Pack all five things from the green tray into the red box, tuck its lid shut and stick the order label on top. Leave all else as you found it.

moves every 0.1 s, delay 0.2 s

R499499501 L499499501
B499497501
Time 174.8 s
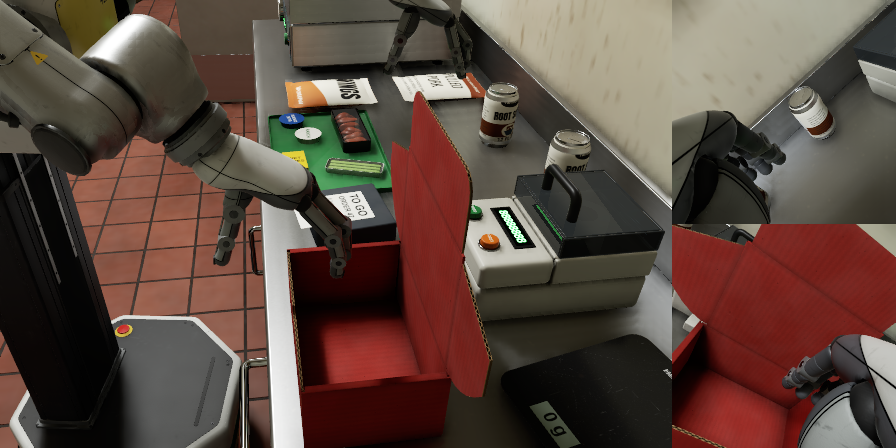C536 R482602376500600500600500497104t509490633i525612635m507613635r489613631e384504374 L535598496500600500400500503104t509510633i525388635m507387635r489387631e482554583

B496490503
B492479506
B488469508
B485460511
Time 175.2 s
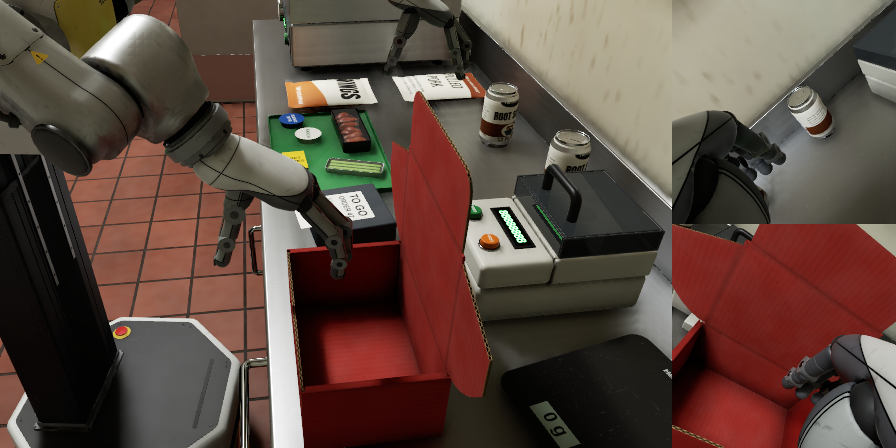C536 R482602374499600500600501497104t509490633i525612635m507613635r489613631e384505372 L534598495500600500400500502104t509510633i525388635m507387635r489387631e481554581

R497500497 B482452513
B480445515
B478441516
B477438517
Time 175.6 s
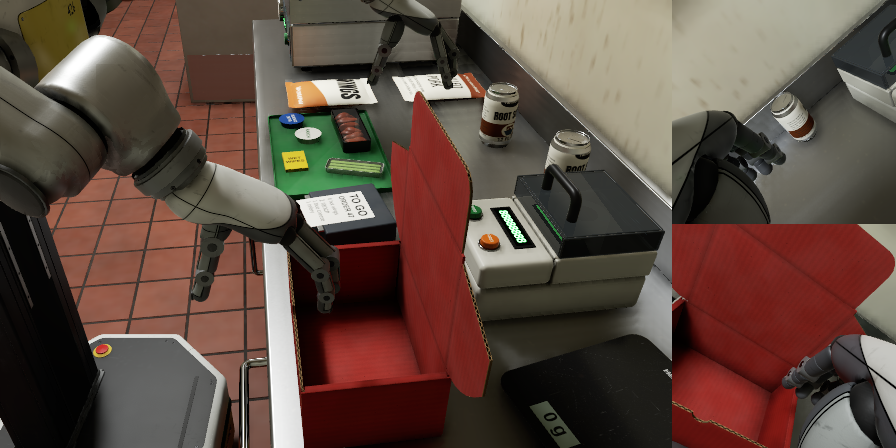C536 R479602360500600500600500501104t509490633i525612635m507613635r489613631e381504357 L527597482500600500400500499104t509510633i525388635m507387635r489387631e471554569

B476437518
B477437517
B478440516
B479444515
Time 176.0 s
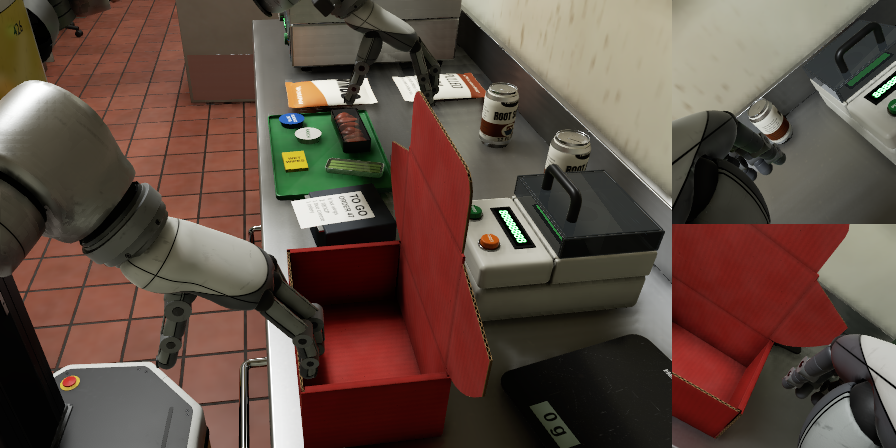C536 R475603339500600501600500506104t509490633i525612635m507613635r489613631e378504332 L517597463500600500400500494104t509510633i525388635m507387635r489387631e457554548

B481450514
B484457512
B488466509
B491476506
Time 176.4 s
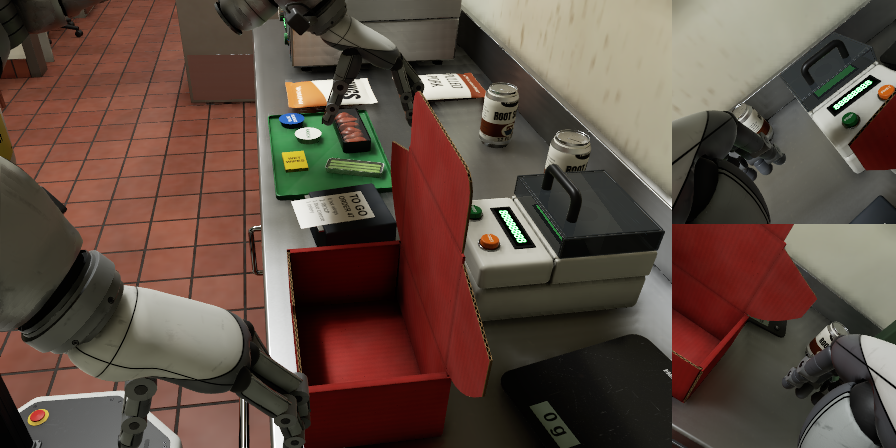C536 R473603321500600501599500510104t509490633i525612635m507613635r489613631e377504308 L509597447500600500401500489104t509510633i525388635m507387635r489387631e445554528

B495487504
hold
hold
hold
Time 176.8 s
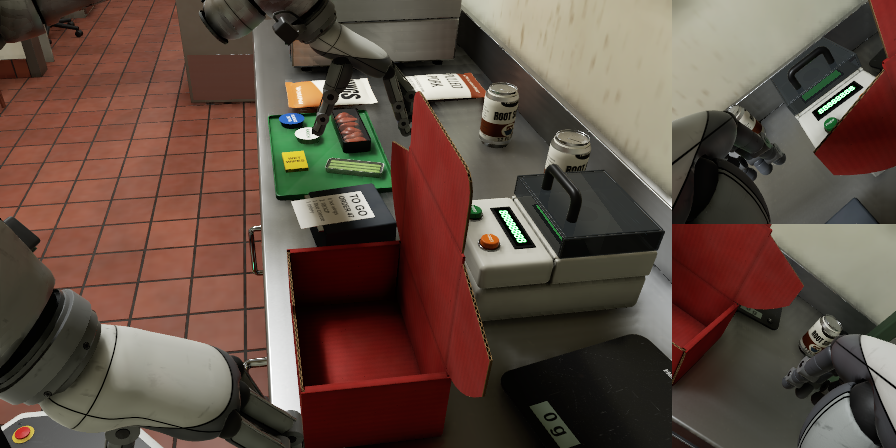C536 R473603314500600501599500512104t509490633i525612635m507613635r489613631e376504298 L506597441500600500401500488104t509510633i525388635m507387635r489387631e440554519

hold
hold
hold
hold
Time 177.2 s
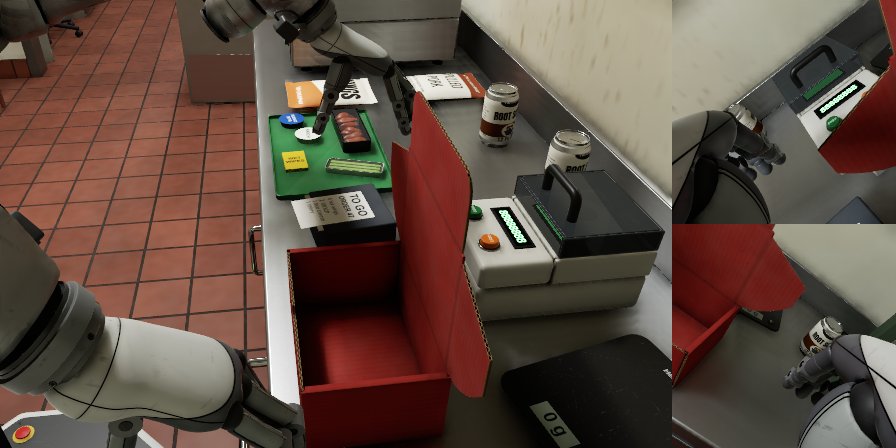C536 R473602315500600500599500512104t509490633i525612635m507613635r489613631e376504298 L507598441500600500401500488104t509510633i525388635m507387635r489387631e440554519

hold
hold
hold
R499498500
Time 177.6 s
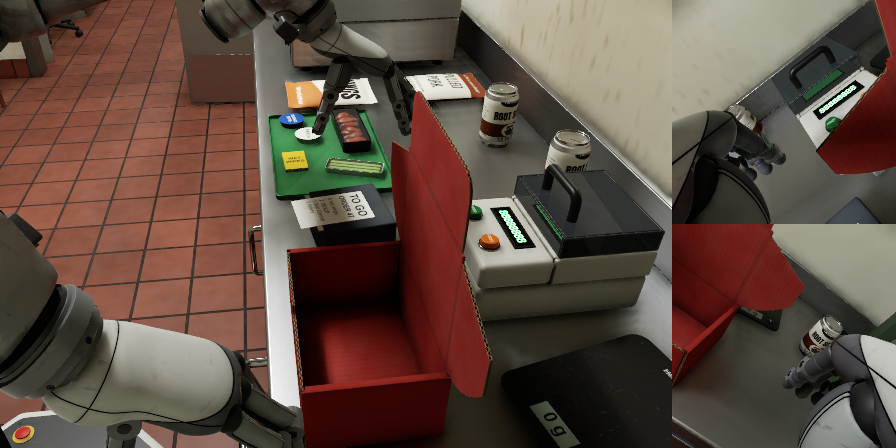C536 R473602314500600500599500512104t509490633i525612635m507613635r489613631e376504298 L507598441500600500401500488104t509510633i525388635m507387635r489387631e440554519

R505493502500499496500
R515483505501498491500
R527471507501497485500e497510488
R537457506501497478500e496514485
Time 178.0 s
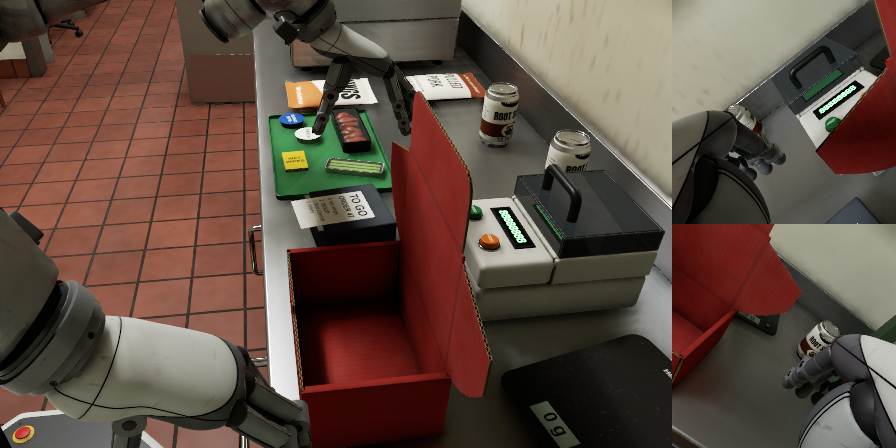C536 R475601315503600501599497513104t509490633i525612635m507613635r489613631e376505297 L506598441500600500401500488104t509510633i525388635m507387635r489387631e440554519

R543442504501498472500
R545428499500500468500
R543417492499504466500e497531473
R537411483498509466500e500537470
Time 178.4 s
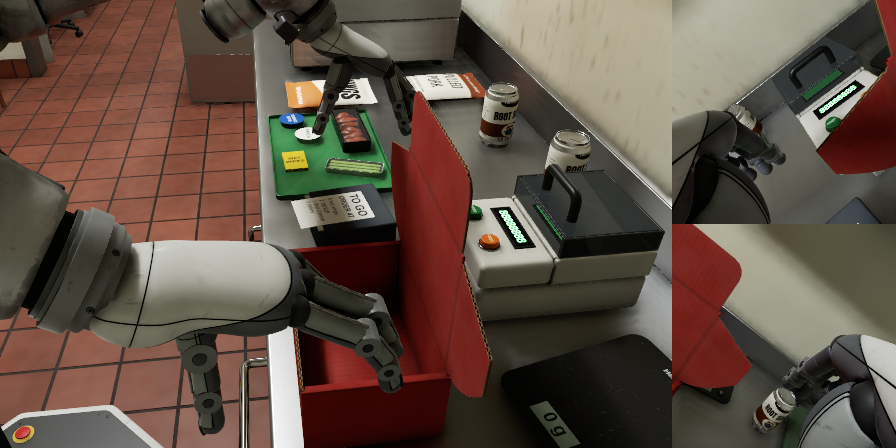C536 R493580317536593503592464516104t509490633i525612635m507613635r489613631e373510291 L507598441500600500401500488104t509510633i525388635m507387635r489387631e440554519

R528413472498515469500e506541471
R519419465498518475500e514545473
R511433462499521483500e521547475
R504451464500520493500e529545480
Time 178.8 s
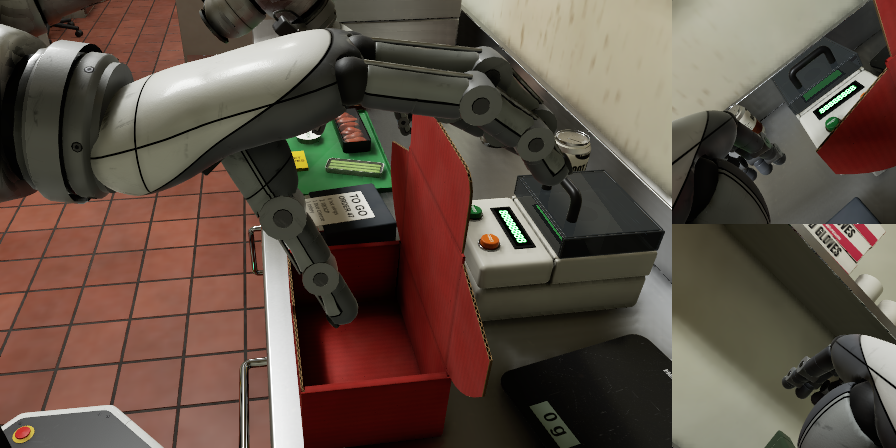C536 R510542308573568493568427505104t509490633i525612635m507613635r489613631e372523281 L506598441500600500401500488104t509510633i525388635m507387635r489387631e440554519

R499471472501517503500e535542485
R498490484502512512500e541541490
R500511497504505520500
R503533511506499527500
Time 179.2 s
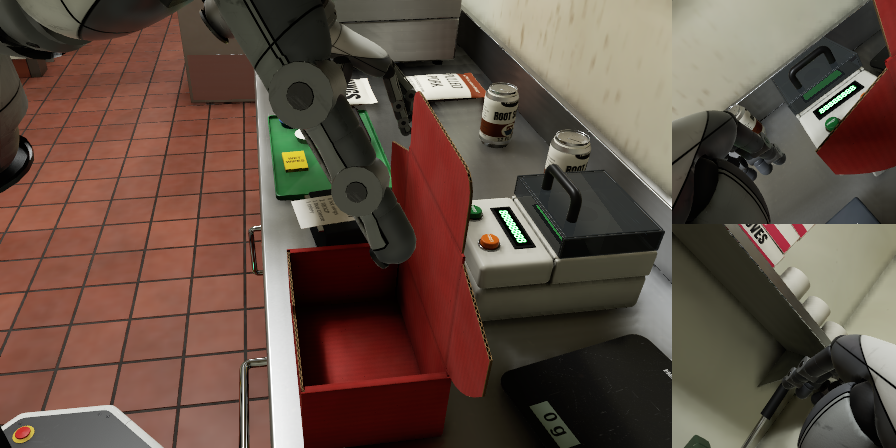C536 R512524293572565475564424488104t509490633i525612635m506613635r489613631e381539273 L506597441500600500401500488104t509510633i525388635m507387635r489387631e440554519

R504552519510496531500
R500560525512495532500
R494555529511494531500
R489543530508492527500
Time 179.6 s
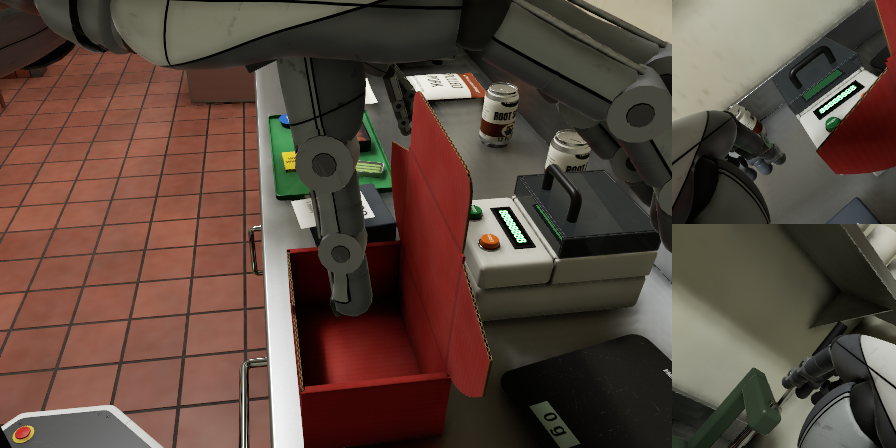C536 R513542297541590486589457482104t509490633i525612635m506613635r489613631e398550273 L507598441500600500401500488104t509510633i525388635m507387635r489387631e440554519

R488531526506492521500
R490520520504494515500
R493511513502496510500
R496504506501498505500
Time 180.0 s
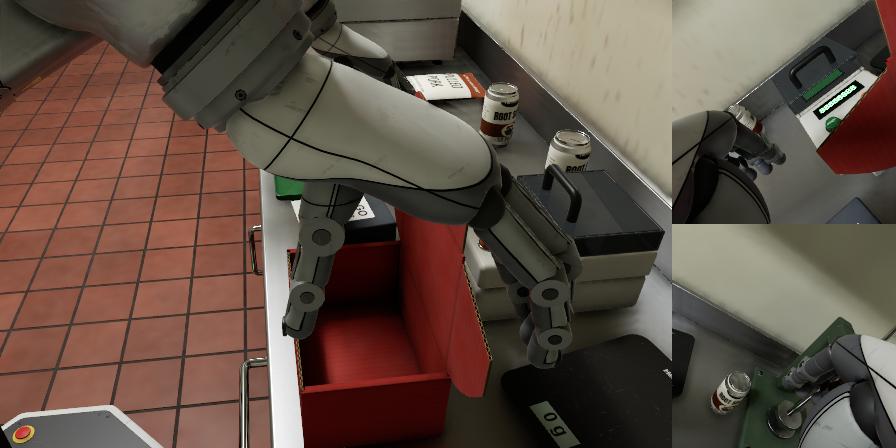C536 R508560309506600499599494490104t509490633i525612635m506613635r489613631e409555276 L507598441500600500401500488104t509510633i525388635m507387635r489387631e440554519

hold
hold
hold
hold
R498498502
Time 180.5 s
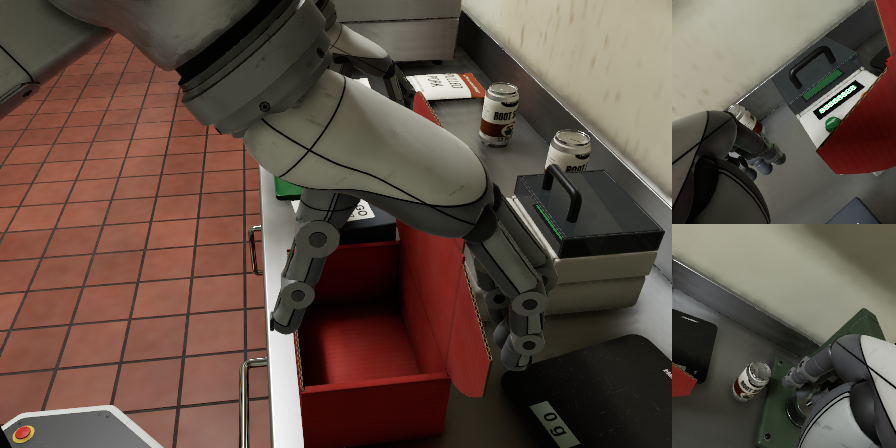C536 R506562311500600500600500493104t509490633i525612635m506613635r489613631e412556278 L506598441500600500401500488104t509510633i525388635m507387635r489387631e440554519

hold
R497498502
hold
R498498501
hold
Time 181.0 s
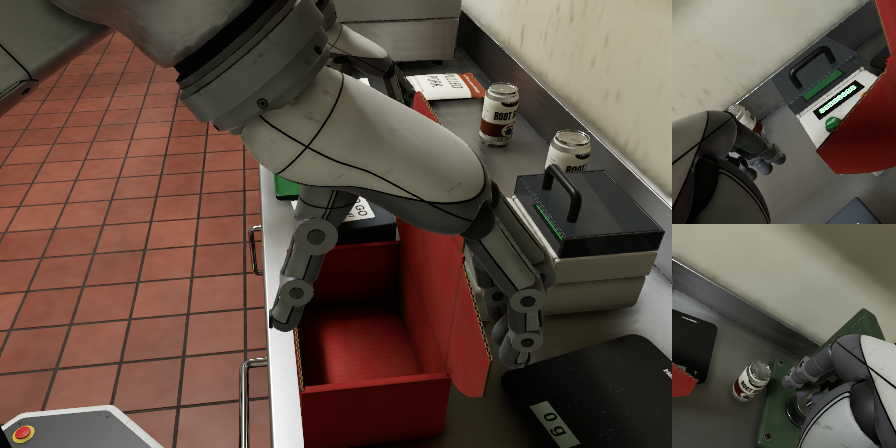C536 R506562312500600500600500493104t509490633i525612635m506613635r489613631e412555278 L507598441500600500401500488104t509510633i525388635m507387635r489387631e440554519

L499499506t500498501i500502501m500502500r500502500
L498499524t501495501i500506501m500506500r500506500
L498498542500499500500t501492500i500508500m500509500r500509500
L497498551t502490500i500508499m500510500r500510500
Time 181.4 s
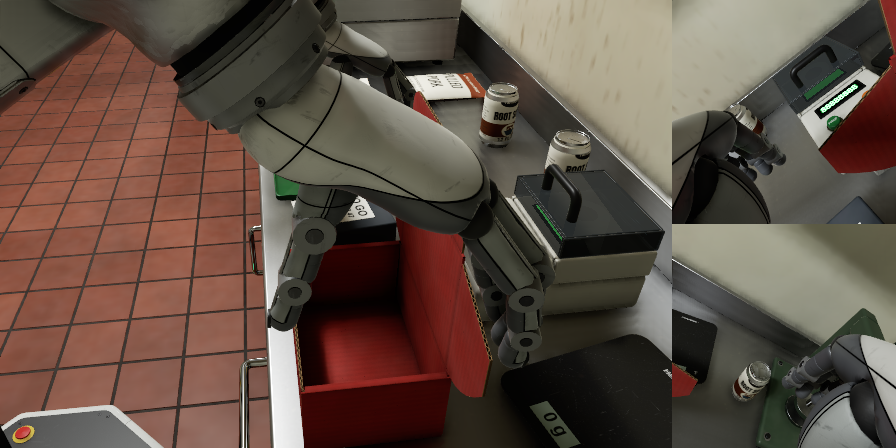C536 R506562311500600500600500493104t509490633i525612635m506613635r489613631e412555278 L507597443500600500401500488103t509508633i525390636m507389635r489388631e440554519

L497498552500499500500t502490500m500510500r500510500e478500534
L498498551500499500500t501496500m500505500r500505500e477499532
L498497549500499500500t501496500i500504500m500504500r500504500e477500529
L498497550500498500500t500497500i500503500m500501500e476501528
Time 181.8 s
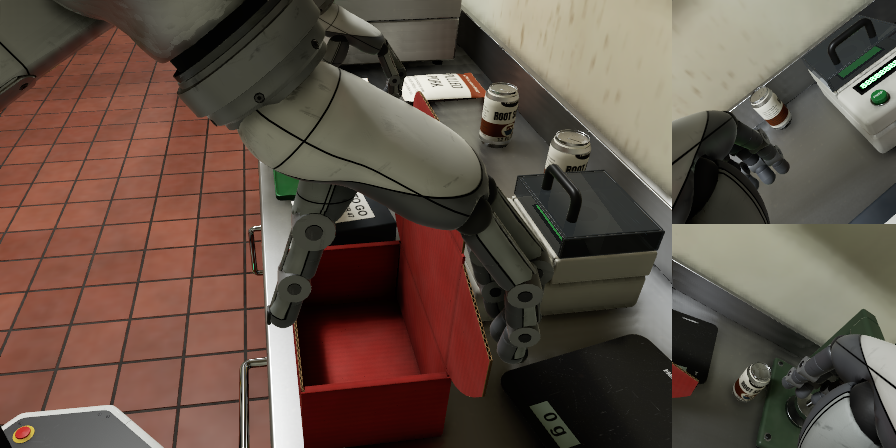C536 R506562312500600500600500493104t509490633i525612635m506613635r489613631e412555278 L506597464500600500401500486079t511496634i525400635m506401635r489401631e431555534

L498498550t500492500i500505500m500502500e476502526
L498498551500499500500t500499500i500501500m500501500e475500524
L497499551500499500500i500501500
L497498551500499500500
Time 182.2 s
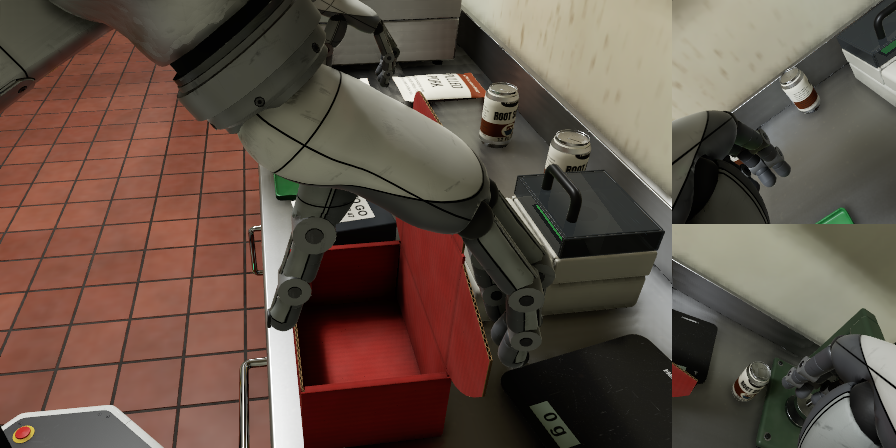C536 R506562312500600500600500493104t509490633i525612635m506613635r489613631e411555277 L505596485500600500401500485071t512491634i525404635m506404635r489403631e420555547

L498497550500499500500
L498498550500498500500t500501500
L498498550
L498498550e480498512
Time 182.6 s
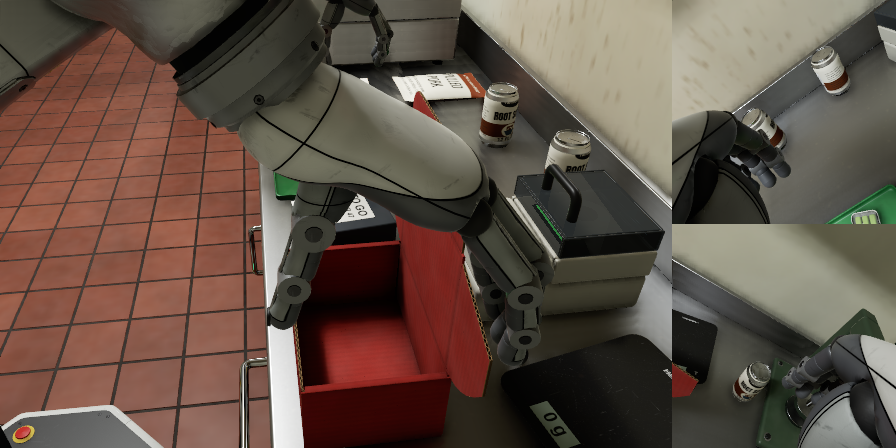C536 R506562312500600500600500493104t509490633i525612635m506613635r489613631e412556278 L504596507500600500401500483072t511493634i525404635m506404635r489403631e409555556

L498498550500499500500e481495510
L498498551e483498509
L497498546500498500500
L498499527
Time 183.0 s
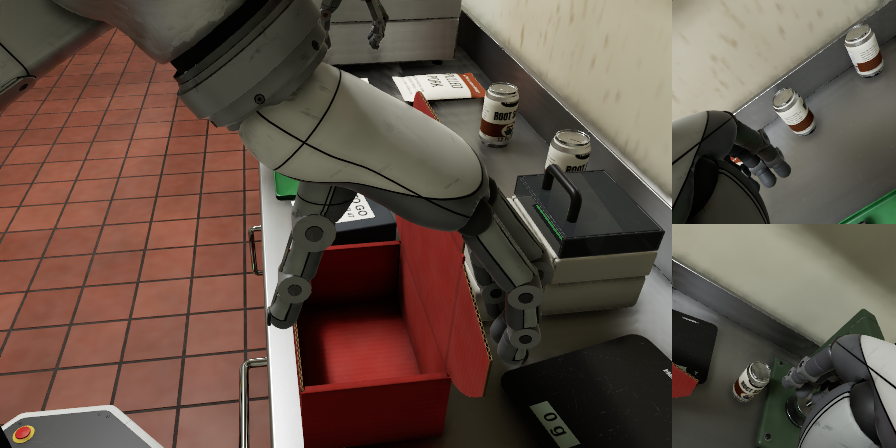C536 R506562312500600500600500493104t509490633i525612635m506613635r489613631e412555278 L504595528500600500402500482073t511493634i525404635m506404635r489403631e399554562

L499499509
hold
hold
hold
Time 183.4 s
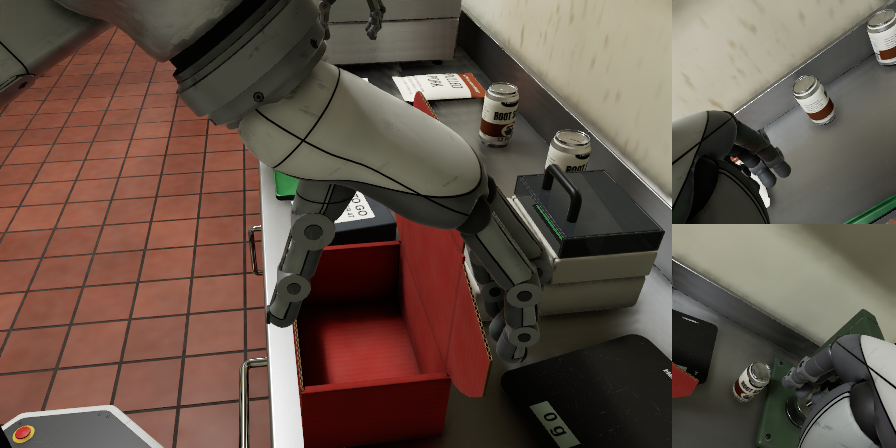C536 R506562312500600500600500493104t509490633i525612635m506613635r489613631e411555278 L503595538500600499402499480073t511493634i525404635m506404635r489403631e394554564

hold
L498499500
L497498500
hold
hold
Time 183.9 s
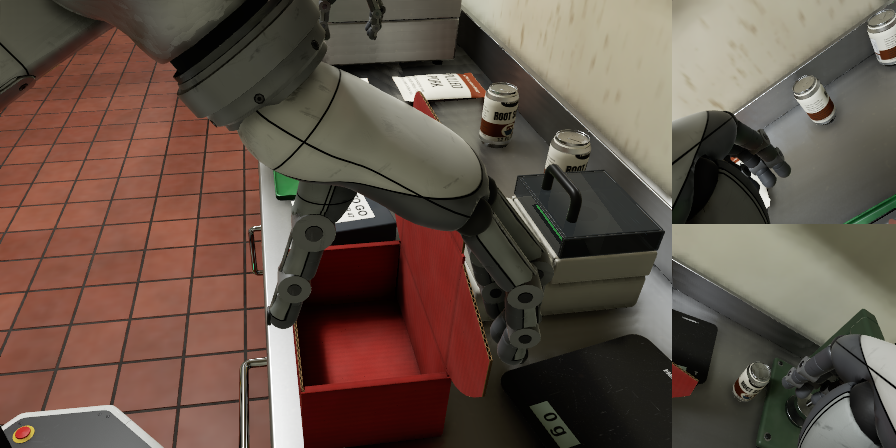C536 R506562312500600500600500493104t509490633i525612635m506613635r489613631e411555278 L503595538500600500402500480073t511493634i525404635m506404635r489403631e394554564

hold
R499500500 L499500500
R499504500e503506501 L499504500e503506499
R499511500e503513501 L499511500e503513499
R499518500e502518501 L499519500e502518499
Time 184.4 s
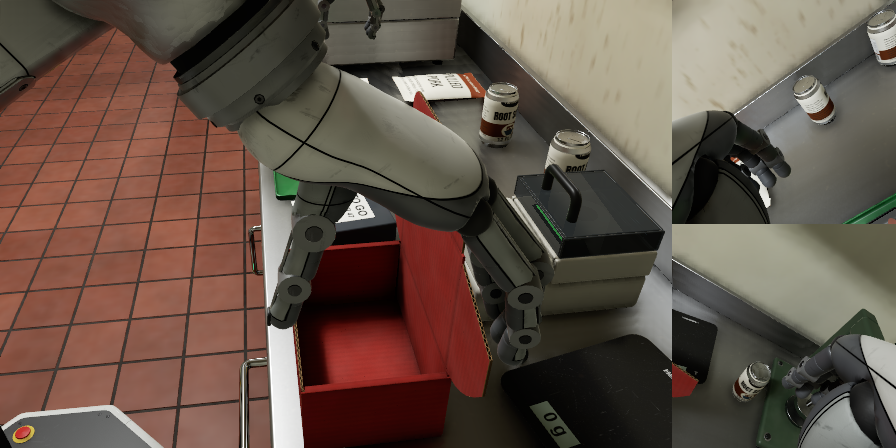C536 R506562312500600500600500493104t509490633i525612635m506613635r489613631e411555278 L503595538500600500402500480073t511493634i525404635m506404635r489403631e394553564

R499524500e501522500 L499524500e502522499
R498523501e501523500 L499523500e502523499
R498520501e503523501 L499521500e502523499
R498520500e503524501 L499520501e502523499
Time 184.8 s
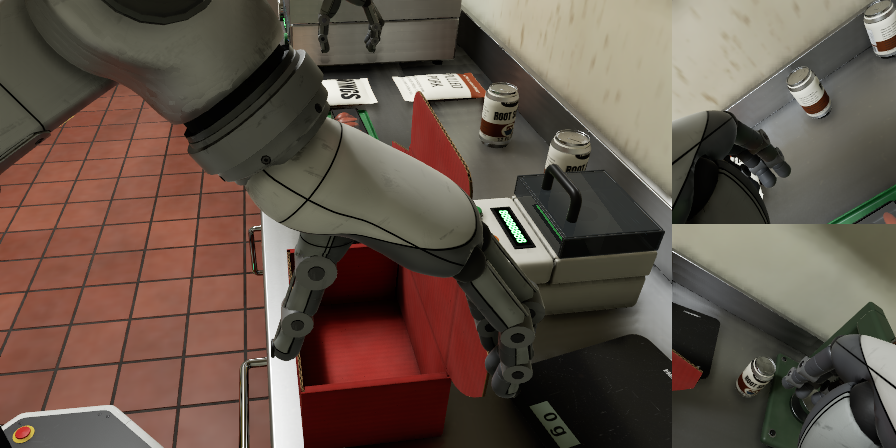C536 R506570312500600500600500493104t509490633i525612635m506613635r489613631e411562277 L503603538500600500402500480073t511493634i525404635m506404635r489403631e394560564

R499521500e503524501 L499521501e502523499
R499521500e503524501 L499521500e502523499
R499520500e503524501 L499521500e502523499
R499521500e503524501 L499521500e502523499
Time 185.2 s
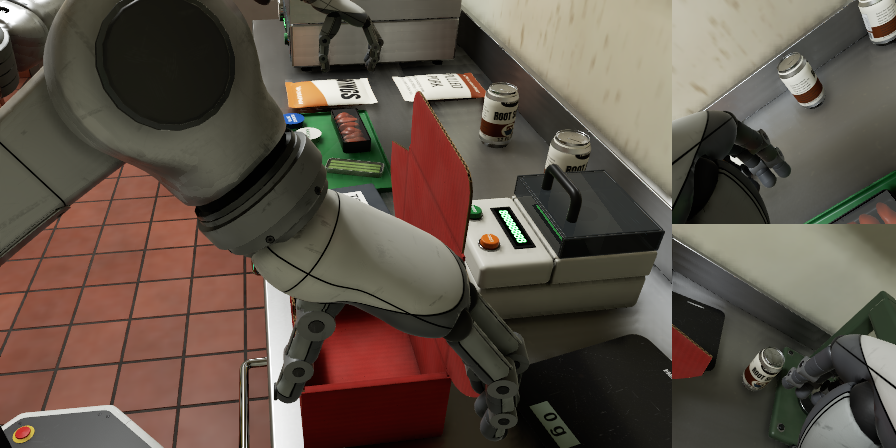C536 R506579312500600500600500493104t509490633i525612635m506613635r489613631e411571277 L503612538500600500402500480073t511493634i525404635m506404635r489403631e394570564

R498518501e504523502 L498518500e502522499
R498512501e506519503 L499511500e502518499
L499504500
hold
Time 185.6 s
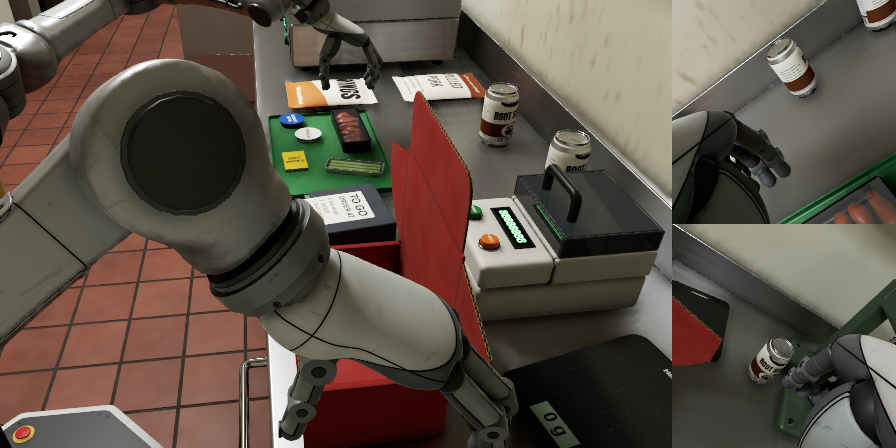C536 R506588312500600500600500493104t509490633i525612635m506613635r489613631e411581277 L503621538500600500402500480073t511493634i525404635m506404635r489403631e394579564

hold
hold
hold
L500520500
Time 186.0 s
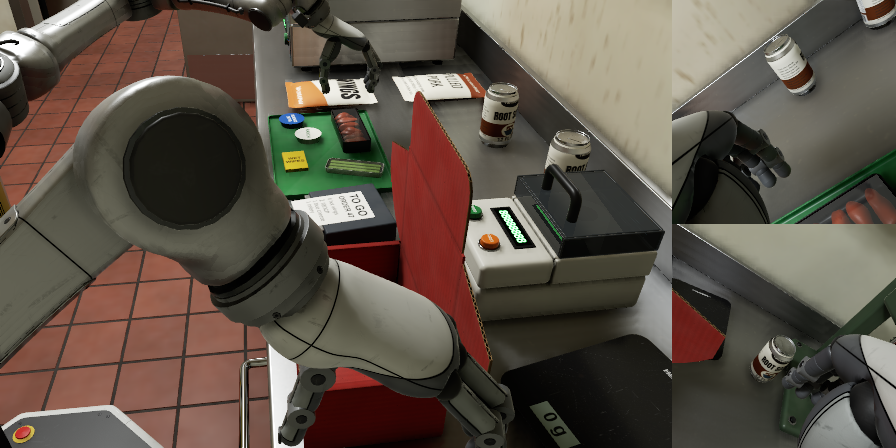C536 R506590312500600500600500493104t509490633i525612635m506613635r489613631e411583278 L503622538500600500402500480073t511493634i525404635m506404635r489403631e394581564

L501538500501501499500
L500544500
R499499500 L499538500
L499527499
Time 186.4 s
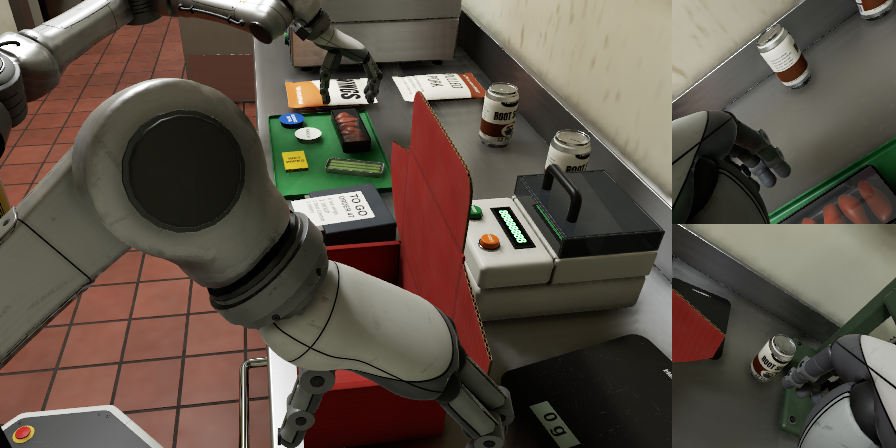C536 R506590312500600500600500493104t509490633i525612635m506613635r489613631e411583278 L504630538500600500402500481073t511494634i525404635m506404635r489403631e394584565

L499516499
L499508500
L499503501
hold
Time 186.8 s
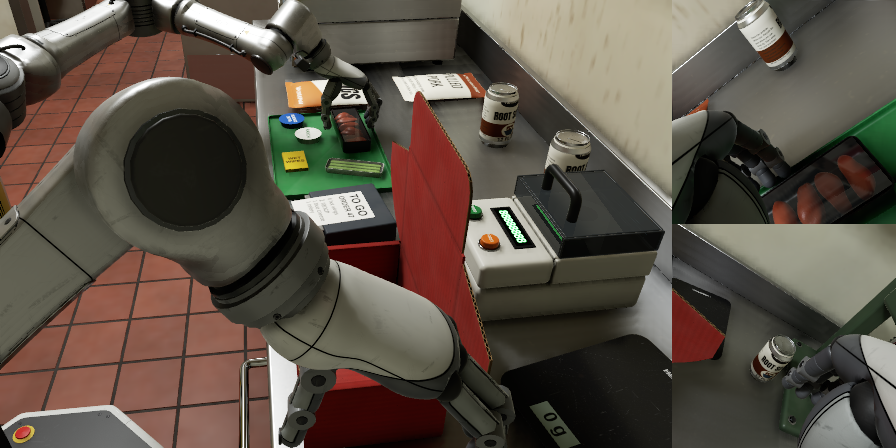C536 R506590312500600500600500493104t509490633i525612635m506613635r489613631e411583278 L504643537500600501402500481073t511494634i525404635m506404635r489403631e394590565

hold
Lt500498500i500502500m500502500r500502500
Lt501495500i500506500m500505500r500505500
Lt501492500i500509500m500508500r500508500
Lt502490500i500510500m500510500r500510500
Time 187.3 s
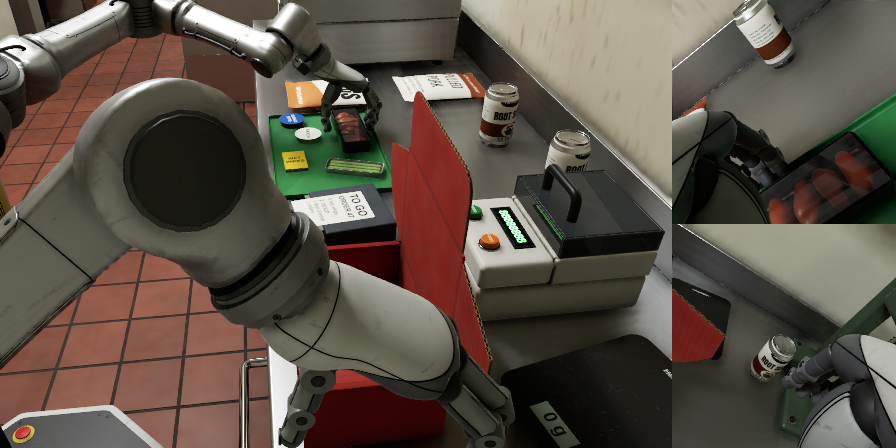C536 R506590312500600500600500493104t509490633i525612635m506613635r489613631e411583278 L504644538500600501402500481072t511493634i525405635m506404635r489404631e394590565

Lt501496500i500505500m500505500r500505500
Lt500501500i500498500m500505500r500505500
Lt500497500i500501500m500501500r500501500
Lt501490499i500505499
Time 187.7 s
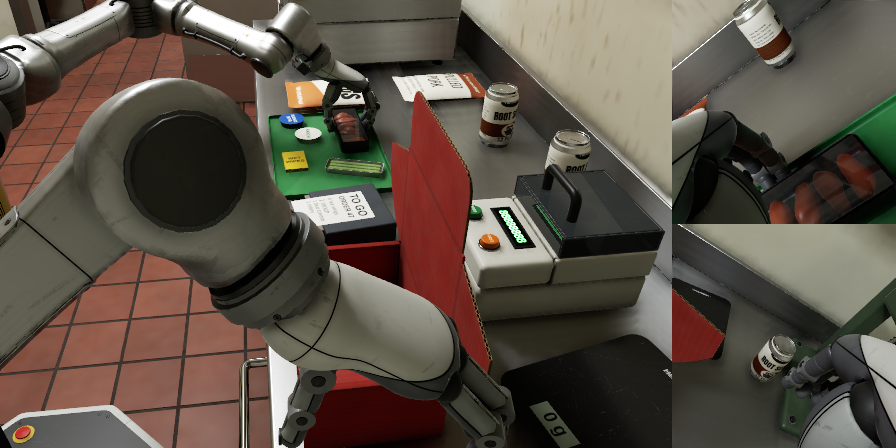C536 R506590312500600500600500493104t509490633i525612635m506613635r489613631e411583278 L504644538500600501402500481055t513486634i525414635m506414635r489413631e394590565

Lt501484498i500509499m500502499r500501500
Lt501485498m500503499
Lt501485498i499509499m500506499
Lt501485498
Lt501485498
Lt501485498m500505499
Lt501485498
L499498500t501485498
L499490500t501485498
L498481498t501485498
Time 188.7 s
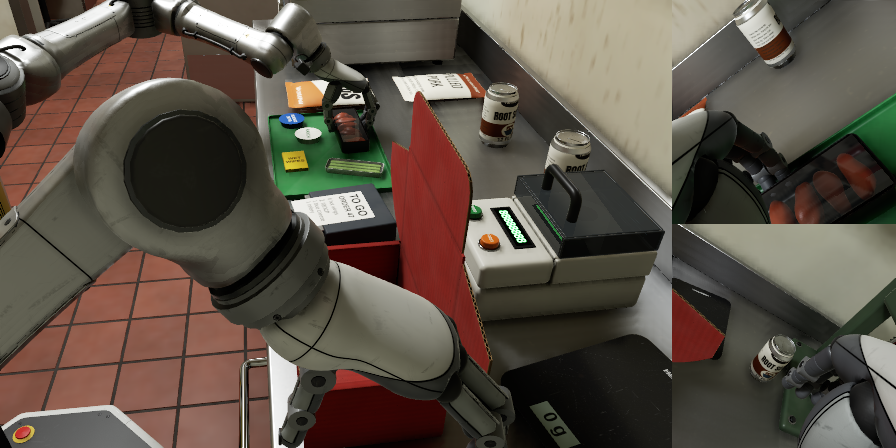C536 R506590312500600500600500493104t509490633i525612635m506613635r489613631e411583278 L504644538500600501402501481053t513484634i525415635m506414635r489414632e394590565

L497472490t501485498
L495469479t501485498e506486495
L493475465t501485498e510487493
L491484454500501501500t501485498
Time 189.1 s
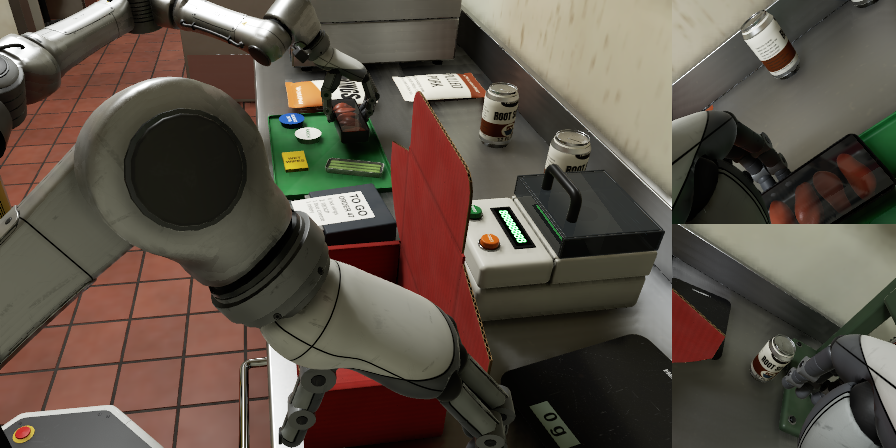C536 R506590312500600500600500493104t509490633i525612635m506613635r489613631e411583278 L503636535501600500402501481053t513484634i525415635m506414635r489414632e394588565

L491488449t501485498
L491489450t501485498
L491488450t501485498
L490489450499501500500t501485498
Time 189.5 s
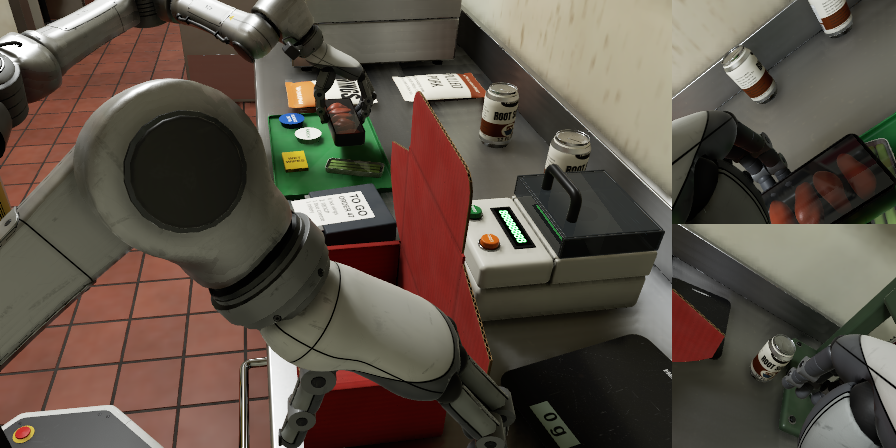C536 R506590312500600500600500493104t509490633i525612635m506613635r489613631e411583278 L500629515500600501402500482053t513484634i525415635m506414635r489414632e399584562

L490488450t500485498e524495483
L490489450t500485498e526493480
L490488449500501500500t500485498e528492476
L490489450t500485498
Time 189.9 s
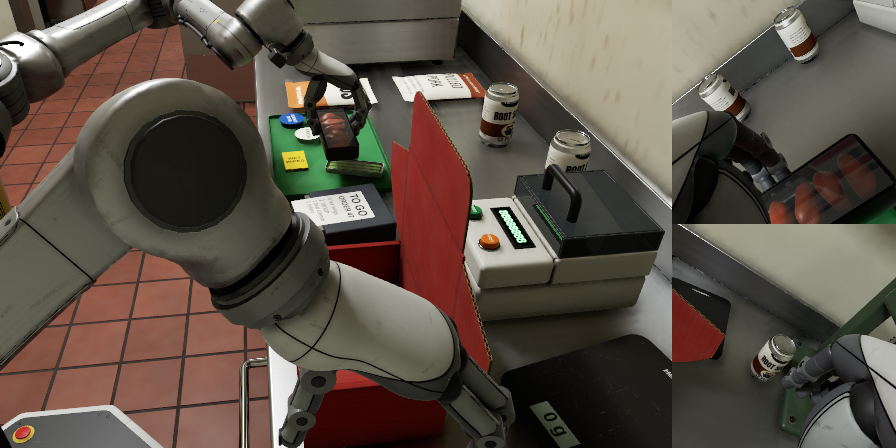C536 R506590312500600500600500493104t509490633i525612635m506613635r489613631e411583278 L497624494501600500402501482053t513484634i525415635m506414635r489414632e408583556

L490488450t500485498r500502499
L490488450t500485498
L491489451500501500500t500485498
L491489450t500485498r500502500
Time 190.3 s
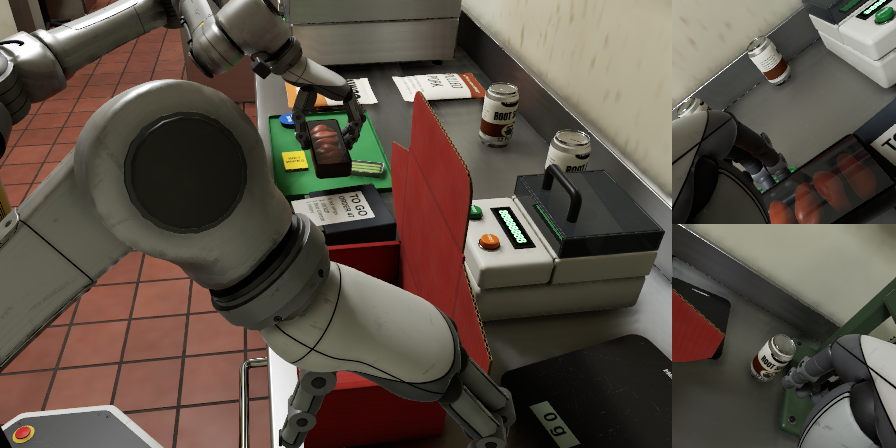C536 R506590312500600500600500493104t509490633i525612635m506613635r489613631e411583278 L493620472501600500401501483053t513484634i525415635m506415635r489414631e420579546

L492490450t500485498e525490463
L494491451500501501500t500485498e523488461
L497492451t500485498
L500493450499501500500t500485498
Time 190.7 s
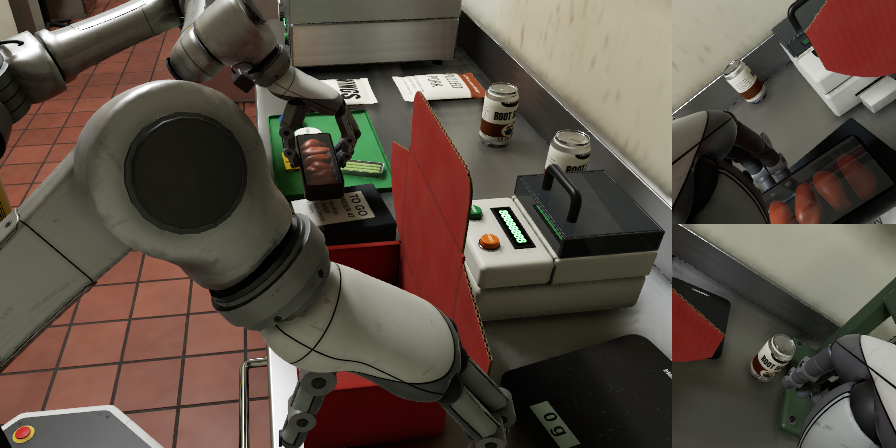C536 R506590311500600500600500493104t509490633i525612635m506613635r489613631e411583278 L490616450500600501401500484053t513484634i525415635m506415635r489414631e431576532

L503496450t500485498
L505497451t500485498
L508498451500501499500t500485498
L509499451t500485498e512498451
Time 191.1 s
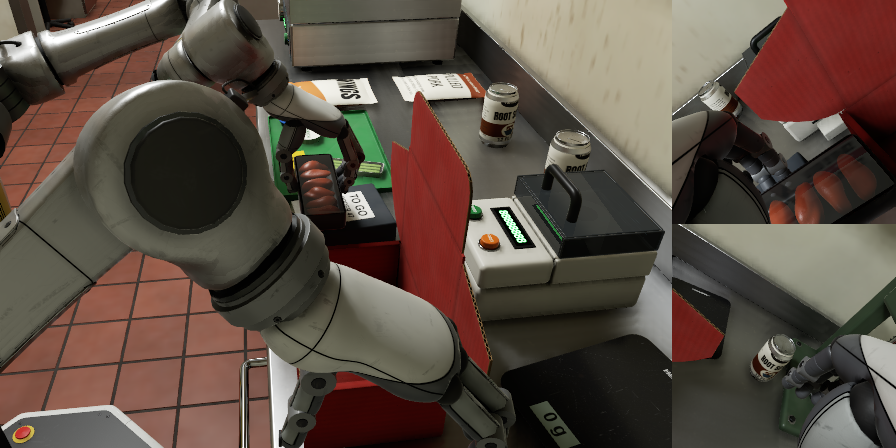C536 R506590311500600500600500493104t509490633i525612635m506613635r489613631e412583278 L492614428499600501401499485053t513484634i525415635m506415635r489414631e441573513

L510500450499501499500t500485498e509497450
L510500450t500485498
L510500450t500485498
L511500451t500485498
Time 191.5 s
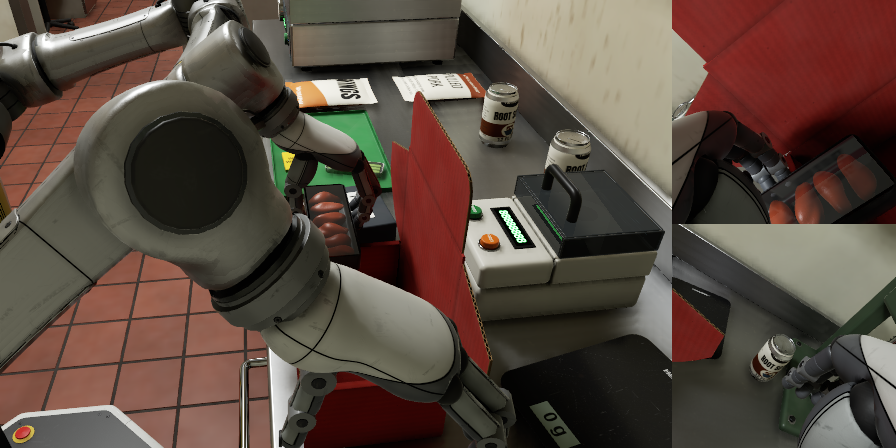C536 R506590311500600500600500493104t509490633i525612635m506613635r489613631e412583278 L496615406499600501401499486053t513484634i525415635m506415635r489414631e446572492

L511500451499501499500t500485498
L509499454t500485498
L505499472t500485498
L501499492t500485498
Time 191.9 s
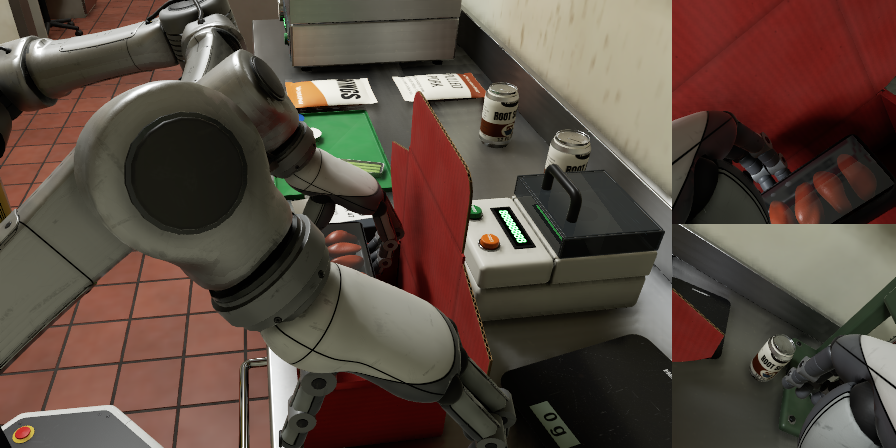C536 R506590311500600500600500493104t509490633i525612635m506613635r489613631e412583278 L501615384499600501401499487053t513484634i525415635m506415635r489414631e447573469

L500498503t500485498
Lt500485498
L499498501500500499500t500485498
Lt500485498
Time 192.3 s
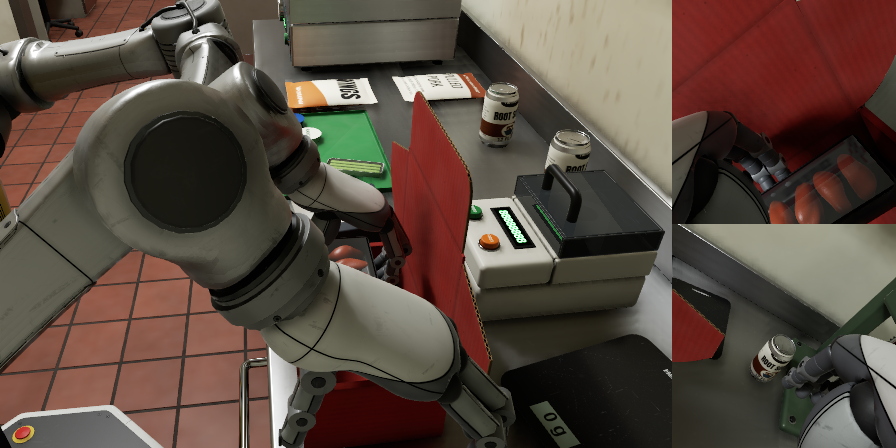C536 R506590312500600500600500493104t509490633i525612635m506613635r489613631e412583278 L502615380500600500401500487053t513484634i525415635m506415635r489414631e447574461

L500507501t500485498
L501523502t500485498e503512499
L501535502t500485498e504518499
L500538501t500485498e504521500
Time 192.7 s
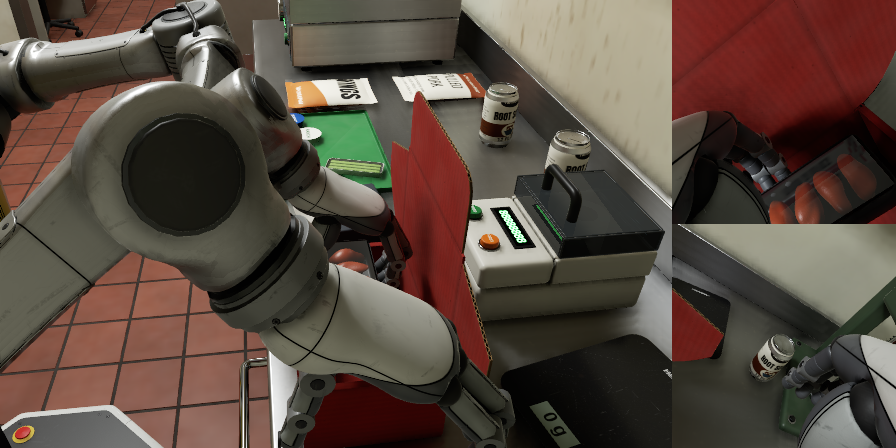C536 R506590311500600500600500493104t509490633i525612635m506613635r489613631e412583278 L503618379500600500401500487053t513484634i525415635m506415635r489414631e447574461

L499537501t500485498
L498538501t500485498
L498532501t500485498
L498521501t500485498
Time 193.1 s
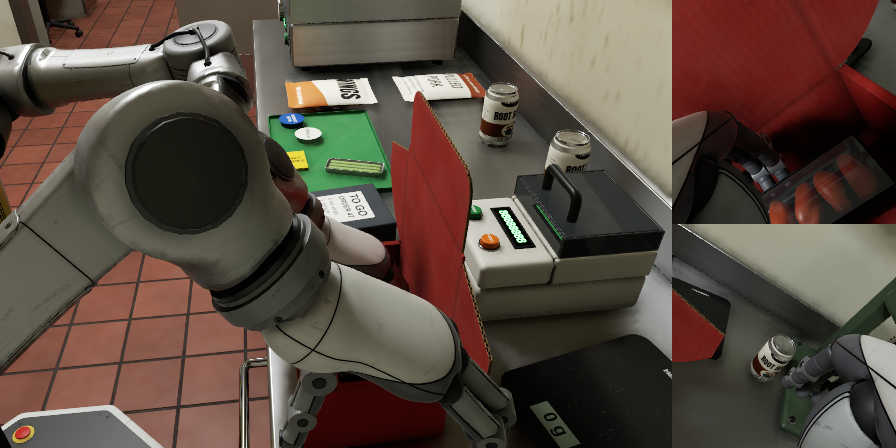C536 R506590311500600500600500493104t509490633i525612635m506613635r489613631e412583278 L504635379500600500401500487053t513484634i525415635m506415635r489414631e448582462

L499511501t500485498
L499505501t500485498
L499502501t500492500i500504500m500502500r500501500
Lt500501500i500501500m500501500r500501500
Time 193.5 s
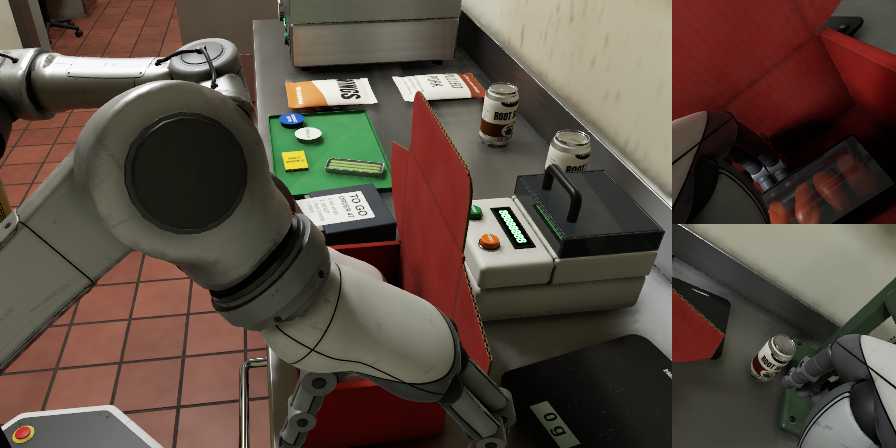C536 R506590311500600500600500493104t509490633i525612635m506613635r489613631e412583278 L503644379500600500401500487053t513484634i525415635m506415635r489414631e449589462

Li500499500m500499500r500499500
hold
Lt500500499i500499500m500498500r500498500
Lt500501500i500499500r500498500
Lt499504500i500495500m500495500r500495500
hold
Lt500502500
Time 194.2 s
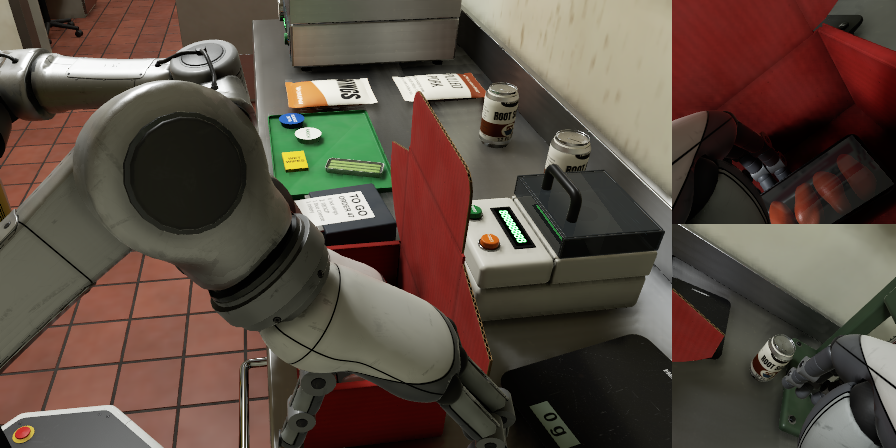C536 R506590311500600500600500493104t509490633i525612635m506613635r489613631e412583278 L503644379500600500401500487058t512487633i525414635m506412635r489412631e449590462

hold
Li500499500
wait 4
L499499502
hold
hold
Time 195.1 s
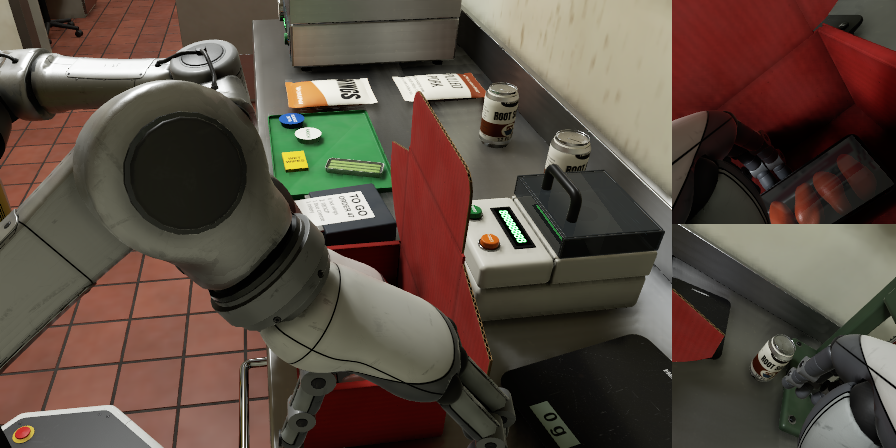C536 R506590311500600500600500493104t509490633i525612635m506613635r489613631e412583278 L503644379500600500401500487065t512490634i525408635m507408635r489408631e449590462

hold
L498476501
L498454501e496473497
L498445502
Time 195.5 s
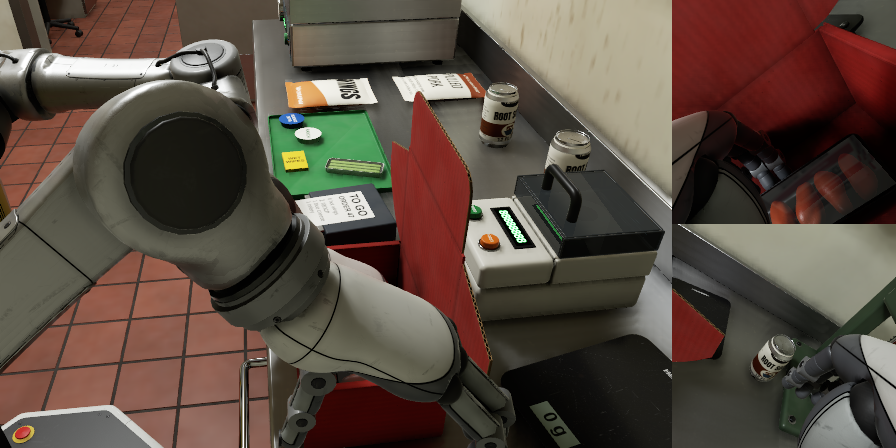C536 R506590311500600500600500493104t509490633i525612635m506613635r489613631e412583278 L503644380500600500401500487065t512490634i525408635m507408635r489408631e449590463

L498448503t500501500i500499500m500499500r500499500
L497457511t500503500i500497500m500497500r500497500
L495468523
L491481537e501488534
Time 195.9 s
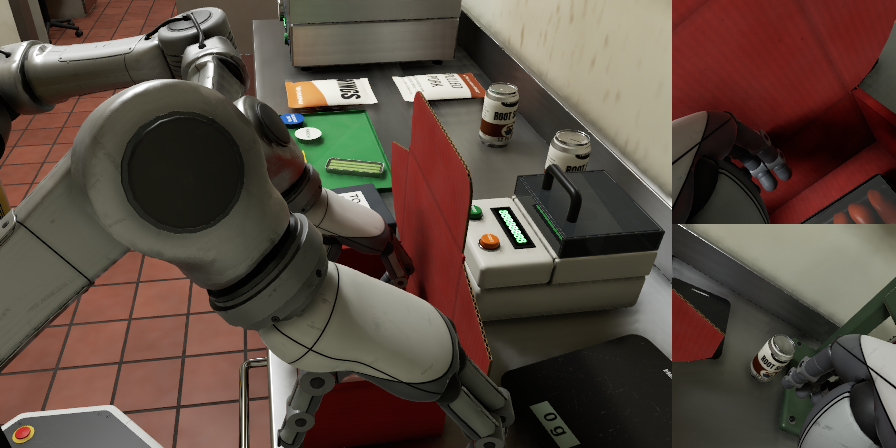C536 R506590311500600500600500493104t509490633i525612635m506613635r489613631e412583278 L503622380500600500401500487066t512491634i525408635m507408635r489407631e448578463

L488492547e501492545
L486497552e500498550
L486498553
L487499553
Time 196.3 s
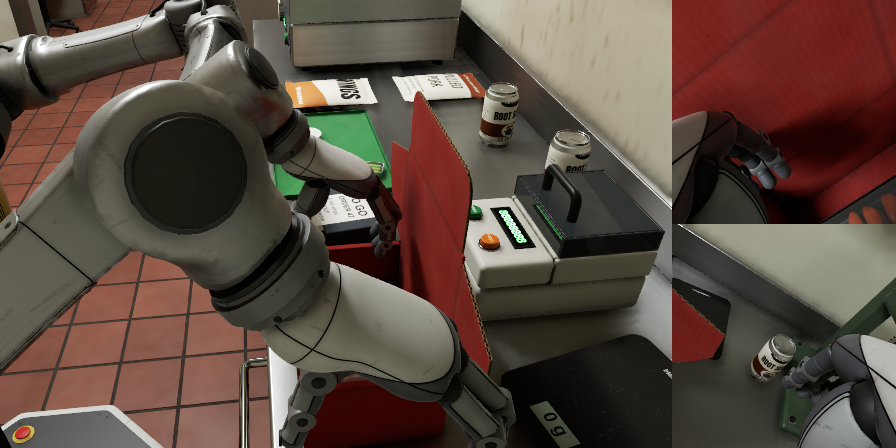C536 R506590312500600500600500493104t509490633i525612635m506613635r489613631e412583278 L499615397501600500401501487071t512493634i525406635m507405635r489405631e447572477

L487500553
L487500553501499501500
L487500553e486501547
L488500553e482500548
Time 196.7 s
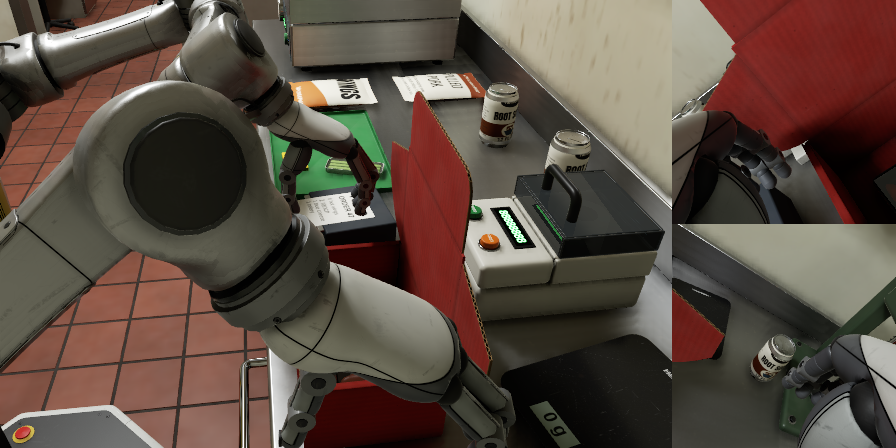C536 R506590311500600500600500493104t509490633i525612635m506613635r489613631e412583278 L494614419501600500401501487071t512493634i525406635m507405635r489405631e445573500

L489501554
L491502554
L492503554500500501500
L494504554
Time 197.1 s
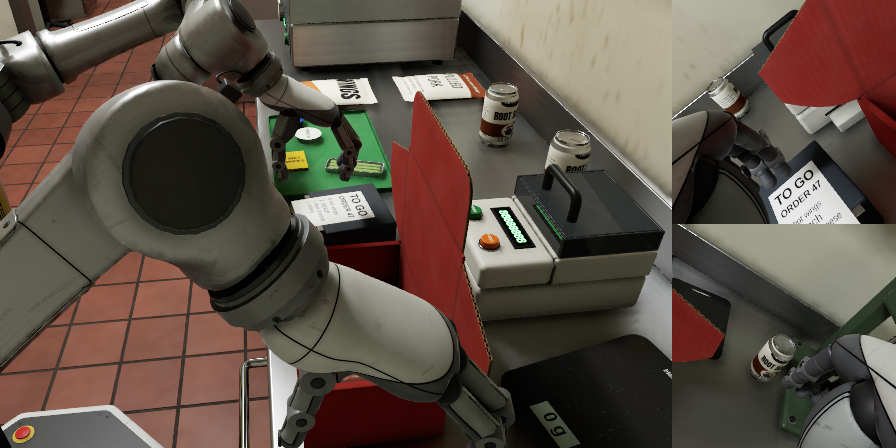C536 R506590311500600500600500493104t509490633i525612635m506613635r489613631e411583278 L489614441501600500401501486071t512493634i525406635m507405635r489405631e437573521

L495505554e470506541
L495505554e468505538
L495505553e466505536
L496505554e465504532
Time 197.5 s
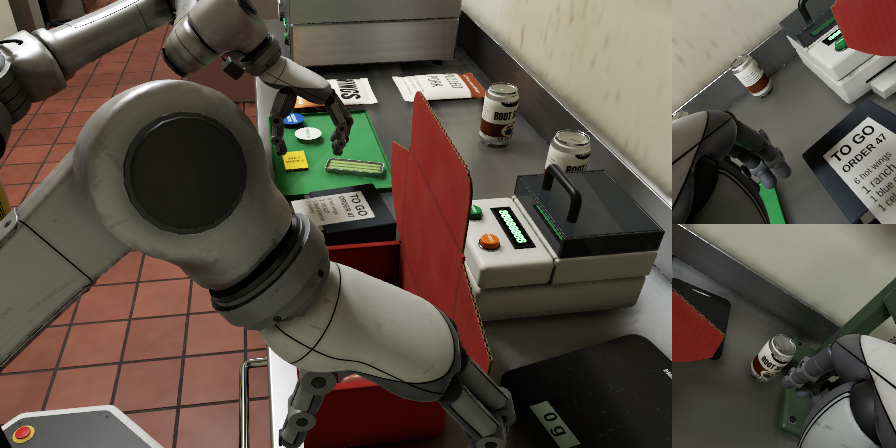C536 R506590312500600500600500493104t509490633i525612635m506613635r489613631e411583278 L486617464501600500401501486071t512493634i525406635m507405635r489405631e425576540

L496506554
L495506554
L495505554
L496505554
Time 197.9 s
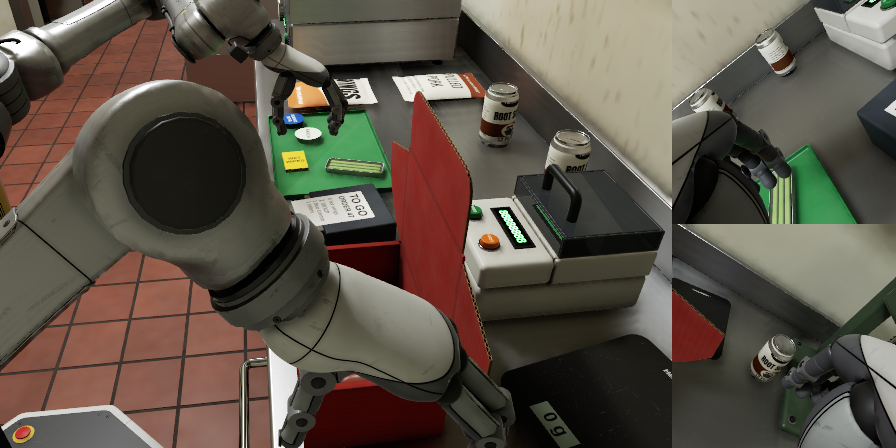C536 R506590312500600500600500493104t509490633i525612635m506613635r489613631e411583278 L485619487501600500401501486071t512493634i525406635m507405635r489405631e409578555

L496505553
L495505553
L495505553
L496505553e469496509
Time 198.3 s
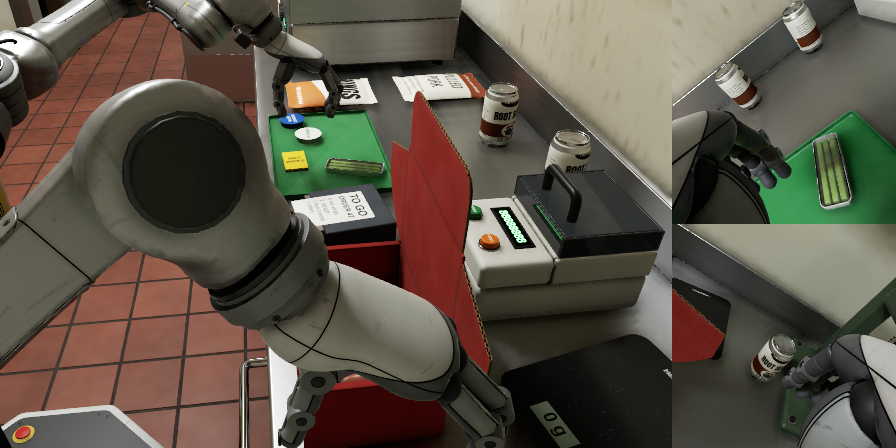C536 R506590312500600500600500493104t509490633i525612635m506613635r489613631e411583278 L483622510500600500401500486071t512493634i525406635m507405635r489405631e392579565

L496505549
L497502531
hold
hold
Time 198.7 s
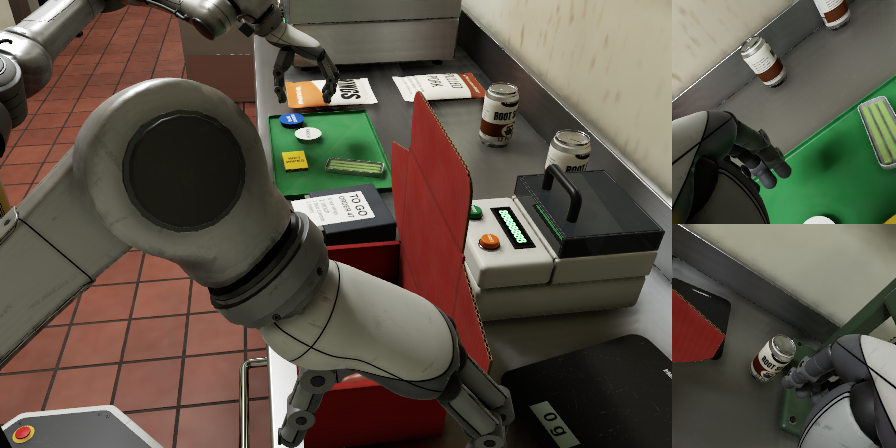C536 R506590312500600500600500493104t509490633i525612635m506613635r489613631e412583278 L481624531500600500401500486071t512493634i525406635m507405635r489405631e377578569

hold
hold
hold
hold
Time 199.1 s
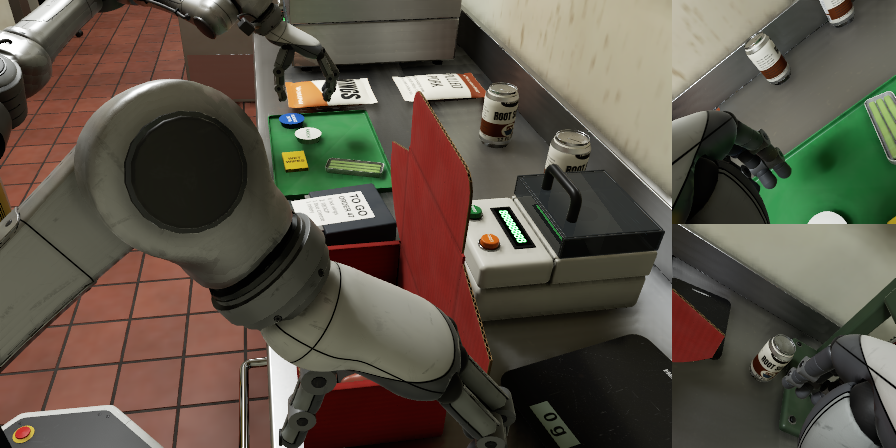C536 R506590312500600500600500493104t509490633i525612635m506613635r489613631e412583278 L481624532500600500401500486071t512493634i525406635m507405635r489405631e375578570

L499500499
hold
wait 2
L500519500
L501538500
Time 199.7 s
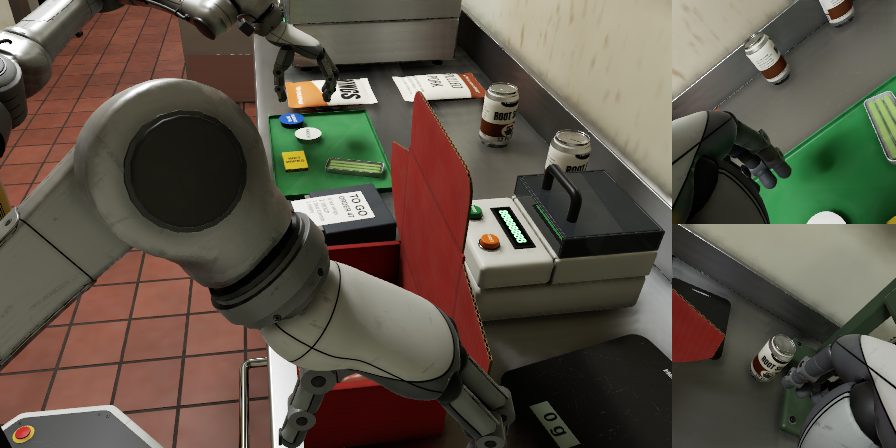C536 R506590312500600500600500493104t509490633i525612635m506613635r489613631e412583278 L481624531500600500401500486071t512493634i525406635m507405635r489405631e376578570

L501544501500501501500
L500538501
L499526500
L498515499
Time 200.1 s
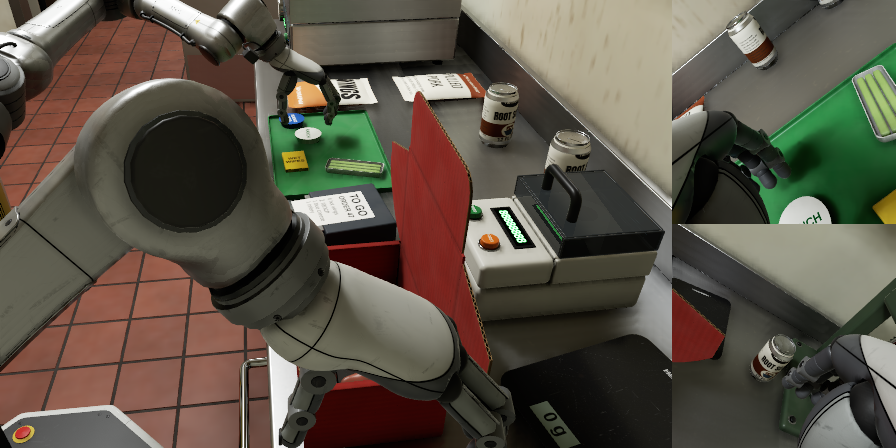C536 R506590312500600500600500493104t509490633i525612635m506613635r489613631e412583278 L482639532499600500401499487071t512493634i525406635m507405635r489405631e377583570

L499509500
L499507500
L499504500
hold
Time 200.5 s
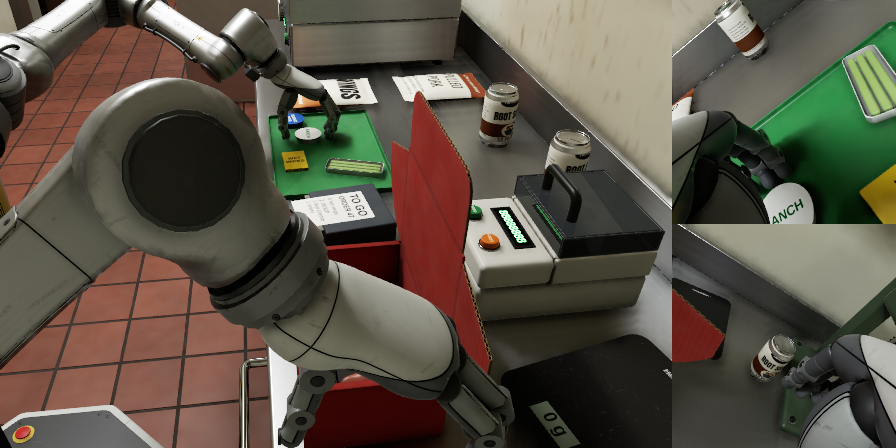C536 R506590312500600500600500493104t509490633i525612635m506613635r489613631e412583278 L482646531499600500401500487071t512493634i525406635m507406635r489405631e378586571

hold
L499501501
L499500501t501497500i500503500m500501500r500502500
Lt501493500i500506500m500505500r500506500
Lt502490500i500509500m500508500r500509500
Lt501494500i500506500m500511500r500510500
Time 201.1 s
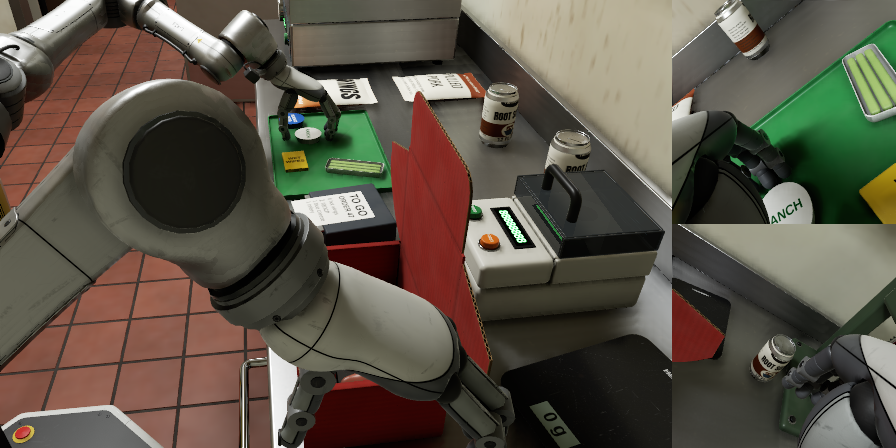C536 R506590312500600500600500493104t509490633i525612635m506613635r489613631e412583278 L482646531500600500401500487070t512492634i525406635m506406635r489405631e378587571

Lt501496500i500505500m500505500r500505500
Lt500497500i500505500m500504500r500504500
Lt501497500m500504500
Lt500501500i500505500m500499500
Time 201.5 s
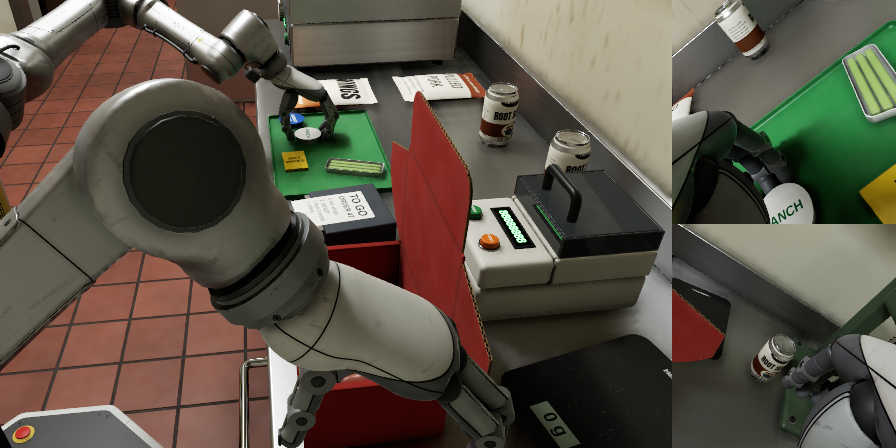C536 R506590312500600500600500493104t509490633i525612635m506613635r489613631e412583278 L482646531500600500401500487054t513484634i525413635m506415635r489416631e378587571

Lt500498500i500501500m500500501r500502500
L498500500t500492500i500502500m500501500
Lt501487499i499506500m500504500
L499500500t500487498i499506499m500505499
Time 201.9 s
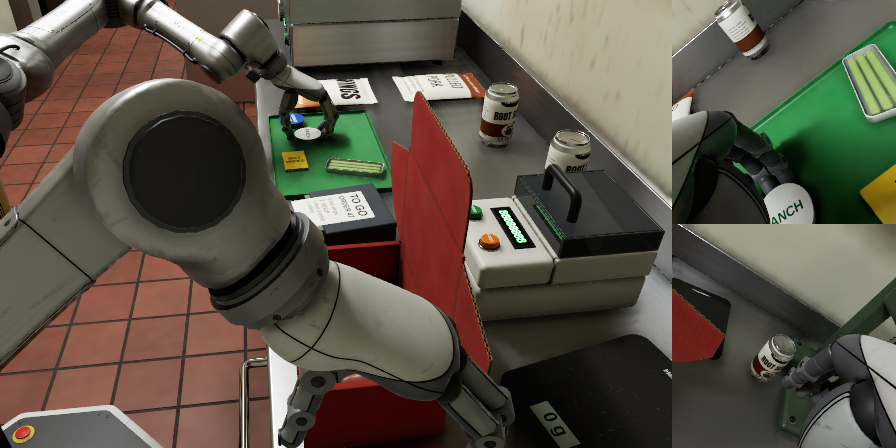C536 R506590312500600500600500493104t509490633i525612635m506613635r489613631e412583278 L482646531500600500401500487051t513483634i525416635m506415635r489419631e378586571

Lt500487498i499508499m500508499r500501500
Lt500488498m500509499r500503500
Lt500488498
Lt500487498
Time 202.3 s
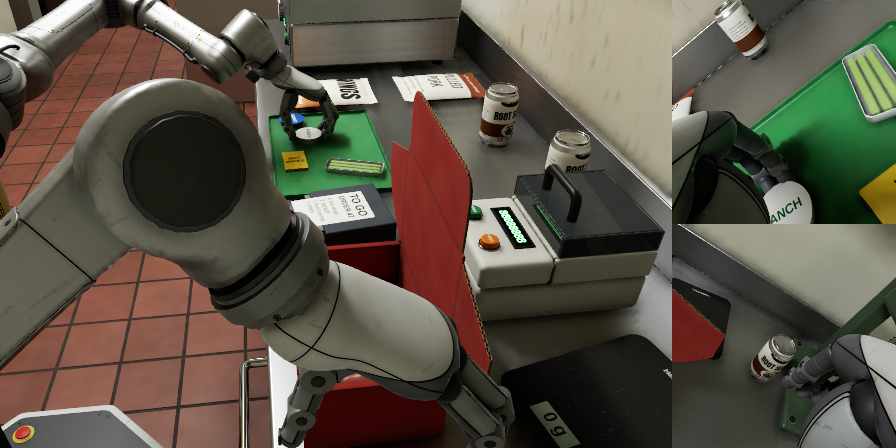C536 R506590312500600500600500493104t509490633i525612635m506613635r489613631e412583278 L482646531500600500401500487047t514480634i525418635m506415635r489421631e378586571

Lt500487498
L499499501t500487498
L499491501t500487498
L499482499t500488498m500507498
L499471493t499488498i500505499
L499465484t499489498e509487495
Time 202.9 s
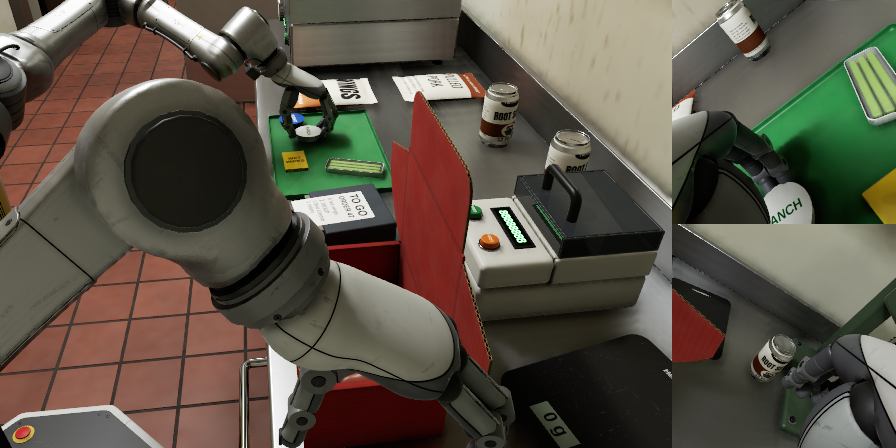C536 R506590312500600500600500493104t509490633i525612635m506613635r489613631e412583278 L482644532500600500401500487047t514480634i525418635m506416636r489422631e378586571

L501471468t499489499m500506499
L502481455t499488498
L502487449t499486498
L502488448t499487498
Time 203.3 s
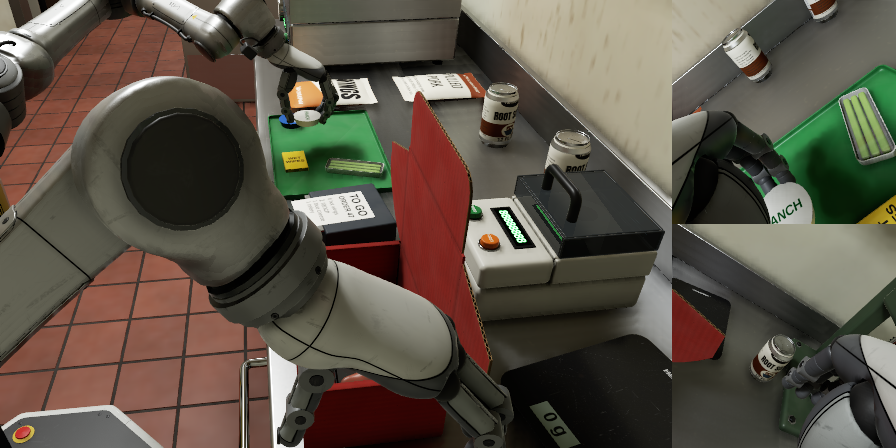C536 R506590312500600500600500493104t509490633i525612635m506613635r489613631e412583278 L483632522500600500401500487047t513481634i525419635m506416635r489422631e381582569

L502488448t499487498e539499482
L502488448t499488498e539497480
L502488448t499488498e540497477
L502488449t499488498e540497474
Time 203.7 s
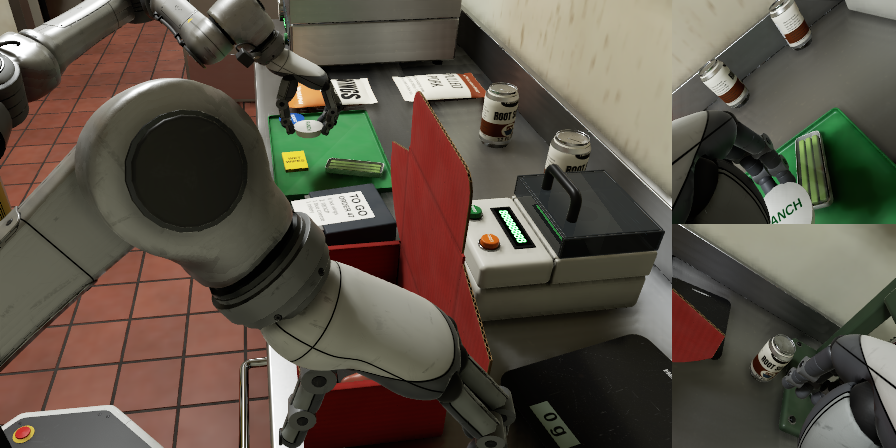C536 R506590312500600500600500493104t509490633i525612635m506613635r489613631e412583278 L484627499500600500401500487047t513481634i525419635m506416635r489422631e396582563

L502488449t499489498e539496471
L502488449t499489498e538495468
L502488449t499488498e537494465
L501488449t499487498e535494463
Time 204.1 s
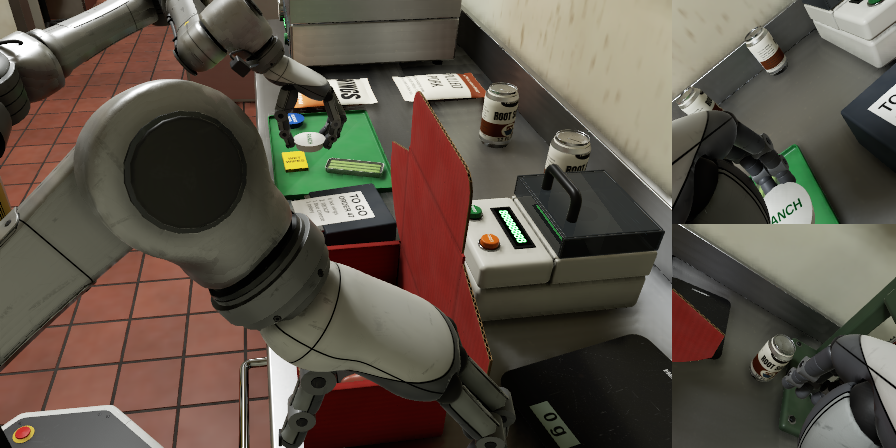C536 R506590312500600500600500493104t509490633i525612635m506613635r489613631e411583278 L486622477499600500401499487047t513481634i525419635m506416635r489422631e412580553

L501489449t499487498m500507499e533493460
L503489449t499487498e531494458
L504490449499501499500t498487498e528493456
L504492449t498487498
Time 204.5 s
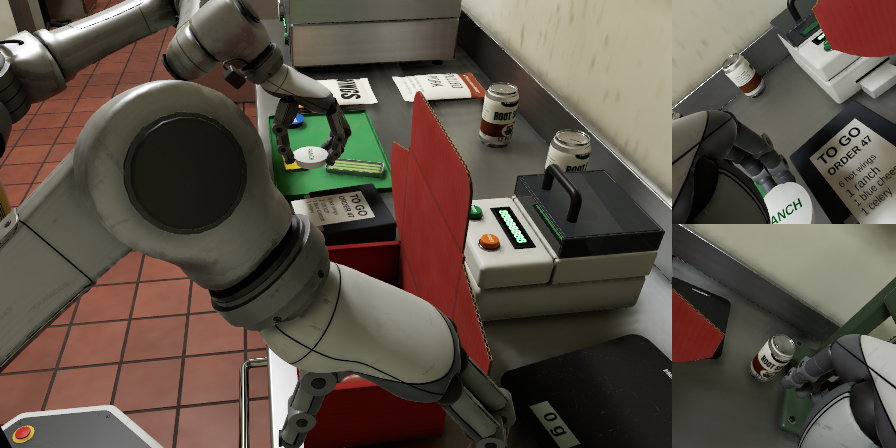C536 R506590311500600500600500493104t509490633i525612635m506613635r489613631e411583278 L487617455499600501401499487047t513481634i525419635m506416635r489422631e427577537

L505495450500502499500t498488498
L507497450500502500500t498488498
L508498450499503500500t498488498
L509498449499503499500t498488498
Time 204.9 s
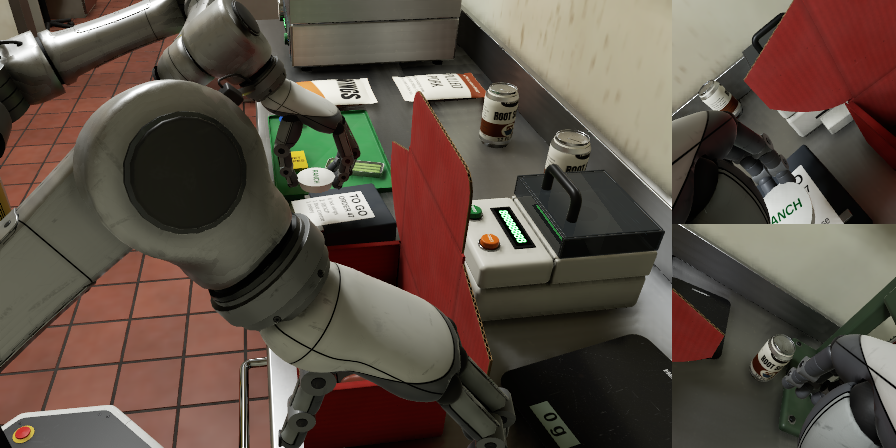C536 R506590311500600500600500493104t509490633i525612635m506613635r489613631e411583278 L490615432500600501401500489047t513481634i525419635m506416636r489422631e439574518

L509499449500503499500t498488498e512498451
L509500450500503499500t498488498e509498451
L510500450499503499500t498488498e507501451
L510500450499503499500t498488498e505503450
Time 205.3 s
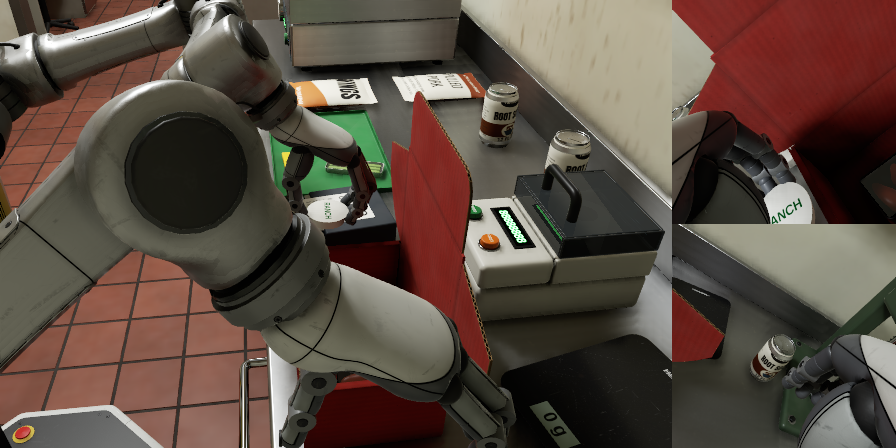C536 R506590311500600500600500493104t509490633i525612635m506613635r489613631e412583278 L495615410499600501400499493047t513481634i525419635m506416636r489422631e446573497

L510500450499503499500t498488498e502504449
L510500449499503498500t498488498i500504500e499505447
L510500449499504498500t498488498e495503447
L509499453t498488498
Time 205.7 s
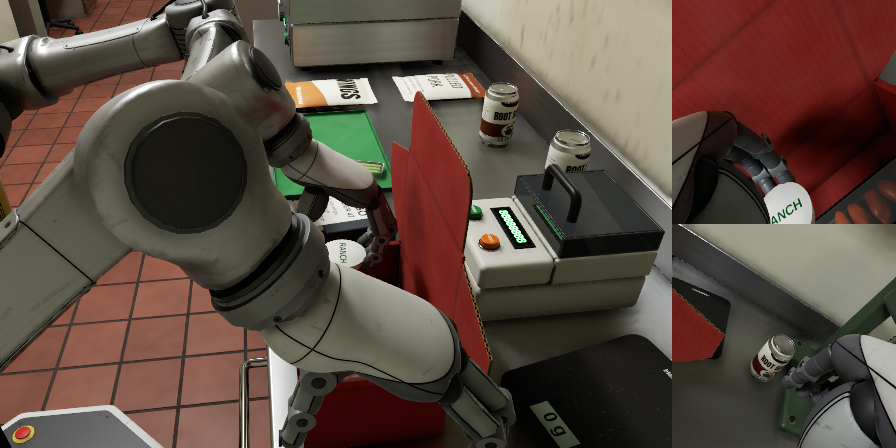C536 R506590311500600500600500493104t509490633i525612635m506613635r489613631e412583278 L500615388498600501400499497047t513481634i525419635m506416636r489422631e448573476

L505499472499502499500t497488498
L502499491t497489498m500506498
Lt497489498
Lt497490498
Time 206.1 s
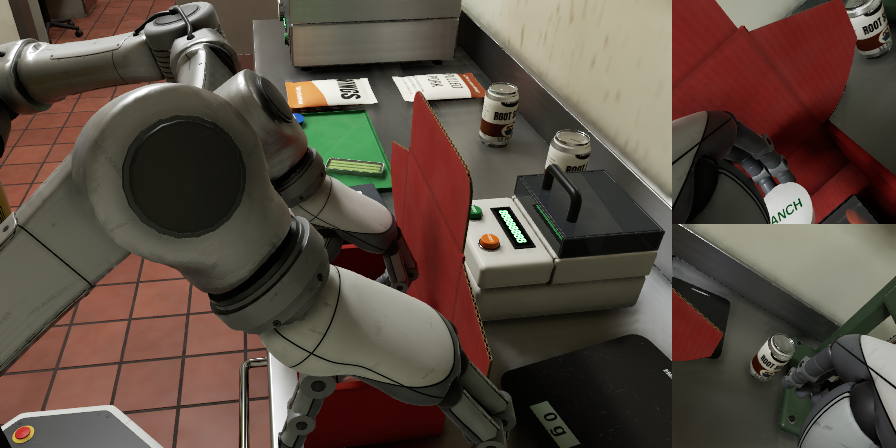C536 R506590311500600500600500493104t509490633i525612635m506613635r489613631e412583278 L503616371499600501400499501047t513481634i525418635m506416636r489422631e446574456

Lt497489499
L498499501t497488498
L499510501t497487498i499505500m500507499
L501528502499499499500t497488498
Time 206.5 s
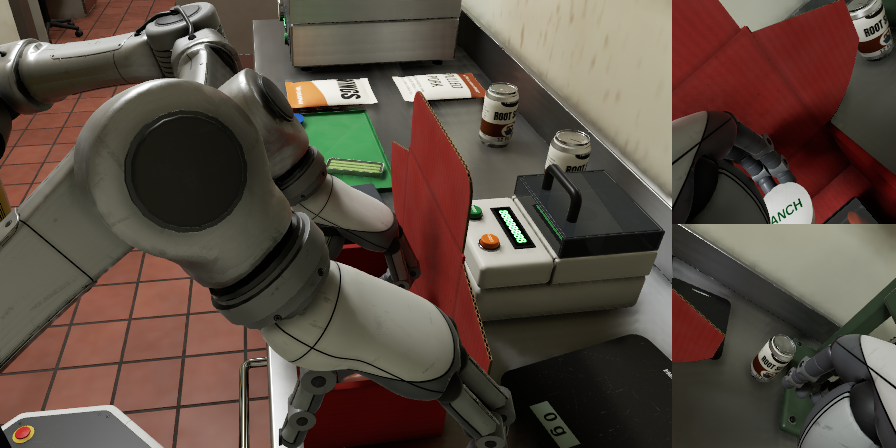C536 R506590312500600500600500493104t509490633i525612635m506613635r489613631e412583278 L504616372500600500400500501047t513481634i525419635m506416635r489422631e446574456

L501541502t497488498i499504499
L500545502t497490498m500506498
L499538501t497491499i500503500m500505499e503521500
L498524501t497491499i500503500
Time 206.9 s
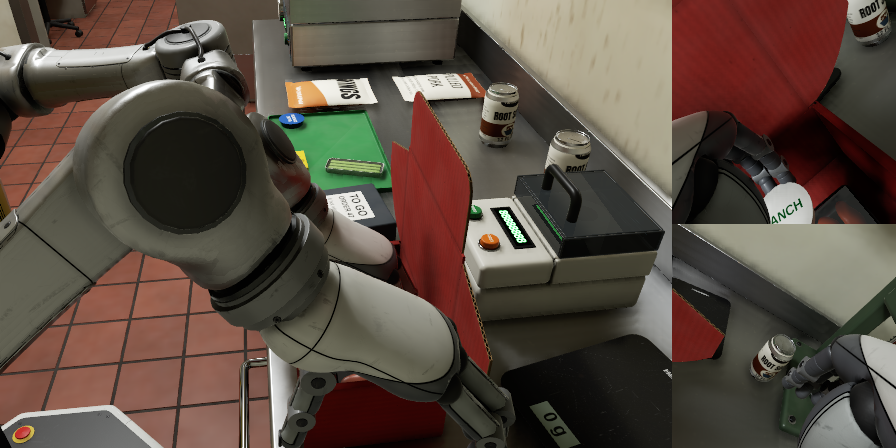C536 R506590312500600500600500493104t509490633i525612635m506613635r489613631e412583278 L504629372500600500400500500047t513481634i525419635m506416635r489422631e447581458

L498512501t497488498i499504500m500506499
L498506501t497489498i499504499
L499502501t498494499i500502499m500503499
L499500501t500501500i501500500m500501500
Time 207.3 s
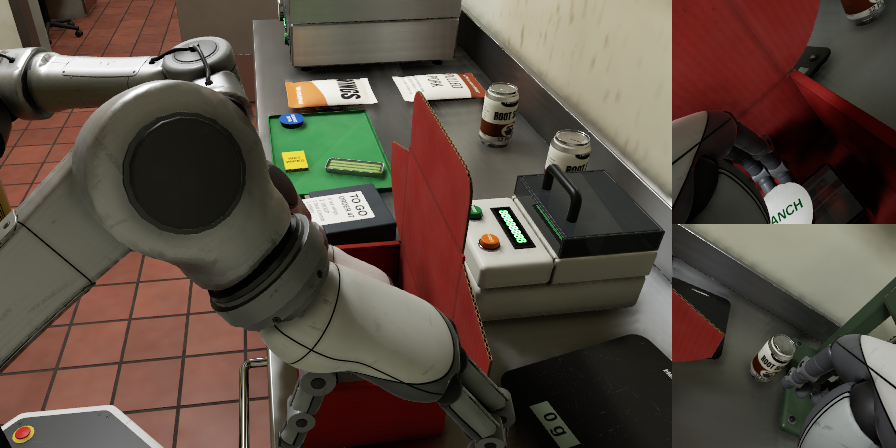C536 R506590311500600500600500493104t509490633i525612635m506613635r489613631e412583278 L504639372500600500400500500047t513481634i525419636m506416635r489422631e448587458

Li500499500m500499500r500499500
Lt500501500
Li500499500m500499500r500498500
Lt500501500i500498500m500499500r500498500
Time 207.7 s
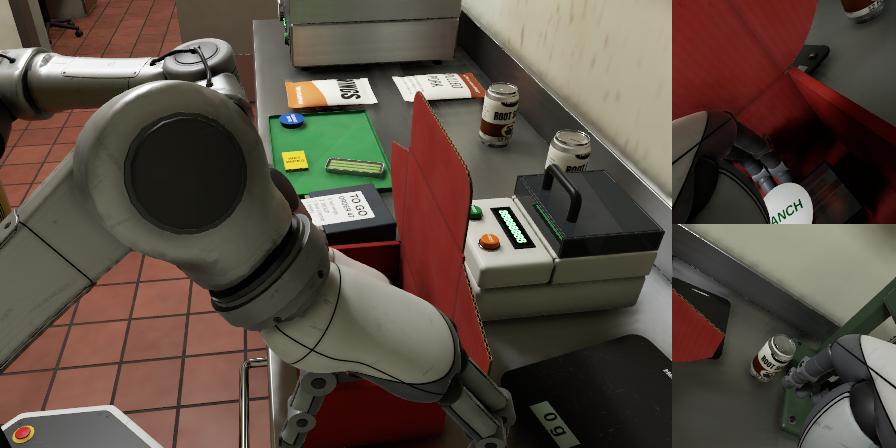C536 R506590311500600500600500493104t509490633i525612635m506613635r489613631e412583278 L504639372500600500400500500050t513483634i525418635m506415635r489422631e448588458

Lt499505500i500495500m500495500r500495500
Lt499506500i500492500m500493500r500489500
Lm500495500
Lm500499500
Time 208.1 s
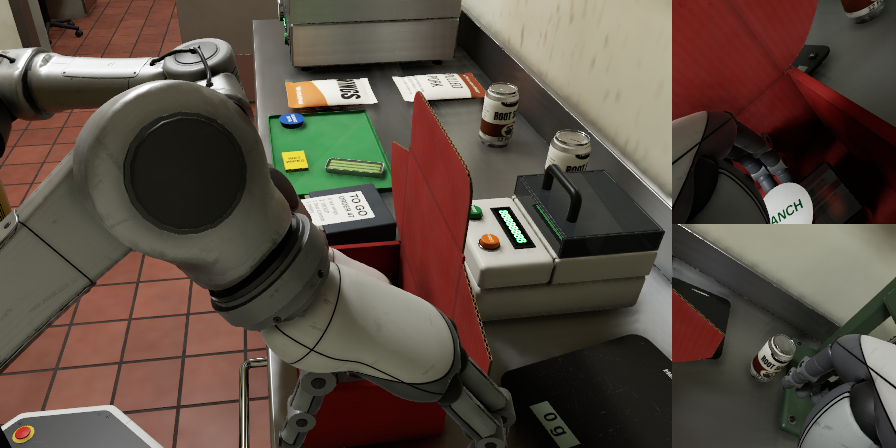C536 R506590311500600500600500493104t509490633i525612635m506613635r489613631e412583278 L504639372500600500400500500057t513486634i525414635m506412635r489417631e448588458

hold
Li499500500
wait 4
L499498502
hold
hold
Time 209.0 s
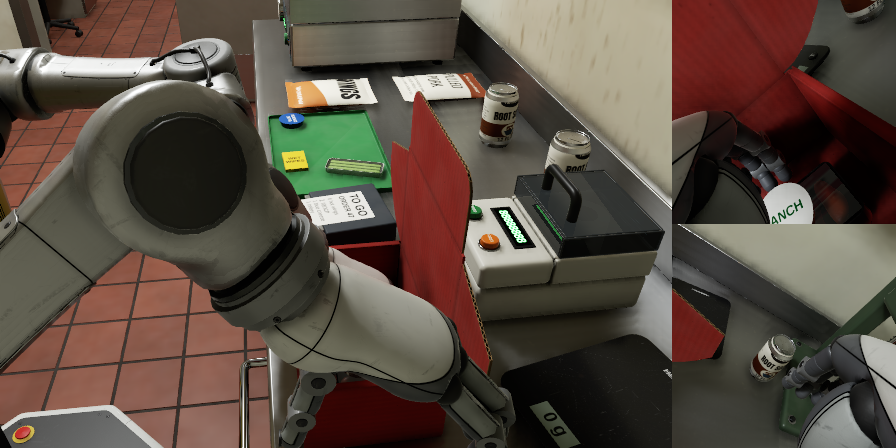C536 R506590311500600500600500493104t509490633i525612635m506613635r489613631e412583278 L504639372500600500400500500064t512489634i525409635m506409635r489409631e448588458

hold
L498477501
L498456502
L498449505
L497454510t500502500i500498500m500498500r500498500e496475503
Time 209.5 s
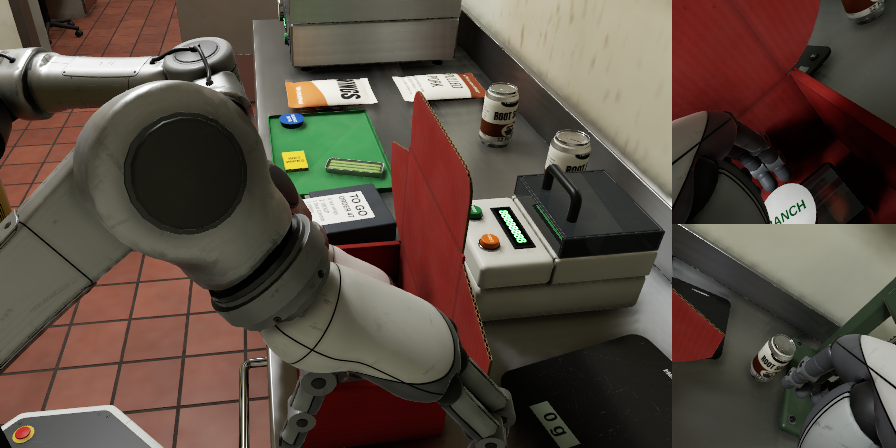C536 R506590311500600500600500493104t509490633i525612635m506613635r489613631e412583278 L504636372500600499400500500064t512489634i525409635m506409635r489409631e448586458

L494467522e499480518
L491481535500501500500r500498500e503488533
L490491546
L488496552501501501500
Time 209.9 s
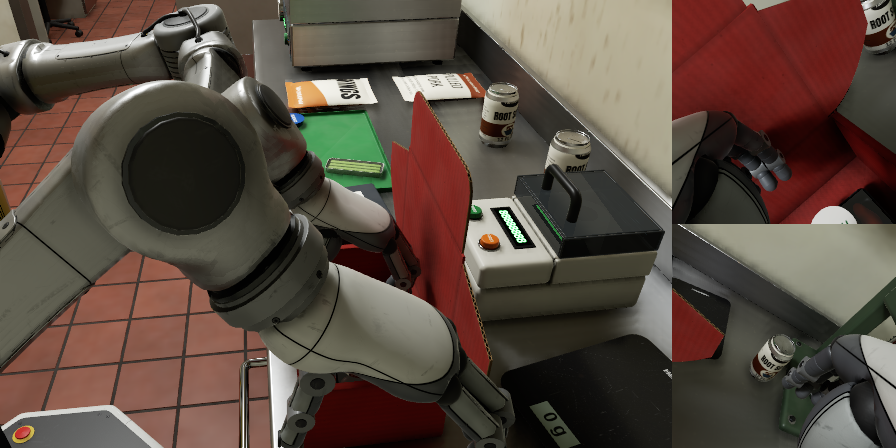C536 R506590311500600500600500493104t509490633i525612635m506613635r489613631e412583278 L503617376501600499400501500066t512490634i525408635m506408635r489408631e447575463

L487499553
L487499552
L488499552500501501500e494502550
L488500553e490500551
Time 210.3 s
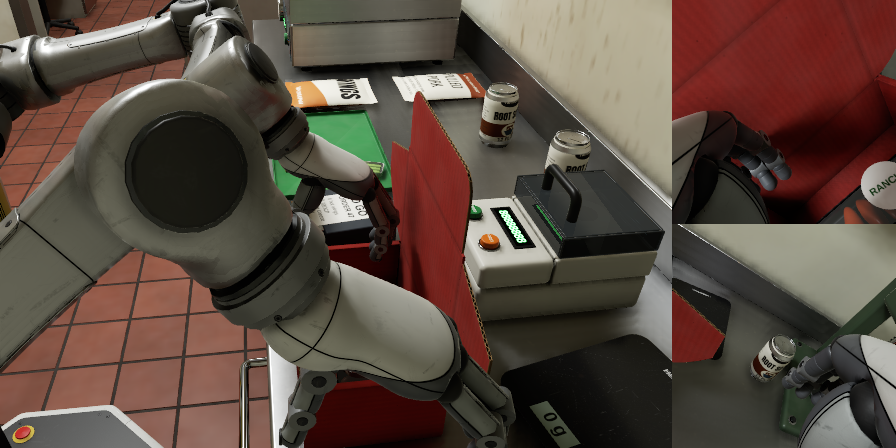C536 R506590312500600500600500493104t509490633i525612635m506613635r489613631e412583278 L498615397501600500400501501067t512491634i525407635m506407635r489407631e448574485

L487500554501501501500
L487499553
L488500553501501501500
L489501553
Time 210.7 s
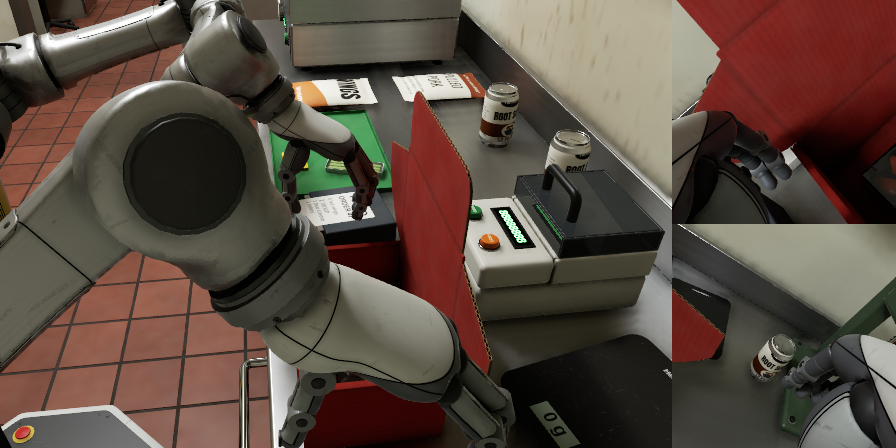C536 R506590312500600500600500493104t509490633i525612635m506613635r489613631e411583278 L493615419501600500400501503067t512491634i525407635m506407635r489407631e443574507

L489502553500502502500e476505547
L489502553500503502500e472503546
L490503553501503501500
L491504553501503500500
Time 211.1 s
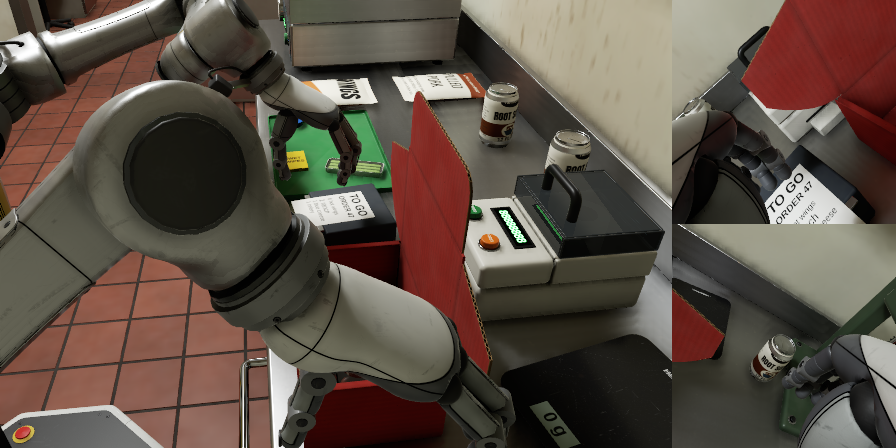C536 R506590312500600500600500493104t509490633i525612635m506613635r489613631e411583278 L488615441501600500400501505067t512491634i525407635m506407635r489407631e434576528

L492504553500503500500
L492504553500503501500
L491504553500503501500
L492504552500503500500e458500531
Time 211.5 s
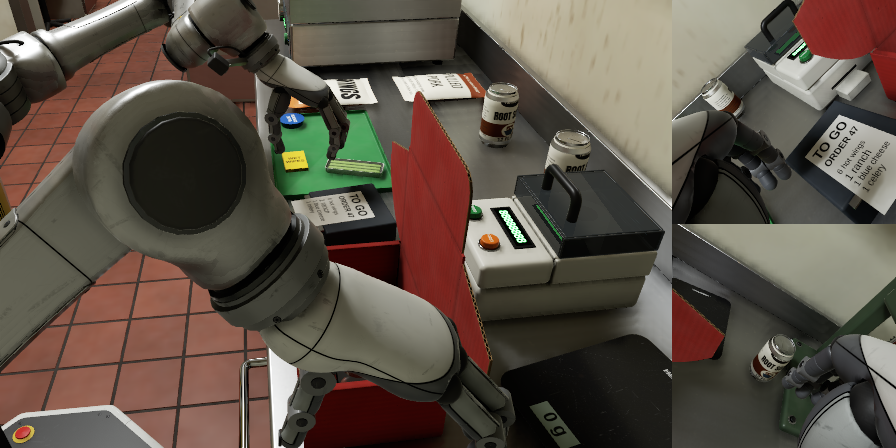C536 R506590312500600500600500493104t509490633i525612635m506613635r489613631e411583278 L485617463501600500400501510067t512491634i525407635m506407635r489407631e419579547

L492505553500504500500
L491504553500504500500
L491504553500503500500
L492504553500503500500
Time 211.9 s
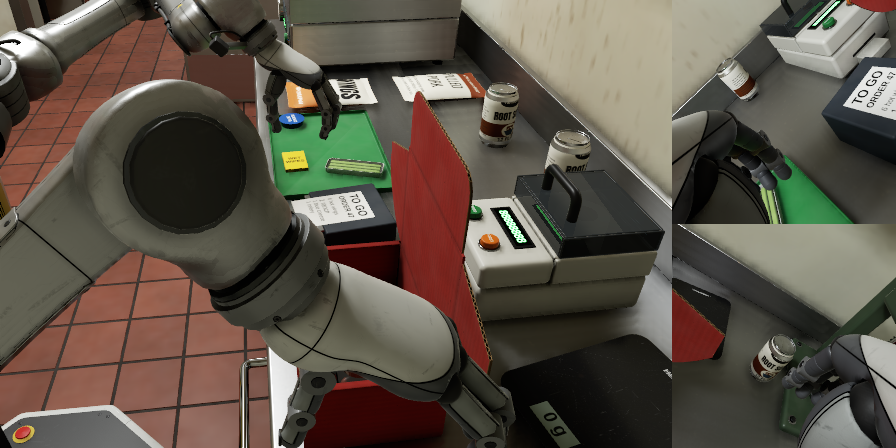C536 R506590312500600500600500493104t509490633i525612635m506613635r489613631e411583278 L481619486500600500401500515067t512491634i525407635m506407635r489407631e400579560

L492504552500503501500
L492504552500504501500
L492504552500504500500
L492504553501503500500
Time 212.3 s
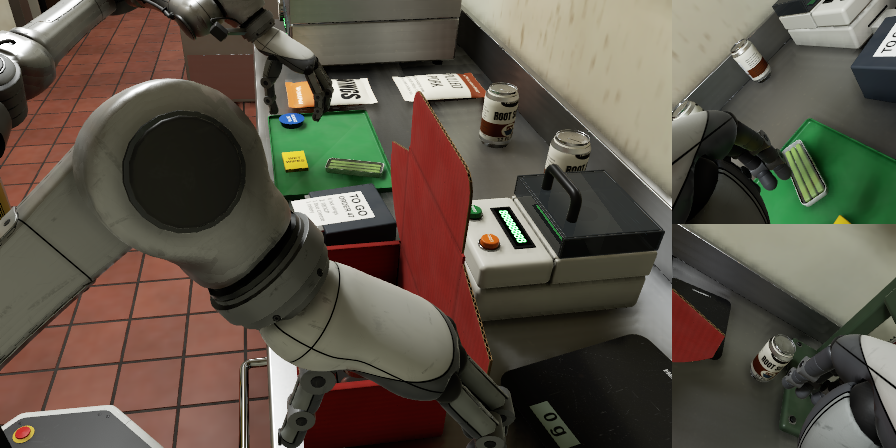C536 R506590312500600500600500493104t509490633i525612635m506613635r489613631e411583278 L478621508500600500402500520067t512491634i525407635m506407635r489407631e382579568

L492504553501503500500
L492504552500503500500
L492504552500503500500
L492504548500503500500
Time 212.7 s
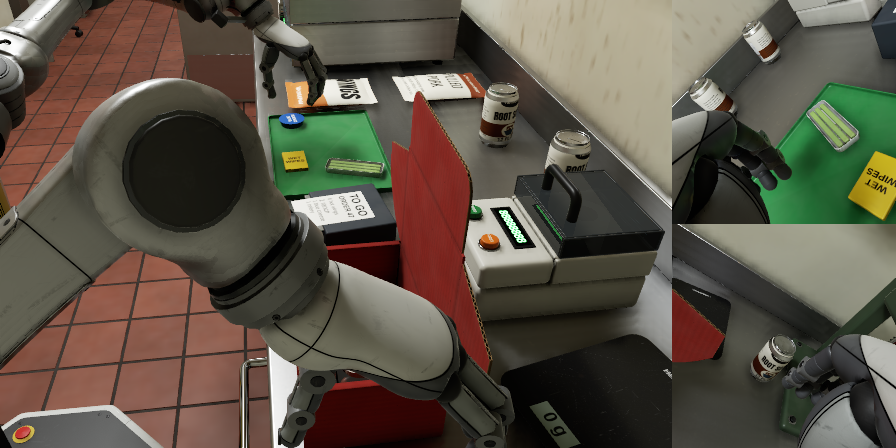C536 R506590312500600500600500493104t509490633i525612635m506613635r489613631e412583278 L474623531500600500403500526067t512491634i525407635m506407635r489407631e368577571

L494502530
L497500511501501500500
hold
hold
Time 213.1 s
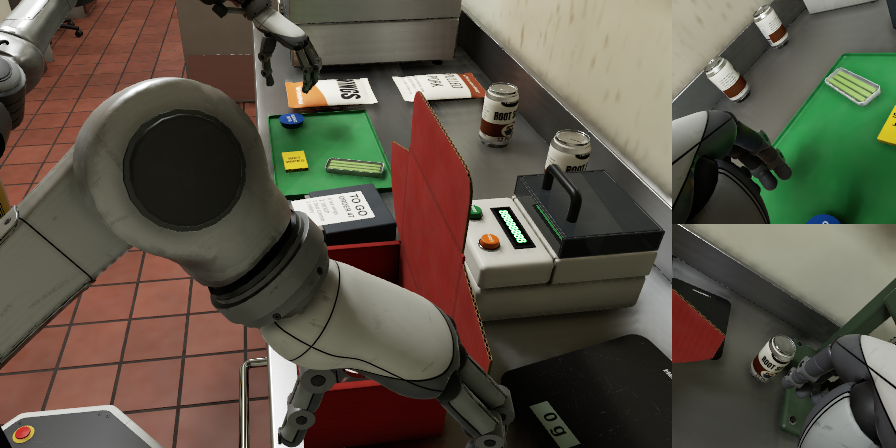C536 R506590312500600500600500493104t509490633i525612635m506613635r489613631e412583278 L471625550500600499405500530067t512491634i525407635m506407635r489407631e360576571

hold
hold
L500499499
hold
hold
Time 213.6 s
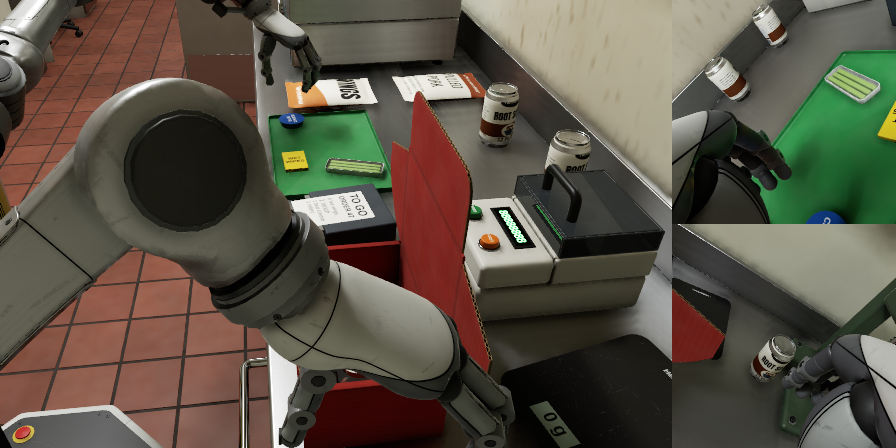C536 R506590312500600500600500493104t509490633i525612635m506613635r489613631e412583278 L471625550500600500405500530067t512491634i525407635m506407635r489407631e360576571

hold
L499519499
L500537499500499500500e504505501
L499543500499499500500
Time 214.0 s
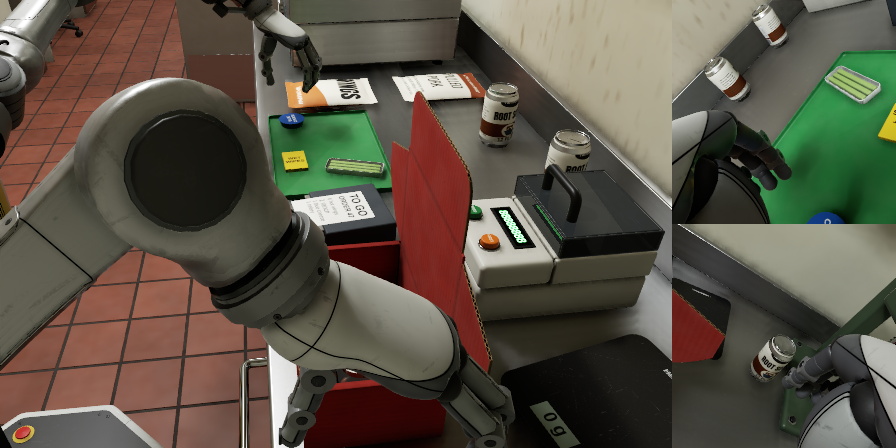C536 R506590312500600500600500493104t509490633i525612635m506613635r489613631e412583278 L472625550500600500405500530067t512491634i525407635m506407635r489407631e361576571

L499537500
L498527500
L499515500
L499507500
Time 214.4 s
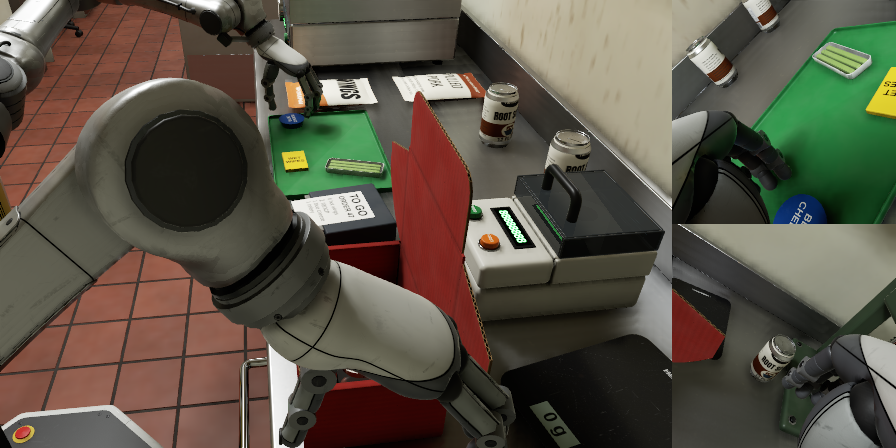C536 R506590312500600500600500493104t509490633i525612635m506613635r489613631e412583278 L472641550500600500404500529067t512491634i525407635m506407635r489407631e362578572

L499503499
hold
hold
hold
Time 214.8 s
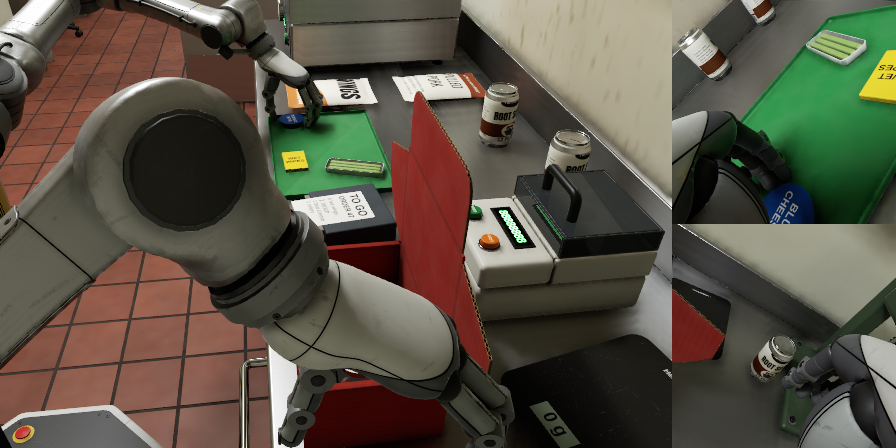C536 R506590312500600500600500493104t509490633i525612635m506613635r489613631e412583278 L472646549500600500404500529067t512491634i525407635m506407635r489407631e362580572

Lt501496500i500504500m500504500r500504500
Lt501493500i500507500m500507500r500507500
Lt502490500i500510500m500510500r500510500
Lt501496500i500505500m500505500r500505500
Lt501497500i500505500m500505500r500504500
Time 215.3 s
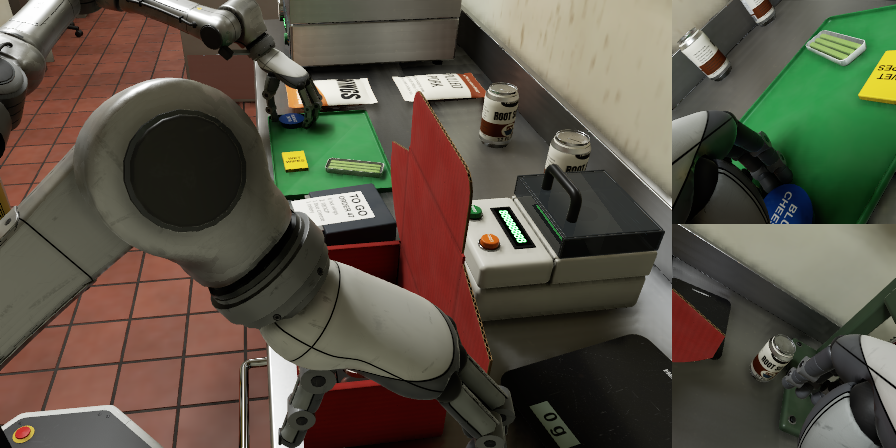C536 R506590312500600500600500493104t509490633i525612635m506613635r489613631e412583278 L472646549500600500404500529057t513486634i524413635m506412635r489412631e362580572

Lt500499500i500501500m500501500r500504500
Lt500493499i500503499m500502499r500504500
Lt501487498i500506499m500503499r500503500
Lt501487498m500504499
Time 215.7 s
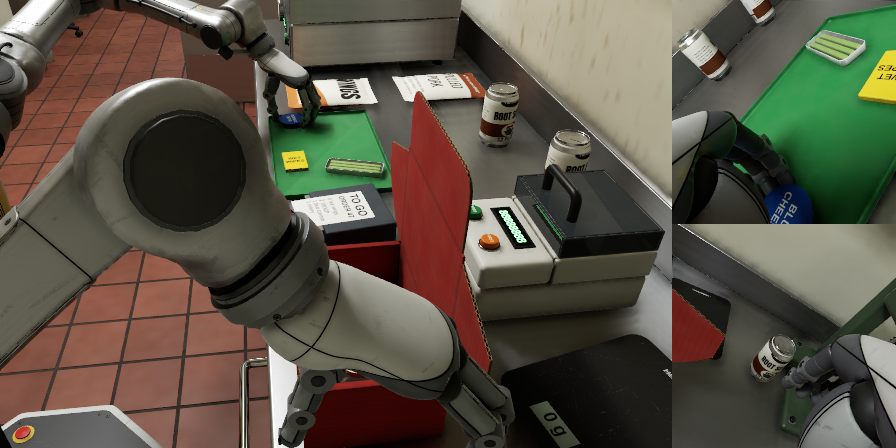C536 R506590312500600500600500493104t509490633i525612635m506613635r489613631e412583278 L472646549500600500404500529050t513483634i525418635m506416635r489419631e362580572

Lt500487498i499508499m500507499r500502500
Lt500487498i499508499r500503500
Lt500487498
Lt500487498
L499495500t500487498
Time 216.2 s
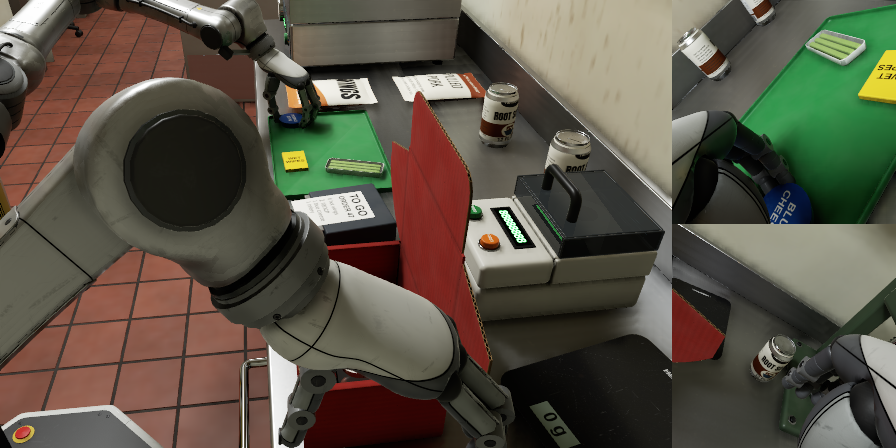C536 R506590312500600500600500493104t509490633i525612635m506613635r489613631e412583278 L472646549500600500404500529046t514481634i525419635m506416635r489422631e362580572

L499487500t500486498r500502499
L499476496t500486498
L500466489500499500500t500487498
L503467476500498500500t500487498r500501500
L505478460500497500500t500487498i500506499
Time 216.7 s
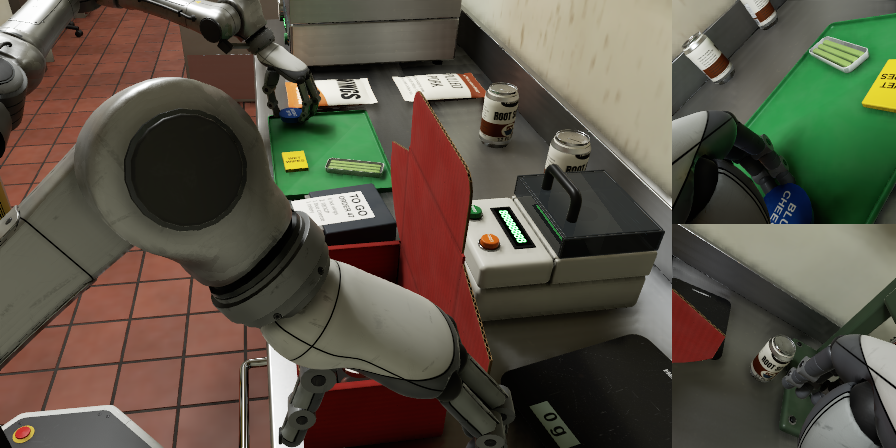C536 R506590312500600500600500493104t509490633i525612635m506613635r489613631e412583278 L472641549500600500404500529046t513481634i525420635m506416635r489422631e362578572

L507487450500497500500t500488498
L507490447500496500500t500488498
L506490447500496500500t500488498
L506490447500497499500t500488498e533504494
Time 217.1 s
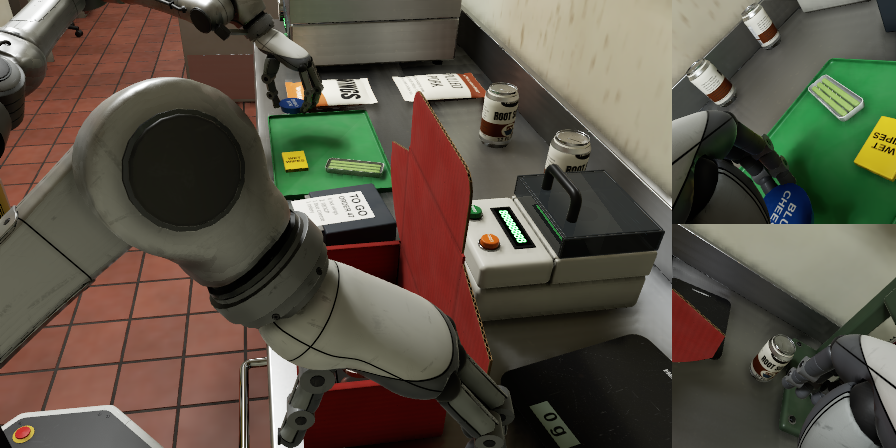C536 R506590312500600500600500493104t509490633i525612635m506613635r489613631e412583278 L474631534500600500403500526046t513481634i525420635m506416635r489422631e366578571

L506490447500497500500t500488498e538503491
L506490447499497500500t500488498e541504488
L506490447499497500500t500488498
L506490448500496500500t500488498
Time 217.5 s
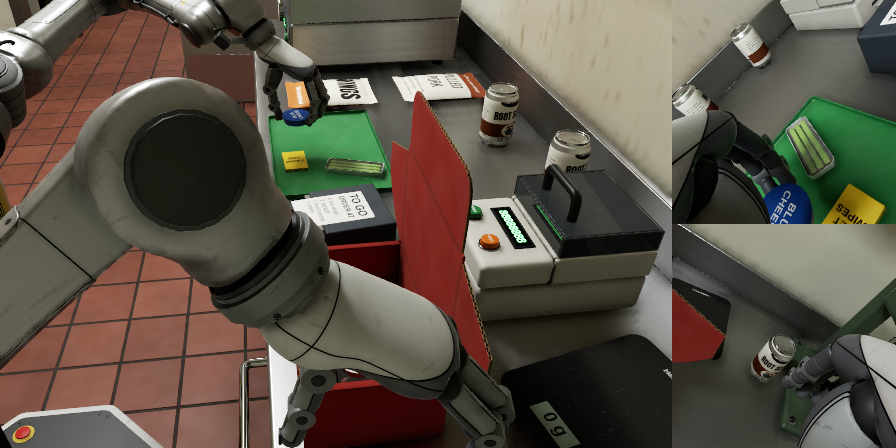C536 R506590312500600500600500493104t509490633i525612635m506613635r489613631e412583278 L478627511500600500402500520046t513481634i525420635m506417635r489422631e380580569

L506490448500496500500t500488498
L506490448500497499500t500488498
L506489448500497499500t500488498
L506489448500496500500t500488498e545494466
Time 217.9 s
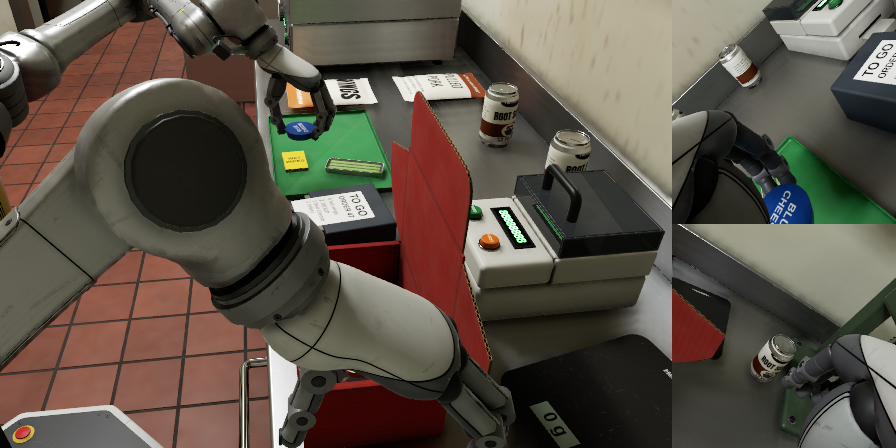C536 R506590312500600500600500493104t509490633i525612635m506613635r489613631e412583278 L481623488500600500401500514046t513481634i525420635m506417635r489422631e399582562

L506490447500496500500t500488498e544492461
L506490447500497500500t499488498e541493459
L506491448499497500500t499488498e538495457
L507491449499496499500t499488498e535494455
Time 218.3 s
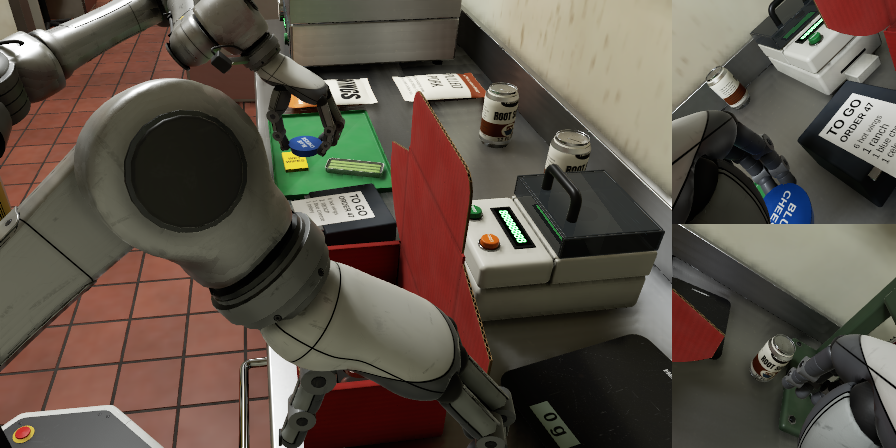C536 R506590312500600500600500493104t509490633i525612635m506613635r489613631e412583278 L485619466500600500400500508046t513481634i525420635m506417635r489422631e418579548

L507493449500496499500t499488498i499506499e532493452
L508495449500496499500t499488498
L509496448500496499500t499488498
L510497449499496499500t499488498
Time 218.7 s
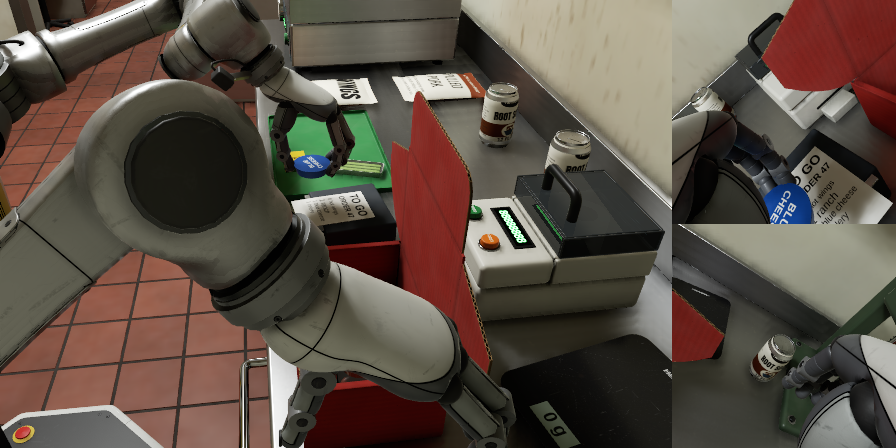C536 R506590311500600500600500493104t509490633i525612635m506613635r489613631e411583278 L488615443500600500400500503046t513481634i525420635m506417635r489422631e433576529

L510499449499496499500t499488498
L510500449500496499500t499488498e516497444
L511500449500496499500t499488498e512496443
L511500449499496499500t499488498e509499442
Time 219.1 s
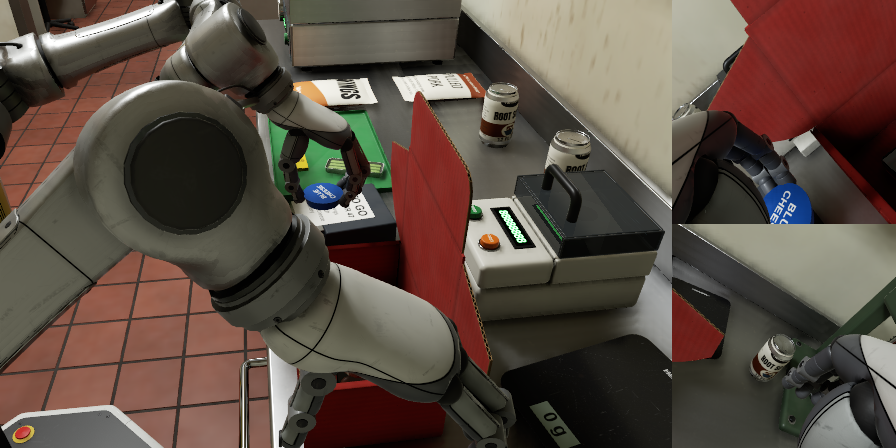C536 R506590311500600500600500493104t509490633i525612635m506613635r489613631e412583278 L493615420500600500400500496046t513481634i525420635m506417635r489422631e444575506

L511501449499495499500t499488498e506502441
L512500449499495499500t499488498e502501439
L509500461t499488498
L503500482t499488498
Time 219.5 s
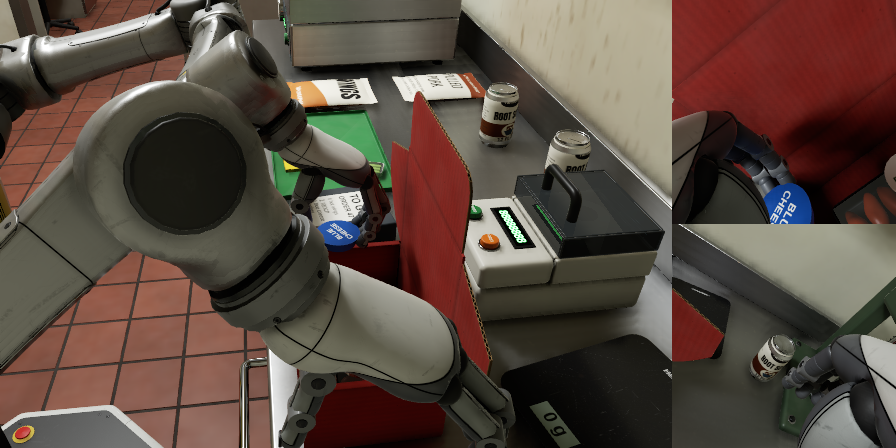C536 R506590311500600500600500493104t509490633i525612635m506613635r489613631e412583278 L499615398499600500401499489046t513481634i525420635m506417635r489422631e448573482

Lt499488498
Lt499488498
L499499502500499499500t499488498
Lt499488498
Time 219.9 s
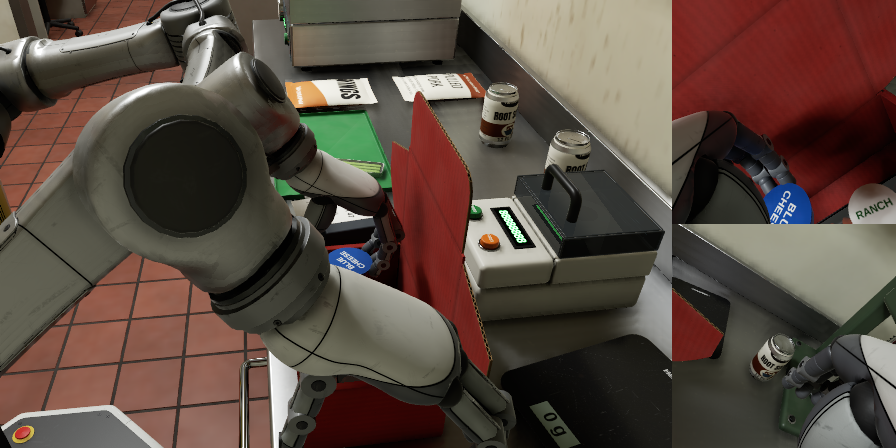C536 R506590311500600500600500493104t509490633i525612635m506613635r489613631e412583278 L501616387500600500401500487046t513481634i525420635m506417635r489422631e448573470

Lt499488498
L500509501t499488498
L502527502t499488498
L502541502t499488498
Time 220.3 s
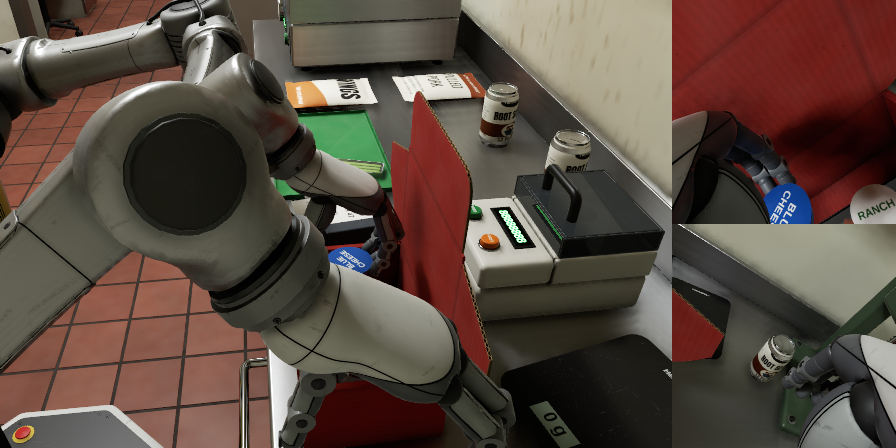C536 R506590311500600500600500493104t509490633i525612635m506613635r489613631e412583278 L501616387500600500401500486046t513481634i525420635m506417635r489422631e448573470

L501546502t499488498
L499539501t499488498e504523499
L498525501t499488498e502514498
L498512501t499488498e501508498
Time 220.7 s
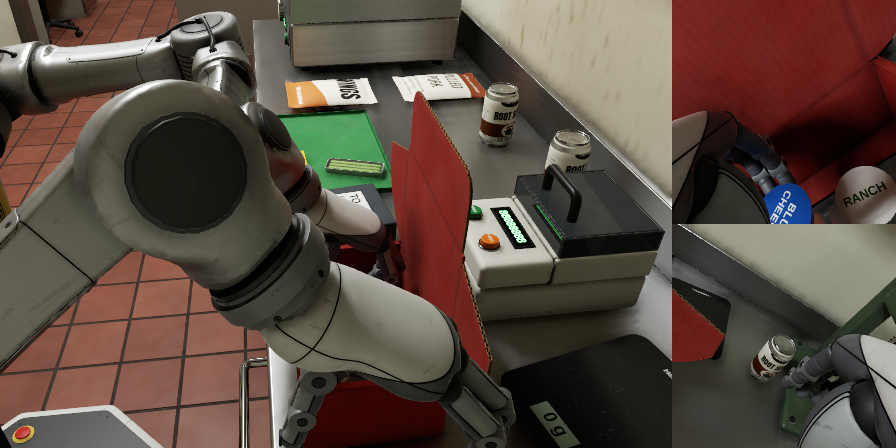C536 R506590312500600500600500493104t509490633i525612635m506613635r489613631e412583278 L503631388500600500401500486046t513481634i525420635m506417635r489422631e450583471

L498506501t499488498e500504499
Lt499494500i499503500m500503500e500502498
L499499501t500499500i500501500m500501500r500501500
L499499501t500501500i500499500m500499500r500499500
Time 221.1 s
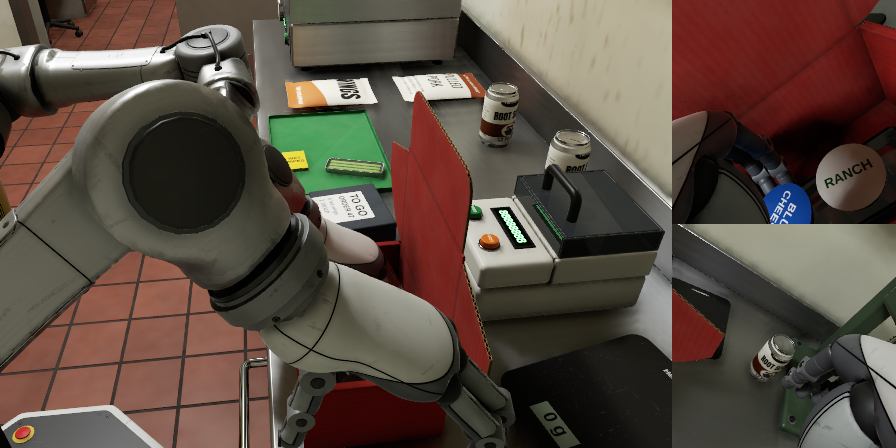C536 R506590311500600500600500493104t509490633i525612635m506613635r489613631e412583278 L502639388500600500401500486046t513481634i525420635m506417635r489422631e450586471

hold
Li500499500m500499500r500498500
Lt500501500i500498500m500499500r500498500
Lt499504500i500494500m500495500r500495500
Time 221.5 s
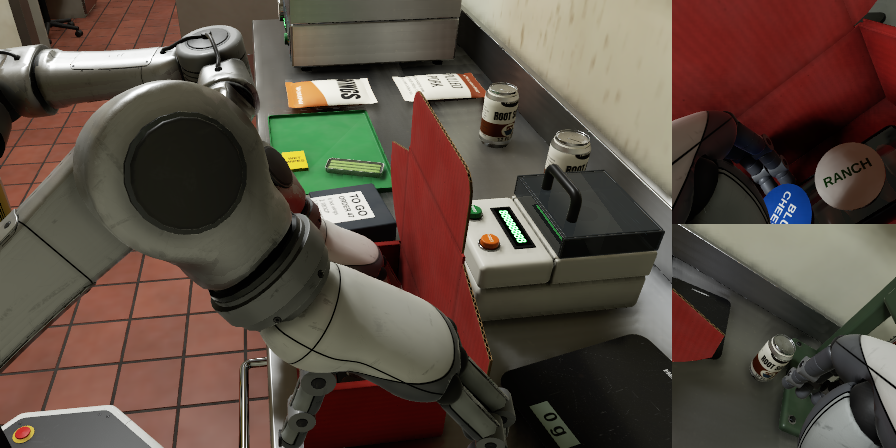C536 R506590311500600500600500493104t509490633i525612635m506613635r489613631e412583278 L502639388500600500401500486050t513483634i525419635m506415635r489422631e450587471

Lt499507500i500492500m500494500r500490500
Lt499505500r500490500
hold
hold
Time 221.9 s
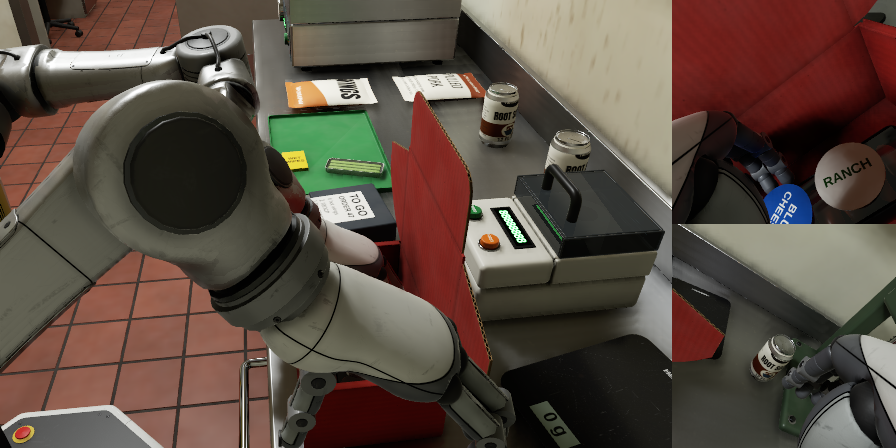C536 R506590311500600500600500493104t509490633i525612635m506613635r489613631e412583278 L502639388500600500401500486059t512487634i525413635m506411635r489416631e450587471

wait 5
L499499502
hold
hold
hold
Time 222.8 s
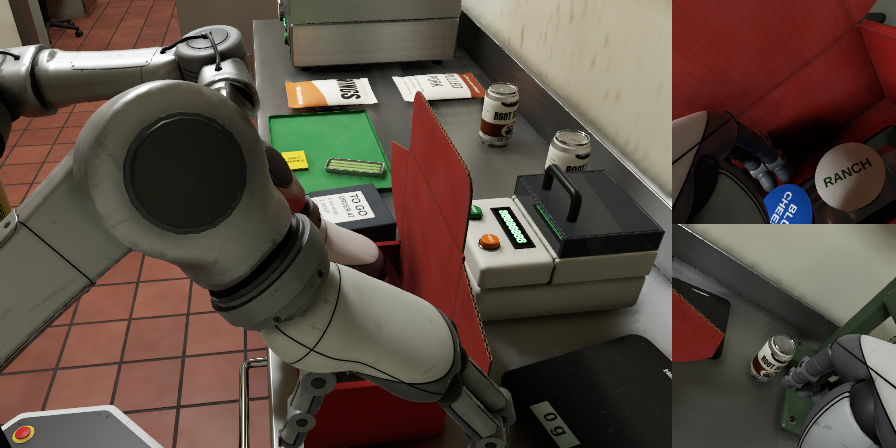C536 R506590311500600500600500493104t509490633i525612635m506613635r489613631e412583278 L502639388500600500401500486064t512489634i525410635m506409635r488409631e450587471

L498476501
L498454502
L497447505500499500500
L496454511500497501500t500497500i500502500m500502500r500502500e495474502
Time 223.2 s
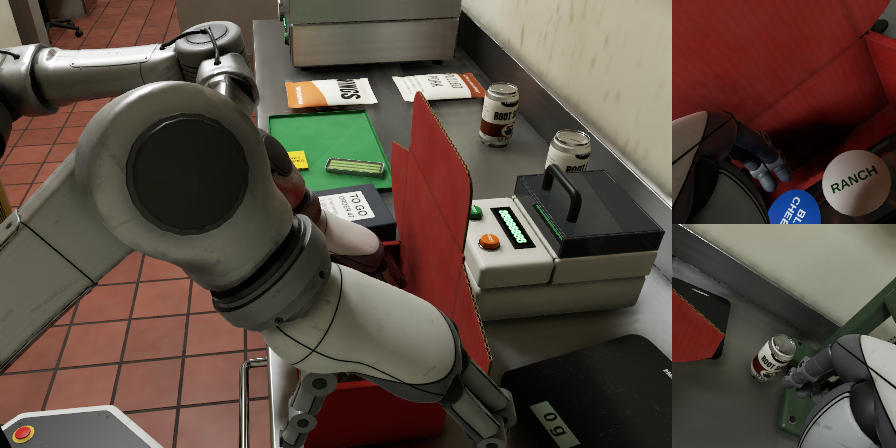C536 R506590311500600500600500493104t509490633i525612635m506613635r489613631e412583278 L502633388501600500401501486064t512489634i525410635m506409635r489409631e450585471

L493467524500494501500t500496500m500501500r500503500e496479513
L490481537500490500500t501492500i500504500m500502500e498488525
L488492547500487500500t500499500i500501500m500501500r500501500e499496532
L486497553500485500500m500502500e497495536
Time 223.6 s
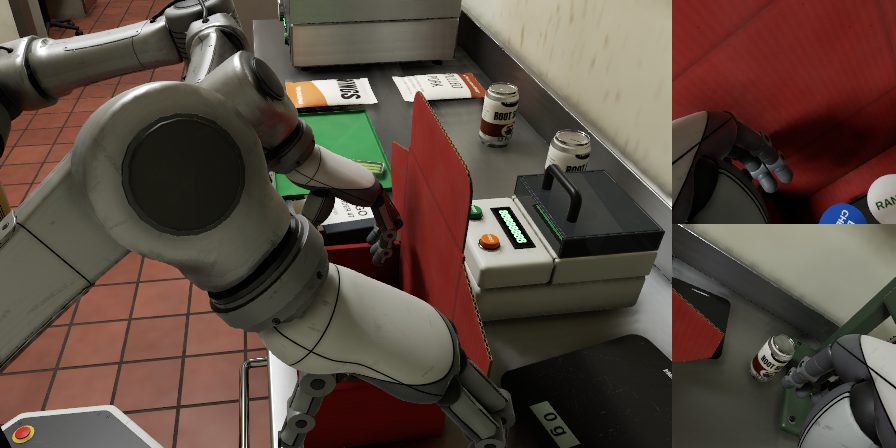C536 R506590311500600500600500493104t509490633i525612635m506613635r489613631e412583278 L500616395500600500402500480059t513486634i525412635m506410635r489411631e448574475

L485499554500485501500e492484537
L486498553501485501500e486472536
L487499553501485501500e485474534
L489500554501484501500e486484533
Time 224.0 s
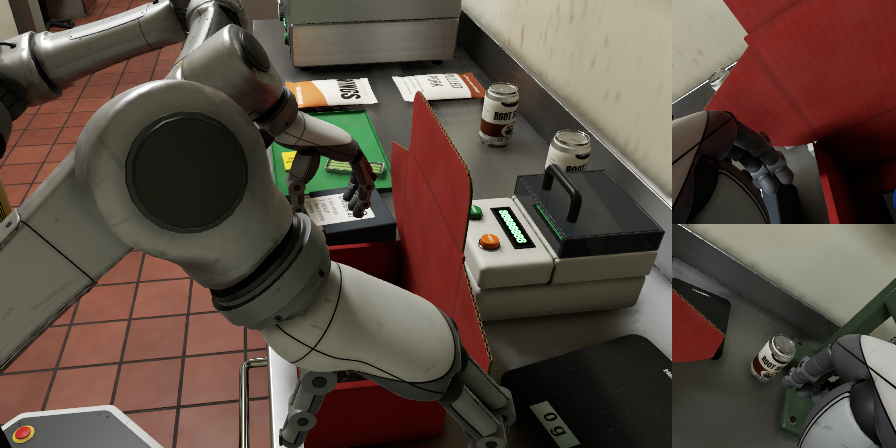C536 R506590312500600500600500493104t509490633i525612635m506613635r489613631e412583278 L495615416501600499409500459057t513486634i525413635m506412635r489412631e446570491

L494502554500484501500e484483530
L498503554500484501500e485487528
L502504553501483501500e489497526
L506506553501483501500e491502523
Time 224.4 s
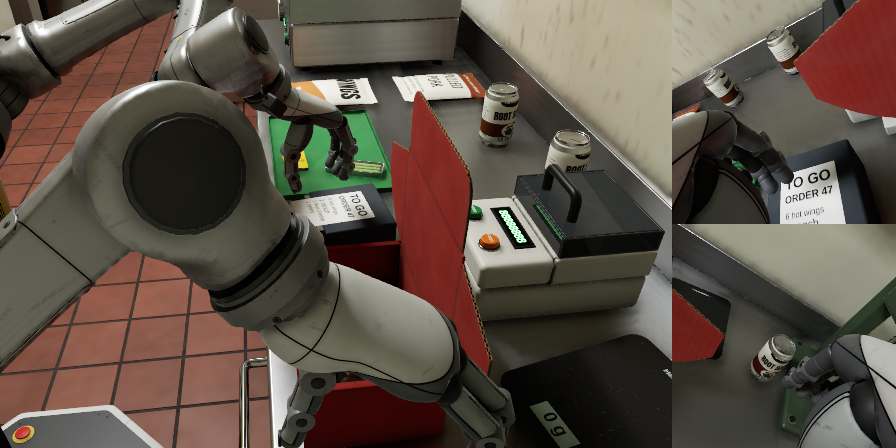C536 R506590312500600500600500493104t509490633i525612635m506613635r489613631e412583278 L491615439501600499420500440057t513486634i525413635m506412635r489412631e439560506

R499499501 L510508552501483501500e489495518
L513508553501482501500e490495515
L515507552500482500500e494502514
L515508552500482500500
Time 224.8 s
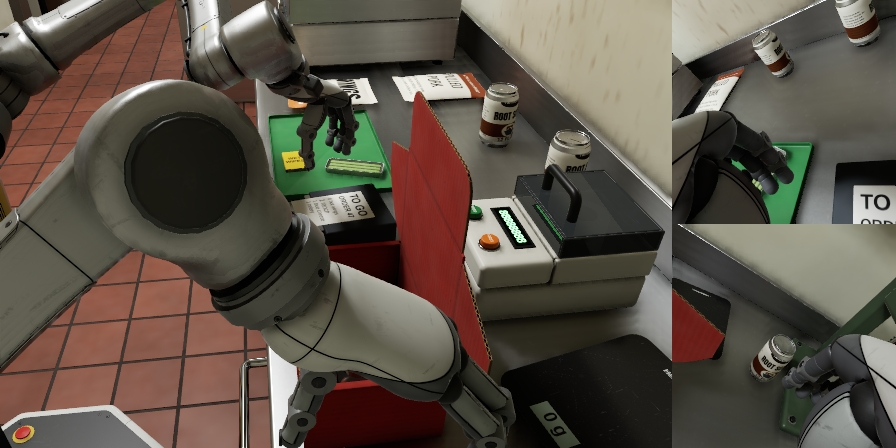C536 R506590312500600500600500493104t509490633i525612635m506613635r489613631e412583278 L495618461500600499438499421057t513486634i525413635m506412635r489412631e433558517

L515508552501482499500
L515509552501482499500
L515508551501482500500
L514508548501484500500
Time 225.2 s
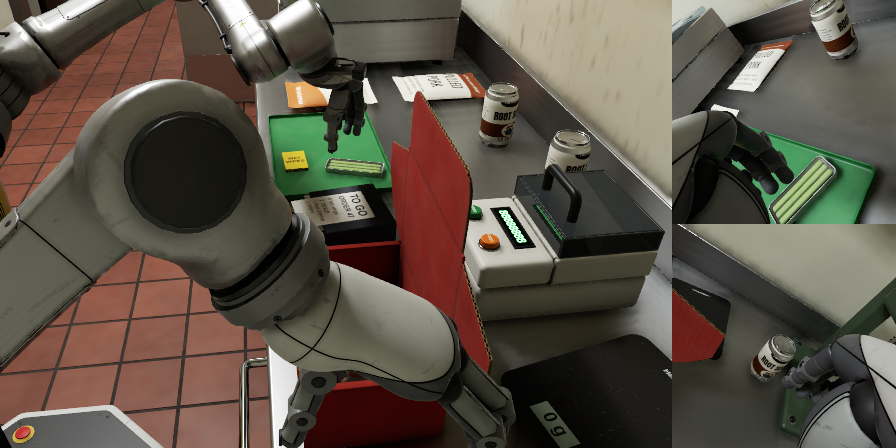C536 R506590312500600500600500493104t509490633i525612635m506613635r489613631e412583278 L501622484500600499461499408057t513486634i525413635m506412635r489412631e430560525

L508504530501490499500e501505502
L501501511
hold
L498499500
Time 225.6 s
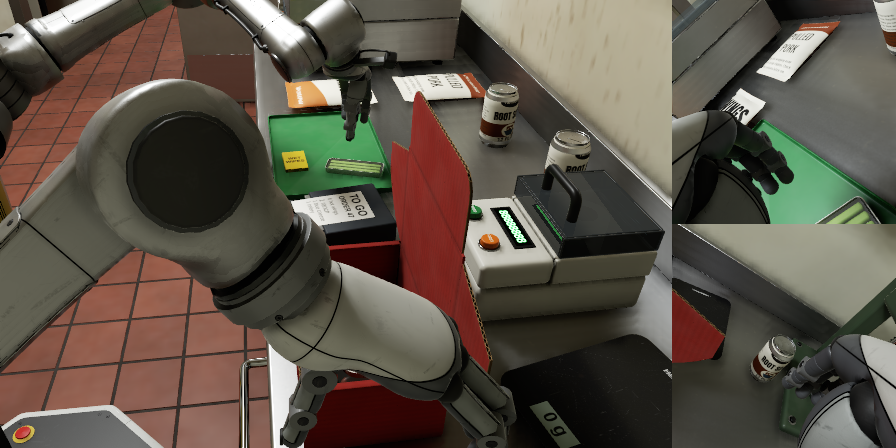C536 R506590312500600500600500493104t509490633i525612635m506613635r489613631e411583278 L506625500500600499480499402057t513486634i525412635m506412635r489412631e429564528

L499503501500500500500
L500520501
L501537501
L500543500
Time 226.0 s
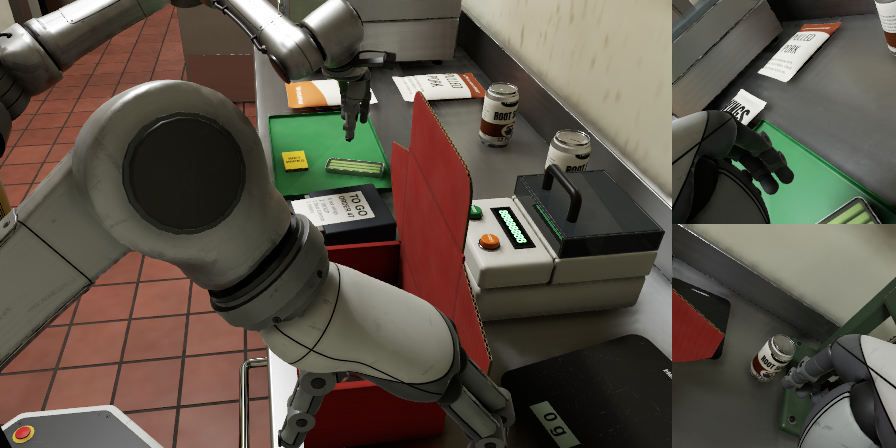C536 R506590312500600500600500493104t509490633i525612635m506613635r489613631e411583278 L506626499500600500480500402057t513486634i525412635m506412635r489412631e429564528

L499538500e508519498
L498527501
L498515501
L499507500
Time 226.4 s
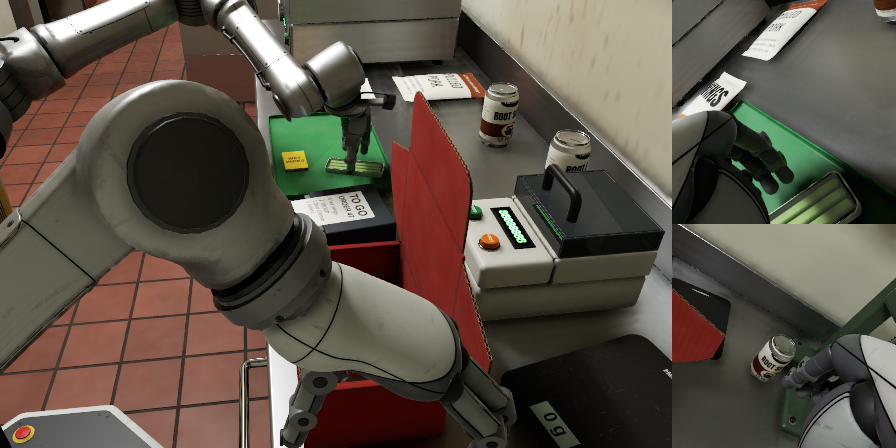C536 R506590312500600500600500493104t509490633i525612635m506613635r489613631e412583278 L507643499500600500480500402057t513486634i525413635m506412635r489412631e432572529

L499503500
hold
L499501501500500500500
Lt500498500i500502500m500502500r500502500
Lt501495500i500505500m500505500r500505500
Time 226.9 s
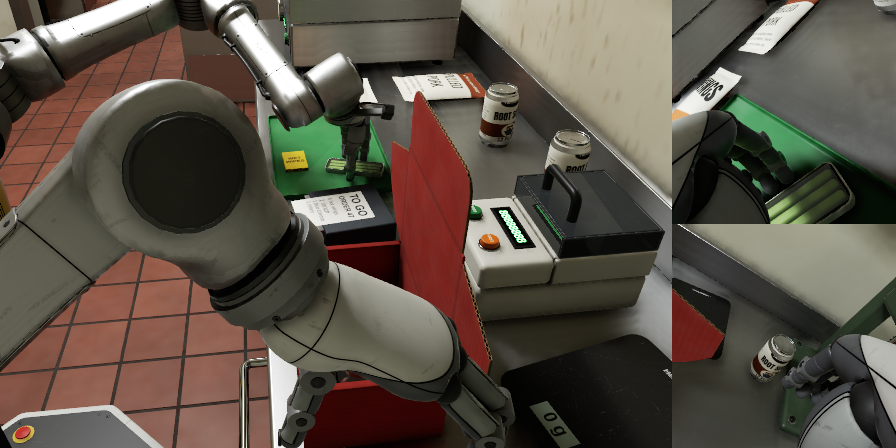C536 R506590312500600500600500493104t509490633i525612635m506613635r489613631e412583278 L506646499500600500480500402057t513486634i525413635m506412635r489412631e433574529

Lt501491500i500509500m500508500r500508500
Lt502489500i500510500m500511500r500510500
Lt500498500i500501500m500500501r500505500
Lt500493499i499503500m500501500r500505500
Lt501487498i499506499m500502499
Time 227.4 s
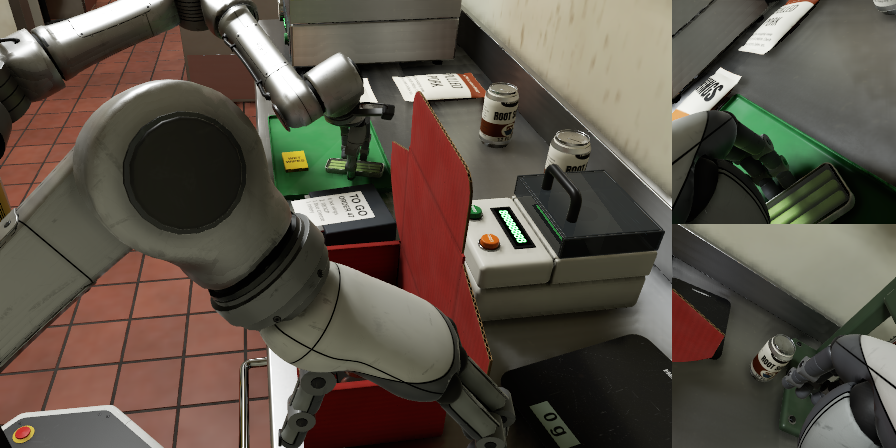C536 R506590312500600500600500493104t509490633i525612635m506613635r489613631e412583278 L507646499500600500480500402043t514480634i525421635m506420635r489420631e433574529

Lt501486498i499508499
Lt501487497i499508498m500504499r500503499
Lt501487497i500509498m500504499
Lt501487498
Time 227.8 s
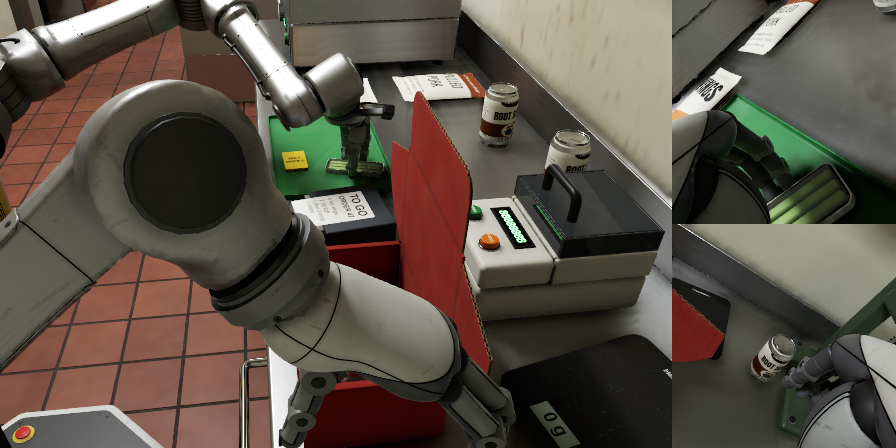C536 R506590312500600500600500493104t509490633i525612635m506613635r489613631e412583278 L507646499500600500480500402038t514476634i525422635m506422635r488423632e433574529

Lt501487498i500508499
Lt501487498
L498499501t501487498
L498492501t501486498
L499481500t501486497
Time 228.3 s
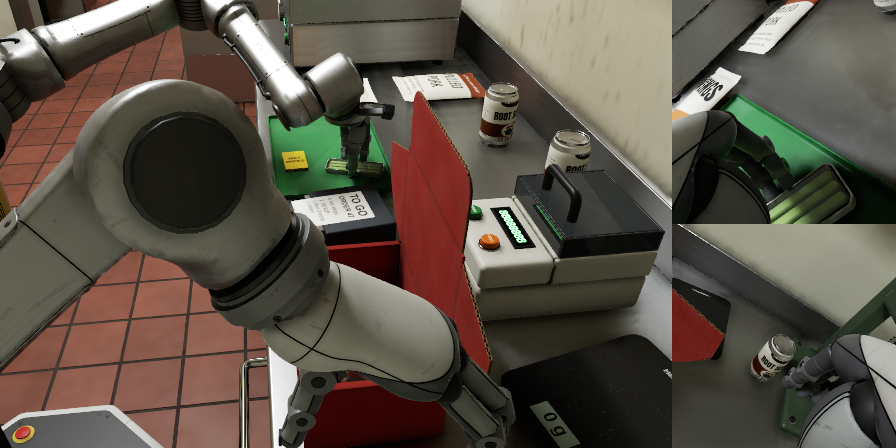C536 R506590312500600500600500493104t509490633i525612635m506613635r489613631e412583278 L507646499500600500480500402037t514476634i525423635m506422635r488423631e433574529

L499465499t501486497
L497455496500502500500t501486497e495477495
L493459485500506500500t501486497
L489470471500510500500t501486497
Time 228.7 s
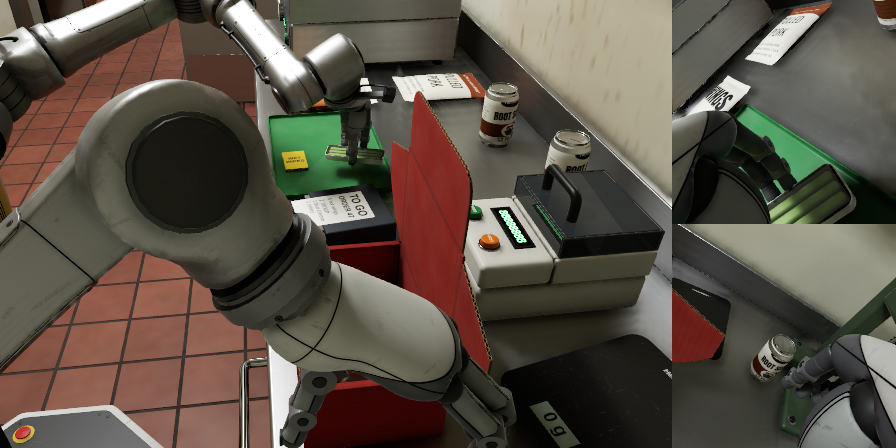C536 R506590312500600500600500493104t509490633i525612635m506613635r489613631e412583278 L506636499500600500480500402037t514476634i525423635m506422635r488423631e432570529

L486480460500514500500t501486497
L484486453500517501500t501486497
L483488450500518500500t501486497m500503500
L483488450500518500500t501486497e505490483
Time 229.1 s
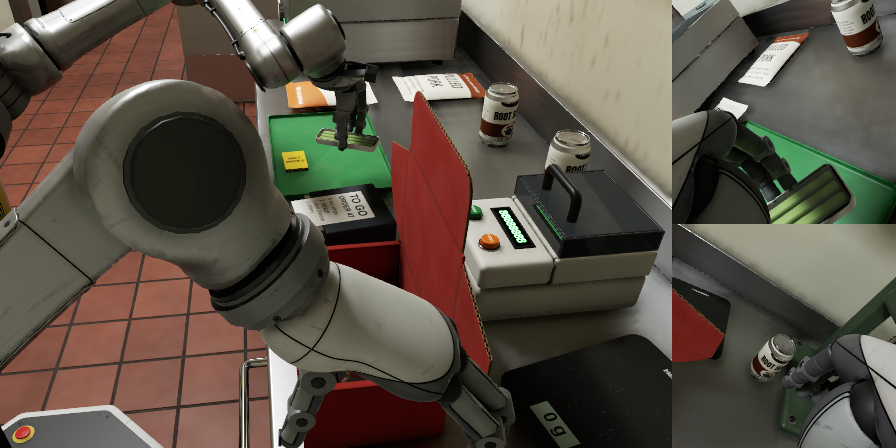C536 R506590312500600500600500493104t509490633i525612635m506613635r489613631e411583278 L502624485500600500463500407037t514476634i525423635m506422635r488423631e430562526

L483488451499517500500t501486497e505488480
L483488451499517501500t501486497
L485489450499517501500t501486497
L487490450500517500500t501486497
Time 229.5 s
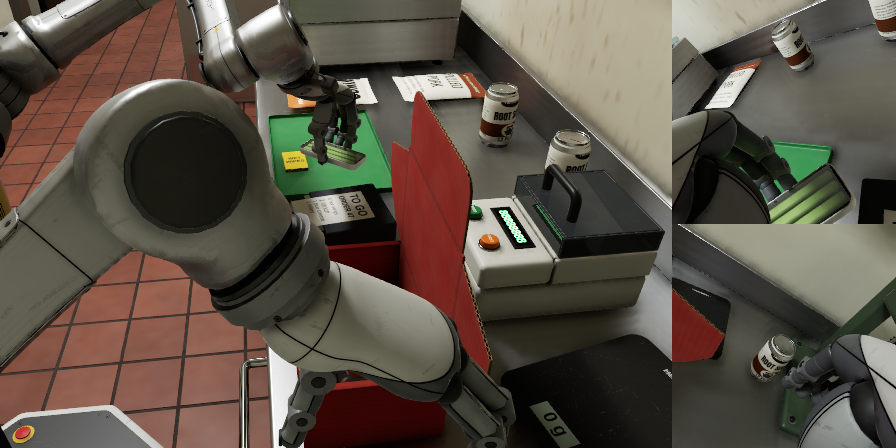C536 R506590312500600500600500493104t509490633i525612635m506613635r489613631e412583278 L495619463501600500440501420037t514476634i525423635m507422635r488423631e432557519

L491491450500516500500t501486497
L495493450499516500500t501486497
L499495449499515500500t501486497e510500468
L503497450499514500500t501486497e510501465
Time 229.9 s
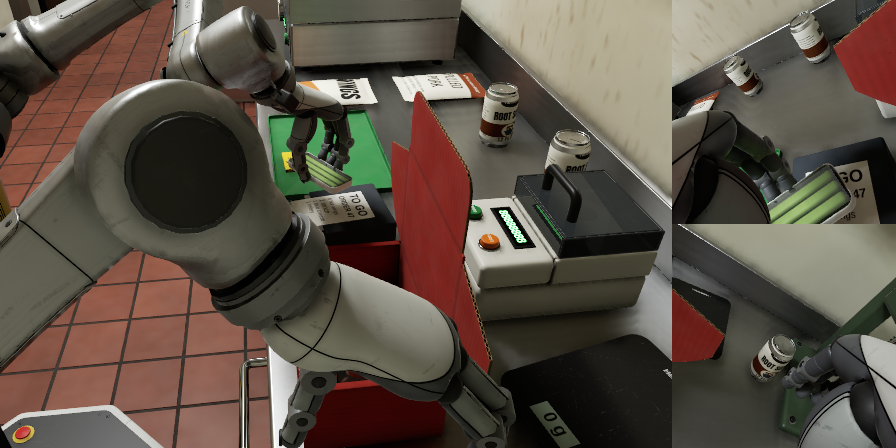C536 R506590312500600500600500493104t509490633i525612635m506613635r489613631e412583278 L491615441500600501422501437037t514476634i525423635m507422635r488423631e435555508

L506498449499514500500t501486497e511505463
L509500449499513500500t501486497e510508462
L510501449499513499500t501486497e509509460
L511500448499513499500t501486497e507510459
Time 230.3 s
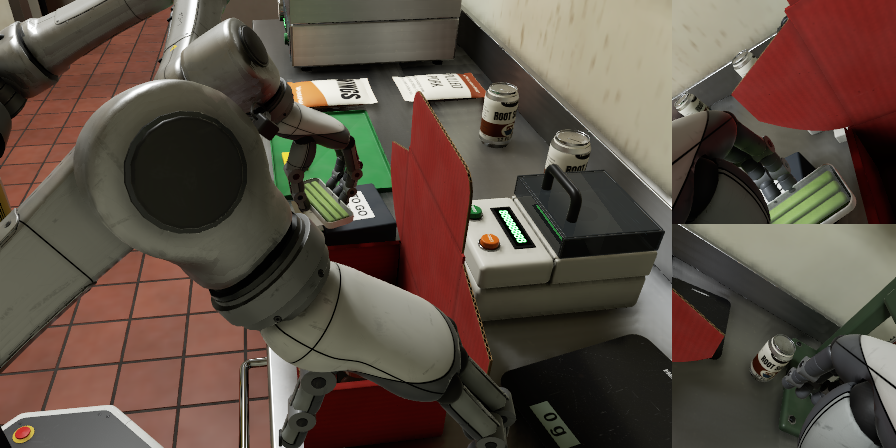C536 R506590312500600500600500493104t509490633i525612635m506613635r489613631e412583278 L494615419499600501411500455037t514476634i525423635m507422635r488423631e440555494

L511500449499513499500t501486497i499508498e506511459
L511501448499513499500t501486497e504512458
L511500449499513499500t501486497e502513457
L510500453499512499500t501486497e500514459
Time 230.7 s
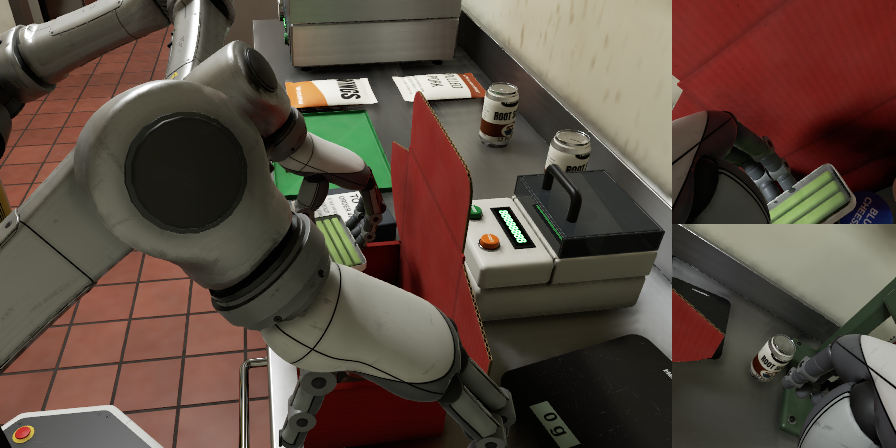C536 R506590312500600500600500493104t509490633i525612635m506613635r489613631e412583278 L499615396499600501404499473037t514476634i525423635m507422635r488423631e443558476

L506500471498508499500t501486497e500510473
L502499490t500486497
Lt500486497
Lt500486497
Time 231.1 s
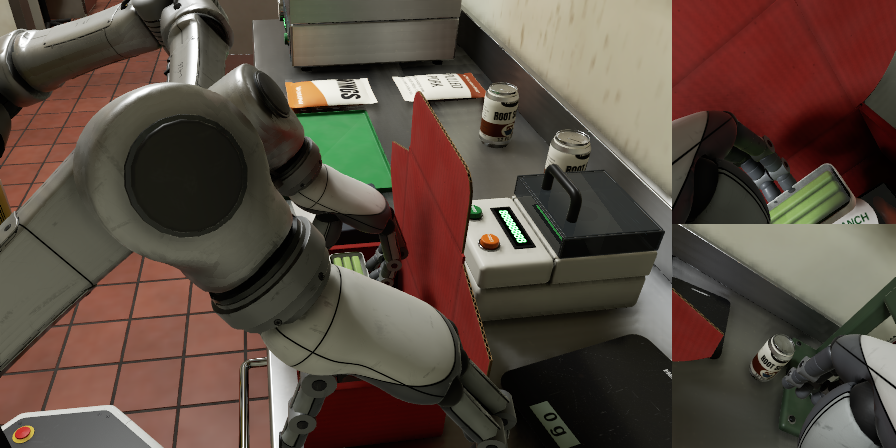C536 R506590311500600500600500493104t509490633i525612635m506613635r489613631e412583278 L503616379499600501401499487037t514476634i525423635m507422635r488423631e443562460

Lt500486497
L499499501500500499500t500486497
L499508501t500486497
L501522501t500486497
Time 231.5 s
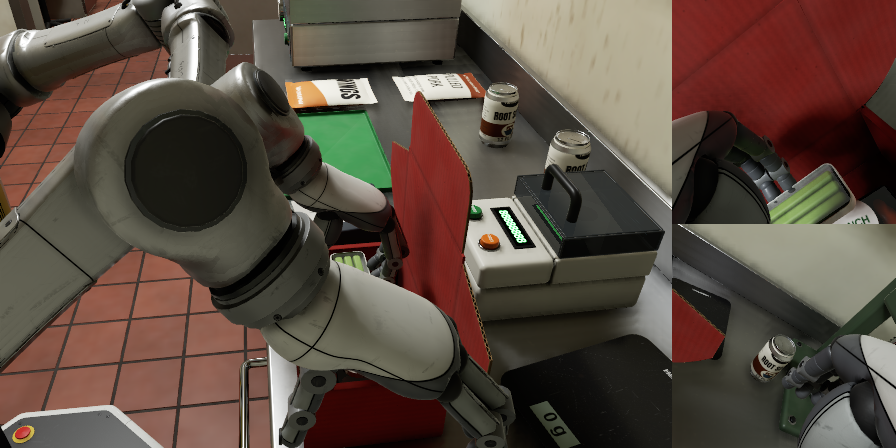C536 R506590312500600500600500493104t509490633i525612635m506613635r489613631e412583278 L503616380500600500401500487037t514476634i525423635m507422635r488423631e443563461

L501534501500499500500t500486497r501502500
L501538502t500486497
L499532501t500486497
L498521501t500486497r500503499e503512497
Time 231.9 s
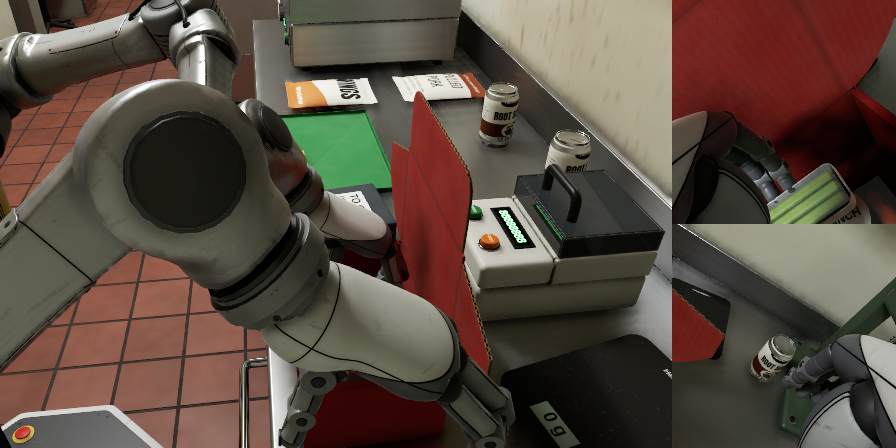C536 R506590312500600500600500493104t509490633i525612635m506613635r489613631e412583278 L504627380500600500401500486037t514476634i525423635m507422635r489423632e445567461

L498512501t500486497e501506497
L498505501t500486497
L499502502t500493499i499504500m500502500r500501500
Lt500499500i500500501m500500501r500500501
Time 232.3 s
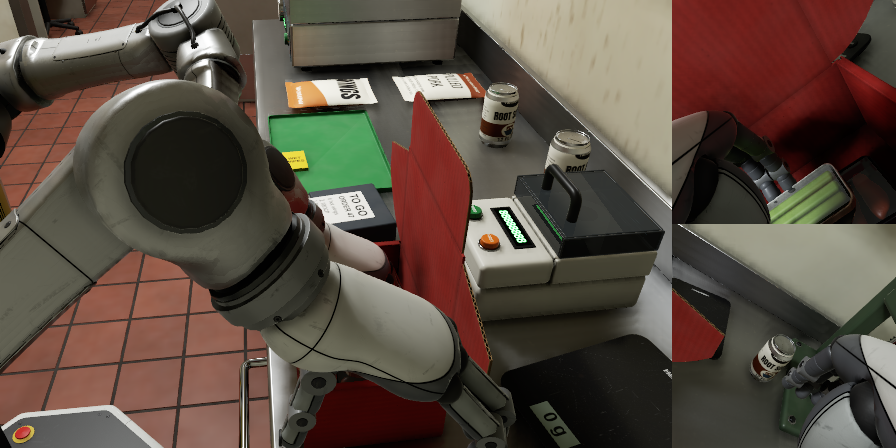C536 R506590312500600500600500493104t509490633i525612635m506613635r489613631e412583278 L503635380500600500401500486037t514476634i525423635m507422635r489423631e446573461

L499499501t500501500i500499500m500499500r500499500
hold
Lt500501500i500499499m500499499r500499500
Li500499500m500498500r500498500
Lt499505500i500496500m500495500r500495500
Lt499504500i500496500r500495500
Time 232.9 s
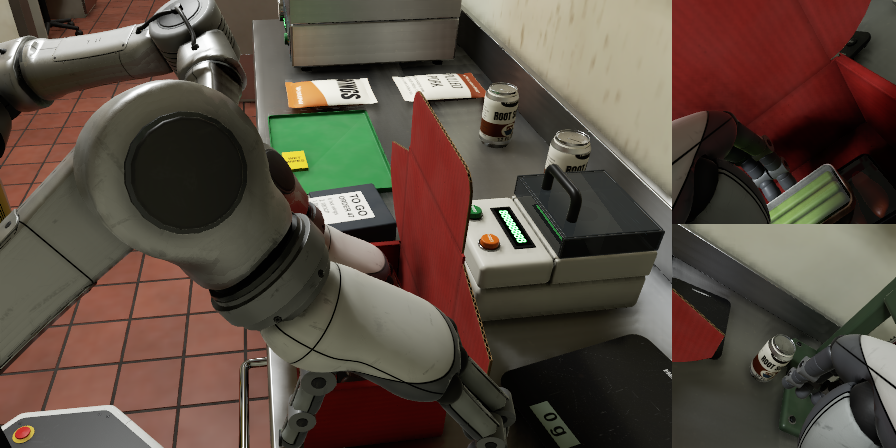C536 R506590312500600500600500493104t509490633i525612635m506613635r489613631e412583278 L504636380500600500401500486041t514478634i525421635m507421635r489421632e446573461

hold
hold
L499489501
L499472501
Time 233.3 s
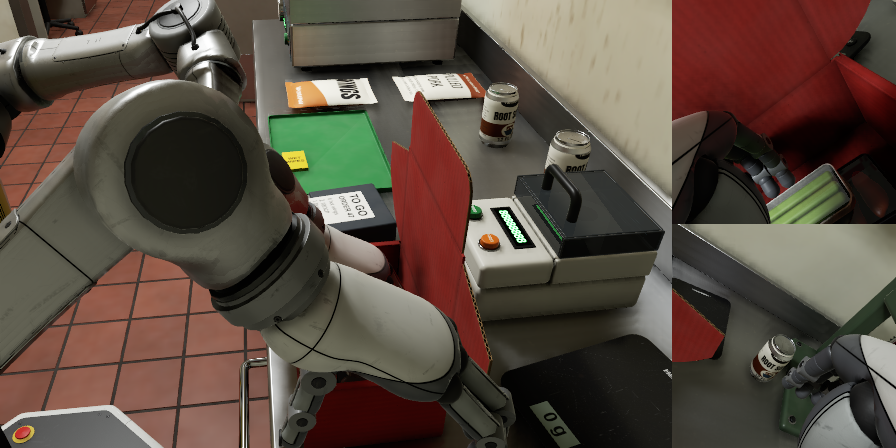C536 R506590312500600500600500493104t509490633i525612635m506613635r489613631e412583278 L504636380500600500401500486050t513482634i525417635m507416635r489416632e446573461

L497460503
L494458505
L488463511e494478508
L480472519e495478519
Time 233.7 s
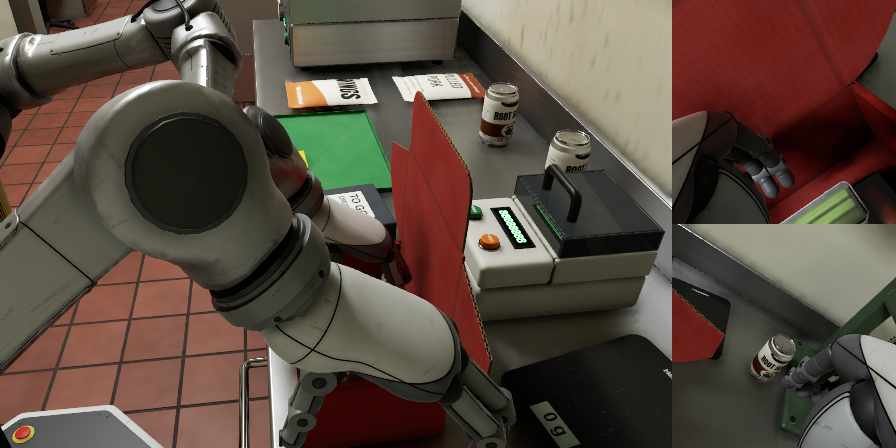C536 R506590312500600500600500493104t509490633i525612635m506613635r489613631e412583278 L503624380500600500401500486050t513482634i525417635m507416635r489416632e445568461

L480481519
L489491511
hold
hold
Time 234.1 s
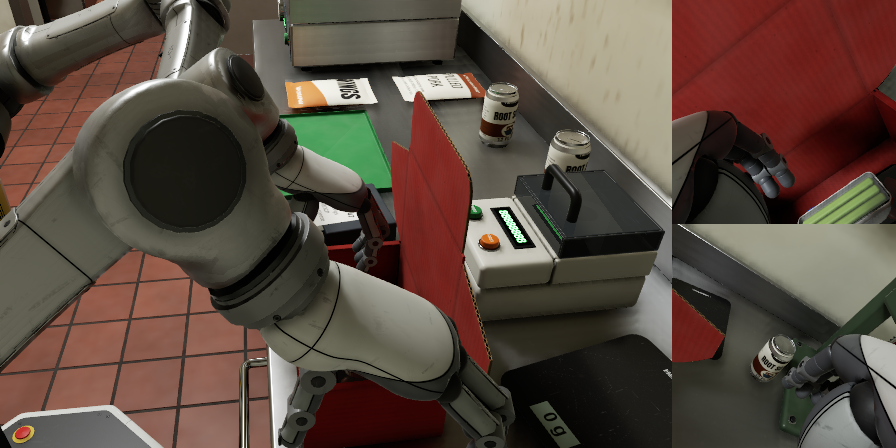C536 R506590312500600500600500493104t509490633i525612635m506613635r489613631e412583278 L496613386501600500401501486050t513482634i525417635m507416635r489416632e443559469

hold
hold
hold
L498499502
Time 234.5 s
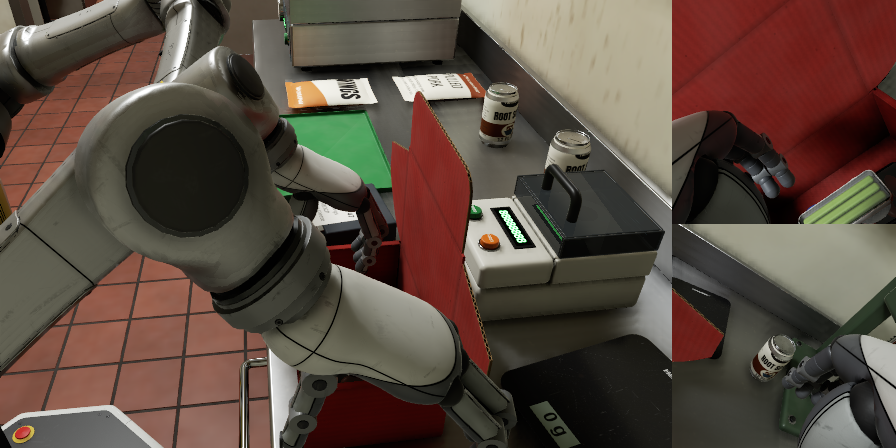C536 R506590311500600500600500493104t509490633i525612635m506613635r489613631e412583278 L497614386500600500401500486050t513482634i525417635m507416635r489416632e443559469

hold
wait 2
Lt499503500i499495501m500505498r500501499
Lt498511501i497486502m499522486r499515494
Lt497520500i495478500m499531469r499533476
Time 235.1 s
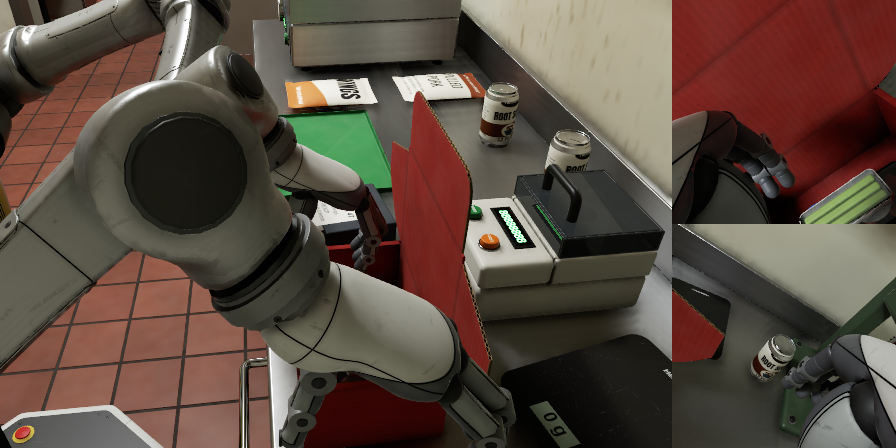C536 R506590312500600500600500493104t509490633i525612635m506613635r489613631e412583278 L496614386500600500401500486050t513482634i525417635m507416635r489416632e443559470

Lt497522499i494479498m500528455r500536456
Lt497516498i494486497m501513463r501521453
Lm501502482r501507470
Lm501501492
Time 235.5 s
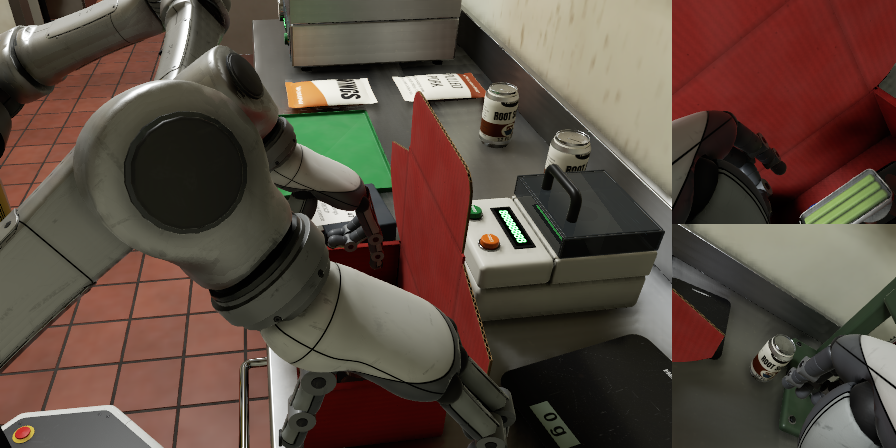C536 R506590312500600500600500493104t509490633i525612635m506613635r489613631e412583278 L496614386500600500401500486064t510502635i520394636m506449602r488450605e443559470

Lr500500494
hold
hold
L496498523t500497500i500506501
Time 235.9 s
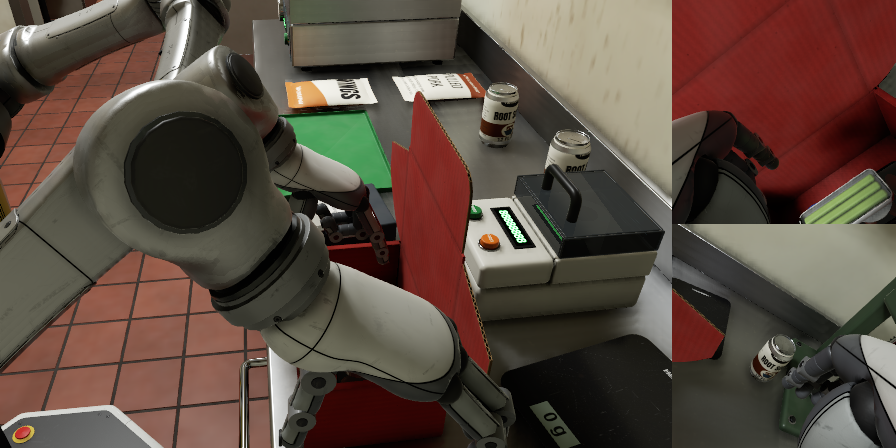C536 R506590312500600500600500493104t509490633i525612635m506613635r489613631e412583278 L496614386500600500401500486073t509510633i516388634m507453581r489457574e443559470

L493498544t501494501i500510502
L492499555t501491500i500511501e498497550
L492500555t501490500i500511500e495497548
L492499554t502490500i500510497e492498548
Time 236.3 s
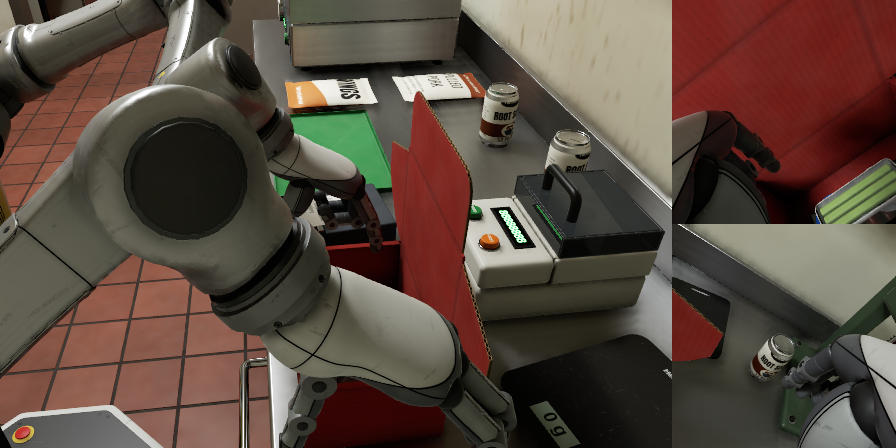C536 R506590311500600500600500493104t509490633i525612635m506613635r489613631e412583278 L495613395501600500401501486066t509506634i516394635m507453580r489456572e443558479

L492499552501499501500t502490497i500510493
L492500553t502490494i500505496
L492500554t501494495i500504495
L491501554500499500500t501496495
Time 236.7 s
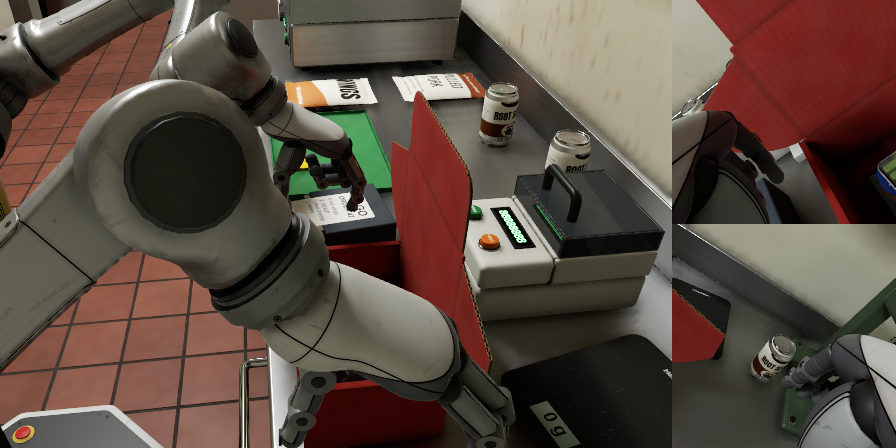C536 R506590312500600500600500493104t509490633i525612635m506613635r489613631e412583278 L492614417501600500401501486045t511493633i516409632m507453580r489456572e439557500

L491503553t500498500i500504499r500500499e480503544
L492504552t500500499i500500499r501500500e478503542
L491505552t500500499
L491507552500499501500t500500499i500499500
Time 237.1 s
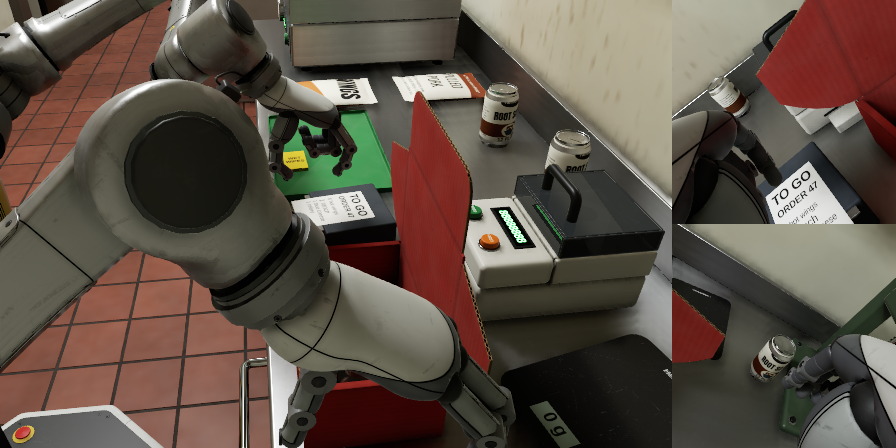C536 R506590312500600500600500493104t509490633i525612635m506613635r489613631e412583278 L489615440501600500401501485036t513486627i516414628m507453580r489456571e431558521

L491509552t500499499
L492509552r499500500
L491509551e468508534
L491509551501499501500e467507531
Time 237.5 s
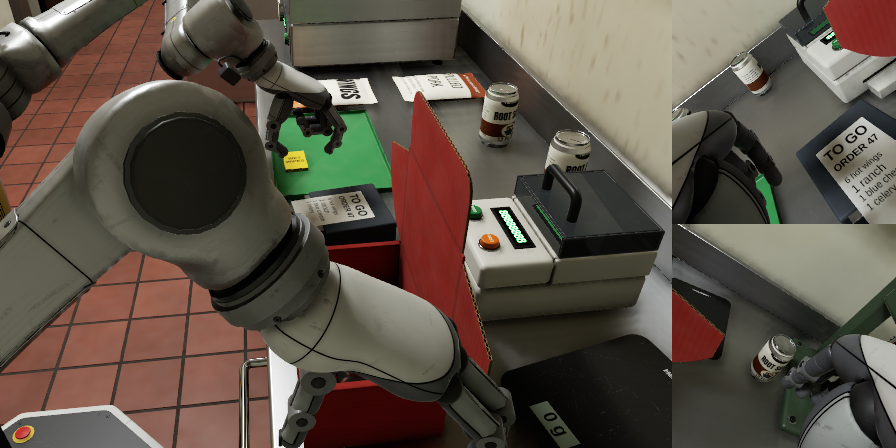C536 R506590312500600500600500493104t509490633i525612635m506613635r489613631e412583278 L485618462501600500401501484036t513486626i516413628m507453580r490456572e419562539

L491509551e466508529
L492509551500499500500e464509528
L492509552
L491509551
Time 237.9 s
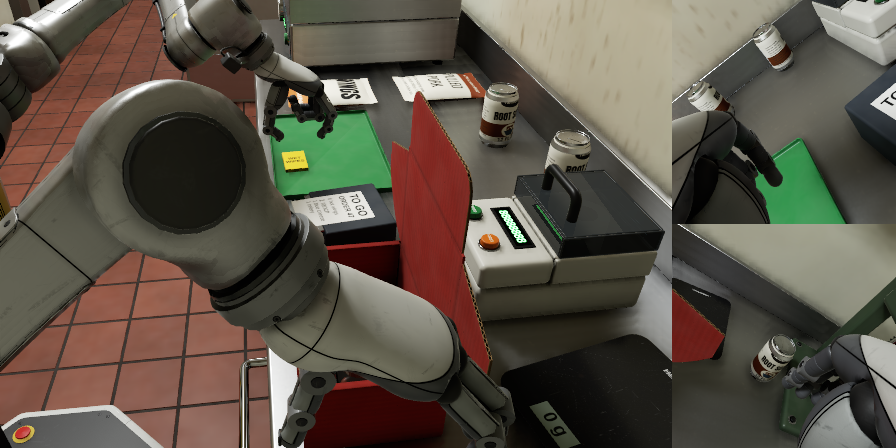C536 R506590312500600500600500493104t509490633i525612635m506613635r489613631e412583278 L481622483500600500401500483035t513485626i516413628m507453580r489456571e404566554

L492509547
L495505530
L497501511
hold
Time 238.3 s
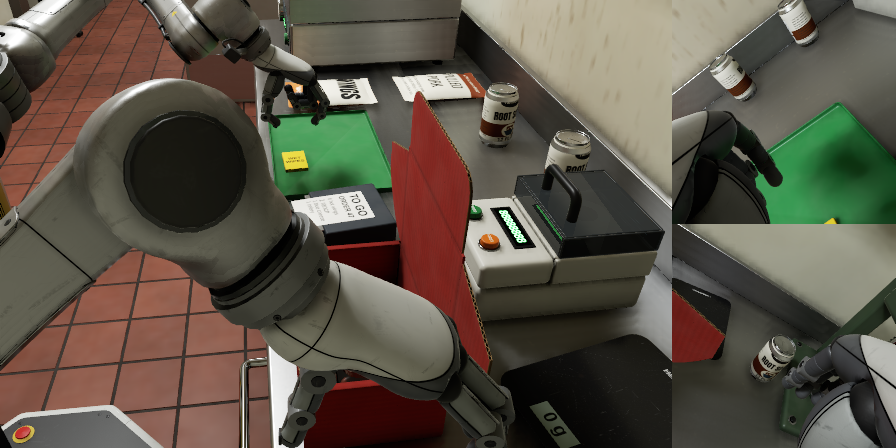C536 R506590312500600500600500493104t509490633i525612635m506613635r489613631e412583278 L478626505500600500402500483035t513485626i516413628m507453580r489456571e388570563

hold
hold
hold
L499499500
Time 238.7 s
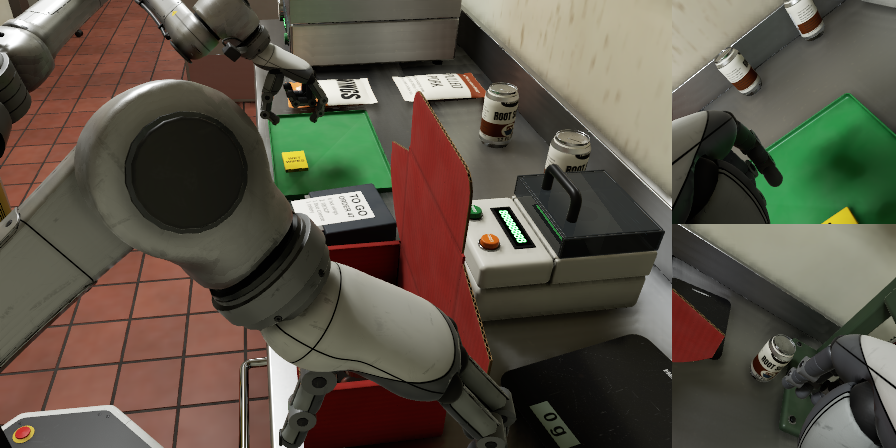C536 R506590312500600500600500493104t509490633i525612635m506613635r489613631e412583278 L478627507500600500402500483035t513485626i516413628m507453580r489456571e386570564

L500500499
hold
hold
hold
L499517500500499500500
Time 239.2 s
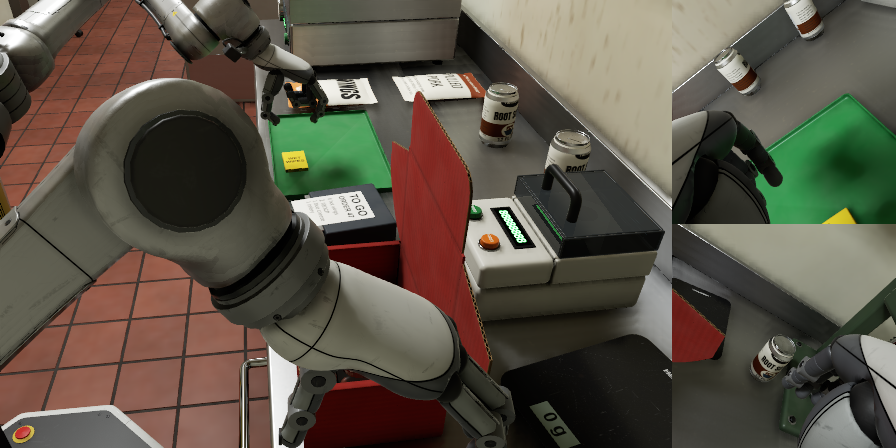C536 R506590312500600500600500493104t509490633i525612635m506613635r489613631e412583278 L478627507500600500402500483035t513485626i516413628m507453580r489456571e386570564

L500535499
L500541499e511515500
L499537500
L498526499
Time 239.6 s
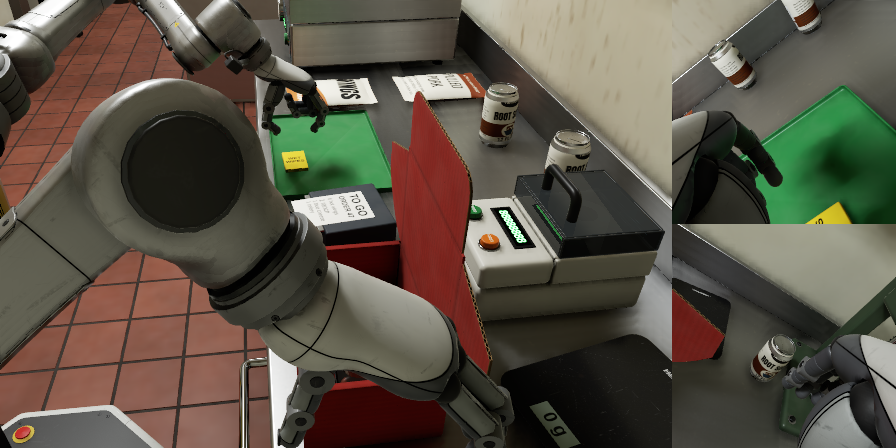C536 R506590312500600500600500493104t509490633i525612635m506613635r489613631e412583278 L478634507500600500402500482035t513485626i516413628m507453580r489456571e388573565

L498517500
L498510500
L499505501
L499502501
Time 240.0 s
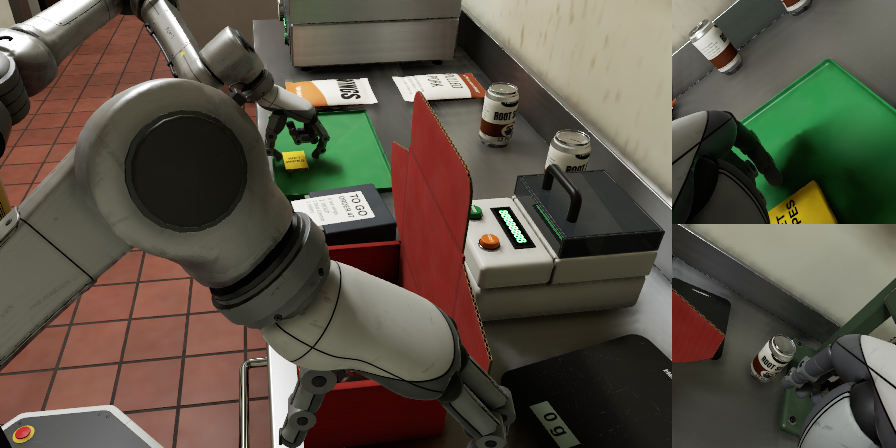C536 R506590312500600500600500493104t509490633i525612635m506613635r489613631e412583278 L478646507500600500402500482035t513485626i516413628m507453580r489456571e390578565

hold
Lt500499499i500501498
Lt501495496i500505496
L499500500t502492496i501508496
Lt502490498i501509498
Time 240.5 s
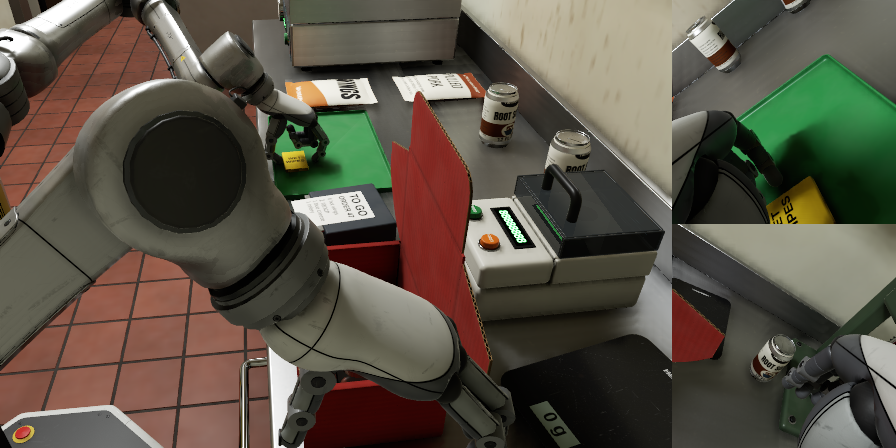C536 R506590312500600500600500493104t509490633i525612635m506613635r489613631e412583278 L478648507500600500402500482035t514485626i516414627m507453580r489456571e390579565

hold
Lt499504503i500501500
Lt498504503i500503499m500500499r500500499
Lt499501502i501504499m500500496r500500497
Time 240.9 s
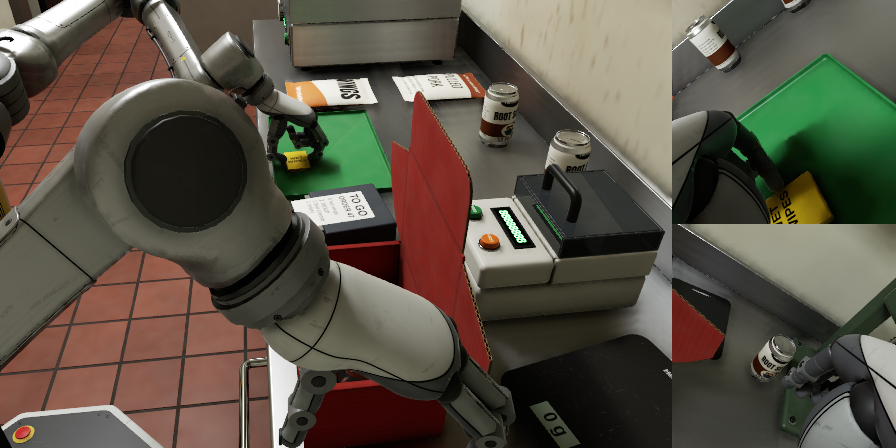C536 R506590312500600500600500493104t509490633i525612635m506613635r489613631e412583278 L478648507500600500402500482022t515477623i517422624m507453580r489456571e391579565

Lt500498500i501505499
Lt500496497m500500496r500500497
Lt500496497m500500497r500500497
Lm500500497r500500497
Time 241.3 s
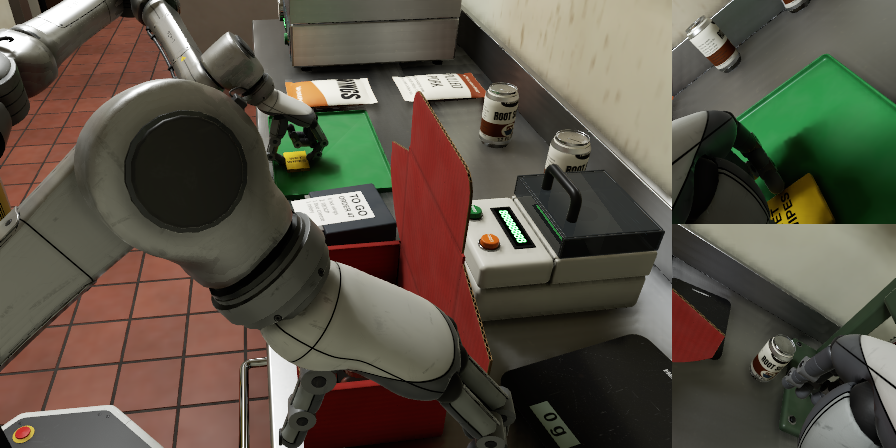C536 R506590312500600500600500493104t509490633i525612635m506613635r489613631e412583278 L478648507500600500402500482025t514480625i518425623m507453577r489456569e391579565

Lt500495498i500506499m500500497r500499497
hold
L499499501t500495499i501506499m500499498r500499498
L499498501t500494499m500499498r500499498
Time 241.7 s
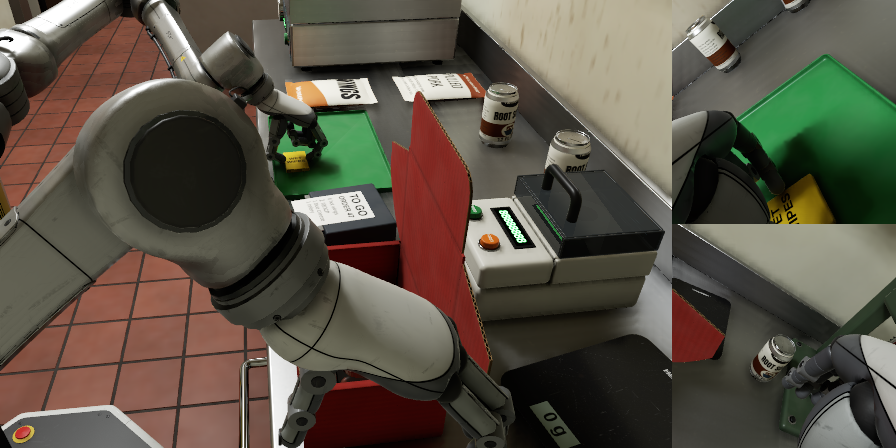C536 R506590312500600500600500493104t509490633i525612635m506613635r489613631e412583278 L478648507500600500402500482023t515479623i517426623m507453573r489456565e391579565

L499497500
L499497500i501507498m500499498r500499498
L499496500
L499494501
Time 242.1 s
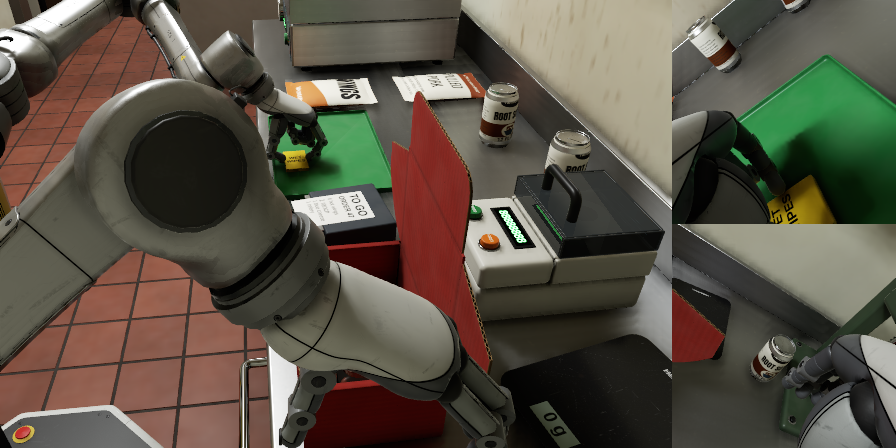C536 R506590312500600500600500493104t509490633i525612635m506613635r489613631e412583278 L478647507500600500402500482024t515479622i518426624m507452570r489455563e390579565

L499489501
L499481499
L500468495m500500499r500499499
L501460489
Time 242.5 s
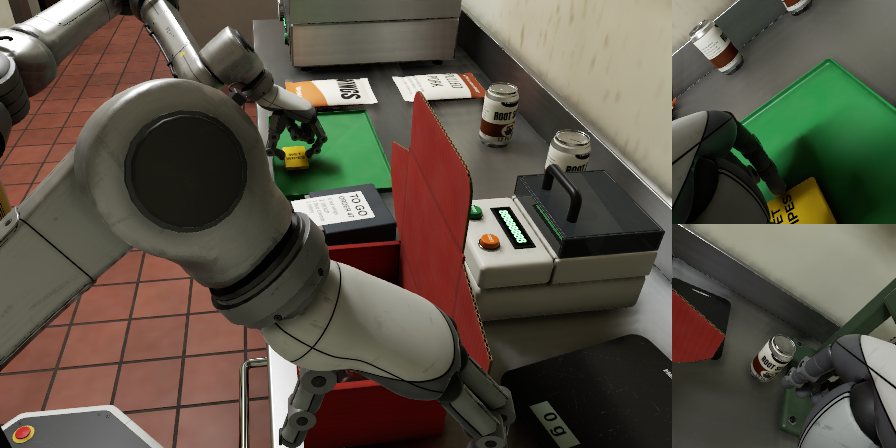C536 R506590312500600500600500493104t509490633i525612635m506613635r489613631e412583278 L478645507500600500402500482024t515479622i518426624m507451569r489454561e390578565

L503466474e518482486
L505477458
L507484450
L507485448
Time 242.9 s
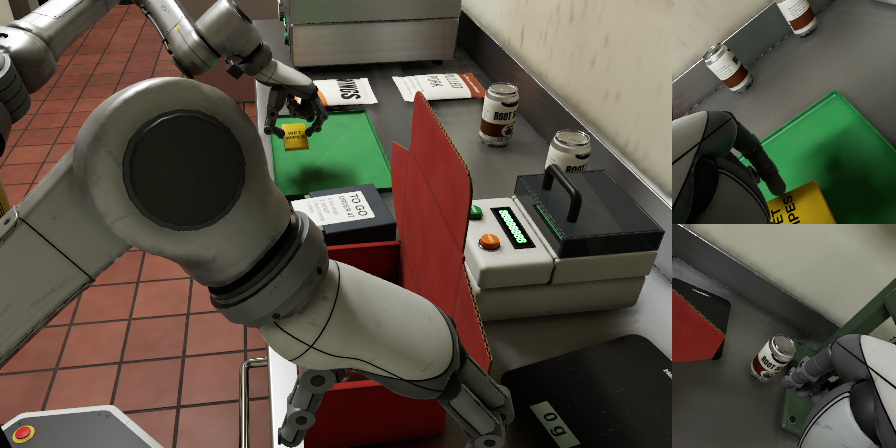C536 R506590312500600500600500493104t509490633i525612635m506613635r489613631e412583278 L479631501501600500402501482024t515479622i518426624m507451568r489453560e392571562

L506485448500501500500
L506484448e538488465
L506485448500501500500e536487462
L506485448e534488460
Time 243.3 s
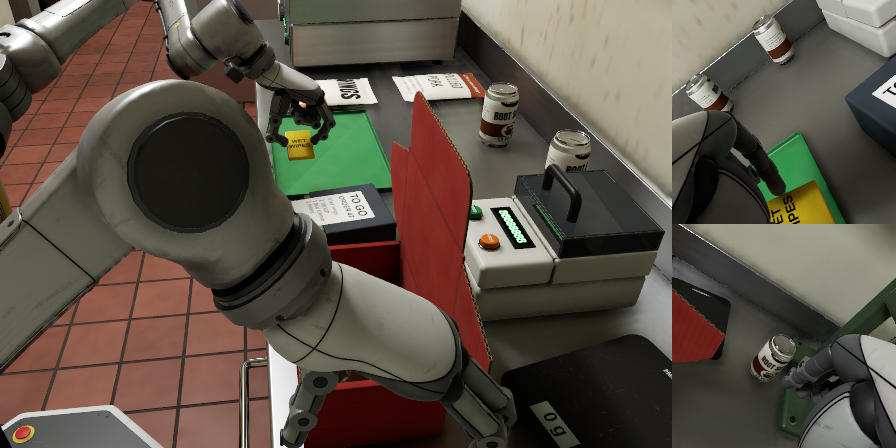C536 R506590312500600500600500493104t509490633i525612635m506613635r489613631e412583278 L483625479500600500402500482024t515479622i518426624m507451568r489453560e409567551

L507486448e532490459
L507487448499501499500e529491457
L508489449e527493455
L508491449e525494454
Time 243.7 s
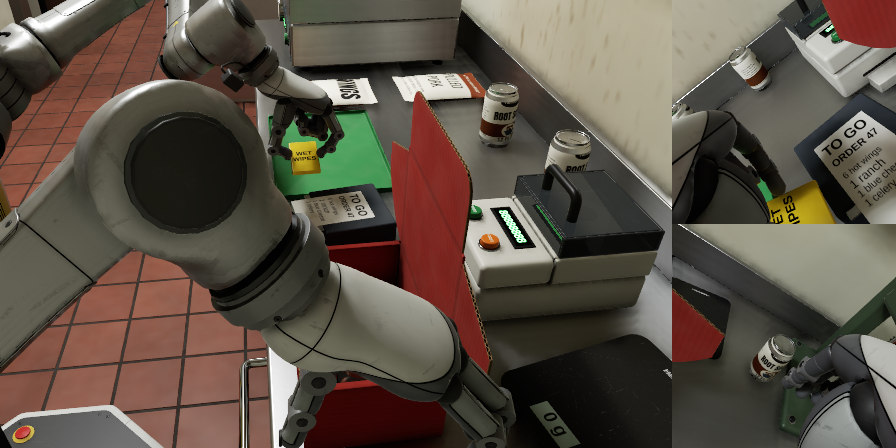C536 R506590312500600500600500493104t509490633i525612635m506613635r489613631e412583278 L486619456500600501401500483024t515479622i518426624m507451568r489453560e424561534

L508494448500501500500
L509495448
L510498448
L510499448499501499500
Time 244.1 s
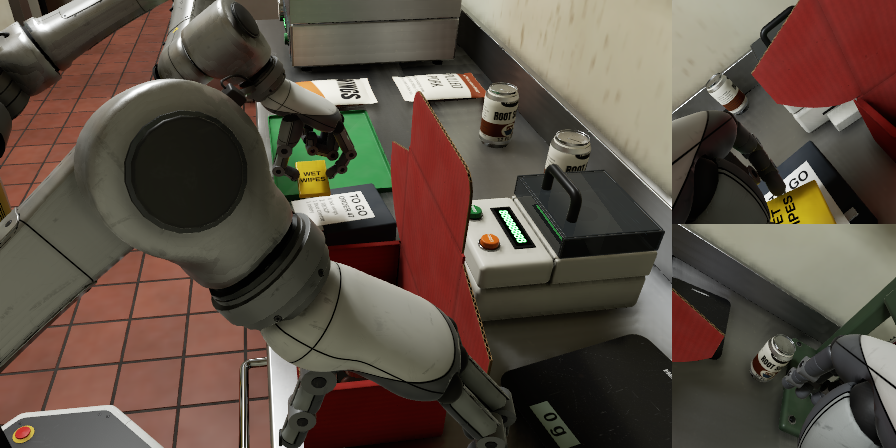C536 R506590312500600500600500493104t509490633i525612635m506613635r489613631e412583278 L490615434500600501401500484024t515479622i518426624m507451568r489453560e434558515

L510500448e513503448
L511500448e509503446
L511500448e507506446
L511501448499501499500e505509445
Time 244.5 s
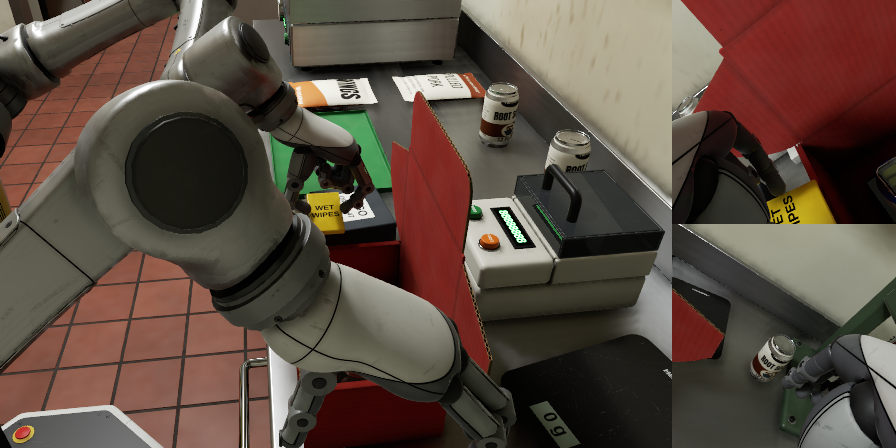C536 R506590312500600500600500493104t509490633i525612635m506613635r489613631e412583278 L495615410499600500401499485024t515479622i518426624m507451568r489453560e442559493

L511500449e501509445
L510500452
L505499470499501498500
L501499491
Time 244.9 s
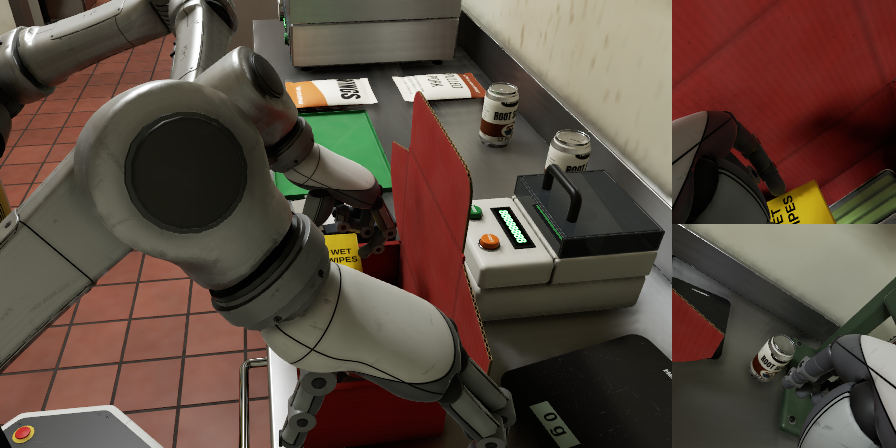C536 R506590311500600500600500493104t509490633i525612635m506613635r489613631e412583278 L501616388499600501401499486024t515479622i518426624m507451568r489453560e443561469

hold
hold
hold
hold
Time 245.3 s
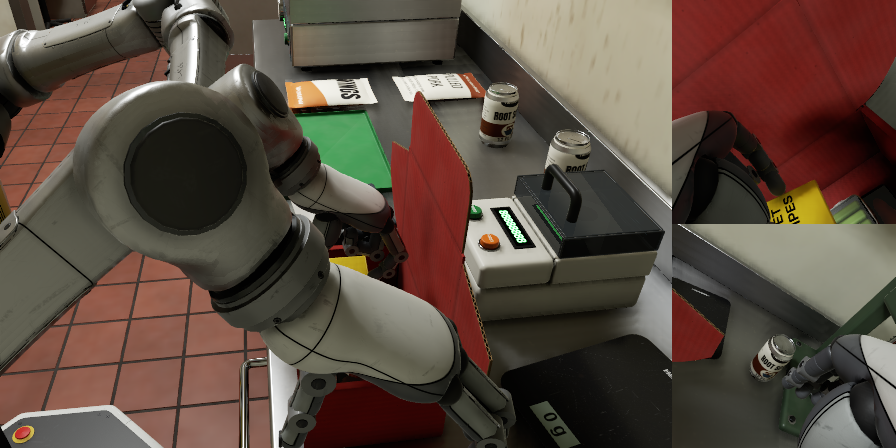C536 R506590312500600500600500493104t509490633i525612635m506613635r489613631e412583278 L503616380500600500401500486024t515479622i518426624m507451568r489453560e443563461

L501513500
L502527500
L501535501500500500500
L500533501
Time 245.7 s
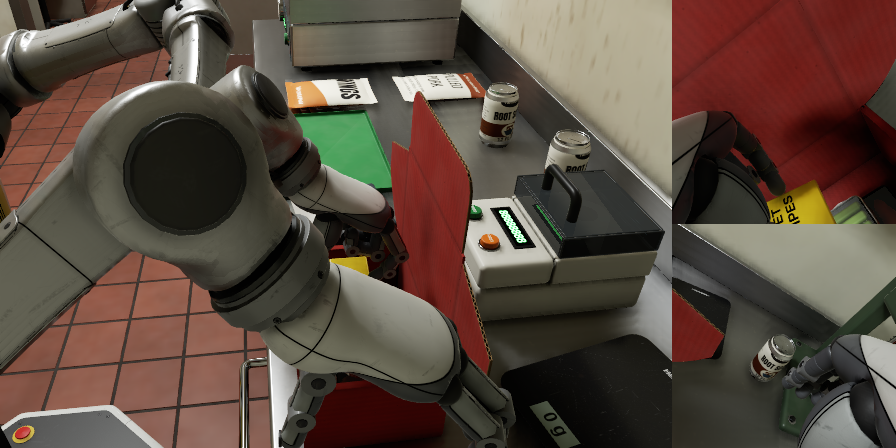C536 R506590311500600500600500493104t509490633i525612635m506613635r489613631e412583278 L503618380500600500401500486024t515479622i518426624m507451568r489453560e444564461

L499525501e504515497
L498515501e502508496
L498508501
L498504501500500500500t500495500i500505498
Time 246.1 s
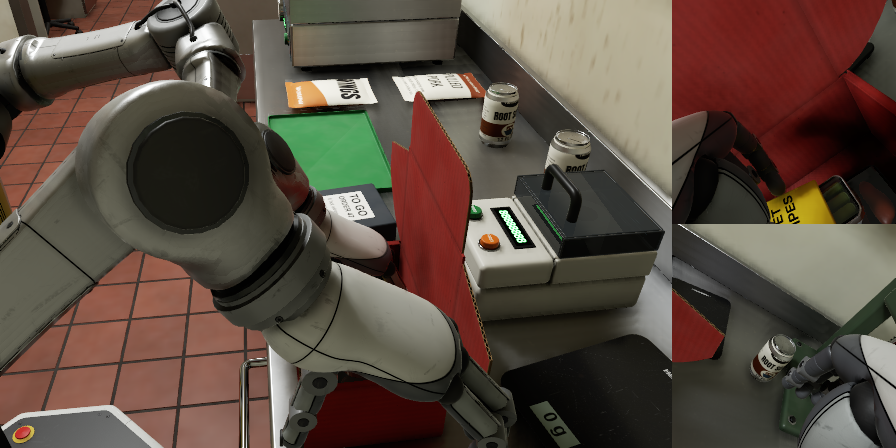C536 R506590312500600500600500493104t509490633i525612635m506613635r489613631e412583278 L504632380500600500401500486024t515479622i518426624m507451568r489453560e446572461

Lt500498500i500502499
Lt500501500i500499500
hold
Li500498500
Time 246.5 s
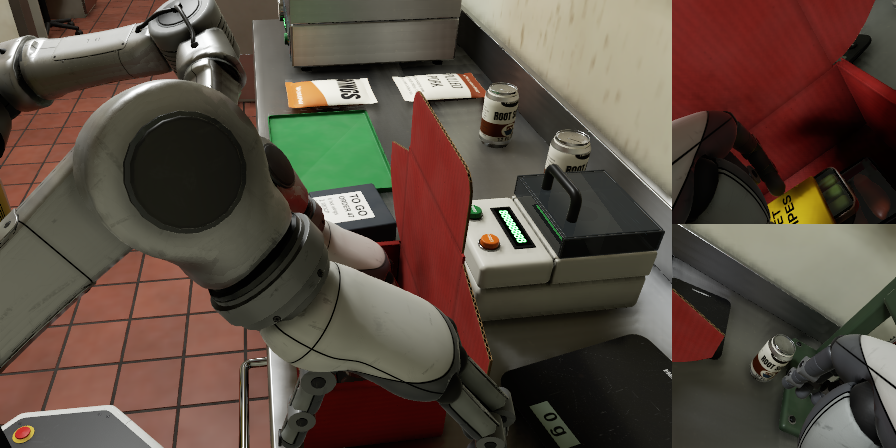C536 R506590312500600500600500493104t509490633i525612635m506613635r489613631e412583278 L503634380500600500401500486024t515480623i517427623m507451568r489453560e446573461

Lt499503501i499494500m500501504r500502503
Lt499506504i499490501m500502507r500501505
Lt499504503i499491502m500502508r500501506
Lm500500506r500501506
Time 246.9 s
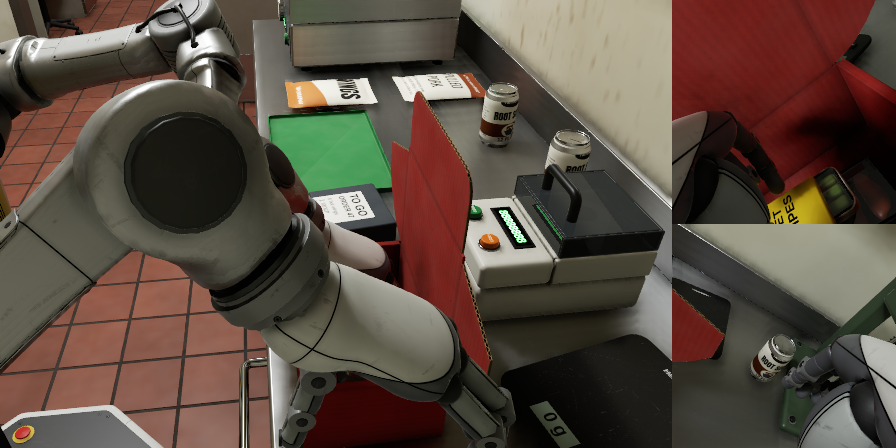C536 R506590312500600500600500493104t509490633i525612635m506613635r489613631e412583278 L503634380500600500401500486027t514481623i517424623m507452569r489454561e446573461

L499499501m500500505r500501505
L499496501t500499499r500502504
L499482501
L498466502
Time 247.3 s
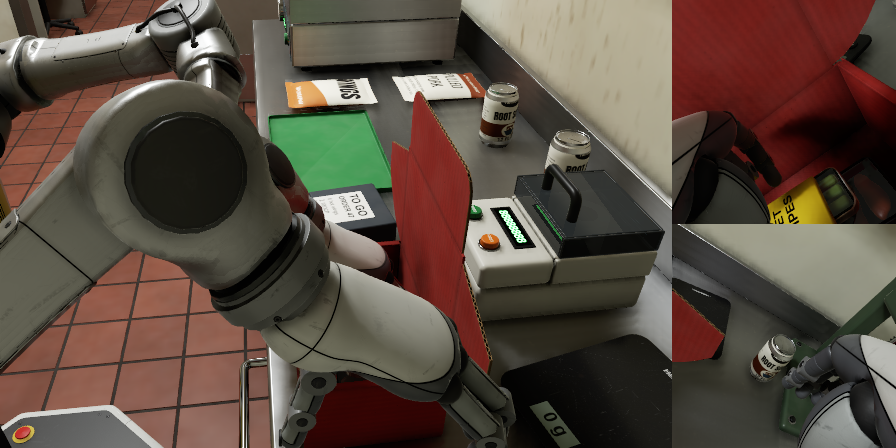C536 R506590312500600500600500493104t509490633i525612635m506613635r489613631e412583278 L504634380500600500401500486034t514485626i516415625m507453578r489455569e446573461

L495460504
L491463507e494480503
L484470515e495479514
L479478520e496482521
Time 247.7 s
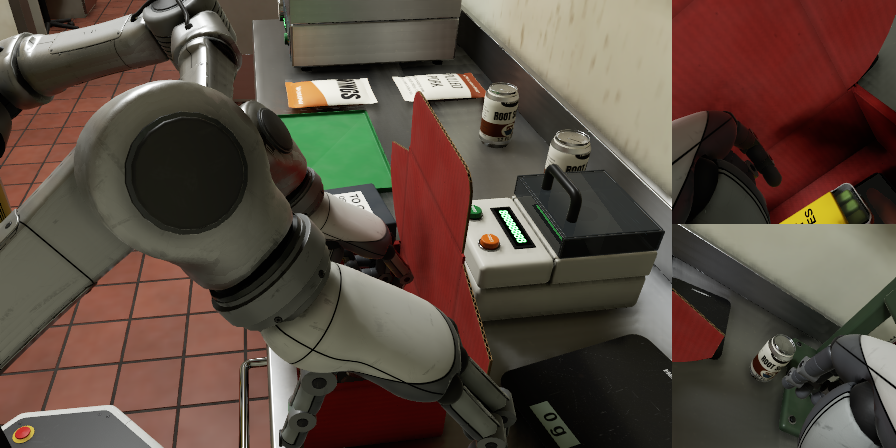C536 R506590312500600500600500493104t509490633i525612635m506613635r489613631e412583278 L503623380500600500401500486033t514484625i516415625m507453580r489457571e445567462

L485488516
hold
L498499501
hold
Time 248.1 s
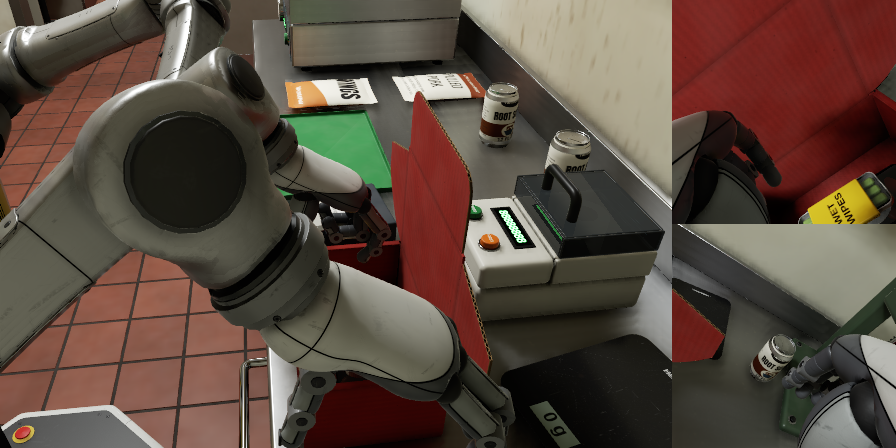C536 R506590312500600500600500493104t509490633i525612635m506613635r489613631e412583278 L497614386501600500401501487033t514484625i516415625m507453580r489457571e443559469

Li500500501
Lt499502502i500496504m499500505r500500501
L499499501t498509507i502488509m498497522r500502514
Lt496518508i504479508m498475544r499489542
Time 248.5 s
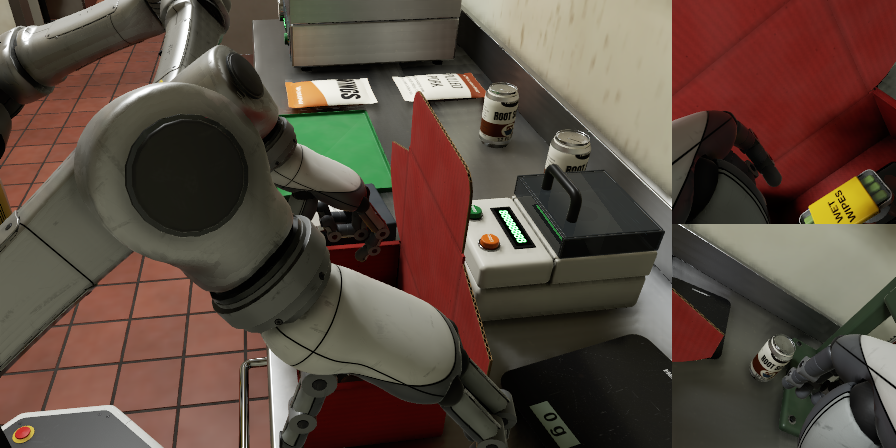C536 R506590311500600500600500493104t509490633i525612635m506613635r489613631e412583278 L496614386500600500401500486034t514484625i516415626m507453580r489457571e443559469

Lt496522505i507481504m500442547r499458556
Li506488500m501441529r499431541
Lr501451517
Lt500503499i502498500m501485500r501476500
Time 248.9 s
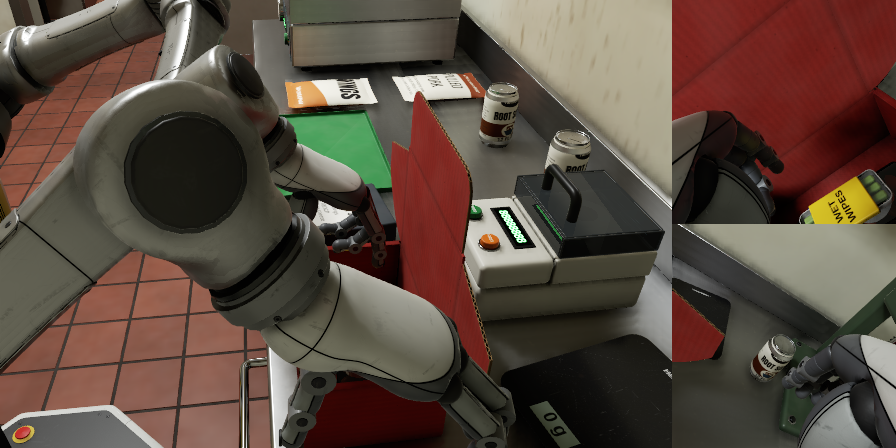C536 R506590312500600500600500493104t509490633i525612635m506613635r489613631e412583278 L496614386500600500401500486076t510502634i521392635m505428627r488445616e443559469

Lr501489498
hold
R499499501
R499500502
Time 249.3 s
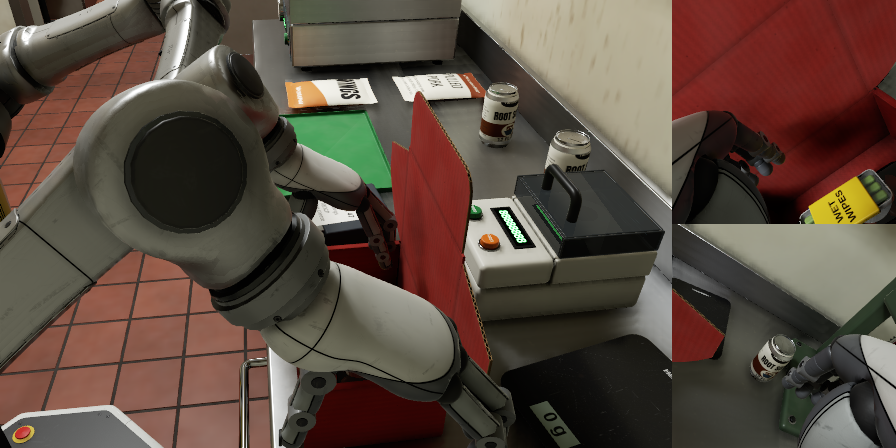C536 R506590312500600500600500493104t509490633i525612635m506613635r489613631e412583278 L496614386500600500401500486104t509510633i525387635m507388635r489392632e443559469

hold
hold
hold
R504482514500499499500t500503501i500497501m500496500r500496500 L498499507497501497500t501493501i500504501m500503500r500503500
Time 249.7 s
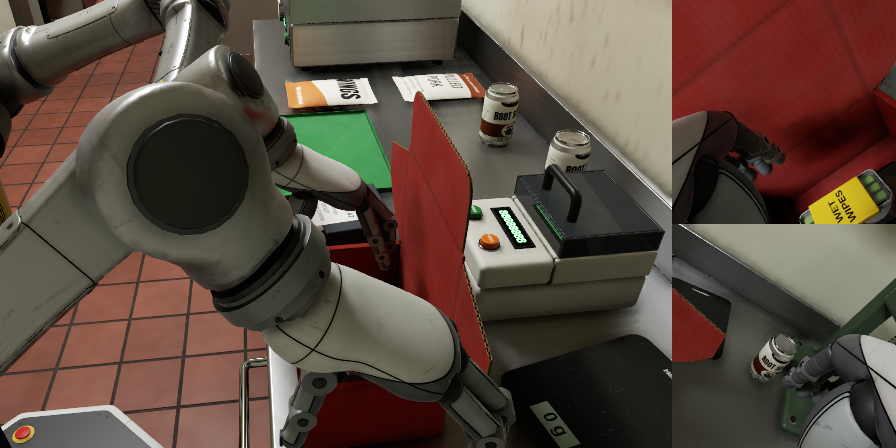C536 R506590312500600500600500493104t509490633i525612635m506613635r489613631e412583278 L496614386500600500401500486104t509511633i525387635m507388635r489387631e443559469

R509465527500497498500t501507501i500493501m500493500r500493500 L498499512494502495500t502490501i500507501m500507500r500507500
R512458535500496498500t501509500i500490500m500490500r500491500 L498499516492503494500t502488501i500509500m500510500r500510500
R511459535499496498500t502510500i500490499m500490500r500490500 L497499516491503494500t502489500i500509499m500510500r500510500
R510463534499496497500t502509500i500491499m500490500r500490500 L496499513492502494500t501495500i500509500m500510500r500510500
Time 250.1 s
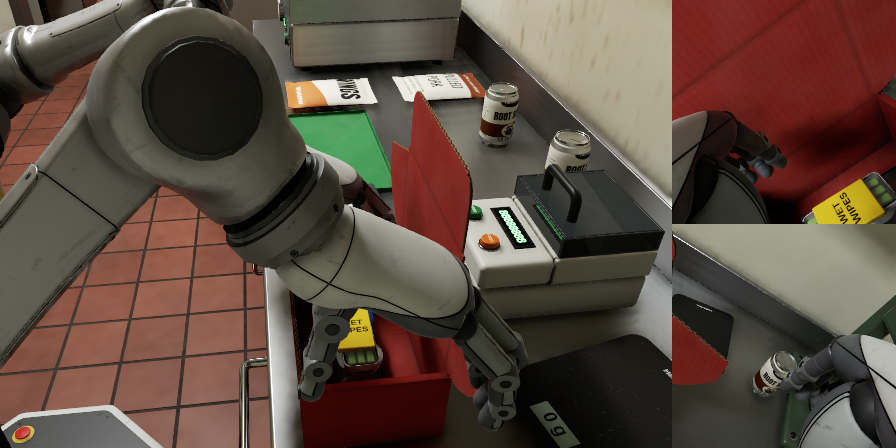C536 R509581319501600500600499496095t510495634i525606636m506607635r489608631e418582282 L496613389505600495401504488093t510502634i525394636m507393635r489392631e443559475

R510467534500496497500t502510500i500491500m500490500r500489500 L496499513492502494500t501496500i500504500m500505500r500505500
R510473535500496498500t502510500i500490500m500489500r500489500 L497500513492503494500t500497500i500505500m500505500r500505500
R510479538500497499500t502510500i500490500m500489500r500489500 L498500514492503494500t500495500i500501500m500499500
R509485541500497499500t502510500i500490500m500489500r500490500 L498500514492502494500t500491500i500504500m500501500
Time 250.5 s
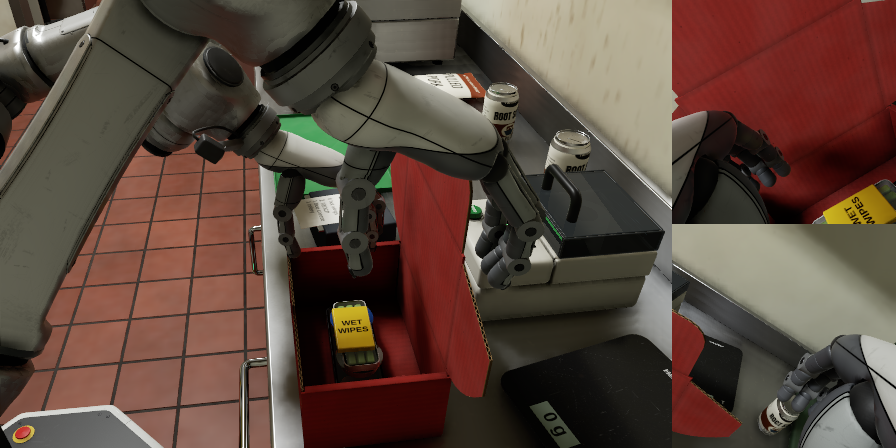C536 R514566333504600500600496501070t512508634i525594635m506594635r489594631e432577293 L496613394514597483401513491074t511494634i525403636m507403635r489403631e444562487

R509490541500497499500t502510500i500490500m500489500r500490500 L497500514492502494500t500501500i500501500
R508495541500497499500t502509500i500489500m500489500r500490500 L497500514492503494500t500503500i500501500m500503500
R508499542500497499500t501509500i500495500m500495500r500495500e517496524 L497499513492503494500e498514526
R508501544500497499500t500502500i500496500m500496500r500496500 L497500513492503494500t500501500
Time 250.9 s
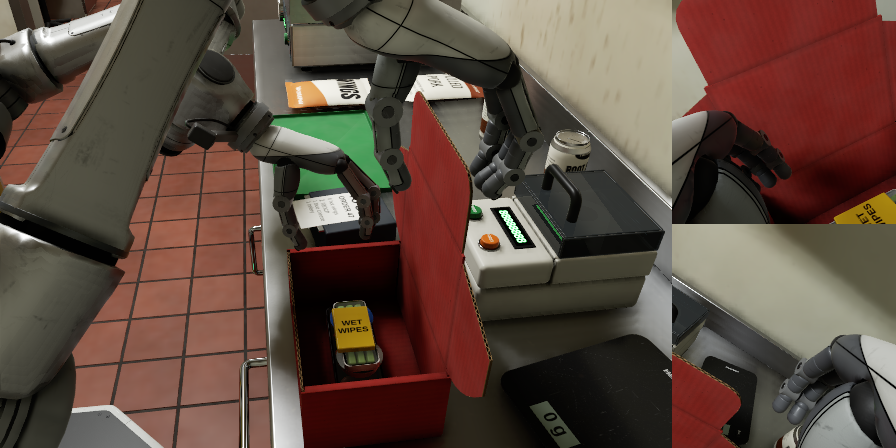C536 R518561350505600500600495506043t514520634i525580635m506579635r489580631e442573305 L495613399523593471403521493068t512490634i525406635m507404635r489405631e443567499

R508500543500497500500t500503500i500498500 L497500513492503494500
R508501544500496500500r500498500 L498500514492502494500
R508501541500497499500t501511498i500494499m500496499 L498500513492502495500
R504500526500498499500t500501500i500499500m501500500 L498500508495502497500
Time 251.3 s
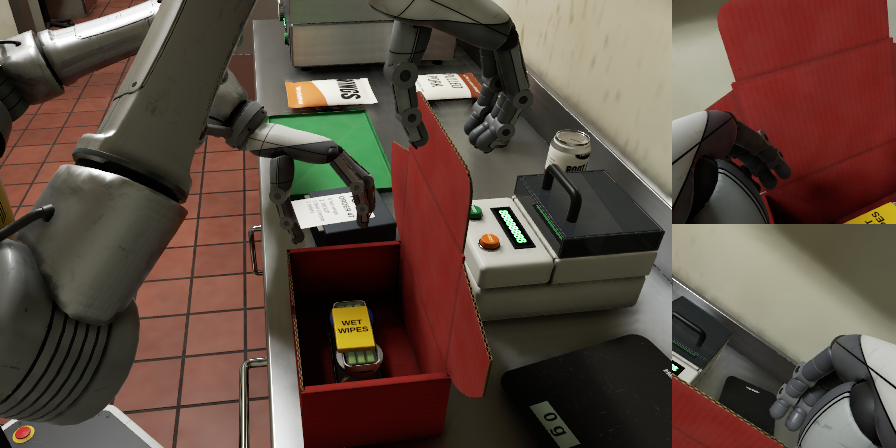C536 R522561368505600500599495511032t515526634i525574635m506574635r489575631e449571316 L495613404530587460405530494069t512492634i525406635m507406635r489406631e442574510

R500499509m500501500
hold
hold
hold
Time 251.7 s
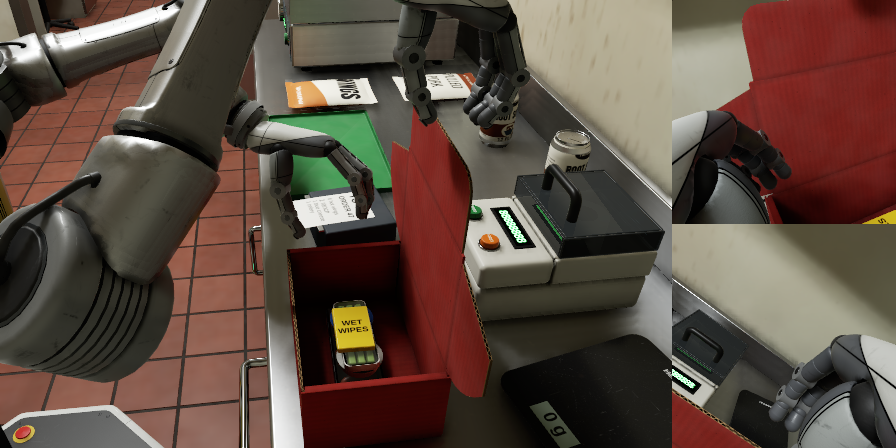C536 R524562378505600500599495513028t515528634i525573635m507573635r489574631e452571323 L495613407532583454406533494069t512492634i525406635m507406635r489406631e441579516

hold
L499499502
R499499501 L500499502
hold
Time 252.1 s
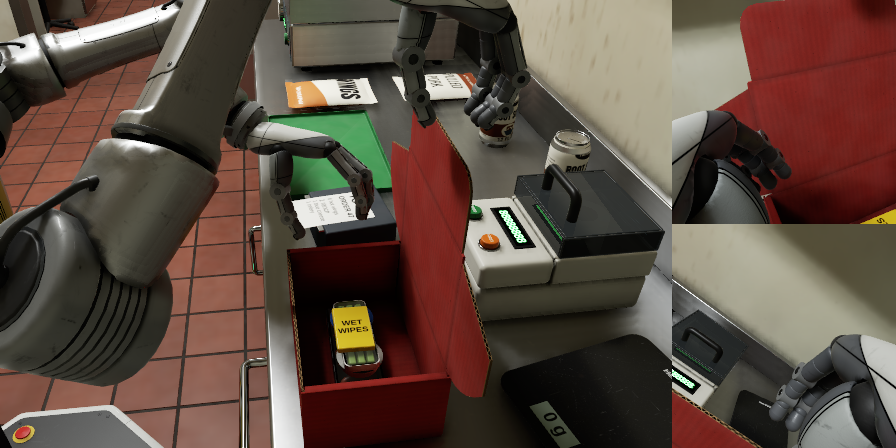C536 R524562377505600500599495513030t515528634i525573635m506574635r489574631e452571323 L495613407532583454406533494069t512492634i525406635m507406635r489406631e441579516

hold
hold
R498508502t500503500i500497500m500497500r500497500 L498505501499499499500
R498517502t501505500i500496500m500495500r500495500 L497510500
R499521500i500495500m500495500r500495500 L498512500e502509499
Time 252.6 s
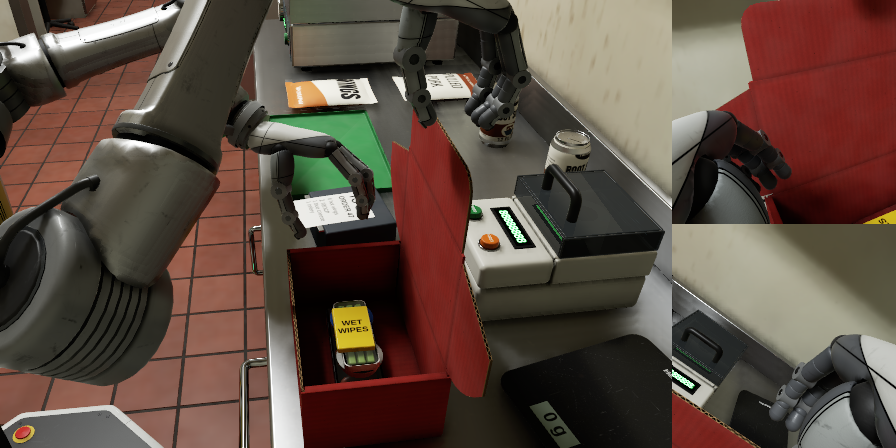C536 R524562377505600500599495513030t515528634i525573635m506574635r489574631e452571323 L495613407532583454406533494069t512492634i525406635m507406635r489406631e441579517

R499518500t501504500i500495500m500495500r500495500 L499510500e501505500
R498510501t501503500 Le501505500
R498503501m500499500 L498502501
Rt501511497i499494498m500497499
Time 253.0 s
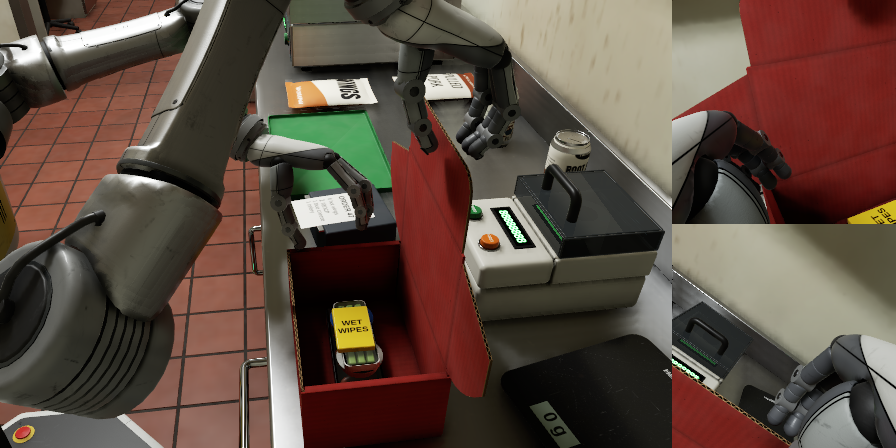C536 R524570377506600500599494513019t516533634i525568635m506568635r489569631e452576320 L495618407533582454406534493069t512491634i525406635m507406635r489406631e442582517

Rt500501500i500498500m500498500r500498500 Lt500502500
Rt500501501i500497501m500496500r500495500
Rt500499502m500496501r500495500 Lt499503500
Rt500503501i500495500m500495500r500495500
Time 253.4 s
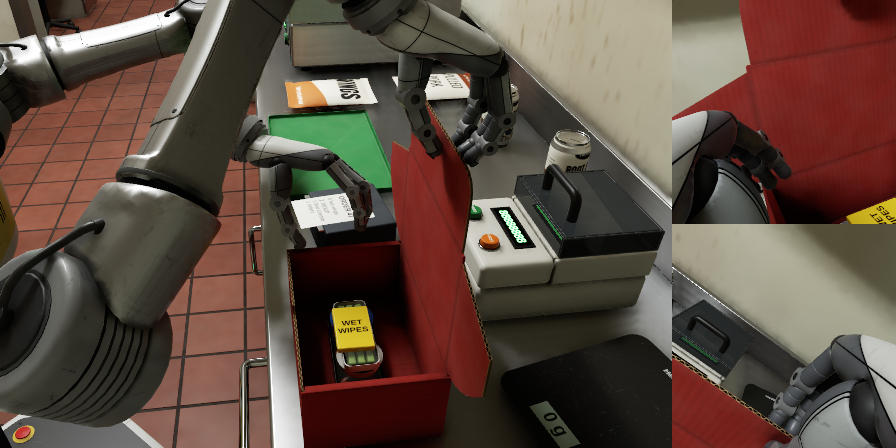C536 R524571378506600500599494513008t517540633i524562634m506565635r489566631e452577319 L495618407533582454406533493067t512490634i525406635m507406635r489406631e442583517

Rt501505500i500494500m500495500r500495500 Lt499504500
Rt501506500i500494500m500495500r500495500
R498499500501500499500t501506500m500496500r500496500 Lt499505500
R496499500501500492500t501510496i499494497m500498498r500494500
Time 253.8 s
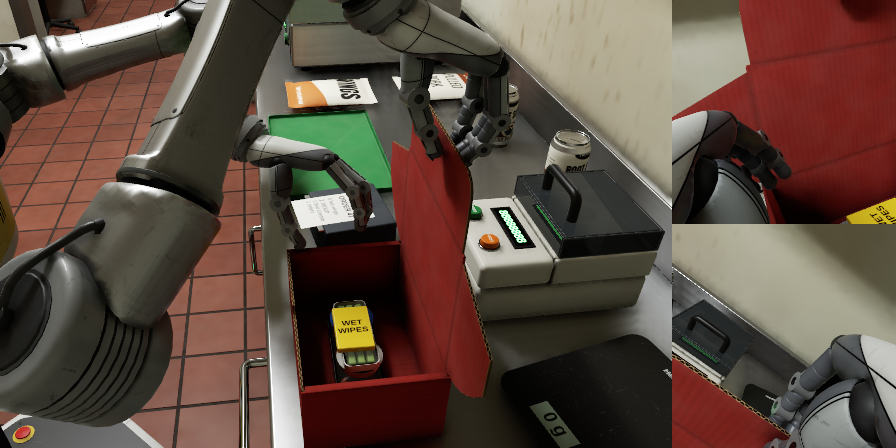C536 R524571378505600500599495513003t517540635i525559636m506559635r489560631e452577320 L495618407533582454406533493067t512490634i525406635m507406635r489406631e442583517

R493500500502500485500t503523490i497487494m500495496r500496498
R491501499502500482500t504535481i496481490m499491494r500493497 Lt499505500
R491501499503500481500t504536481r500492496
R491501499503500481500t504535482i496480490m499490495r500493497e488519478 Lt499506500
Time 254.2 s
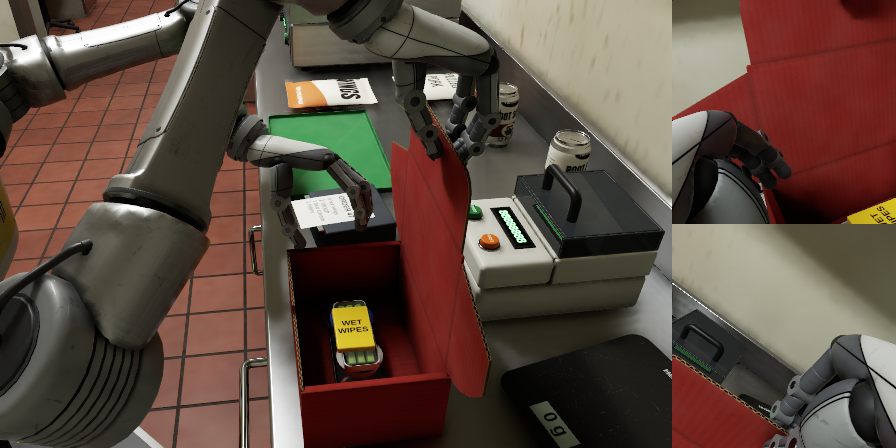C536 R523571377517599502598483513000t517542635i524556635m507557635r489557632e451580315 L495618407533582454406533493068t512490634i525406635m507406635r489406631e442583517

R491502500502500481500t504534482r500492496e487519478
R490503500502500481500t504534482
R489504500503500481500t504534482
R488505499503500481500t504534483 Lt499507499
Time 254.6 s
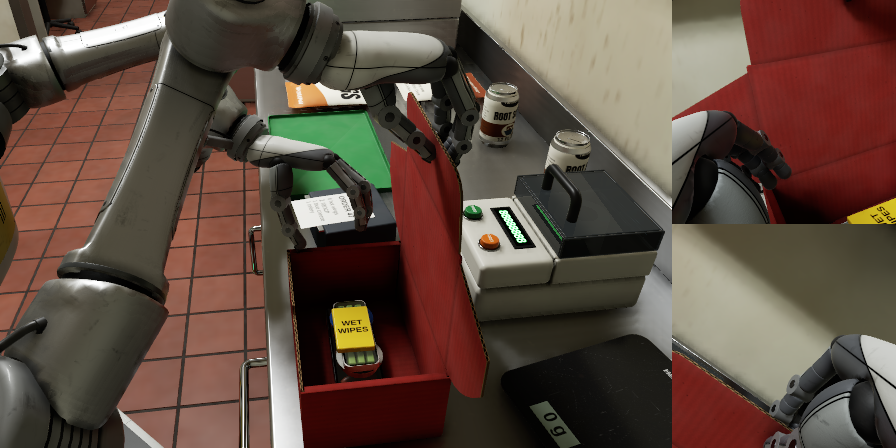C536 R521571377544590506589456512000t517543634i526556635m505557635r488558632e445588304 L495618407533582454406533493068t512490634i525406635m507406635r489406631e442583517

R487506499503500481500t504534483
R486509499502501482500t504534483
R485512499502501482500t504534483
R484516499503500482500t503533483 Lt499507500
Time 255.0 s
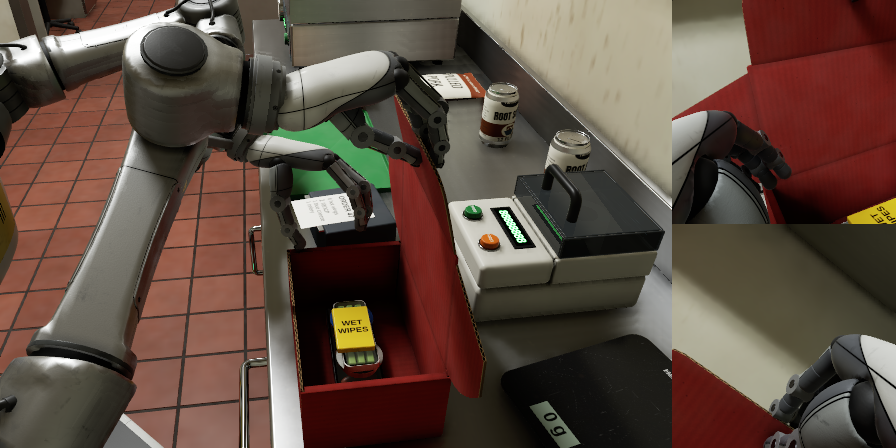C536 R517572376567574510573432510000t517543634i526557636m505557635r488558632e440598297 L495618407533582454406533493068t512491634i525406635m507406635r489406631e442583517

R484521499502500484500t503533484r501490495
R486524499502500488500t503533484
R490526500501500492500t503533484r500491496e489530497
R495526500t503533483r500493497e491524498
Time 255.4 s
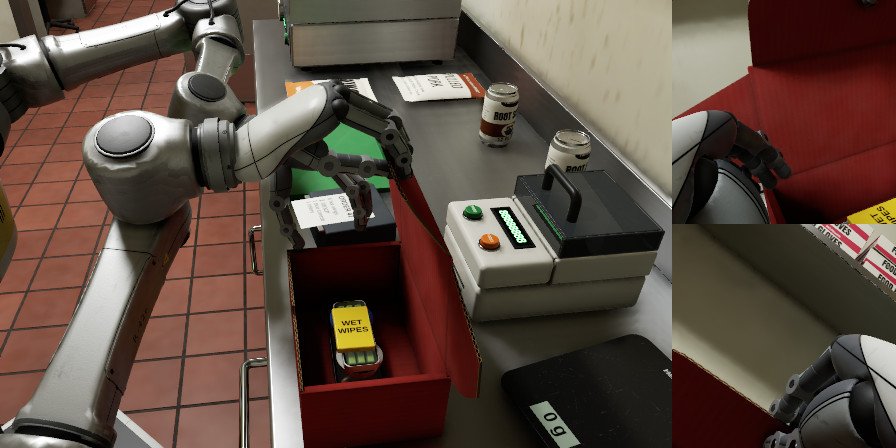C536 R509576375584553512553415508000t517544634i526557636m505557635r488558632e434612292 L495618407533582454406533493069t512492634i525406635m507406635r489406631e442583517

R497526501t502526488i495484493m500493497r500495498e493518499
R499524501500501507500t501510497i498495498m500498499r501499500e498505500
R501522501499501513500t500501499i501501500m500501500r500502500
R503523501499500512500t500502499r500502500
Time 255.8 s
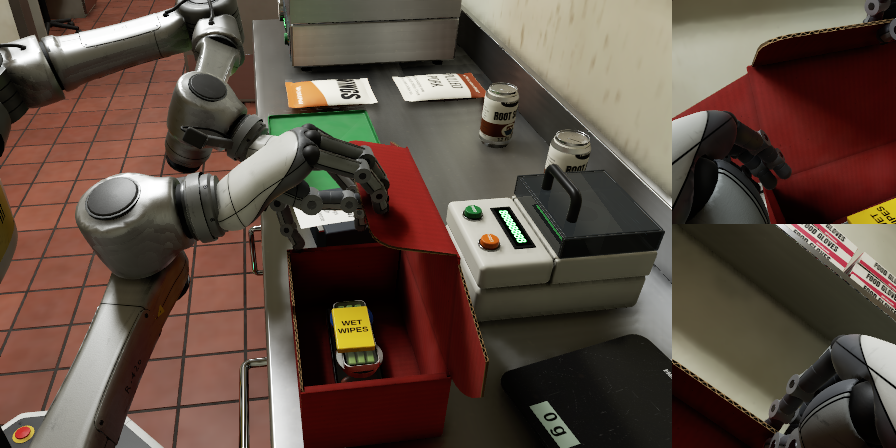C536 R506585375588546512546411507000t517542634i525556635m505557634r489555631e429622290 L495618407533582454406533493070t512492634i525406635m507406635r489406631e442583517

R503523501t501504498i501499499m500498499r500502500
R505521500499499505500t501506498i500499499m500497499 Lt499505500
R507520500499498507500t501506498i500500499m500497498r500503500
R507516501499498507500t500501498i499506499m500500498r500508500
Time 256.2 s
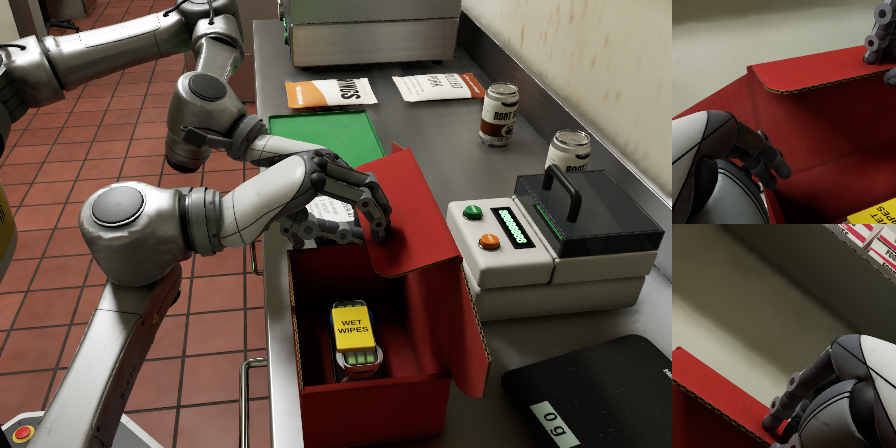C536 R505593375582556512555417508012t516534636i527561636m505564636r489558631e428622289 L495618407533582454406533493070t512493634i525406635m507406635r489406631e442583517

R506512501500499505500t499495499i499509500m500506499r500509500
R503507501500499503500t499494500i499508500m501508500r500508500
R500502500500500501500t499496501i499505500m501506500r500504500 Lt499504500
R495493500500501497500i499503500m501504500e501497501
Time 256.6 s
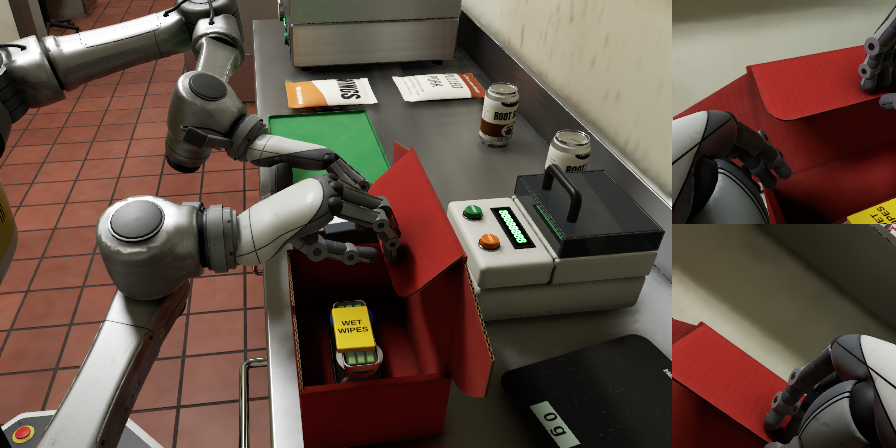C536 R508600375577562513561421510012t516537633i526565635m505565634r489565631e427623289 L495618407533582454406533493070t511493634i525406635m507406635r489406631e442583517

R491485500501503495500i499501500
R490478500501503495500m501501501 Lt499504499
R492474500t499497500i500503500m501504501r500503500 L499501501
R492472501t499495500m500505501r500505500 L499494506501499499500
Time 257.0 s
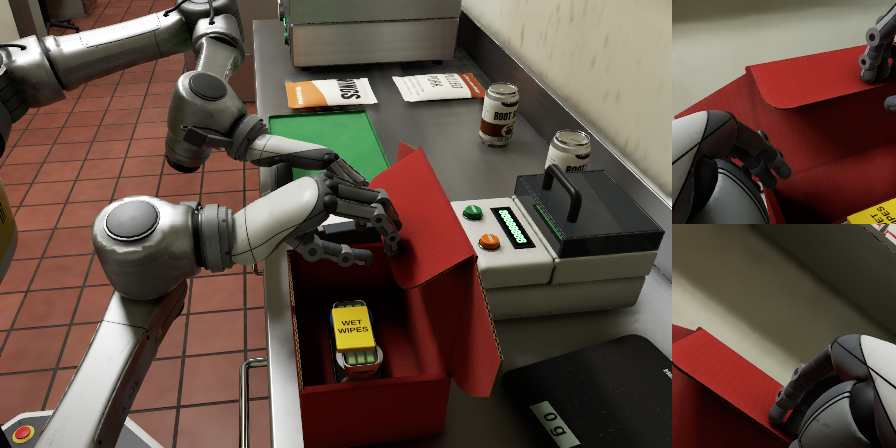C536 R506598375579559512559420509022t516533634i525571635m507572634r489569631e427623288 L495618407533582454406533493070t512492634i525406635m507406635r489406631e442583517

R490474499t500497500i500501500m500502500r500503500 L497485513502497497500t500503500
R480478490t499496500i500504500m499502500r500504500e490479488 L494479526504494495500t500499500e491483513
R471483480501500501500t499493500i500506500m499504500r500506500e474478477 L492479538507491494500t501497501e487479518
R479493466503501505500t498490500i500509500m500508500r500509500e460480471 L491479544508490494500t501496500e484479519
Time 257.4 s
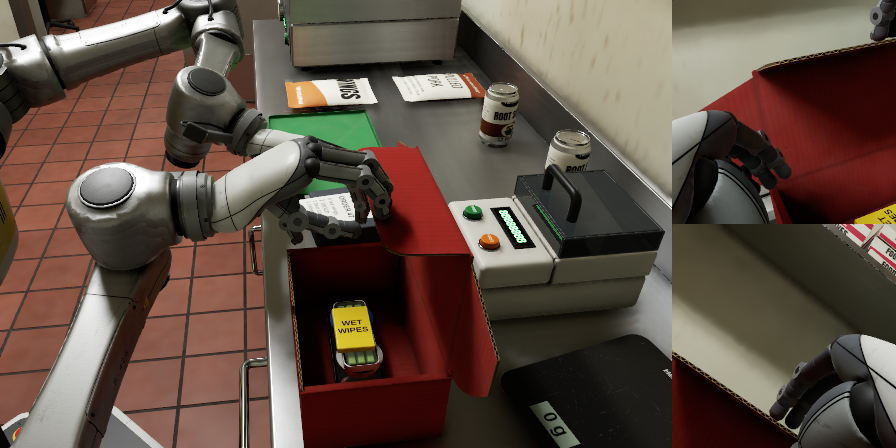C536 R503587374581558511557418507030t515529634i525573635m507576635r489573631e429617289 L495615409535583456407535492073t511496633i525406635m507406635r489406631e440581518

R495502456505502509500t498489500i500510500m500510500r500511500e452482470 L493481545508489494500e483480519
R505508451506503511500t498489500i500510500m500510500r500511500e449481473 L499483541508490494500t500499500
R507509450506503511500t498490499i500510500m500510500r500511500e450480477 L506484536507492495500
R506508450506503511500t499493499i500507500e454483482 L515487530506493496500
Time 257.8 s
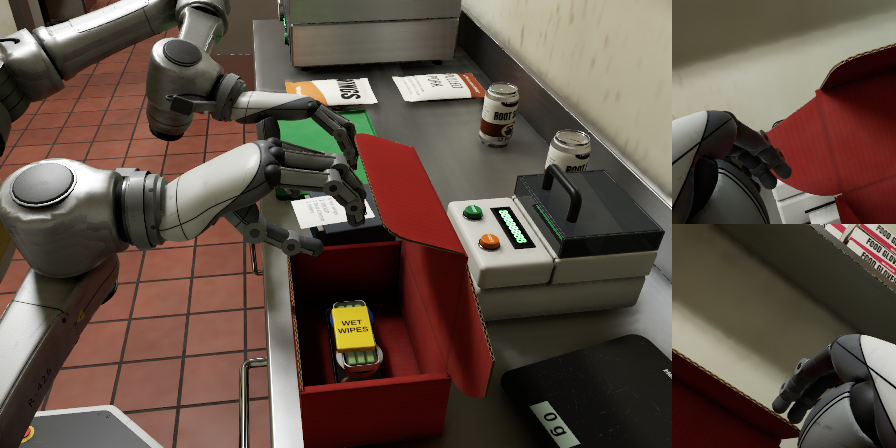C536 R496584361577563513563422503048t513519634i525583635m507584635r489583631e413608276 L492607427547583470412544483069t512492634i525406635m507406635r489406631e434572526

R505507450506502510500 L524489523504495497500
R507509450506503510500 L534493516503497499500
R509509452506503510500 L543494510501498499500
R514508460504502509500 L547494506e507505492
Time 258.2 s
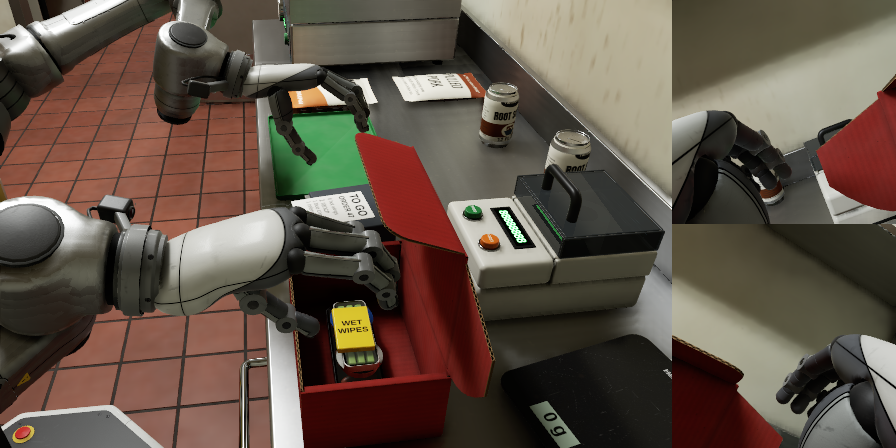C536 R499589339566573517575434495068t512509634i525593635m507593635r489594631e392601268 L498601440555582482417551478069t512492634i525406635m507406635r489406631e429568531

R520508469503501508500 L547495503e509503487
R528507479502501505500 L546496494e515505478
R534506488502500503500e523489506 L541497486e518507473
R541506497501499501500e538506510 L524499488
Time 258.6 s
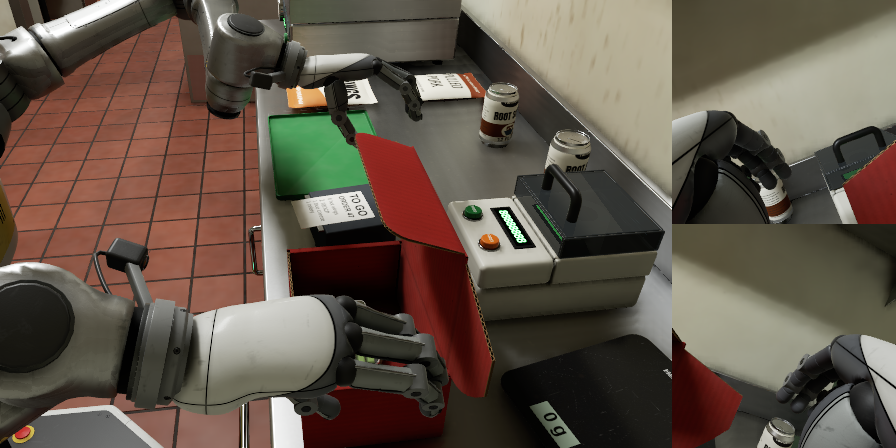C536 R506594322555580522583446489068t512509633i525593635m507594635r489594631e387598267 L518599443555582484417551478069t512492634i525406635m507406635r489406631e432569528

R546506504500498500500e550525514 L507499496
R548505511499497499500e556530519
R548504515499496499500
R545503522500493499500
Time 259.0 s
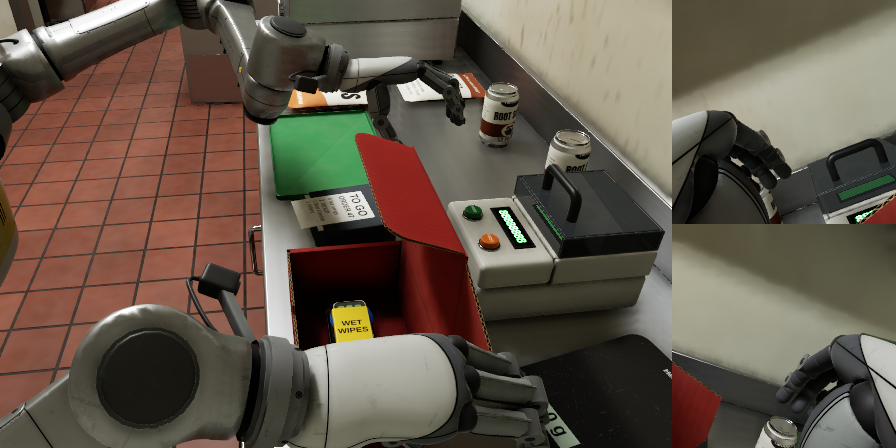C536 R523597319552582525586450489068t512509633i525593635m507594635r489594631e400599271 L530599439555582484417551478069t512492634i525406635m507406635r489406631e437571520

R539501527500490499500 L499500500
R522499520499493498500
R506498510499497498500
hold
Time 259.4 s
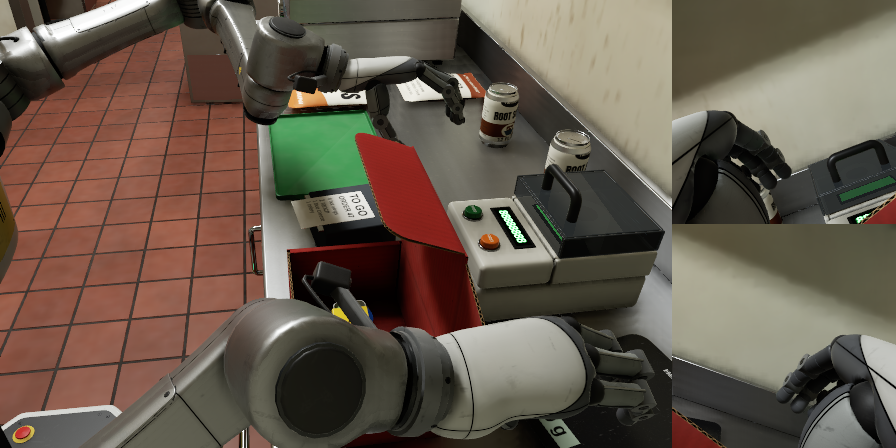C536 R543599327548582530587450498068t512509633i525593635m507594635r489594631e420606281 L530599439556581483417552477069t512492634i525406635m507406635r489406631e437571521

hold
hold
R500499502
R500499501
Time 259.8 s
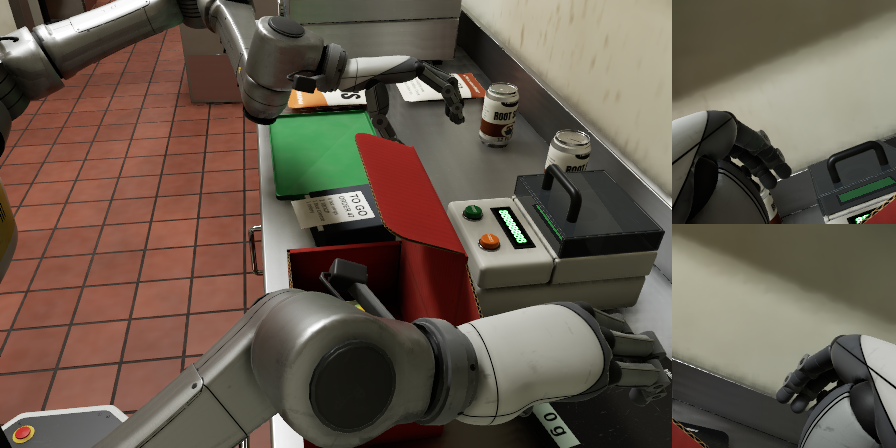C536 R544599329549582531586449501068t512509633i525593635m507594635r489594631e422606282 L530598439556581483418552477069t512492634i525406635m507406635r489406631e437571521

hold
R499498501
R499498501
hold
hold
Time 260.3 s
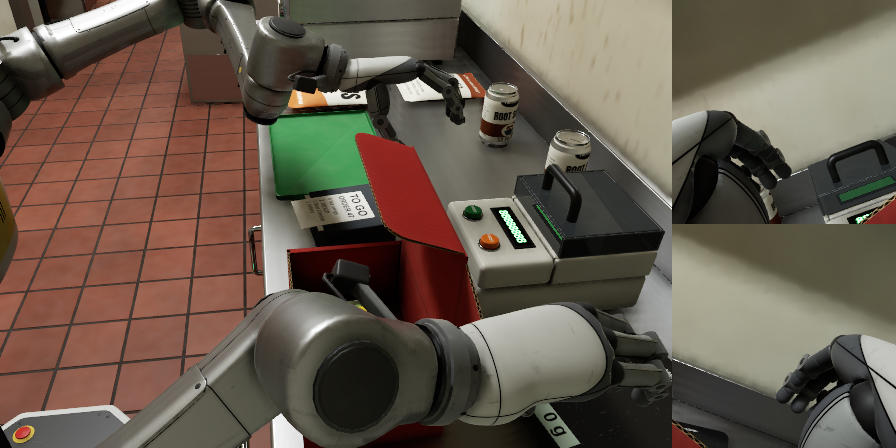C536 R545599329549582531586448501068t512509633i525593635m507594635r489594631e423606282 L530599439556581483417552477069t512492634i525406635m507406635r489406631e437571521

R496499508 L499499494500501501500
R494499514500501501500 L499499487
R492498512 L496499487
R490498508500500500500 L493499491
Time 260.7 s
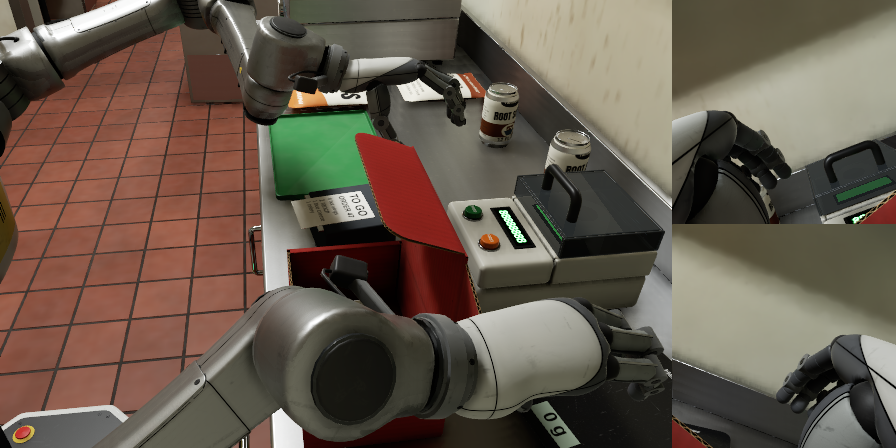C536 R544599331549582531586449501068t512509633i525593635m507594635r489594631e423607282 L530599437555582483417551478069t512492634i525406635m507406635r489406631e437571520

R488498506 L490498494
R486498506 L487498494
R483499505 L483499493
R480499506t500500501 L480499492500500500500t500499500
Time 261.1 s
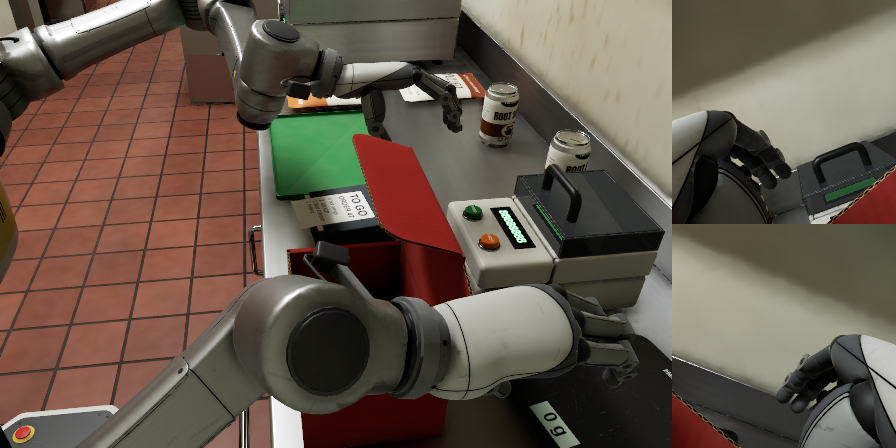C536 R540599334549582530586449500069t512508633i525593635m507594635r489594631e422607282 L527599433555582483417551478070t512492634i525406635m507406635r489406631e438571517

R478499508501499501500 L480499490499500501500e500495495
R479499508501499503500 L482499489499501502500
R487499506 L488500493499501502500
R495499504500500501500
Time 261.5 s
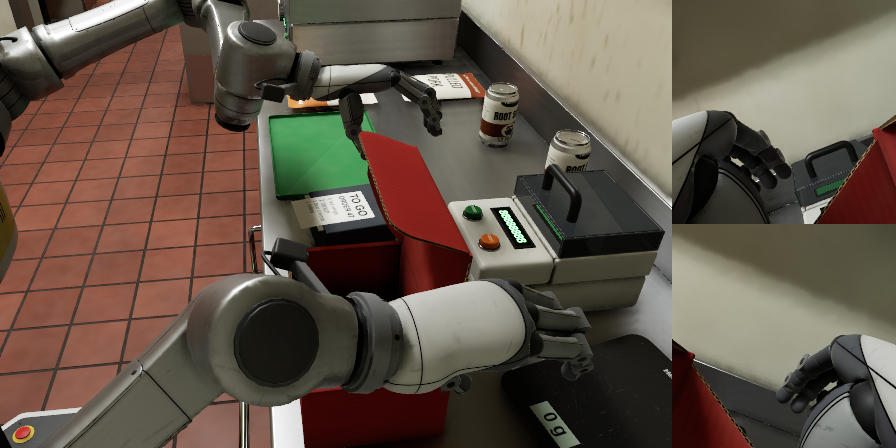C536 R532599335547582531586450502069t512508634i525593635m507594635r489594631e416606278 L520599430554582482416551479070t512492634i525406635m507406635r489406631e438569517

Lt500499500
Lt500499500
hold
R495499504501499501500 L496498496499501502500
R488498510501496505500 L490498489498504505500
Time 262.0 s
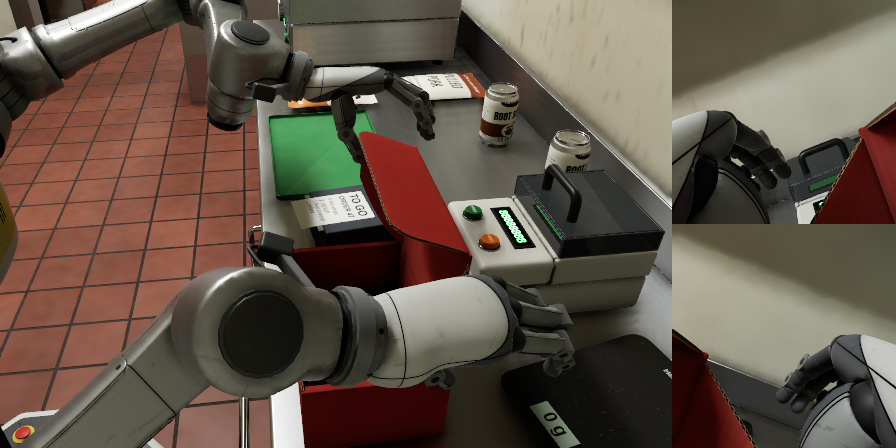C536 R530599336546583532587451502069t512508634i525593635m507594635r489594631e414605277 L518599428553583481415549480069t512492634i525406635m507406635r489406631e438568517

R483498516502493508500t500501499e500486500 L487498483497506507500e501499497
R483497520502492509500 L488497479496508508500e502497493
R486497522502492509500 L491498478496508508500e503496490
R489498523501493509500 L494498477496507508500
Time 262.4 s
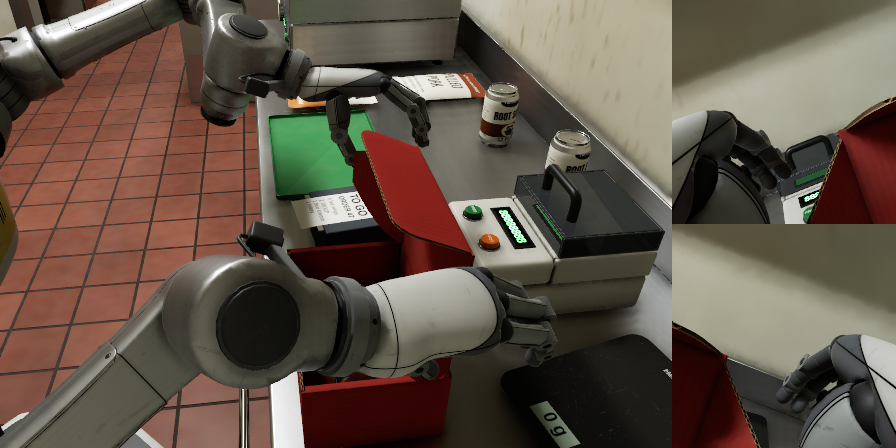C536 R526599340538585535590457507069t512508634i525593635m507594635r489594631e413601277 L515599424546585476411543483069t512492634i525406635m507406635r489406631e438568516

R492498524501493508500 L498498476496507508500
R494498525501494507500 L500498476497506506500
R494500521501495503500 L498501480498505502500
R490505512501497496500t500500501 L492506489500502496500
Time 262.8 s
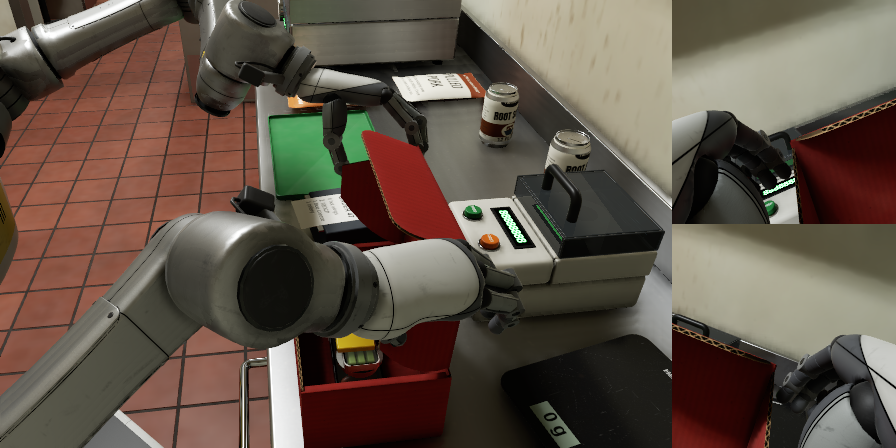C536 R521599350523588540593468516069t512509633i525593635m507594635r489594631e418599279 L512599413532589467405531492069t512492634i525406635m507406635r489406631e439566512

R486510503501499491500 L487510496501501491500
R485511498501500489500 L485512499501500488500e503513503
R486513498502500488500t500501500 L485514500501500488500
R486514499502500488500 L486515500501500489500i500501500
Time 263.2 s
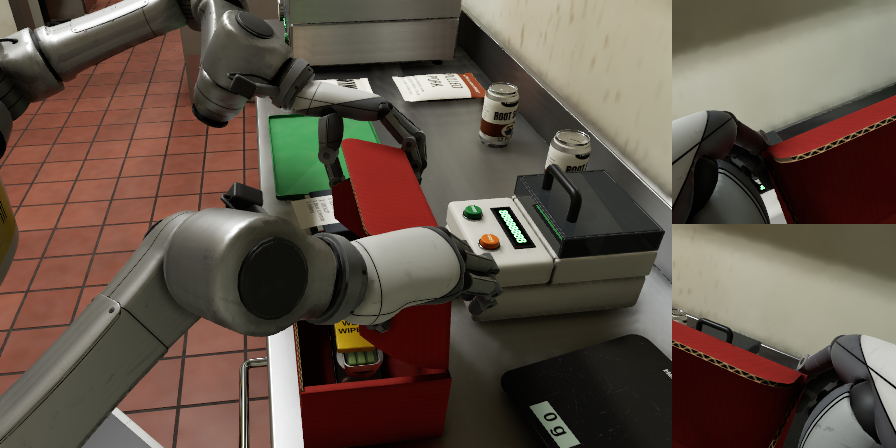C536 R517601355524587542591465520070t512508634i525593635m507594635r489594631e416601278 L510601407534587465406535496070t512492634i525406635m507406635r489406631e441569509

R487515500502500489500 L488516499501500489500
R488516500502500489500t500501500 L488517499501500488500
R489516500501500489500 L489517500501500489500i501502500
R489515498501500491500 L489516501501500492500
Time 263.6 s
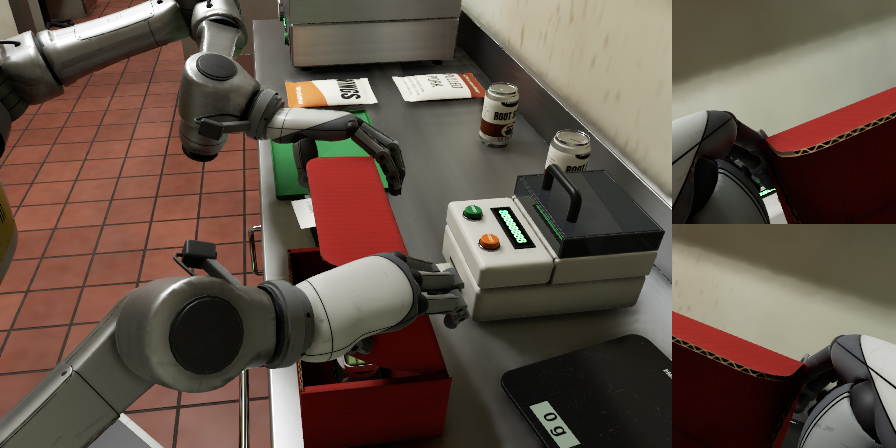C536 R512606354538581545584449519069t512508634i525594635m507594635r489594631e406607273 L505606407548581467414550497069t512492634i525406635m507406635r489406631e442575511

R491513496501500497500 L490513503e502511499
R494510495500500504500 L492511505500500504500e499502503
R496506497499500510500t500499500 L495508506499500510500e497495504
R497504499498500513500 L497505504498500514500i499502500e497492503
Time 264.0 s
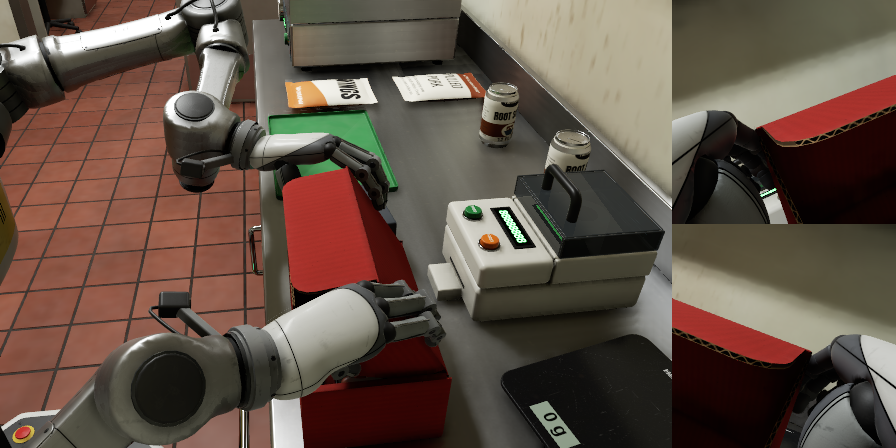C536 R508613353547575546578440518068t512509634i525594635m507594635r489594631e399617272 L501612407558575468420560498068t512491634i526406635m507406635r489406631e444582511

R498503500497500515500 L498504502498500515500i499503500e498492501
R499503500498500516500 L499504502499499516500t500501500
R500502500498500513500i500497501 L499502501499500513500i499506501
R499500500499500507500i500496501 L499501501499500507500
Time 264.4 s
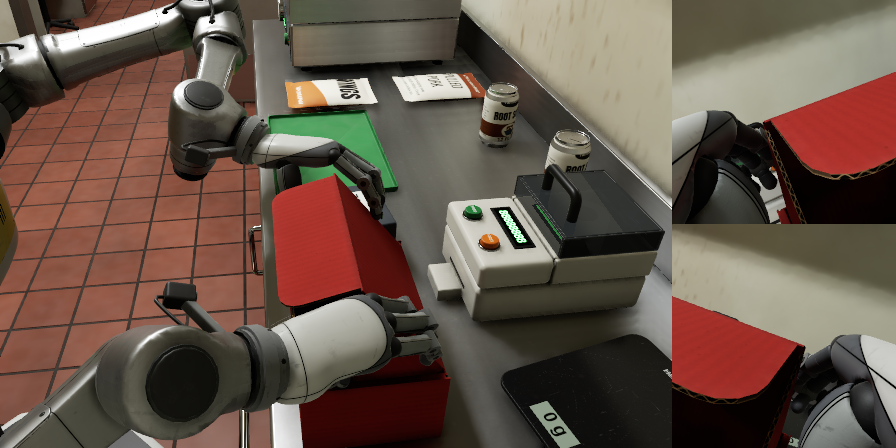C536 R507616352533583544587455520070t512508634i525596635m507594635r489594631e400605271 L500616408543584466411545497070t512491634i526403635m507406635r489406631e443579513

Li499507501
Ri500495500 Li499507500
hold
R500495500499501500500t499496500i499500500m500504500r500505500 Li499507500
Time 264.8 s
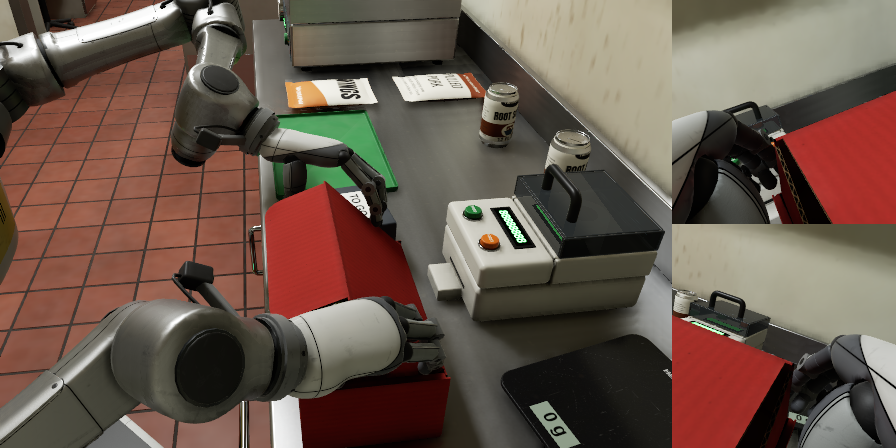C536 R507617351523587543592466520070t512508634i525596636m507594635r489594631e402600272 L499616408533587465406534496070t512492634i525404636m507406635r489406631e442577513

R503484498497501501500t499492500i499505500m500508500r500508500
R503472497495502503500t499492500i499509500m500508500r500508500
R499460496491504506500i500507500
R493457497487505509500 Li498506500
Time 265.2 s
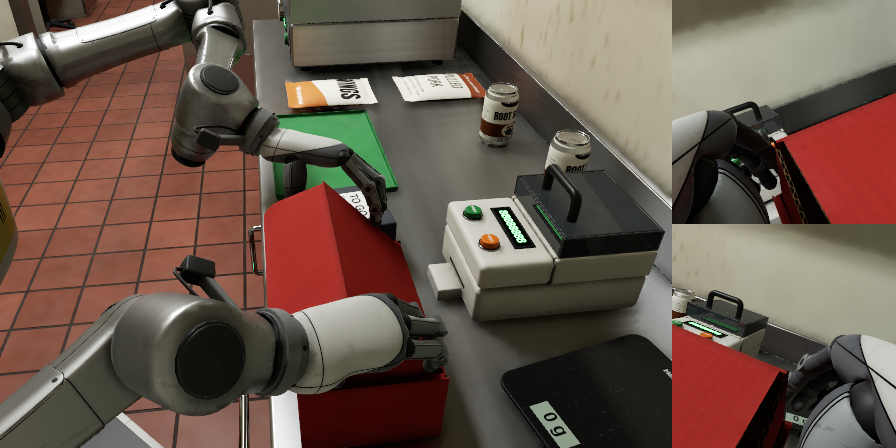C536 R508614351522588541592467520076t511504634i525596636m507598635r489599632e404599272 L499616408533587465406534496069t512492634i525406635m507406635r489406631e442577513

R488460500486505510500
R485467505486505511500
R484474512485505511500 Li499506500
R484483525486503510500
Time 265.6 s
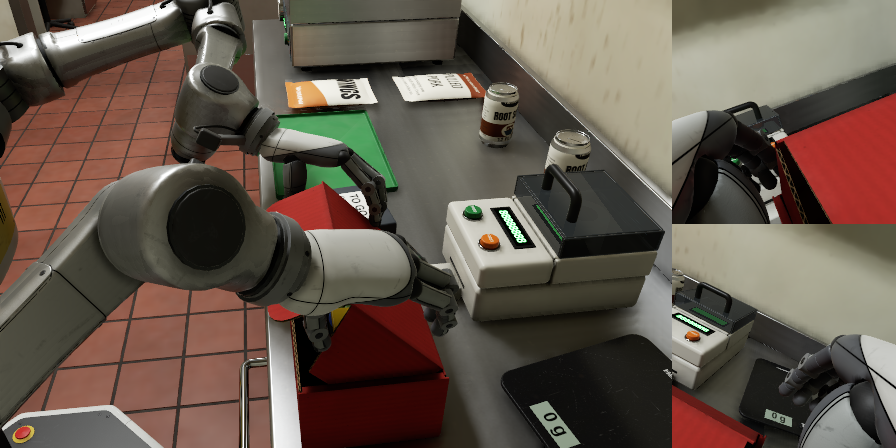C536 R505598348514596525597481518087t510499634i525603636m507602635r489603631e412590277 L499616408533587465406534496069t512492634i524406635m507406635r489406631e442577513

R485494541487502509500 Li500506500
R486505551489502507500
R489515553493501504500
R492521542
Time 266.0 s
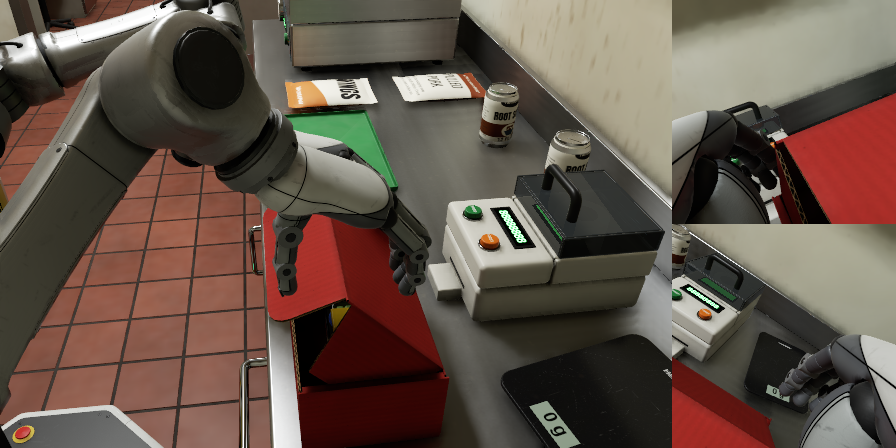C536 R499592357500600506599499514087t510499634i525603636m507602635r489603631e427584287 L499616408533588465406534496069t512492634i524407635m507406635r489406631e442577513

R495523521 Li499505500
R498522506
R502520501500500499500
R504517501500500498500t500501500i500499500m500499500r500499500e499508498
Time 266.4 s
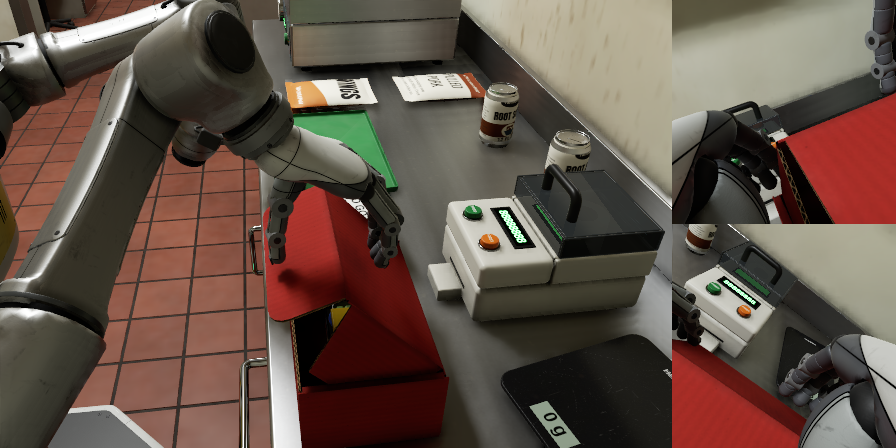C536 R495600373497600499599503513087t510499634i525603636m507602635r489603631e438587296 L500616408533587465406534496069t512492634i525407635m507406635r489406631e442577513

R506514502500500497500t500504500m500498500r500495500 Li500504500
R505511501501500495500t500507501i500497500
R503508501501500491500t500507501i500497500m500498500r500496500
R500507500502500488500t500507500i500497500m500498500r500497500 Li500503500
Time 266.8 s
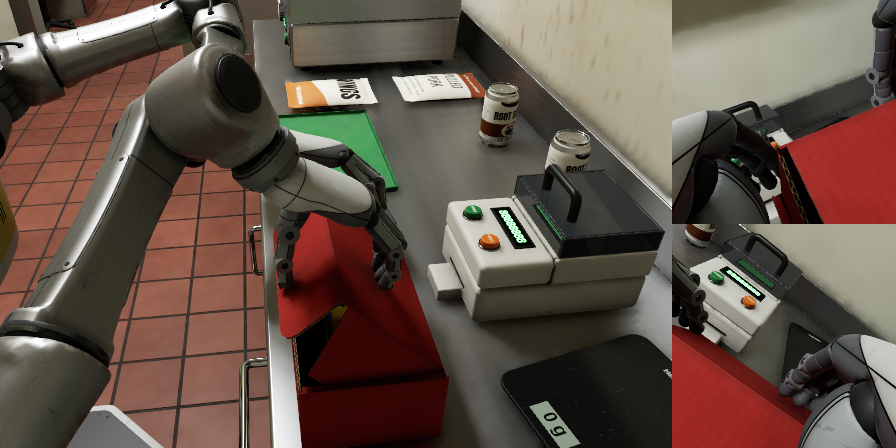C536 R497607374499600499599501513086t510500634i525602636m507602635r489601631e437590295 L499617408533588465406534496068t512492634i524408635m507406635r489406631e442577513

R498507500502500486500t500505500m500498500
R498507500502500486500t500504500i500498500m500497500r500498500 Li500502501
R498506500501500488500t500505500i500497500m500497500r500497500
R496508500501500489500t500505500i500497500m500497500 L501496503t501497500i500501500m500503500r500503500
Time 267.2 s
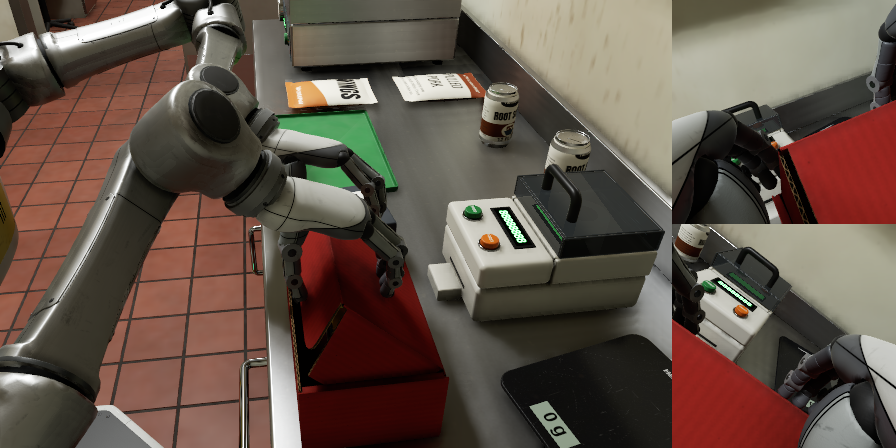C536 R499611373515599501598485513077t511506634i524599636m507599635r489596631e434595291 L499617408533588465406534496068t512492634i525408635m507406635r489406631e442577513

R492512500501500488500t500505500i500497500m500497500r500497500 L504489508t501493500i500498499m500507500r500507500
R490514500501500492500t500505500i500496500m500496500r500499500 L505481516t502490500m500509500r500509500
R490513500500500500500t499504500m500496500 L502477525501500499500t502490500i500497500m500510500r500510500
R492511500499500509500t499504500i500495500 L495481529503499496500t502490500m500511500r500510500e486487522
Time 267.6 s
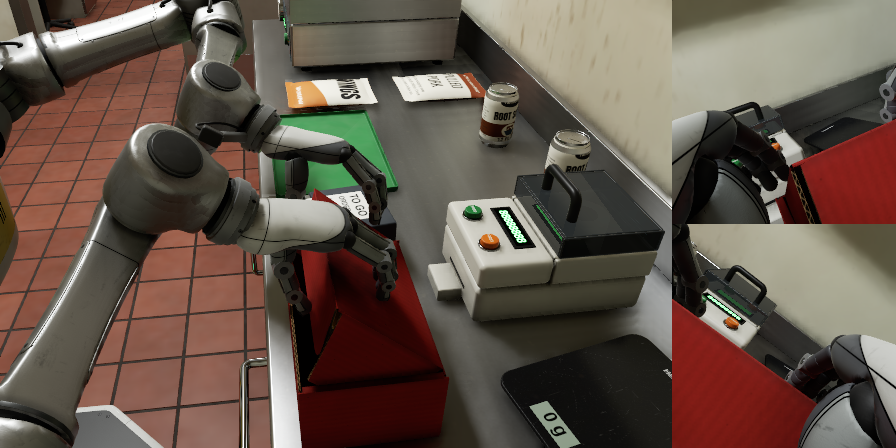C536 R498614373532595503594468512072t512509634i525597636m507597635r489594631e430600287 L500615409533588465406534496064t512489634i525408636m506410635r489409631e441576514

R493510500498500515500t499503500i500496500r500499500 L485491526505498493500t502491500m500511500r500511500
R494508500498500517500t499503500 L477502522508497490500t501492500m500505500r500505500
R495506501498500518500t500504500r500499500 L472509519510496488500t500498500m500504500r500505500
R496505501498500518500t500505499i500496500m500493499 L469512517511496486500t500498500
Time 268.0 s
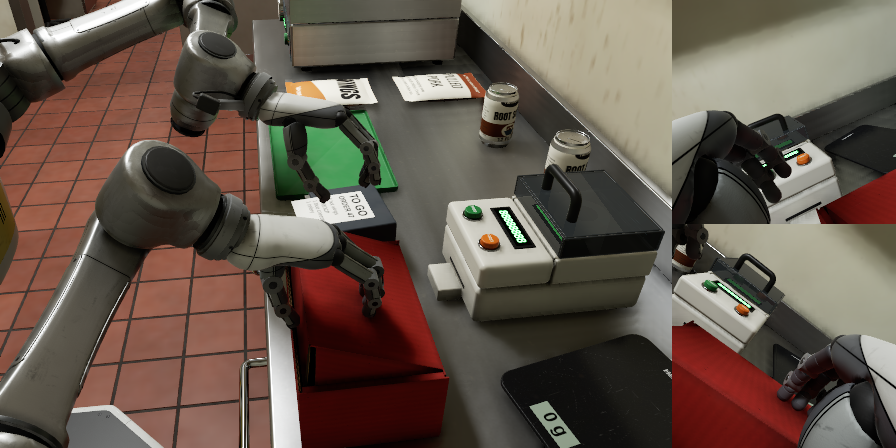C536 R494619373524597502596476513071t512509634i525595635m507597635r489594631e429601287 L498608420538587469408539496046t514476634i525405635m506423636r489422631e436572522

R498505501498500518500t500502500i500498500m500496500r500502500 L468514517511495486500i500502500r500496500e504505497
R499505501498500515500t499499500i500499500 L470515516510496487500t501488497i499508500m500504498r500495500e505506494
Rt499493500i500501500m500502501 L474516515509496487500t500500501i500502500m500500499r500501500e507510492
R499499501t499493499i500502500m500503500r500502500 L478521512508497488500t500502501i500503500m500499500e510518490
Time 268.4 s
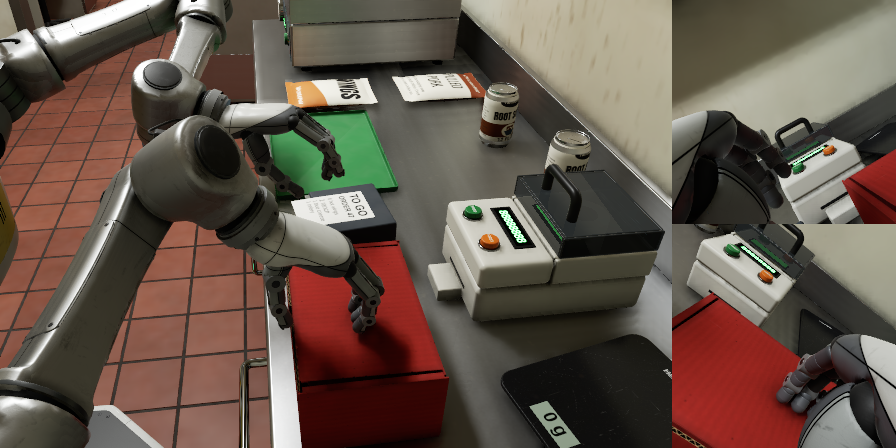C536 R492622373498600499599502513063t513514634i525594635m507593635r489593631e434597291 L487612428556581484418557498040t515472634i525406636m506427636r489425631e436573524

R499499500r500501500 L488516506505498492500i500504500e508514492
Rt500498500m500502500 L496507502i500509500
Ri500502500 L499501501500500500500i500510500
R499499501 Li500511500
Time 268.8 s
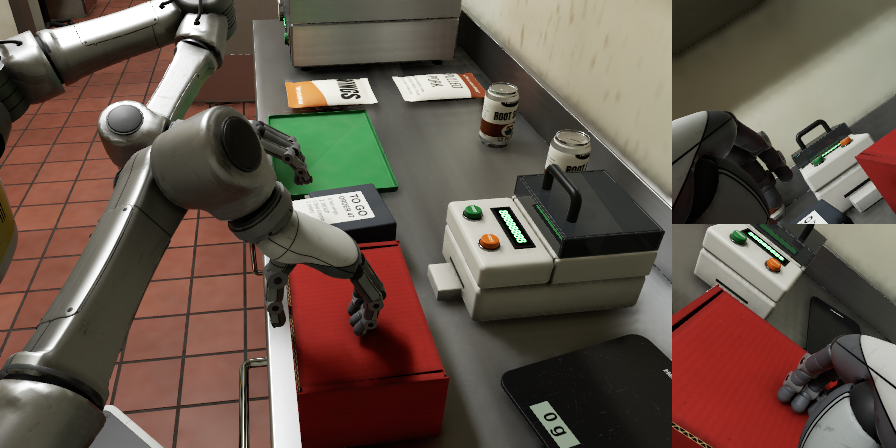C536 R492622373492600498599508513072t511507634i525595635m507595635r489596631e435596292 L479619433570572495428570501035t515471634i525411636m506427635r489426631e439578521

Lt500496499i500502500m500501500
R499494498 L498504502500500498500t501484496i500506499m500504499
R499476489 L496524505501500491500t500501500i500503500m500500501
R499460479501500500500i500499500 L494539507502499487500t499501500m500499500e512539491
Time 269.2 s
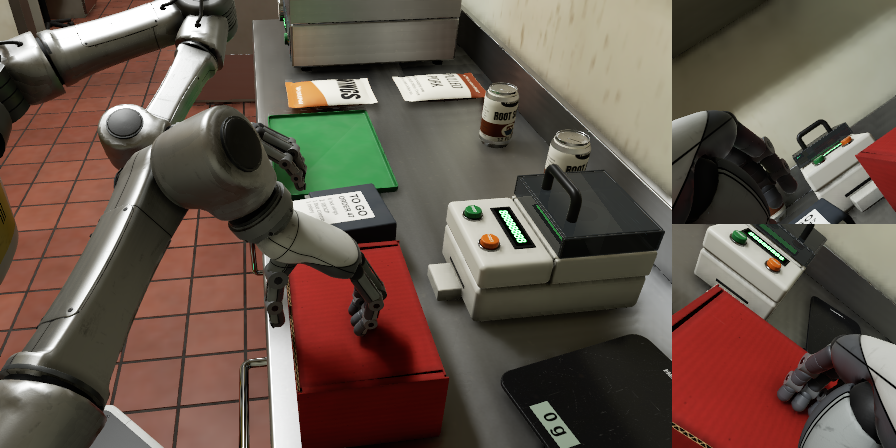C536 R492622373492600498599509513073t511507634i525596635m507596635r489596631e435596292 L479619433570572495428570501029t515471634i525423636m506428635r489426631e439579521

R501460471501501500500m500499500 L494530505501500490500t498509502i500502501e508527491
R503469465500503499500 Li500502500m500499500
R505477460500504498500
R508482457500505498500
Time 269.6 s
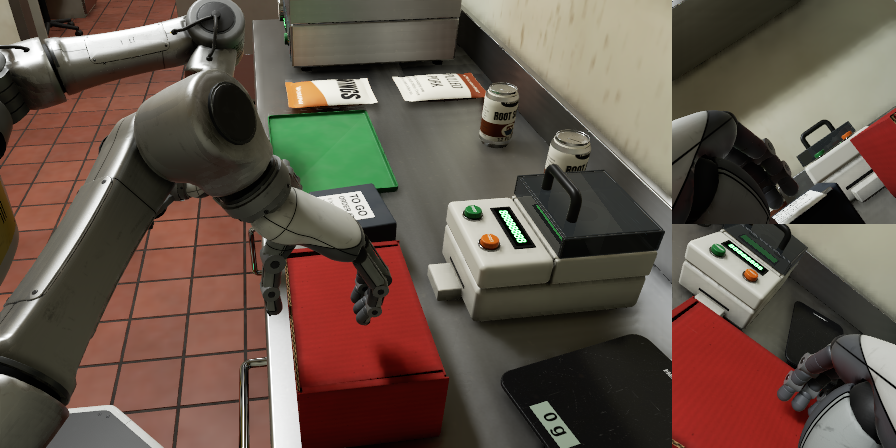C536 R493609365491600499599509513073t511507634i525596635m507596635r489596631e430589289 L478630436579562496438579502025t516468634i525426636m506428635r489426631e442590518

R509485456499505498500 L499500501
R509486457499505498500
R508485457500505497500
R508484456500505497500
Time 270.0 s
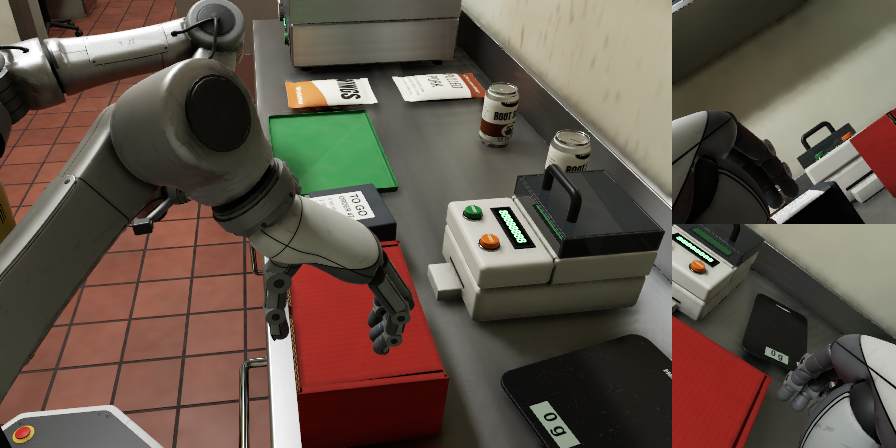C536 R497601346494600500600506506073t511506634i525596635m507596635r489596631e421585282 L477630435579561496439579503027t515471634i525428636m507427635r489426631e442590518

R508485456499505497500
R509485457499505497500
R509485457499505498500
R507486461499505498500
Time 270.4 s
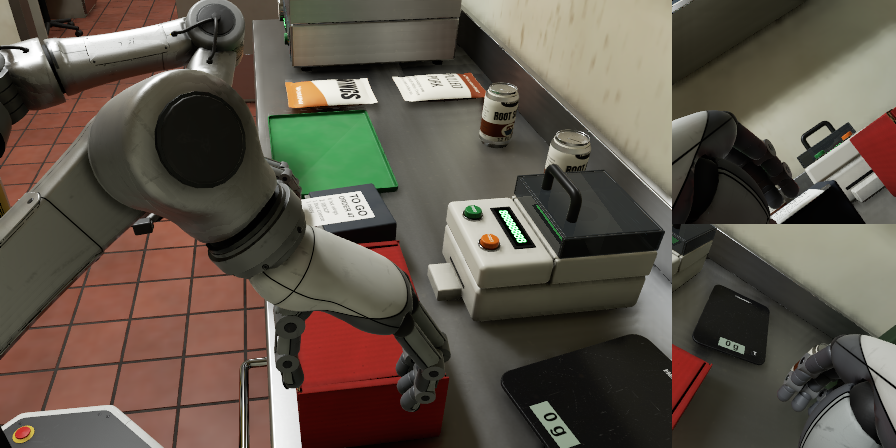C536 R501595327497600500600503499073t511506634i525596635m507596635r489596631e413582278 L477631435579561496439579503027t515471634i525428636m507427635r489426631e442590518

R503491476
hold
hold
hold
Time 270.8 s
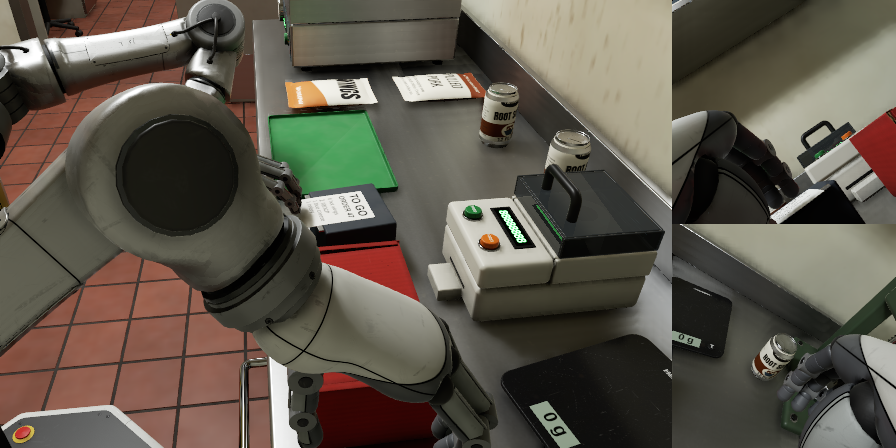C536 R505590311500600500600500493073t511506634i525596635m507596635r489596631e409581277 L478631435579561496439579503027t515471634i525428636m507427635r489426631e442590518

hold
R499499501
L498499500
R498498501
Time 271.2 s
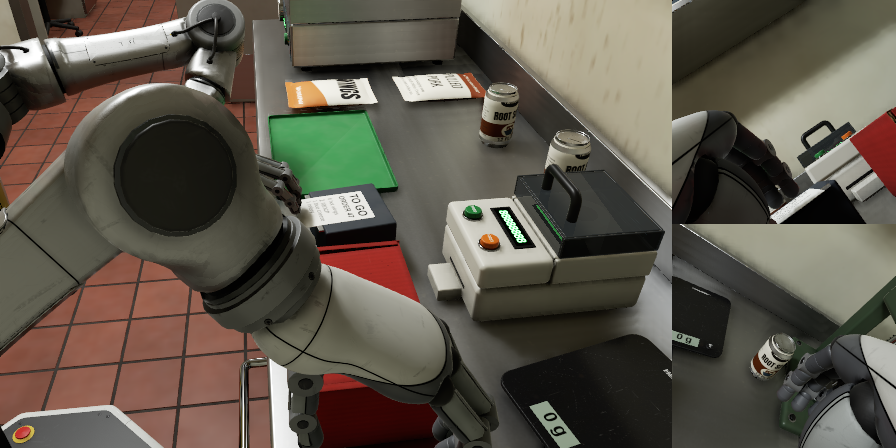C536 R505590311500600500600500493073t511506634i525596635m507596635r489596631e409581277 L478631436579561496439579503027t515471634i525428636m507427635r489426631e442590518

hold
hold
L500499501
L506499503500499500500
L512499504
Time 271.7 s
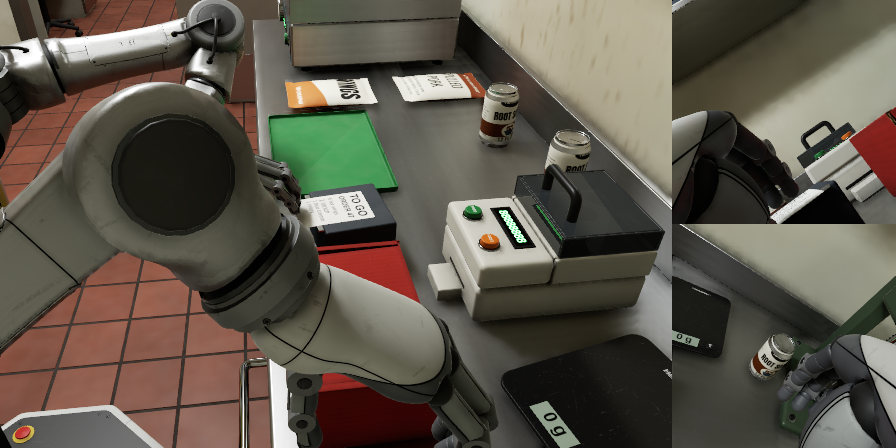C536 R505590311500600500600500493073t511506634i525596635m507596635r489596631e409581277 L477631435579561496439579503027t515471634i525428636m507427635r489426631e442590518

L514499505500499500500
L511499504
L506499503500500500500
hold
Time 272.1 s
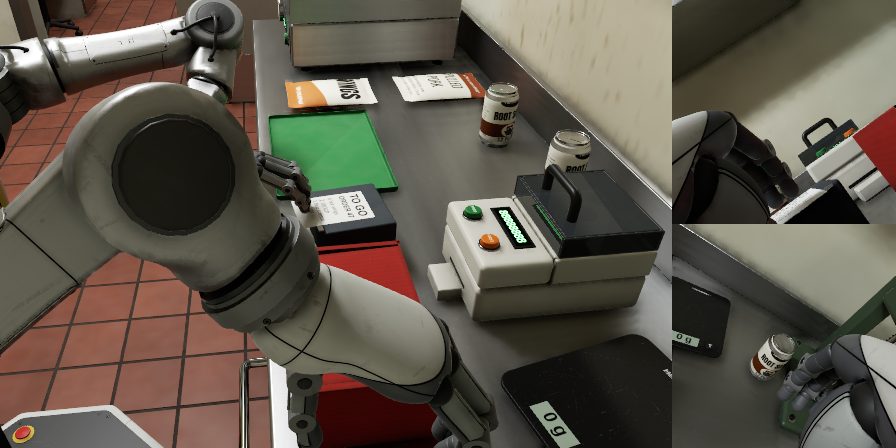C536 R505590311500600500600500493073t511506634i525596635m507596635r489596631e409581277 L482631436579562497438579502027t515471634i525428636m507427635r489426631e441590519

hold
Lt500497500i500502500m500502500r500502500
Lt501494500i500505500m500505500r500505500
Li500505500m500505500r500505500
Lt501495500i500506500m500505500r499505500
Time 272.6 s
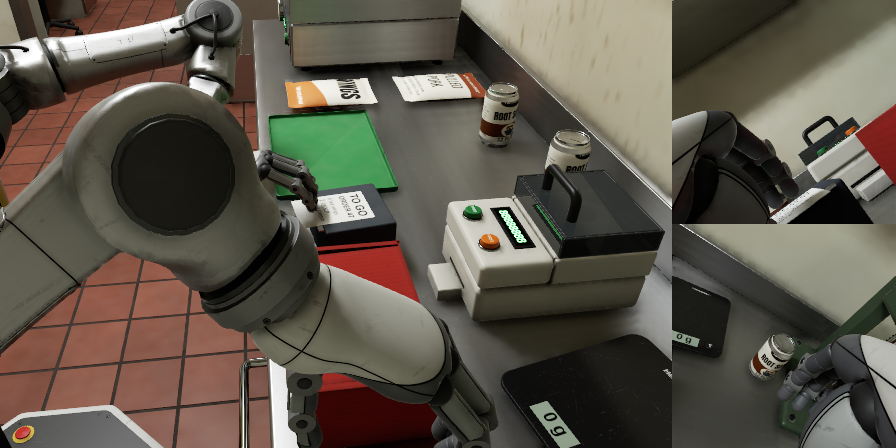C536 R505590311500600500600500493073t511506634i525596635m507596635r489596631e409581277 L484631437579562497438579502026t515471634i525428636m507428635r489427631e441589520

Lt501495500i500506500m500505500r499505500
Li500506500m500505500r500505500
Lt501495500i500506500m500505500r500506500
Lt501496500i500506500m500505500r500506500
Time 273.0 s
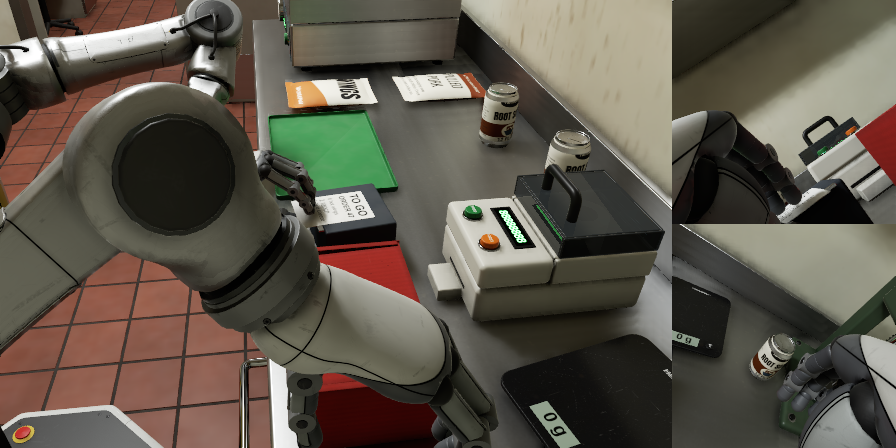C536 R505590311500600500600500493073t511506634i525596635m507596635r489596631e409581277 L484631437579562497438579502012t516464634i525436636m507435635r488434632e441589520

Lt501495500i500506500m500505500r500506500
Lt500500499i500501499m500505500r500506500
Lt501494498i499505498m500501499r500506500
Lt501487496i499508497m500503498
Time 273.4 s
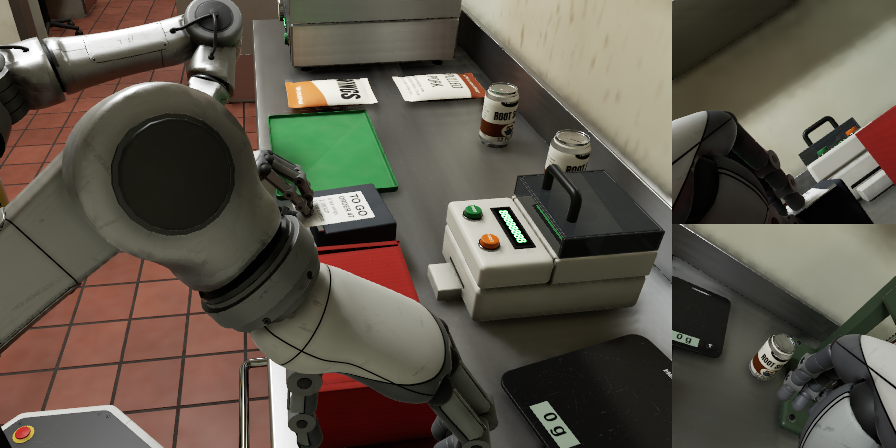C536 R505590311500600500600500493073t511506634i525596635m507596635r489596631e409581277 L484631437579562497438579502004t517461635i525441637m507440636r488441632e441589520

Lt502481493i498510496m500504497r500503499
Lt502481494i498510496r500505498
L500500501t502483494i498511495m499505497
L499496500t501485495e500493499
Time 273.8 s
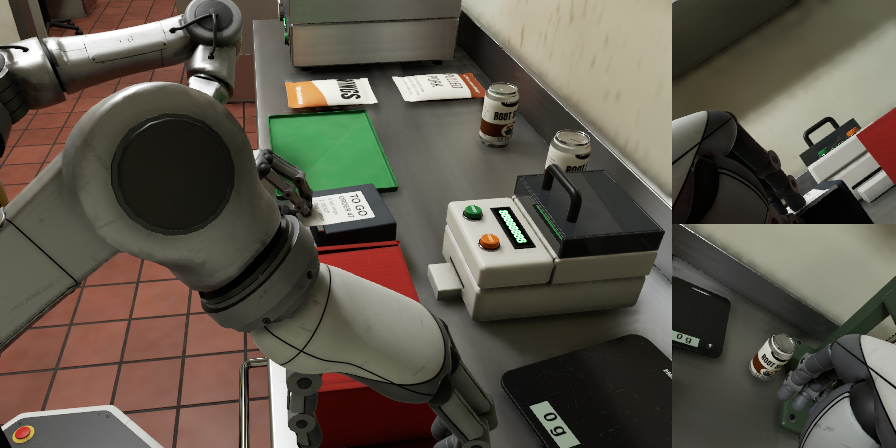C536 R505590311500600500600500493073t511506634i525596635m507596635r489596631e409581277 L483630437579561497439579502001t517459634i525442636m507441636r488445632e441589520

L500488500t501486495i497512495r501505498
L502474500t501486495m500503499
L504461501t501486495m500501500r500501499e491471507
L505454501t500487495e488465508
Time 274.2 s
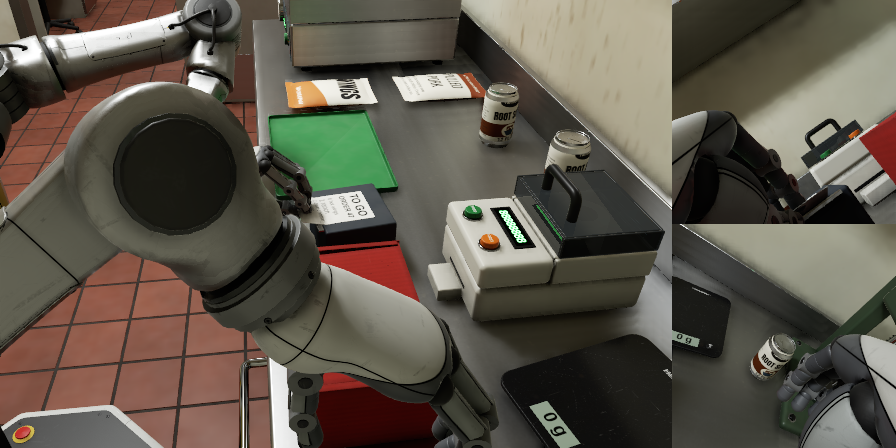C536 R505590311500600500600500493073t511506634i525596635m507596635r489596631e409581277 L484628437579561497439579502000t517456634i525443635m506444633r488448631e440587520

L506453502t500487495i499509497m500503499r499500500e486466509
Re501499501 L506454502t500487495e486470508
L506457502t500487495e487474507
L503473502t500487495m500504498r501500500e492485504
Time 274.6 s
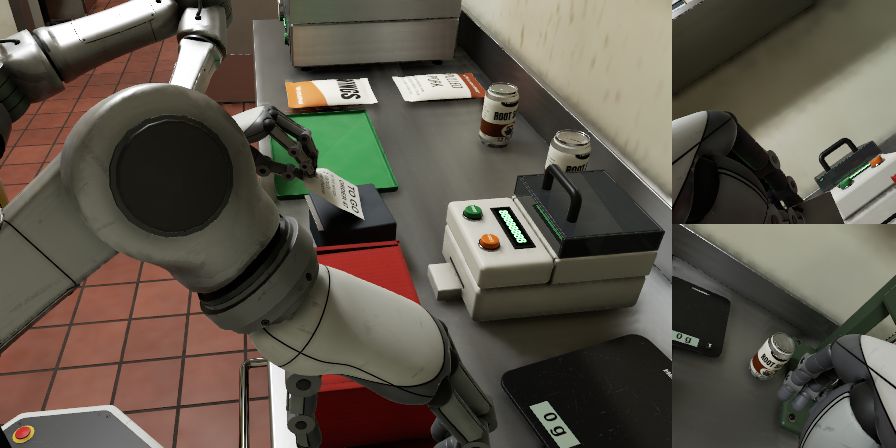C536 R505590311500600500600500493073t511506634i525596635m507596635r489596631e409581277 L487611437579562497438579502000t518455633i524444635m506442635r488449630e436574524

Lt500487495
L499498501t500487495
Lt499487495
L499499497t499487495
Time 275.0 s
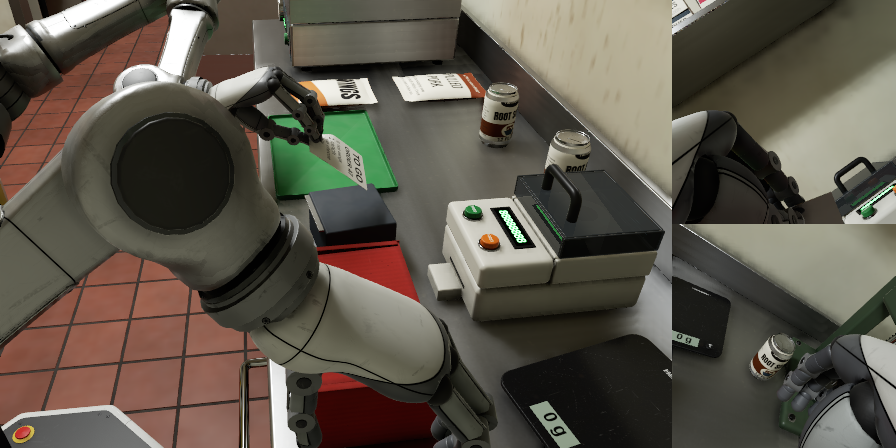C536 R505590311500600500600500493073t511506634i525596635m507596635r489596631e408580277 L488599438578562497438579502000t518455633i525444635m507442635r489449630e432566526

L502500478500501500500t499487495
L506501457t499487495e522501458
L507501446500502499500t499487495e523500448
L506501444t499487495e520500447
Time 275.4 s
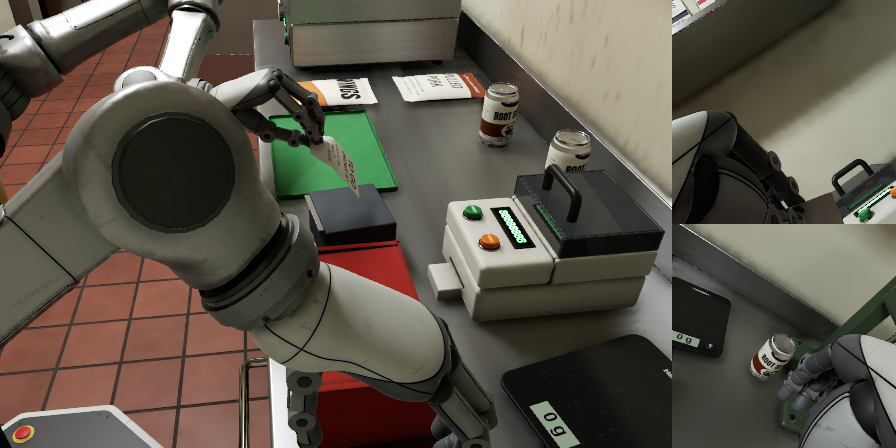C536 R505590312500600500600500493073t511506634i525596635m507596635r489596631e408580277 L489599434578562497438578503000t518455633i525444635m507442635r489449630e434566522

L506500447500502499500t499487495e517504450
L506500448500502500500t499488495e513505450
L507502449499502500500t499488495e510506451
L507502450499502499500t499487495e507507452
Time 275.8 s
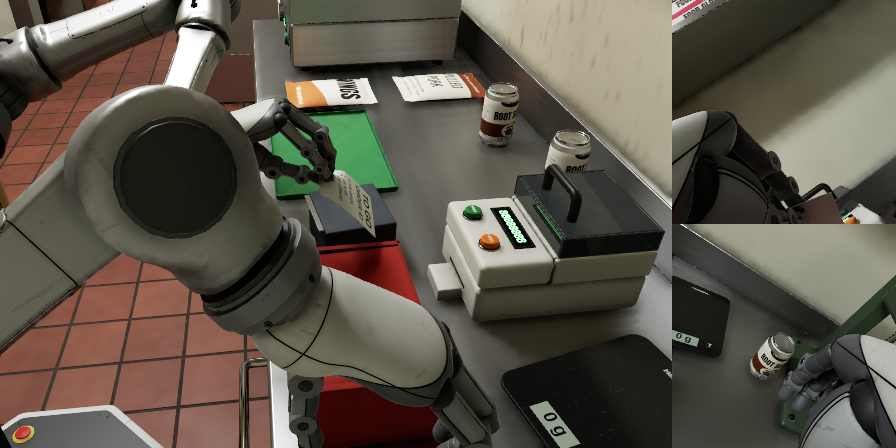C536 R505590311500600500600500493073t511506634i525596635m507596635r489596631e409580277 L493600410579561495439579504000t518455633i525444635m507442635r489449630e443567500

L507503453t499487495e505508455
L507505457t499487495e503509458
L505511469t499487495e502511467
L501517483t499487495
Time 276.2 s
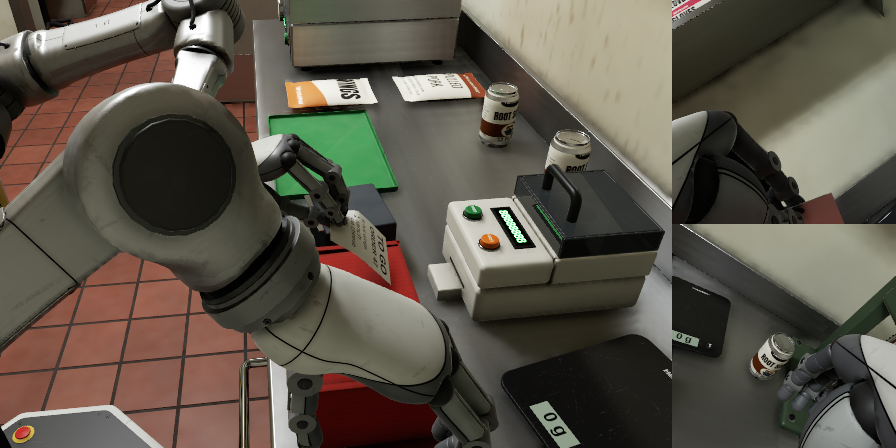C536 R505590311500600500600500493073t511506634i525596635m507596635r489596631e409580277 L497601388579562494439579505000t518456633i525445635m507442634r489449630e446569479

L496521494t498487495
L491523499t498487495
L488523499t498487495e503515493
L488522499t498487495e502513492
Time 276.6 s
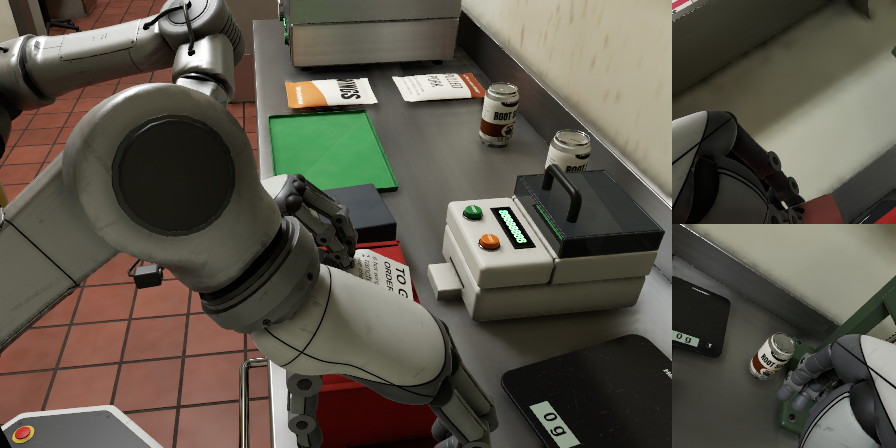C536 R505590311500600500600500493073t511506634i525596635m507596635r489596631e409580277 L498608379579561494439579505000t518456633i525445635m507442634r489449630e448574469

L490519500t498487495e502513494
L493516500500500502500t498490497i498506498m500503499e501510495
L497508500501500508500t499497499i499502499m500501500
L500500501502500515500t500501500i500499500m500499500
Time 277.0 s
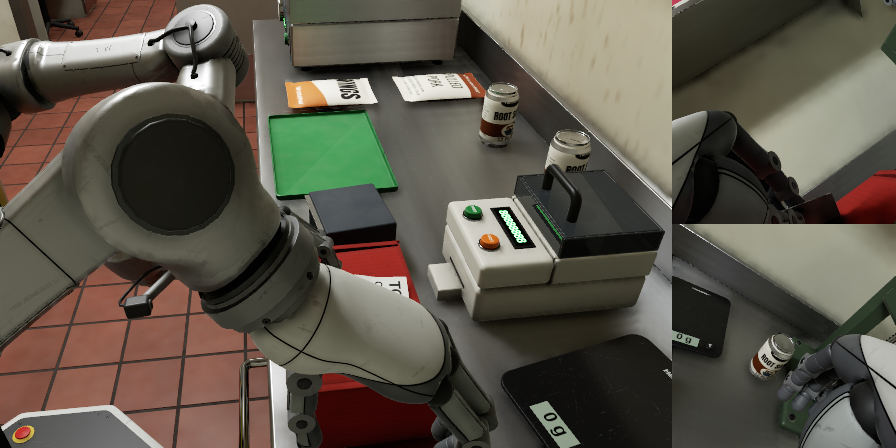C536 R505590311500600500600500493073t511506634i525596635m507596635r489596631e408580277 L494618378579561493439579505000t518456633i525445635m507442634r489449630e449580467

L502496501502500518500r500499500
L503496500502500519500t500501500i500499500m500499500
L505495500502500519500i500499500m500498500r500498500e499491506
L505495500501500519500t500503500i500497500m500497500r500496500e498489503
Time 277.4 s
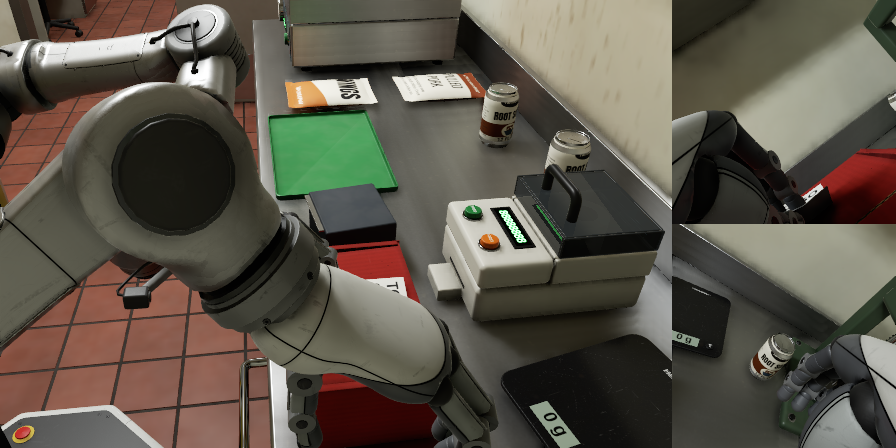C536 R505590311500600500600500493073t511506634i525596635m507596635r489596631e409580277 L493620378566575495426567506000t517457634i525443636m507442635r489449630e449579469

L505495500501500519500t499508500i500492500m500493500r500491500e499494503
L505496500502500518500t498513500i500488500m500490501r500484501e499496500
L506497501502500518500t497517500i500487500m500488501r500488500e499497497
L506498500501500518500t497518499i500489500m500490500r500487501e499498495
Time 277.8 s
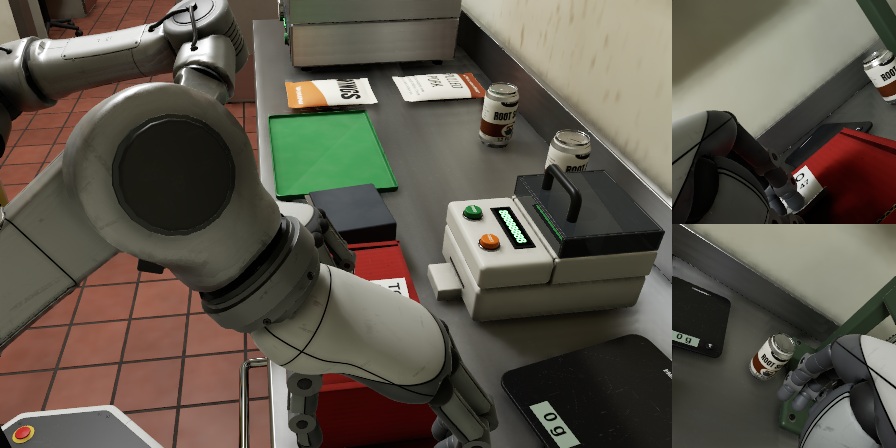C536 R505590311500600500600500493073t511506634i525596635m507596635r489596631e408580277 L495620377542591497410542507006t517461634i525440635m507438635r489444630e448576471

L506499500501500519500t498514499m500494500r500490501e499498492
L506499500502500518500
L505500499502500518500r500497500
L505501499501500518500t500499500
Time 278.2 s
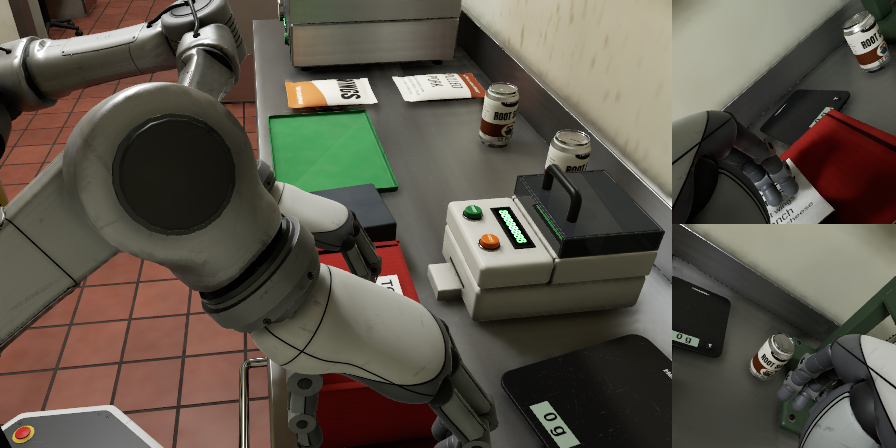C536 R505590311500600500600500493073t511506634i525596635m507596635r489596631e408580277 L497620377515599499402515508040t513481633i525425635m507425635r489427631e448574469

L505502500501500518500t500497501
L504503501502500517500t501495501
L502501501501500510500t500496500i500503499m500502499r500503500
L499502501t500493499i499504499r500504500
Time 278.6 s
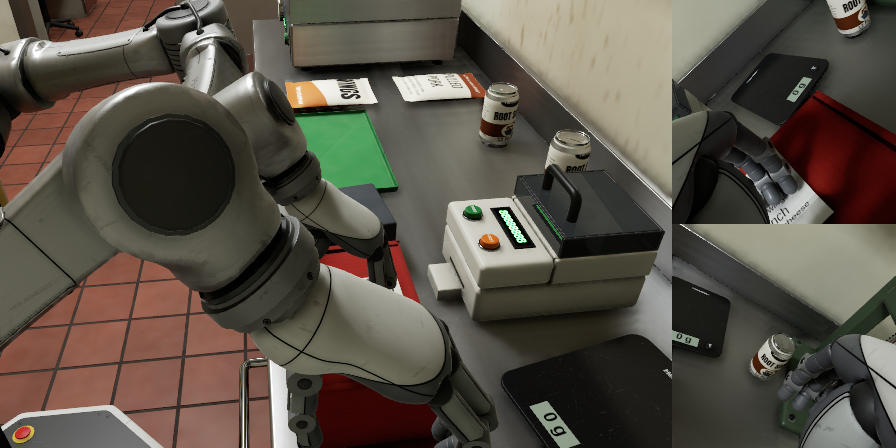C536 R505590311500600500600500493073t511506634i525596635m507596635r489596631e408580277 L499621377487599501401487508042t513483633i525424635m507424635r489424631e447575463

L497502502500500500500t500496500i500499500m500498500r500499500
L496501502t499503500i500490501m500490501r500490500
L495500501t499508501i500484501m500487501r500487500
L495500501t498510501i500484501m500486501r500488500
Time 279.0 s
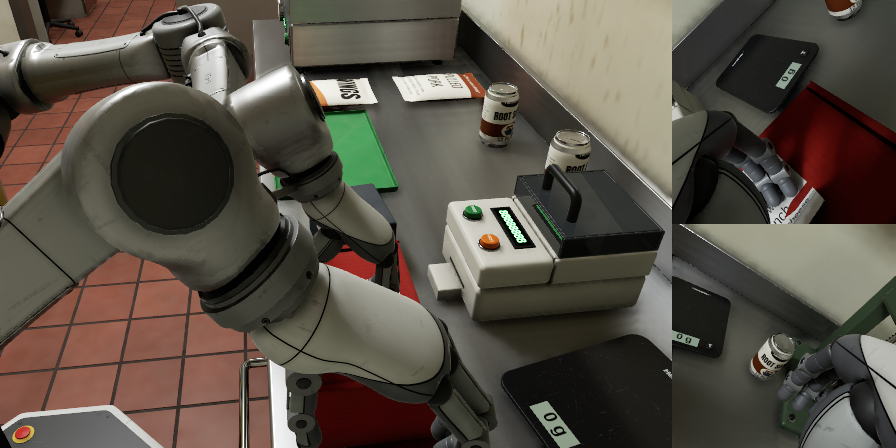C536 R505590311500600500600500493073t511506634i525596635m507596635r489596631e408580277 L499621377478598502403478508037t514479633i524427634m507426634r489426631e447575460

L494500501t498512501i501482501m500486502r500492500
L494501502t499506499i501484500m500488501r500496500
L495502502t500501500i501486500m500491501r500499500
L496502502t500499500m500493501
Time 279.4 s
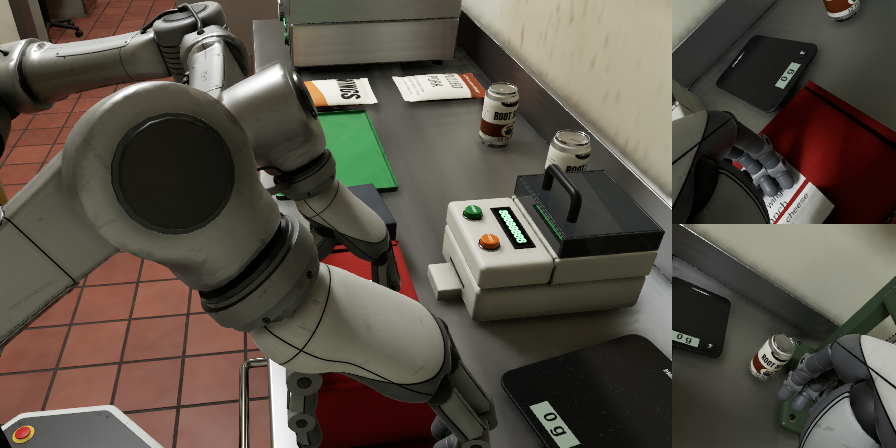C536 R504590311500600500600500493073t511506634i525596635m507596635r489596631e408580277 L497621377479598502403478508056t512487635i524416635m506414635r489411632e447575461

L496502502t500499500
L496503502
R499499501 L497503501m500498501
Li501496500
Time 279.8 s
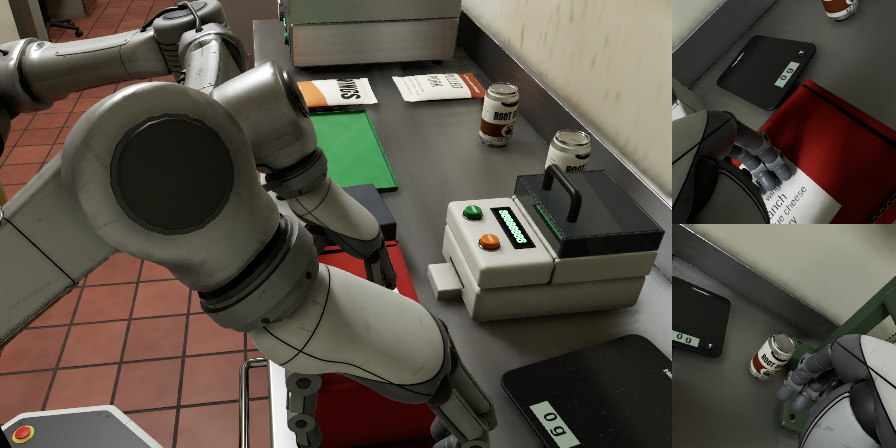C536 R505590311500600500600500493073t511506634i525596635m507596635r489596631e409580277 L495620377479598502403479508064t512488634i525408635m506407635r489410631e447574462

Li501498500m500501501
hold
L498503501i500500501m500502501
L496503501i500501501m500503501
L493502501i500501500
L488503502i500503500m500503500
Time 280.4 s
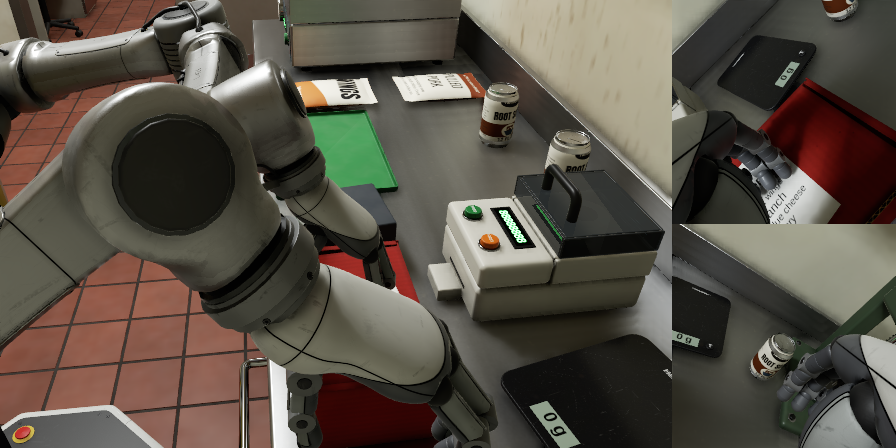C536 R505590311500600500600500493073t511506634i525596635m507596635r489596631e409580277 L495620377479598502403479508065t512488634i525406635m506407635r489410631e447574462

L483503503i500505500e500498504
L480502504i500505500m500501499
L480502504i500506500
L481502504i500505500
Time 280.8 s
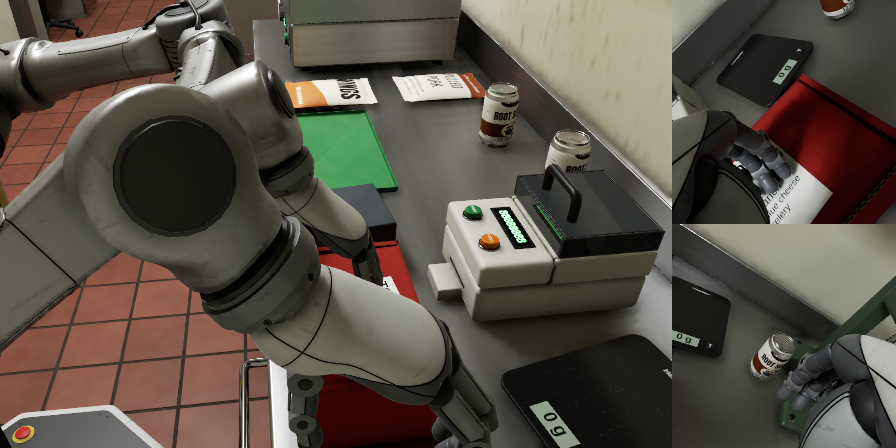C536 R505590311500600500600500493073t511506634i525596635m507596635r489596631e408580277 L491620377479598501403479508063t512488634i525406635m506411636r489410631e447573464

L484501504
L500501505
L517500505
L526500505
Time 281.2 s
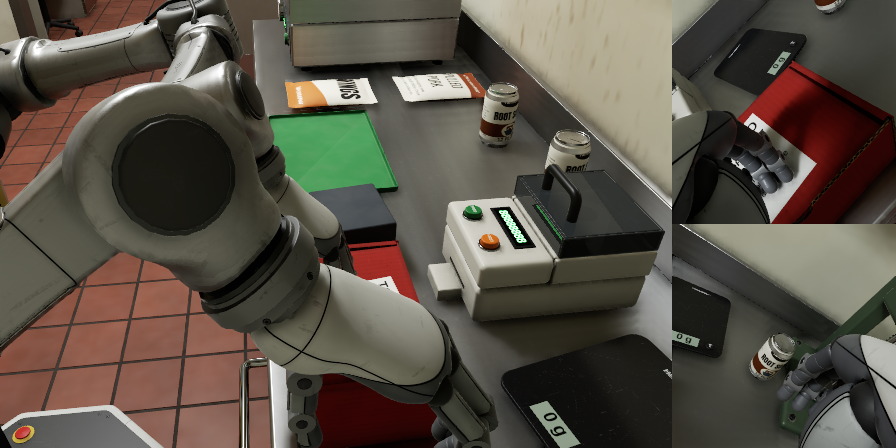C536 R505590311500600500600500493073t511506634i525596635m507596635r489596631e409580277 L484621378479598501403479508060t512488634i525411635m506411635r489410631e447573468

L528500505i499498500
L527500505
L527500505i500496500m500498501
L527500505i500495500
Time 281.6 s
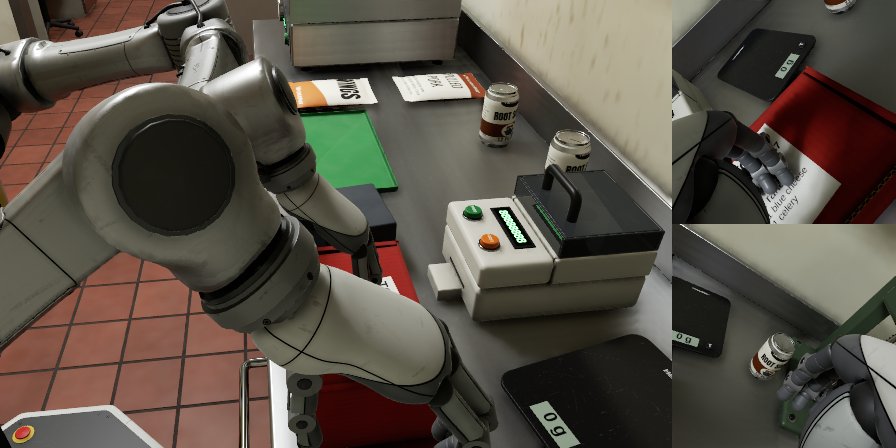C536 R505590311500600500600500493073t511506634i525596635m507596635r489596631e409580277 L493620380478597502403478508058t512488634i525415635m506412635r489410631e447574466

L525500505i500495500
L516501504i500495501m500497501
Li500494501m501496501
hold
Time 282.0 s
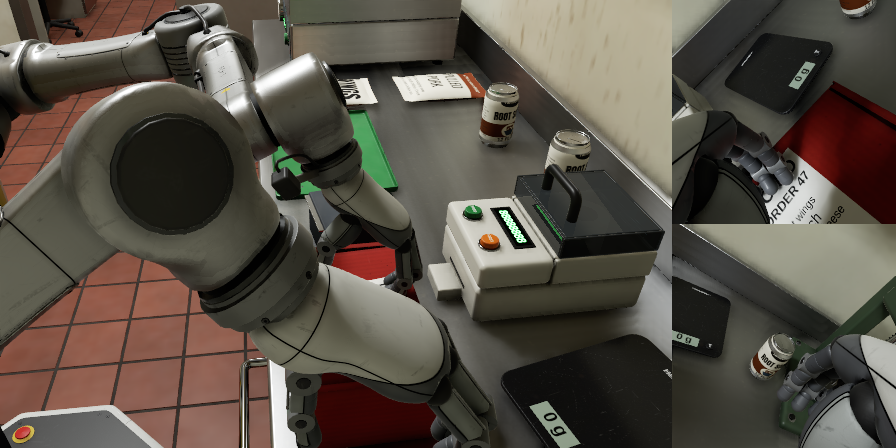C536 R505590311500600500600500493073t511506634i525596635m507596635r489596631e409580277 L505620382478597502403478508058t512488634i524414635m506413635r489410632e447576461

Li501493500m500496500
L499501501i501493500m500496500
L499495500i501492500
L498487502e497491495
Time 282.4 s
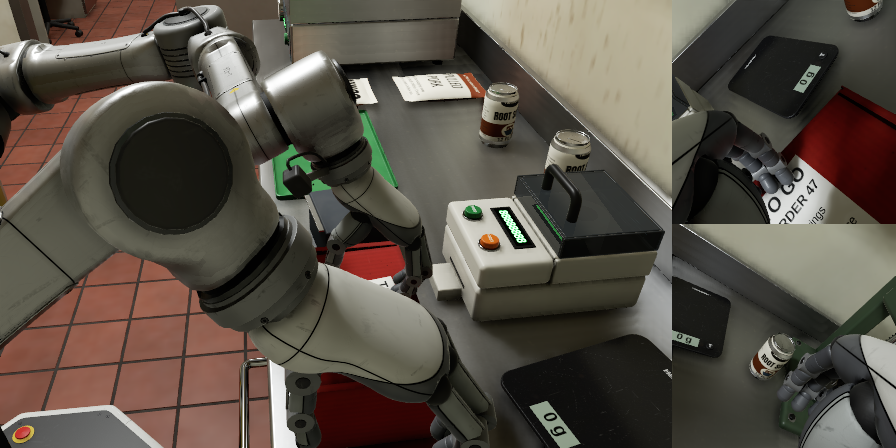C536 R504590311500600500600500493073t511506634i525596635m507596635r489596631e409580277 L507620382478598502403478508059t512488634i524413636m507411635r489410632e447576461

L492471508i500499500m500501500e496481504
L485457517500499499500i500504500m500502500
L480457528500498496500m500502500
L478465536500496494500i500503500
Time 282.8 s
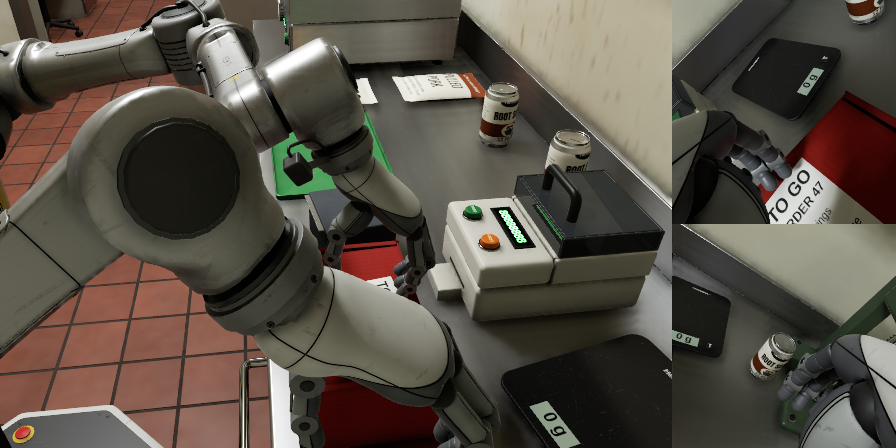C536 R505590311500600500600500493073t511506634i525596635m507596635r489596631e409580277 L506614383478598502403478508064t512488634i525406636m507408635r489410632e446572462

L477475543500494492500m500501500
L476480547501492491500
L474483549501492490500e489485550
L474483550501492489500
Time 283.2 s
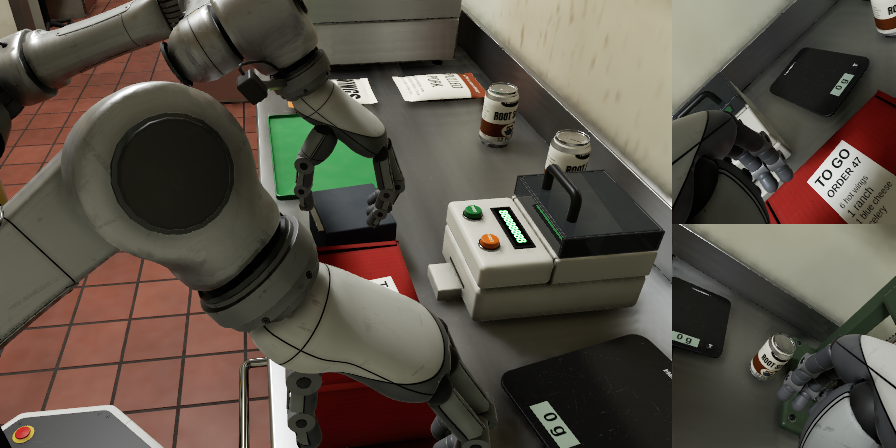C536 R505590311500600500600500493073t511506634i525596635m507596635r489596631e408580277 L498599397487599500401487502061t512488634i525410636m507410636r489410632e445563480

L474483550501492489500
L476484547501492491500
L484490529501495495500
L493497511
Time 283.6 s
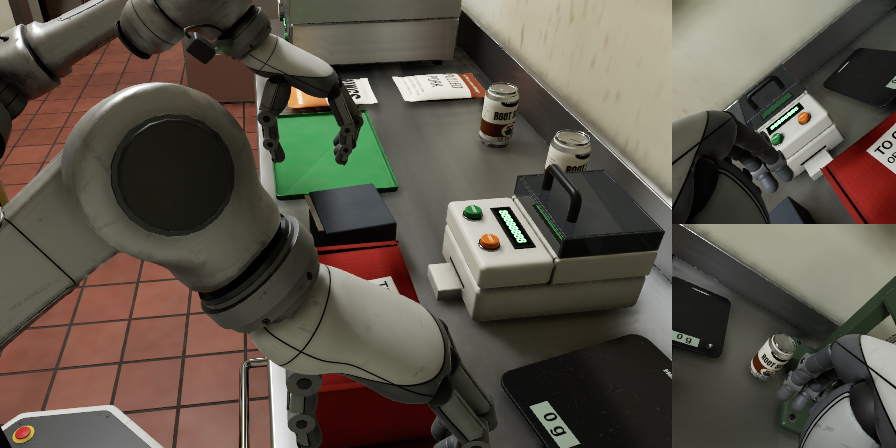C536 R505590311500600500600500493073t511506634i525596635m507596635r489596631e408580277 L488593417504600501401504490061t512488634i525410636m507410636r489410632e439557502

hold
hold
L499499501500500500500
hold
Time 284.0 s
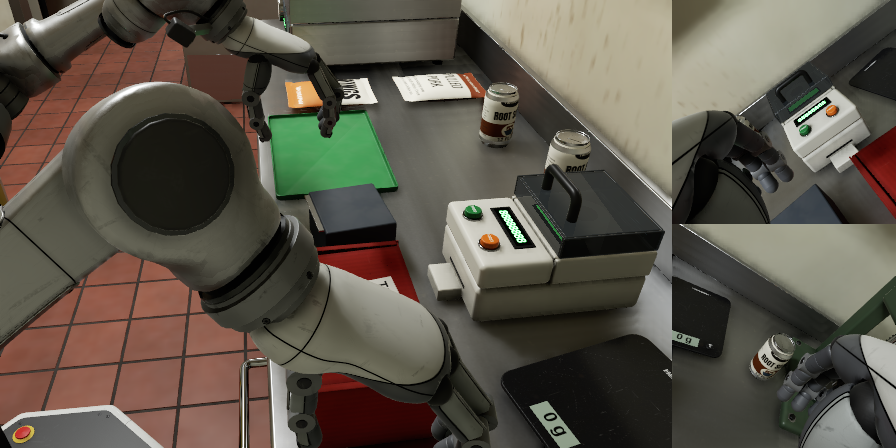C536 R505590311500600500600500493073t511506634i525596635m507596635r489596631e408580277 L484590425509600502401509486061t512488634i525410636m507410636r489410632e436556508

L498499502
hold
hold
hold
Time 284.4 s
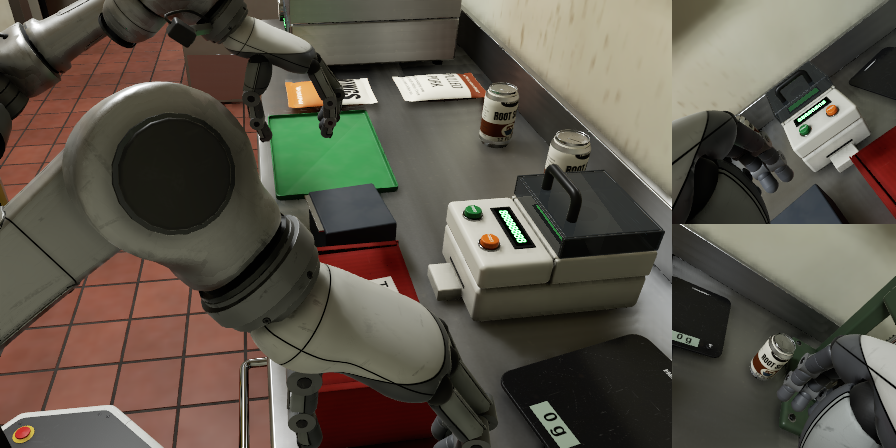C536 R505590311500600500600500493073t511506634i525596635m507596635r489596631e408580277 L484590425509600502401509486061t512488634i525410636m507410636r489410632e436556508

hold
hold
hold
hold
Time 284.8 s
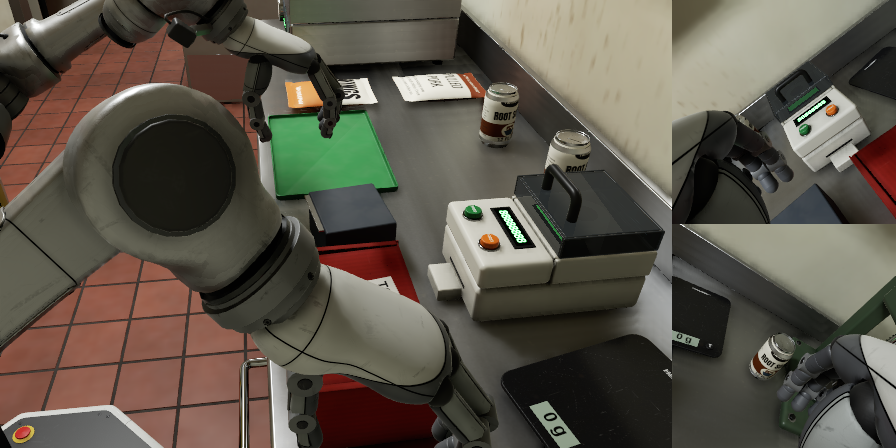C536 R505590311500600500600500493073t511506634i525596635m507596635r489596631e408580277 L484590425509600502401509486061t512488634i525410636m507410636r489410632e436556508

hold
hold
hold
hold
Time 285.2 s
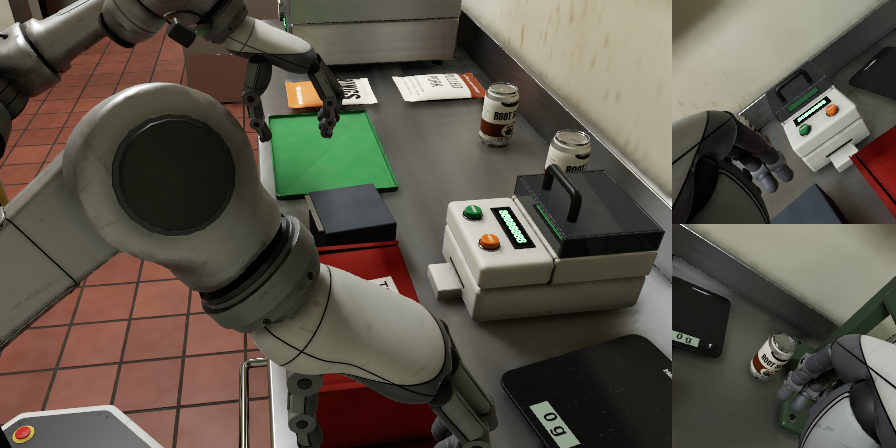C536 R505590311500600500600500493073t511506634i525596635m507596635r489596631e408580277 L484590425509600502401509486061t512488634i525410636m507410636r489410631e436556508

done
